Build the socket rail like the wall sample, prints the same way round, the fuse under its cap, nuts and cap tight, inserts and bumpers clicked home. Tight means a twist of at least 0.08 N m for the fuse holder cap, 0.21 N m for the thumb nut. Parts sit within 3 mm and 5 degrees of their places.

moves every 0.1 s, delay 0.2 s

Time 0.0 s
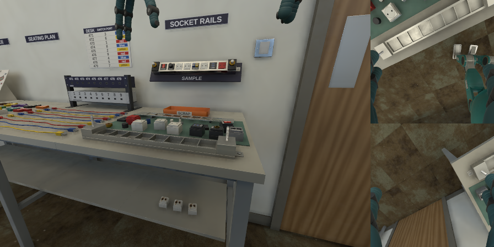C517 R551477297500600499430501571126t500425646i512574647m488574647e590432234 L474470351500600501571501429126t500575645i512426647m488426647e412445326 E545517

hold
R499496499e501503501 L500496499
R499486499501500499500e500507505 L499487499501500499500e497485495
R499476499e496504505 L498477498e495470490
R499471499501500499500e492498504 L498472498501500499500e494455483
R499471499e488493501 L498471498e494441475
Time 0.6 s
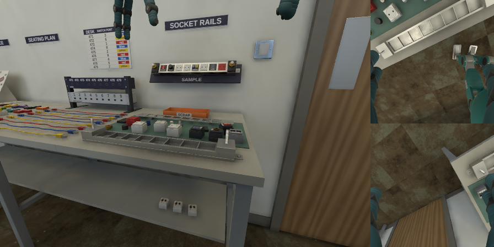C517 R551476296501600500430501571126t500425646i512574647m488574647e590436235 L474469350501600502571501429126t500575645i512426647m488426647e411445325 E545517

R500476499e487492499 L499475499e497435469
R501483500e486494498 L500483501e503438470
R502493502499500501500e485499497 L502492503499499501500e510444473
R502503503498500501500e488507499 L503502504498499501500e513463484
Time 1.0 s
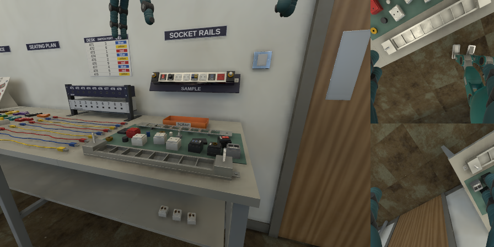C517 R549477295502600501430500571126t500425646i512574647m488574647e585447234 L472470349501600502570501429126t500575645i512426647m488426647e408434314 E545517

R502508502e495510501
L501505502
R500497501501500500500
hold
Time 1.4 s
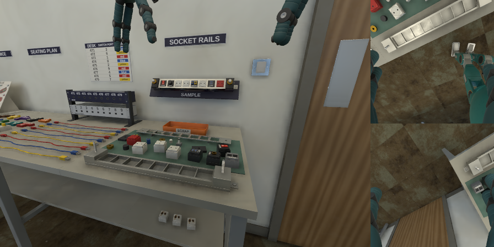C517 R550485295500600499430501571126t500425646i512574647m488574647e579456234 L473477349499600500571500429126t500575645i512426647m488426647e413424306 E545517

E498501
E482511
E453529
E419551
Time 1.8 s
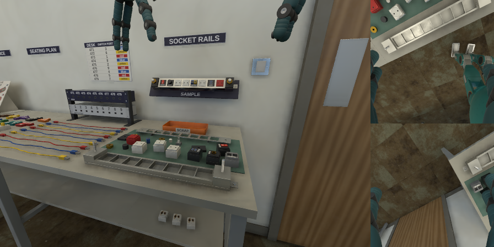C517 R549484295500600499429500571126t500425646i512574647m488574647e580455234 L472477349500600501571500430126t500575645i512426647m488426647e412425306 E545517

E391568
E376578
E379576
E398564
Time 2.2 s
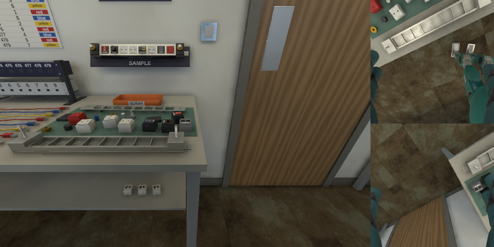C530 R523479308500600499410500543126t500425646i512574647m488574647e573450260 L432472332500600501591500458126t500575645i512426647m488426647e390420271 E525529

E432542
hold
hold
hold
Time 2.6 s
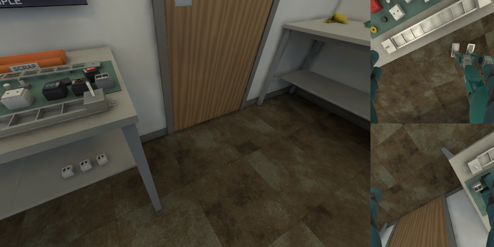C545 R489473311500600500400500503126t500425646i512574647m488574647e554444287 L396466297500600500600500498126t500575645i512426647m488426647e382414224 E502544

hold
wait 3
B501501502
B504505505
B507510510
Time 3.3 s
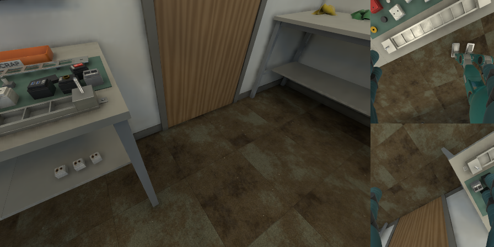C546 R487473311500600500400500500126t500425646i512574647m488574647e552444289 L394465294500600500600500501126t500575645i512426647m488426647e382414220 E500545

B511515515
B514519520
B516523525
B519527529
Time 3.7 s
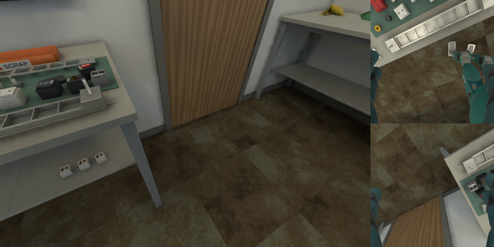C546 R487472311500600500400500500126t500425646i512574647m488574647e552444289 L394465294499600501600501501126t500575645i512426647m488426647e382414221 E500545

B521530532
B523533535
B524535537
B526537539
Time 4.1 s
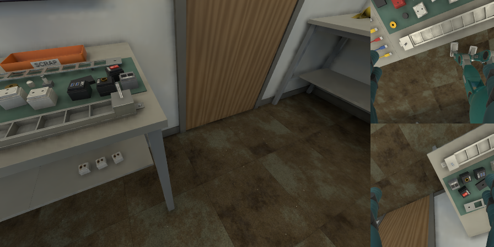C546 R487472311500600500400500500126t500425646i512574647m488574647e552444289 L394465294499600501600501501126t500575645i512426647m488426647e382414221 E500545

B527538540
B527539541
B526538541
B526538540
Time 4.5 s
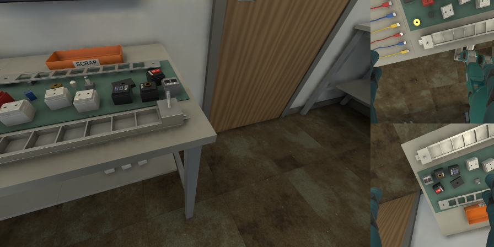C546 R487472311500600500400500500126t500425646i512574647m488574647e552444289 L394465294500600501600500501126t500575645i512426647m488426647e382414220 E500545

B525536538
B524535536
B523533535
B521529532
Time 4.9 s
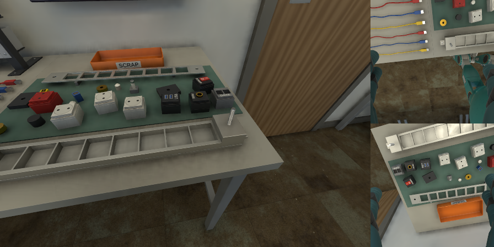C546 R487472311501600500400501500126t500425646i512574647m488574647e552444289 L394465294500600501600500501126t500575645i512426647m488426647e382414220 E500545

B518526528
B515522524
B513518519
B511514515
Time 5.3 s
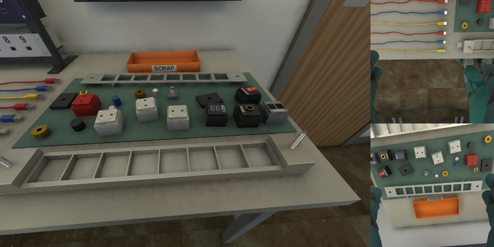C546 R487473311501600499400501500126t500425646i512574647m488574647e552444289 L394466294500600500600500501126t500575645i512426647m488426647e383414220 E500545

B507510510
B503505505
hold
L502498498
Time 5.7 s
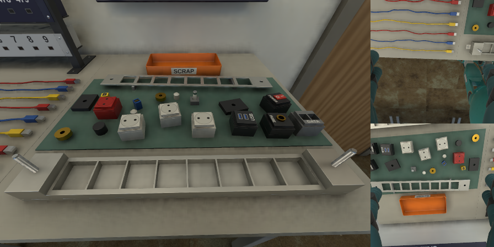C546 R487473311501600499400501500126t500425646i512574647m488574647e552444289 L394466294500600500600500501126t500575645i512426647m488426647e383414220 E500545

hold
hold
hold
hold
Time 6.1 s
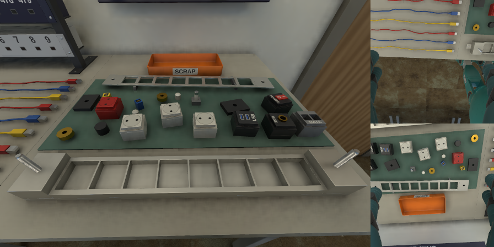C546 R487472311500600500400500500126t500425646i512574647m488574647e552444289 L394465294500600501600500501126t500575645i512426647m488426647e382414221 E500545

hold
hold
hold
hold
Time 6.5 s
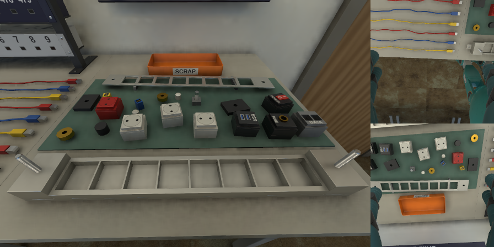C546 R487472311500600500400500500126t500425646i512574647m488574647e552444289 L394465294500600501600500501126t500575645i512426647m488426647e382414220 E500545

hold
L498501499500498500500
L495503498500495500500
L492505497500491499500
L490508496501487498500
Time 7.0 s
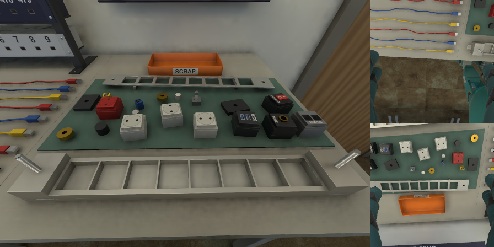C546 R487472311500600500400500500126t500425646i512574647m488574647e552444289 L394466294500600501600500503126t500575645i512426647m488426647e382414220 E500545

L489511495501485498500
L488514494500482498500
L488517494499480498500
L489521495499478497500
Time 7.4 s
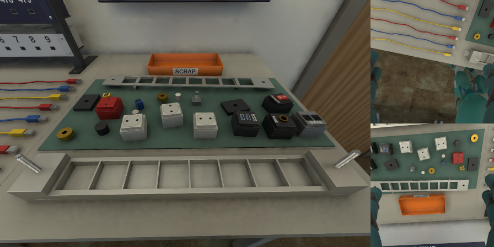C546 R487472311500600500400500500126t500425646i512574647m488574647e552444289 L390470292502600502597497523126t500575645i512426647m488426647e378418218 E500545

L492525496499476497500
L496529497498475496500e486526498
L501531499497475496500e486528502
L507532502496475496500e488530507
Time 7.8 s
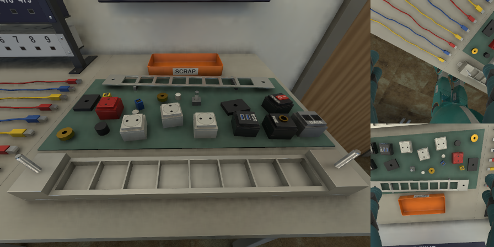C546 R487472311500600500400500500126t500425646i512574647m488574647e552444289 L385479290506600502584494555126t500575645i512426647m488426647e372427215 E500545

L513534504495475496500e488533511
L520535507495476496500e491533516
L526532510495478498500e494530519
Re501500500 L532533511494479499500e498530524
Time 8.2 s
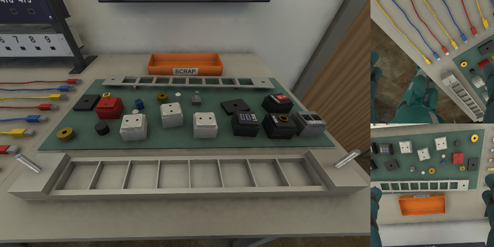C546 R487473311500600500400500500126t500425646i512574647m488574647e552444289 L389494291513599499557493582126t500575645i512426647m488426647e367440218 E500545

L538530512495480499500e501528528
L540525512495482500500e504523529
L543522511495484501500e507520532
L545520510496485503500e510517534
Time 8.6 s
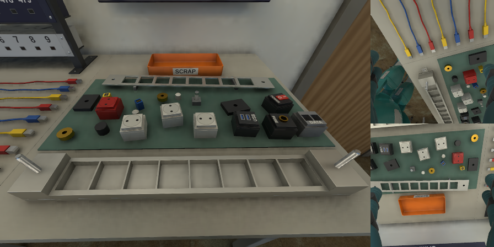C546 R487473311501600500400501500126t500425646i512574647m488574647e552444289 L404507296515599496530499595126t500575645i512426647m488426647e365453228 E500545

L545516509498486504500e512513533
L543511508499488504500e514509532
L540510505499489504500e516506531
L537507504500490505500e516503528
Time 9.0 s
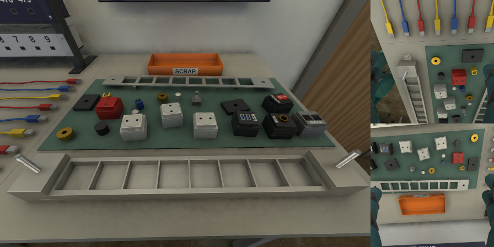C546 R487472311501600500400501500126t500425646i512574647m488574647e552444289 L423515301511599494509505600126t500575645i512426647m488426647e370460243 E500545

L534505502501492505500e516500526
L530504501502493504500e515499523
L524503500502494503500e513498518
L520502501502495503500e512497515
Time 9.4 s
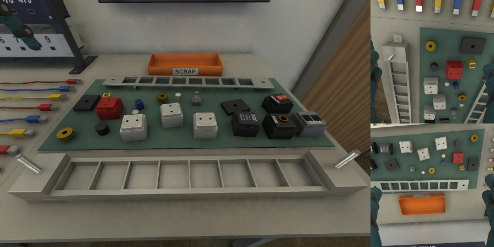C546 R487473311501600500400501500126t500425646i512574647m488574647e552444289 L439518302505600496495504600126t500575645i512426647m488426647e377462256 E500545

L516501500502496503500e511497512
L511501499501497502500e507498508
L506501500e504499505
L502501500
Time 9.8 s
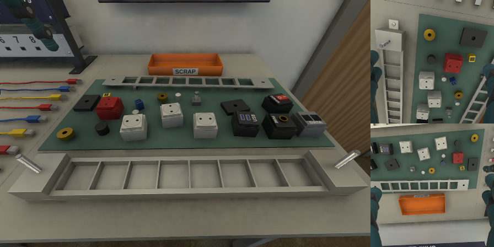C546 R487473311500600500400500500126t500425646i512574647m488574647e552444289 L447519303500600500488500599126t500575645i512426647m488426647e383461263 E500545

hold
hold
hold
R502505500500496500500t500502500i500498500m500498500 L500505500t500497500i500503500m500503500
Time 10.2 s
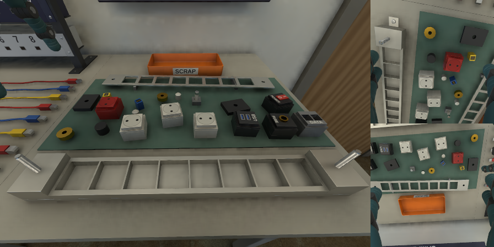C546 R487472311500600500400500500126t500425646i512574647m488574647e552444289 L448519303500600500487500599126t500575645i512426647m488426647e384461264 E500545

R505513499500491500500t500511500i500489500m500489500e510504502 L500512500t500489500i500511500m500511500
R510524498500484500500t500512500i500488500m500488500e520505503 L500521500t500488500i500512500m500512500
R514533497500477500500t500510499i500489499m500489499e527505502 L500525500501500501500t500490500i500511500m500511500
R518543496500469500500t500507499i500490499m500490499e531507502 L501523500t500492500i500511500m500511500
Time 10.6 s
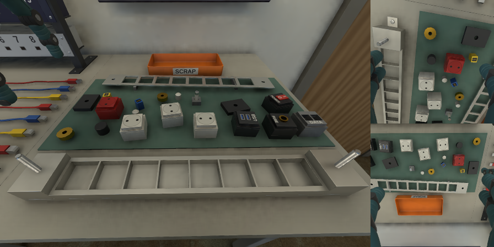C546 R489476310500600500400500491118t500432646i512566647m488566647e554445289 L448523303500600500487500599117t500568646i512434647m488434647e384462264 E500545

R521548495500465500500t500506500i500489500m500489500e531516502 L501515500t500494500i500511500m500511500
R522552495500463500500t500506500i500488500m500488500e529528502 Lt500494500i500511500m500511500
R521552495500463500500t500506500i500487500m500487500e527532501 Lt500494500i500511500m500511500
R522552495500463500500t500508500i500488500m500488500e526531498 Lt500493500i500511500m500511500
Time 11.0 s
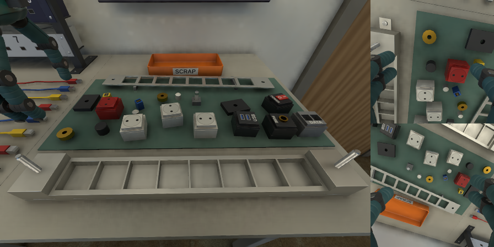C546 R497495308500600500415500447095t500442646i512553647m488553647e566449290 L448531302499600500487500599094t500558646i512447647m488447647e384466265 E500545

R522552495500463500500t500508500i500495500m500495500e525530496 Lt500492500i500510500m500510500
R521551495500463500500t500509500i500495500m500495500 L500500500t500492500i500505500m500505500
R520552495500465500500t500509500 Lt500491500i500504500m500504500
R518547496500470500500t500504500i500499500m500499500 Lt500491500
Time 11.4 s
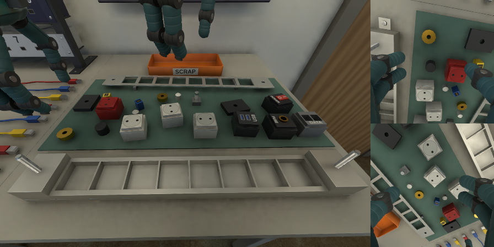C546 R506518306500600500456500410074t500451646i512542647m488542647e578462290 L448531303499600501487499599073t500549646i512459647m488459647e384467264 E500545

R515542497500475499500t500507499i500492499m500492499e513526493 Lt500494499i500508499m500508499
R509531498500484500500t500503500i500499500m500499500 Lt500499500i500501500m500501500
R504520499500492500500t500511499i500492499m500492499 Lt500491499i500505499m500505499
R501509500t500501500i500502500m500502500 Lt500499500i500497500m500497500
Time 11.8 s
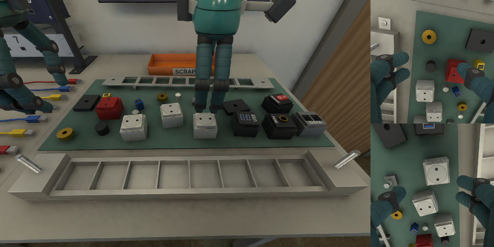C546 R513538304500600500496500400061t500459645i512536646m488536646e585474287 L448531303499600500487499599059t500540646i512465646m488465646e384467264 E500545

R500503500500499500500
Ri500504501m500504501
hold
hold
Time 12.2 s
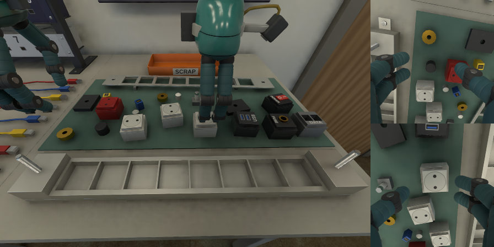C546 R513541304500600500501500400058t500462645i512537646m488537646e586477286 L448531303499600500487499599058t500538646i512463646m488463646e384467264 E500545

R500497503
R499494508t500504501i500496500m500496500
R497495517t500505501i500495500m500495500
R496499523t500501500i500499500m500499500
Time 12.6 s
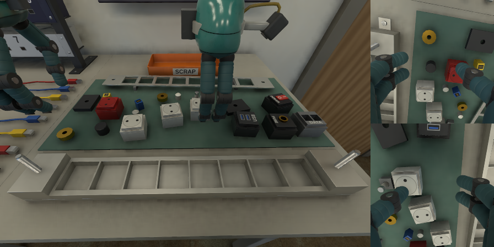C546 R513540305500600500501500400060t500461645i512538647m488538647e586477286 L448531303499600500487500599060t500539646i512462646m488462646e384467264 E500545

R496502520t500510498i500492499m500492499
R498505512t500502500i500499500m500499500
R500504505t500512498i500491499m500491499
Rt500497500i500501500m500501500
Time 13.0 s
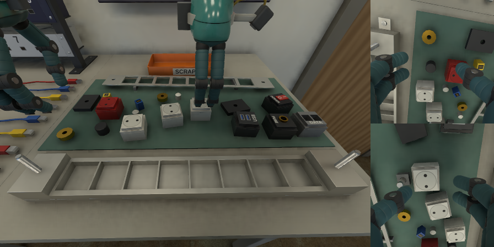C546 R512540313500600499501499400048t500468645i512532646m488532646e582476287 L448531303499600500487500599060t500539646i512462646m488462646e384467264 E500545

Rt500496500
Rt500494501
R499501500
R499506501
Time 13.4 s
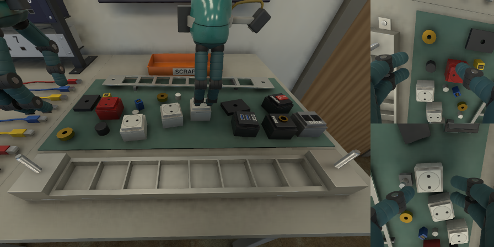C546 R512541314500600500501500400047t500468645i512531646m488531646e582477287 L448531303499600500487499599060t500539646i512462646m488462646e384467264 E500545

R499513503
R499517503
R499518502
R500516501
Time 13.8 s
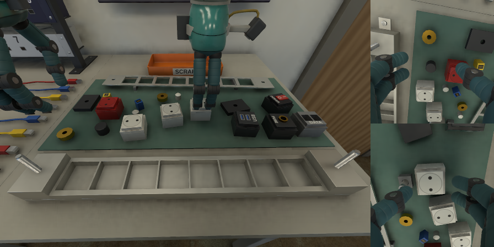C546 R511545315500600500501500400049t500466645i512532646m488532646e581478287 L448531303499600500487499599060t500539646i512462646m488462646e384467264 E500545

R500513500
R500508500
hold
hold
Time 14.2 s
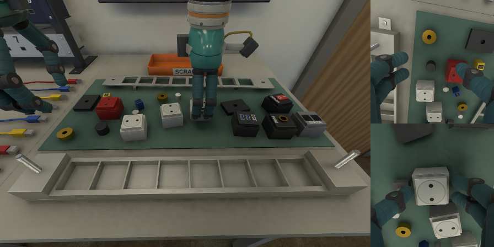C546 R511551315500600500501500400048t500468645i512532646m488532646e580482287 L448531303499600500487499599060t500539646i512462646m488462646e384467265 E500545

R500500501t500503500i500496500m500496500
Rt500504500i500495500m500495500
Rt500504500
Rt500504500i500495500m500495500
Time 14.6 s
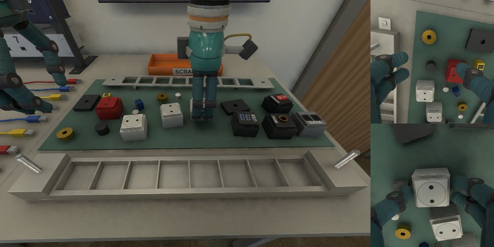C546 R511551315500600500501500400045t500469645i512531646m488531646e580482286 L448531303499600500487499599060t500539646i512462646m488462646e384467264 E500545

Ri500498500m500498500
Rt500510497i500493498m500493498
Rt500516495i500489497m500489497
Rt500516495i500488497m500488497
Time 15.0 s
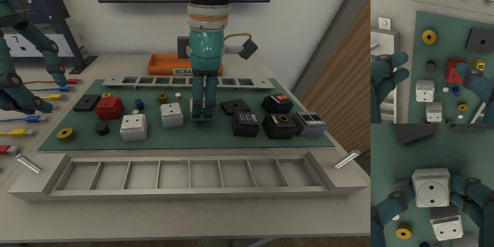C546 R511551315500600500501500400041t500470646i512528647m488528647e580482286 L448531303499600500487499599060t500539646i512462646m488462646e384467264 E500545

Rt500517495i500487497m500487497
hold
hold
R499492498
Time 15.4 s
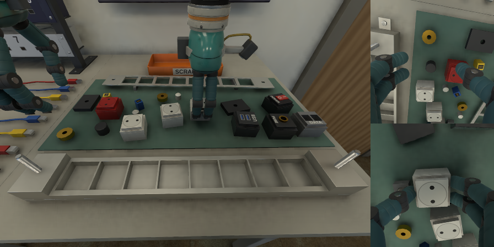C546 R511551315500600500501500400039t500472645i512528646m488528646e580482286 L448531303499600500487500599060t500539646i512462646m488462646e384467264 E500545

R498482494
R494474482
R488472467
R484480454
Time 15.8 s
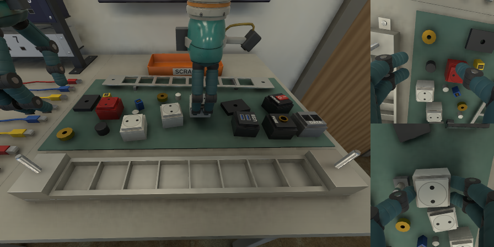C546 R511546313500600500501500400039t500472645i512528646m488528646e581481287 L448531303499600500487499599060t500539646i512462646m488462646e384467264 E500545

R481491446
R481500445
R482505450e483506502
R487508465
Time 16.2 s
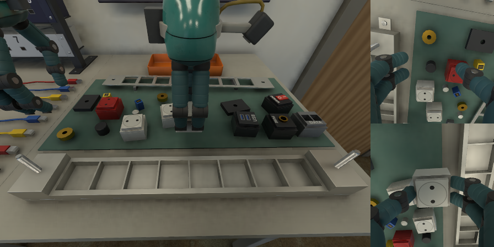C546 R503539293500600500501500400039t500472645i512528646m488528646e579479287 L448531303499600500487500599060t500539646i512462646m488462646e384467264 E500545

R492508479499499500500
R497506490
R499503498499500500500
hold
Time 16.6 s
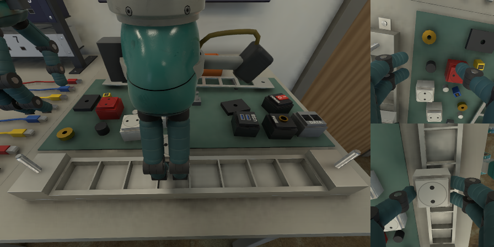C546 R499542279500600500502500400039t500472645i512528646m488528646e574481288 L448531303499600500487500599060t500539646i512462646m488462646e384467264 E500545

R500500500
hold
R501505498
R501510496
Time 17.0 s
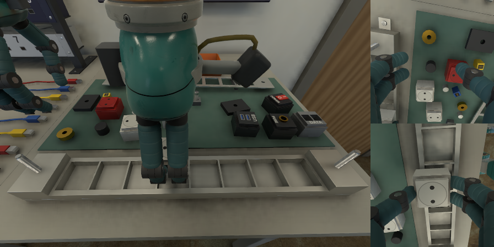C546 R499542279500600499501499400039t500472645i512528646m488528646e573482288 L448531303499600500487499599060t500539646i512462646m488462646e384467264 E500545

R500511497500500501500
R500509499
R500510500
R500511500
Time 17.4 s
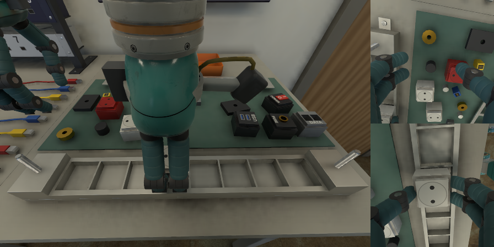C546 R499546278499600499501499400039t500472645i512528646m488528646e574484287 L448531303499600500487500599060t500539646i512462646m488462646e384467264 E500545

R501511500
Rt500514496i500485496m500485496
hold
hold
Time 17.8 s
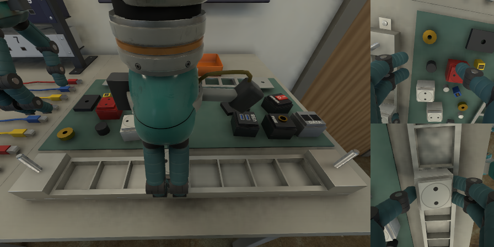C546 R499548278499600500502500400039t500474644i512530647m488530647e574486287 L448532303499600500487499599060t500539646i512462646m488462646e384467265 E500545

R500502501t500512498i500483496m500483496
R500497501
R500492501
R500488501t500516496i500486497m500487497
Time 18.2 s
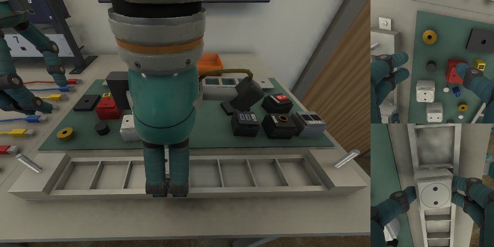C546 R499548278499600500502500400039t500473644i512529646m488529647e574485287 L448532302499600500487500599060t500539646i512462646m488462646e384467265 E500545

R500486500
R501488500
R500493500
hold
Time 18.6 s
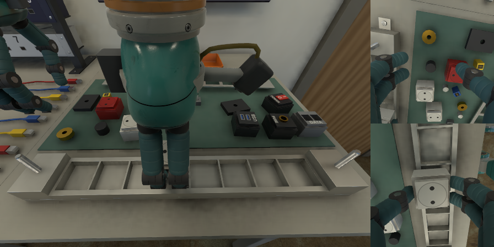C546 R499543278499600499501499400039t500471646i512527646m488527646e574483287 L448531303499600501487499599060t500539646i512462646m488462646e384467264 E500545

R500500500
hold
R500501500
R500504500498500500500
R500508500496499500500
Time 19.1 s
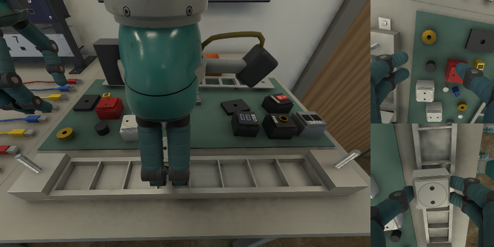C546 R499542278499600499501499400039t500471646i512527646m488527646e574482288 L448531303499600500487499599060t500539646i512462646m488462646e384467264 E500545

R500511501495499500500
R500511501495500500500
R500509500
R500507499
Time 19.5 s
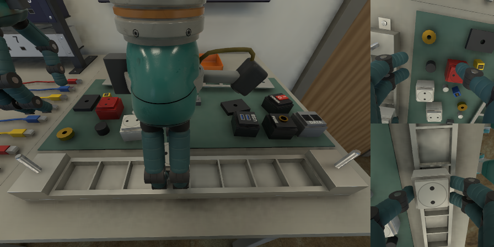C546 R499545278499600493502494400039t500471646i512527646m488527646e574484287 L448531303499600500487499599060t500539646i512462646m488462646e384467264 E500545

R500507500
R500509500
R500509500
R500508500499500499500
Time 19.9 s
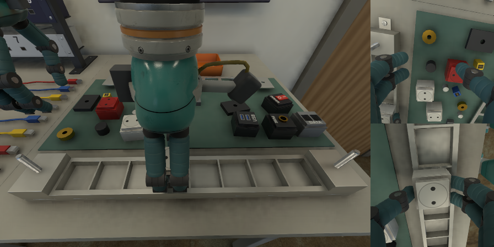C546 R499547278499600492502492400039t500472645i512528647m488528646e574486287 L448531303499600501487499599060t500539646i512462646m488462646e384467265 E500545

hold
Rt500514496i500485496m500485496
R501506500
R501501500
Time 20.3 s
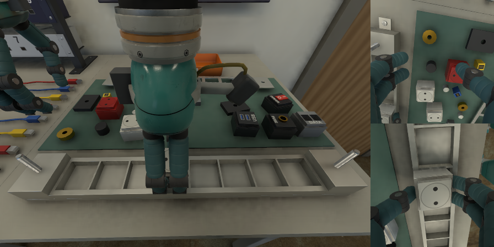C546 R499548278499600492502492400039t500473644i512529647m488529647e574486287 L448532303499600500487500599060t500539646i512462646m488462646e384467265 E500545

R500496500
R500491500
R500486500
R500485500
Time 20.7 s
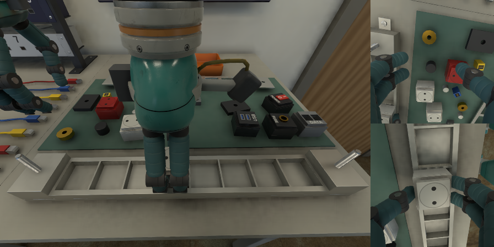C546 R499547278500600492502492400039t500472645i512528646m488528646e574485287 L448531302499600500487500599060t500539646i512462646m488462646e384467264 E500545

R500488500
R500493500
hold
hold
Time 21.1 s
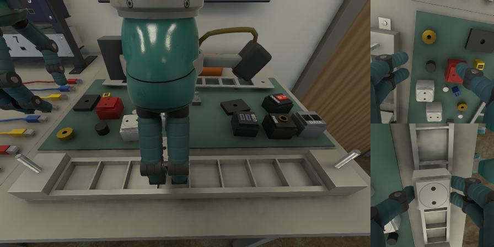C546 R499541278500600492502492400039t500472645i512528646m488528646e574482288 L448531303499600501487499599060t500539646i512462646m488462646e384467264 E500545

hold
R500505500499500500500
R500510500498500500500
R500513501497499501500
R501513501497499501500
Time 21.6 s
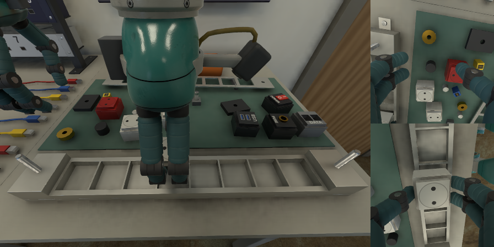C546 R499542278500600491502491400039t500472645i512528646m488528646e574482287 L448531303499600501487499599060t500539646i512462646m488462646e384467264 E500545

R501511500498500500500
R500508500
R499507500
R500508500
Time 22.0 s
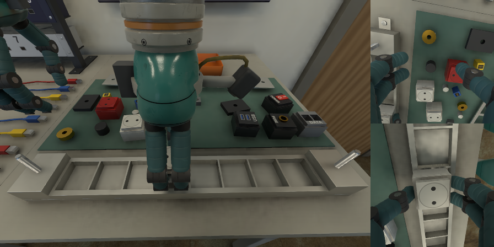C546 R499547278499599487503487401039t500472645i512528646m488528646e574486286 L448531303499600500487499599060t500539646i512462646m488462646e384467264 E500545

R500508500
hold
R501507500
hold
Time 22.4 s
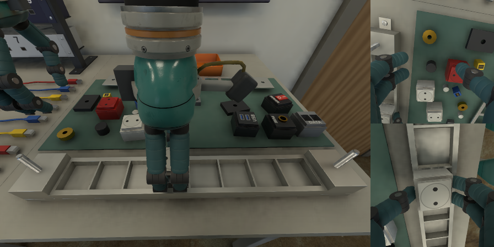C546 R499548278499599488503488401039t500473644i512529646m488529646e574486286 L448532303499600500487499599060t500539646i512462646m488462646e384467265 E500545

R501506500
R501501500
R500496500
R500490500
R500484500
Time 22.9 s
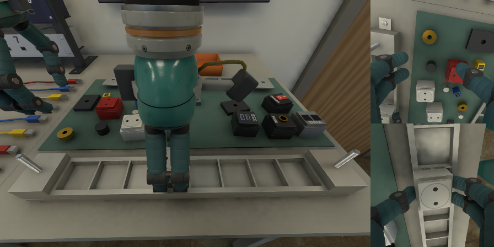C546 R499548278499599488503488401039t500473644i512529646m488529646e574486286 L448532302499600500487500599060t500539646i512462646m488462646e384467265 E500545

R500484500
R500487500
R500492500
hold
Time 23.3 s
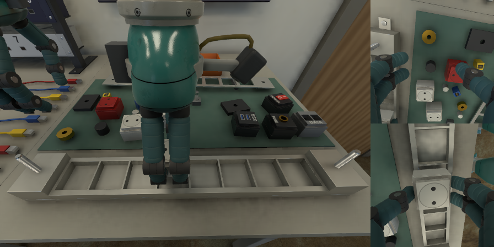C546 R499542278499599488503488401039t500472645i512528646m488528646e574483287 L448531303499600501487499599060t500539646i512462646m488462646e384467264 E500545

hold
hold
R500505500
R500510500
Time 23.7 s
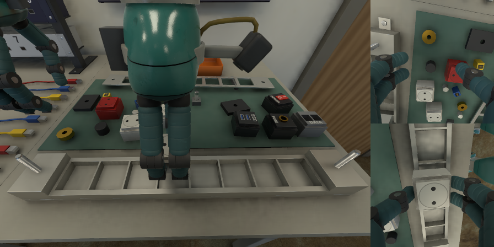C546 R499540278499599487503488401039t500472645i512528646m488528646e574482287 L448531303499600500487499599060t500539646i512462646m488462646e384467264 E500545

R499514500
R499514500
R499512499
R500509500
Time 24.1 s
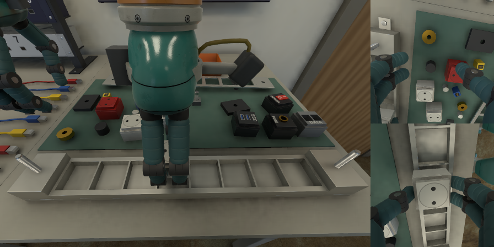C546 R498544278499599487503487401039t500472645i512528646m488528646e574484287 L448531303499600500487499599060t500539646i512462646m488462646e384467264 E500545

R500509500
R500509500
hold
hold
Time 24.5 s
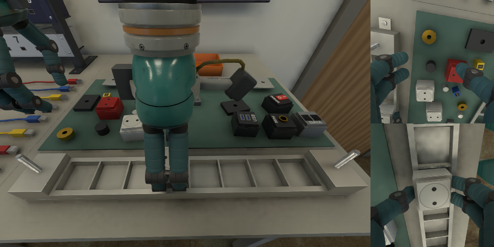C546 R498548278499599488503488401039t500472645i512528646m488528646e574486286 L448531303499600501487499599060t500539646i512462646m488462646e384467265 E500545

hold
hold
R500503500
R500498500
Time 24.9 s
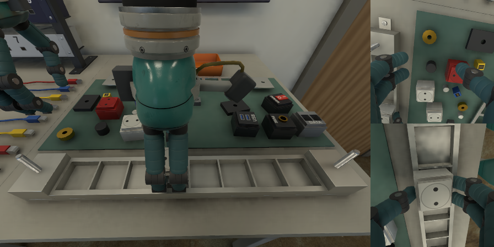C546 R498548278499599488503488401039t500473644i512529646m488529646e574487286 L448532303499600500487500599060t500539646i512462646m488462646e384467265 E500545

R500493500
R500489499
R500486499
R500487500 L500500500
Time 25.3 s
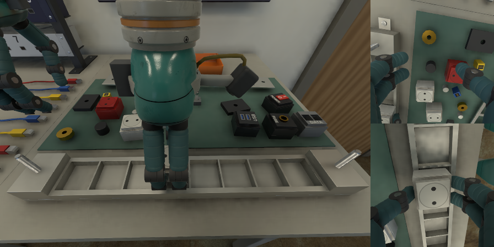C546 R498546278499599488503488401039t500472645i512528646m488528646e574486287 L448531302499600500487500599060t500539646i512462646m488462646e384467264 E500545

R500488501
R500490500
R500494500
hold
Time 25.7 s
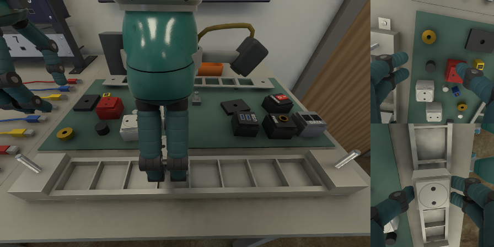C546 R498540278499599487503488401039t500472645i512528646m488528646e574483287 L448531303499600501487499599060t500539646i512462646m488462646e384467264 E500545

hold
R501505500
R501511500
R500514500
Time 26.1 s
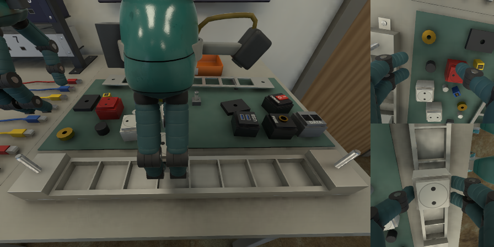C546 R498540278499599488503488401039t500472645i512528646m488528646e574482288 L448531303499600500487499599060t500539646i512462646m488462646e384467264 E500545

R500514500
R500513500
R500511501
R500510501
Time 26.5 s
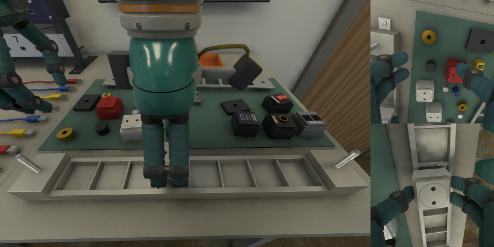C546 R499545278499599487503487401039t500472645i512528646m488528646e574485287 L448531303499600500487499599060t500539646i512462646m488462646e384467264 E500545

R500508500
R501508499499500499500
R501507500499500499500
hold
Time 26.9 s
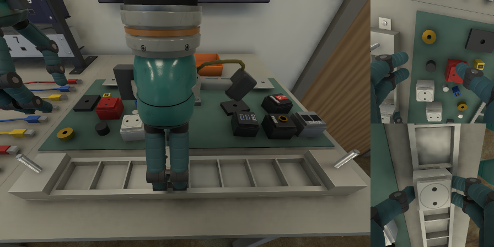C546 R498548278499599488503488401039t500473644i512528646m488528646e574487286 L448531303499600501487499599060t500539646i512462646m488462646e384467265 E500545

hold
R501502499t500513497
R500497499
R500492499
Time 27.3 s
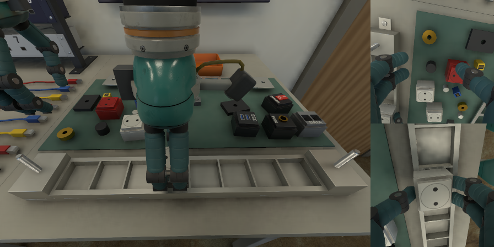C546 R499548278500599488503488401039t500473644i512529646m488529646e574487286 L448532303499600500487500599060t500539646i512462646m488462646e384467265 E500545

R500488500
R500485500t500516496m500488497
R500486500
R500487500
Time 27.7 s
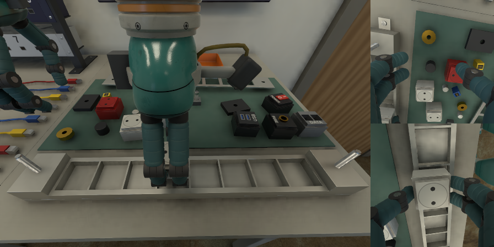C546 R499544278500599487503487401039t500471645i512527646m488527646e574485287 L448531303499600501487499599060t500539646i512462646m488462646e384467264 E500545

R500489500
R500494500
R500498500
hold
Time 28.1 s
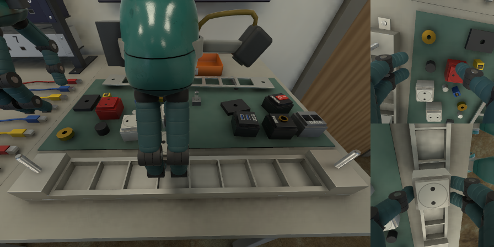C546 R499539278500599487503487401039t500471645i512527646m488527646e574482288 L448531303499600500487499599060t500539646i512462646m488462646e384467264 E500545

hold
R500506499
R500512499
R500515499501500501500
R500515499
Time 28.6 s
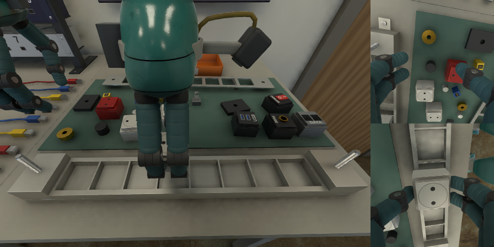C546 R499540278500599487503487401039t500471645i512527646m488527646e574482288 L448531303499600500487499599060t500539646i512462646m488462646e384467264 E500545

R500514499
R500512500
R500510500
R500509500
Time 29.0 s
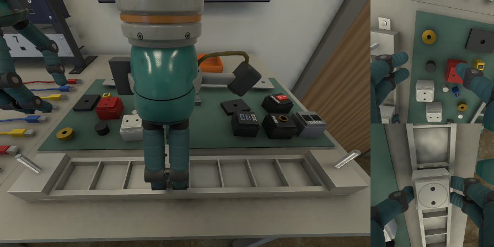C546 R499546278499599488503488401039t500471645i512527646m488527646e574486286 L448531303499600500487499599060t500539646i512462646m488462646e384467264 E500545

R500508500
hold
hold
hold
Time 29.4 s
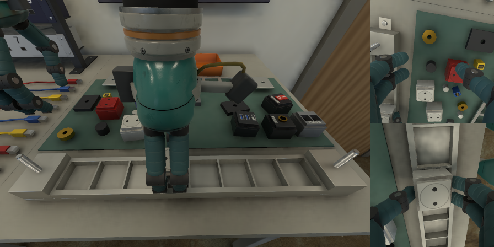C546 R498548278499599489503489401039t500473645i512528646m488528646e574487286 L448531303499600500487499599060t500539646i512462646m488462646e384467265 E500545

R501501500t500514497m500485496
R501496499
R500494496
R500493494t500516496m500487497
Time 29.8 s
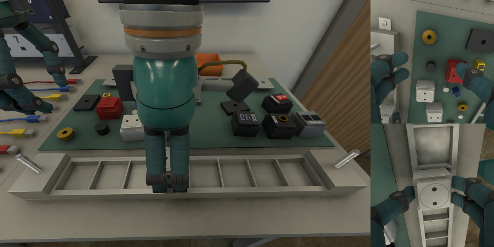C546 R499547278499599489503489401039t500472645i512528646m488528646e574487286 L448532303499600500487500599060t500539646i512462646m488462646e384467265 E500545

R500495495
hold
hold
hold
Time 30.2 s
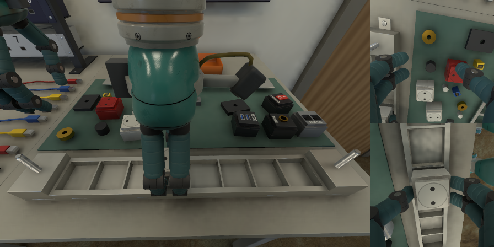C546 R499545276499599488503488401039t500471646i512527646m488527646e574486287 L448531303499600501487499599060t500539646i512462646m488462646e384467265 E500545

R500502500
R500505500500500499500
R499507500
R499506501
R500506500
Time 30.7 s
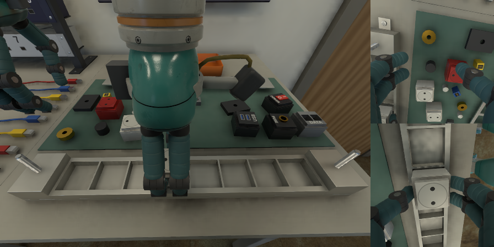C546 R499546276499599488503488401039t500471646i512527646m488527646e574486286 L448531303499600501487499599060t500539646i512462646m488462646e384467264 E500545

R500507500
R500505500
hold
hold
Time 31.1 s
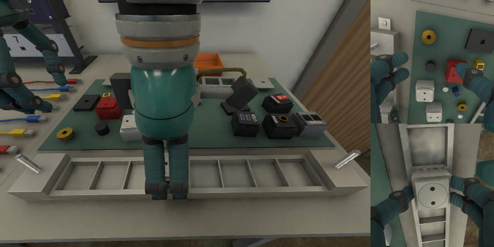C546 R499549276500599488502488401039t500471646i512527646m488527646e574488286 L448531303499600500487499599060t500539646i512462646m488462646e384467264 E500545

R500502500t500513497i500491498m500491498
Rt500504499i500497499m500497499
Rt500499500i500501500m500501500
R500500500t500497500i500502500m500502500 L501500500
R501492500t500496500i500502500m500502500 L508501500
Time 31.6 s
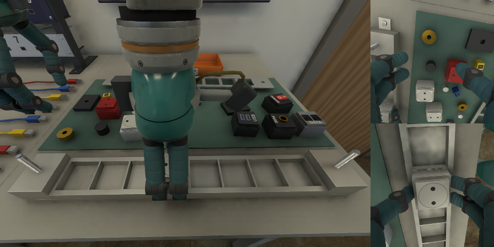C546 R498549276500599488502488401041t500471645i512528646m488528646e574488286 L448531303499600500487499599060t500539646i512462646m488462646e384467265 E500545

R505484503500500500500t500499500i500499500m500499500 L518503501
R520484516502502500500t500495500i500505500m500505500 L533506501
R538489529504504500500 L547509501
R549494536504504499500i500505500m500505500 L554513501
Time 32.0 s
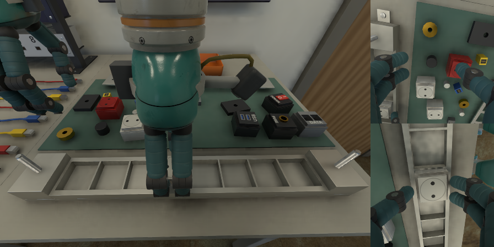C546 R500545277500599489502489401045t500468645i512530646m488530646e575486286 L453532303500600501487499599060t500539646i512462646m488462646e386468267 E500545

R550498538504504499500 L550515500
R549500538504504500500 L535516500
R545500534504504500500 L518514500
R534499526504503499500 L508508500
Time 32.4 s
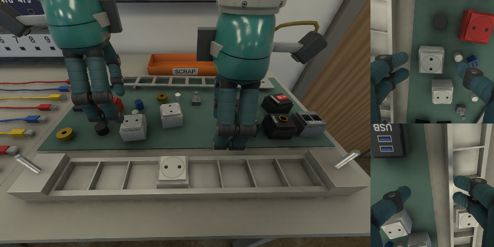C546 R521543293500600495496495400054t500464645i512535646m488534646e592480283 L475538303499600500487500599060t500539646i512462646m488462646e402475278 E500545

R522500517503502499500 L502503500
R510500508
R503500503
hold
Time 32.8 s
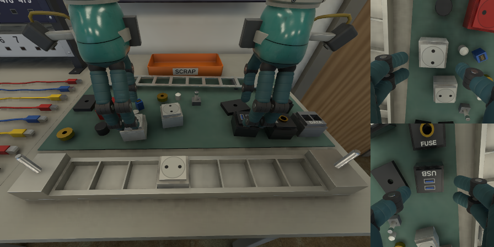C546 R534543303500600500492500400054t500464645i512535646m488535646e604477278 L478541303499600501487499599060t500539646i512462646m488462646e407478280 E500545

hold
R500505500 L499506500
R499510500 L498511500500499500500t500495500i500504500m500504500
R499514499 L498515500t500498500i500502500m500502500
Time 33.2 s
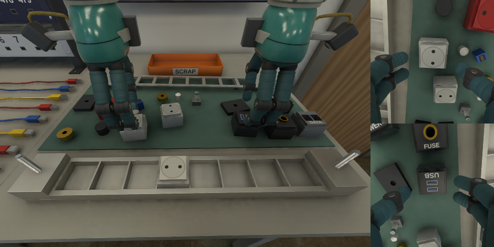C546 R534543303500600500492500400054t500464645i512535646m488535646e604477278 L478541303500600501487499599060t500539646i512462646m488462646e407478280 E500545

R499514500 L499515501t500494499i500505500m500505500
R500514500 L500514501t500501500i500501500m500501500
R500511500 L500511500t500501500
R500506500 L499506500i500499500m500499500
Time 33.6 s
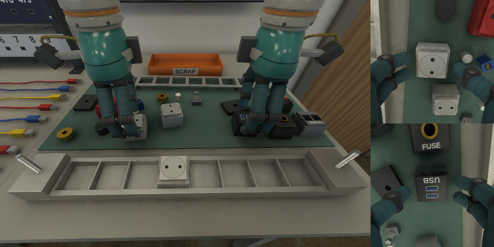C546 R534549303500600500492500400054t500464645i512535646m488535646e603480278 L477547303499600500486499599052t500535645i512466647m488466647e407481280 E500545

hold
Li500499500m500499500
Rt500504500i500496500m500496500 Lt500496500i500504500m500504500
Rt500512500i500488500m500488500 Lt500488500i500512500m500512500
Rt500503500i500499500m500499500 Lt500494500i500504500m500504500
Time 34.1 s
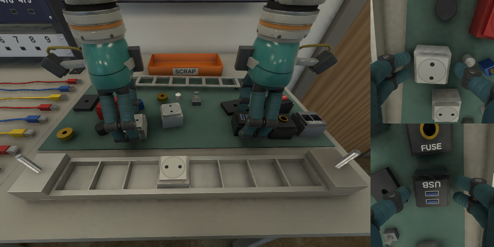C546 R534551303500600500492500400054t500464645i512535646m488535646e603481277 L477550303499600501486499599054t500536645i512465646m488465646e407483279 E500545

Rt500505499i500496500m500496500 Lt500495499i500504499m500504499
Rt500510497i500493498m500493498 Lt500491497i500507498m500507498
Rt500517495i500486497m500486497 Lt500485495i500512497m500512497
hold
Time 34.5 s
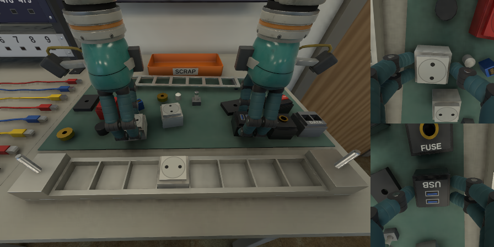C546 R534551303500600500492500400044t500470645i512530647m488530646e603481277 L477550303499600501486499599042t500530646i512471647m488471647e407483279 E500545

Rt500516496i500487497m500487497 Lt500485496i500513497m500513497
hold
hold
R500493498500503500500 L501493498
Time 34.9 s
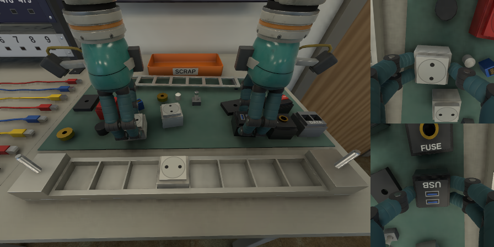C546 R534551303500600500492500400039t500472645i512528646m488528646e603481277 L477550303499600501486499599039t500528645i512472646m488472646e407483279 E500545

R500486495500508500500 L503485493500501500500
R501482487500520500500 L508480478500503500500e500489503
R501483478500533500500 L513481463500505500500
R501489473500541500500e509499495 L516487454499506500500
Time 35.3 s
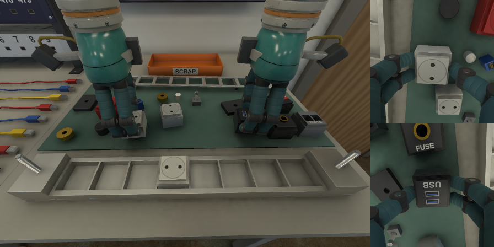C546 R534548302500600500486500401039t500472645i512528646m488528646e604480277 L478547302499600501487499599039t500528645i512473646m488473646e407481279 E500545

R501494471500545501500 L517494453499507500500
R502498471499547500500 L512499464499505500500
R501500471499547500500 L508500477499503500500
R500502472500545500500 L504500490
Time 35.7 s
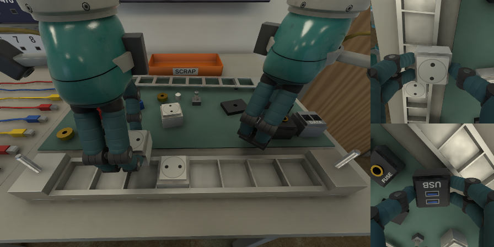C546 R534543290500600500429500430039t500472645i512528646m488528646e607480275 L485541282500600501496499600039t500528645i512473646m488473646e410480281 E500545

R500503473500542500500
R501504481499531500500 L500500500
R501504488499520501500
R500503495500509500500
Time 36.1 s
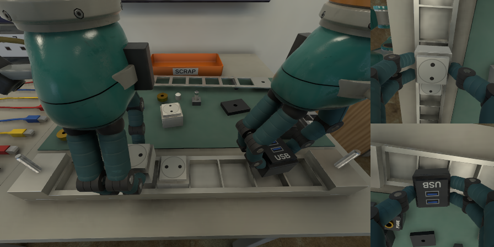C546 R534544278500600500401500485039t500472645i512528646m488528646e609485272 L486541278500600500498500600039t500528645i512473646m488473646e412482282 E500545

R500501498500503500500
hold
hold
R501503502 L500504500
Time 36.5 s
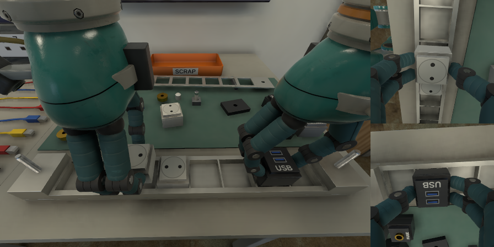C546 R535544276500600500400500498039t500472645i512528646m488528646e610488271 L486541278500600500498500600039t500528645i512473646m488473646e412482282 E500545

R501505503500500499500 L501508501
R500507502 L501509501
R500507501 L501509500
R500508500 L500508500
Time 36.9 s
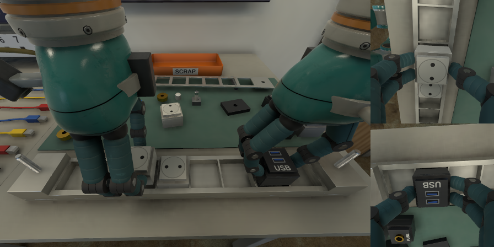C546 R535546277500600500400500498039t500472645i512528646m488528646e610488271 L487543278500600500498500600039t500528645i512473646m488473646e412483282 E500545

R500508500 L500507500
R500506500 L500507500
L500508500
L500505500
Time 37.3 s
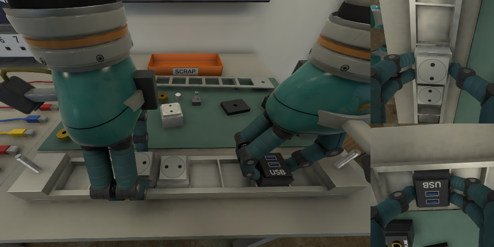C546 R535549277500600500400500498039t500472645i512528646m488528646e609490270 L487547278500600500498500600039t500528645i512473646m488473646e412485281 E500545

L500502500
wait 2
Rt500512497i500491498m500491498 Lt500488497i500509498m500509498
R500501500t500504499i500497499m500497499 L500501500t500496499i500503499m500503499
Rt500499500i500501500m500501500 Lt500501500i500499500m500499500
R500498500t500498500i500502500m500502500 L500498500t500502500i500498500m500498500
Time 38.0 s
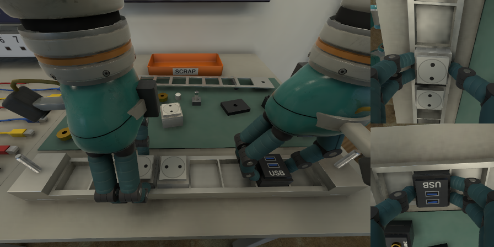C546 R535550277500600500400500498039t500472645i512528646m488528646e609490270 L487549278500600500498500600039t500528645i512472646m488472646e412486281 E500545

R500491500t500497500i500503500m500503500 L500490500t500503500i500497500m500497500
R501481501500499500500t500496500i500504500m500504500 L501483503500503501500t500504500i500496500m500496500
R505467504500494500500t500495500i500505500m500505500 L504482514500516500500t500505500i500495500m500495500
R512458508500486500500 L507485526500530499500
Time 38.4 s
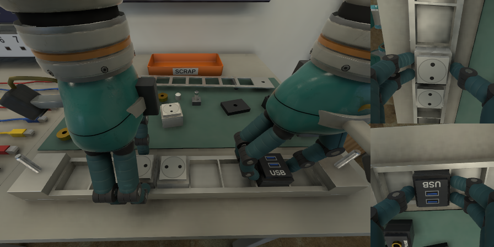C546 R535548277500600500400500498044t500469645i512530646m488530646e609489270 L487547278500600500498500600044t500531645i512470646m488470646e412485281 E500545

R523467516500473500500t500497500 L509490534500539499500
R533482523499461500500 L510496537501543500500
R538492526499456500500 L510499538501545500500
R539496527500454500500 L510500539501546499500
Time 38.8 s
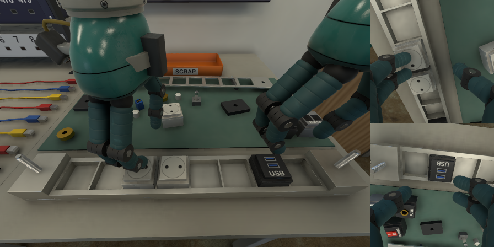C546 R540534281500600500403500476053t500465645i512534646m488534646e615478270 L489541288500600500535500594053t500535645i512466646m488466646e415478284 E500545

R538499526501454500500 L510501537501543499500t500501501
R538500526501454500500 L509502535501540499500
R537500526501456499500 L507503527501532499500
R534500524500459499500 L504504517501521500500
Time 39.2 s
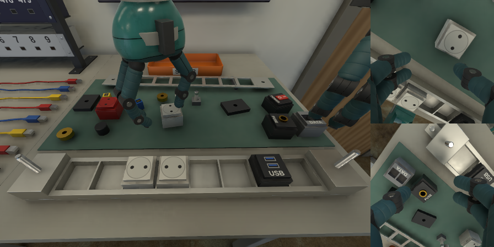C546 R557531292500600499438499421054t500464645i512535646m488535646e625470261 L493540304499600500585501553054t500536645i512465646m488465646e421475287 E500545

R526500518500467500500 L502503509501511500500
R517500512501478500500 L501501503501504500500
R509500506501488500500
R503499502 L500500500
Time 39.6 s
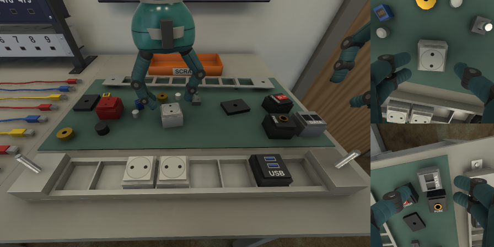C546 R571531302500600499492499400054t500464645i512535646m488535646e629467256 L495542313499600501598501521054t500537646i512465646m488465646e426474288 E500545

hold
hold
L500505499
L500509498
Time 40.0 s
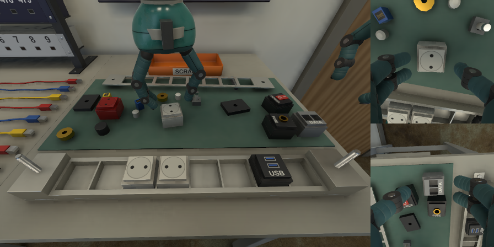C546 R573531304499600500502500400054t500464645i512535646m488535646e630466255 L496542313499600501598501520054t500537646i512465646m488465646e426474288 E500545

L499513498
L499514499
L500513499
L501510499
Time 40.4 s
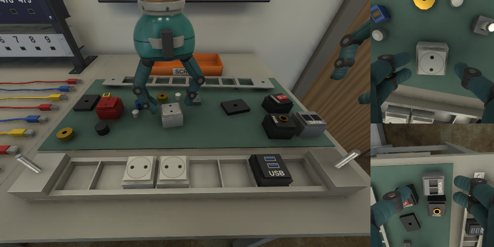C546 R573531304500600500502500400054t500464645i512535646m488535646e630466255 L495545312499600501598501520054t500537646i512465646m488465646e426476288 E500545

L500506500
hold
hold
Lt500495500i500504501m500504501
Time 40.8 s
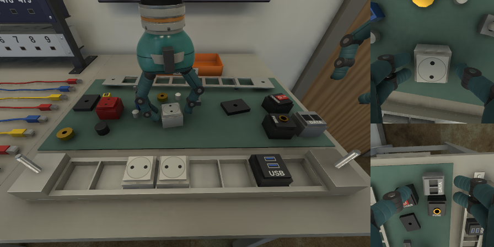C546 R573531304500600500502500400054t500464645i512535646m488535646e630466255 L495550312499600501598501520054t500537646i512465646m488465646e426479287 E500545

Lt500488500i500511501m500511501
Lt500495499i500503500m500503500
Lt500497500i500502500m500502500
Lt500495499i500504499m500504499
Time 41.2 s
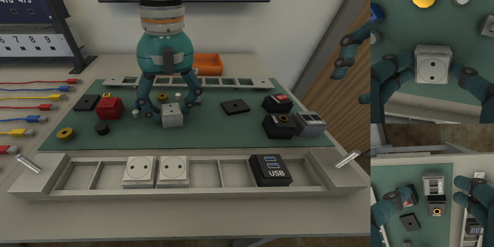C546 R573531304500600500502500400054t500464645i512535646m488535646e630466255 L495550312499600501598501520046t500532646i512469647m488469647e426479287 E500545

Lt500488497i500509498m500509498
Lt500483495i500514497m500514497
Lt500482494
Lt500483495i500514497m500514497
hold
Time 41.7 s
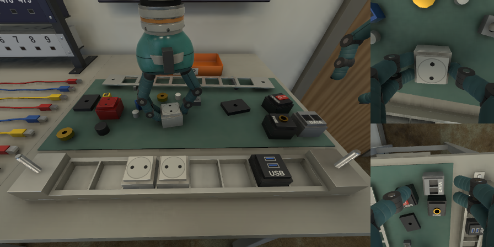C546 R573531304500600500502500400054t500464645i512535646m488535646e630466255 L495550312499600501598501520039t500528645i512472647m488472647e426479287 E500545

hold
L502493498500503500500
L504485495500507500500
L510481488500519500500e504485504
L516483479500531500500
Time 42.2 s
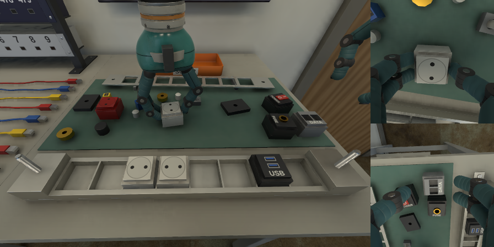C546 R573531304500600500502500400054t500464645i512535646m488535646e630466255 L496548312499600501599501517039t500528645i512472647m488472647e426478287 E500545

L522488473500540500500
R500501500 L524493470499544500500
R496505500 L525497469499546500500
R491510500 L524499469500546500500
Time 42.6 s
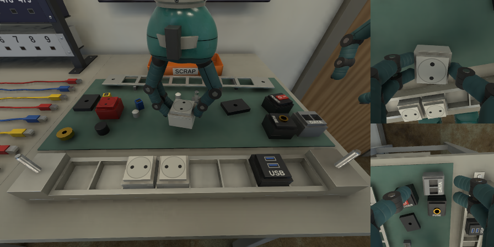C546 R573531304500600500502500400054t500464645i512535646m488535646e630466255 L502542304499600502597501477039t500528645i512472647m488472647e430473289 E500545

R485519500 L524499470500546500500
R482525500500500499500 L524500469500546500500
R487523500 L522500472500542500500
R493516500500500500500 L521500474500538500500
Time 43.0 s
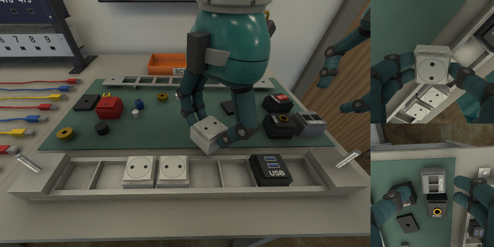C546 R569537304500600500502500400054t500464645i512535646m488535646e628469257 L514541289499600501554502416039t500528645i512472647m488472647e439472291 E500545

R498509500 L515500481499528500500
L509500488499518499500
L504500495500509499500
hold
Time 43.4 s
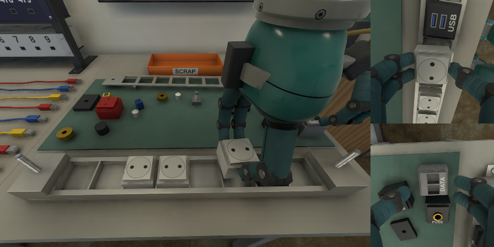C546 R566543304500600500502500400054t500464645i512535646m488535646e625474260 L522541280499600501507501400039t500528645i512472647m488472647e449471291 E500545

hold
hold
R500504499 L500504500
R499508499 L501508500500499500500
R499512499 L501509500
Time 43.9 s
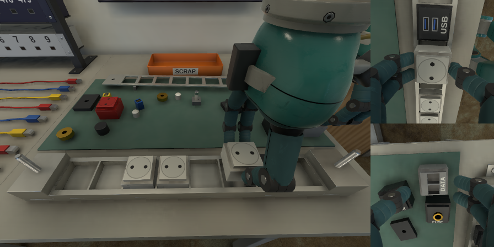C546 R566543304500600500502500400054t500464645i512535646m488535646e626474260 L523541279500600502502502400039t500528645i512472647m488472647e450471291 E500545

R500513499e499503500 L501508501
R501513499 L500508501
R500510500t500504500i500496500m500496500 L500507500
R500507500t500512500i500488500m500489500 L500508499
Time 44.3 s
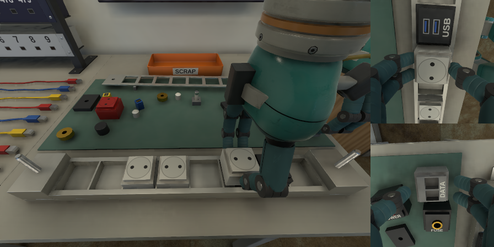C546 R566548303500600500502500400054t500464645i512535646m488535646e625476260 L523545279500600502502502400039t500528645i512472647m488472647e450473290 E500545

Rt500509500i500492500m500492500 L500508500
Rt500504499i500497500m500497500 L500505500
Rt500509497i500494498m500494498
Rt500516495i500489497m500489497
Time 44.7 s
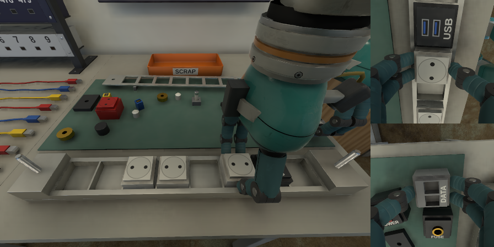C546 R566551303500600500502500400041t500470646i512528647m488528646e625477260 L523548279500600502502502400039t500528645i512472647m488472647e451475290 E500545

Ri500488497
Rt500516495i500487497m500488497
Rt500515496
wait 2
L500501500t500492498i500507498m500507498
Lt500501500i500501500m500501500
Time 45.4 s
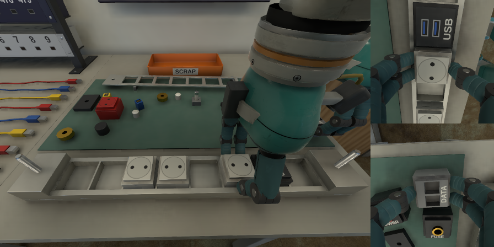C546 R566551303500600500502500400039t500472645i512528646m488528646e625477260 L523548279500600502502502400039t500528645i512472647m488472647e451475290 E500545

Lt500501500i500498500m500498500
L500498500t500502500i500497500m500497500
L500491500500500501500t500503500i500496500m500496500
R500498500 L498484502500498501500t500506500i500494500m500494500
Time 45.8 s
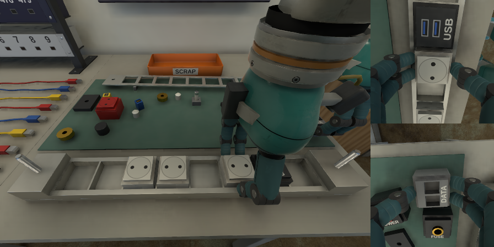C546 R566551303500600500502500400039t500472645i512528646m488528646e625477260 L523549279500600502502502400042t500530646i512471647m488471647e451475290 E500545

R499491499 L486482510500489500500t500505500
R497481498 L471483518500478500500i500497500m500497500
R486469494 L458489526500470500500
R474461488 L452496530500465500500t500501500i500499500m500499500
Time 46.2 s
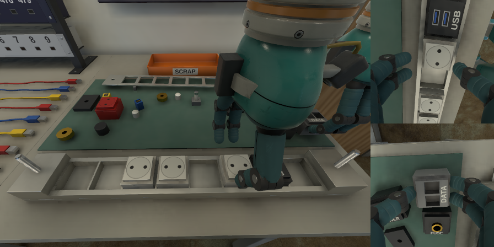C546 R565548303500600500502500400039t500472645i512528646m488528646e625477260 L519542282499600502514502401053t500535646i512465647m488465647e448472291 E500545

R460470481 L450500531500464500500
R450482475499501500500 L450500532500463500500
R446493473 L450500532500463500500
R445498473 L450500533500463500500
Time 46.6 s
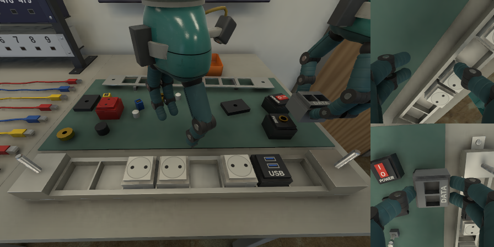C546 R552535297500600500502500400039t500472645i512528646m488528646e622473264 L498540295499600502561502421055t500536645i512465647m488465647e427470289 E500545

R444501473 L450500533500464500500
R445502473 L451500532500464500500
R448508474 L455501529500467500500
R453514476 L461502525500471500500
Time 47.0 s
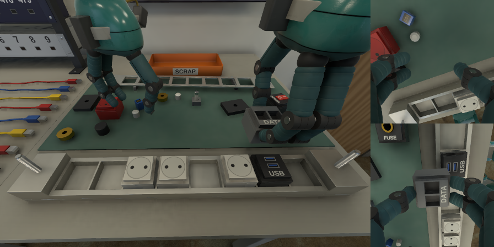C546 R528534285500600500502500400039t500472645i512528646m488528646e605478277 L476540309499600501594501465055t500536645i512465647m488465647e409469283 E500545

R469517485 L472504518500480500500
R486517493 L483504511500488501500
R496512498 L493503505500494501500
hold
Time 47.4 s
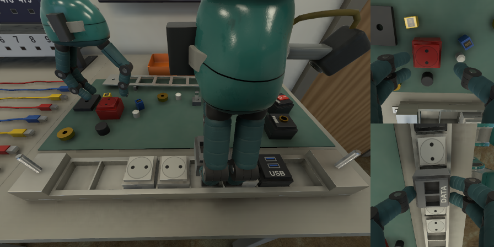C546 R511540277501600500502500400039t500472645i512528646m488528646e586485284 L461541318500600500600500503055t500536645i512465647m488465647e400469278 E500545

R500500500
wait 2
R500504500 L500504499501502500500
R500508500 L500509498
R500510500499499499500 L499513498500501500500
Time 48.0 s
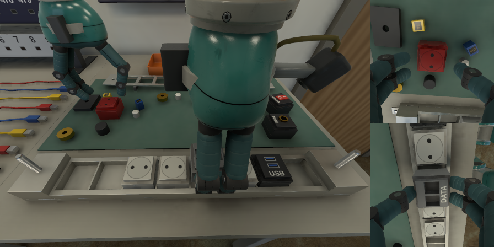C546 R511542276500600500501500400039t500472645i512528646m488528646e585487284 L460542319499600500600501506055t500536645i512465647m488465647e399469277 E500545

R500509500 L500514499500501500500
R499508500 L500514500
R500507500 L500511500t500496500i500504500m500504500
R500508500 L500506500t500488500i500512500m500512500
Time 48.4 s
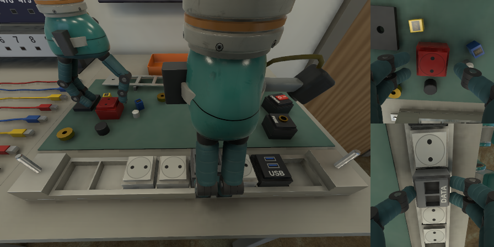C546 R511545276501600499502499400039t500472645i512528646m488528646e585489283 L459547318499600501600501503055t500536645i512465647m488465647e399471277 E500545

R500508500 Lt500497500i500501500m500501500
R500505500 Lt500494499i500505499m500505499
R500502500 Lt500490497i500508498m500508498
Lt500483495i500514497m500514497
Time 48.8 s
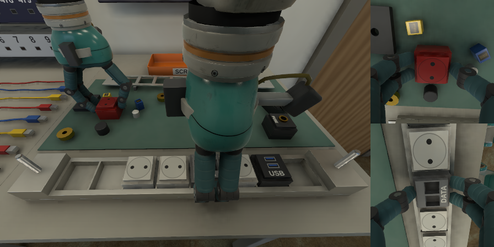C546 R511549276501600499502499400039t500472645i512528646m488528646e585490282 L459550318499600501600501503042t500530646i512471647m488471647e400473277 E500545

Li500513497m500513497
Lt500484496i500513497m500513497
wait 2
Rt500508498i500494499m500494499 Lt500484495
R500501500t500501500i500499500m500499500
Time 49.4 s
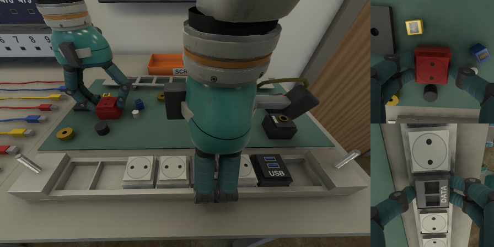C546 R511549276501600499502499400039t500472645i512528646m488528646e585491282 L459550318499600501600501503039t500528645i512472646m488472646e400473277 E500545

Rt500498500i500501500m500501500
R500499500t500497500i500503500m500503500 L500499500
R500492500t500497500i500504500m500504500 L501492500
R501482500500501500500t500495500i500505500m500505500 L504483499500502500500
R505468501500503500500 L514473494500508500500
R512459502500505500500t500496500i500503500m500503500 L525468488500514500500e511482509
R530465505500512500500 L539474482499520500500
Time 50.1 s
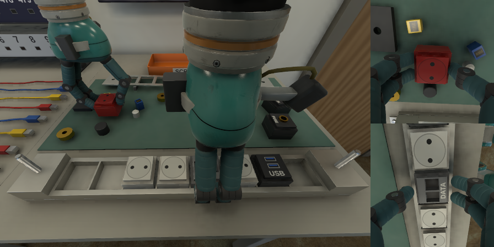C546 R511546276501600499502499400048t500467645i512532646m488532646e585489283 L460546318499600501600501502039t500528645i512472646m488472646e399471277 E500545

R548479508500519500500 L548486478499525500500
R557491510500523500500i500501500 L553495476500527500500
R559497510500524500500 L554498476500528500500
R558500510500525499500 L553500476500528500500
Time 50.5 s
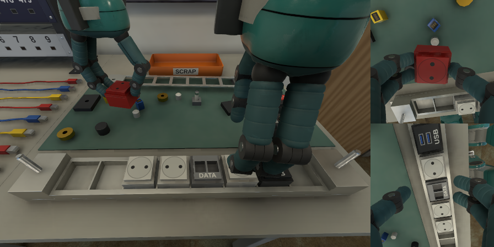C546 R523532278500600499484499401054t500464645i512535646m488535646e598480281 L476536311500600501597501474039t500528645i512472646m488472646e408466282 E500545

R557500510500524499500 L552500476500527500500
R558500511501524500500 L553500476500527500500
R559500511501524500500 L553500476500528500500
R559500511500524500500 L553500476500528499500
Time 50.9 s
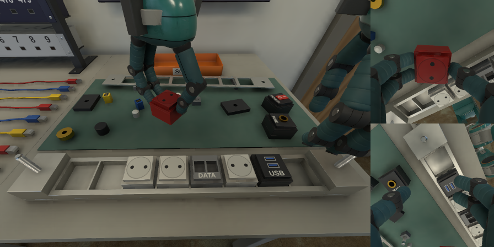C546 R548531283500600499450499413055t500464645i512535646m488535646e621475265 L499535300499600501578501437039t500528645i512472646m488472646e426468289 E500545

R558500510500524500500 L553500476500527499500
R558500510500524500500 L553501477500527500500
R557499511501524500500 L552502477500527500500
R554499510501523499500 L549505478500526499500
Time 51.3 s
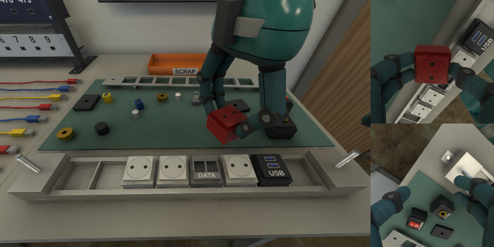C546 R574531287500600499422499437055t500463645i512535646m488535646e635465246 L522535290499600501546501411039t500528645i512472646m488472646e448469291 E500545

R548500509500520499500 L543508481500522499500
R536500507500515500500 L529511487500515499500
R523500504500509500500 L515512494500508500500
R509500502500504500500 L504508499
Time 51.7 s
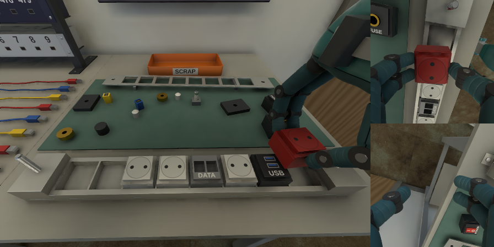C546 R597531292500600500406500466055t500463645i512535646m488535646e640457233 L543538281499600501510501400039t500528645i512472646m488472646e470470287 E500545

hold
R500500500 L500500500501500499500
hold
hold
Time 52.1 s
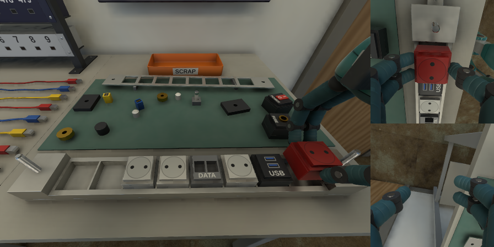C546 R603531293500600500403499475055t500463645i512535646m488535646e641455231 L547541279499600501502501400039t500528645i512472646m488472646e474472285 E500545

L499505499
L499510499
L499511499
L499509500
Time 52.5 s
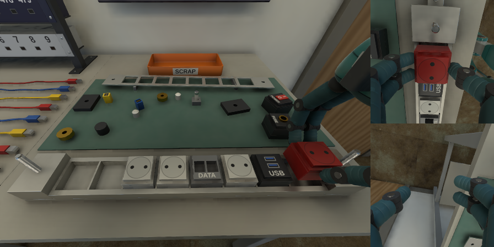C546 R603531293500600500403500475055t500463645i512535646m488535646e641455230 L547542279499600502502502400039t500528645i512472646m488472646e474472285 E500545

L500510500
L500511500
L500507500
hold
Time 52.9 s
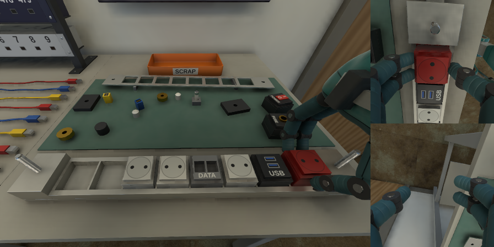C546 R603531293500600500403500475055t500463645i512535646m488535646e641455230 L547547279499600502502502400039t500528645i512472646m488472646e474475285 E500545

hold
L500500500t500488497i500510498m500510498
L500501500t500496499i500503499m500503499
Lt500501500i500499500m500499500
L500498500t500502500i500498500m500498500
L500492500t500503500i500497500m500497500
L500486501500499500500t500504500i500496500m500496500
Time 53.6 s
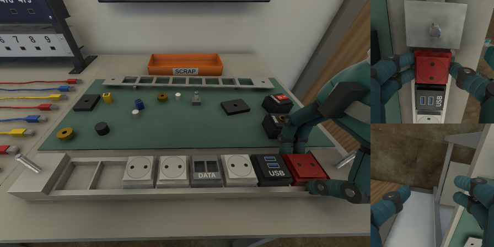C546 R603531293500600500403500475055t500463645i512535646m488535646e641455230 L547549279499600502502502400041t500529645i512471646m488471646e474476284 E500545

L501481507500489500500t500505500i500495500m500495500
L502480513500477500500
L503485519500467500500t500503500
L504493523500460500500
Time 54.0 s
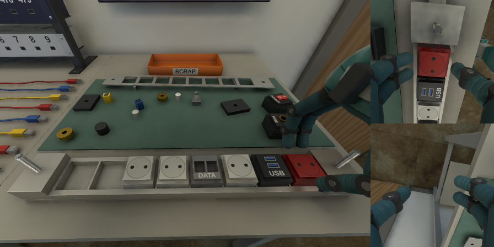C546 R603531293500600500403500475055t500463645i512535646m488535646e641455231 L547543280500600502509502400049t500533645i512467646m488467646e474473285 E500545

L504498525500458500500
L505499525500457500500
L505500524500457500500
L504500523500458500500
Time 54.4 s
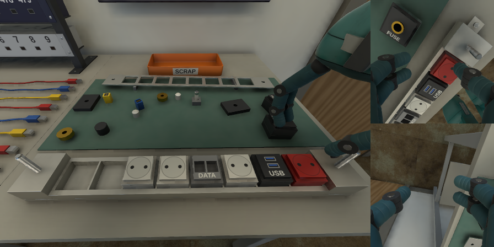C546 R603531293500600500403500475055t500463645i512535646m488535646e641455231 L548539289499600501560502420054t500536645i512465646m488465646e475471285 E500545

L503501523500460500500
L503502521501464500500
L503504515501473500500
L502504509501484499500
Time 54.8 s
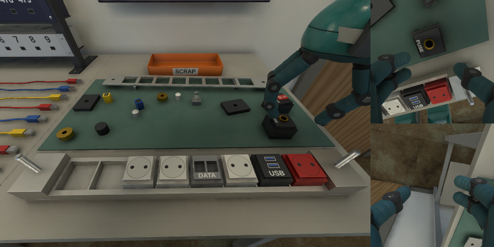C546 R603531293500600500403500475055t500463645i512535646m488535646e641455231 L550539299499600500595501470054t500536645i512465646m488465646e478472283 E500545

L501503504500493499500
hold
hold
hold
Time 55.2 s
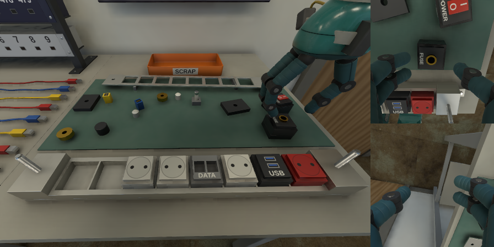C546 R603531293500600500403500475055t500463645i512535646m488535646e641455231 L551541304500600501600501498054t500536645i512465646m488465646e480473282 E500545

L499505499
L499511498
L499515498
L500516500
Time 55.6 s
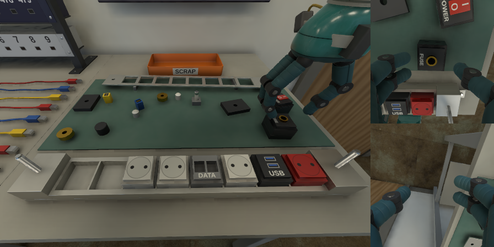C546 R603531293500600500403500475055t500463645i512535646m488535646e641455231 L550542303500600501600501498054t500536645i512465646m488465646e480473282 E500545

L500514500
L500512500
L500507500
hold
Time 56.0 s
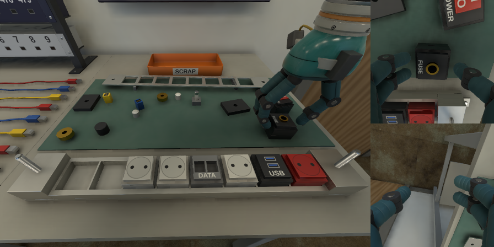C546 R603531293500600500403500475055t500463645i512535646m488535646e641455231 L550548303499600501600501498054t500536645i512465646m488465646e480477281 E500545

hold
Lt500492500i500508500m500508500
Lt500499500i500501500m500501500
Lt500493499i500505499m500505499
Lt500495500i500505500m500505500
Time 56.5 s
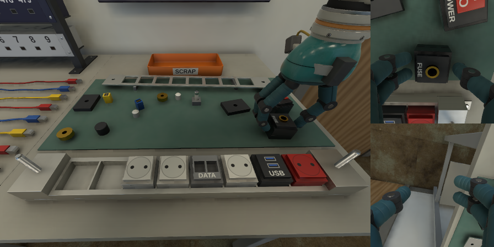C546 R603531293500600500403500475055t500463645i512535646m488535646e641455230 L550550303500600501600500498048t500533645i512468647m488468647e480478281 E500545

Lt500496500i500505500m500505500
Lt500501501i500500501m500500501
Lt500494499i500503499m500503499
Lt500487497i500508498m500508498
Lt500483495i500512497m500512497
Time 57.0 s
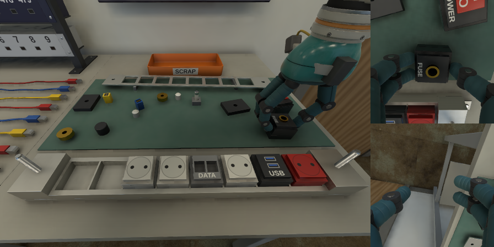C546 R603531293500600500403500475055t500463645i512535646m488535646e641455231 L550549303500600501600500498043t500530646i512471647m488471647e480478281 E500545

hold
Lt500484495i500514497m500514497
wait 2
R493501504 L499492500500499500500i500513497m500513497
R485502509e496508515 L497483499500498500500
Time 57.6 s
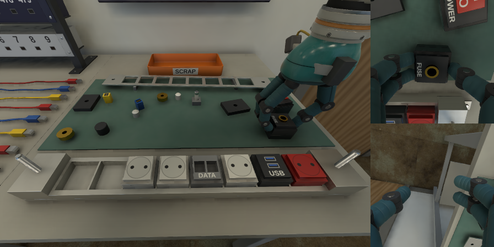C546 R603531293500600500403500475055t500463645i512535646m488535646e641455231 L550550303500600501600501498039t500528645i512472646m488472646e480478281 E500545

R473504516 L489471496500493500500
R461505523 L478463492500487500500
R454507527 L463469488500478501500e456488518
R452507529 L452480485499471501500
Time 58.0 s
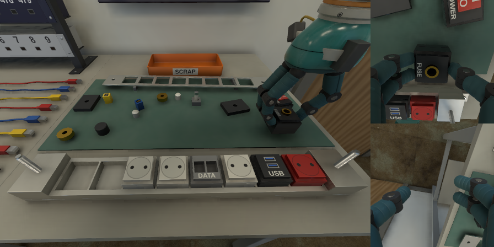C546 R596532297500600500403500475055t500463645i512535646m488535646e639459237 L548543302500600501600500503039t500528645i512472646m488472646e477474283 E500545

R450508529 L445491482499467500500
R450507529 L443495481499466500500
R454510527 L443500480498466501500
R459513524 L443501480498465501500
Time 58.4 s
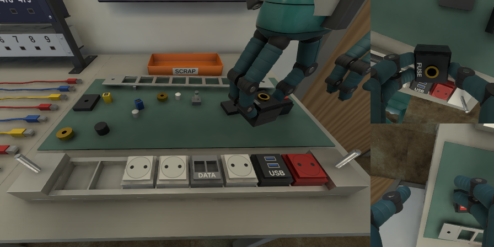C546 R576535309500600499403500474055t500463645i512535646m488535646e629471256 L530532296500600502591499541039t500528645i512472646m488472646e455470290 E500545

R472514516 L444501481499466501500
R485513508 L444500481499465501500
R495507503 L445501481499466501500
L446503482499467501500
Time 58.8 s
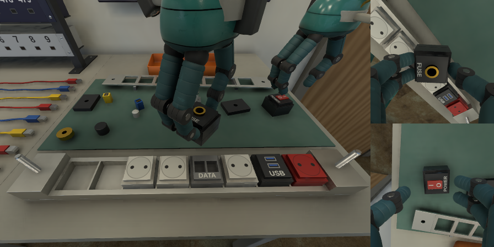C546 R559540318500600499403500474055t500463645i512535646m488535646e615479269 L505532288500600501559499581039t500528645i512472646m488472646e431471290 E500545

L450509483499469501500
R500500500 L459515486499474500500
L474517491499483500500
L489516496500492501500
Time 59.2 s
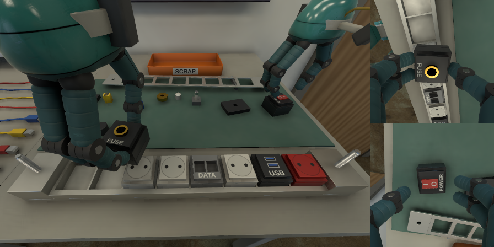C546 R557542319500600500403500475055t500463645i512535646m488535646e614480270 L482534281500600501514499599039t500528645i512472646m488472646e408473282 E500545

L497510499
hold
hold
hold
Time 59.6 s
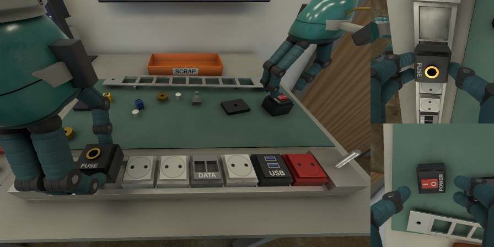C546 R557542319500600500403500474055t500463645i512535646m488535646e614480270 L475541278499600501498499600039t500528645i512472646m488472646e400476277 E500545

R500505500 L501504500
R500511501 L501508500
R500515501 L501510500
R501516500 L501509500
R500515500 L500508500
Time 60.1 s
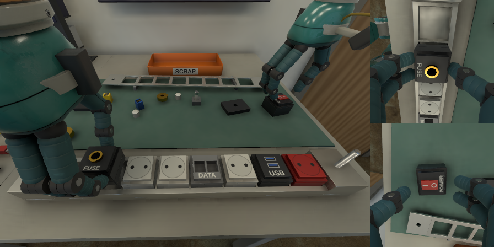C546 R557544320500600500403500474055t500463645i512535646m488535646e614481270 L475542278499600501498499600039t500528645i512472646m488472646e401477277 E500545

R500511500t500504500i500496500m500496500 L500507500
R500506500t500512500i500488500m500489500 L500508500
Rm500489500 L500509500
Rt500502500i500498500m500498500
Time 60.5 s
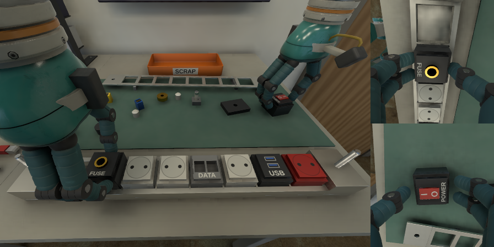C546 R557550320500600500403500474054t500464645i512535646m488534646e613484270 L475546278499600501498499600039t500528645i512472646m488472646e401480277 E500545

Rt500506498i500496499m500496499
Rt500513496i500491497m500491497
Rt500516495i500489497m500489497 L500500500
Rt500516496i500487497m500487497
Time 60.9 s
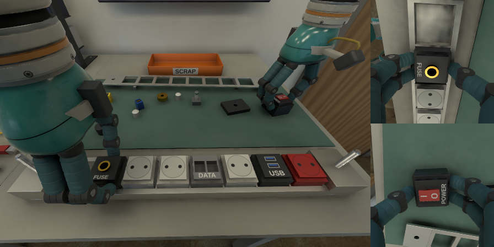C546 R557551320500600500403500474042t500470645i512529647m488528646e613484270 L475548278499600501498499600039t500528645i512472646m488472646e401481276 E500545

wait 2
L500501500t500492498i500507499m500507499
R500499500 Lt500501500i500501500m500501500
R499492500 Lt500502500i500499500m500499500
R497483499500499500500e501488503 L500498500t500502500i500497500m500497500
R490471495500496500500 L500490500t500503500i500496500m500496500
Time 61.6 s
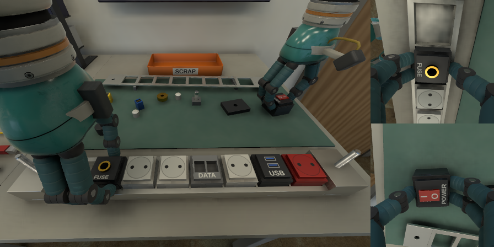C546 R558551319500600500403500474039t500472645i512527646m488527646e613484270 L475549278499600501498499600041t500529645i512471647m488471647e401481276 E500545

R480463490500492500500 L499481501500502499500t500506500i500494500m500494500
R466468484500487500500 L495469505500510499500t500505500i500496500m500496500
R454478479499482500500 L490462509500520500500t500504500i500497500m500497500
R449490477499479500500 L484471514500533500500t500506500i500494500m500494500
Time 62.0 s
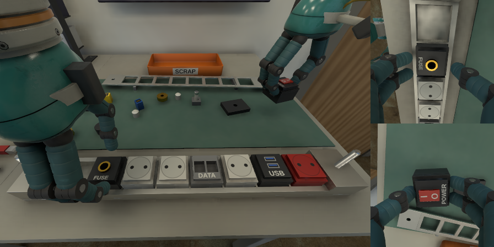C546 R551538317500600500406500466039t500472645i512527646m488527646e613478272 L474543279500600501501499600050t500534645i512466647m488467647e400479277 E500545

R447496476500478500500 L479484520500543500500e483477490
R447500475500479500500 L477493522500548500500t500504500e483482488
R447500475499479500500 L477496522501549499500e484486487
R448500476499479500500 L477499521500549499500
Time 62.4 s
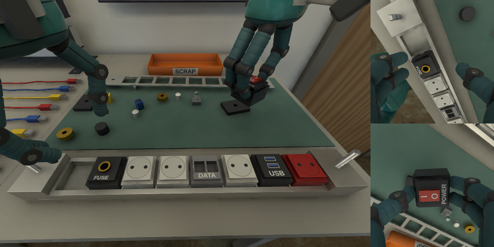C546 R529534306500600500421500439039t500472645i512527646m488527646e602478279 L467532285499600501551500586061t500540645i512461647m488461647e395468274 E500545

R447500476500479500500 L476500522500549500500
R446500476500479501500 L476499522501550500500
R448500476500479501500 L477500521501549499500
R447500475500479501500 L477500521501550499500
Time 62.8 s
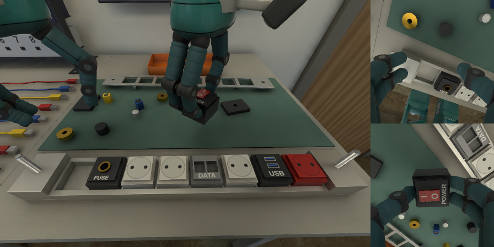C546 R506534296501600499444500417039t500472645i512527646m488527646e583480286 L457531295499600500595501530063t500540645i512460647m488460647e388463269 E500545

R447500475500479500500 L477500522501550500500
R447501476500479500500 L477500522501550500500e495494494
R448503476500479501500 L476500522501549500500e495494495
R453508478500481501500 L477500521501549500500e496496495
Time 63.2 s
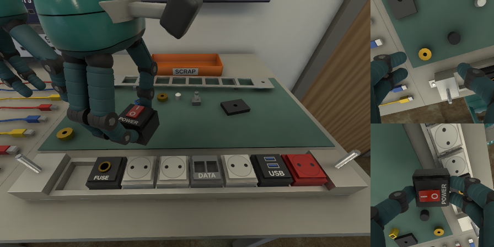C546 R483534285501600499473500404039t500472645i512527646m488527646e561480289 L447531304500600500591501458063t500541645i512460647m488460647e384462265 E500545

R460515481500483500500 L477501521500549500500
R473516488500489501500 L477499521501548500500
R488517494500495501500 L479501519500544500500
R497510499 L485500515501534500500
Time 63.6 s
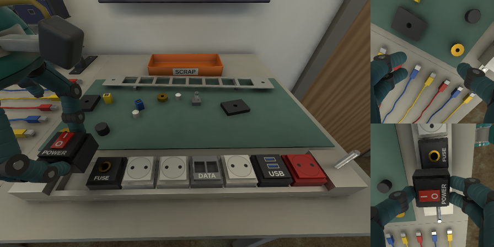C546 R464538276501600499500499400039t500472645i512527646m488527646e540480285 L436531313500600500540500409063t500541645i512460647m488460647e383460263 E500545

L491500509501522500500
L495500504500511500500
hold
hold
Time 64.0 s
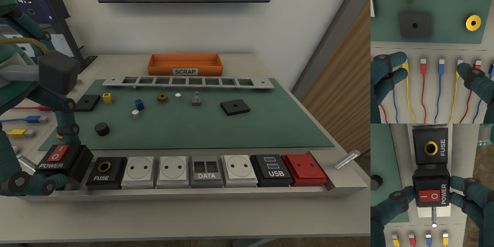C546 R463542275500600499502499400039t500472645i512527646m488527646e537483284 L430531318500600500498500400063t500541645i512460647m488460647e382460262 E500545

hold
R500504500
R500508499
R501510499
R501509500
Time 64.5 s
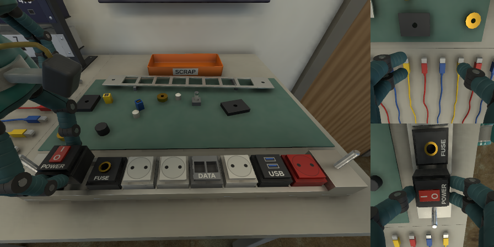C546 R463543276500600499502499400039t500472645i512527646m488527646e537483284 L430531319500600500497500400063t500541645i512460647m488460647e382461262 E500545

R500508500
R500507500
R500508500
R500509500
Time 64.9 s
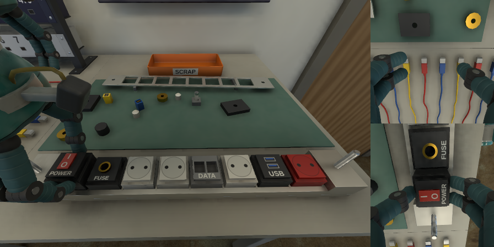C546 R463547275500600499502499400039t500472645i512527646m488527646e538485283 L430531318500600500497500400063t500541645i512460647m488460647e382461262 E500545

hold
hold
hold
R500501500t500508498i500494499m500494499
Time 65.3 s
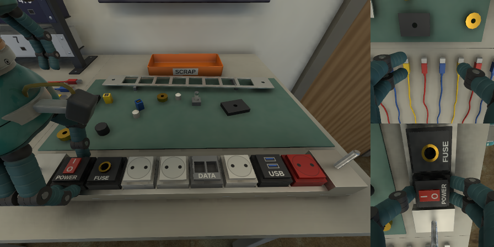C546 R463550275500600499502499400039t500472645i512527646m488527646e538487283 L430531318500600500497500400063t500541645i512460647m488460647e382461262 E500545

Rt500499500i500499500m500499500
Rt500498500i500501500m500501500
R500498500t500498500i500503500m500503500 L501500501
R500491500t500497500i500504500m500504500 L506501507
R502483502500503500500t500495500i500505500m500505500 L513503515
R515483512500516500500i500504500m500504500 L523507526
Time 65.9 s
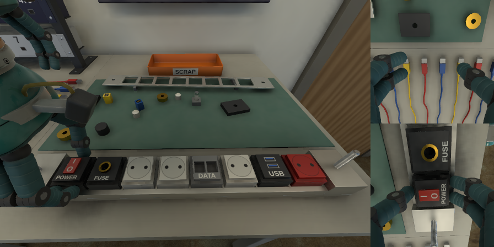C546 R463549275500600499502499400044t500469645i512530646m488530646e538487283 L430531319500600500497500400063t500541645i512460647m488460647e382461263 E500545

R529487524500530499500t500496500i500504500m500504500 L533509537501500500500
R539492532500540500500t500494500i500507500m500507500 L539511543
R544497536500546500500 L540512545
R545500537500548500500 L538514543501500501500
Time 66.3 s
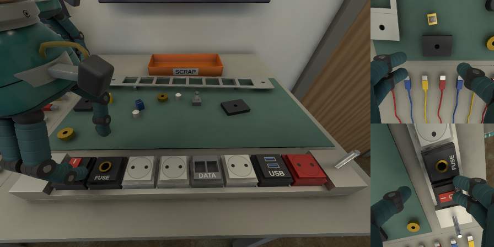C546 R469543280500600500479500402053t500464645i512534646m488534646e544484285 L440534329500600500497500400063t500541645i512460647m488460647e393465273 E500545

R545500537500549499500 L535516539
R546500537500549500500e539501500 L525516528
R545500537500548500500e537500499 L513514516
R544499537500548500500 L504508507
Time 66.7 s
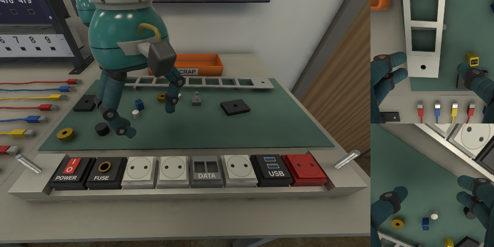C546 R491542298500600500415500447063t500460645i512540646m488539646e563487287 L458541349499600500497500400063t500541645i512460647m488460647e416471285 E500545

R544500537500548500500 L501503502
R545500537500548499500
R546500537500548499500
R546500538500549500500
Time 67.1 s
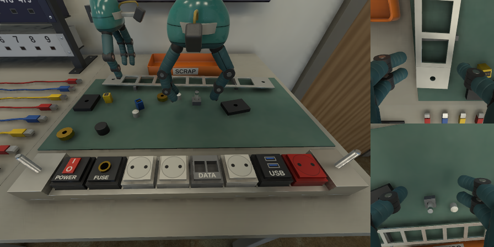C546 R510542314500600500401500516063t500459645i512540646m488540646e578487285 L460543352499600500497500400063t500541645i512460647m488460647e423473288 E500545

R545500538500549500500
R545500538501549500500
R544500536501547500500
R541503533500543500500
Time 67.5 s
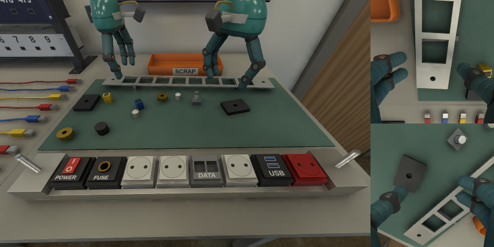C546 R530542331500600499438501578063t500459645i512540646m488540646e586487283 L460544351499600501497501400063t500541645i512460647m488460647e423473288 E500545

R536505529500538499500
R524507520501527499500
R513508512501515500500
R506506505501506500500
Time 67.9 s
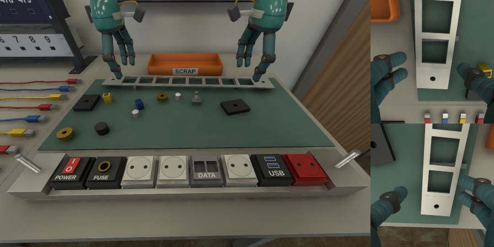C546 R547543344500600499494501600063t500459645i512540646m488540646e589487283 L460544351499600501497501400063t500541645i512460647m488460647e422473287 E500545

hold
R500500500
R500500500500500500500
hold
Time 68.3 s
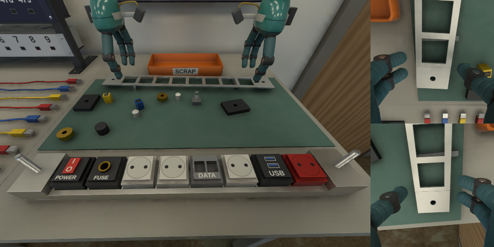C546 R549545346500600500504500600063t500459645i512540646m488540646e588487283 L460543351499600501497501400063t500541645i512460647m488460647e423473288 E500545

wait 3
R499506500 L500506499
R498513500e498502500 L500513498
R499515499 L499516498
R500512500 L499514499
R500512500 L500512499
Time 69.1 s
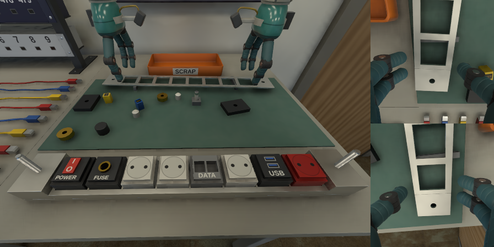C546 R549548346500600500503500600063t500459645i512540646m488540646e588488282 L460546351499600501497500400063t500541645i512460647m488460647e423475287 E500545

R500510500 L501510499
R500505500 L500505500
R500502500
hold
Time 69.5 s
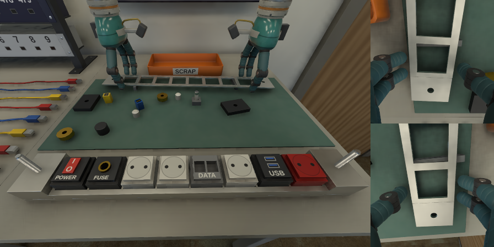C546 R549553346500600500504500600063t500459645i512540646m488540646e587490282 L460551351499600500497500400063t500541645i512460647m488460647e423477287 E500545

Rt500504500i500496500m500496500 Lt500496500i500504500m500504500
Rt500512500i500488500m500488500 L500501500t500488500i500512500m500512500
Rt500512500i500488500 Lt500488500i500512500m500512500
Rt500502500i500499500m500499500 Lt500499500i500500499m500500499
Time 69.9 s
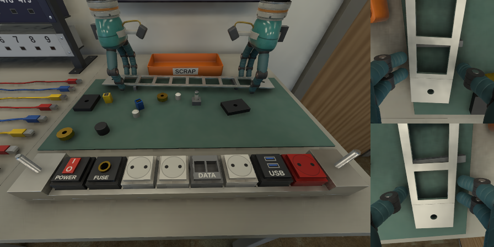C546 R549554346500600500503500600060t500461645i512538646m488538646e587490282 L459552351499600501497501400060t500539645i512462647m488462647e423478287 E500545

Rt500508498i500495499m500495499 Lt500493499i500504499m500504499
Rt500516496i500490498m500490498 Lt500486497i500509498m500509498
Rt500518496i500487498m500487498 Lt500482496i500513498m500513498
Rt500519495i500485497m500485497
Lt500482495i500516497m500516497
hold
Rt500518496
R500498500 L500498500t500482496i500515497
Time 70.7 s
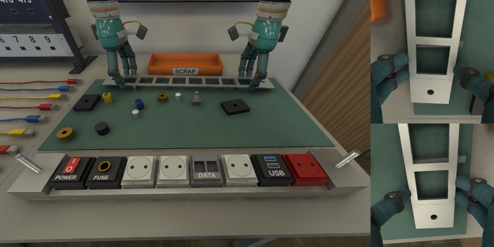C546 R549554346500600500503500600053t500465645i512535647m488535646e587490282 L459552351499600501497501400053t500535645i512465647m488465647e424478287 E500545

R500492500 L500492500
R500484500 L500484500
R500474498 L500474498
R500468495 L501468495
R500468487 L500468486
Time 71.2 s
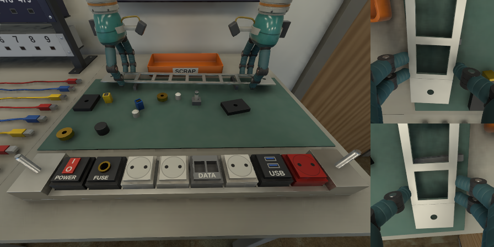C546 R549550346500600500503500600053t500465645i512535647m488535646e588489282 L459549351499600501497501400053t500535645i512465647m488465647e422476287 E500545

R500473477499499500500 L500473476
R500483466 L500483463
R500491458 L501492455499499500500
R500498454499499500500e527506483 L501498451499498500500e470493485
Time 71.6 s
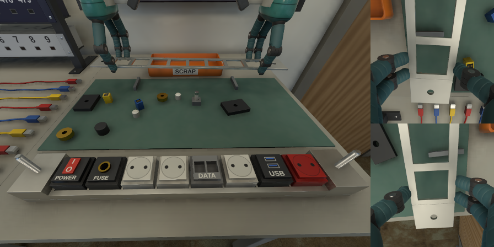C546 R549537341500600500503500600053t500465645i512535647m488535646e594485281 L459536345499600501497501400053t500535645i512465647m488465647e415469285 E500545

R499499454e525505483 L501499450e473493485
R499500453500499500500 L501500450e476495485
R499501453e523499484 L501501450499499499500e478497486
R499500453499499500500e522492486 L501500450
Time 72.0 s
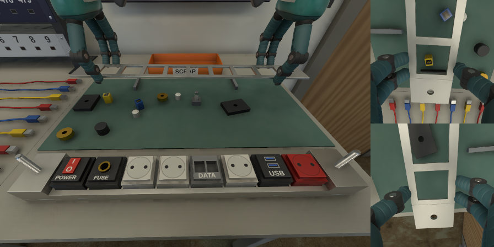C546 R549535322500600500502500600053t500465645i512535647m488535646e605487274 L460534325499600502499502400053t500535645i512465646m488465647e401465279 E500545

R499500453499498500500e518495487 L501500450499499500500
R499500454 L501500451
R500501454 L501501450498499500500
R499500455499499500500 L501500452
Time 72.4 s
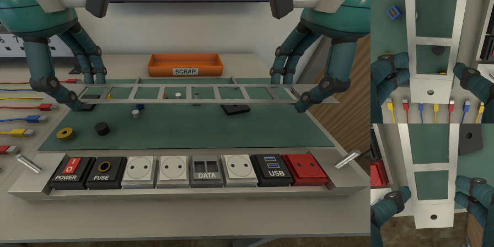C546 R549535304501600501500499600053t500465645i512535647m488535646e615486267 L460534307499600502500502400053t500535645i512465646m488465647e393464273 E500545

R499502458 L501502455499499500500
R499505469499499500500 L501505467
R499507481 L501507480
R499506492 L501506492
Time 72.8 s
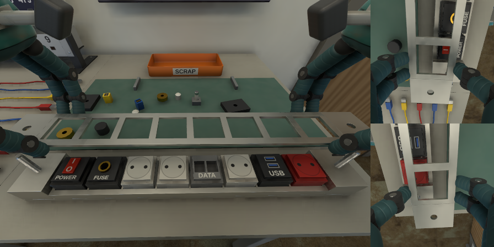C546 R549535282501600500499500600053t500465645i512535647m488535646e620488262 L460534283499600502502502400053t500535645i512465646m488465647e388464269 E500545

hold
hold
hold
R499502501 L500501500
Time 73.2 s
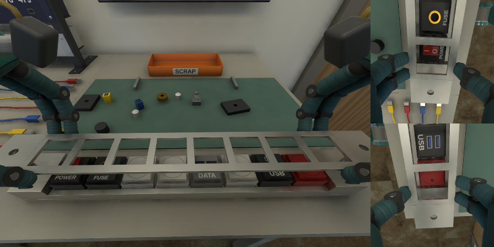C546 R549537277501600500499500600053t500465645i512535647m488535646e621489260 L460537278499600501502501400053t500535645i512465646m488465647e387466268 E500545

R499504501 L500503500
R499504500 L500504500
R500503500 L501504500
R500502501
hold
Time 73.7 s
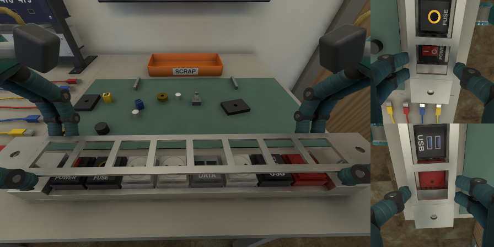C546 R549539277501600500498500600053t500465645i512535647m488535646e621490260 L460538278499600501502501400053t500535645i512465646m488465647e387467268 E500545

R499500500
hold
R499501500 L500501500
R499504500 L500504500
R499508500 L500508500
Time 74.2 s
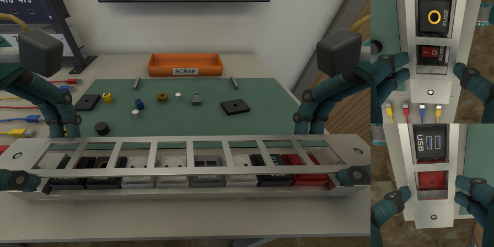C546 R549539277501600500498500600053t500465645i512535647m488535646e621490260 L460538278499600501502501400053t500535645i512465646m488465647e387467268 E500545

R500511499 L501511500
R500512500 L501512500
R500511500 L501511500
R500509500 L500509500
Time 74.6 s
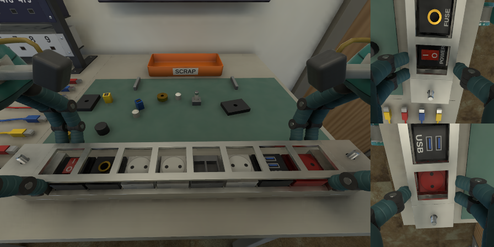C546 R549543277501600500498500600053t500465645i512535647m488535646e621492259 L460542278499600501502501400053t500535645i512465646m488465647e388469268 E500545

R499506500 L500506500
R499504500 L500504500
hold
hold
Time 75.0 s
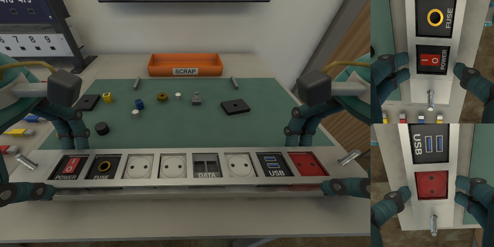C546 R549547277501600500498500600053t500465645i512535647m488535646e621494258 L460546278499600501502501400053t500535645i512465646m488465647e388472268 E500545

hold
R500501500 L501502500
R499503500 L500503500
L500503500
hold
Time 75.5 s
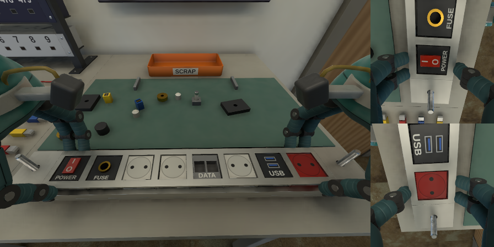C546 R549547277501600500498500600053t500465645i512535647m488535646e621494257 L460547278499600501502501400053t500535645i512465646m488465647e388472268 E500545

L501500500
hold
R500500500t500514497i500489498m500489498 Lt500486497i500511498m500511498
Rt500505500i500496500m500496500 L501501500t500495500i500504500m500504500
R500501500t500499500i500501500m500501500 Lt500501500i500499500m500499500
Rt500498500i500502500m500502500 Lt500502500i500498500m500498500
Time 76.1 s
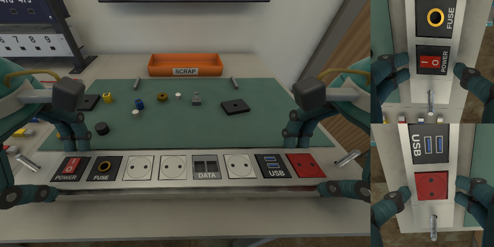C546 R549548277501600500498500600053t500465645i512535647m488535646e620495257 L460547278499600501502501400053t500535645i512465646m488465647e388473268 E500545

R500498499t500497500i500503500m500503500 L500499500t500503500i500497500m500497500
R500491500500499500500t500496500i500504500m500504500 L500492500t500504500i500496500m500496500
R499484503500496500500t500495500i500504500m500504500 L499485502500497500500t500505500i500496500m500496500
R495485516500482500500t500497500 L496486509500483500500e497488499
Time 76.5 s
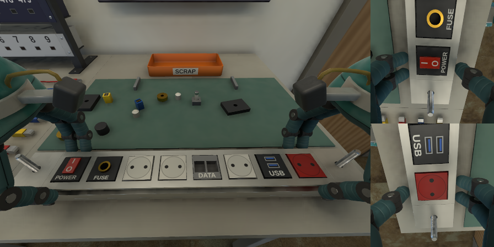C546 R548547277500600500498500600059t500462645i512538647m488538647e620495257 L460547278499600501502501400059t500538646i512462647m488463647e388473268 E500545

R490491529500466500500t500497500i500503500m500503500 L493490518500467500500t500503500i500498500m500497500e496491497
R487497537500457500500i500502500m500502500 L491495524500458500500m500498500e496496496
R486499540500453500500 L490498526500455500500i500499500
R486502540500452500500 L490500525500454500500
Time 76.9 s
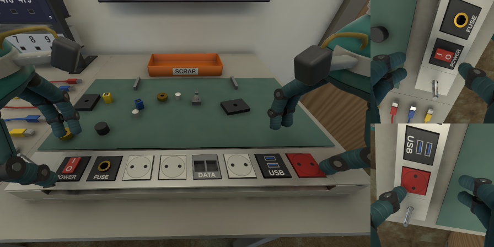C546 R546542283500600500472500596066t500458645i512541647m488541647e618491263 L459542282499600501527501404066t500542646i512459647m488459647e387469267 E500545

R486502541500451500500 L491501525500454500500
R487503541500451500500 L491501526500454500500
R487504540501452500500 L491501525500454500500
R487507538501454500500 L491501525500454500500
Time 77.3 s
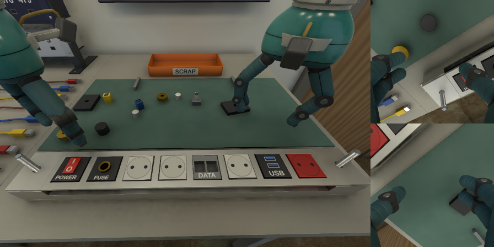C546 R540543301500600499416501554068t500457645i512542647m488542647e609487272 L454541293500600501582501443068t500543646i512459647m488458647e386469266 E500545

R488509534501458500500 L491501525500454501500
R492511524500470500500 L490501526500454501500e504501504
R496510514501483500500 L491502525500454500500e504501504
R498507505501492500500 L491502525501454500500
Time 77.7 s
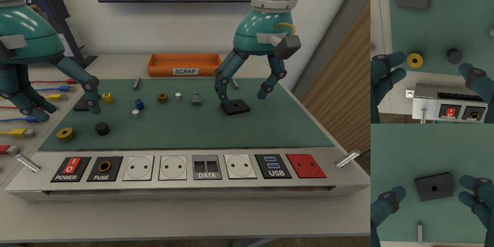C546 R534547318500600499401500484068t500457645i512542647m488542647e599485279 L450542305499600501599501517068t500543646i512459647m488458647e386471266 E500545

R499502501 L491502525500454500500
L490502526500453500500
L491504525500455500500
L491506524501456500500
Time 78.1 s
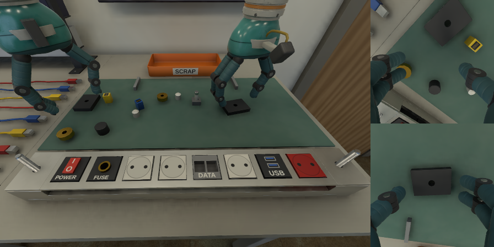C546 R533549321501600500404500474068t500457645i512542647m488542647e596485280 L445542316500600500565500576068t500543646i512459647m488458647e388472268 E500545

L492508522501460500500
L494509516500471500500
L497509509500483500500
L498506504500492500500
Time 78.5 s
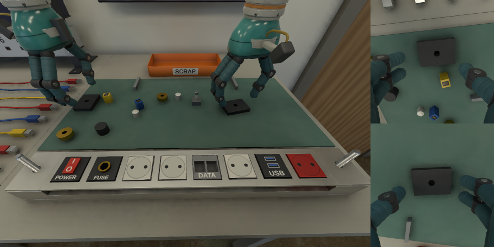C546 R533549321500600500404500474068t500457645i512542647m488542647e596485280 L442545326500600501509499600068t500543646i512459647m488458647e391475270 E500545

hold
hold
hold
R501505500 L500504499
R501510500 L500509499
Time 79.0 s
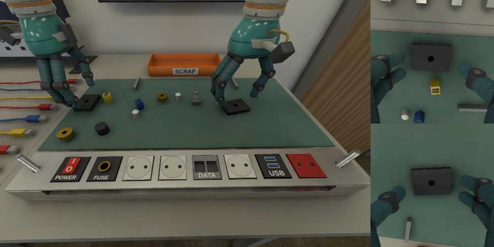C546 R533549321500600500403500474068t500457645i512542647m488542647e596485280 L441547327500600501498499600068t500543646i512459647m488458647e393477271 E500545

R500512500 L500512499
R500510500 L500510500
R500509500 L500509500
R500508500 L500508500
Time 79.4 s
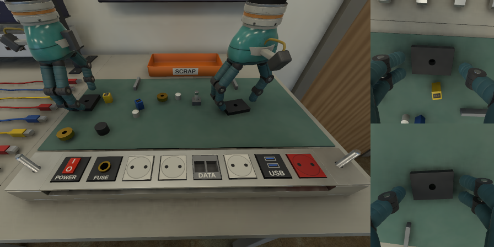C546 R534552321500600500404500474068t500457645i512542647m488542647e596487280 L441551327500600501498499600068t500543646i512459647m488458647e393479271 E500545

R500505500 L500505500
hold
hold
Rt500504500i500496500m500496500 Lt500496500i500504500m500504500
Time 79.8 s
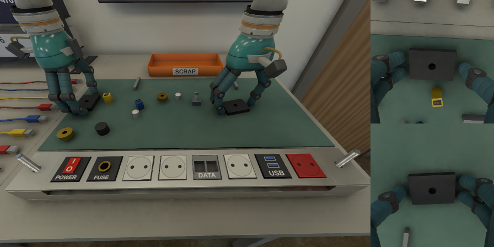C546 R534555321500600500404500474068t500457645i512542647m488542647e595488279 L441553327500600501498499600068t500543646i512459646m488458647e393480271 E500545

Rt500512500i500488500m500488500 Lt500488500i500512500m500512500
Rt500512500m500488500 Lt500488500
Rt500511500i500488500m500488500 Lt500490500i500512500m500512500
Rt500502500i500499500m500499500 Lt500498499i500501500m500501500
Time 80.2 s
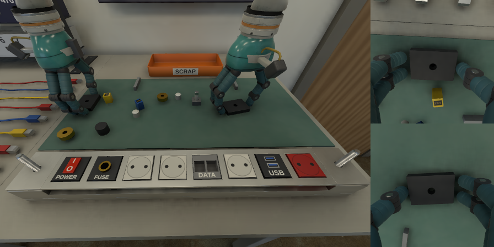C546 R533555321500600500404500474058t500463646i512538647m488537647e596488280 L441553327500600500498500600058t500537646i512462646m488463647e394480271 E500545

Rt500506498i500497499m500496499 Lt500494498i500503499m500503499
Rt500509498i500494499m500494499 Lt500491498i500506499m500505499
Rm500493499 Lm500506499
Rt500510498i500492499m500491499 Lt500490498i500509499m500508499
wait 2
R501495500 L499495501m500509499
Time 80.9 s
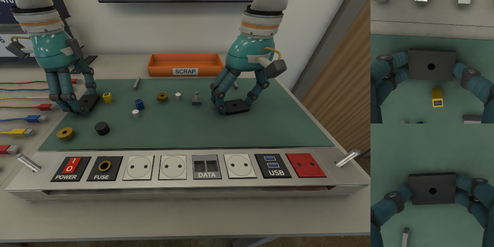C546 R533555321500600500404500474054t500465645i512536646m488536646e596488280 L441553327500600500498500600054t500535645i512464646m488464646e394480271 E500545

R502485498500498499500 L500486499
R504470494500494500500 L501470495
R508461486500488500500 L502460487
R515463473500477500500 L505461474
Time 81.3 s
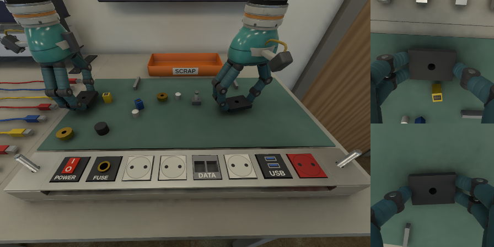C546 R534550320500600500404500471054t500465645i512536646m488536646e596487279 L441549326500600501498499600053t500535645i512464646m488464646e393479271 E500545

R522472462499467499500e533478485 L507468461499499500500
R527485455499460499500e537482479 L509480452
R529493452499457500500 L510490447499499500500
R529500450498456500500 L510499445e487494486
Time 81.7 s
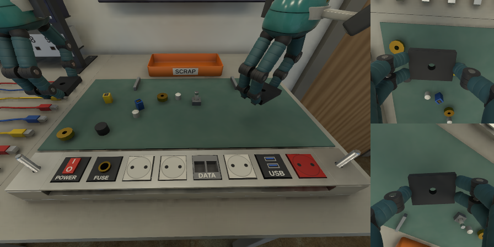C546 R541536308501600500422501438054t500465645i512536646m488536646e607478276 L443534314500600501497499600053t500535645i512464646m488464646e387471267 E500545

R528500452499457500500 L509500446499499500500e489494488
R525501456499462500500 L509501448498499500500e492498490
R520500464499469500500 L509503453e495502493
R514500476499478500500 L506504466
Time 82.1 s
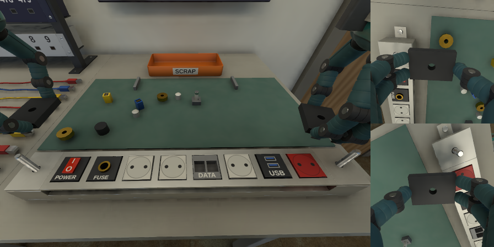C546 R554535287500600500475500403054t500465645i512536646m488536646e623472264 L448533291499600501496499600053t500535645i512464646m488464646e380467260 E500545

R509501486498486500500 L503505480
R504500494 L502503491
hold
R500501500500500500500 L500501500499500500500
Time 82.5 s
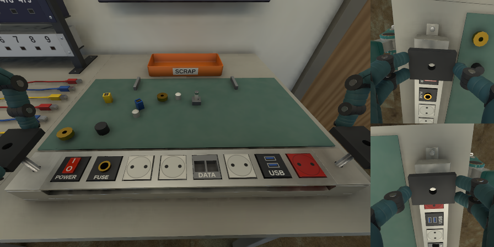C546 R559535277500600499504499400054t500465645i512536646m488536646e630468255 L450534278499600501496499600053t500535645i512464646m488464646e379468258 E500545

hold
hold
R500503501 L500503500
R500506501500500501500 L500506501
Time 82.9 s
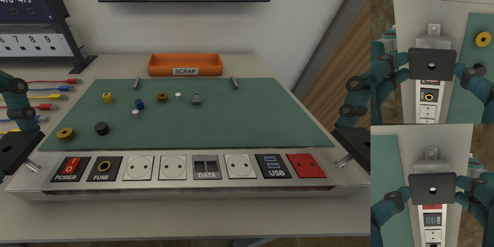C546 R559535277500600499505499400054t500465645i512536646m488536646e630468255 L450534278499600500496500600053t500535645i512464646m488464646e379469258 E500545

R500509501 L500509501
R501510500 L500511500
R500512500 L500512500
R500514500 L500513501
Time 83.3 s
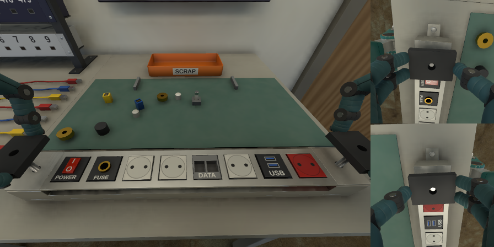C546 R559538277499600499505499400054t500465645i512536646m488536646e630470254 L450537278499600500496500600053t500535645i512464646m488464646e379470258 E500545

R500514500 L500513500
R500512500 L500512500
L500507500
R500502500
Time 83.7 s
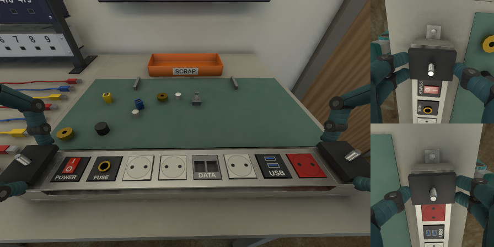C546 R559544277499600498505498400054t500465645i512536646m488536646e630473254 L450543278499600500496500600053t500535645i512464646m488464646e379473258 E500545

hold
hold
Rt500507499i500494499m500494499 L500501500t500493499i500506499m500506499
R500501500t500502500i500498500m500498500 Lt500498500i500502500m500502500
R500500500t500499500i500501500m500501500 L500500500t500501500i500499500m500499500
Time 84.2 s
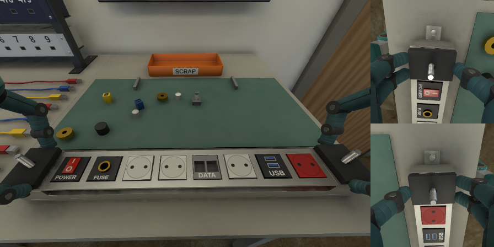C546 R559545277499600499505499400054t500465645i512536646m488536646e630474254 L450544278499600500496500600054t500535645i512464646m488464646e379475258 E500545

R500498500t500498500i500502500m500502500 L500498500t500502500i500498500m500498500
R499492501t500497500i500504500m500503500 L500491500t500503500i500497500m500497500
R495487503500499500500t500502500i500499500m500499500 L499483502500498500500t500504500i500496500m500496500
R482489514500496500500t500506499i500495500m500495500 L496476512501488500500t500505500
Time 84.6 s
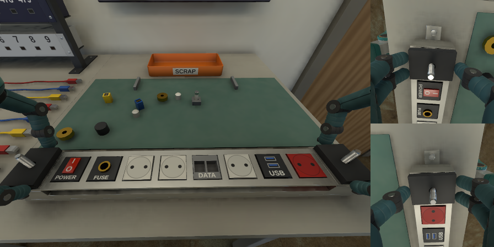C546 R559545277499600498505498400058t500463645i512538646m488537646e630474254 L450544278499600500496500600057t500537645i512463646m488463646e379474258 E500545

R467495525500494500500t500510498i500492499m500492499 L492475523500477500500t500495500i500505500m500505500
R457499532500493500500t500505500i500494500m500494500 L488485537500466500500t500488500i500512500m500512500
R454501534500492500500t500504501i500496500m500495500 L487499544501459501500t500488500i500512500m500512500e503498505
R452502535501491500500t500502501i500496501m500496501 L488517540501462501500t500498500i500502500m500502500e506507506
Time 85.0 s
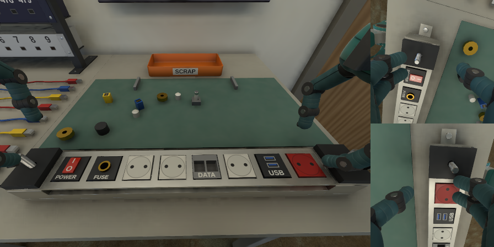C546 R549541285499600499511499401046t500470644i512533646m488532646e623475262 L448534285500600500472500596058t500538645i512462646m488462647e378469258 E500545

R453501535501491500500i500496500m500496500 L491531530501471500500t500495499i500504499m500504499e506516505
R454502534501492500500i500500501m500499500 L494532516500484500500t500499500i500501500m500501500
R454503534501492500500t500505499i500497499m500497499 L498524505500494500500t500495499i500504499m500504499
R453501535501492500500t500501500i500498500m500499500 L500511501t500499500i500502500m500502500
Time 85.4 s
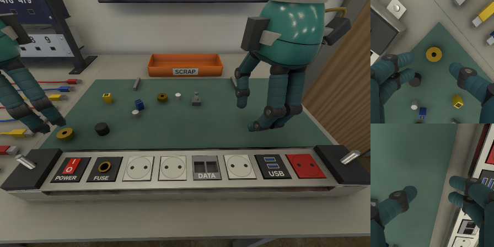C546 R529542300500600498524498403040t500472645i512529646m488528647e603480278 L443542300499600501429499571042t500529645i512470646m488470646e381472260 E500545

R453502534501492500500t500503500i500497500m500497500 L500504499501500500500t500498500i500501500
R454502534501492500500t500498501m500500501 Lt500495499i500503500m500504500
R454503535501491500500 L500500500t500499500i500500501m500500501
R456506533501492501500t500498500 Lt500502501i500501501m500500501
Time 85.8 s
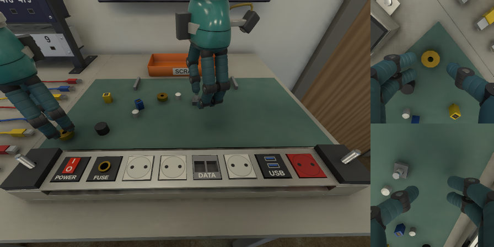C546 R509542315500600499535499406035t500475645i512527646m488526646e581480287 L443547301499600501428499569037t500526645i512473646m488473646e381475260 E500545

R461509530501493501500
R473511521501495500500
R485511512 Lt500501500
R495508505
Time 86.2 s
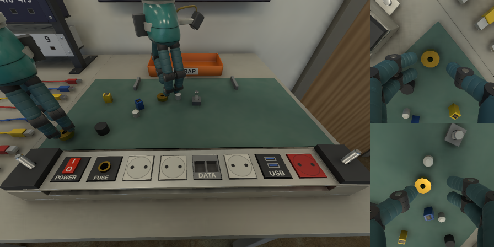C546 R491545328501600498546498411037t500473645i512526647m488527647e556480289 L443547301499600501428498569037t500527646i512474647m488473647e381476260 E500545

hold
hold
hold
R499504500 L500505500
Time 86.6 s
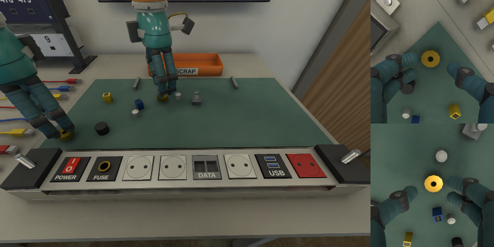C546 R488548330501600499547499412037t500472645i512526647m488527647e549480288 L443547301499600501428498569037t500528646i512474647m488473647e381475260 E500545

R499509500 L500509499
R499512500500499500500 L500511499
R500511500 L500511500
R499510499 L500510500
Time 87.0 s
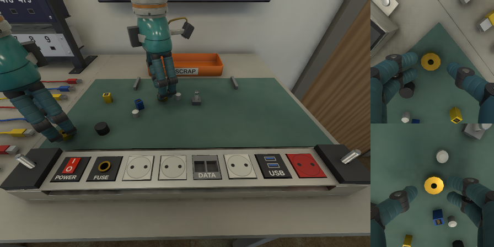C546 R488550330500600499547499412037t500472645i512526647m488527647e549481287 L443549300499600501428498569037t500528646i512474647m488473647e381477260 E500545

R500508500 L500508500
R500505500 L500505500
hold
R500500500
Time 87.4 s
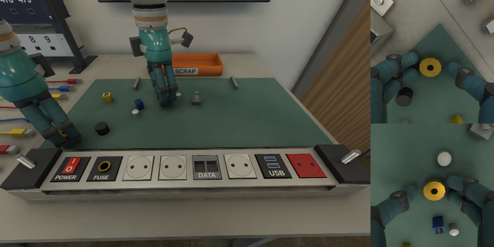C546 R488554330501600499547499412037t500472645i512526647m488527647e548484287 L443553301499600501428498569037t500528646i512474647m488473647e382479260 E500545

Rt500504500i500496500m500495499 Lt500496500i500505500m500505500
Rt500512500i500488500m500487500 Lt500488500i500513500m500513500
Ri500488500 Lt500488500m500513500
Rt500501500i500498500m500498500 Lt500498499i500502499m500503499
Rt500503498i500498498m500497498 Lt500495498i500505498m500503498
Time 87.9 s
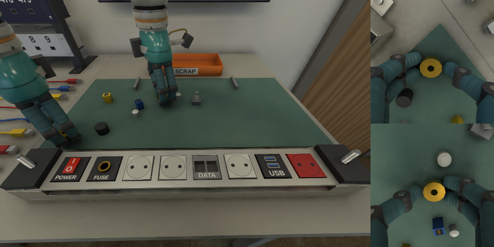C546 R488554330500600499547499412024t500479645i512520647m488520647e548484287 L443553300499600501428499569024t500521646i512481647m488480647e382479260 E500545

Rt500509496i500495497m500494497 Lt500490495i500508496m500506496
Rt500512495i500492497m500492497 Lt500487495i500510496m500508497
hold
Rt500511496i500491497m500491497 Lt500493498i500508498m500504499
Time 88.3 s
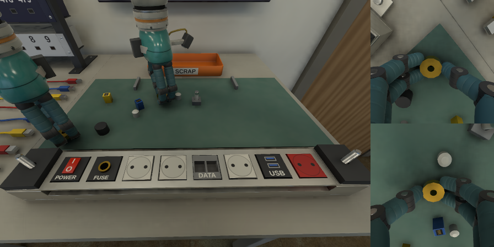C546 R488555330500600499547499412019t500481645i512517646m488518646e548484287 L443553301499600501428498569019t500519645i512482646m488483646e382479260 E500545

Rt500510497m500490497
hold
R500498500 L500499500
R500491500 L500493500
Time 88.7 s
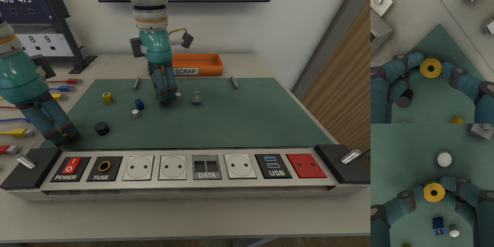C546 R488554330500600499547499412018t500482644i512517646m488518646e548484287 L443553301499600501428498569019t500519645i512482646m488483646e382479260 E500545

R502481498 L500484499
R509468493500498500500e522482507 L501470496500497500500
R518459486500496500500 L503459490499494500500
R531464477500494500500 L507459477499487500500
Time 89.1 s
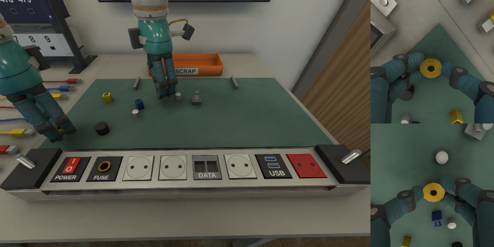C546 R489549329500600499548499412018t500482645i512517646m488517646e550482287 L443549300499600501427498569019t500519645i512482647m488483646e382477260 E500545

R542477469500492500500 L510469464498479500500t500491497i500509497m500505499
R548490464499491499500 L511484459498476500500t500489496m500506498
R549496463499491499500 L511496461498476500500t500488495i500511496m500507498
R549500463499491499500 L508503472498482500500t500488496e499501498
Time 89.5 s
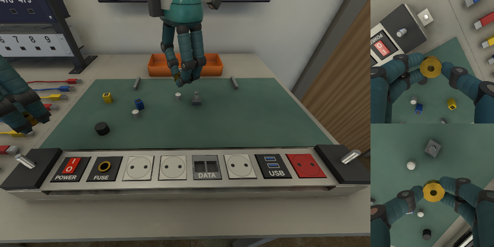C546 R503536318500600501556500417018t500482645i512517646m488517646e569476290 L446533289500600500413499550019t500519645i512482647m488483646e379470258 E500545

R549501463499490499500 L505505483499490500500m500508498
R549501463499490499500 L502503493500495500500
R549502463499490499500
R550501463499490499500 L500500500
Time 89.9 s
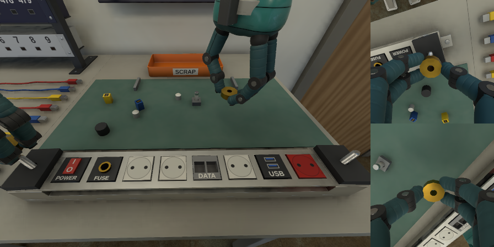C546 R524535303501600501567500426018t500482645i512517646m488517646e594475283 L449535278500600500404500529018t500518645i512482647m488483646e378470256 E500545

R550500463499490499500
R547500465499491499500
R543500467499492499500
R532501476499494500500
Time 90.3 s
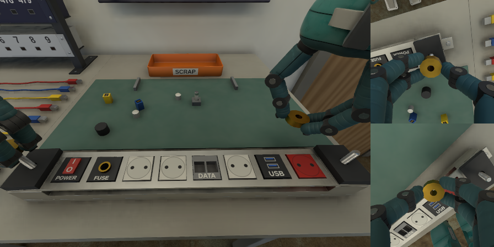C546 R546535287502600501578499437018t500482645i512517646m488517646e615473271 L449535278500600499404500528018t500518645i512482647m488484646e378471256 E500545

R521500485499496500500
R510500493
hold
Rt500511496i500493498
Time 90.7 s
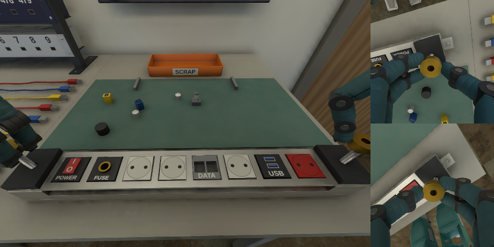C546 R559535277502600500582498443018t500482645i512517646m488517646e628468257 L449535278500600499404500528018t500518645i512482647m488484646e378471256 E500545

hold
R500500500500499500500
R500501500500495500500 L500500500500495500500
R501502501500491501500 L500501500499491500500
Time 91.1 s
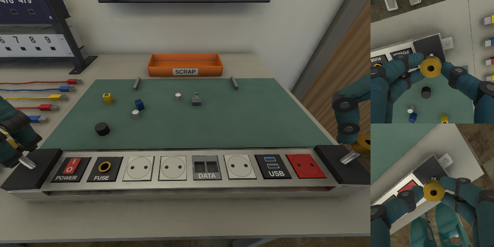C546 R559536277502600500582498443018t500482645i512517646m488517646e629467256 L449535278500600499404500528018t500518645i512482647m488484646e378471256 E500545

R501503501499490502500 L500503500499491500500
R502504500499491501500 L501505500500492500500
R501507500 L501508500
R500510500 L500509500
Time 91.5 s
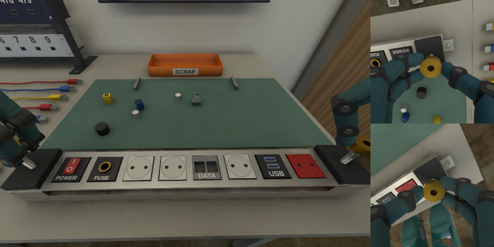C546 R559537277501600500589499454018t500482645i512517646m488517646e629467256 L449536278500600499402500517018t500518645i512482647m488484646e378471256 E500545

R500511500 L500510500
R500510500 L500510500
R500507500 L500506500
hold
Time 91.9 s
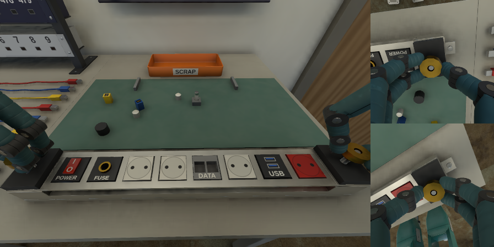C546 R559541277501600499590499456018t500482645i512517646m488517646e629469256 L449540278500600499401500515018t500518645i512482647m488484646e378474256 E500545

L500500500
hold
R501500501501504500500t500514495i500490497m500489496 L500500500500504500500t500485494i500514495m500509497
R501500501501524501500t500522489i500483493m500482492e501499499 L500500500501524501500t500476488i500521491m500516493
R500500501500547501500t500526487i500480492m500479491 L500501500502546501500t500473486i500524490m500519492
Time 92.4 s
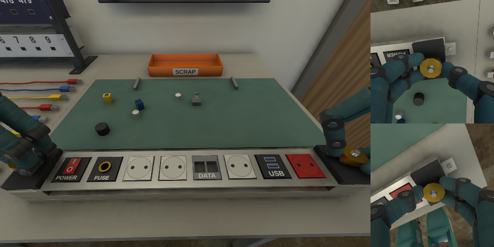C546 R559542277501600499590499456018t500482645i512517646m488517646e629470256 L449541278500600499401500515018t500518645i512482646m488484646e378475256 E500545

R501500501500559501500t500527486i500480492m500478491 L500501500502557500500t500473486i500525489m500520492e502493503
R501500500500561500500 L500500500501559500500m500519492
R501500500500559500500 L500500500500558500500
R501500500500560500500 L500501501500559500500
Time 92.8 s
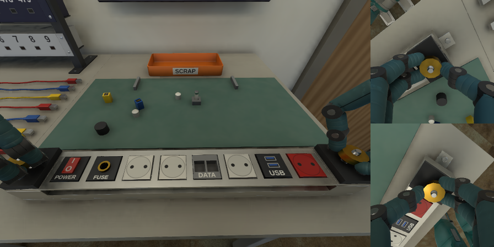C546 R559541277500600500551500414016t500483644i512516646m488517646e630471255 L450541278499600501425499566017t500517644i512482646m488485646e379473257 E500545

R501500500500560500500 L500501500500559500500e501492503
R501500499500560500500 L500500500500559500500
R501500499500560500500 L500500500500559500500
R501500499500560500500 L500501500500559500500
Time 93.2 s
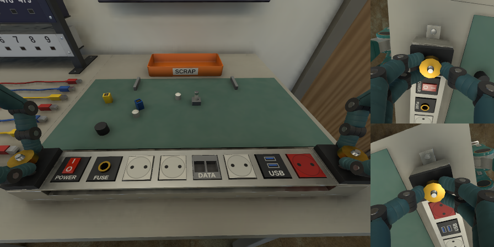C546 R559542278500600500465500406016t500483644i512516646m488517646e630474254 L450541278499600501503499600017t500517644i512482646m488484646e379471258 E500545

R500500499500560500500 L500501500501559500500e501493502
R500500499500560500500 L499500500500558499500
R500500499500561500500 L499500500500559499500
R500500499500560500500 L499501500500559500500
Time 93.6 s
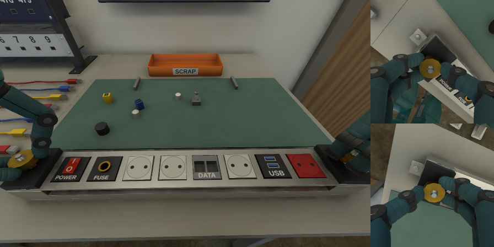C546 R560542277500600500405500468016t500483644i512516646m488517646e630477253 L450541278498600501578501562017t500517644i512482646m488484646e380468260 E500545

R500500499500560500500 L500501500500560500500e501493503
R499500499500561500500 L500500500500560499500
R499500499500560500500 L499500501500558499500
R499500499500560500500 L499501501500559499500
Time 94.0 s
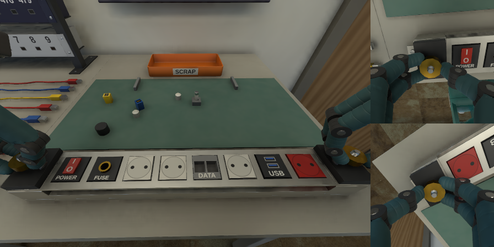C546 R560542277500600500411500545016t500483644i512516646m488517646e630480251 L450541277498600501599502490017t500517644i512482646m488485646e381466260 E500545

R499500500500560500500e499507499 L500501500500559499500e501493502
R499500500500561500500 L500500500500559500500
R499500500500561500500 L500500501500560500500
R499500500500561500500 L500501501499560499500
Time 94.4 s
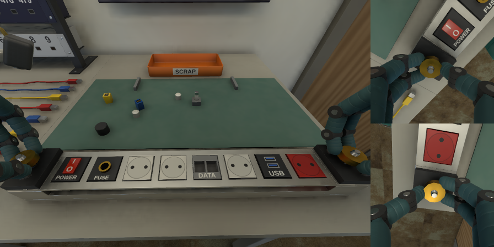C546 R559542276500600500489500599016t500484644i512516646m488517646e630484251 L450541277499600501547502411017t500517644i512482646m488485646e380463260 E500545

R499500501500560500500 L500501500499559499500
R499501501500560501500t500520491i500484494m500483494 L500501500500559500500t500479490i500519492m500514495e502493502
R500501501500561501500t500507497i500494498m500494498 L500501500500560500500t500493498i500507498m500505499
R500501501500556500500t500499500i500501500m500501500 L500501500499555500500t500501500i500499500m500499500
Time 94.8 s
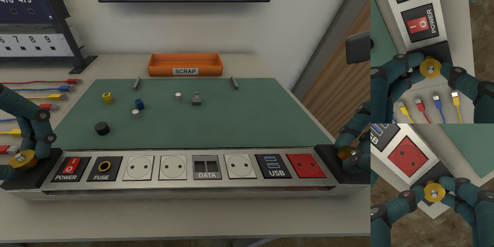C546 R559542277500600500571500570016t500484644i512516646m488517646e629489250 L449541277499600501462501408017t500517644i512482646m488485646e380461261 E500545

R500501500500536500500t500498500i500502500m500502500 L500501500499535500500t500502500i500498500m500498500
R500501500500514500500t500498500i500503500m500503500 L500501499499513500500t500503500i500497500m500497500
Rt500497500i500504500m500504500 Lt500504500i500497500m500496500
Rt500495500i500506500m500504500 L500500500t500505500i500496500m500494500
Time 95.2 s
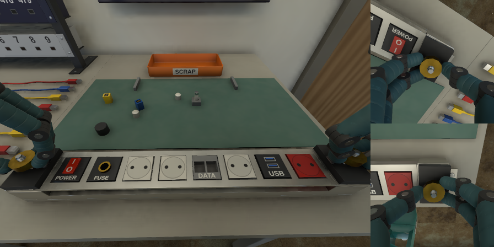C546 R559542277500600500600500503020t500481645i512518646m488519646e627494248 L449541278499600501410499457021t500519645i512480647m488483646e381459261 E500545

Lt500503500i500497500
R500499500500486500500i500503500m500502500 L500499500500487500500
R500498500500462500500 L500498500500463500500t500501500
R500498499500446500500t500499500 L500498500500446501500e499502500
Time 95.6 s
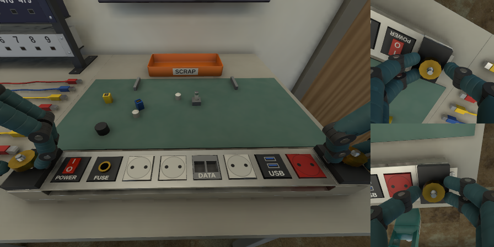C546 R559542277500600500600500500030t500476645i512523646m488523646e627494248 L449541278499600501409499459030t500524645i512476647m488477646e381459261 E500545

R500499499500441500500 L501499499500440501500
R501500499500439500500t500500501 L501500499501439501500
R501500499500440500500 L501500500501440500500
R501500499500440500500 L501500500500440500500e500503499
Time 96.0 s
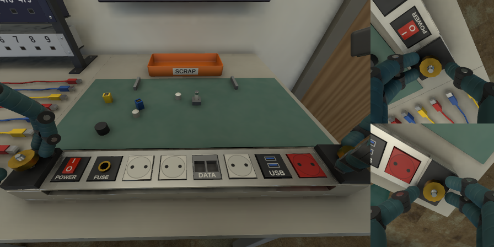C546 R559541277500600500576500565032t500475645i512524646m488524646e629489250 L450540277498600501456500410032t500525645i512476647m488476646e381460261 E500545

R501500500500440500500 L501500500500439500500
R501499501500440500500 L501499501500439501500
R501500500500439499500 L501500501500439501500
R501500501500439500500 L501500502501440500500
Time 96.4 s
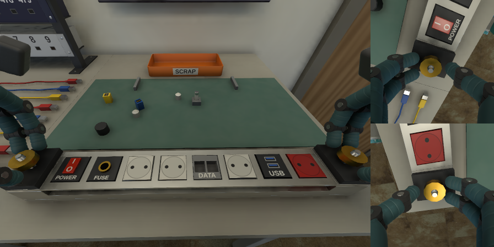C546 R559541276500600500498500600032t500475646i512524646m488524646e630485250 L450541277499600501542502409032t500525645i512476647m488476646e380462260 E500545

R501500501500440500500 L500500501501440500500e499504499
R501499501500440500500 L500500501500439500500
R500500500500439500500e500488504 L500500501500440500500
R500500501500439500500 L500500501500440500500
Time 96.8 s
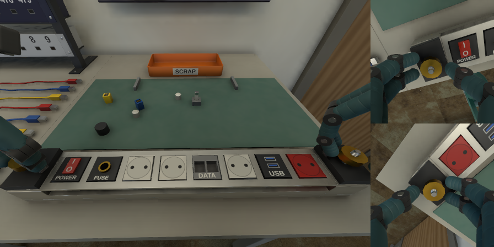C546 R560541277500600500421500561032t500475646i512524646m488524646e630480251 L450540278499600501597502477032t500525645i512476647m488476646e380465260 E500545

R500500501500439500500 L500500501500439501500
R500499501500441500500 L499500501500440501500e500504499
R499499501501440500500 L500500500500440500500
R499500501501440500500 L499500500500440500500
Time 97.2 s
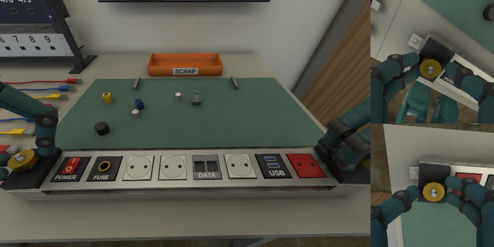C546 R560541277500600500403500475032t500475646i512524646m488524646e631476253 L450540278498600501579501562032t500525645i512476647m488476646e380468260 E500545

R499501500500441499500 L499500500500440500500
R499499501500440499500 L499499500500440501500e499503499
R499500500500440500500 L499500500500441501500
R499500500500439500500 L499500500500440500500
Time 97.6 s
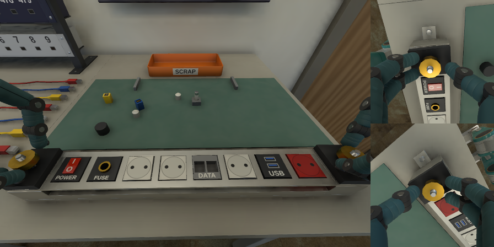C546 R559541277500600500458500409032t500475646i512524646m488524646e630474254 L450540278499600501501499600032t500525645i512476647m488476646e379470258 E500545

R499501500500440500500 L499501499500440500500
R499501500500440500500t500509500i500493500m500492500 L499501499500440500500t500493500i500508500m500508500e499506498
R500500499500441500500t500503499i500499500m500499500 L500501499500440501500t500498500i500502500m500502500
R500500499500467500500t500512496i500491498m500491498 L500500500500466501500t500489496i500509497m500509497
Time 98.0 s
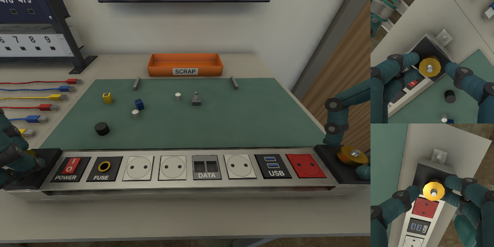C546 R559541277500600500546500411032t500475646i512524646m488524646e630471255 L449540278499600501423499563032t500525645i512476647m488476646e379473257 E500545

R500500500500514500500t500501500i500496500m500495500 L500499501501514500500t500496500i500501500m500505500
R500500500500548500500t500499501m500499501 L500500501500548499500t500500501i500499500e500492501
R501500501500559500500t500505499i500498500m500497499 L501500500500559500500t500494498i500507498m500504499
R501500501500560500500t500517492i500490496m500489495 L500500500500560500500t500483492i500517494m500512495
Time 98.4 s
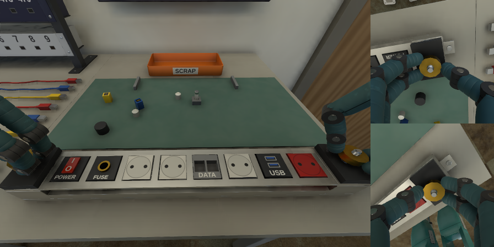C546 R559541277500600500576500435020t500481645i512518646m488519646e630470255 L449540278498600501404498528020t500519644i512480646m488482646e379474257 E500545

R500501500500560500500t500520491i500487495m500485494 L500501500499561500500t500475487i500523491m500519491
R500500499500560500500 L500500500500560500500i500520492e501492503
R501499499500561500500t500520491i500485494m500484494 L500500500500561500500t500476488i500522492m500519492
R500500499500560500500t500523489i500483493m500482493 L500500500500560500500
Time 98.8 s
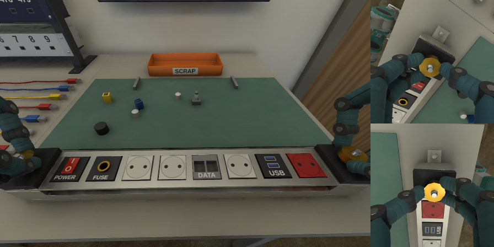C546 R559541278500600500498500400017t500483644i512517646m488517646e630473254 L450540278499600501461499592016t500516643i512482646m488485645e379471258 E500545

R500500499500560500500t500525488i500482493m500481492e501503497 L499500500500559500500
R500500499500560500500m500481492 L499500500500560500500
R500500499500560500500t500526486i500481492m500479491 L499500500500560500500e501491502
R499500499500560500500 L499500500500560499500
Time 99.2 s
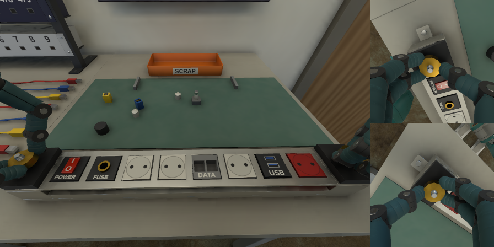C546 R560541277500600500420500440016t500483644i512516645m488517646e630475253 L450541278498600501548500588016t500516643i512482646m488485645e380469259 E500545

R499500499500560500500 L499500500500560499500
R499499499500560500500 L499500500500561499500
R499500500500560500500 L499500501500561500500e501492502
R499500500500561500500 L499500501500561500500
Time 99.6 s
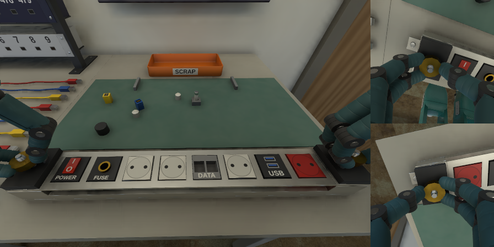C546 R560542277500600500403500524016t500484644i512516645m488517646e630479252 L450541278499600501598501518016t500516643i512483646m488485645e380466260 E500545

R499500500500561500500 L499500501500560499500
R499500500500560500500 L499500501500560499500
R499500500500560500500 L499500501500560499500e500493501
R499500501500561500500 L500500501500561499500
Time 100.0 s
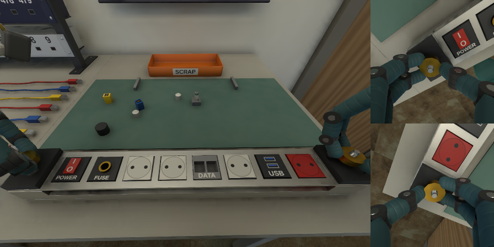C546 R559542276500600500458500591016t500484644i512516645m488517646e630483251 L450541277498600501575502434016t500516644i512483646m488485645e380464261 E500545

R499500501500560500500 L500500501500560499500
R500499501500560500500 L500500501500560500500
R500500501500561500500 L500500501500561500500e502492502
R500500501500560500500t500514494i500490496m500489496 L500500501499560500500t500487495i500511496m500509497
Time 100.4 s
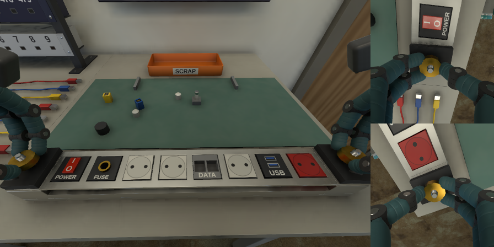C546 R559542277500600500544500590016t500484644i512516645m488517646e629488250 L449541277499600501496501400016t500516644i512483646m488485645e380461261 E500545

R500500501500561500500t500501500i500499500m500499500 L500500501499561500500t500499500i500501500m500501500
R500500500500547500500t500499500i500501500m500501500e498507498 L500500500499548500500t500501500i500499500m500499500
R500500500500523500500t500498500i500503500m500503500 L500500499500523500500t500502500i500498500m500497500
Rt500497500i500503500m500503500 L500500499500506500500t500503500i500497500m500496500
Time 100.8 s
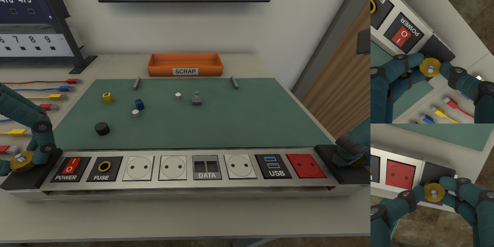C546 R559542277500600500598500521018t500483644i512517646m488517646e627493249 L449541278498600501419500441017t500518644i512482646m488485646e381459261 E500545

Ri500503500m500503500
Ri500503500 Li500498500
R500499499500488500500 L500500500500489500500t500500499m500499499
R500499499500465500500t500499500i500501500m500501500 L501499500500465500500
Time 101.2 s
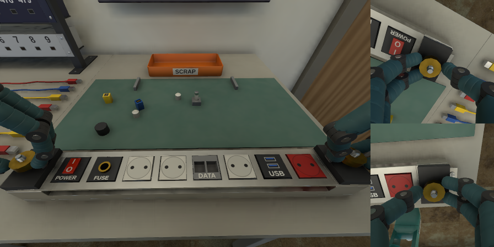C546 R559542277500600500600500500024t500479645i512520646m488521646e627494249 L449541278498600501409499459024t500521644i512479646m488481646e381458261 E500545

R500499499500447500500t500497500i500501500m500501500 L501499500500447500500
R501499499500441500500m500502500 L501500499500441500500t500501501i500499500m500498501e500503500
R501500500500440500500i500502501 L501500499500440501500t500502501
R501500500500440500500t500498501 L501499500500440501500
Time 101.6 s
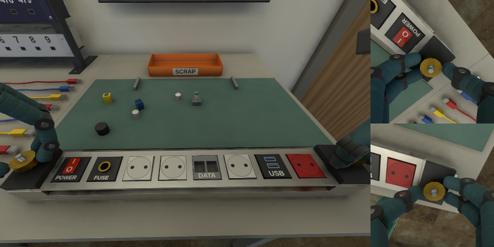C546 R559542277500600500590500544027t500478645i512522646m488522646e628491249 L449541278499600501435500424025t500521644i512478646m488480645e381460261 E500545

R501500500500440500500 L501500500500440500500t500502501i500499500m500498501
R501500499500440500500 L500500500500440500500t500502501
R501500500500440500500 L500500501501439501500e500503500
R501500500500440500500 L501500501500440501500t500501500m500499500
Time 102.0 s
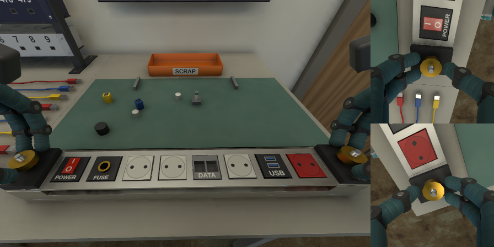C546 R559541277500600500522500598032t500475646i512524647m488524646e629486250 L450540277499600501519501402028t500523645i512477647m488478646e380462261 E500545

R501500501500440500500 L502500501500441500500t500501500
R501500501500439500500 L501500501500439500500
R500499501500440500500 L500500501500439501500
R500500501500440500500 L499500501500440501500e500503499
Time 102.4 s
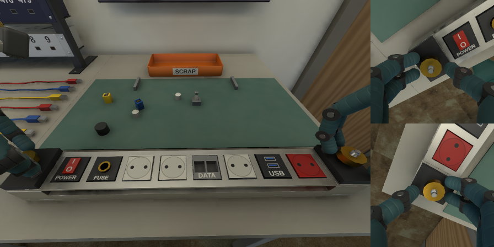C546 R560542277500600500438500578032t500475646i512524647m488524646e630481251 L450540278499600501588501453031t500524645i512476647m488477647e380464260 E500545

R501500501500439500500 L500500501501439500500
R500500501500440500500 L500500501501440500500
R500500500500440499500 L499501500500440500500
R499500501501440500500 L499500501500439501500e499504500
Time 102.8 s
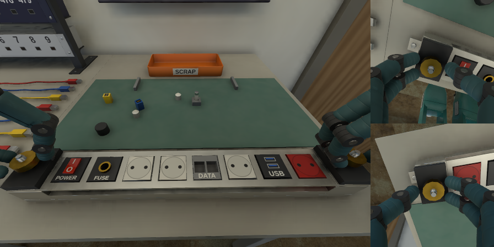C546 R560542277499600500400499500032t500475646i512524647m488524646e631478252 L450541278499600501591501541031t500525645i512476647m488476647e380466259 E500545

R499500501500440500500 L499500501500440501500
R499500501500440500500 L500500500500441500500
R499500501500440500500 L499500500500440500500
R499500500500440500500e499491504 L499500500500440500500e499504498
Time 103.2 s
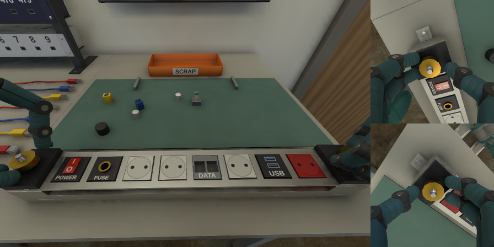C546 R560541277500600500437500422032t500475646i512524647m488524646e630475253 L450541278498600501526499597031t500525645i512476647m488476647e380469259 E500545

R499500500500440500500 L499500500500439500500
R499500500501440500500 L499501499500440500500
R499501499501440500500t500508500i500492500m500493500 L499501499500440500500t500493500i500507500m500508500
R500501499500439499500t500503499i500498500m500499500 L500501499500439501500t500498500i500502500m500502500e500506499
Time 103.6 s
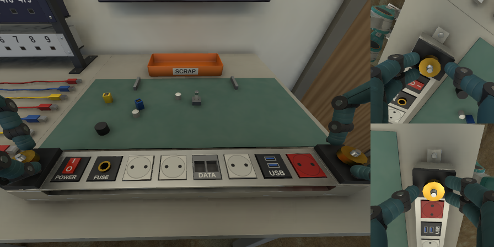C546 R559541277500600499522499402032t500475646i512524647m488524646e630472255 L449540278499600501440498580031t500525645i512476647m488476647e379471258 E500545

R500500499500462500500t500512496i500491497m500492498 L500500499500462501500t500489496i500509497m500509497
R500500500500509500500t500505500i500495500m500496500 L500500501500509500500t500495500i500505500m500505500
R500501500500545500500t500500501 L500500501500545499500t500497501i500499500
R501500501500558500500t500506498i500496499m500496499 L500500501500558500500t500494498i500506498m500505498
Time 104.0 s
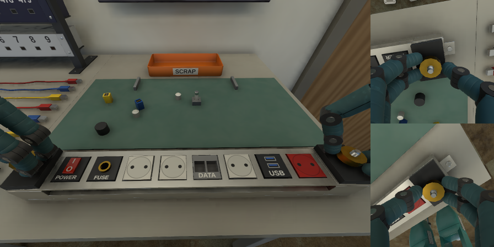C546 R559542277500600500584500445022t500481645i512519646m488520646e630470255 L449541278498600501401498516022t500520645i512480646m488481646e379474257 E500545

R501501500500560501500t500518491i500487494m500488495 L500501501500560500500t500483492i500515494m500513494e502492504
R501501500500561501500t500524488i500483492m500484493 L501501500500561500500t500483491i500516494m500514494
R501500500500561500500i500484493 L500500500500561500500t500482492i500517495m500515495
R501500500500560500500t500524487i500483492m500483493 L500500500500560500500t500480491i500518494m500517494
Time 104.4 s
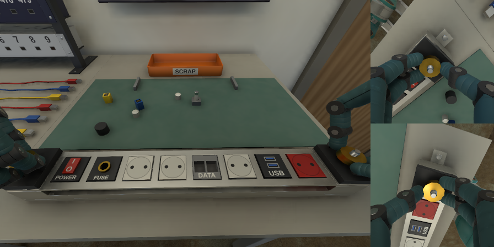C546 R559542277500600500523500403018t500482645i512516646m488517646e630472254 L449541278499600501440498580017t500517644i512482646m488484646e379472258 E500545

R501500499500560500500t500524487i500482492 L500500500500560500500t500477489i500520493m500519493e501492502
R500500499500560500500t500524487m500482493 L500500500500560500500t500475487i500522491m500521491
R500500499500560500500 L500500500500560500500
R500500499500560500500 L500500500500560500500
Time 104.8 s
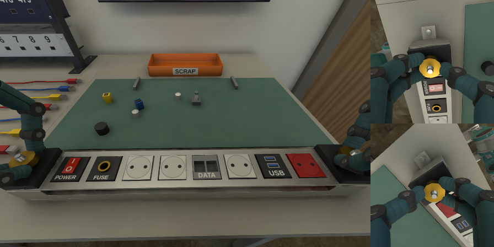C546 R560542277500600500438500421016t500484644i512516645m488517645e630475253 L450541278498600501525499597016t500516644i512483646m488484646e380469259 E500545

R500500499500560500500e501504498 L499500500500560499500e501492502
R500500499500560501500 L499500500500560499500
R499500499500561500500 L499500500500561500500
R499500499500561500500 L499500500500561500500
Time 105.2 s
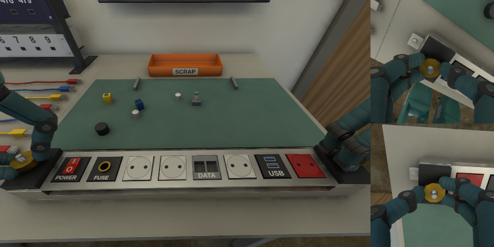C546 R560542277500600500400500499016t500484644i512516645m488517645e630478252 L450541278498600501591501541016t500516644i512483646m488485646e380467260 E500545

R499500500500560500500 L499500500500560499500e501492501
R499500500500560500500 L499500500500560499500
R499500500500560500500 L499500500500560500500
R499500500500561500500 L499500500500561500500
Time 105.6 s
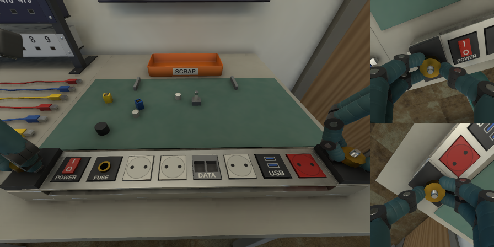C546 R560542276500600500437500578016t500484644i512516645m488517645e630482251 L450541277498600501589502454016t500517644i512483646m488485646e380464261 E500545

R499500501500560501500 L499500501499560499500
R499500501500561501500 L499500501499561499500e501491501
R499500501500560500500 L499500501500560500500
R500500501499559500500 L499500501500560500500
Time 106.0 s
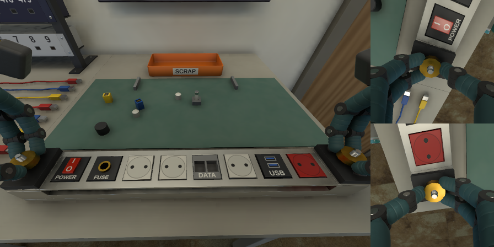C546 R559542276500600500521500598016t500484644i512516645m488517645e629487250 L450541277498600501520501402016t500517644i512483646m488485646e381462261 E500545

R500500501500561500500t500514494i500489496m500490496 L499500501499561500500t500485494i500512496m500511496
R500500501500561500500t500501500i500499500m500499500 L499500501499560500500t500499500i500501500m500501500e502493501
R500500501500549500500t500499500i500501500m500501500 L500500500500549500500t500501500i500499500m500499500
R500500500500525500500t500498500i500503500m500503500 L500500500500526500500t500502500i500498500m500498500
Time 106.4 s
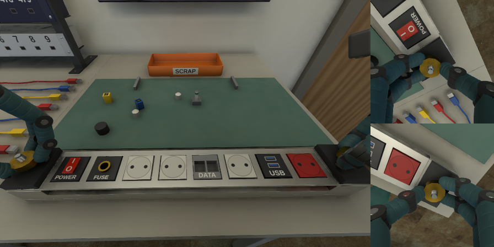C546 R559542277500600500590500544016t500484644i512516645m488517645e628492249 L449541278498600501435500424016t500517644i512483646m488485646e381459261 E500545

R500500500500508500500t500498500i500503500m500503500 Lt500503499i500497499m500497499
Ri500503500m500503500 Lt500504500i500496500m500494500
Lt500505500i500495500m500493500
R500500499500492500500 L500500499500492500500t500503501
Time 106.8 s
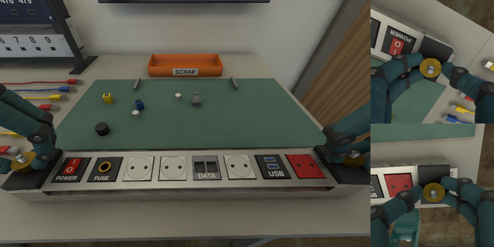C546 R559542277500600500600500501022t500480644i512519646m488520646e627496248 L449541278498600501409499459022t500520645i512480646m488482646e381458261 E500545

R500499499500470500500 L500499499500470500500t500502501i500498501m500498501
R500498499500449500500t500498500i500501500 L501499500500450500500
R500499499500441500500t500497500i500502500m500501500 L501499500500442500500t500501500e499503500
R500500499500440500500 L501500500500440500500i500501500
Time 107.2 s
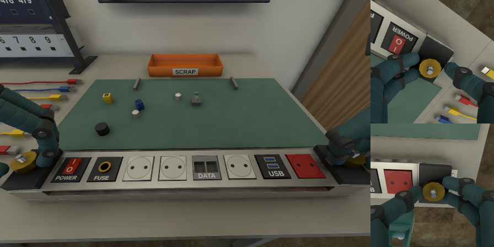C546 R559542277500600500598500519025t500480645i512521646m488521646e627494248 L449541277498600501418499442032t500524645i512476646m488476646e381459261 E500545

R501500500500439500500t500498501i500502501m500502501e504484504 L501500500500439501500
R501499500500439500500t500498501 L501499500500439501500
R501500500500440500500 L501500500501439500500
R501500500500441500500 L501500500501440500500
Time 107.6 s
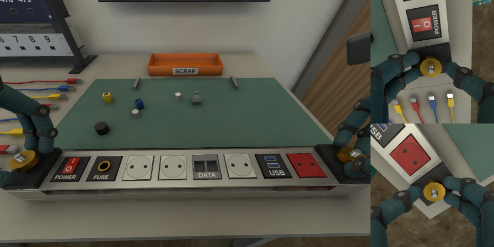C546 R559542277500600500547500588029t500477645i512523646m488522646e629488250 L450541277498600501492501400032t500525645i512476647m488476647e381460261 E500545

R501500500500440500500 L501500501500440500500e500503500
R501500500500440500500 L501500501500440500500
R501500501500440499500 L501500501500440501500
R501499501500440500500 L500500501500440501500
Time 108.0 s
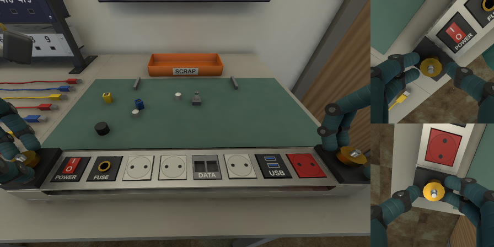C546 R559542277500600500460500592031t500476645i512524647m488524647e630483251 L450541277499600501573502432032t500525645i512476647m488476647e380463261 E500545

R500500501500440500500 L500500501500440500500
R500500501500440500500 L500500501501440500500e499503498
R500500501500440500500 L500500501500440501500
R500500501500440499500 L500500501500440500500
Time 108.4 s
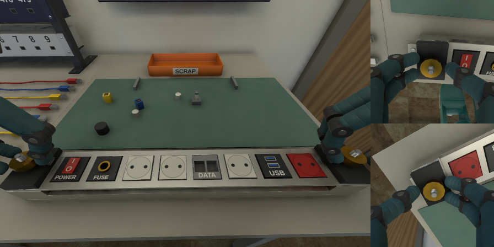C546 R560541277500600500404500526031t500476645i512524647m488524647e630479252 L450541278499600501599501515032t500525645i512476647m488476647e380466260 E500545

R500500501500440500500 L499501500500440500500
R499500501500439500500 L498500500500439500500
R499500501501440500500 L499500501500440500500e499503498
R499500500500440500500 L499500500500440501500
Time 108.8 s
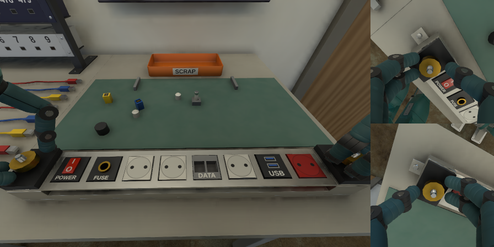C546 R560542277500600500419500441031t500476645i512524647m488524647e630476253 L450541278499600501550500587032t500525645i512476647m488476647e380468259 E500545

R499499501500440500500 L499499500500440501500
R499500500500440500500 L500500499500440500500
R499501500500440500500 L500501499500440500500e499506498
R499501499501439500500t500506500i500494500m500494500 L499502499500439500500t500495500i500506499m500507499
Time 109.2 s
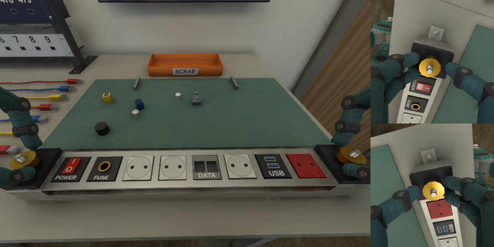C546 R559542278500600500495500400031t500476645i512524647m488524647e630473254 L449541278498600501464499593032t500525645i512476647m488476647e379471258 E500545

R500501499501440500500t500504500i500498500m500498500 L499501500500440501500t500489500m500511499
R500500499500455499500t500510497i500493498m500493498e499492503 L500500500500455501500i500506500m500506500
R500500500500499500500t500504500i500495500m500495500 L500500500500499500500t500495500i500505500m500505500
R500500501500540500500t500499500 L500500501500540499500t500494497i500505498m500505498e500493501
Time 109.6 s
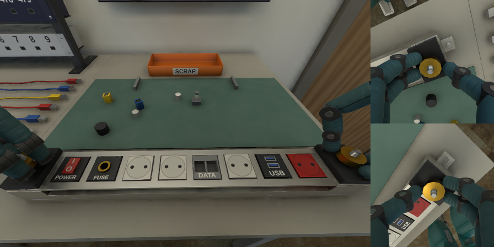C546 R559542277500600500575500434025t500479646i512521647m488521647e630471255 L449541278499600501405498530023t500521645i512480646m488481647e379474257 E500545

R501501501500557500500t500504499i500498499m500497499 L501501501500557500500t500483492i500514494m500514494
R500501501500560501500t500516494i500491496m500490496 L501500501500560500500t500473485i500521490m500521490
R500501500500561501500t500526488i500483493m500482492 L501500501500560499500t500473485i500522491m500521490e501492503
R501500500500560500500t500527486i500481492m500480491 L501500500500560499500t500473485m500522490
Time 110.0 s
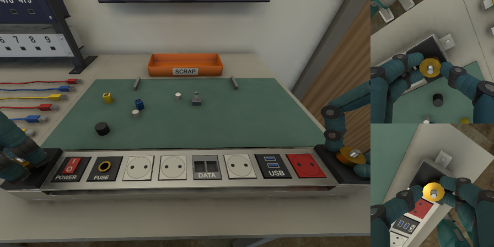C546 R559542277500600500548500412020t500481645i512517646m488518647e630471255 L449541278498600501421498561017t500517645i512482646m488484646e379473258 E500545

R501500499500560500500t500527486i500479492m500478491 L501499500500560500500t500474486m500522491
R500500499500560500500 L500499500500560500500
R500500499500560500500t500526487 L500499500500561500500i500522491e501491502
R500500499500560501500t500520490i500485494m500484494 L500499500500561500500
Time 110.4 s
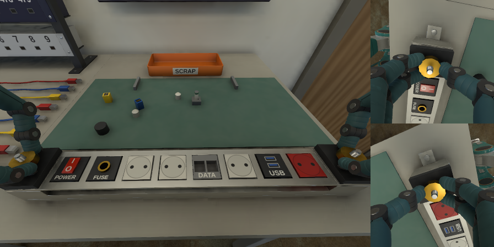C546 R560542278500600500461500408016t500484644i512516645m488517646e630474254 L450541278499600501498499600016t500516644i512482646m488484646e379470259 E500545

R500500499500560501500t500521490i500484494 L500500500500560500500
R500500499500561500500t500519492i500486495m500485495 L500500500500560499500
R499500499500561500500 L499499500500561499500e500491501
R499500499500560500500t500521490i500484494m500483493 L499499500500560500500
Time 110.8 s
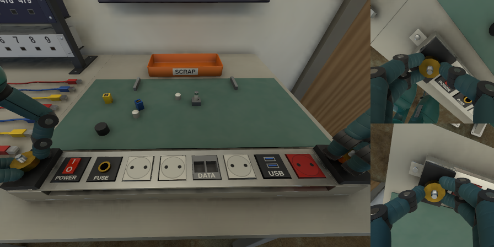C546 R560542277500600500408500462016t500484645i512516646m488517646e630478252 L450542278498600501569501572015t500516644i512483646m488484646e380468260 E500545

R499500500500560500500t500523489i500483493m500482493 L499500500500560500500
R499500500500560500500t500521490i500485494m500484493 L499500500500560499500
R499500500500560501500t500519491i500486495m500485494 L499499500500560499500e500491500
R499500500500560501500t500521490i500484494m500484494 L499499500500560499500
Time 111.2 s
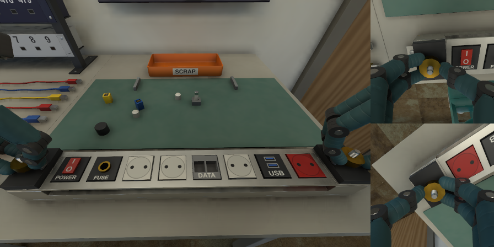C546 R560542277500600500419500558016t500484645i512516646m488517646e630482251 L450542278498600501598502479015t500516644i512483646m488484646e381465261 E500545

R499500500500561500500t500519491i500486495m500485494e498508499 L499500501500561499500
R499500500500560500500 L499500501500560499500
R499500501500560500500t500521490i500484494m500483494 L499499501500560499500
R499500501500560500500t500519491i500486494m500485494 L499499501500560500500e501492502
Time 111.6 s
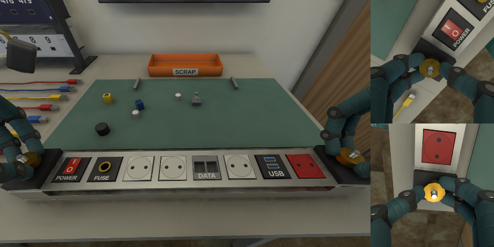C546 R559543276500600500495500600016t500483645i512516646m488517646e629486250 L450542277498600501545502411015t500516644i512483646m488484646e381463261 E500545

R500500501500560500500t500520491 L499500501500561500500
R500500501500560501500t500514494i500490496m500489496 L499500501500560500500t500482492i500514495m500515494
R500500501500561500500t500503499i500498499m500497499 L500500501499560499500t500496499i500504499m500504499
R500500501500553500500t500499500i500501500m500501500 L500500501499553500500t500501500i500499500m500499500e502493502
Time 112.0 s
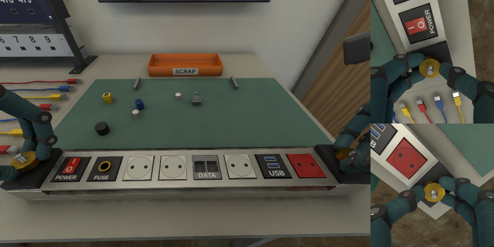C546 R559542277500600500574500567016t500483645i512516646m488517646e628491249 L449542277498600501458501409015t500516644i512483646m488485646e381460261 E500545

R500501500500530500500t500498500i500502500m500502500 L500500500500531500500t500502500i500498500m500497500
R500501500500510500500t500497500i500503500m500503500 Lt500502499i500497500m500496500
Rt500495500i500505500m500505500 Lt500504500i500495500m500494500
Rt500495500i500506500m500505500 Lt500505500i500495500m500494500
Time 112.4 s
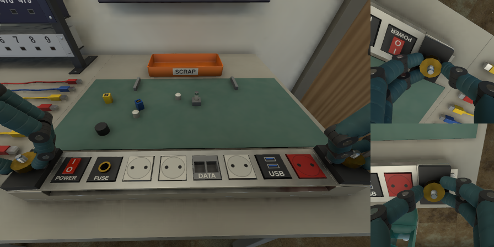C546 R559543277500600500600500502020t500481645i512518646m488519646e627496248 L449542278499600501409499458020t500519645i512481646m488483646e381458261 E500545

Rm500503500 Li500497500
R500499499500484500500 L500499500500484500500m500498500
R500498499500460500500 L500498500500460500500
R501498499500445500500 L500499499500446501500
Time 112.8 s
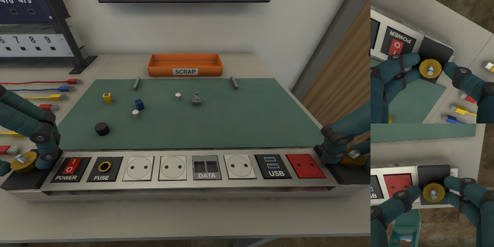C546 R559543277500600500600500501031t500476645i512523646m488524646e627496248 L449542278499600501409499459030t500524645i512476646m488477646e381458261 E500545

R501499499500441500500 L500500499500441501500e500504500
R501500499500440500500 L501500500500440500500
R501500500500440500500 L501500500500440500500
R501500500500440500500 L501500500500439500500
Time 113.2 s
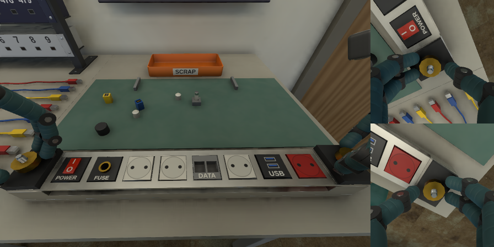C546 R559542277500600500575500566032t500475645i512524646m488524646e628491249 L449541277498600501458500409031t500524645i512476646m488476646e381460261 E500545

R501499500500439500500 L501500500500439500500e500504500
R501500500500440500500 L501500501500440501500
R501500500500440500500 L501500501500439501500
R501499500500440500500 L501499501501440500500
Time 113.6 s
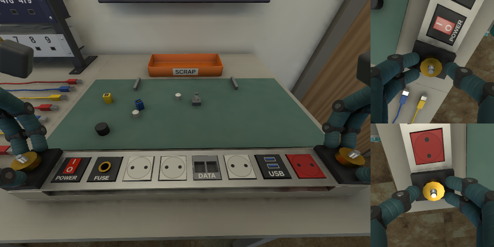C546 R559542277500600500507500600032t500475645i512524646m488524646e630486250 L450541277499600501534501406031t500524645i512476646m488476646e381462261 E500545

R500499501500440500500 L500500501501440500500
R500500501500440499500 L500500501500440501500e500504500
R500501501500440500500 L500500501500440501500
R501500501500440500500 L500500501500440500500
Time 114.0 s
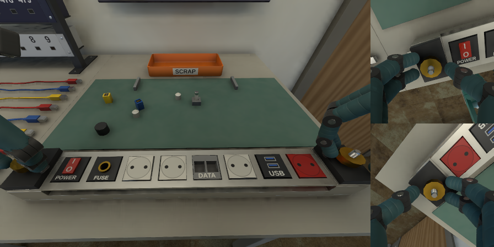C546 R560542277500600500419500559032t500475645i512524646m488524646e630481251 L450541278499600501598501479031t500524645i512476646m488476646e380465260 E500545

R500500501500440500500 L500500500500440500500
R499500501500440500500 L499500501500440500500e499503499
R500500501500440500500e500489504 L499500501500440500500
R500500501500440500500 L499500501500440501500
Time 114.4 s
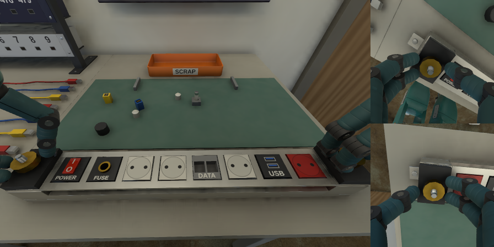C546 R560542277500600500404500473032t500475645i512524646m488524646e630478252 L450541278499600501577501563031t500524645i512476646m488476646e380467259 E500545

R499499501501439500500 L499499500500439501500
R499500500501440500500 L500500500500440500500
R499500500500440500500 L499500499500440500500
R499500500500440499500 L499501499500440501500e499505498
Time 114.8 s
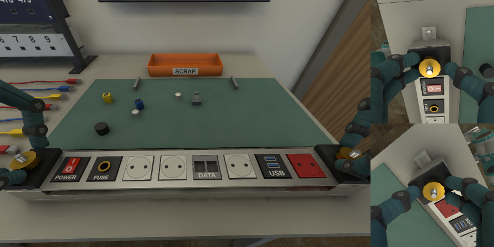C546 R559542277500600500461500408032t500475645i512524646m488524646e630474254 L450541278499600501499499600031t500524645i512476646m488476646e379469259 E500545

R499501500500440500500 L500501500500440501500
R499501500500440500500t500509500i500492500m500491500 L500501500500440500500t500492500i500508500m500509500
R499501499500440500500t500511500i500489500m500489500 L499501499500440500500t500497500i500502500m500502500
R499500499500469500500t500504500i500493500m500497500 L499501499500470500500t500488496i500509497m500510497
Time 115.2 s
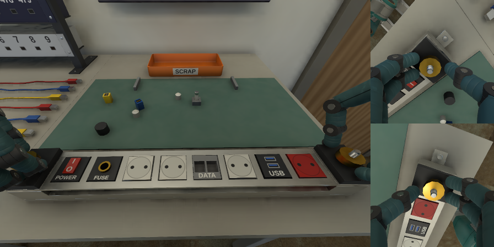C546 R559542277500600500547500412032t500475645i512524646m488524646e630472255 L449541278498600501421498562031t500524645i512476646m488476646e379472258 E500545

R500500500500515500500t500506497i500497498m500496498 L500500500500516500500t500496500i500499500m500505500e501495502
R501500501500546500500t500517491i500489495m500488494 L500500501500546500500t500502501m500503501
R501500501500555500500t500519491i500487495m500485494 L501500501500556500500t500494498i500506499m500504499
R501500500500555500500 L500501500500556500500t500482492i500516495m500512495
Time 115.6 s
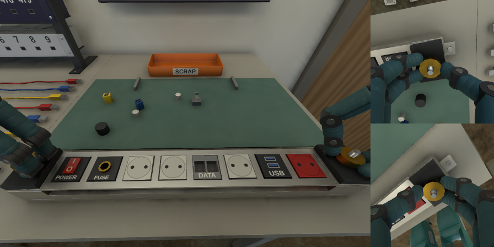C546 R559542277500600500577500436020t500481645i512518646m488518647e630471255 L449542278499600501404499528019t500518644i512480646m488482646e379473257 E500545

R501499500500555500500t500519491i500486495m500484494 L500500500500556500500t500473486i500522491m500519491e501492503
R501499500500555500500t500518492i500487495m500486495 L500500500500556500500t500475487i500520492
R501500499500554500500 L500500499500555500500t500475487i500521491m500520491
R501500499500556500500 L499500499500557500500
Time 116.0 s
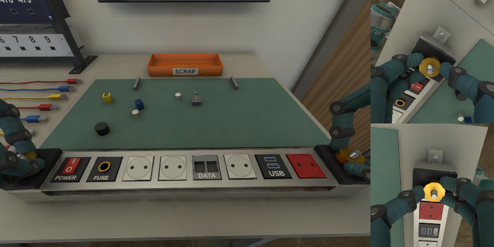C546 R559543277500600500505500400017t500483644i512517645m488516646e630474254 L450542278499600501457499590016t500516644i512482646m488484646e379471258 E500545

R501499499500556500500 L499500499500557500500e501492502
R501499499500555500500 L499499499500556500500
R500500499500555500500 L499499499500556500500
R500500498500555500500t500521491i500485495m500483494 L498499500500556500500
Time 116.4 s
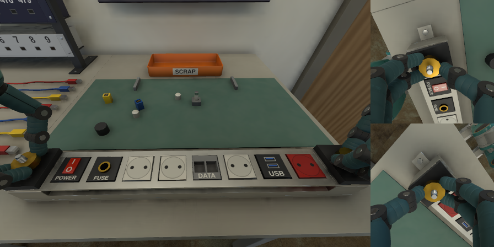C546 R560543277500600500431500428017t500483644i512517645m488517646e630477253 L450542278499600501537500593016t500516644i512482646m488485645e380469259 E500545

R500499498500555500500t500519491i500486495m500485494e501503499 L498499500500556500500e500492502
R500500499500555500500t500518492i500487495m500486495 L498499500500556500500
R499500499500554500500t500520490i500485494m500483493 L498499500500556500500
R499500499500555500500t500519491m500484494 L498499501500556499500
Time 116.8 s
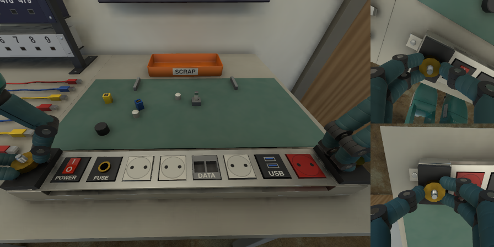C546 R560543277500600500400500502016t500484644i512517646m488517646e630479252 L450542278498600501594501534016t500516644i512482645m488485645e380466260 E500545

R499500499500555501500t500518492i500487495m500486495 L498499501500556499500e500491500
R499500499500555501500 L498499501500556499500
R498500500500555500500 L499499501501556500500
R498500500500556500500 L499499501501556500500
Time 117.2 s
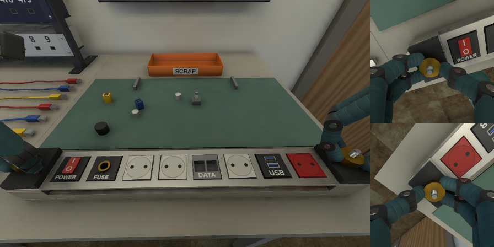C546 R560542277500600500433500574016t500484644i512517646m488517646e630482251 L450542277499600500588501453016t500516644i512482645m488485645e381464261 E500545

R499500500500556500500 L499499501500556499500e501492500
R499500500500550500500t500520490i500485494m500483493 L499499501499551499500
R499500501500542500500t500523489i500482493m500481492 L500499501500542500500t500478489i500519493m500517493
R499500501500537501500t500525487i500480492m500479491 L500499501500537500500t500481492i500516495m500514495
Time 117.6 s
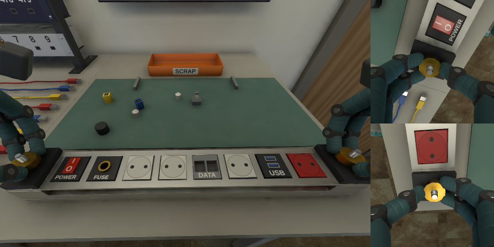C546 R559542276500600500499500600017t500484644i512517646m488517646e629487250 L450542277498600501535502406016t500516644i512482646m488485645e381461261 E500545

R500500501500535501500 L500499501500536500500t500479490i500518493m500516493
R500500500500526500500i500481492 L501499501500526500500t500476488i500521492m500518492
R500500500500513500500 L501500501500512500500t500474487i500522491m500519492
hold
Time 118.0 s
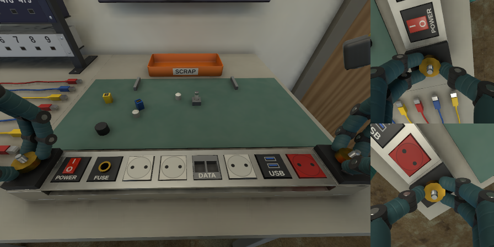C546 R559543277499600500562500579016t500484644i512516645m488517646e629490249 L449542277498600501467501406016t500516644i512482646m488485646e381460261 E500545

L501499500
hold
R501500500500510500500 L501499500500510499500
R500500500500525500500t500524488i500482493 L501499500500525499500t500475487i500521491m500518492e501494501
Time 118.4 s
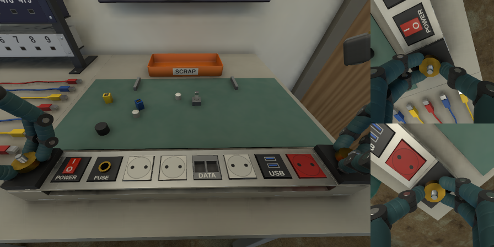C546 R559543277500600500570500572016t500484644i512516645m488517646e628491249 L449542277498600501457500410016t500516644i512482646m488485645e381460261 E500545

R500500500500526500500t500512495i500491497m500490497 L501500500500526500500t500488495i500510497m500509497
R501501500499514500500t500499500i500501500m500499500 L501500500499514500500t500501500i500500501m500500501
Rt500498500i500502500m500501500 Lt500501500i500499500m500498500
R501500499t500498500i500503500m500502500 Lt500502500i500498500m500496500
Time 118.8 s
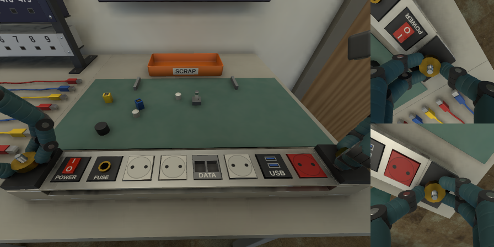C546 R559542277500600500586500551018t500483644i512516646m488518646e628493249 L449542278498600502435500424017t500517644i512481646m488486646e381458261 E500545

R501494498500501500500t500498500i500504500m500503500 L502495498t500502500i500497500m500495500
R501486499t500494500i500507500m500506500 L501486499t500506500i500494500m500490501
R497479504500491500500t500494500i500507500 L502483502500490501500t500507500i500495500m500491500
R493477510500477500500t500498501i500502501m500501500 L504486507500473501500i500497500
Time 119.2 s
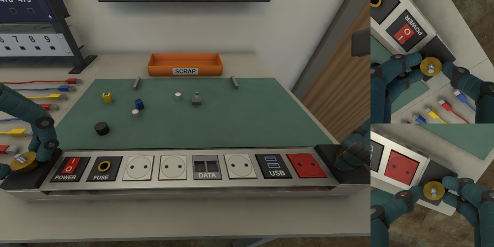C546 R559541277500600500587500549025t500479645i512521646m488521647e628492249 L449540278499600501433500425024t500521645i512478647m488481646e381458261 E500545

R489481515500465500500t500503499i500498500m500497499e491485520 L507492511500461500500t500502500m500497500
R487489518500457500500t500514496i500489498m500489497e491479522 L508496514500456500500i500501500
R486495519500454500500t500502500i500499500m500499500e489483521 L508500513500454500500t500496501i500505500m500504501
R486498519500452500500t500510497i500492498m500492498 L508501513500453500500
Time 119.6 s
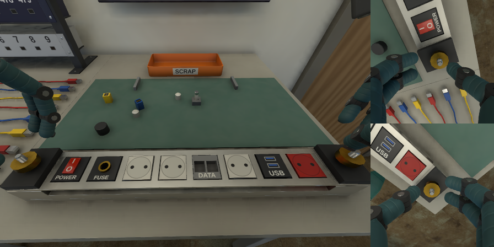C546 R556533281500600500562500578029t500477645i512523646m488522646e626487255 L452535281499600501470500405036t500527645i512475647m488474646e382456262 E500545

R486498519500452500500t500497502i500501501m500502501 L508501513501453501500t500496500m500505500
R487498519500453500500t500496502i500501501m500502501 L508502513500453501500t500496499i500503499m500503499
R486499519500453500500 L508503513500453500500t500488496i500509497m500509497e509504509
R486500520501452500500m500502501 L508502513501453500500t500495499i500503499m500504499e509503509
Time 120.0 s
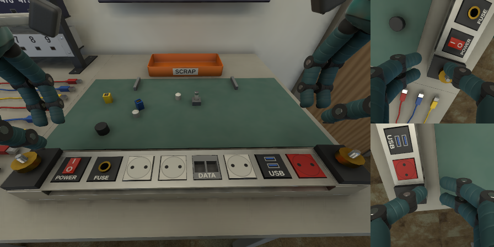C546 R550532290500600499496501600017t500484644i512518645m488517645e620483263 L455535287498600501538502408028t500523646i512479647m488478647e386458266 E500545

R486500519501452500500 L508502513501453500500t500502501i500498501m500500501e508505508
R486500519500452500500t500499500 L509503513500453500500t500506502e509506508
R486499519500453500500 L508503514500453500500
R487500519500452500500 L508503514501453500500
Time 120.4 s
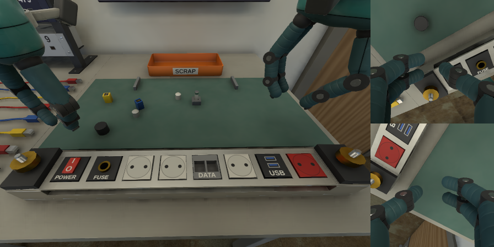C546 R543531298500600500432500573024t500479645i512520646m488520646e614481270 L459536292499600501589501455020t500519645i512482646m488481646e389460270 E500545

R486500519500452500500 L508504513501453500500m500499500
R486500519501452500500 L509503513500453500500
R486500519501452500500 L509503513500453500500
R486500519500452500500 L508503513500453500500
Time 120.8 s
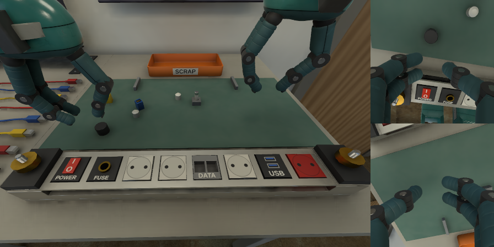C546 R537531306500600499401500511025t500478645i512520646m488520646e607480276 L462538298499600501597501523024t500521645i512480646m488480647e393464273 E500545

R486499520500452500500 L508503513500453500500e510504507
R487500519501452500500 L508503513500453500500
R487500519501452500500 L508503513500454500500
R486500519500453500500 L508503513500454500500
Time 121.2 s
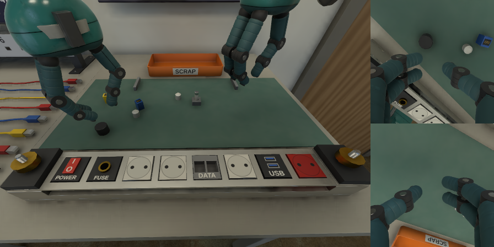C546 R531531315500600499418500443025t500478645i512520646m488520646e599477281 L466539304499600501559500581025t500521645i512480646m488480647e397466276 E500545

R486500519500452500500 L509504513500453501500
R486499519501452500500 L509505513500453501500
R487500519501453500500 L508505514501453500500
R487500518501455500500 L508505514501453500500
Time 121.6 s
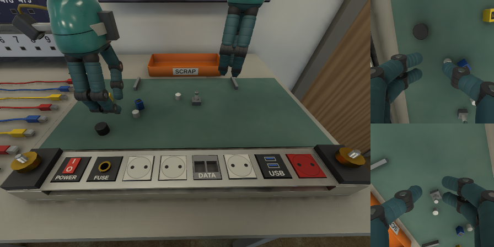C546 R526532323500600499475499403025t500478645i512520646m488520646e591475285 L470541309499600500494500600025t500521645i512480646m488480647e402470279 E500545

R489500515500463500500 L508507513500454500500
R493500510500474500500 L508508512500456500500e511506505
R496500505501485500500 L507509510500464500500
R499499502 L504509507501476500500
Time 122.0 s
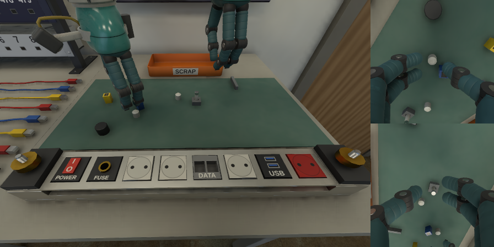C546 R521532330500600499534499406025t500478645i512520646m488520646e583474288 L473543315499600501432499573025t500521645i512480646m488480647e407474281 E500545

R500499500500499500500 L502507503501487500500
R500500500
L500500500500499500500
L500500500
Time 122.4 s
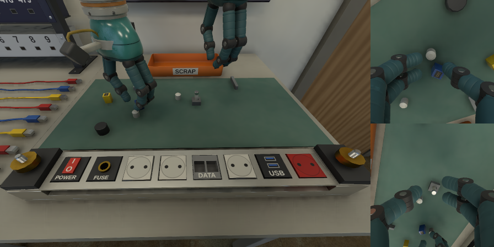C546 R520531331500600500542500409025t500478645i512520646m488520646e581473288 L475546318499600501412498548025t500521645i512480646m488480647e410476282 E500545

hold
L500503500
L500507500
L501510500
L501511500
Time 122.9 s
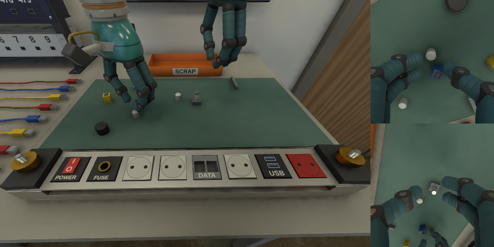C546 R520531331500600500542500409025t500478645i512520646m488520646e581473288 L475547318499600501412498548025t500521645i512480646m488480647e410476282 E500545

L500510500
L499509500
L500507500
hold
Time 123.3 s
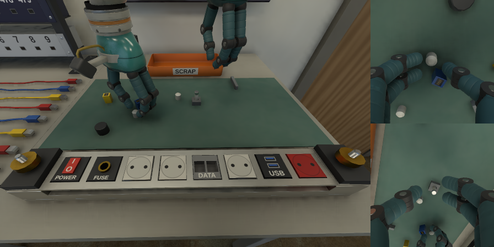C546 R520531331500600500542500409025t500478645i512520646m488520646e581473288 L475552318499600501412498548025t500521645i512480646m488480647e411479282 E500545

L500500500
Lt500495500i500505500m500505500
hold
Li500505500m500505500
Lt500495500i500505500m500505500
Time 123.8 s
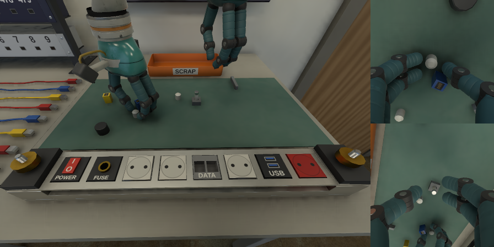C546 R520531331500600500542500409025t500478645i512520646m488520646e581473288 L475553318499600501412498548023t500520645i512481647m488480647e411480282 E500545

Li500505500m500505500
Lt500496500i500505500m500505500
Lt500501500i500500499m500505500
Lt500501500m500505500
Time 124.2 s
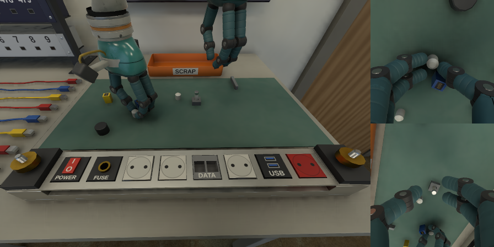C546 R520531331500600500542500409025t500478645i512520646m488520646e581473288 L475553318499600501412498548011t500515645i512486647m488487647e411480282 E500545

Lm500505500
Lt500498499i500501500m500501499
Lt500495498i500503499m500502498
Lt500492497i500506499m500503498
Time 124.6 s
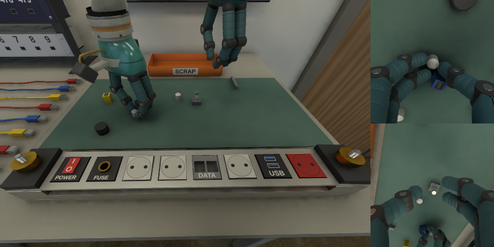C546 R520531331500600500542500409025t500478645i512520646m488520646e581473288 L475553318499600501412498548009t500515646i512486646m488492647e411479282 E500545

Lt500494498
Li500506498
Li500507498
Li500507497
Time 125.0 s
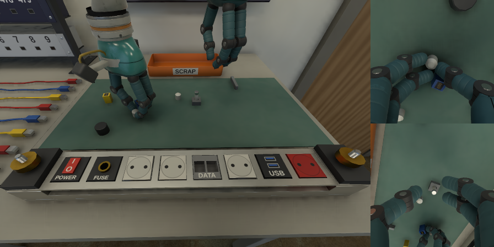C546 R520531331500600500542500409025t500478645i512520646m488520646e581473288 L475553318499600501412498548004t500512644i512486647m488495645e411479282 E500545

hold
L500498500
L500491499
R499500500 L499481498
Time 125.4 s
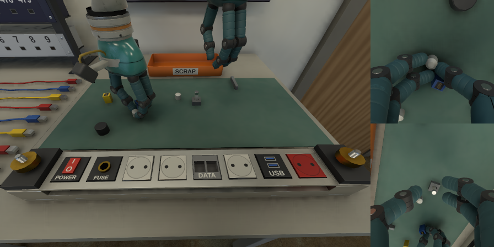C546 R520531331500600500542500409025t500478645i512520646m488520646e581473288 L475553318499600501412498548004t500512644i512487647m488496645e411479282 E500545

R493503500 L495467492
R485508500500499500500e487500503 L489458483499500499500
R472516499500497500500 L480463470
R462522500500497500500 L473475458499500499500
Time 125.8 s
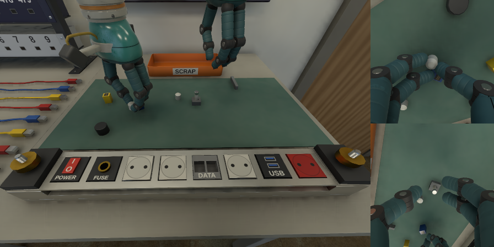C546 R519532331500600500541500409025t500478645i512520646m488520646e580473288 L474547317499600501412498548004t500512645i512487646m488496645e408475282 E500545

R459526500500497500500 L469487452498500499500
R463526500501497500500 L468495450498500499500
R476522499 L469500451498500499500e464489467
R489515500500499500500 L473502456498500499500e470489468
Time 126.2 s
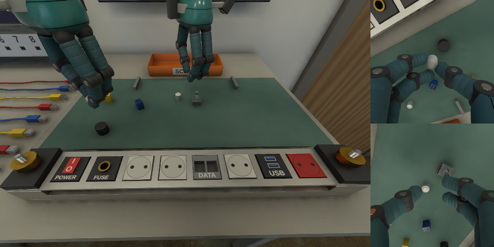C546 R504541331500600499545499411025t500478645i512520646m488520646e566477290 L464533300501600501412500548004t500512645i512487646m488496645e393468273 E500545

R496508500 L480504467e478493475
R499503500 L488505480
L495504492
L499501498499500500500
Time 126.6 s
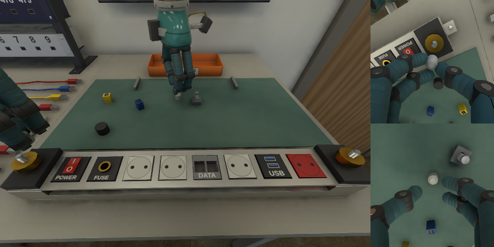C546 R497548331500600499547499412025t500478645i512520646m488520646e558480289 L452533281502600499412502548004t500512645i512487646m488496645e380464260 E500545

hold
hold
R499505499 L499503501498500499500
R499509499 L499505502496500498500
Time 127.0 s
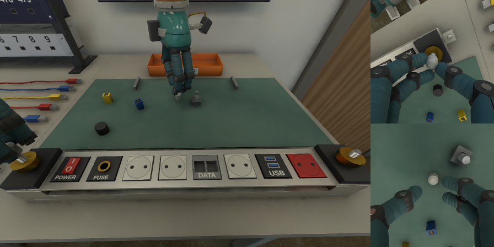C546 R497548331500600499547499412025t500478645i512520646m488520646e559480289 L451534279502600498412503548004t500512645i512487646m488496645e379464258 E500545

R499511499 L499507501
R500510500 L500506500
R500510500 L500504500t500497499i500508497
R500508500
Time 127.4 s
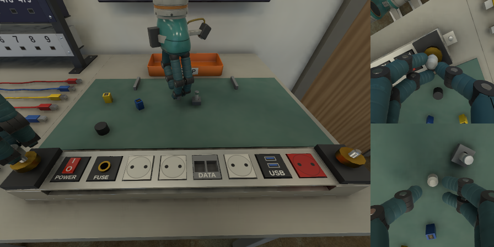C546 R497551330500600499547499412025t500478645i512520646m488520646e558482288 L450536279504600495412506548004t500512645i512487646m488496645e379465258 E500545

R500505500
hold
hold
Rt500504500i500496500m500496500
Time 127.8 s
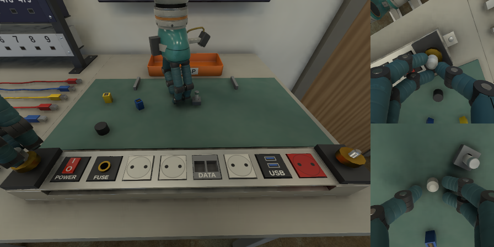C546 R497554330500600499547499412025t500478645i512520646m488520646e557484288 L450537279504600495412506548004t500512645i512487646m488496645e379465258 E500545

Rt500505500m500495500
Rt500505500i500496500m500495500
Rt500505500i500496500m500495500
Rt500505500i500496500m500495500
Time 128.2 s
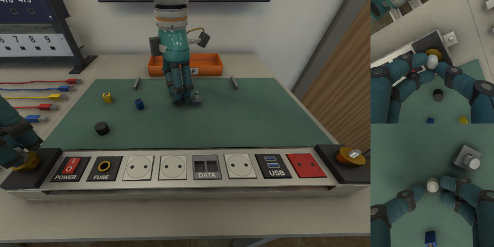C546 R497554330500600499547499412018t500482645i512517646m488517647e557484288 L450537279504600495412506548004t500512645i512487646m488496645e379465258 E500545

Rt500505500i500496500m500495500
Rt500505500i500495500m500495500
Rt500499500i500501500m500495500
Ri500501500m500495500
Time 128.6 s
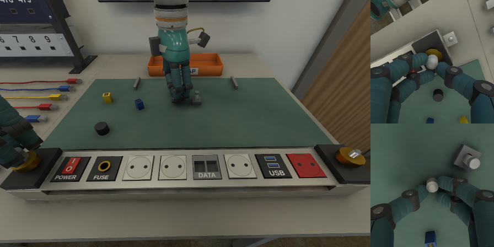C546 R497554330500600499547499412009t500487646i512514647m488511647e557484288 L450537279504600495412506548004t500512645i512487646m488496645e379465258 E500545

Rm500495500
Rt500505499i500496499m500499499
Rt500508497i500494498m500498498
Rt500509497i500493498m500498498
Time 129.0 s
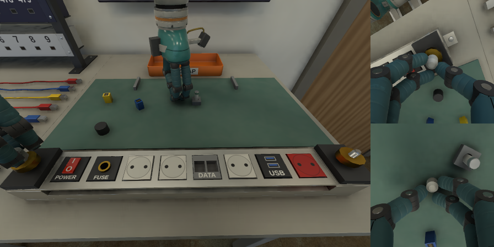C546 R497554330500600499547499412008t500486646i512515647m488506647e557484288 L450537279504600495412506548004t500512645i512487646m488496645e379465258 E500545

Rt500506498
Ri500492497
hold
hold
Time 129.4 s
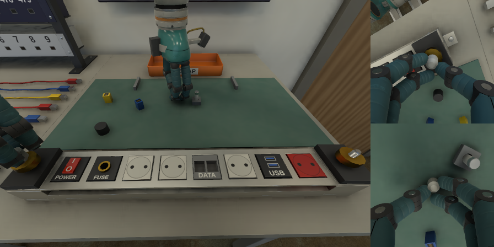C546 R497554330500600499547499412003t500489645i512515647m488504645e557484288 L450537279504600495412506548004t500512645i512487646m488496645e379465258 E500545

R500492500 L500501500t500499500i500504499
R502483499 Lt500499500i500501500
R507469494 Lt500501500i500498500m500498500
R514461487 L500499500t500503500i500497500m500497500
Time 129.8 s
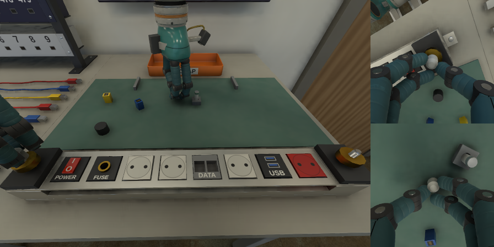C546 R497552330500600499547499412003t500489645i512514647m488504645e558483288 L450537279504600495412506548005t500513645i512487647m488496645e379465258 E500545

R525464478e539482502 L500494500t500504499i500496499m500495500
R535475469499500499500 L501489500t500506500i500495500m500489501
R540487464 L504488497501500502500i500497500m500489501
R542497461498500499500 L507490493503500503500m500491501
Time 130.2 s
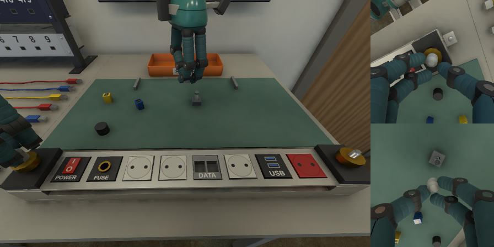C546 R505537323500600500547500412003t500489645i512514647m488504645e569477289 L450536279504600495412506548011t500516645i512483646m488492645e379465258 E500545

R543500461 L510495490504500503500m500495501
R543501462 L510500489504500503500
R544501461498500499500 L506505493
R544501461 L502508498501500501500
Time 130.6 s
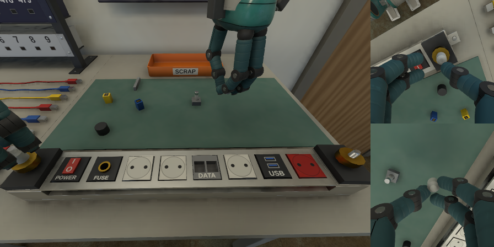C546 R523535307501600499547499412003t500489645i512514647m488504645e591476284 L453533276500600499412500548021t500520645i512481646m488482646e380464260 E500545

R543501461498500499500 L500510500
R542501462 L501510500t500501501
R540501464 L501513499
R537500467498500499500 L501514499t500504502
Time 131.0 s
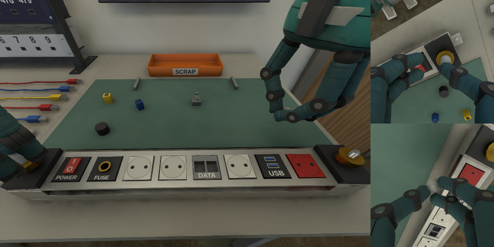C546 R542535290502600498547497412003t500489645i512514647m488504645e611475274 L454535276498600502412497548019t500517644i512481646m488482646e382466263 E500545

R528500476 L501515499t500505503
R517500486 Lt500506504
R507499495 Lt500506505
R502499500 Lt500507506
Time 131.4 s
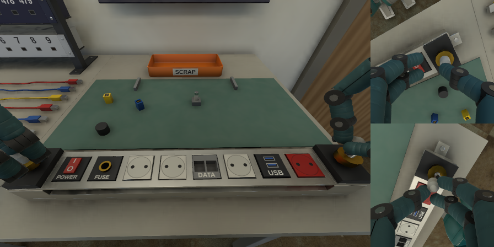C545 R556536277503600496547496412003t500489645i512514647m488504645e626471260 L454535276497600503412496548019t500517642i512481646m488482646e383467263 E500545

hold
Lt500509506
Lt500509506
Lt500510506
R499499503 Lt500510506
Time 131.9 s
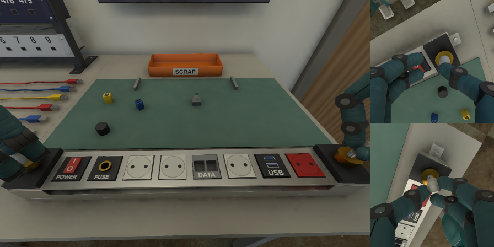C545 R557536276503600496547495412003t500489645i512514647m488504645e628470258 L454535276496600503412495548018t500517643i512481646m488482646e383467264 E500545

Lt500511506
R500499503 Lt500511506
Lt500512505
Lt500512505
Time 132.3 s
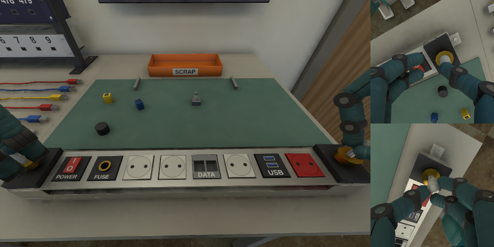C545 R557535276503600496547495412003t500489645i512514647m488504645e627470259 L454535276496600503412495548019t500518645i512481646m488482646e383467264 E500545

R499499502 Lt500512505
R499500502 L500514500t500511505i500501500
R499502503501499500500 L500505500
R499505503502499500500 L502499506
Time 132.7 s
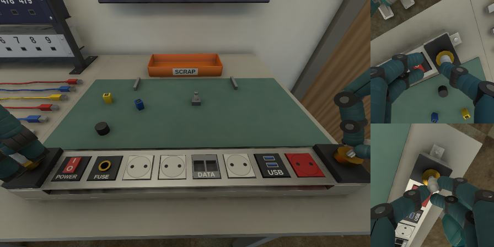C545 R557535277503600496547495412003t500489645i512514647m488504645e627470259 L454534276496600503412495548020t500519645i512481646m488482646e383467264 E500545

R499506502 L509498525t500510503e508497509
R500506500 L517500543t500508500i500497500m500497500
L523504553t500497497
L525509557t500494496
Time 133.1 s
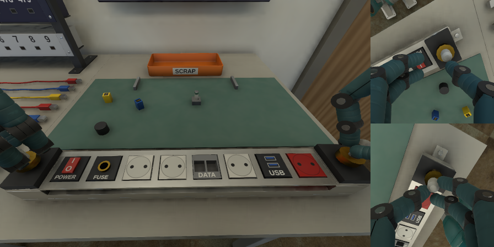C546 R557536277503600498548497412003t500489645i512514647m488504645e628470258 L456533280498600502412497548029t500528650i512482646m488482646e385466266 E500545

R500503500 L525512558t500494497i500499500
L524513557501501500500
L523515556
L521518549
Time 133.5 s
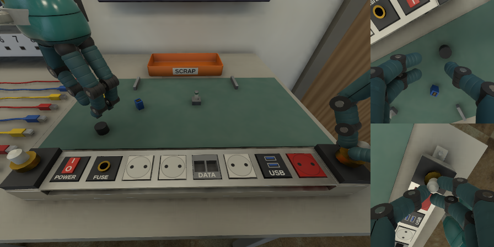C546 R557537277503600498548497412003t500489645i512514647m488504645e627471258 L466536303499600500412499548028t500524646i512479647m488479646e398470276 E500545

L514518533501500499500
L507515518e513505505
L502509507
hold
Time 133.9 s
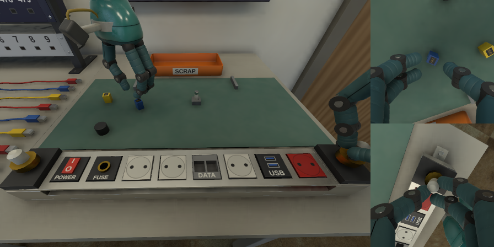C546 R557537277503600498548497412003t500489645i512514647m488504645e627471258 L475542323499600500413499549027t500523646i512479647m488479646e412475284 E500545

R500501500
hold
hold
hold
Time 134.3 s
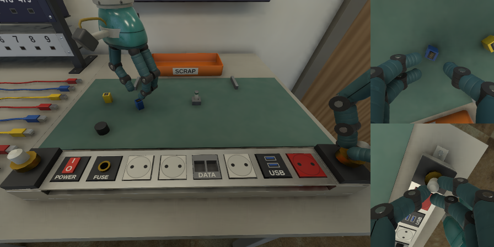C546 R557537277503600498548497412003t500489645i512514647m488504645e627471258 L475544325499600501413499549027t500523646i512479647m488479646e414475284 E500545

L500502500
hold
hold
hold
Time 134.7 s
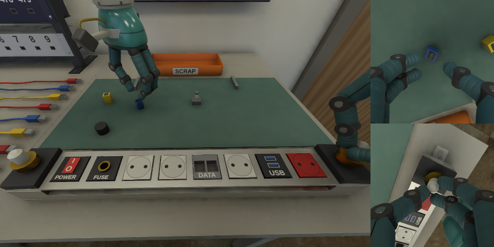C546 R557537277503600498548497412003t500489645i512514647m488504645e628471258 L475544325499600501413499549027t500523646i512479647m488479646e413475284 E500545

R500501499
hold
R500500499
hold
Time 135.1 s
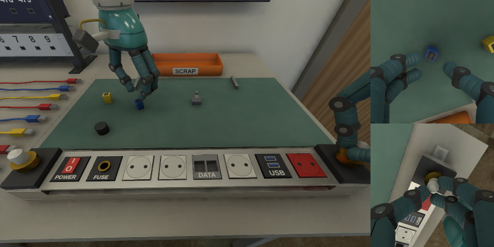C546 R557537277503600498548497412003t500489645i512514647m488504645e628471258 L475545325499600501413499549027t500523646i512479647m488479646e414475284 E500545

hold
hold
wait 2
R500502498
hold
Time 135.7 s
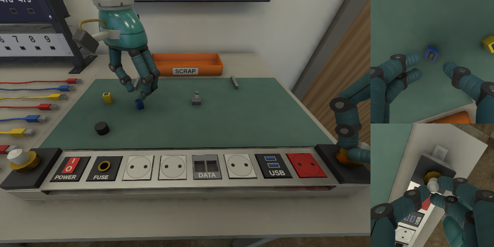C546 R557537277503600498548497412003t500489645i512514647m488504645e628471258 L475545325499600501413499549027t500523646i512479647m488479646e414475284 E500545

hold
Rt500503499i500493498m500501500 L500505499500499500500
R500501499t500501499i500497499m500501500 L500509499500498500500
Rt500499500i500501500 L500511499
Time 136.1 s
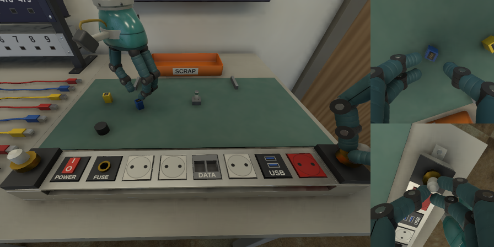C546 R557538276503600498548497412003t500489645i512514647m488504645e628471258 L476545325499600501413499548027t500523646i512479647m488479646e414475284 E500545

R500499500t500499500i500502500m500502500 L500511500500499500500
R500494500t500498500i500503500m500503500 L500511500
R501489499t500496500i500504500m500504500 L500509500t500495500i500504500m500503500
R504488497500500501500t500493500i500506500m500510501 Li500505500m500504500
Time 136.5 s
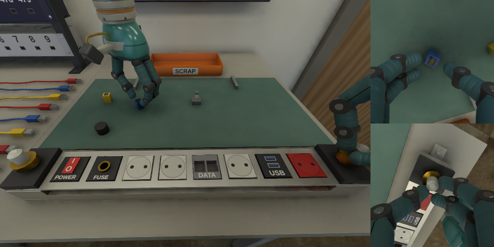C546 R557537276503600498548497412006t500487646i512516647m488506645e628471258 L476550325499600501412499547027t500523646i512479647m488479646e414477284 E500545

R507490494501500501500i500503500m500510502 L500502499t500495500m500504500
R509495491501500502500i500500499m500509502 Lt500495500i500505500m500504500
R510501491501500502500i500499500 Lt500495500i500505500m500504500
R507506494 Lt500495500i500505500m500504500
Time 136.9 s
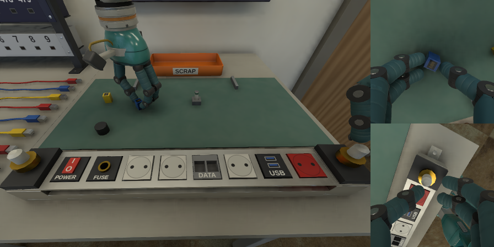C546 R559533275502600499548498412019t500482646i512520647m488513645e630467255 L476551325499600501412499547019t500518646i512483647m488482646e414479284 E500545

R502509497 Lt500499500i500501500m500504500
R500509500m500501500 Lm500504500
R501511499 Lt500496499i500504499m500501500
R501513498t500497501 Lt500492497i500506498m500502499
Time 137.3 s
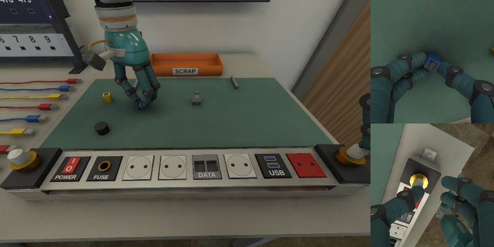C546 R561535273500600500548500412020t500482645i512519647m488518647e633466251 L476551324499600501412499547012t500515646i512485647m488487646e414479284 E500545

R501515498t500495503 Lt500492497i500507498
Rt500494504 Lt500493497i500508497m500503498
Rt500492505 Lm500502499
R503513496497500499500t500490506
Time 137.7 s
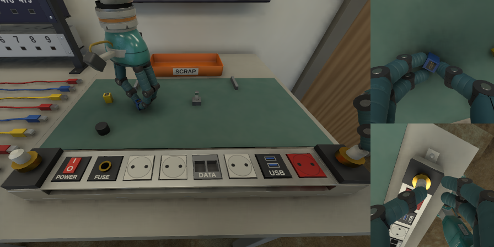C546 R561536273499600502548502412017t500486642i512519647m488519647e633467251 L476552324499600501412499547008t500513645i512485647m488489646e415479284 E500545

Rt500489506 L501499501
Rt500488507
Rt500487507
Rt500486507
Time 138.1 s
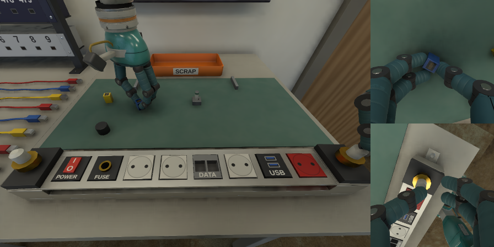C546 R561536273499600503548503412017t500485643i512519647m488519647e633467251 L476552324499600501412499547007t500512645i512486647m488491645e415479284 E500545

Rt500486506
R502514497t500486506i500499500 L501498501
R502507497t500485506 L501492501
R502497498t500484506 L503484499501501501500
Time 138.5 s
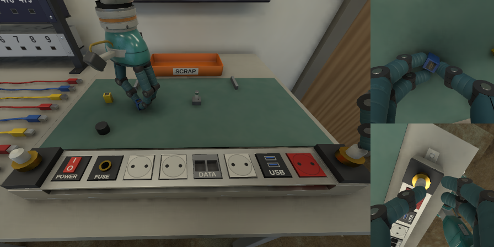C545 R561535273499600503548503412018t500484644i512519647m488519647e633467250 L476552324499600501412499547007t500512645i512486647m488491645e415479284 E500545

R504480501 L510475489501505502500
R509464505t500488502i500502500m500502500 L518471477501509503500
R524467510t500495497i500511500m500511500 L526477466502512504500
R537481515t500492496i500519500m500519500 L531488458502515505500
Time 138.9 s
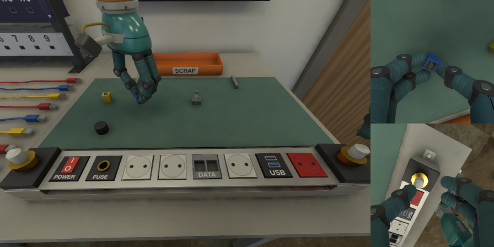C546 R563529273500600500548500412033t500469650i512519647m488519647e633464250 L478543321497600502414497551007t500512645i512486647m488491645e414476284 E500545

R535493514 L534496455502517506500
R523498510500500500500t500496498 L535500454502517506500
R511500505 L534502454501517506500
L533502455500517506500
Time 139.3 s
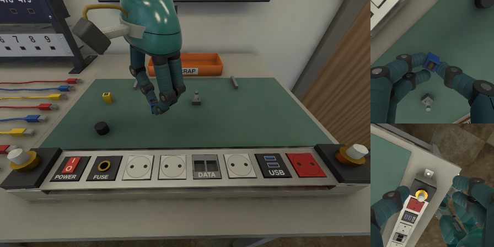C546 R576521278500600500548500412057t500461646i512535647m488535647e638453239 L492538303491599508428488569007t500512645i512486647m488491645e422472288 E500545

R500501500 L532502458500516506500
L529503462500514506500
L520505473500510504500
L512506484500506502500
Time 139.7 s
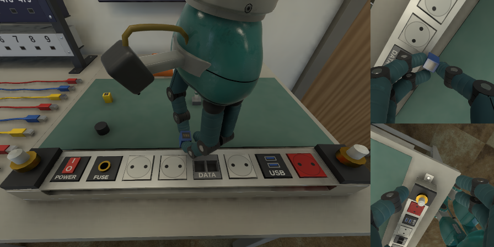C546 R577521279500600500548500412060t500461646i512537647m488538647e639452237 L506539285484598512448481584007t500512645i512486647m488491645e440473291 E500545

L505504493
hold
L500501500499500500500
hold
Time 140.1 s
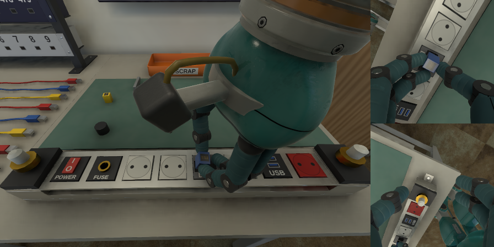C546 R577521279500600500548500412060t500461646i512537647m488538647e639452237 L511541279482597514456479587007t500512645i512486647m488491645e450475290 E500545

hold
L500502500500500500500
L499504501
L500504500
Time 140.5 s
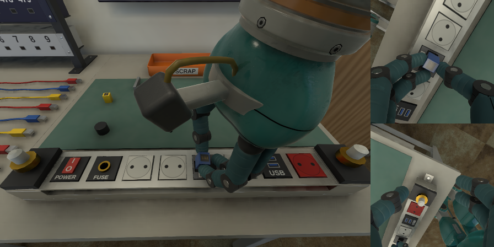C546 R577521279500600500548500412060t500461646i512537647m488538647e639452237 L511541279482597513456480587007t500512645i512486647m488491645e450475290 E500545

L501502499
L502500498
L502500498
L501500499498500497500t500495498i500509496
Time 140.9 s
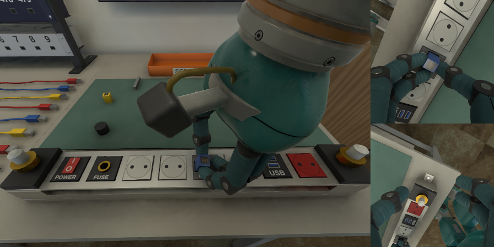C546 R577522279500600500548500412060t500461646i512537647m488538647e639452237 L511542278482597513456480587007t500512645i512486647m488491645e450476290 E500545

L499501500496500494500
L498502501494500492500e480502500
L498502502493500491500
L498501502494500492500
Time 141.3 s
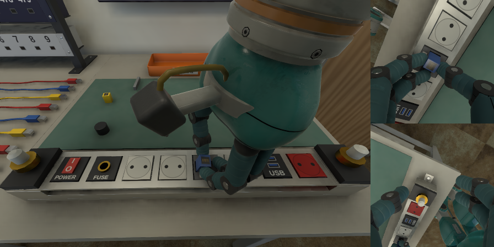C546 R577522279500600500548500412060t500461646i512537647m488538647e639452237 L511542278487599510455485588008t500513645i512486646m488491645e447476290 E500545

L497501501495500494500
L498501502497500496500
L498501502
hold
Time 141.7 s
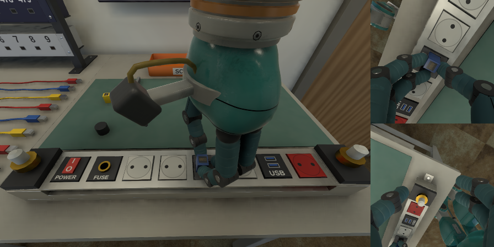C546 R577522279500600500548500412060t500461646i512537647m488538647e639452237 L510543279498600502454498589008t500513645i512486646m488491645e439478290 E500545

hold
hold
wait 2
L500500501
hold
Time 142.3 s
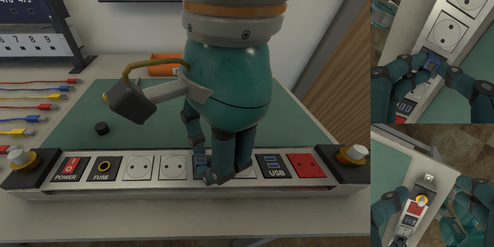C546 R577522279500600500548500412060t500461646i512537647m488538647e639452237 L510543279498600501454498589008t500513645i512486646m488491645e437478289 E500545

hold
hold
Lt500497499i500504499
Lt500500499i500501500
Lt500502500i500499500m500498500
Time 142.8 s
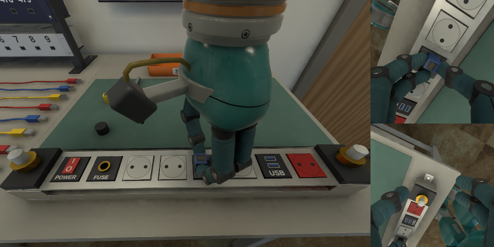C546 R577522279500600500548500412060t500461646i512537647m488538647e639452237 L510543280498600501454498589008t500513645i512486646m488491645e437478289 E500545

L500499500t500503500i500497500m500497500
L500494500t500504500i500496499m500495500
L500490499t500505500i500495500m500494501
L501489495i500498500m500494501
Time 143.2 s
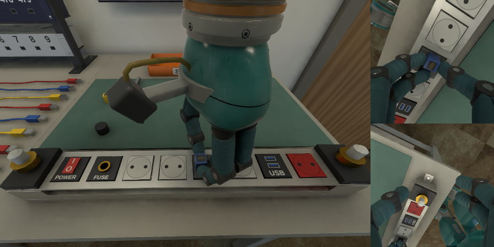C546 R577522279500600500548500412060t500461646i512537647m488538647e639452237 L510543280498600501454498589011t500515645i512484647m488490645e437478289 E500545

L502491490i500499500m500495501
L504497488501501499500m500496501
L504503487
L502507491
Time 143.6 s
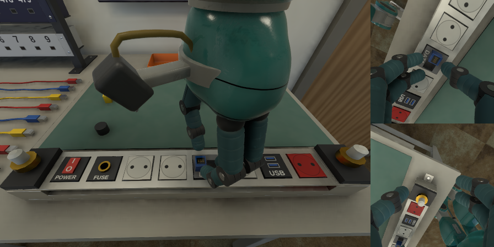C546 R577522279500600500548500412060t500461646i512537647m488538647e639452237 L510538277498600501454498589021t500520645i512481646m488483645e438476290 E500545

L501508497
L500509500
L500510500
L500513499t500502501
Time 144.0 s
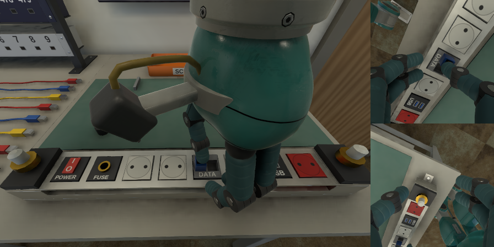C546 R577522279500600500548500412060t500461646i512537647m488538647e639452237 L512540274499600502455498589022t500520645i512481646m488481646e439478290 E500545

L500515499
hold
Lt500504503
Lt500505504
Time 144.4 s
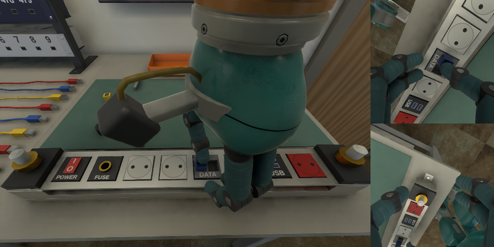C546 R577522279500600500548500412060t500461646i512537647m488538647e639453237 L511542275499600504455496589020t500518643i512481646m488481646e440478290 E500545

Lt500506505
L500511498t500508505i500498500m500498500
L500504498t500509505
L500496502497499499500
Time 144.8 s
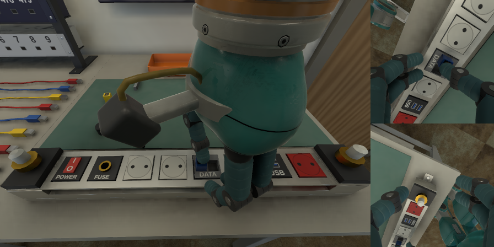C546 R577522279500600500548500412060t500461646i512537647m488538647e639453237 L511542275499600505455495589020t500518643i512481646m488481646e440478290 E500545

L500491522498496499500t500508503
L500489544499492499500t500499500i500503500m500503500
L500492556499490499500t500490497m500502500
L500498562499489500500t500493498
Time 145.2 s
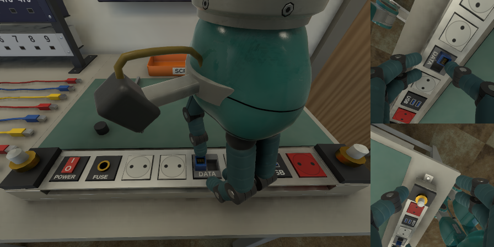C546 R577522279500600500548500412060t500461646i512537647m488538647e638452237 L511539278499600503452497588030t500526648i512479646m488479646e439477290 E500545

L500500565500488500500t500492497i500503499m500503499
L500501565501488500500t500500499i500501500m500501500
L500503563501489499500t500501500
L501506558501489499500i500499501
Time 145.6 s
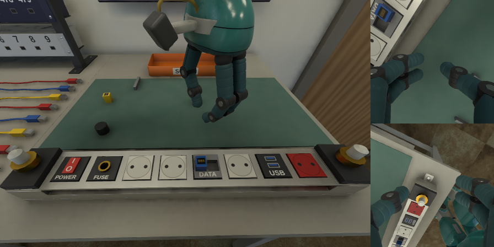C546 R577521279500600500548500412060t500461646i512537647m488538647e639452237 L511537304499600501439498579019t500518645i512482646m488481646e438474290 E500545

L500510541501492500500
L500512524501496500500
L501508510
L500503503
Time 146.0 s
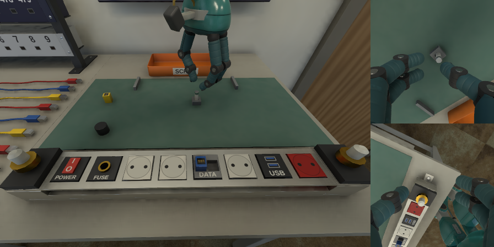C546 R577522279500600500548500412060t500461646i512537647m488538647e639452237 L511539327499600501427499569020t500519645i512482647m488482646e446474290 E500545

hold
hold
L501501499
hold
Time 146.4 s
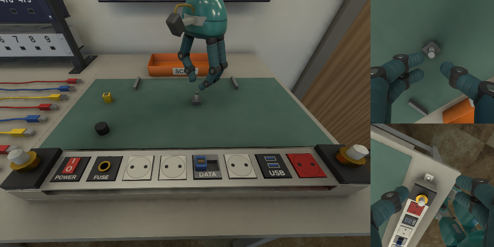C546 R577522279500600500548500412060t500461646i512537647m488538647e639452237 L511541329499600501427499568020t500519645i512482647m488482646e447475290 E500545

L501501499
L501501499
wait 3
L500505500
L499510500
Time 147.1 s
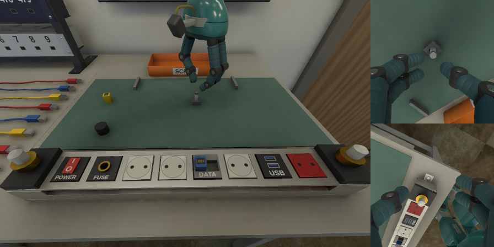C546 R577522279500600500548500412060t500461646i512537647m488538647e639452237 L511541329499600501427498568020t500519645i512482647m488482646e448475290 E500545

L499512500
L499511501
L499510501
L499509500
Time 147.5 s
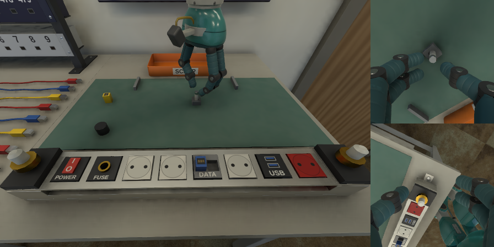C546 R577522279500600500548500412060t500461646i512537647m488538647e639452237 L511545329499600501427499568020t500519645i512482647m488482646e448477290 E500545

L500505500
hold
hold
Lt500496500i500505499m500503500
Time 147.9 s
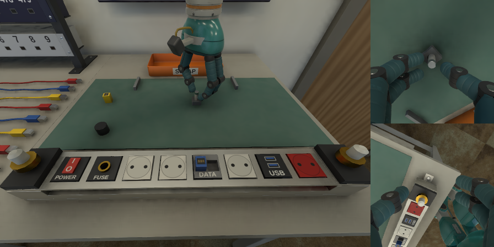C546 R577522279500600500548500412060t500461646i512537647m488538647e639452237 L511548329499600501427499568020t500519645i512482647m488482646e448479289 E500545

Lm500504500
Lt500496500i500505500
Lt500496500i500504500m500504500
Lt500496500i500504500m500504500
Lt500496500i500505500m500504500
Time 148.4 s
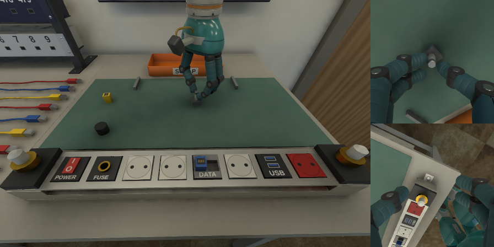C546 R577522279500600500548500412060t500461646i512537647m488538647e639452237 L511548329499600501427499568012t500515645i512486646m488485646e448479289 E500545

Lt500496500i500505500m500504500
Lt500500501i500499500m500504500
Lt500501500i500499500m500504501
Lm500504500
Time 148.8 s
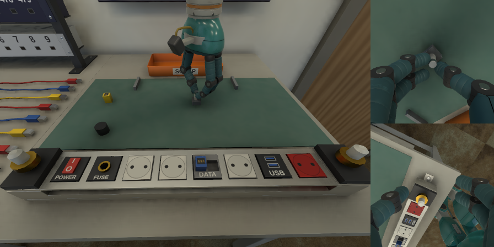C546 R577522279500600500548500412060t500461646i512537647m488538647e639452237 L511548329499600501427499568004t500511646i512490647m488490646e448479289 E500545

Lt500498499i500501499m500502500
Lt500495499i500504499m500501499
Lt500494498m500501498
Li500505499m500501499
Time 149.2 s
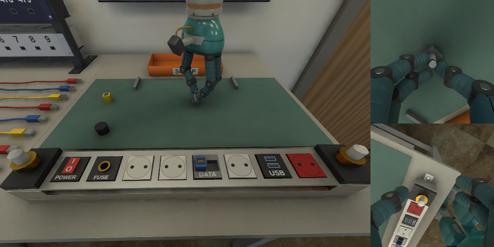C546 R577522279500600500548500412060t500461646i512537647m488538647e639452237 L511548329499600501427499568003t500511646i512489647m488493647e448479289 E500545

Li500505498
Li500506498
hold
hold
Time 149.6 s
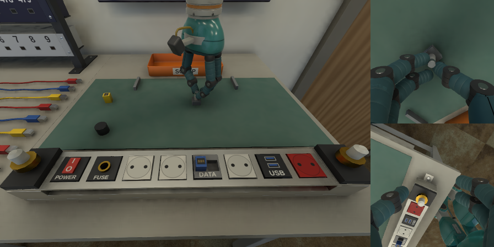C546 R577522279500600500548500412060t500461646i512537647m488538647e639452237 L511548329499600501427499568000t500509645i512489647m488494645e448479289 E500545

hold
L499500501
hold
hold
hold
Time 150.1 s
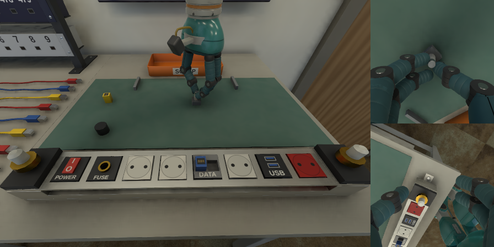C546 R577522279500600500548500412060t500461646i512537647m488538647e639452237 L510548329499600501427499568000t500509645i512489647m488495645e448479289 E500545

L499492500
L499483500
L499469499
L497460495
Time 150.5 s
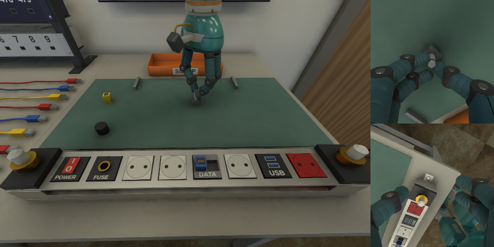C546 R577522279500600500548500412060t500461646i512537647m488538647e639452237 L510546329499600501427499568000t500509645i512489647m488495645e448478290 E500545

L488463481
L476476465
L469489455499499500500
L467498453
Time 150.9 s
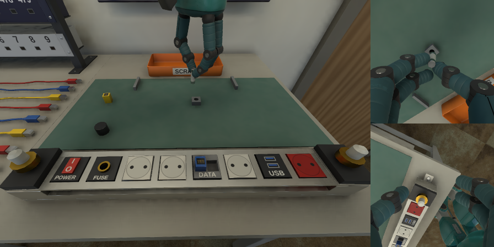C546 R577522279500600500548500412060t500461646i512537647m488538647e638452237 L507531324499600502427498568000t500509645i512489647m488495645e442471291 E500545

L467502453498500501500
L467503453
L468504453
L467505452
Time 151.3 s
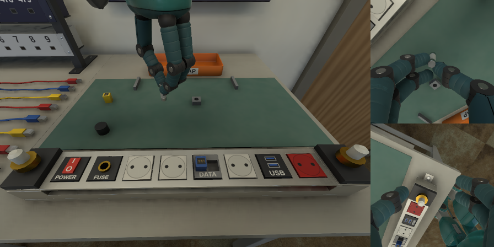C546 R577522279500600500548500412060t500461646i512537647m488538647e639452237 L493530304499600502426498568000t500509645i512489647m488495645e422470288 E500545

L469508455498500500500
L473511461
L482512473e482503489
L490511485
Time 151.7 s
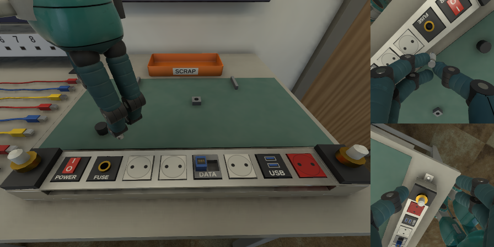C546 R577522279500600500548500412060t500461646i512537647m488538647e639452237 L479533285499600501426499568000t500509645i512489647m488495645e407471282 E500545

L496507494
hold
hold
hold
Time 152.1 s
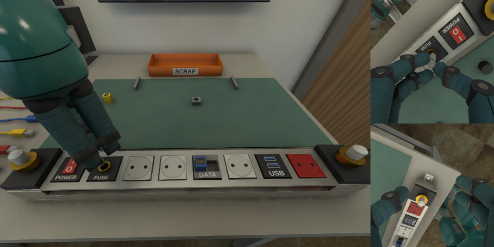C546 R577522279500600500548500412060t500461646i512537647m488538647e639452237 L475537279499600501426499568000t500509645i512489647m488495645e401473278 E500545

L501501500
L502502500
L501503500t500498499i500506497
L500504500
L500505500
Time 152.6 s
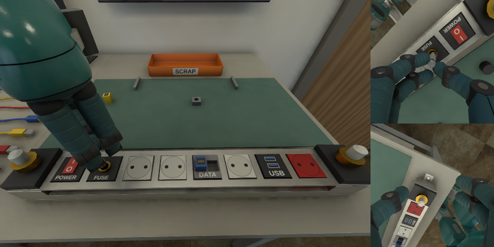C546 R577522279500600500548500412060t500461646i512537647m488538647e639452237 L476537279499600500426499568000t500509645i512489647m488495645e402473278 E500545

L500505500
hold
hold
hold
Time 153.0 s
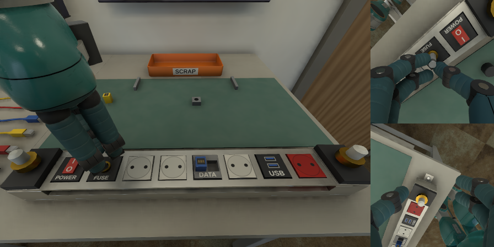C546 R577522279500600500548500412060t500461646i512537647m488538647e639452237 L476539279499600500426499568001t500510645i512490646m488495645e402475278 E500545

L500504500
L500508501
L500510501500499500500
L500509500
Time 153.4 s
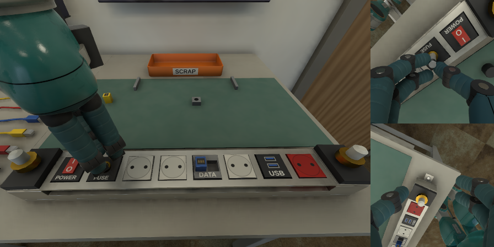C546 R577522279500600500548500412060t500461646i512537647m488538647e638452237 L476540279499600500426499568001t500510645i512490646m488495645e402475278 E500545

L500506499
L500502500
hold
hold
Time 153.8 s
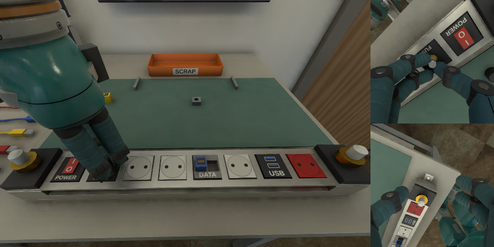C546 R577522279500600500548500412060t500461646i512537647m488538647e639452237 L476543279499600500426499567001t500510645i512490646m488495645e402477278 E500545

Lt500498500i500502499
L500501500t500499500i500501500
L500500500t500502500i500499500m500498500
L500498500t500503500i500497500m500497500
L500493500t500504500i500496500m500495500
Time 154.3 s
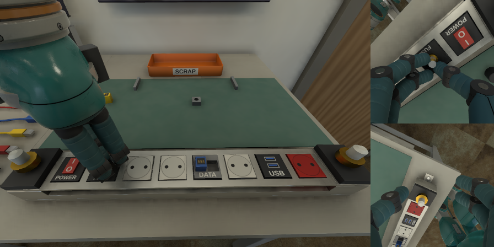C546 R577522279500600500548500412060t500461646i512537647m488538647e639452237 L476544279499600500426499567002t500510646i512489647m488494645e402477278 E500545

L498488503500499500500t500499500i500501500m500499500
L490488515500497500500t500507500i500493500m500490501
L482492529500494500500t500513500i500488500m500485501
L476497539501492500500i500489500m500486501
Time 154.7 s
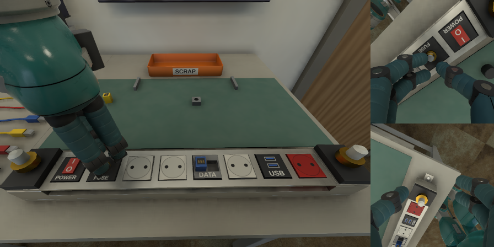C546 R577522279500600500548500412060t500461646i512537647m488538647e638452237 L475540281499600500425499566007t500513646i512487647m488491645e401476278 E500545

L473501543501491500500
L475509539501491500500m500496500
L479515533501492500500m500498500e494501495
L488517520
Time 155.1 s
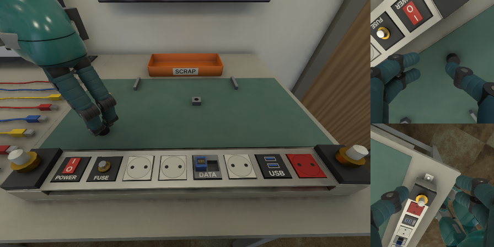C546 R577522279500600500548500412060t500461646i512537647m488538647e639452237 L464539297499600501418499557033t500526646i512476647m488477647e395472274 E500545

L495514509
L499509502500499500500
hold
hold
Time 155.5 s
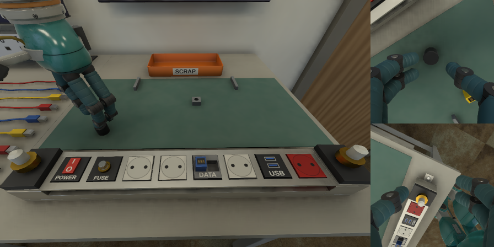C546 R577522279500600500548500412060t500461646i512537647m488538647e639452237 L460546305499600501415499552034t500526646i512475647m488475647e393474272 E500545

hold
L500504499
L500509499
L500512499
L500512500
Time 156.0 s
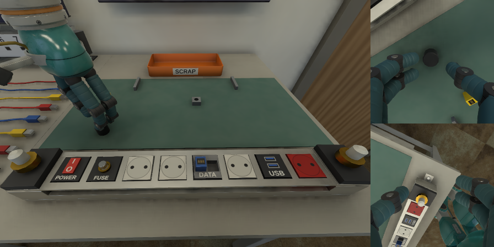C546 R577522279500600500548500412060t500461646i512537647m488538647e638452237 L459547304499600501414499552034t500526646i512475647m488475647e393475272 E500545

L500511500
L500508500
L500505500
hold
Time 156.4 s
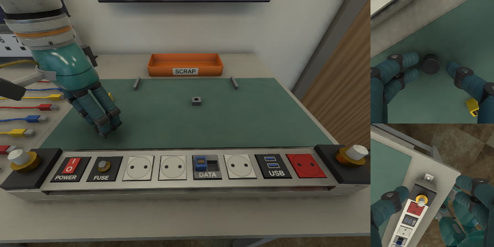C546 R577522279500600500548500412060t500461646i512537647m488538647e639452237 L459552304499600501414499552034t500526646i512475647m488475647e394477272 E500545

hold
Lt500495500i500504500m500504500
Lt500488500i500512500m500512500
Lt500488500i500512500m500512500
Lt500496499i500503499m500503499
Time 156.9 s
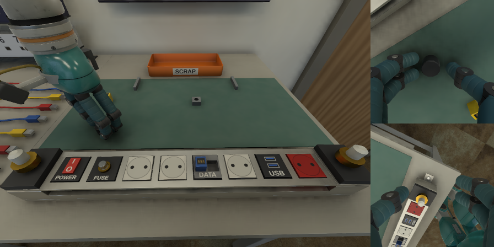C546 R577522279500600500548500412060t500461646i512537647m488538647e639452237 L459553304499600501414499552032t500525646i512476647m488476647e394478272 E500545

Lt500494497i500505498m500504498
Lt500490495i500508497m500507497
Lt500490496i500508497
Li500508497
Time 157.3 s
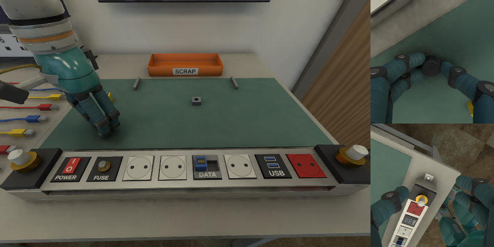C546 R577522279500600500548500412060t500461646i512537647m488538647e638452237 L459553304499600501414499552017t500517645i512483647m488484646e394478272 E500545

Lm500507498
hold
hold
L500493500
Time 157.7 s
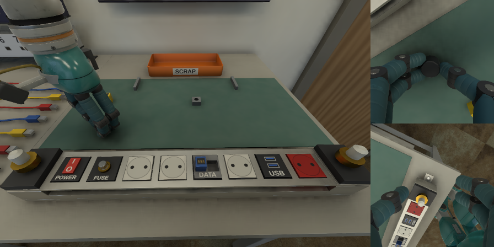C546 R577522279500600500548500412060t500461646i512537647m488538647e639452237 L459553304499600501414499552015t500516645i512484646m488484646e394478272 E500545

L501484498
L505472492
L510466483
L517472470499500500500
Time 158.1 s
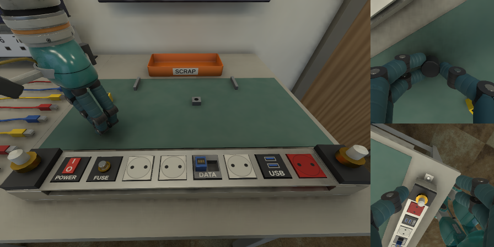C546 R577522279500600500548500412060t500461646i512537647m488538647e639452237 L460550304499600501414499552015t500516645i512484646m488485646e394476272 E500545

L522482459498500500500e507494506
L524493456498500499500e510501508
L523500460498499499500e513507509
L516505470
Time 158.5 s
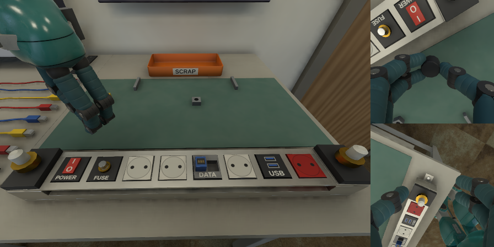C546 R577522279500600500548500412060t500461646i512537647m488538647e639452237 L466538292499600501414499552015t500516645i512484646m488485646e395472274 E500545

L510504483
L504503492
hold
hold
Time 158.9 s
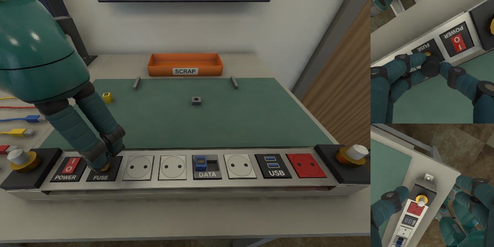C546 R577522279500600500548500412060t500461646i512537647m488538647e638452237 L474539279500600499414501551015t500516645i512484646m488485646e399475276 E500545

hold
L500501500500495498500
L499502499501490497500
L499503499502490497500
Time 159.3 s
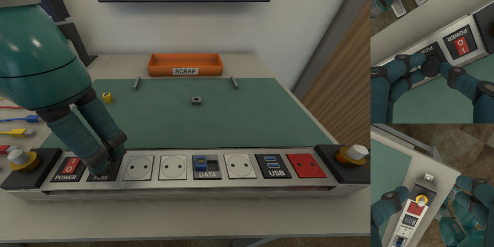C546 R577522279500600500548500412060t500461646i512537647m488538647e639452237 L474539279501600499413501550015t500516645i512484646m488485646e399475277 E500545

L499505499502493498500
L499507500501496499500
L500508500
L500506500
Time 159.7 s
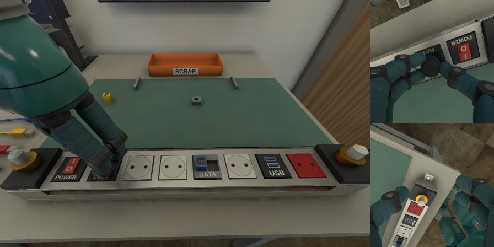C546 R577522279500600500548500412060t500461646i512537647m488538647e639452237 L474541278505600502408504539015t500516645i512484646m488485646e397477274 E500545

hold
hold
hold
L500500500501525503500t500489496i500509497m500509497
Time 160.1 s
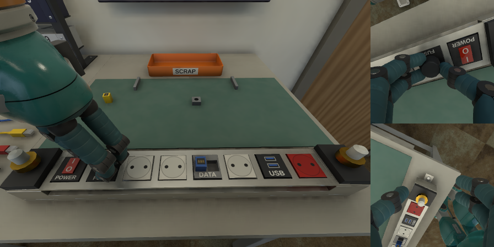C546 R577522279500600500548500412060t500461646i512537647m488538647e639452237 L474543278505600502408504538015t500516645i512484646m488485646e396479274 E500545

L501501501502549506500t500484493i500513495m500513495e513489512
L501501501502558505500t500483493i500514495
L500500500501558502500m500513495
L500500500500559501500e503488504
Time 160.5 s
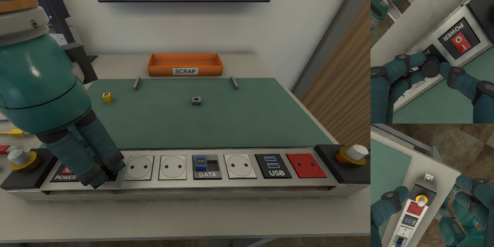C546 R577522279500600500548500412060t500461646i512537647m488538647e638452237 L474543278500600502434498575014t500516645i512485646m488485646e399476276 E500545

L500501500500559501500
L500501500500559500500
L500501500500560500500e502489503
L500500500500560500500
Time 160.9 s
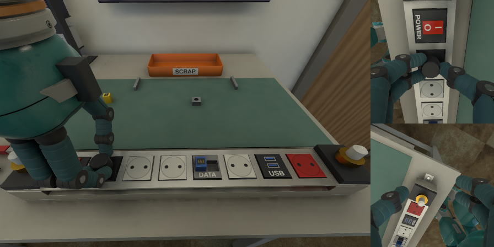C546 R577522279500600500548500412060t500461646i512537647m488538647e638452237 L475543278499600502516498599014t500516645i512485646m488485646e401472278 E500545

L500500500501559500500
L500501499501559500500e503489503
L499501499500559500500
L499501499500558500500
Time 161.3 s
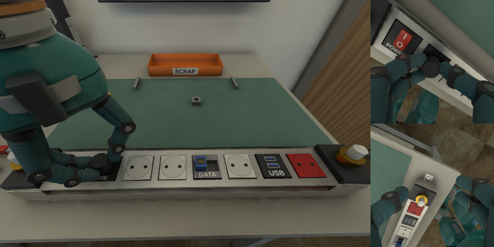C546 R577522279500600500548500412060t500461646i512537647m488538647e638452237 L475543278500600502587499549014t500516645i512485646m488485646e402467280 E500545

L499501500500559500500
L499501499500559500500e504489502
L499501499500559500500
L499501499500559500500
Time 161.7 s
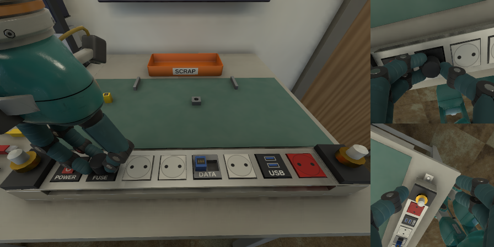C546 R577522279500600500548500412060t500461646i512537647m488538647e638452237 L475543278499600502594501465013t500516645i512485646m488486646e404463281 E500545

L499500500500560500500e503490501
L498501500500559500500
L499501500500560500500
L498501500500560500500e503490501
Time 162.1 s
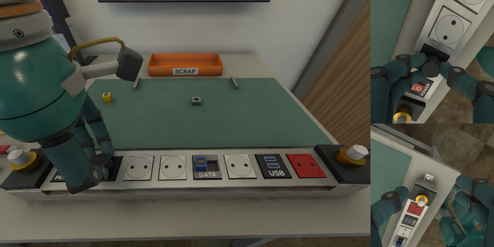C546 R577522279500600500548500412060t500461646i512537647m488538647e638452237 L475543278499600502532502405014t500516645i512485646m488486646e405459281 E500545

L498501500500560500500
L498500500500559500500
L499501500500559501500t500487495i500510497m500509497e505490502
L499501500500559501500t500496498i500504499m500503499
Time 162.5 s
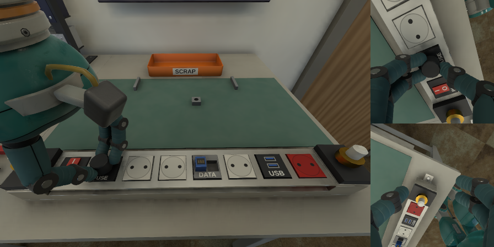C546 R577522279500600500548500412060t500461646i512537647m488538647e638452237 L474543278500600503447502415013t500516645i512485646m488486646e406455282 E500545

L499501500499555501500t500501500i500499500m500499500
L499501500499535500500t500502500i500498500m500499500
L499501500500513500500t500503500i500498500m500498500
Lt500504500i500497500m500497500
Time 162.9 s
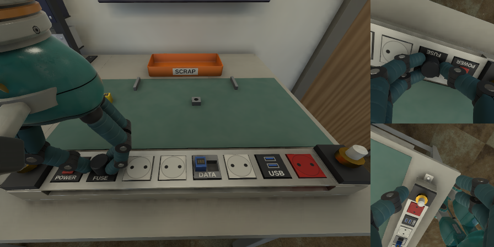C546 R577522279500600500548500412060t500461646i512537647m488538647e638452237 L474543278499600502402500480017t500517645i512483647m488484646e408451282 E500545

hold
L500500500500498500500i500498499m500498499
L500499500500480500500
L501498499500457500500e498503499
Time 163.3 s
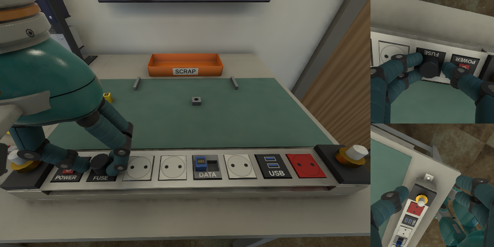C546 R577522279500600500548500412060t500461646i512537647m488538647e639452237 L474544278499600502401500484024t500521645i512480647m488481646e408451282 E500545

L501498499500444500500t500501500m500499500
L501499499500441500500i500500501m500499501
L501501500500441499500t500502500i500499501m500499501
L501500500500441499500m500499501e497507500
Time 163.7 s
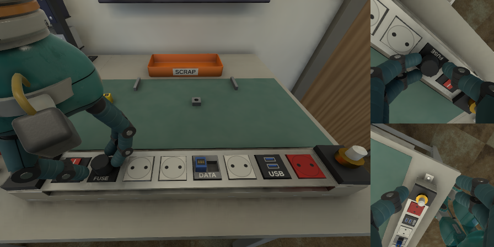C546 R577522279500600500548500412060t500461646i512537647m488538647e638453237 L474543278499600502430501429025t500521645i512479646m488480645e407452282 E500545

L501499500500441500500
L501499500500441500500
L501499501500441500500
L501500501500441500500
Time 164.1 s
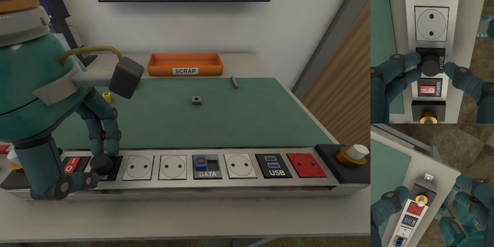C546 R577522279500600500548500412060t500461646i512537647m488538647e639452237 L474542278499600502511502401028t500523645i512478647m488478646e406456282 E500545

L501500500500441500500e498508499
L501500501500441500500
L500500501500441500500
L500501501500441500500e497508498
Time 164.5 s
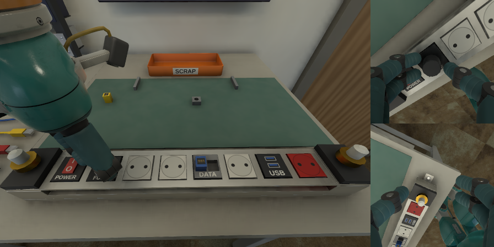C546 R577522279500600500548500412060t500461646i512537647m488538647e639452237 L475542278499600502583502445028t500523645i512478647m488478646e404460281 E500545

L500500501500441500500
L500499501500441500500
L500501500500441500500
L500501501500440500500t500498500i500503500m500502500e498509498
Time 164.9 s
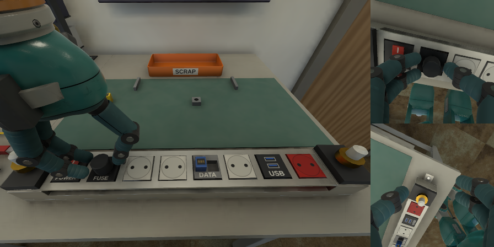C546 R577522279500600500548500412060t500461646i512537647m488538647e639452237 L475543278499600502596500529028t500523645i512478647m488478646e403464280 E500545

L499501500500441500500t500490500i500505500m500510500
L499500500500444500500i500505500m500504500
L500501500500480500500t500496500i500505500m500505500
L500501500500527500500t500502500i500505500m500500499e502494502
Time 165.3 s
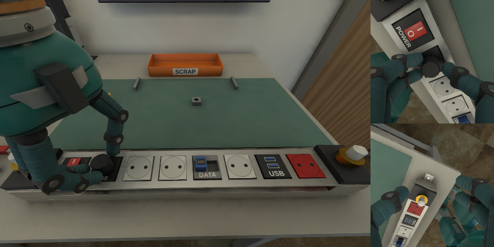C546 R577522279500600500548500412060t500461646i512537647m488538647e638452237 L475543279499600502548499588023t500520645i512480647m488481647e402469279 E500545

L500501499500553500500t500498499i500501499m500502499
L500501499500559500500t500489496i500506498m500506498
L501500499500559500500t500481493i500510496m500511496e504489503
L500500499500559500500t500479491i500513495m500514495
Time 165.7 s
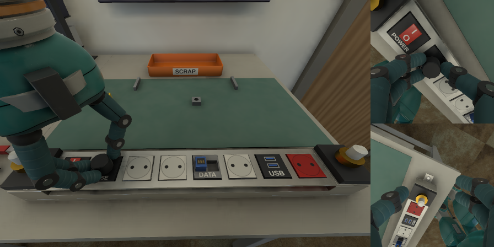C546 R577522279500600500548500412060t500461646i512537647m488538647e638452237 L475543278499600502571499571017t500518646i512484646m488484646e402468279 E500545

L499500499500560500500m500514495
L499500498500559500500e503489502
L498500498500559500500
L498500498500560501500
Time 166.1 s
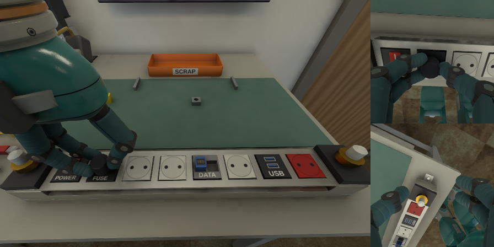C546 R577522279500600500548500412060t500461646i512537647m488538647e638452237 L475543278500600502600501491013t500515645i512486646m488485646e403464280 E500545

L498500499500559501500e503489502
L497500499500559500500
L497500499500559500500
L497500500500559500500e503489501
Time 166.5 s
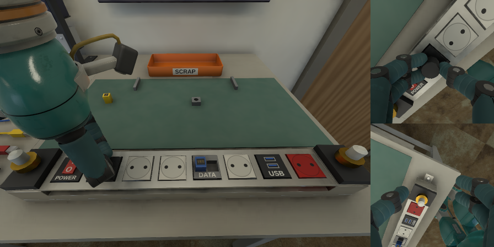C546 R577522279500600500548500412060t500461646i512537647m488538647e638452237 L475543278499600502556502417013t500515645i512486646m488485646e405460281 E500545

L497500500500559500500
L497500501500559500500
L497500501500559501500
L497500501500560501500t500484493i500510496m500512496e505488501
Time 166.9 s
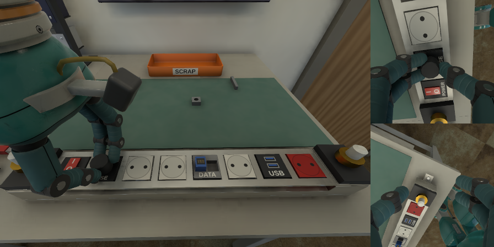C546 R577522279500600500548500412060t500461646i512537647m488538647e638452237 L475543278500600502472502404013t500515645i512486646m488484646e406455282 E500545

L498500502500560500500t500493497i500505498m500505498
L498500502500557500500t500501500i500501500m500500499
L499500501500539500500t500502500i500499500m500499500
L499500501500516500500t500503500i500498500m500498500
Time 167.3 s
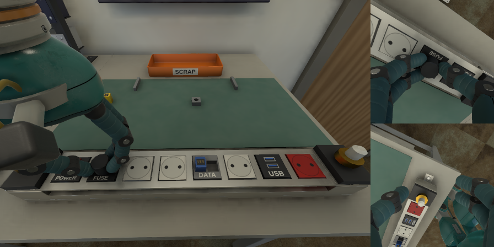C546 R577522279500600500548500412060t500461646i512537647m488538647e638453237 L474544278500600502408500461014t500515645i512485646m488483646e408452282 E500545

Lt500504500i500497500m500497500
Lt500506500i500495500m500495500
L500500500i500495500m500495500
L500500500500491500500i500496500
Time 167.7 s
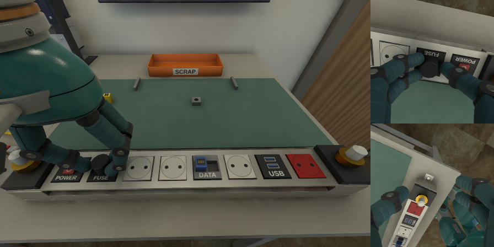C546 R577522279500600500548500412060t500461646i512537647m488538647e638453237 L474544278500600502401500485022t500519645i512481647m488480646e408450282 E500545

L501499499500468500500t500501500i500499500m500500501e500501501
L501498499500449500500m500501500
L501498499500443500500
L501499500500442500500
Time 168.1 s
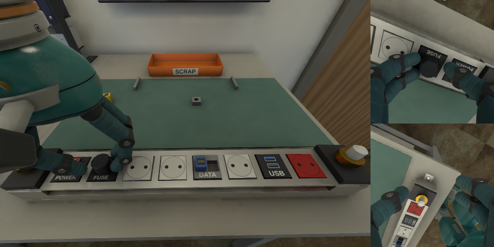C546 R577522279500600500548500412060t500461646i512537647m488538647e639452237 L474543278500600502411501455029t500523645i512477647m488477647e408451282 E500545

L501500500500440500500e498508499
L501500500500440500500
L501500500500440500500
L501501500500441500500
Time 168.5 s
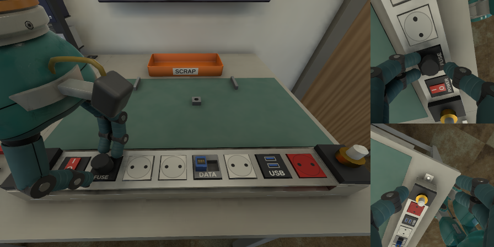C546 R577522279500600500548500412060t500461646i512537647m488538647e639452237 L474543278499600502478502403029t500523645i512478647m488478646e406454282 E500545

L500500500500440500500e497508499
L501500501500441500500
L501500501500441500500
L501500501500441500500
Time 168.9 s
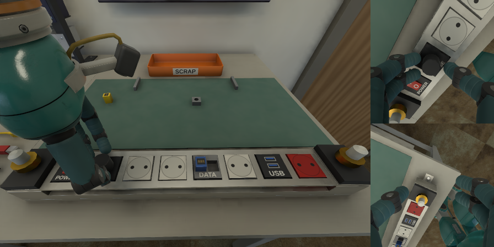C546 R577522279500600500548500412060t500461646i512537647m488538647e639452237 L475543278499600502561502421029t500523645i512478647m488478646e405458281 E500545

L500500501500440500500e497507499
L500500501500441500500
L500500501501441500500
L500500501501440500500
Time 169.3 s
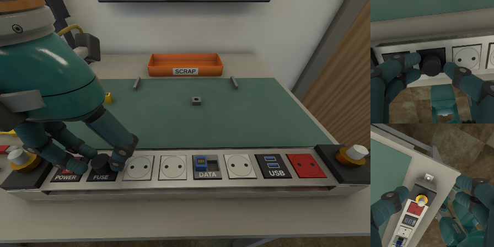C546 R577522279500600500548500412060t500461646i512537647m488538647e639452237 L475543278499600502600501497029t500523645i512478647m488478646e404462281 E500545

L500501500500441500500e497509497
L500501500500441499500t500493500i500507500m500506500
L499500501500441500500t500499500i500501500m500501500
L499501500499459500500t500493498i500505499m500505499
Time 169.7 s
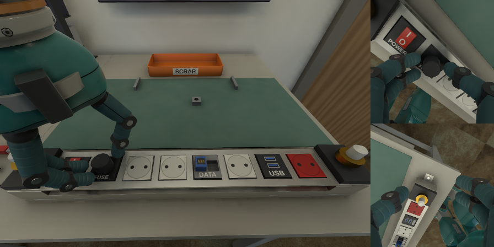C546 R577522279500600500548500412060t500461646i512537647m488538647e639453237 L475543279499600502566499575028t500523645i512478647m488478646e403467280 E500545

L500501500500504500500t500495500i500505500m500505500e501497502
L501501500500543500500t500496500m500504500e503490504
L501500499500558500500t500503501i500504501m500499501
L500500499500559500500t500497499i500502499m500502499
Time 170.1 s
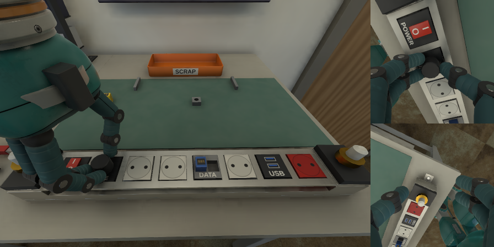C546 R577522279500600500548500412060t500461646i512537647m488538647e639452237 L475543279499600502544498590017t500517645i512484646m488483646e402469279 E500545

L500501499500560500500t500489496i500507497m500508497e504489503
L500501499500560500500t500480492i500511495m500513495
L500500498500559500500t500480491i500512495m500514495
L499500498500560500500e503489502
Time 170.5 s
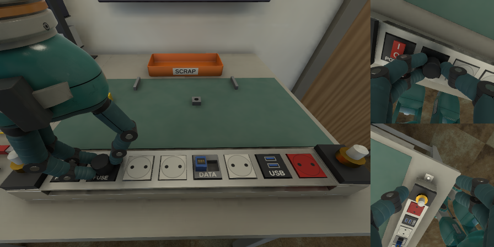C546 R577522279500600500548500412060t500461646i512537647m488538647e639452237 L475543279499600502597500523015t500517645i512486646m488484646e403465280 E500545

L498500498500560500500i500512495
L498500498500559501500
L498500498500559501500e503489501
L497500498500560500500
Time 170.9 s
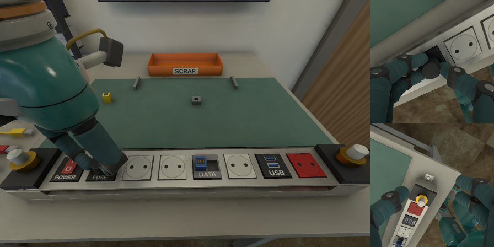C546 R577522279500600500548500412060t500461646i512537647m488538647e638452237 L475543278500600502579502439013t500516645i512486646m488485646e405460281 E500545

L497500499500560500500
L497500499500556501500
L497499500500547501500e503490501
L497499500500539500500
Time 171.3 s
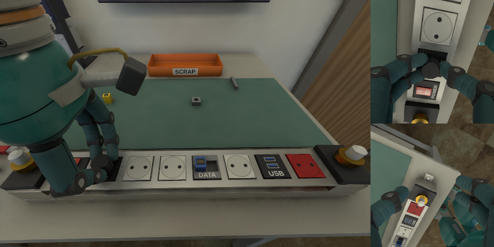C546 R577522279500600500548500412060t500461646i512537647m488538647e638452237 L475544278500600503504503400013t500516645i512486646m488485646e406457282 E500545

L497500501500535500500
L497499501500529501500
L498499501500516501500
hold
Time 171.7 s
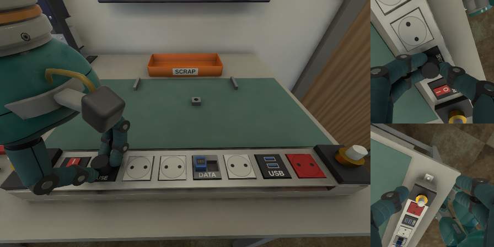C546 R577522279500600500548500412060t500461646i512537647m488538647e638452237 L475544278500600502449502414013t500515645i512486646m488485646e407454282 E500545

L498499501500501500500
hold
hold
L498500501500515501500
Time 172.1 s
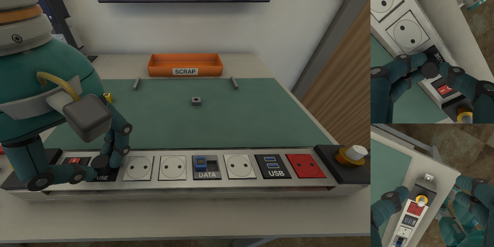C546 R577522279500600500548500412060t500461646i512537647m488538647e638452237 L474544278500600502441502419013t500515645i512485646m488484646e407453282 E500545

L498500501500528501500t500487494i500510496m500511496e502493501
L498500501500522500500t500496498i500504499m500503499
Lt500501500i500501500m500498500
Lt500502500i500500499m500496500
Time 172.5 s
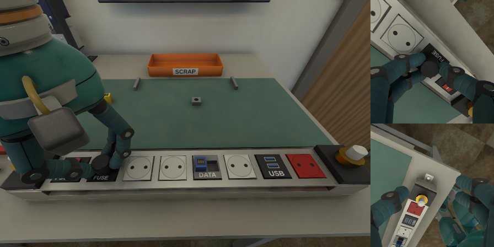C546 R577522279500600500548500412060t500461646i512537647m488538647e639452237 L474544278499600503423501436013t500515645i512483646m488486646e408452282 E500545

L500498499t500503500i500499499m500495500
L500493500500499500500t500504500i500498499m500494500
L499488502500496500500t500507501i500495500m500492501
L496489511500482500500i500495500m500495500
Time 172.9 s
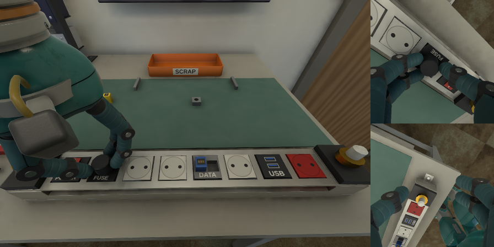C546 R577522279500600500548500412060t500461646i512537647m488538647e638452237 L474543278499600502421501438020t500518645i512480646m488482646e408452282 E500545

L493493519500467500500t500501500i500500501m500500501
L491497524500459500500t500499500e491498495
L491499526500457500500e493499496
L491500527500455500500e493501496
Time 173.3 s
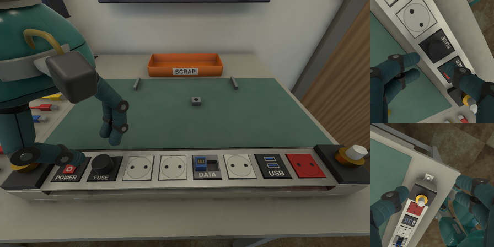C546 R577522279500600500548500412060t500461646i512537647m488538647e639452237 L472539283499600502446501416029t500523645i512477647m488477647e405450280 E500545

L490500527500454500500e493502496
L490501526500454500500e495502497
L490502526500455500500e496503498
L491501526501455500500e497503499
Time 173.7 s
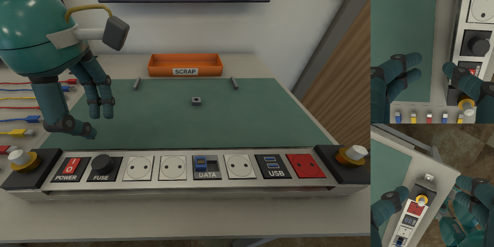C546 R577522279500600500548500412060t500461646i512537647m488538647e638452237 L468539293499600502502502400026t500522645i512479647m488479647e402450278 E500545

L490501526501455500500e498503500
L490501526500455500500e499502500
L490501527500455500500e501502501
L491501527500454500500
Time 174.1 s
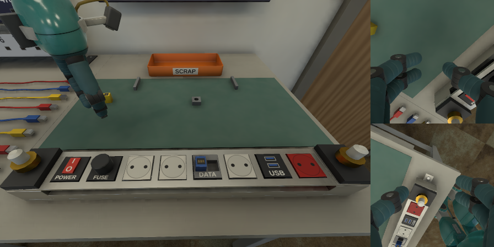C546 R577522279500600500548500412060t500461646i512537647m488538647e639452237 L463539306499600501570502429026t500522645i512479647m488479647e401451278 E500545

L490503526500454500500
L490502525501455500500
L490504525501456500500
L491506525500458500500
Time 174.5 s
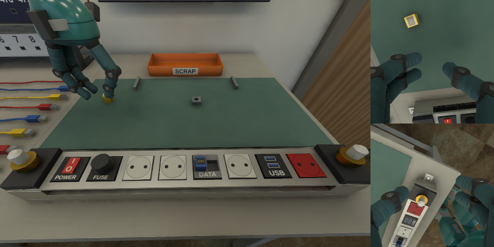C546 R577522279500600500548500412060t500461646i512537647m488538647e639452237 L459540317499600501599501490026t500522645i512479647m488479647e401452279 E500545

L492507523500461500500e508504505
L494508516500472500500
L497509509500484500500
L498507503500493500500
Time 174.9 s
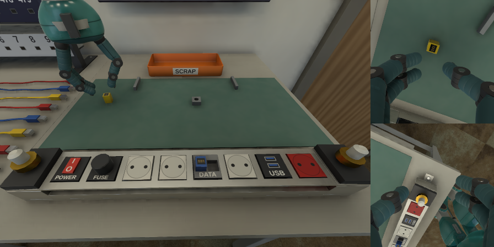C546 R577522279500600500548500412060t500461646i512537647m488538647e639452237 L455542327499600501588500547026t500522645i512479647m488479647e404455280 E500545

hold
hold
hold
L501505500
L501509500
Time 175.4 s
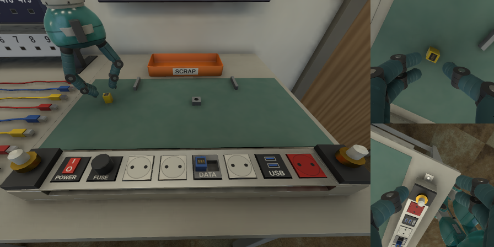C546 R577522279500600500548500412060t500461646i512537647m488538647e639452237 L454545329499600501583500556026t500522645i512479647m488479647e405456281 E500545

L501512500
L501511500
L500510500
L500508500
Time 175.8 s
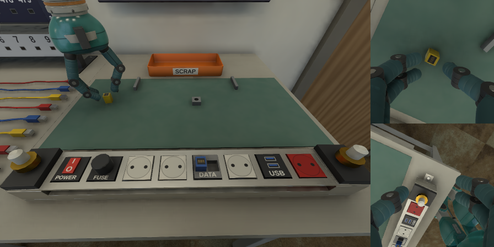C546 R577522279500600500548500412060t500461646i512537647m488538647e639452237 L455548329499600501583500556026t500522645i512479647m488479647e405458281 E500545

L500505500
hold
hold
Lt500496500i500505500m500505500
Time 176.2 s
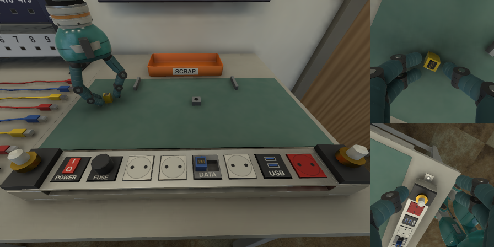C546 R577522279500600500548500412060t500461646i512537647m488538647e639452237 L455551329499600501583500556026t500522645i512479647m488479647e406460282 E500545

Lt500495500i500506500m500506500
Lt500495500i500506499m500506499
Lt500495500i500506499m500506499
Lt500495500i500506500m500506500
Lt500495500
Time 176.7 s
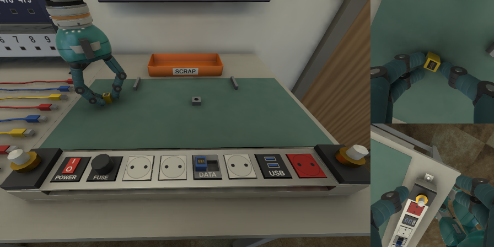C546 R577522279500600500548500412060t500461646i512537647m488538647e639452237 L455551329499600501583500555017t500517645i512484647m488484647e406460282 E500545

Lt500498499i500501499m500500499
Lt500496497i500504497m500501498
Lt500495497i500505497m500502498
Lt500494498i500506498m500503499
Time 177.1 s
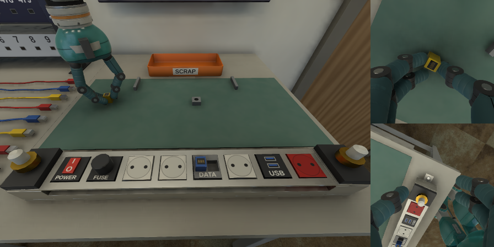C546 R577522279500600500548500412060t500461646i512537647m488538647e639452237 L455551329499600501583500556010t500515646i512486648m488489647e406460282 E500545

Lt500495499
Lt500496499i500507498
hold
L500498500
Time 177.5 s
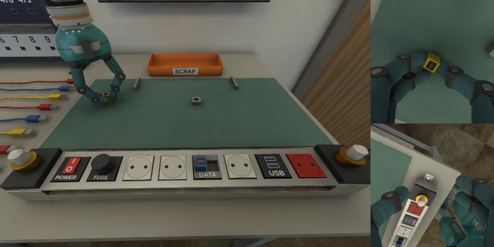C546 R577522279500600500548500412060t500461646i512537647m488538647e639452237 L455551329499600501583500556008t500513645i512485647m488491645e406460282 E500545

L501491500
L502481499501499500500
L506467495501496501500
L512457490500491502500
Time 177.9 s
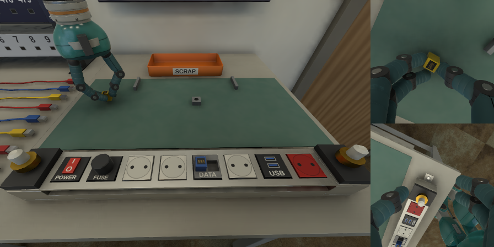C546 R577522279500600500548500412060t500461646i512537647m488538647e639452237 L455550328499600501583500556008t500513645i512486647m488491645e406460282 E500545

L525459480501483502500
L536470470502475502500
L543484464503470503500e523481508
L546494461503468503500e533486512
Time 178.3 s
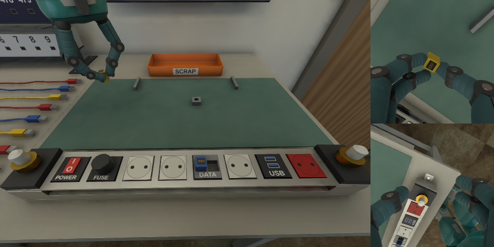C546 R577522279500600500548500412060t500461646i512537647m488538647e639452237 L463532322497600503571500570008t500513645i512486647m488491645e406450281 E500545

L547499461504467503500
L547501461505467503500
L547500461506467502500
L547500461506466501500
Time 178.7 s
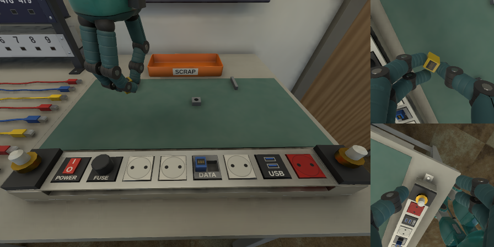C546 R577522279500600500548500412060t500461646i512537647m488538647e638453237 L483530306491599507532496595008t500513645i512486647m488491645e418444285 E500545

L547502461506467501500
L546506462506468501500
L540514467507471500500
L533522473506476500500
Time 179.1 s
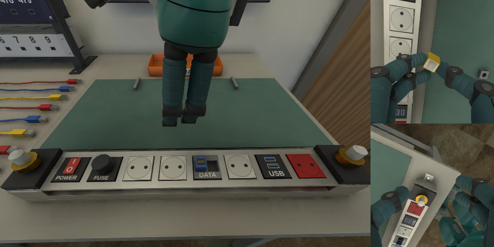C546 R577522279500600500548500412060t500461646i512537647m488538647e638453237 L503530289485598511484486598008t500513645i512486647m488491645e441443289 E500545

L521523483504485499500i500508497
L509520492502493499500
L501511498e506504500
hold
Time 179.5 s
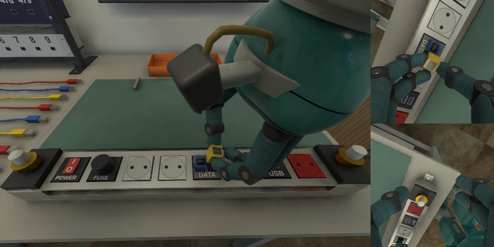C546 R577522279500600500548500412060t500461646i512537647m488538647e638453237 L515539279482597514457479588007t500513645i512486647m488491645e461449289 E500545

L500500501
hold
hold
L500501500500499500500
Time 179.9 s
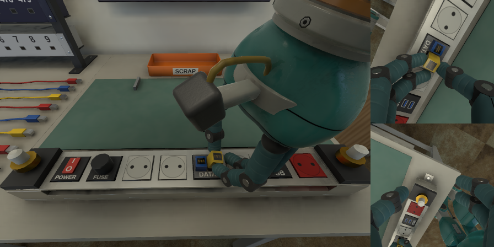C546 R577522279500600500548500412060t500461646i512537647m488538647e639452237 L516540279482597514456479587008t500513645i512486647m488491645e462449289 E500545

L501503501501499500500
L501503501
L501502500
L501501499
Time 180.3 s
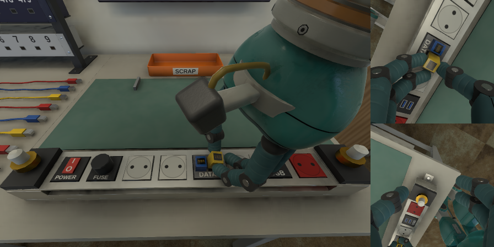C546 R577522279500600500548500412060t500461646i512537647m488538647e639452237 L516541279482597515455478587008t500513645i512486647m488491645e463450289 E500545

L501501498
L502500498
L502500498
L500500500497500496500
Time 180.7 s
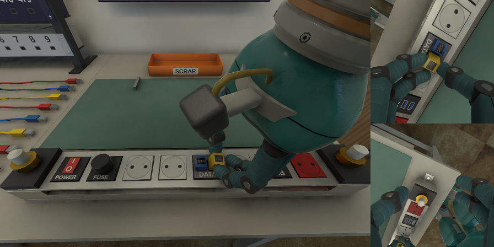C546 R577522279500600500548500412060t500461646i512537647m488538647e639452237 L516542279482597515455478587008t500513645i512486647m488491645e463450289 E500545

L498501501493500492500
L497502502492500490500
L497502502492500490500
L498501503494500493500
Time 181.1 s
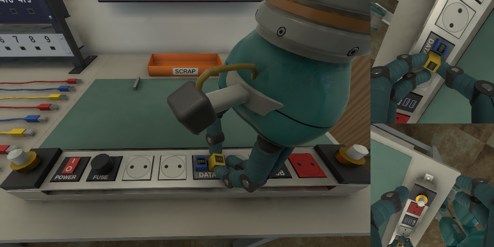C546 R577522279500600500548500412060t500461646i512537647m488538647e639452237 L516542279489599509454487588008t500514645i512486646m488491645e459451290 E500545

L498501503
hold
L499500501
hold
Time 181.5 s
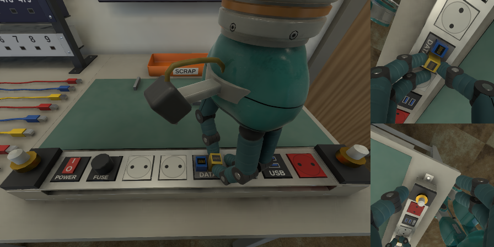C546 R577522279500600500548500412060t500461646i512537647m488538647e639452237 L515543280497600502453497588008t500514645i512486646m488491645e450454291 E500545

hold
Lt500497499
L500501500t500499500i500503499
Lt500501500i500499500
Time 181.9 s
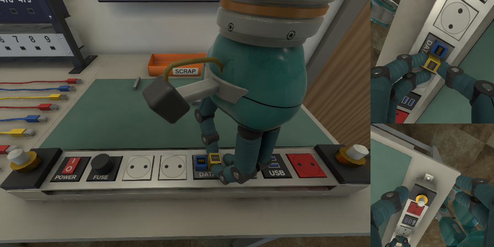C546 R577522279500600500548500412060t500461646i512537647m488538647e639452237 L515543280497600502453497588008t500514645i512486646m488491645e450454291 E500545

L500499500t500502500i500498500m500498500
L500494500t500503500i500497500m500496500
L500489500t500504500i500496500m500495500
L501489495500500499500m500495501
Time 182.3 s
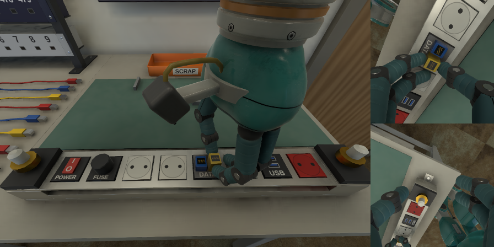C546 R577522279500600500548500412060t500461646i512537647m488538647e639452237 L515542280497600502453497588011t500515645i512484647m488491645e450454291 E500545

L502491490t500503500m500494501
L503497487500500499500m500495501
L503503487500500498500m500496501
L502507491t500501500m500497501
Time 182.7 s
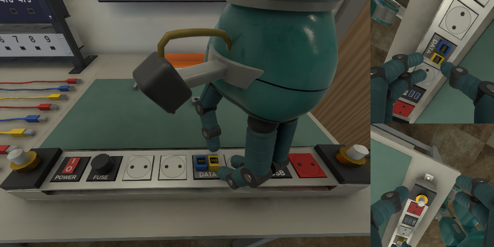C546 R577522279500600500548500412060t500461646i512537647m488538647e639452237 L516538277498600502453497588020t500519645i512481647m488484645e449451291 E500545

L500508497
L500509500
L500511500
L500513500499500500500
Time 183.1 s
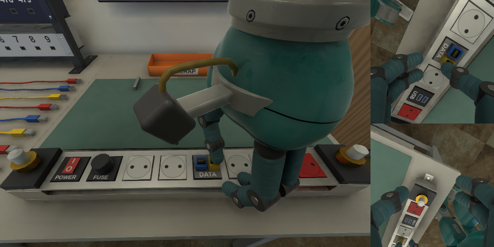C546 R577522279500600500548500412060t500461646i512537647m488538647e639452237 L517541274500600503453498588021t500519645i512481647m488481646e450453291 E500545

L500514499t500504502
L500514499t500505503
Lt500506504
Lt500507505
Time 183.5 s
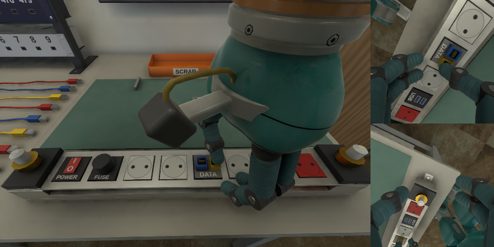C546 R577522279500600500548500412060t500461646i512537647m488538647e639453237 L517542275499600504453496588019t500517642i512481647m488481646e451453291 E500545

Lt500508506
L501512498t500510506i500498500m500498500
L501505498t500512506
L500494499t500512506i500499500
L499474500t500511505
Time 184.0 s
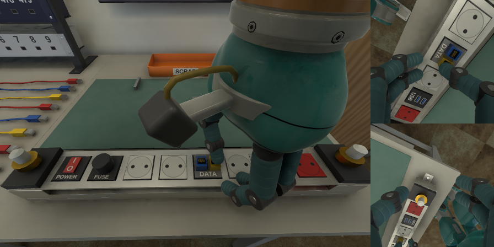C546 R577522279500600500548500412060t500461646i512537647m488538647e639453237 L517541275499600504453496588021t500518644i512480647m488480646e451453291 E500545

L494454502t500508501i500497500m500497500e485468495
L475456501t500508497i500489500m500489500
L456469501t500510497i500483500m500483500
L444485501m500486500
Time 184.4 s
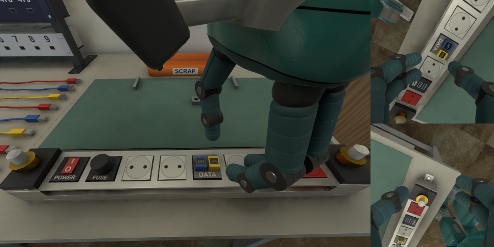C546 R577521279500600500548500412060t500461646i512537647m488538647e638452237 L514528274500600503453498588036t500530649i512478647m488478646e448446290 E500545

L439493502499500500500t500505499
L438499502
L438500502e436496473
L439500501e439495466
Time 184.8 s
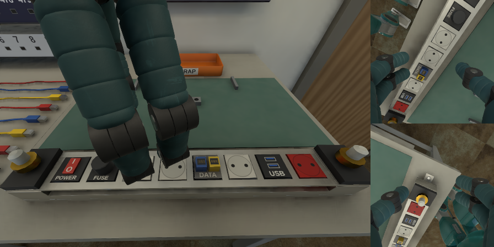C546 R577522279500600500548500412060t500461646i512537647m488538647e639452237 L490521275500600502453499588059t500539646i512463647m488463646e423439286 E500545

L439500502499500500500e441497459
L439501502e444499453
L439501502e449501447
L441499503e456501444
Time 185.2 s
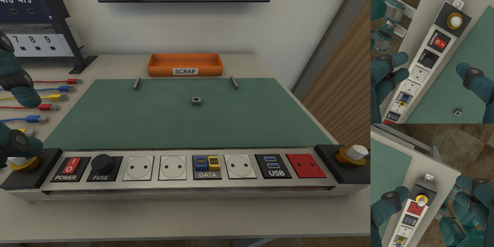C546 R577522279500600500548500412060t500461646i512537647m488538647e639452237 L462521276500600501453499588060t500540646i512462647m488462646e395438271 E500545

L445500503e466500447
L459501501
L474499502
L488500501
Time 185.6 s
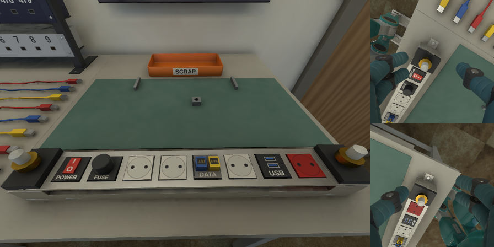C546 R577522279500600500548500412060t500461646i512537647m488538647e639452237 L438522277500600500453500588060t500540646i512462647m488462646e376438247 E500545

hold
hold
hold
hold
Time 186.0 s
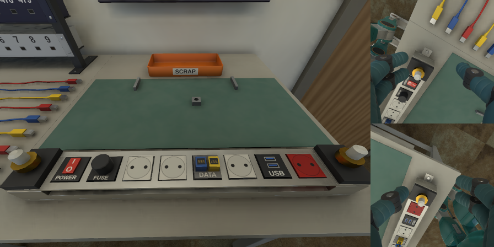C546 R577522279500600500548500412060t500461646i512537647m488538647e639452237 L433521277500600500453500588060t500540646i512462647m488462646e372438240 E500545

hold
hold
hold
hold
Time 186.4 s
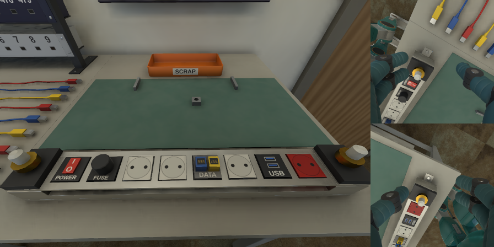C546 R577522279500600500548500412060t500461646i512537647m488538647e639452237 L433521277499600500453499588060t500540646i512462647m488462646e373438240 E500545

hold
hold
hold
hold
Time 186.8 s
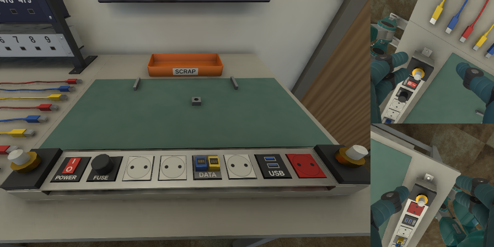C546 R577522279500600500548500412060t500461646i512537647m488538647e639452237 L433521277499600500453499588060t500540646i512462647m488462646e373438240 E500545

done
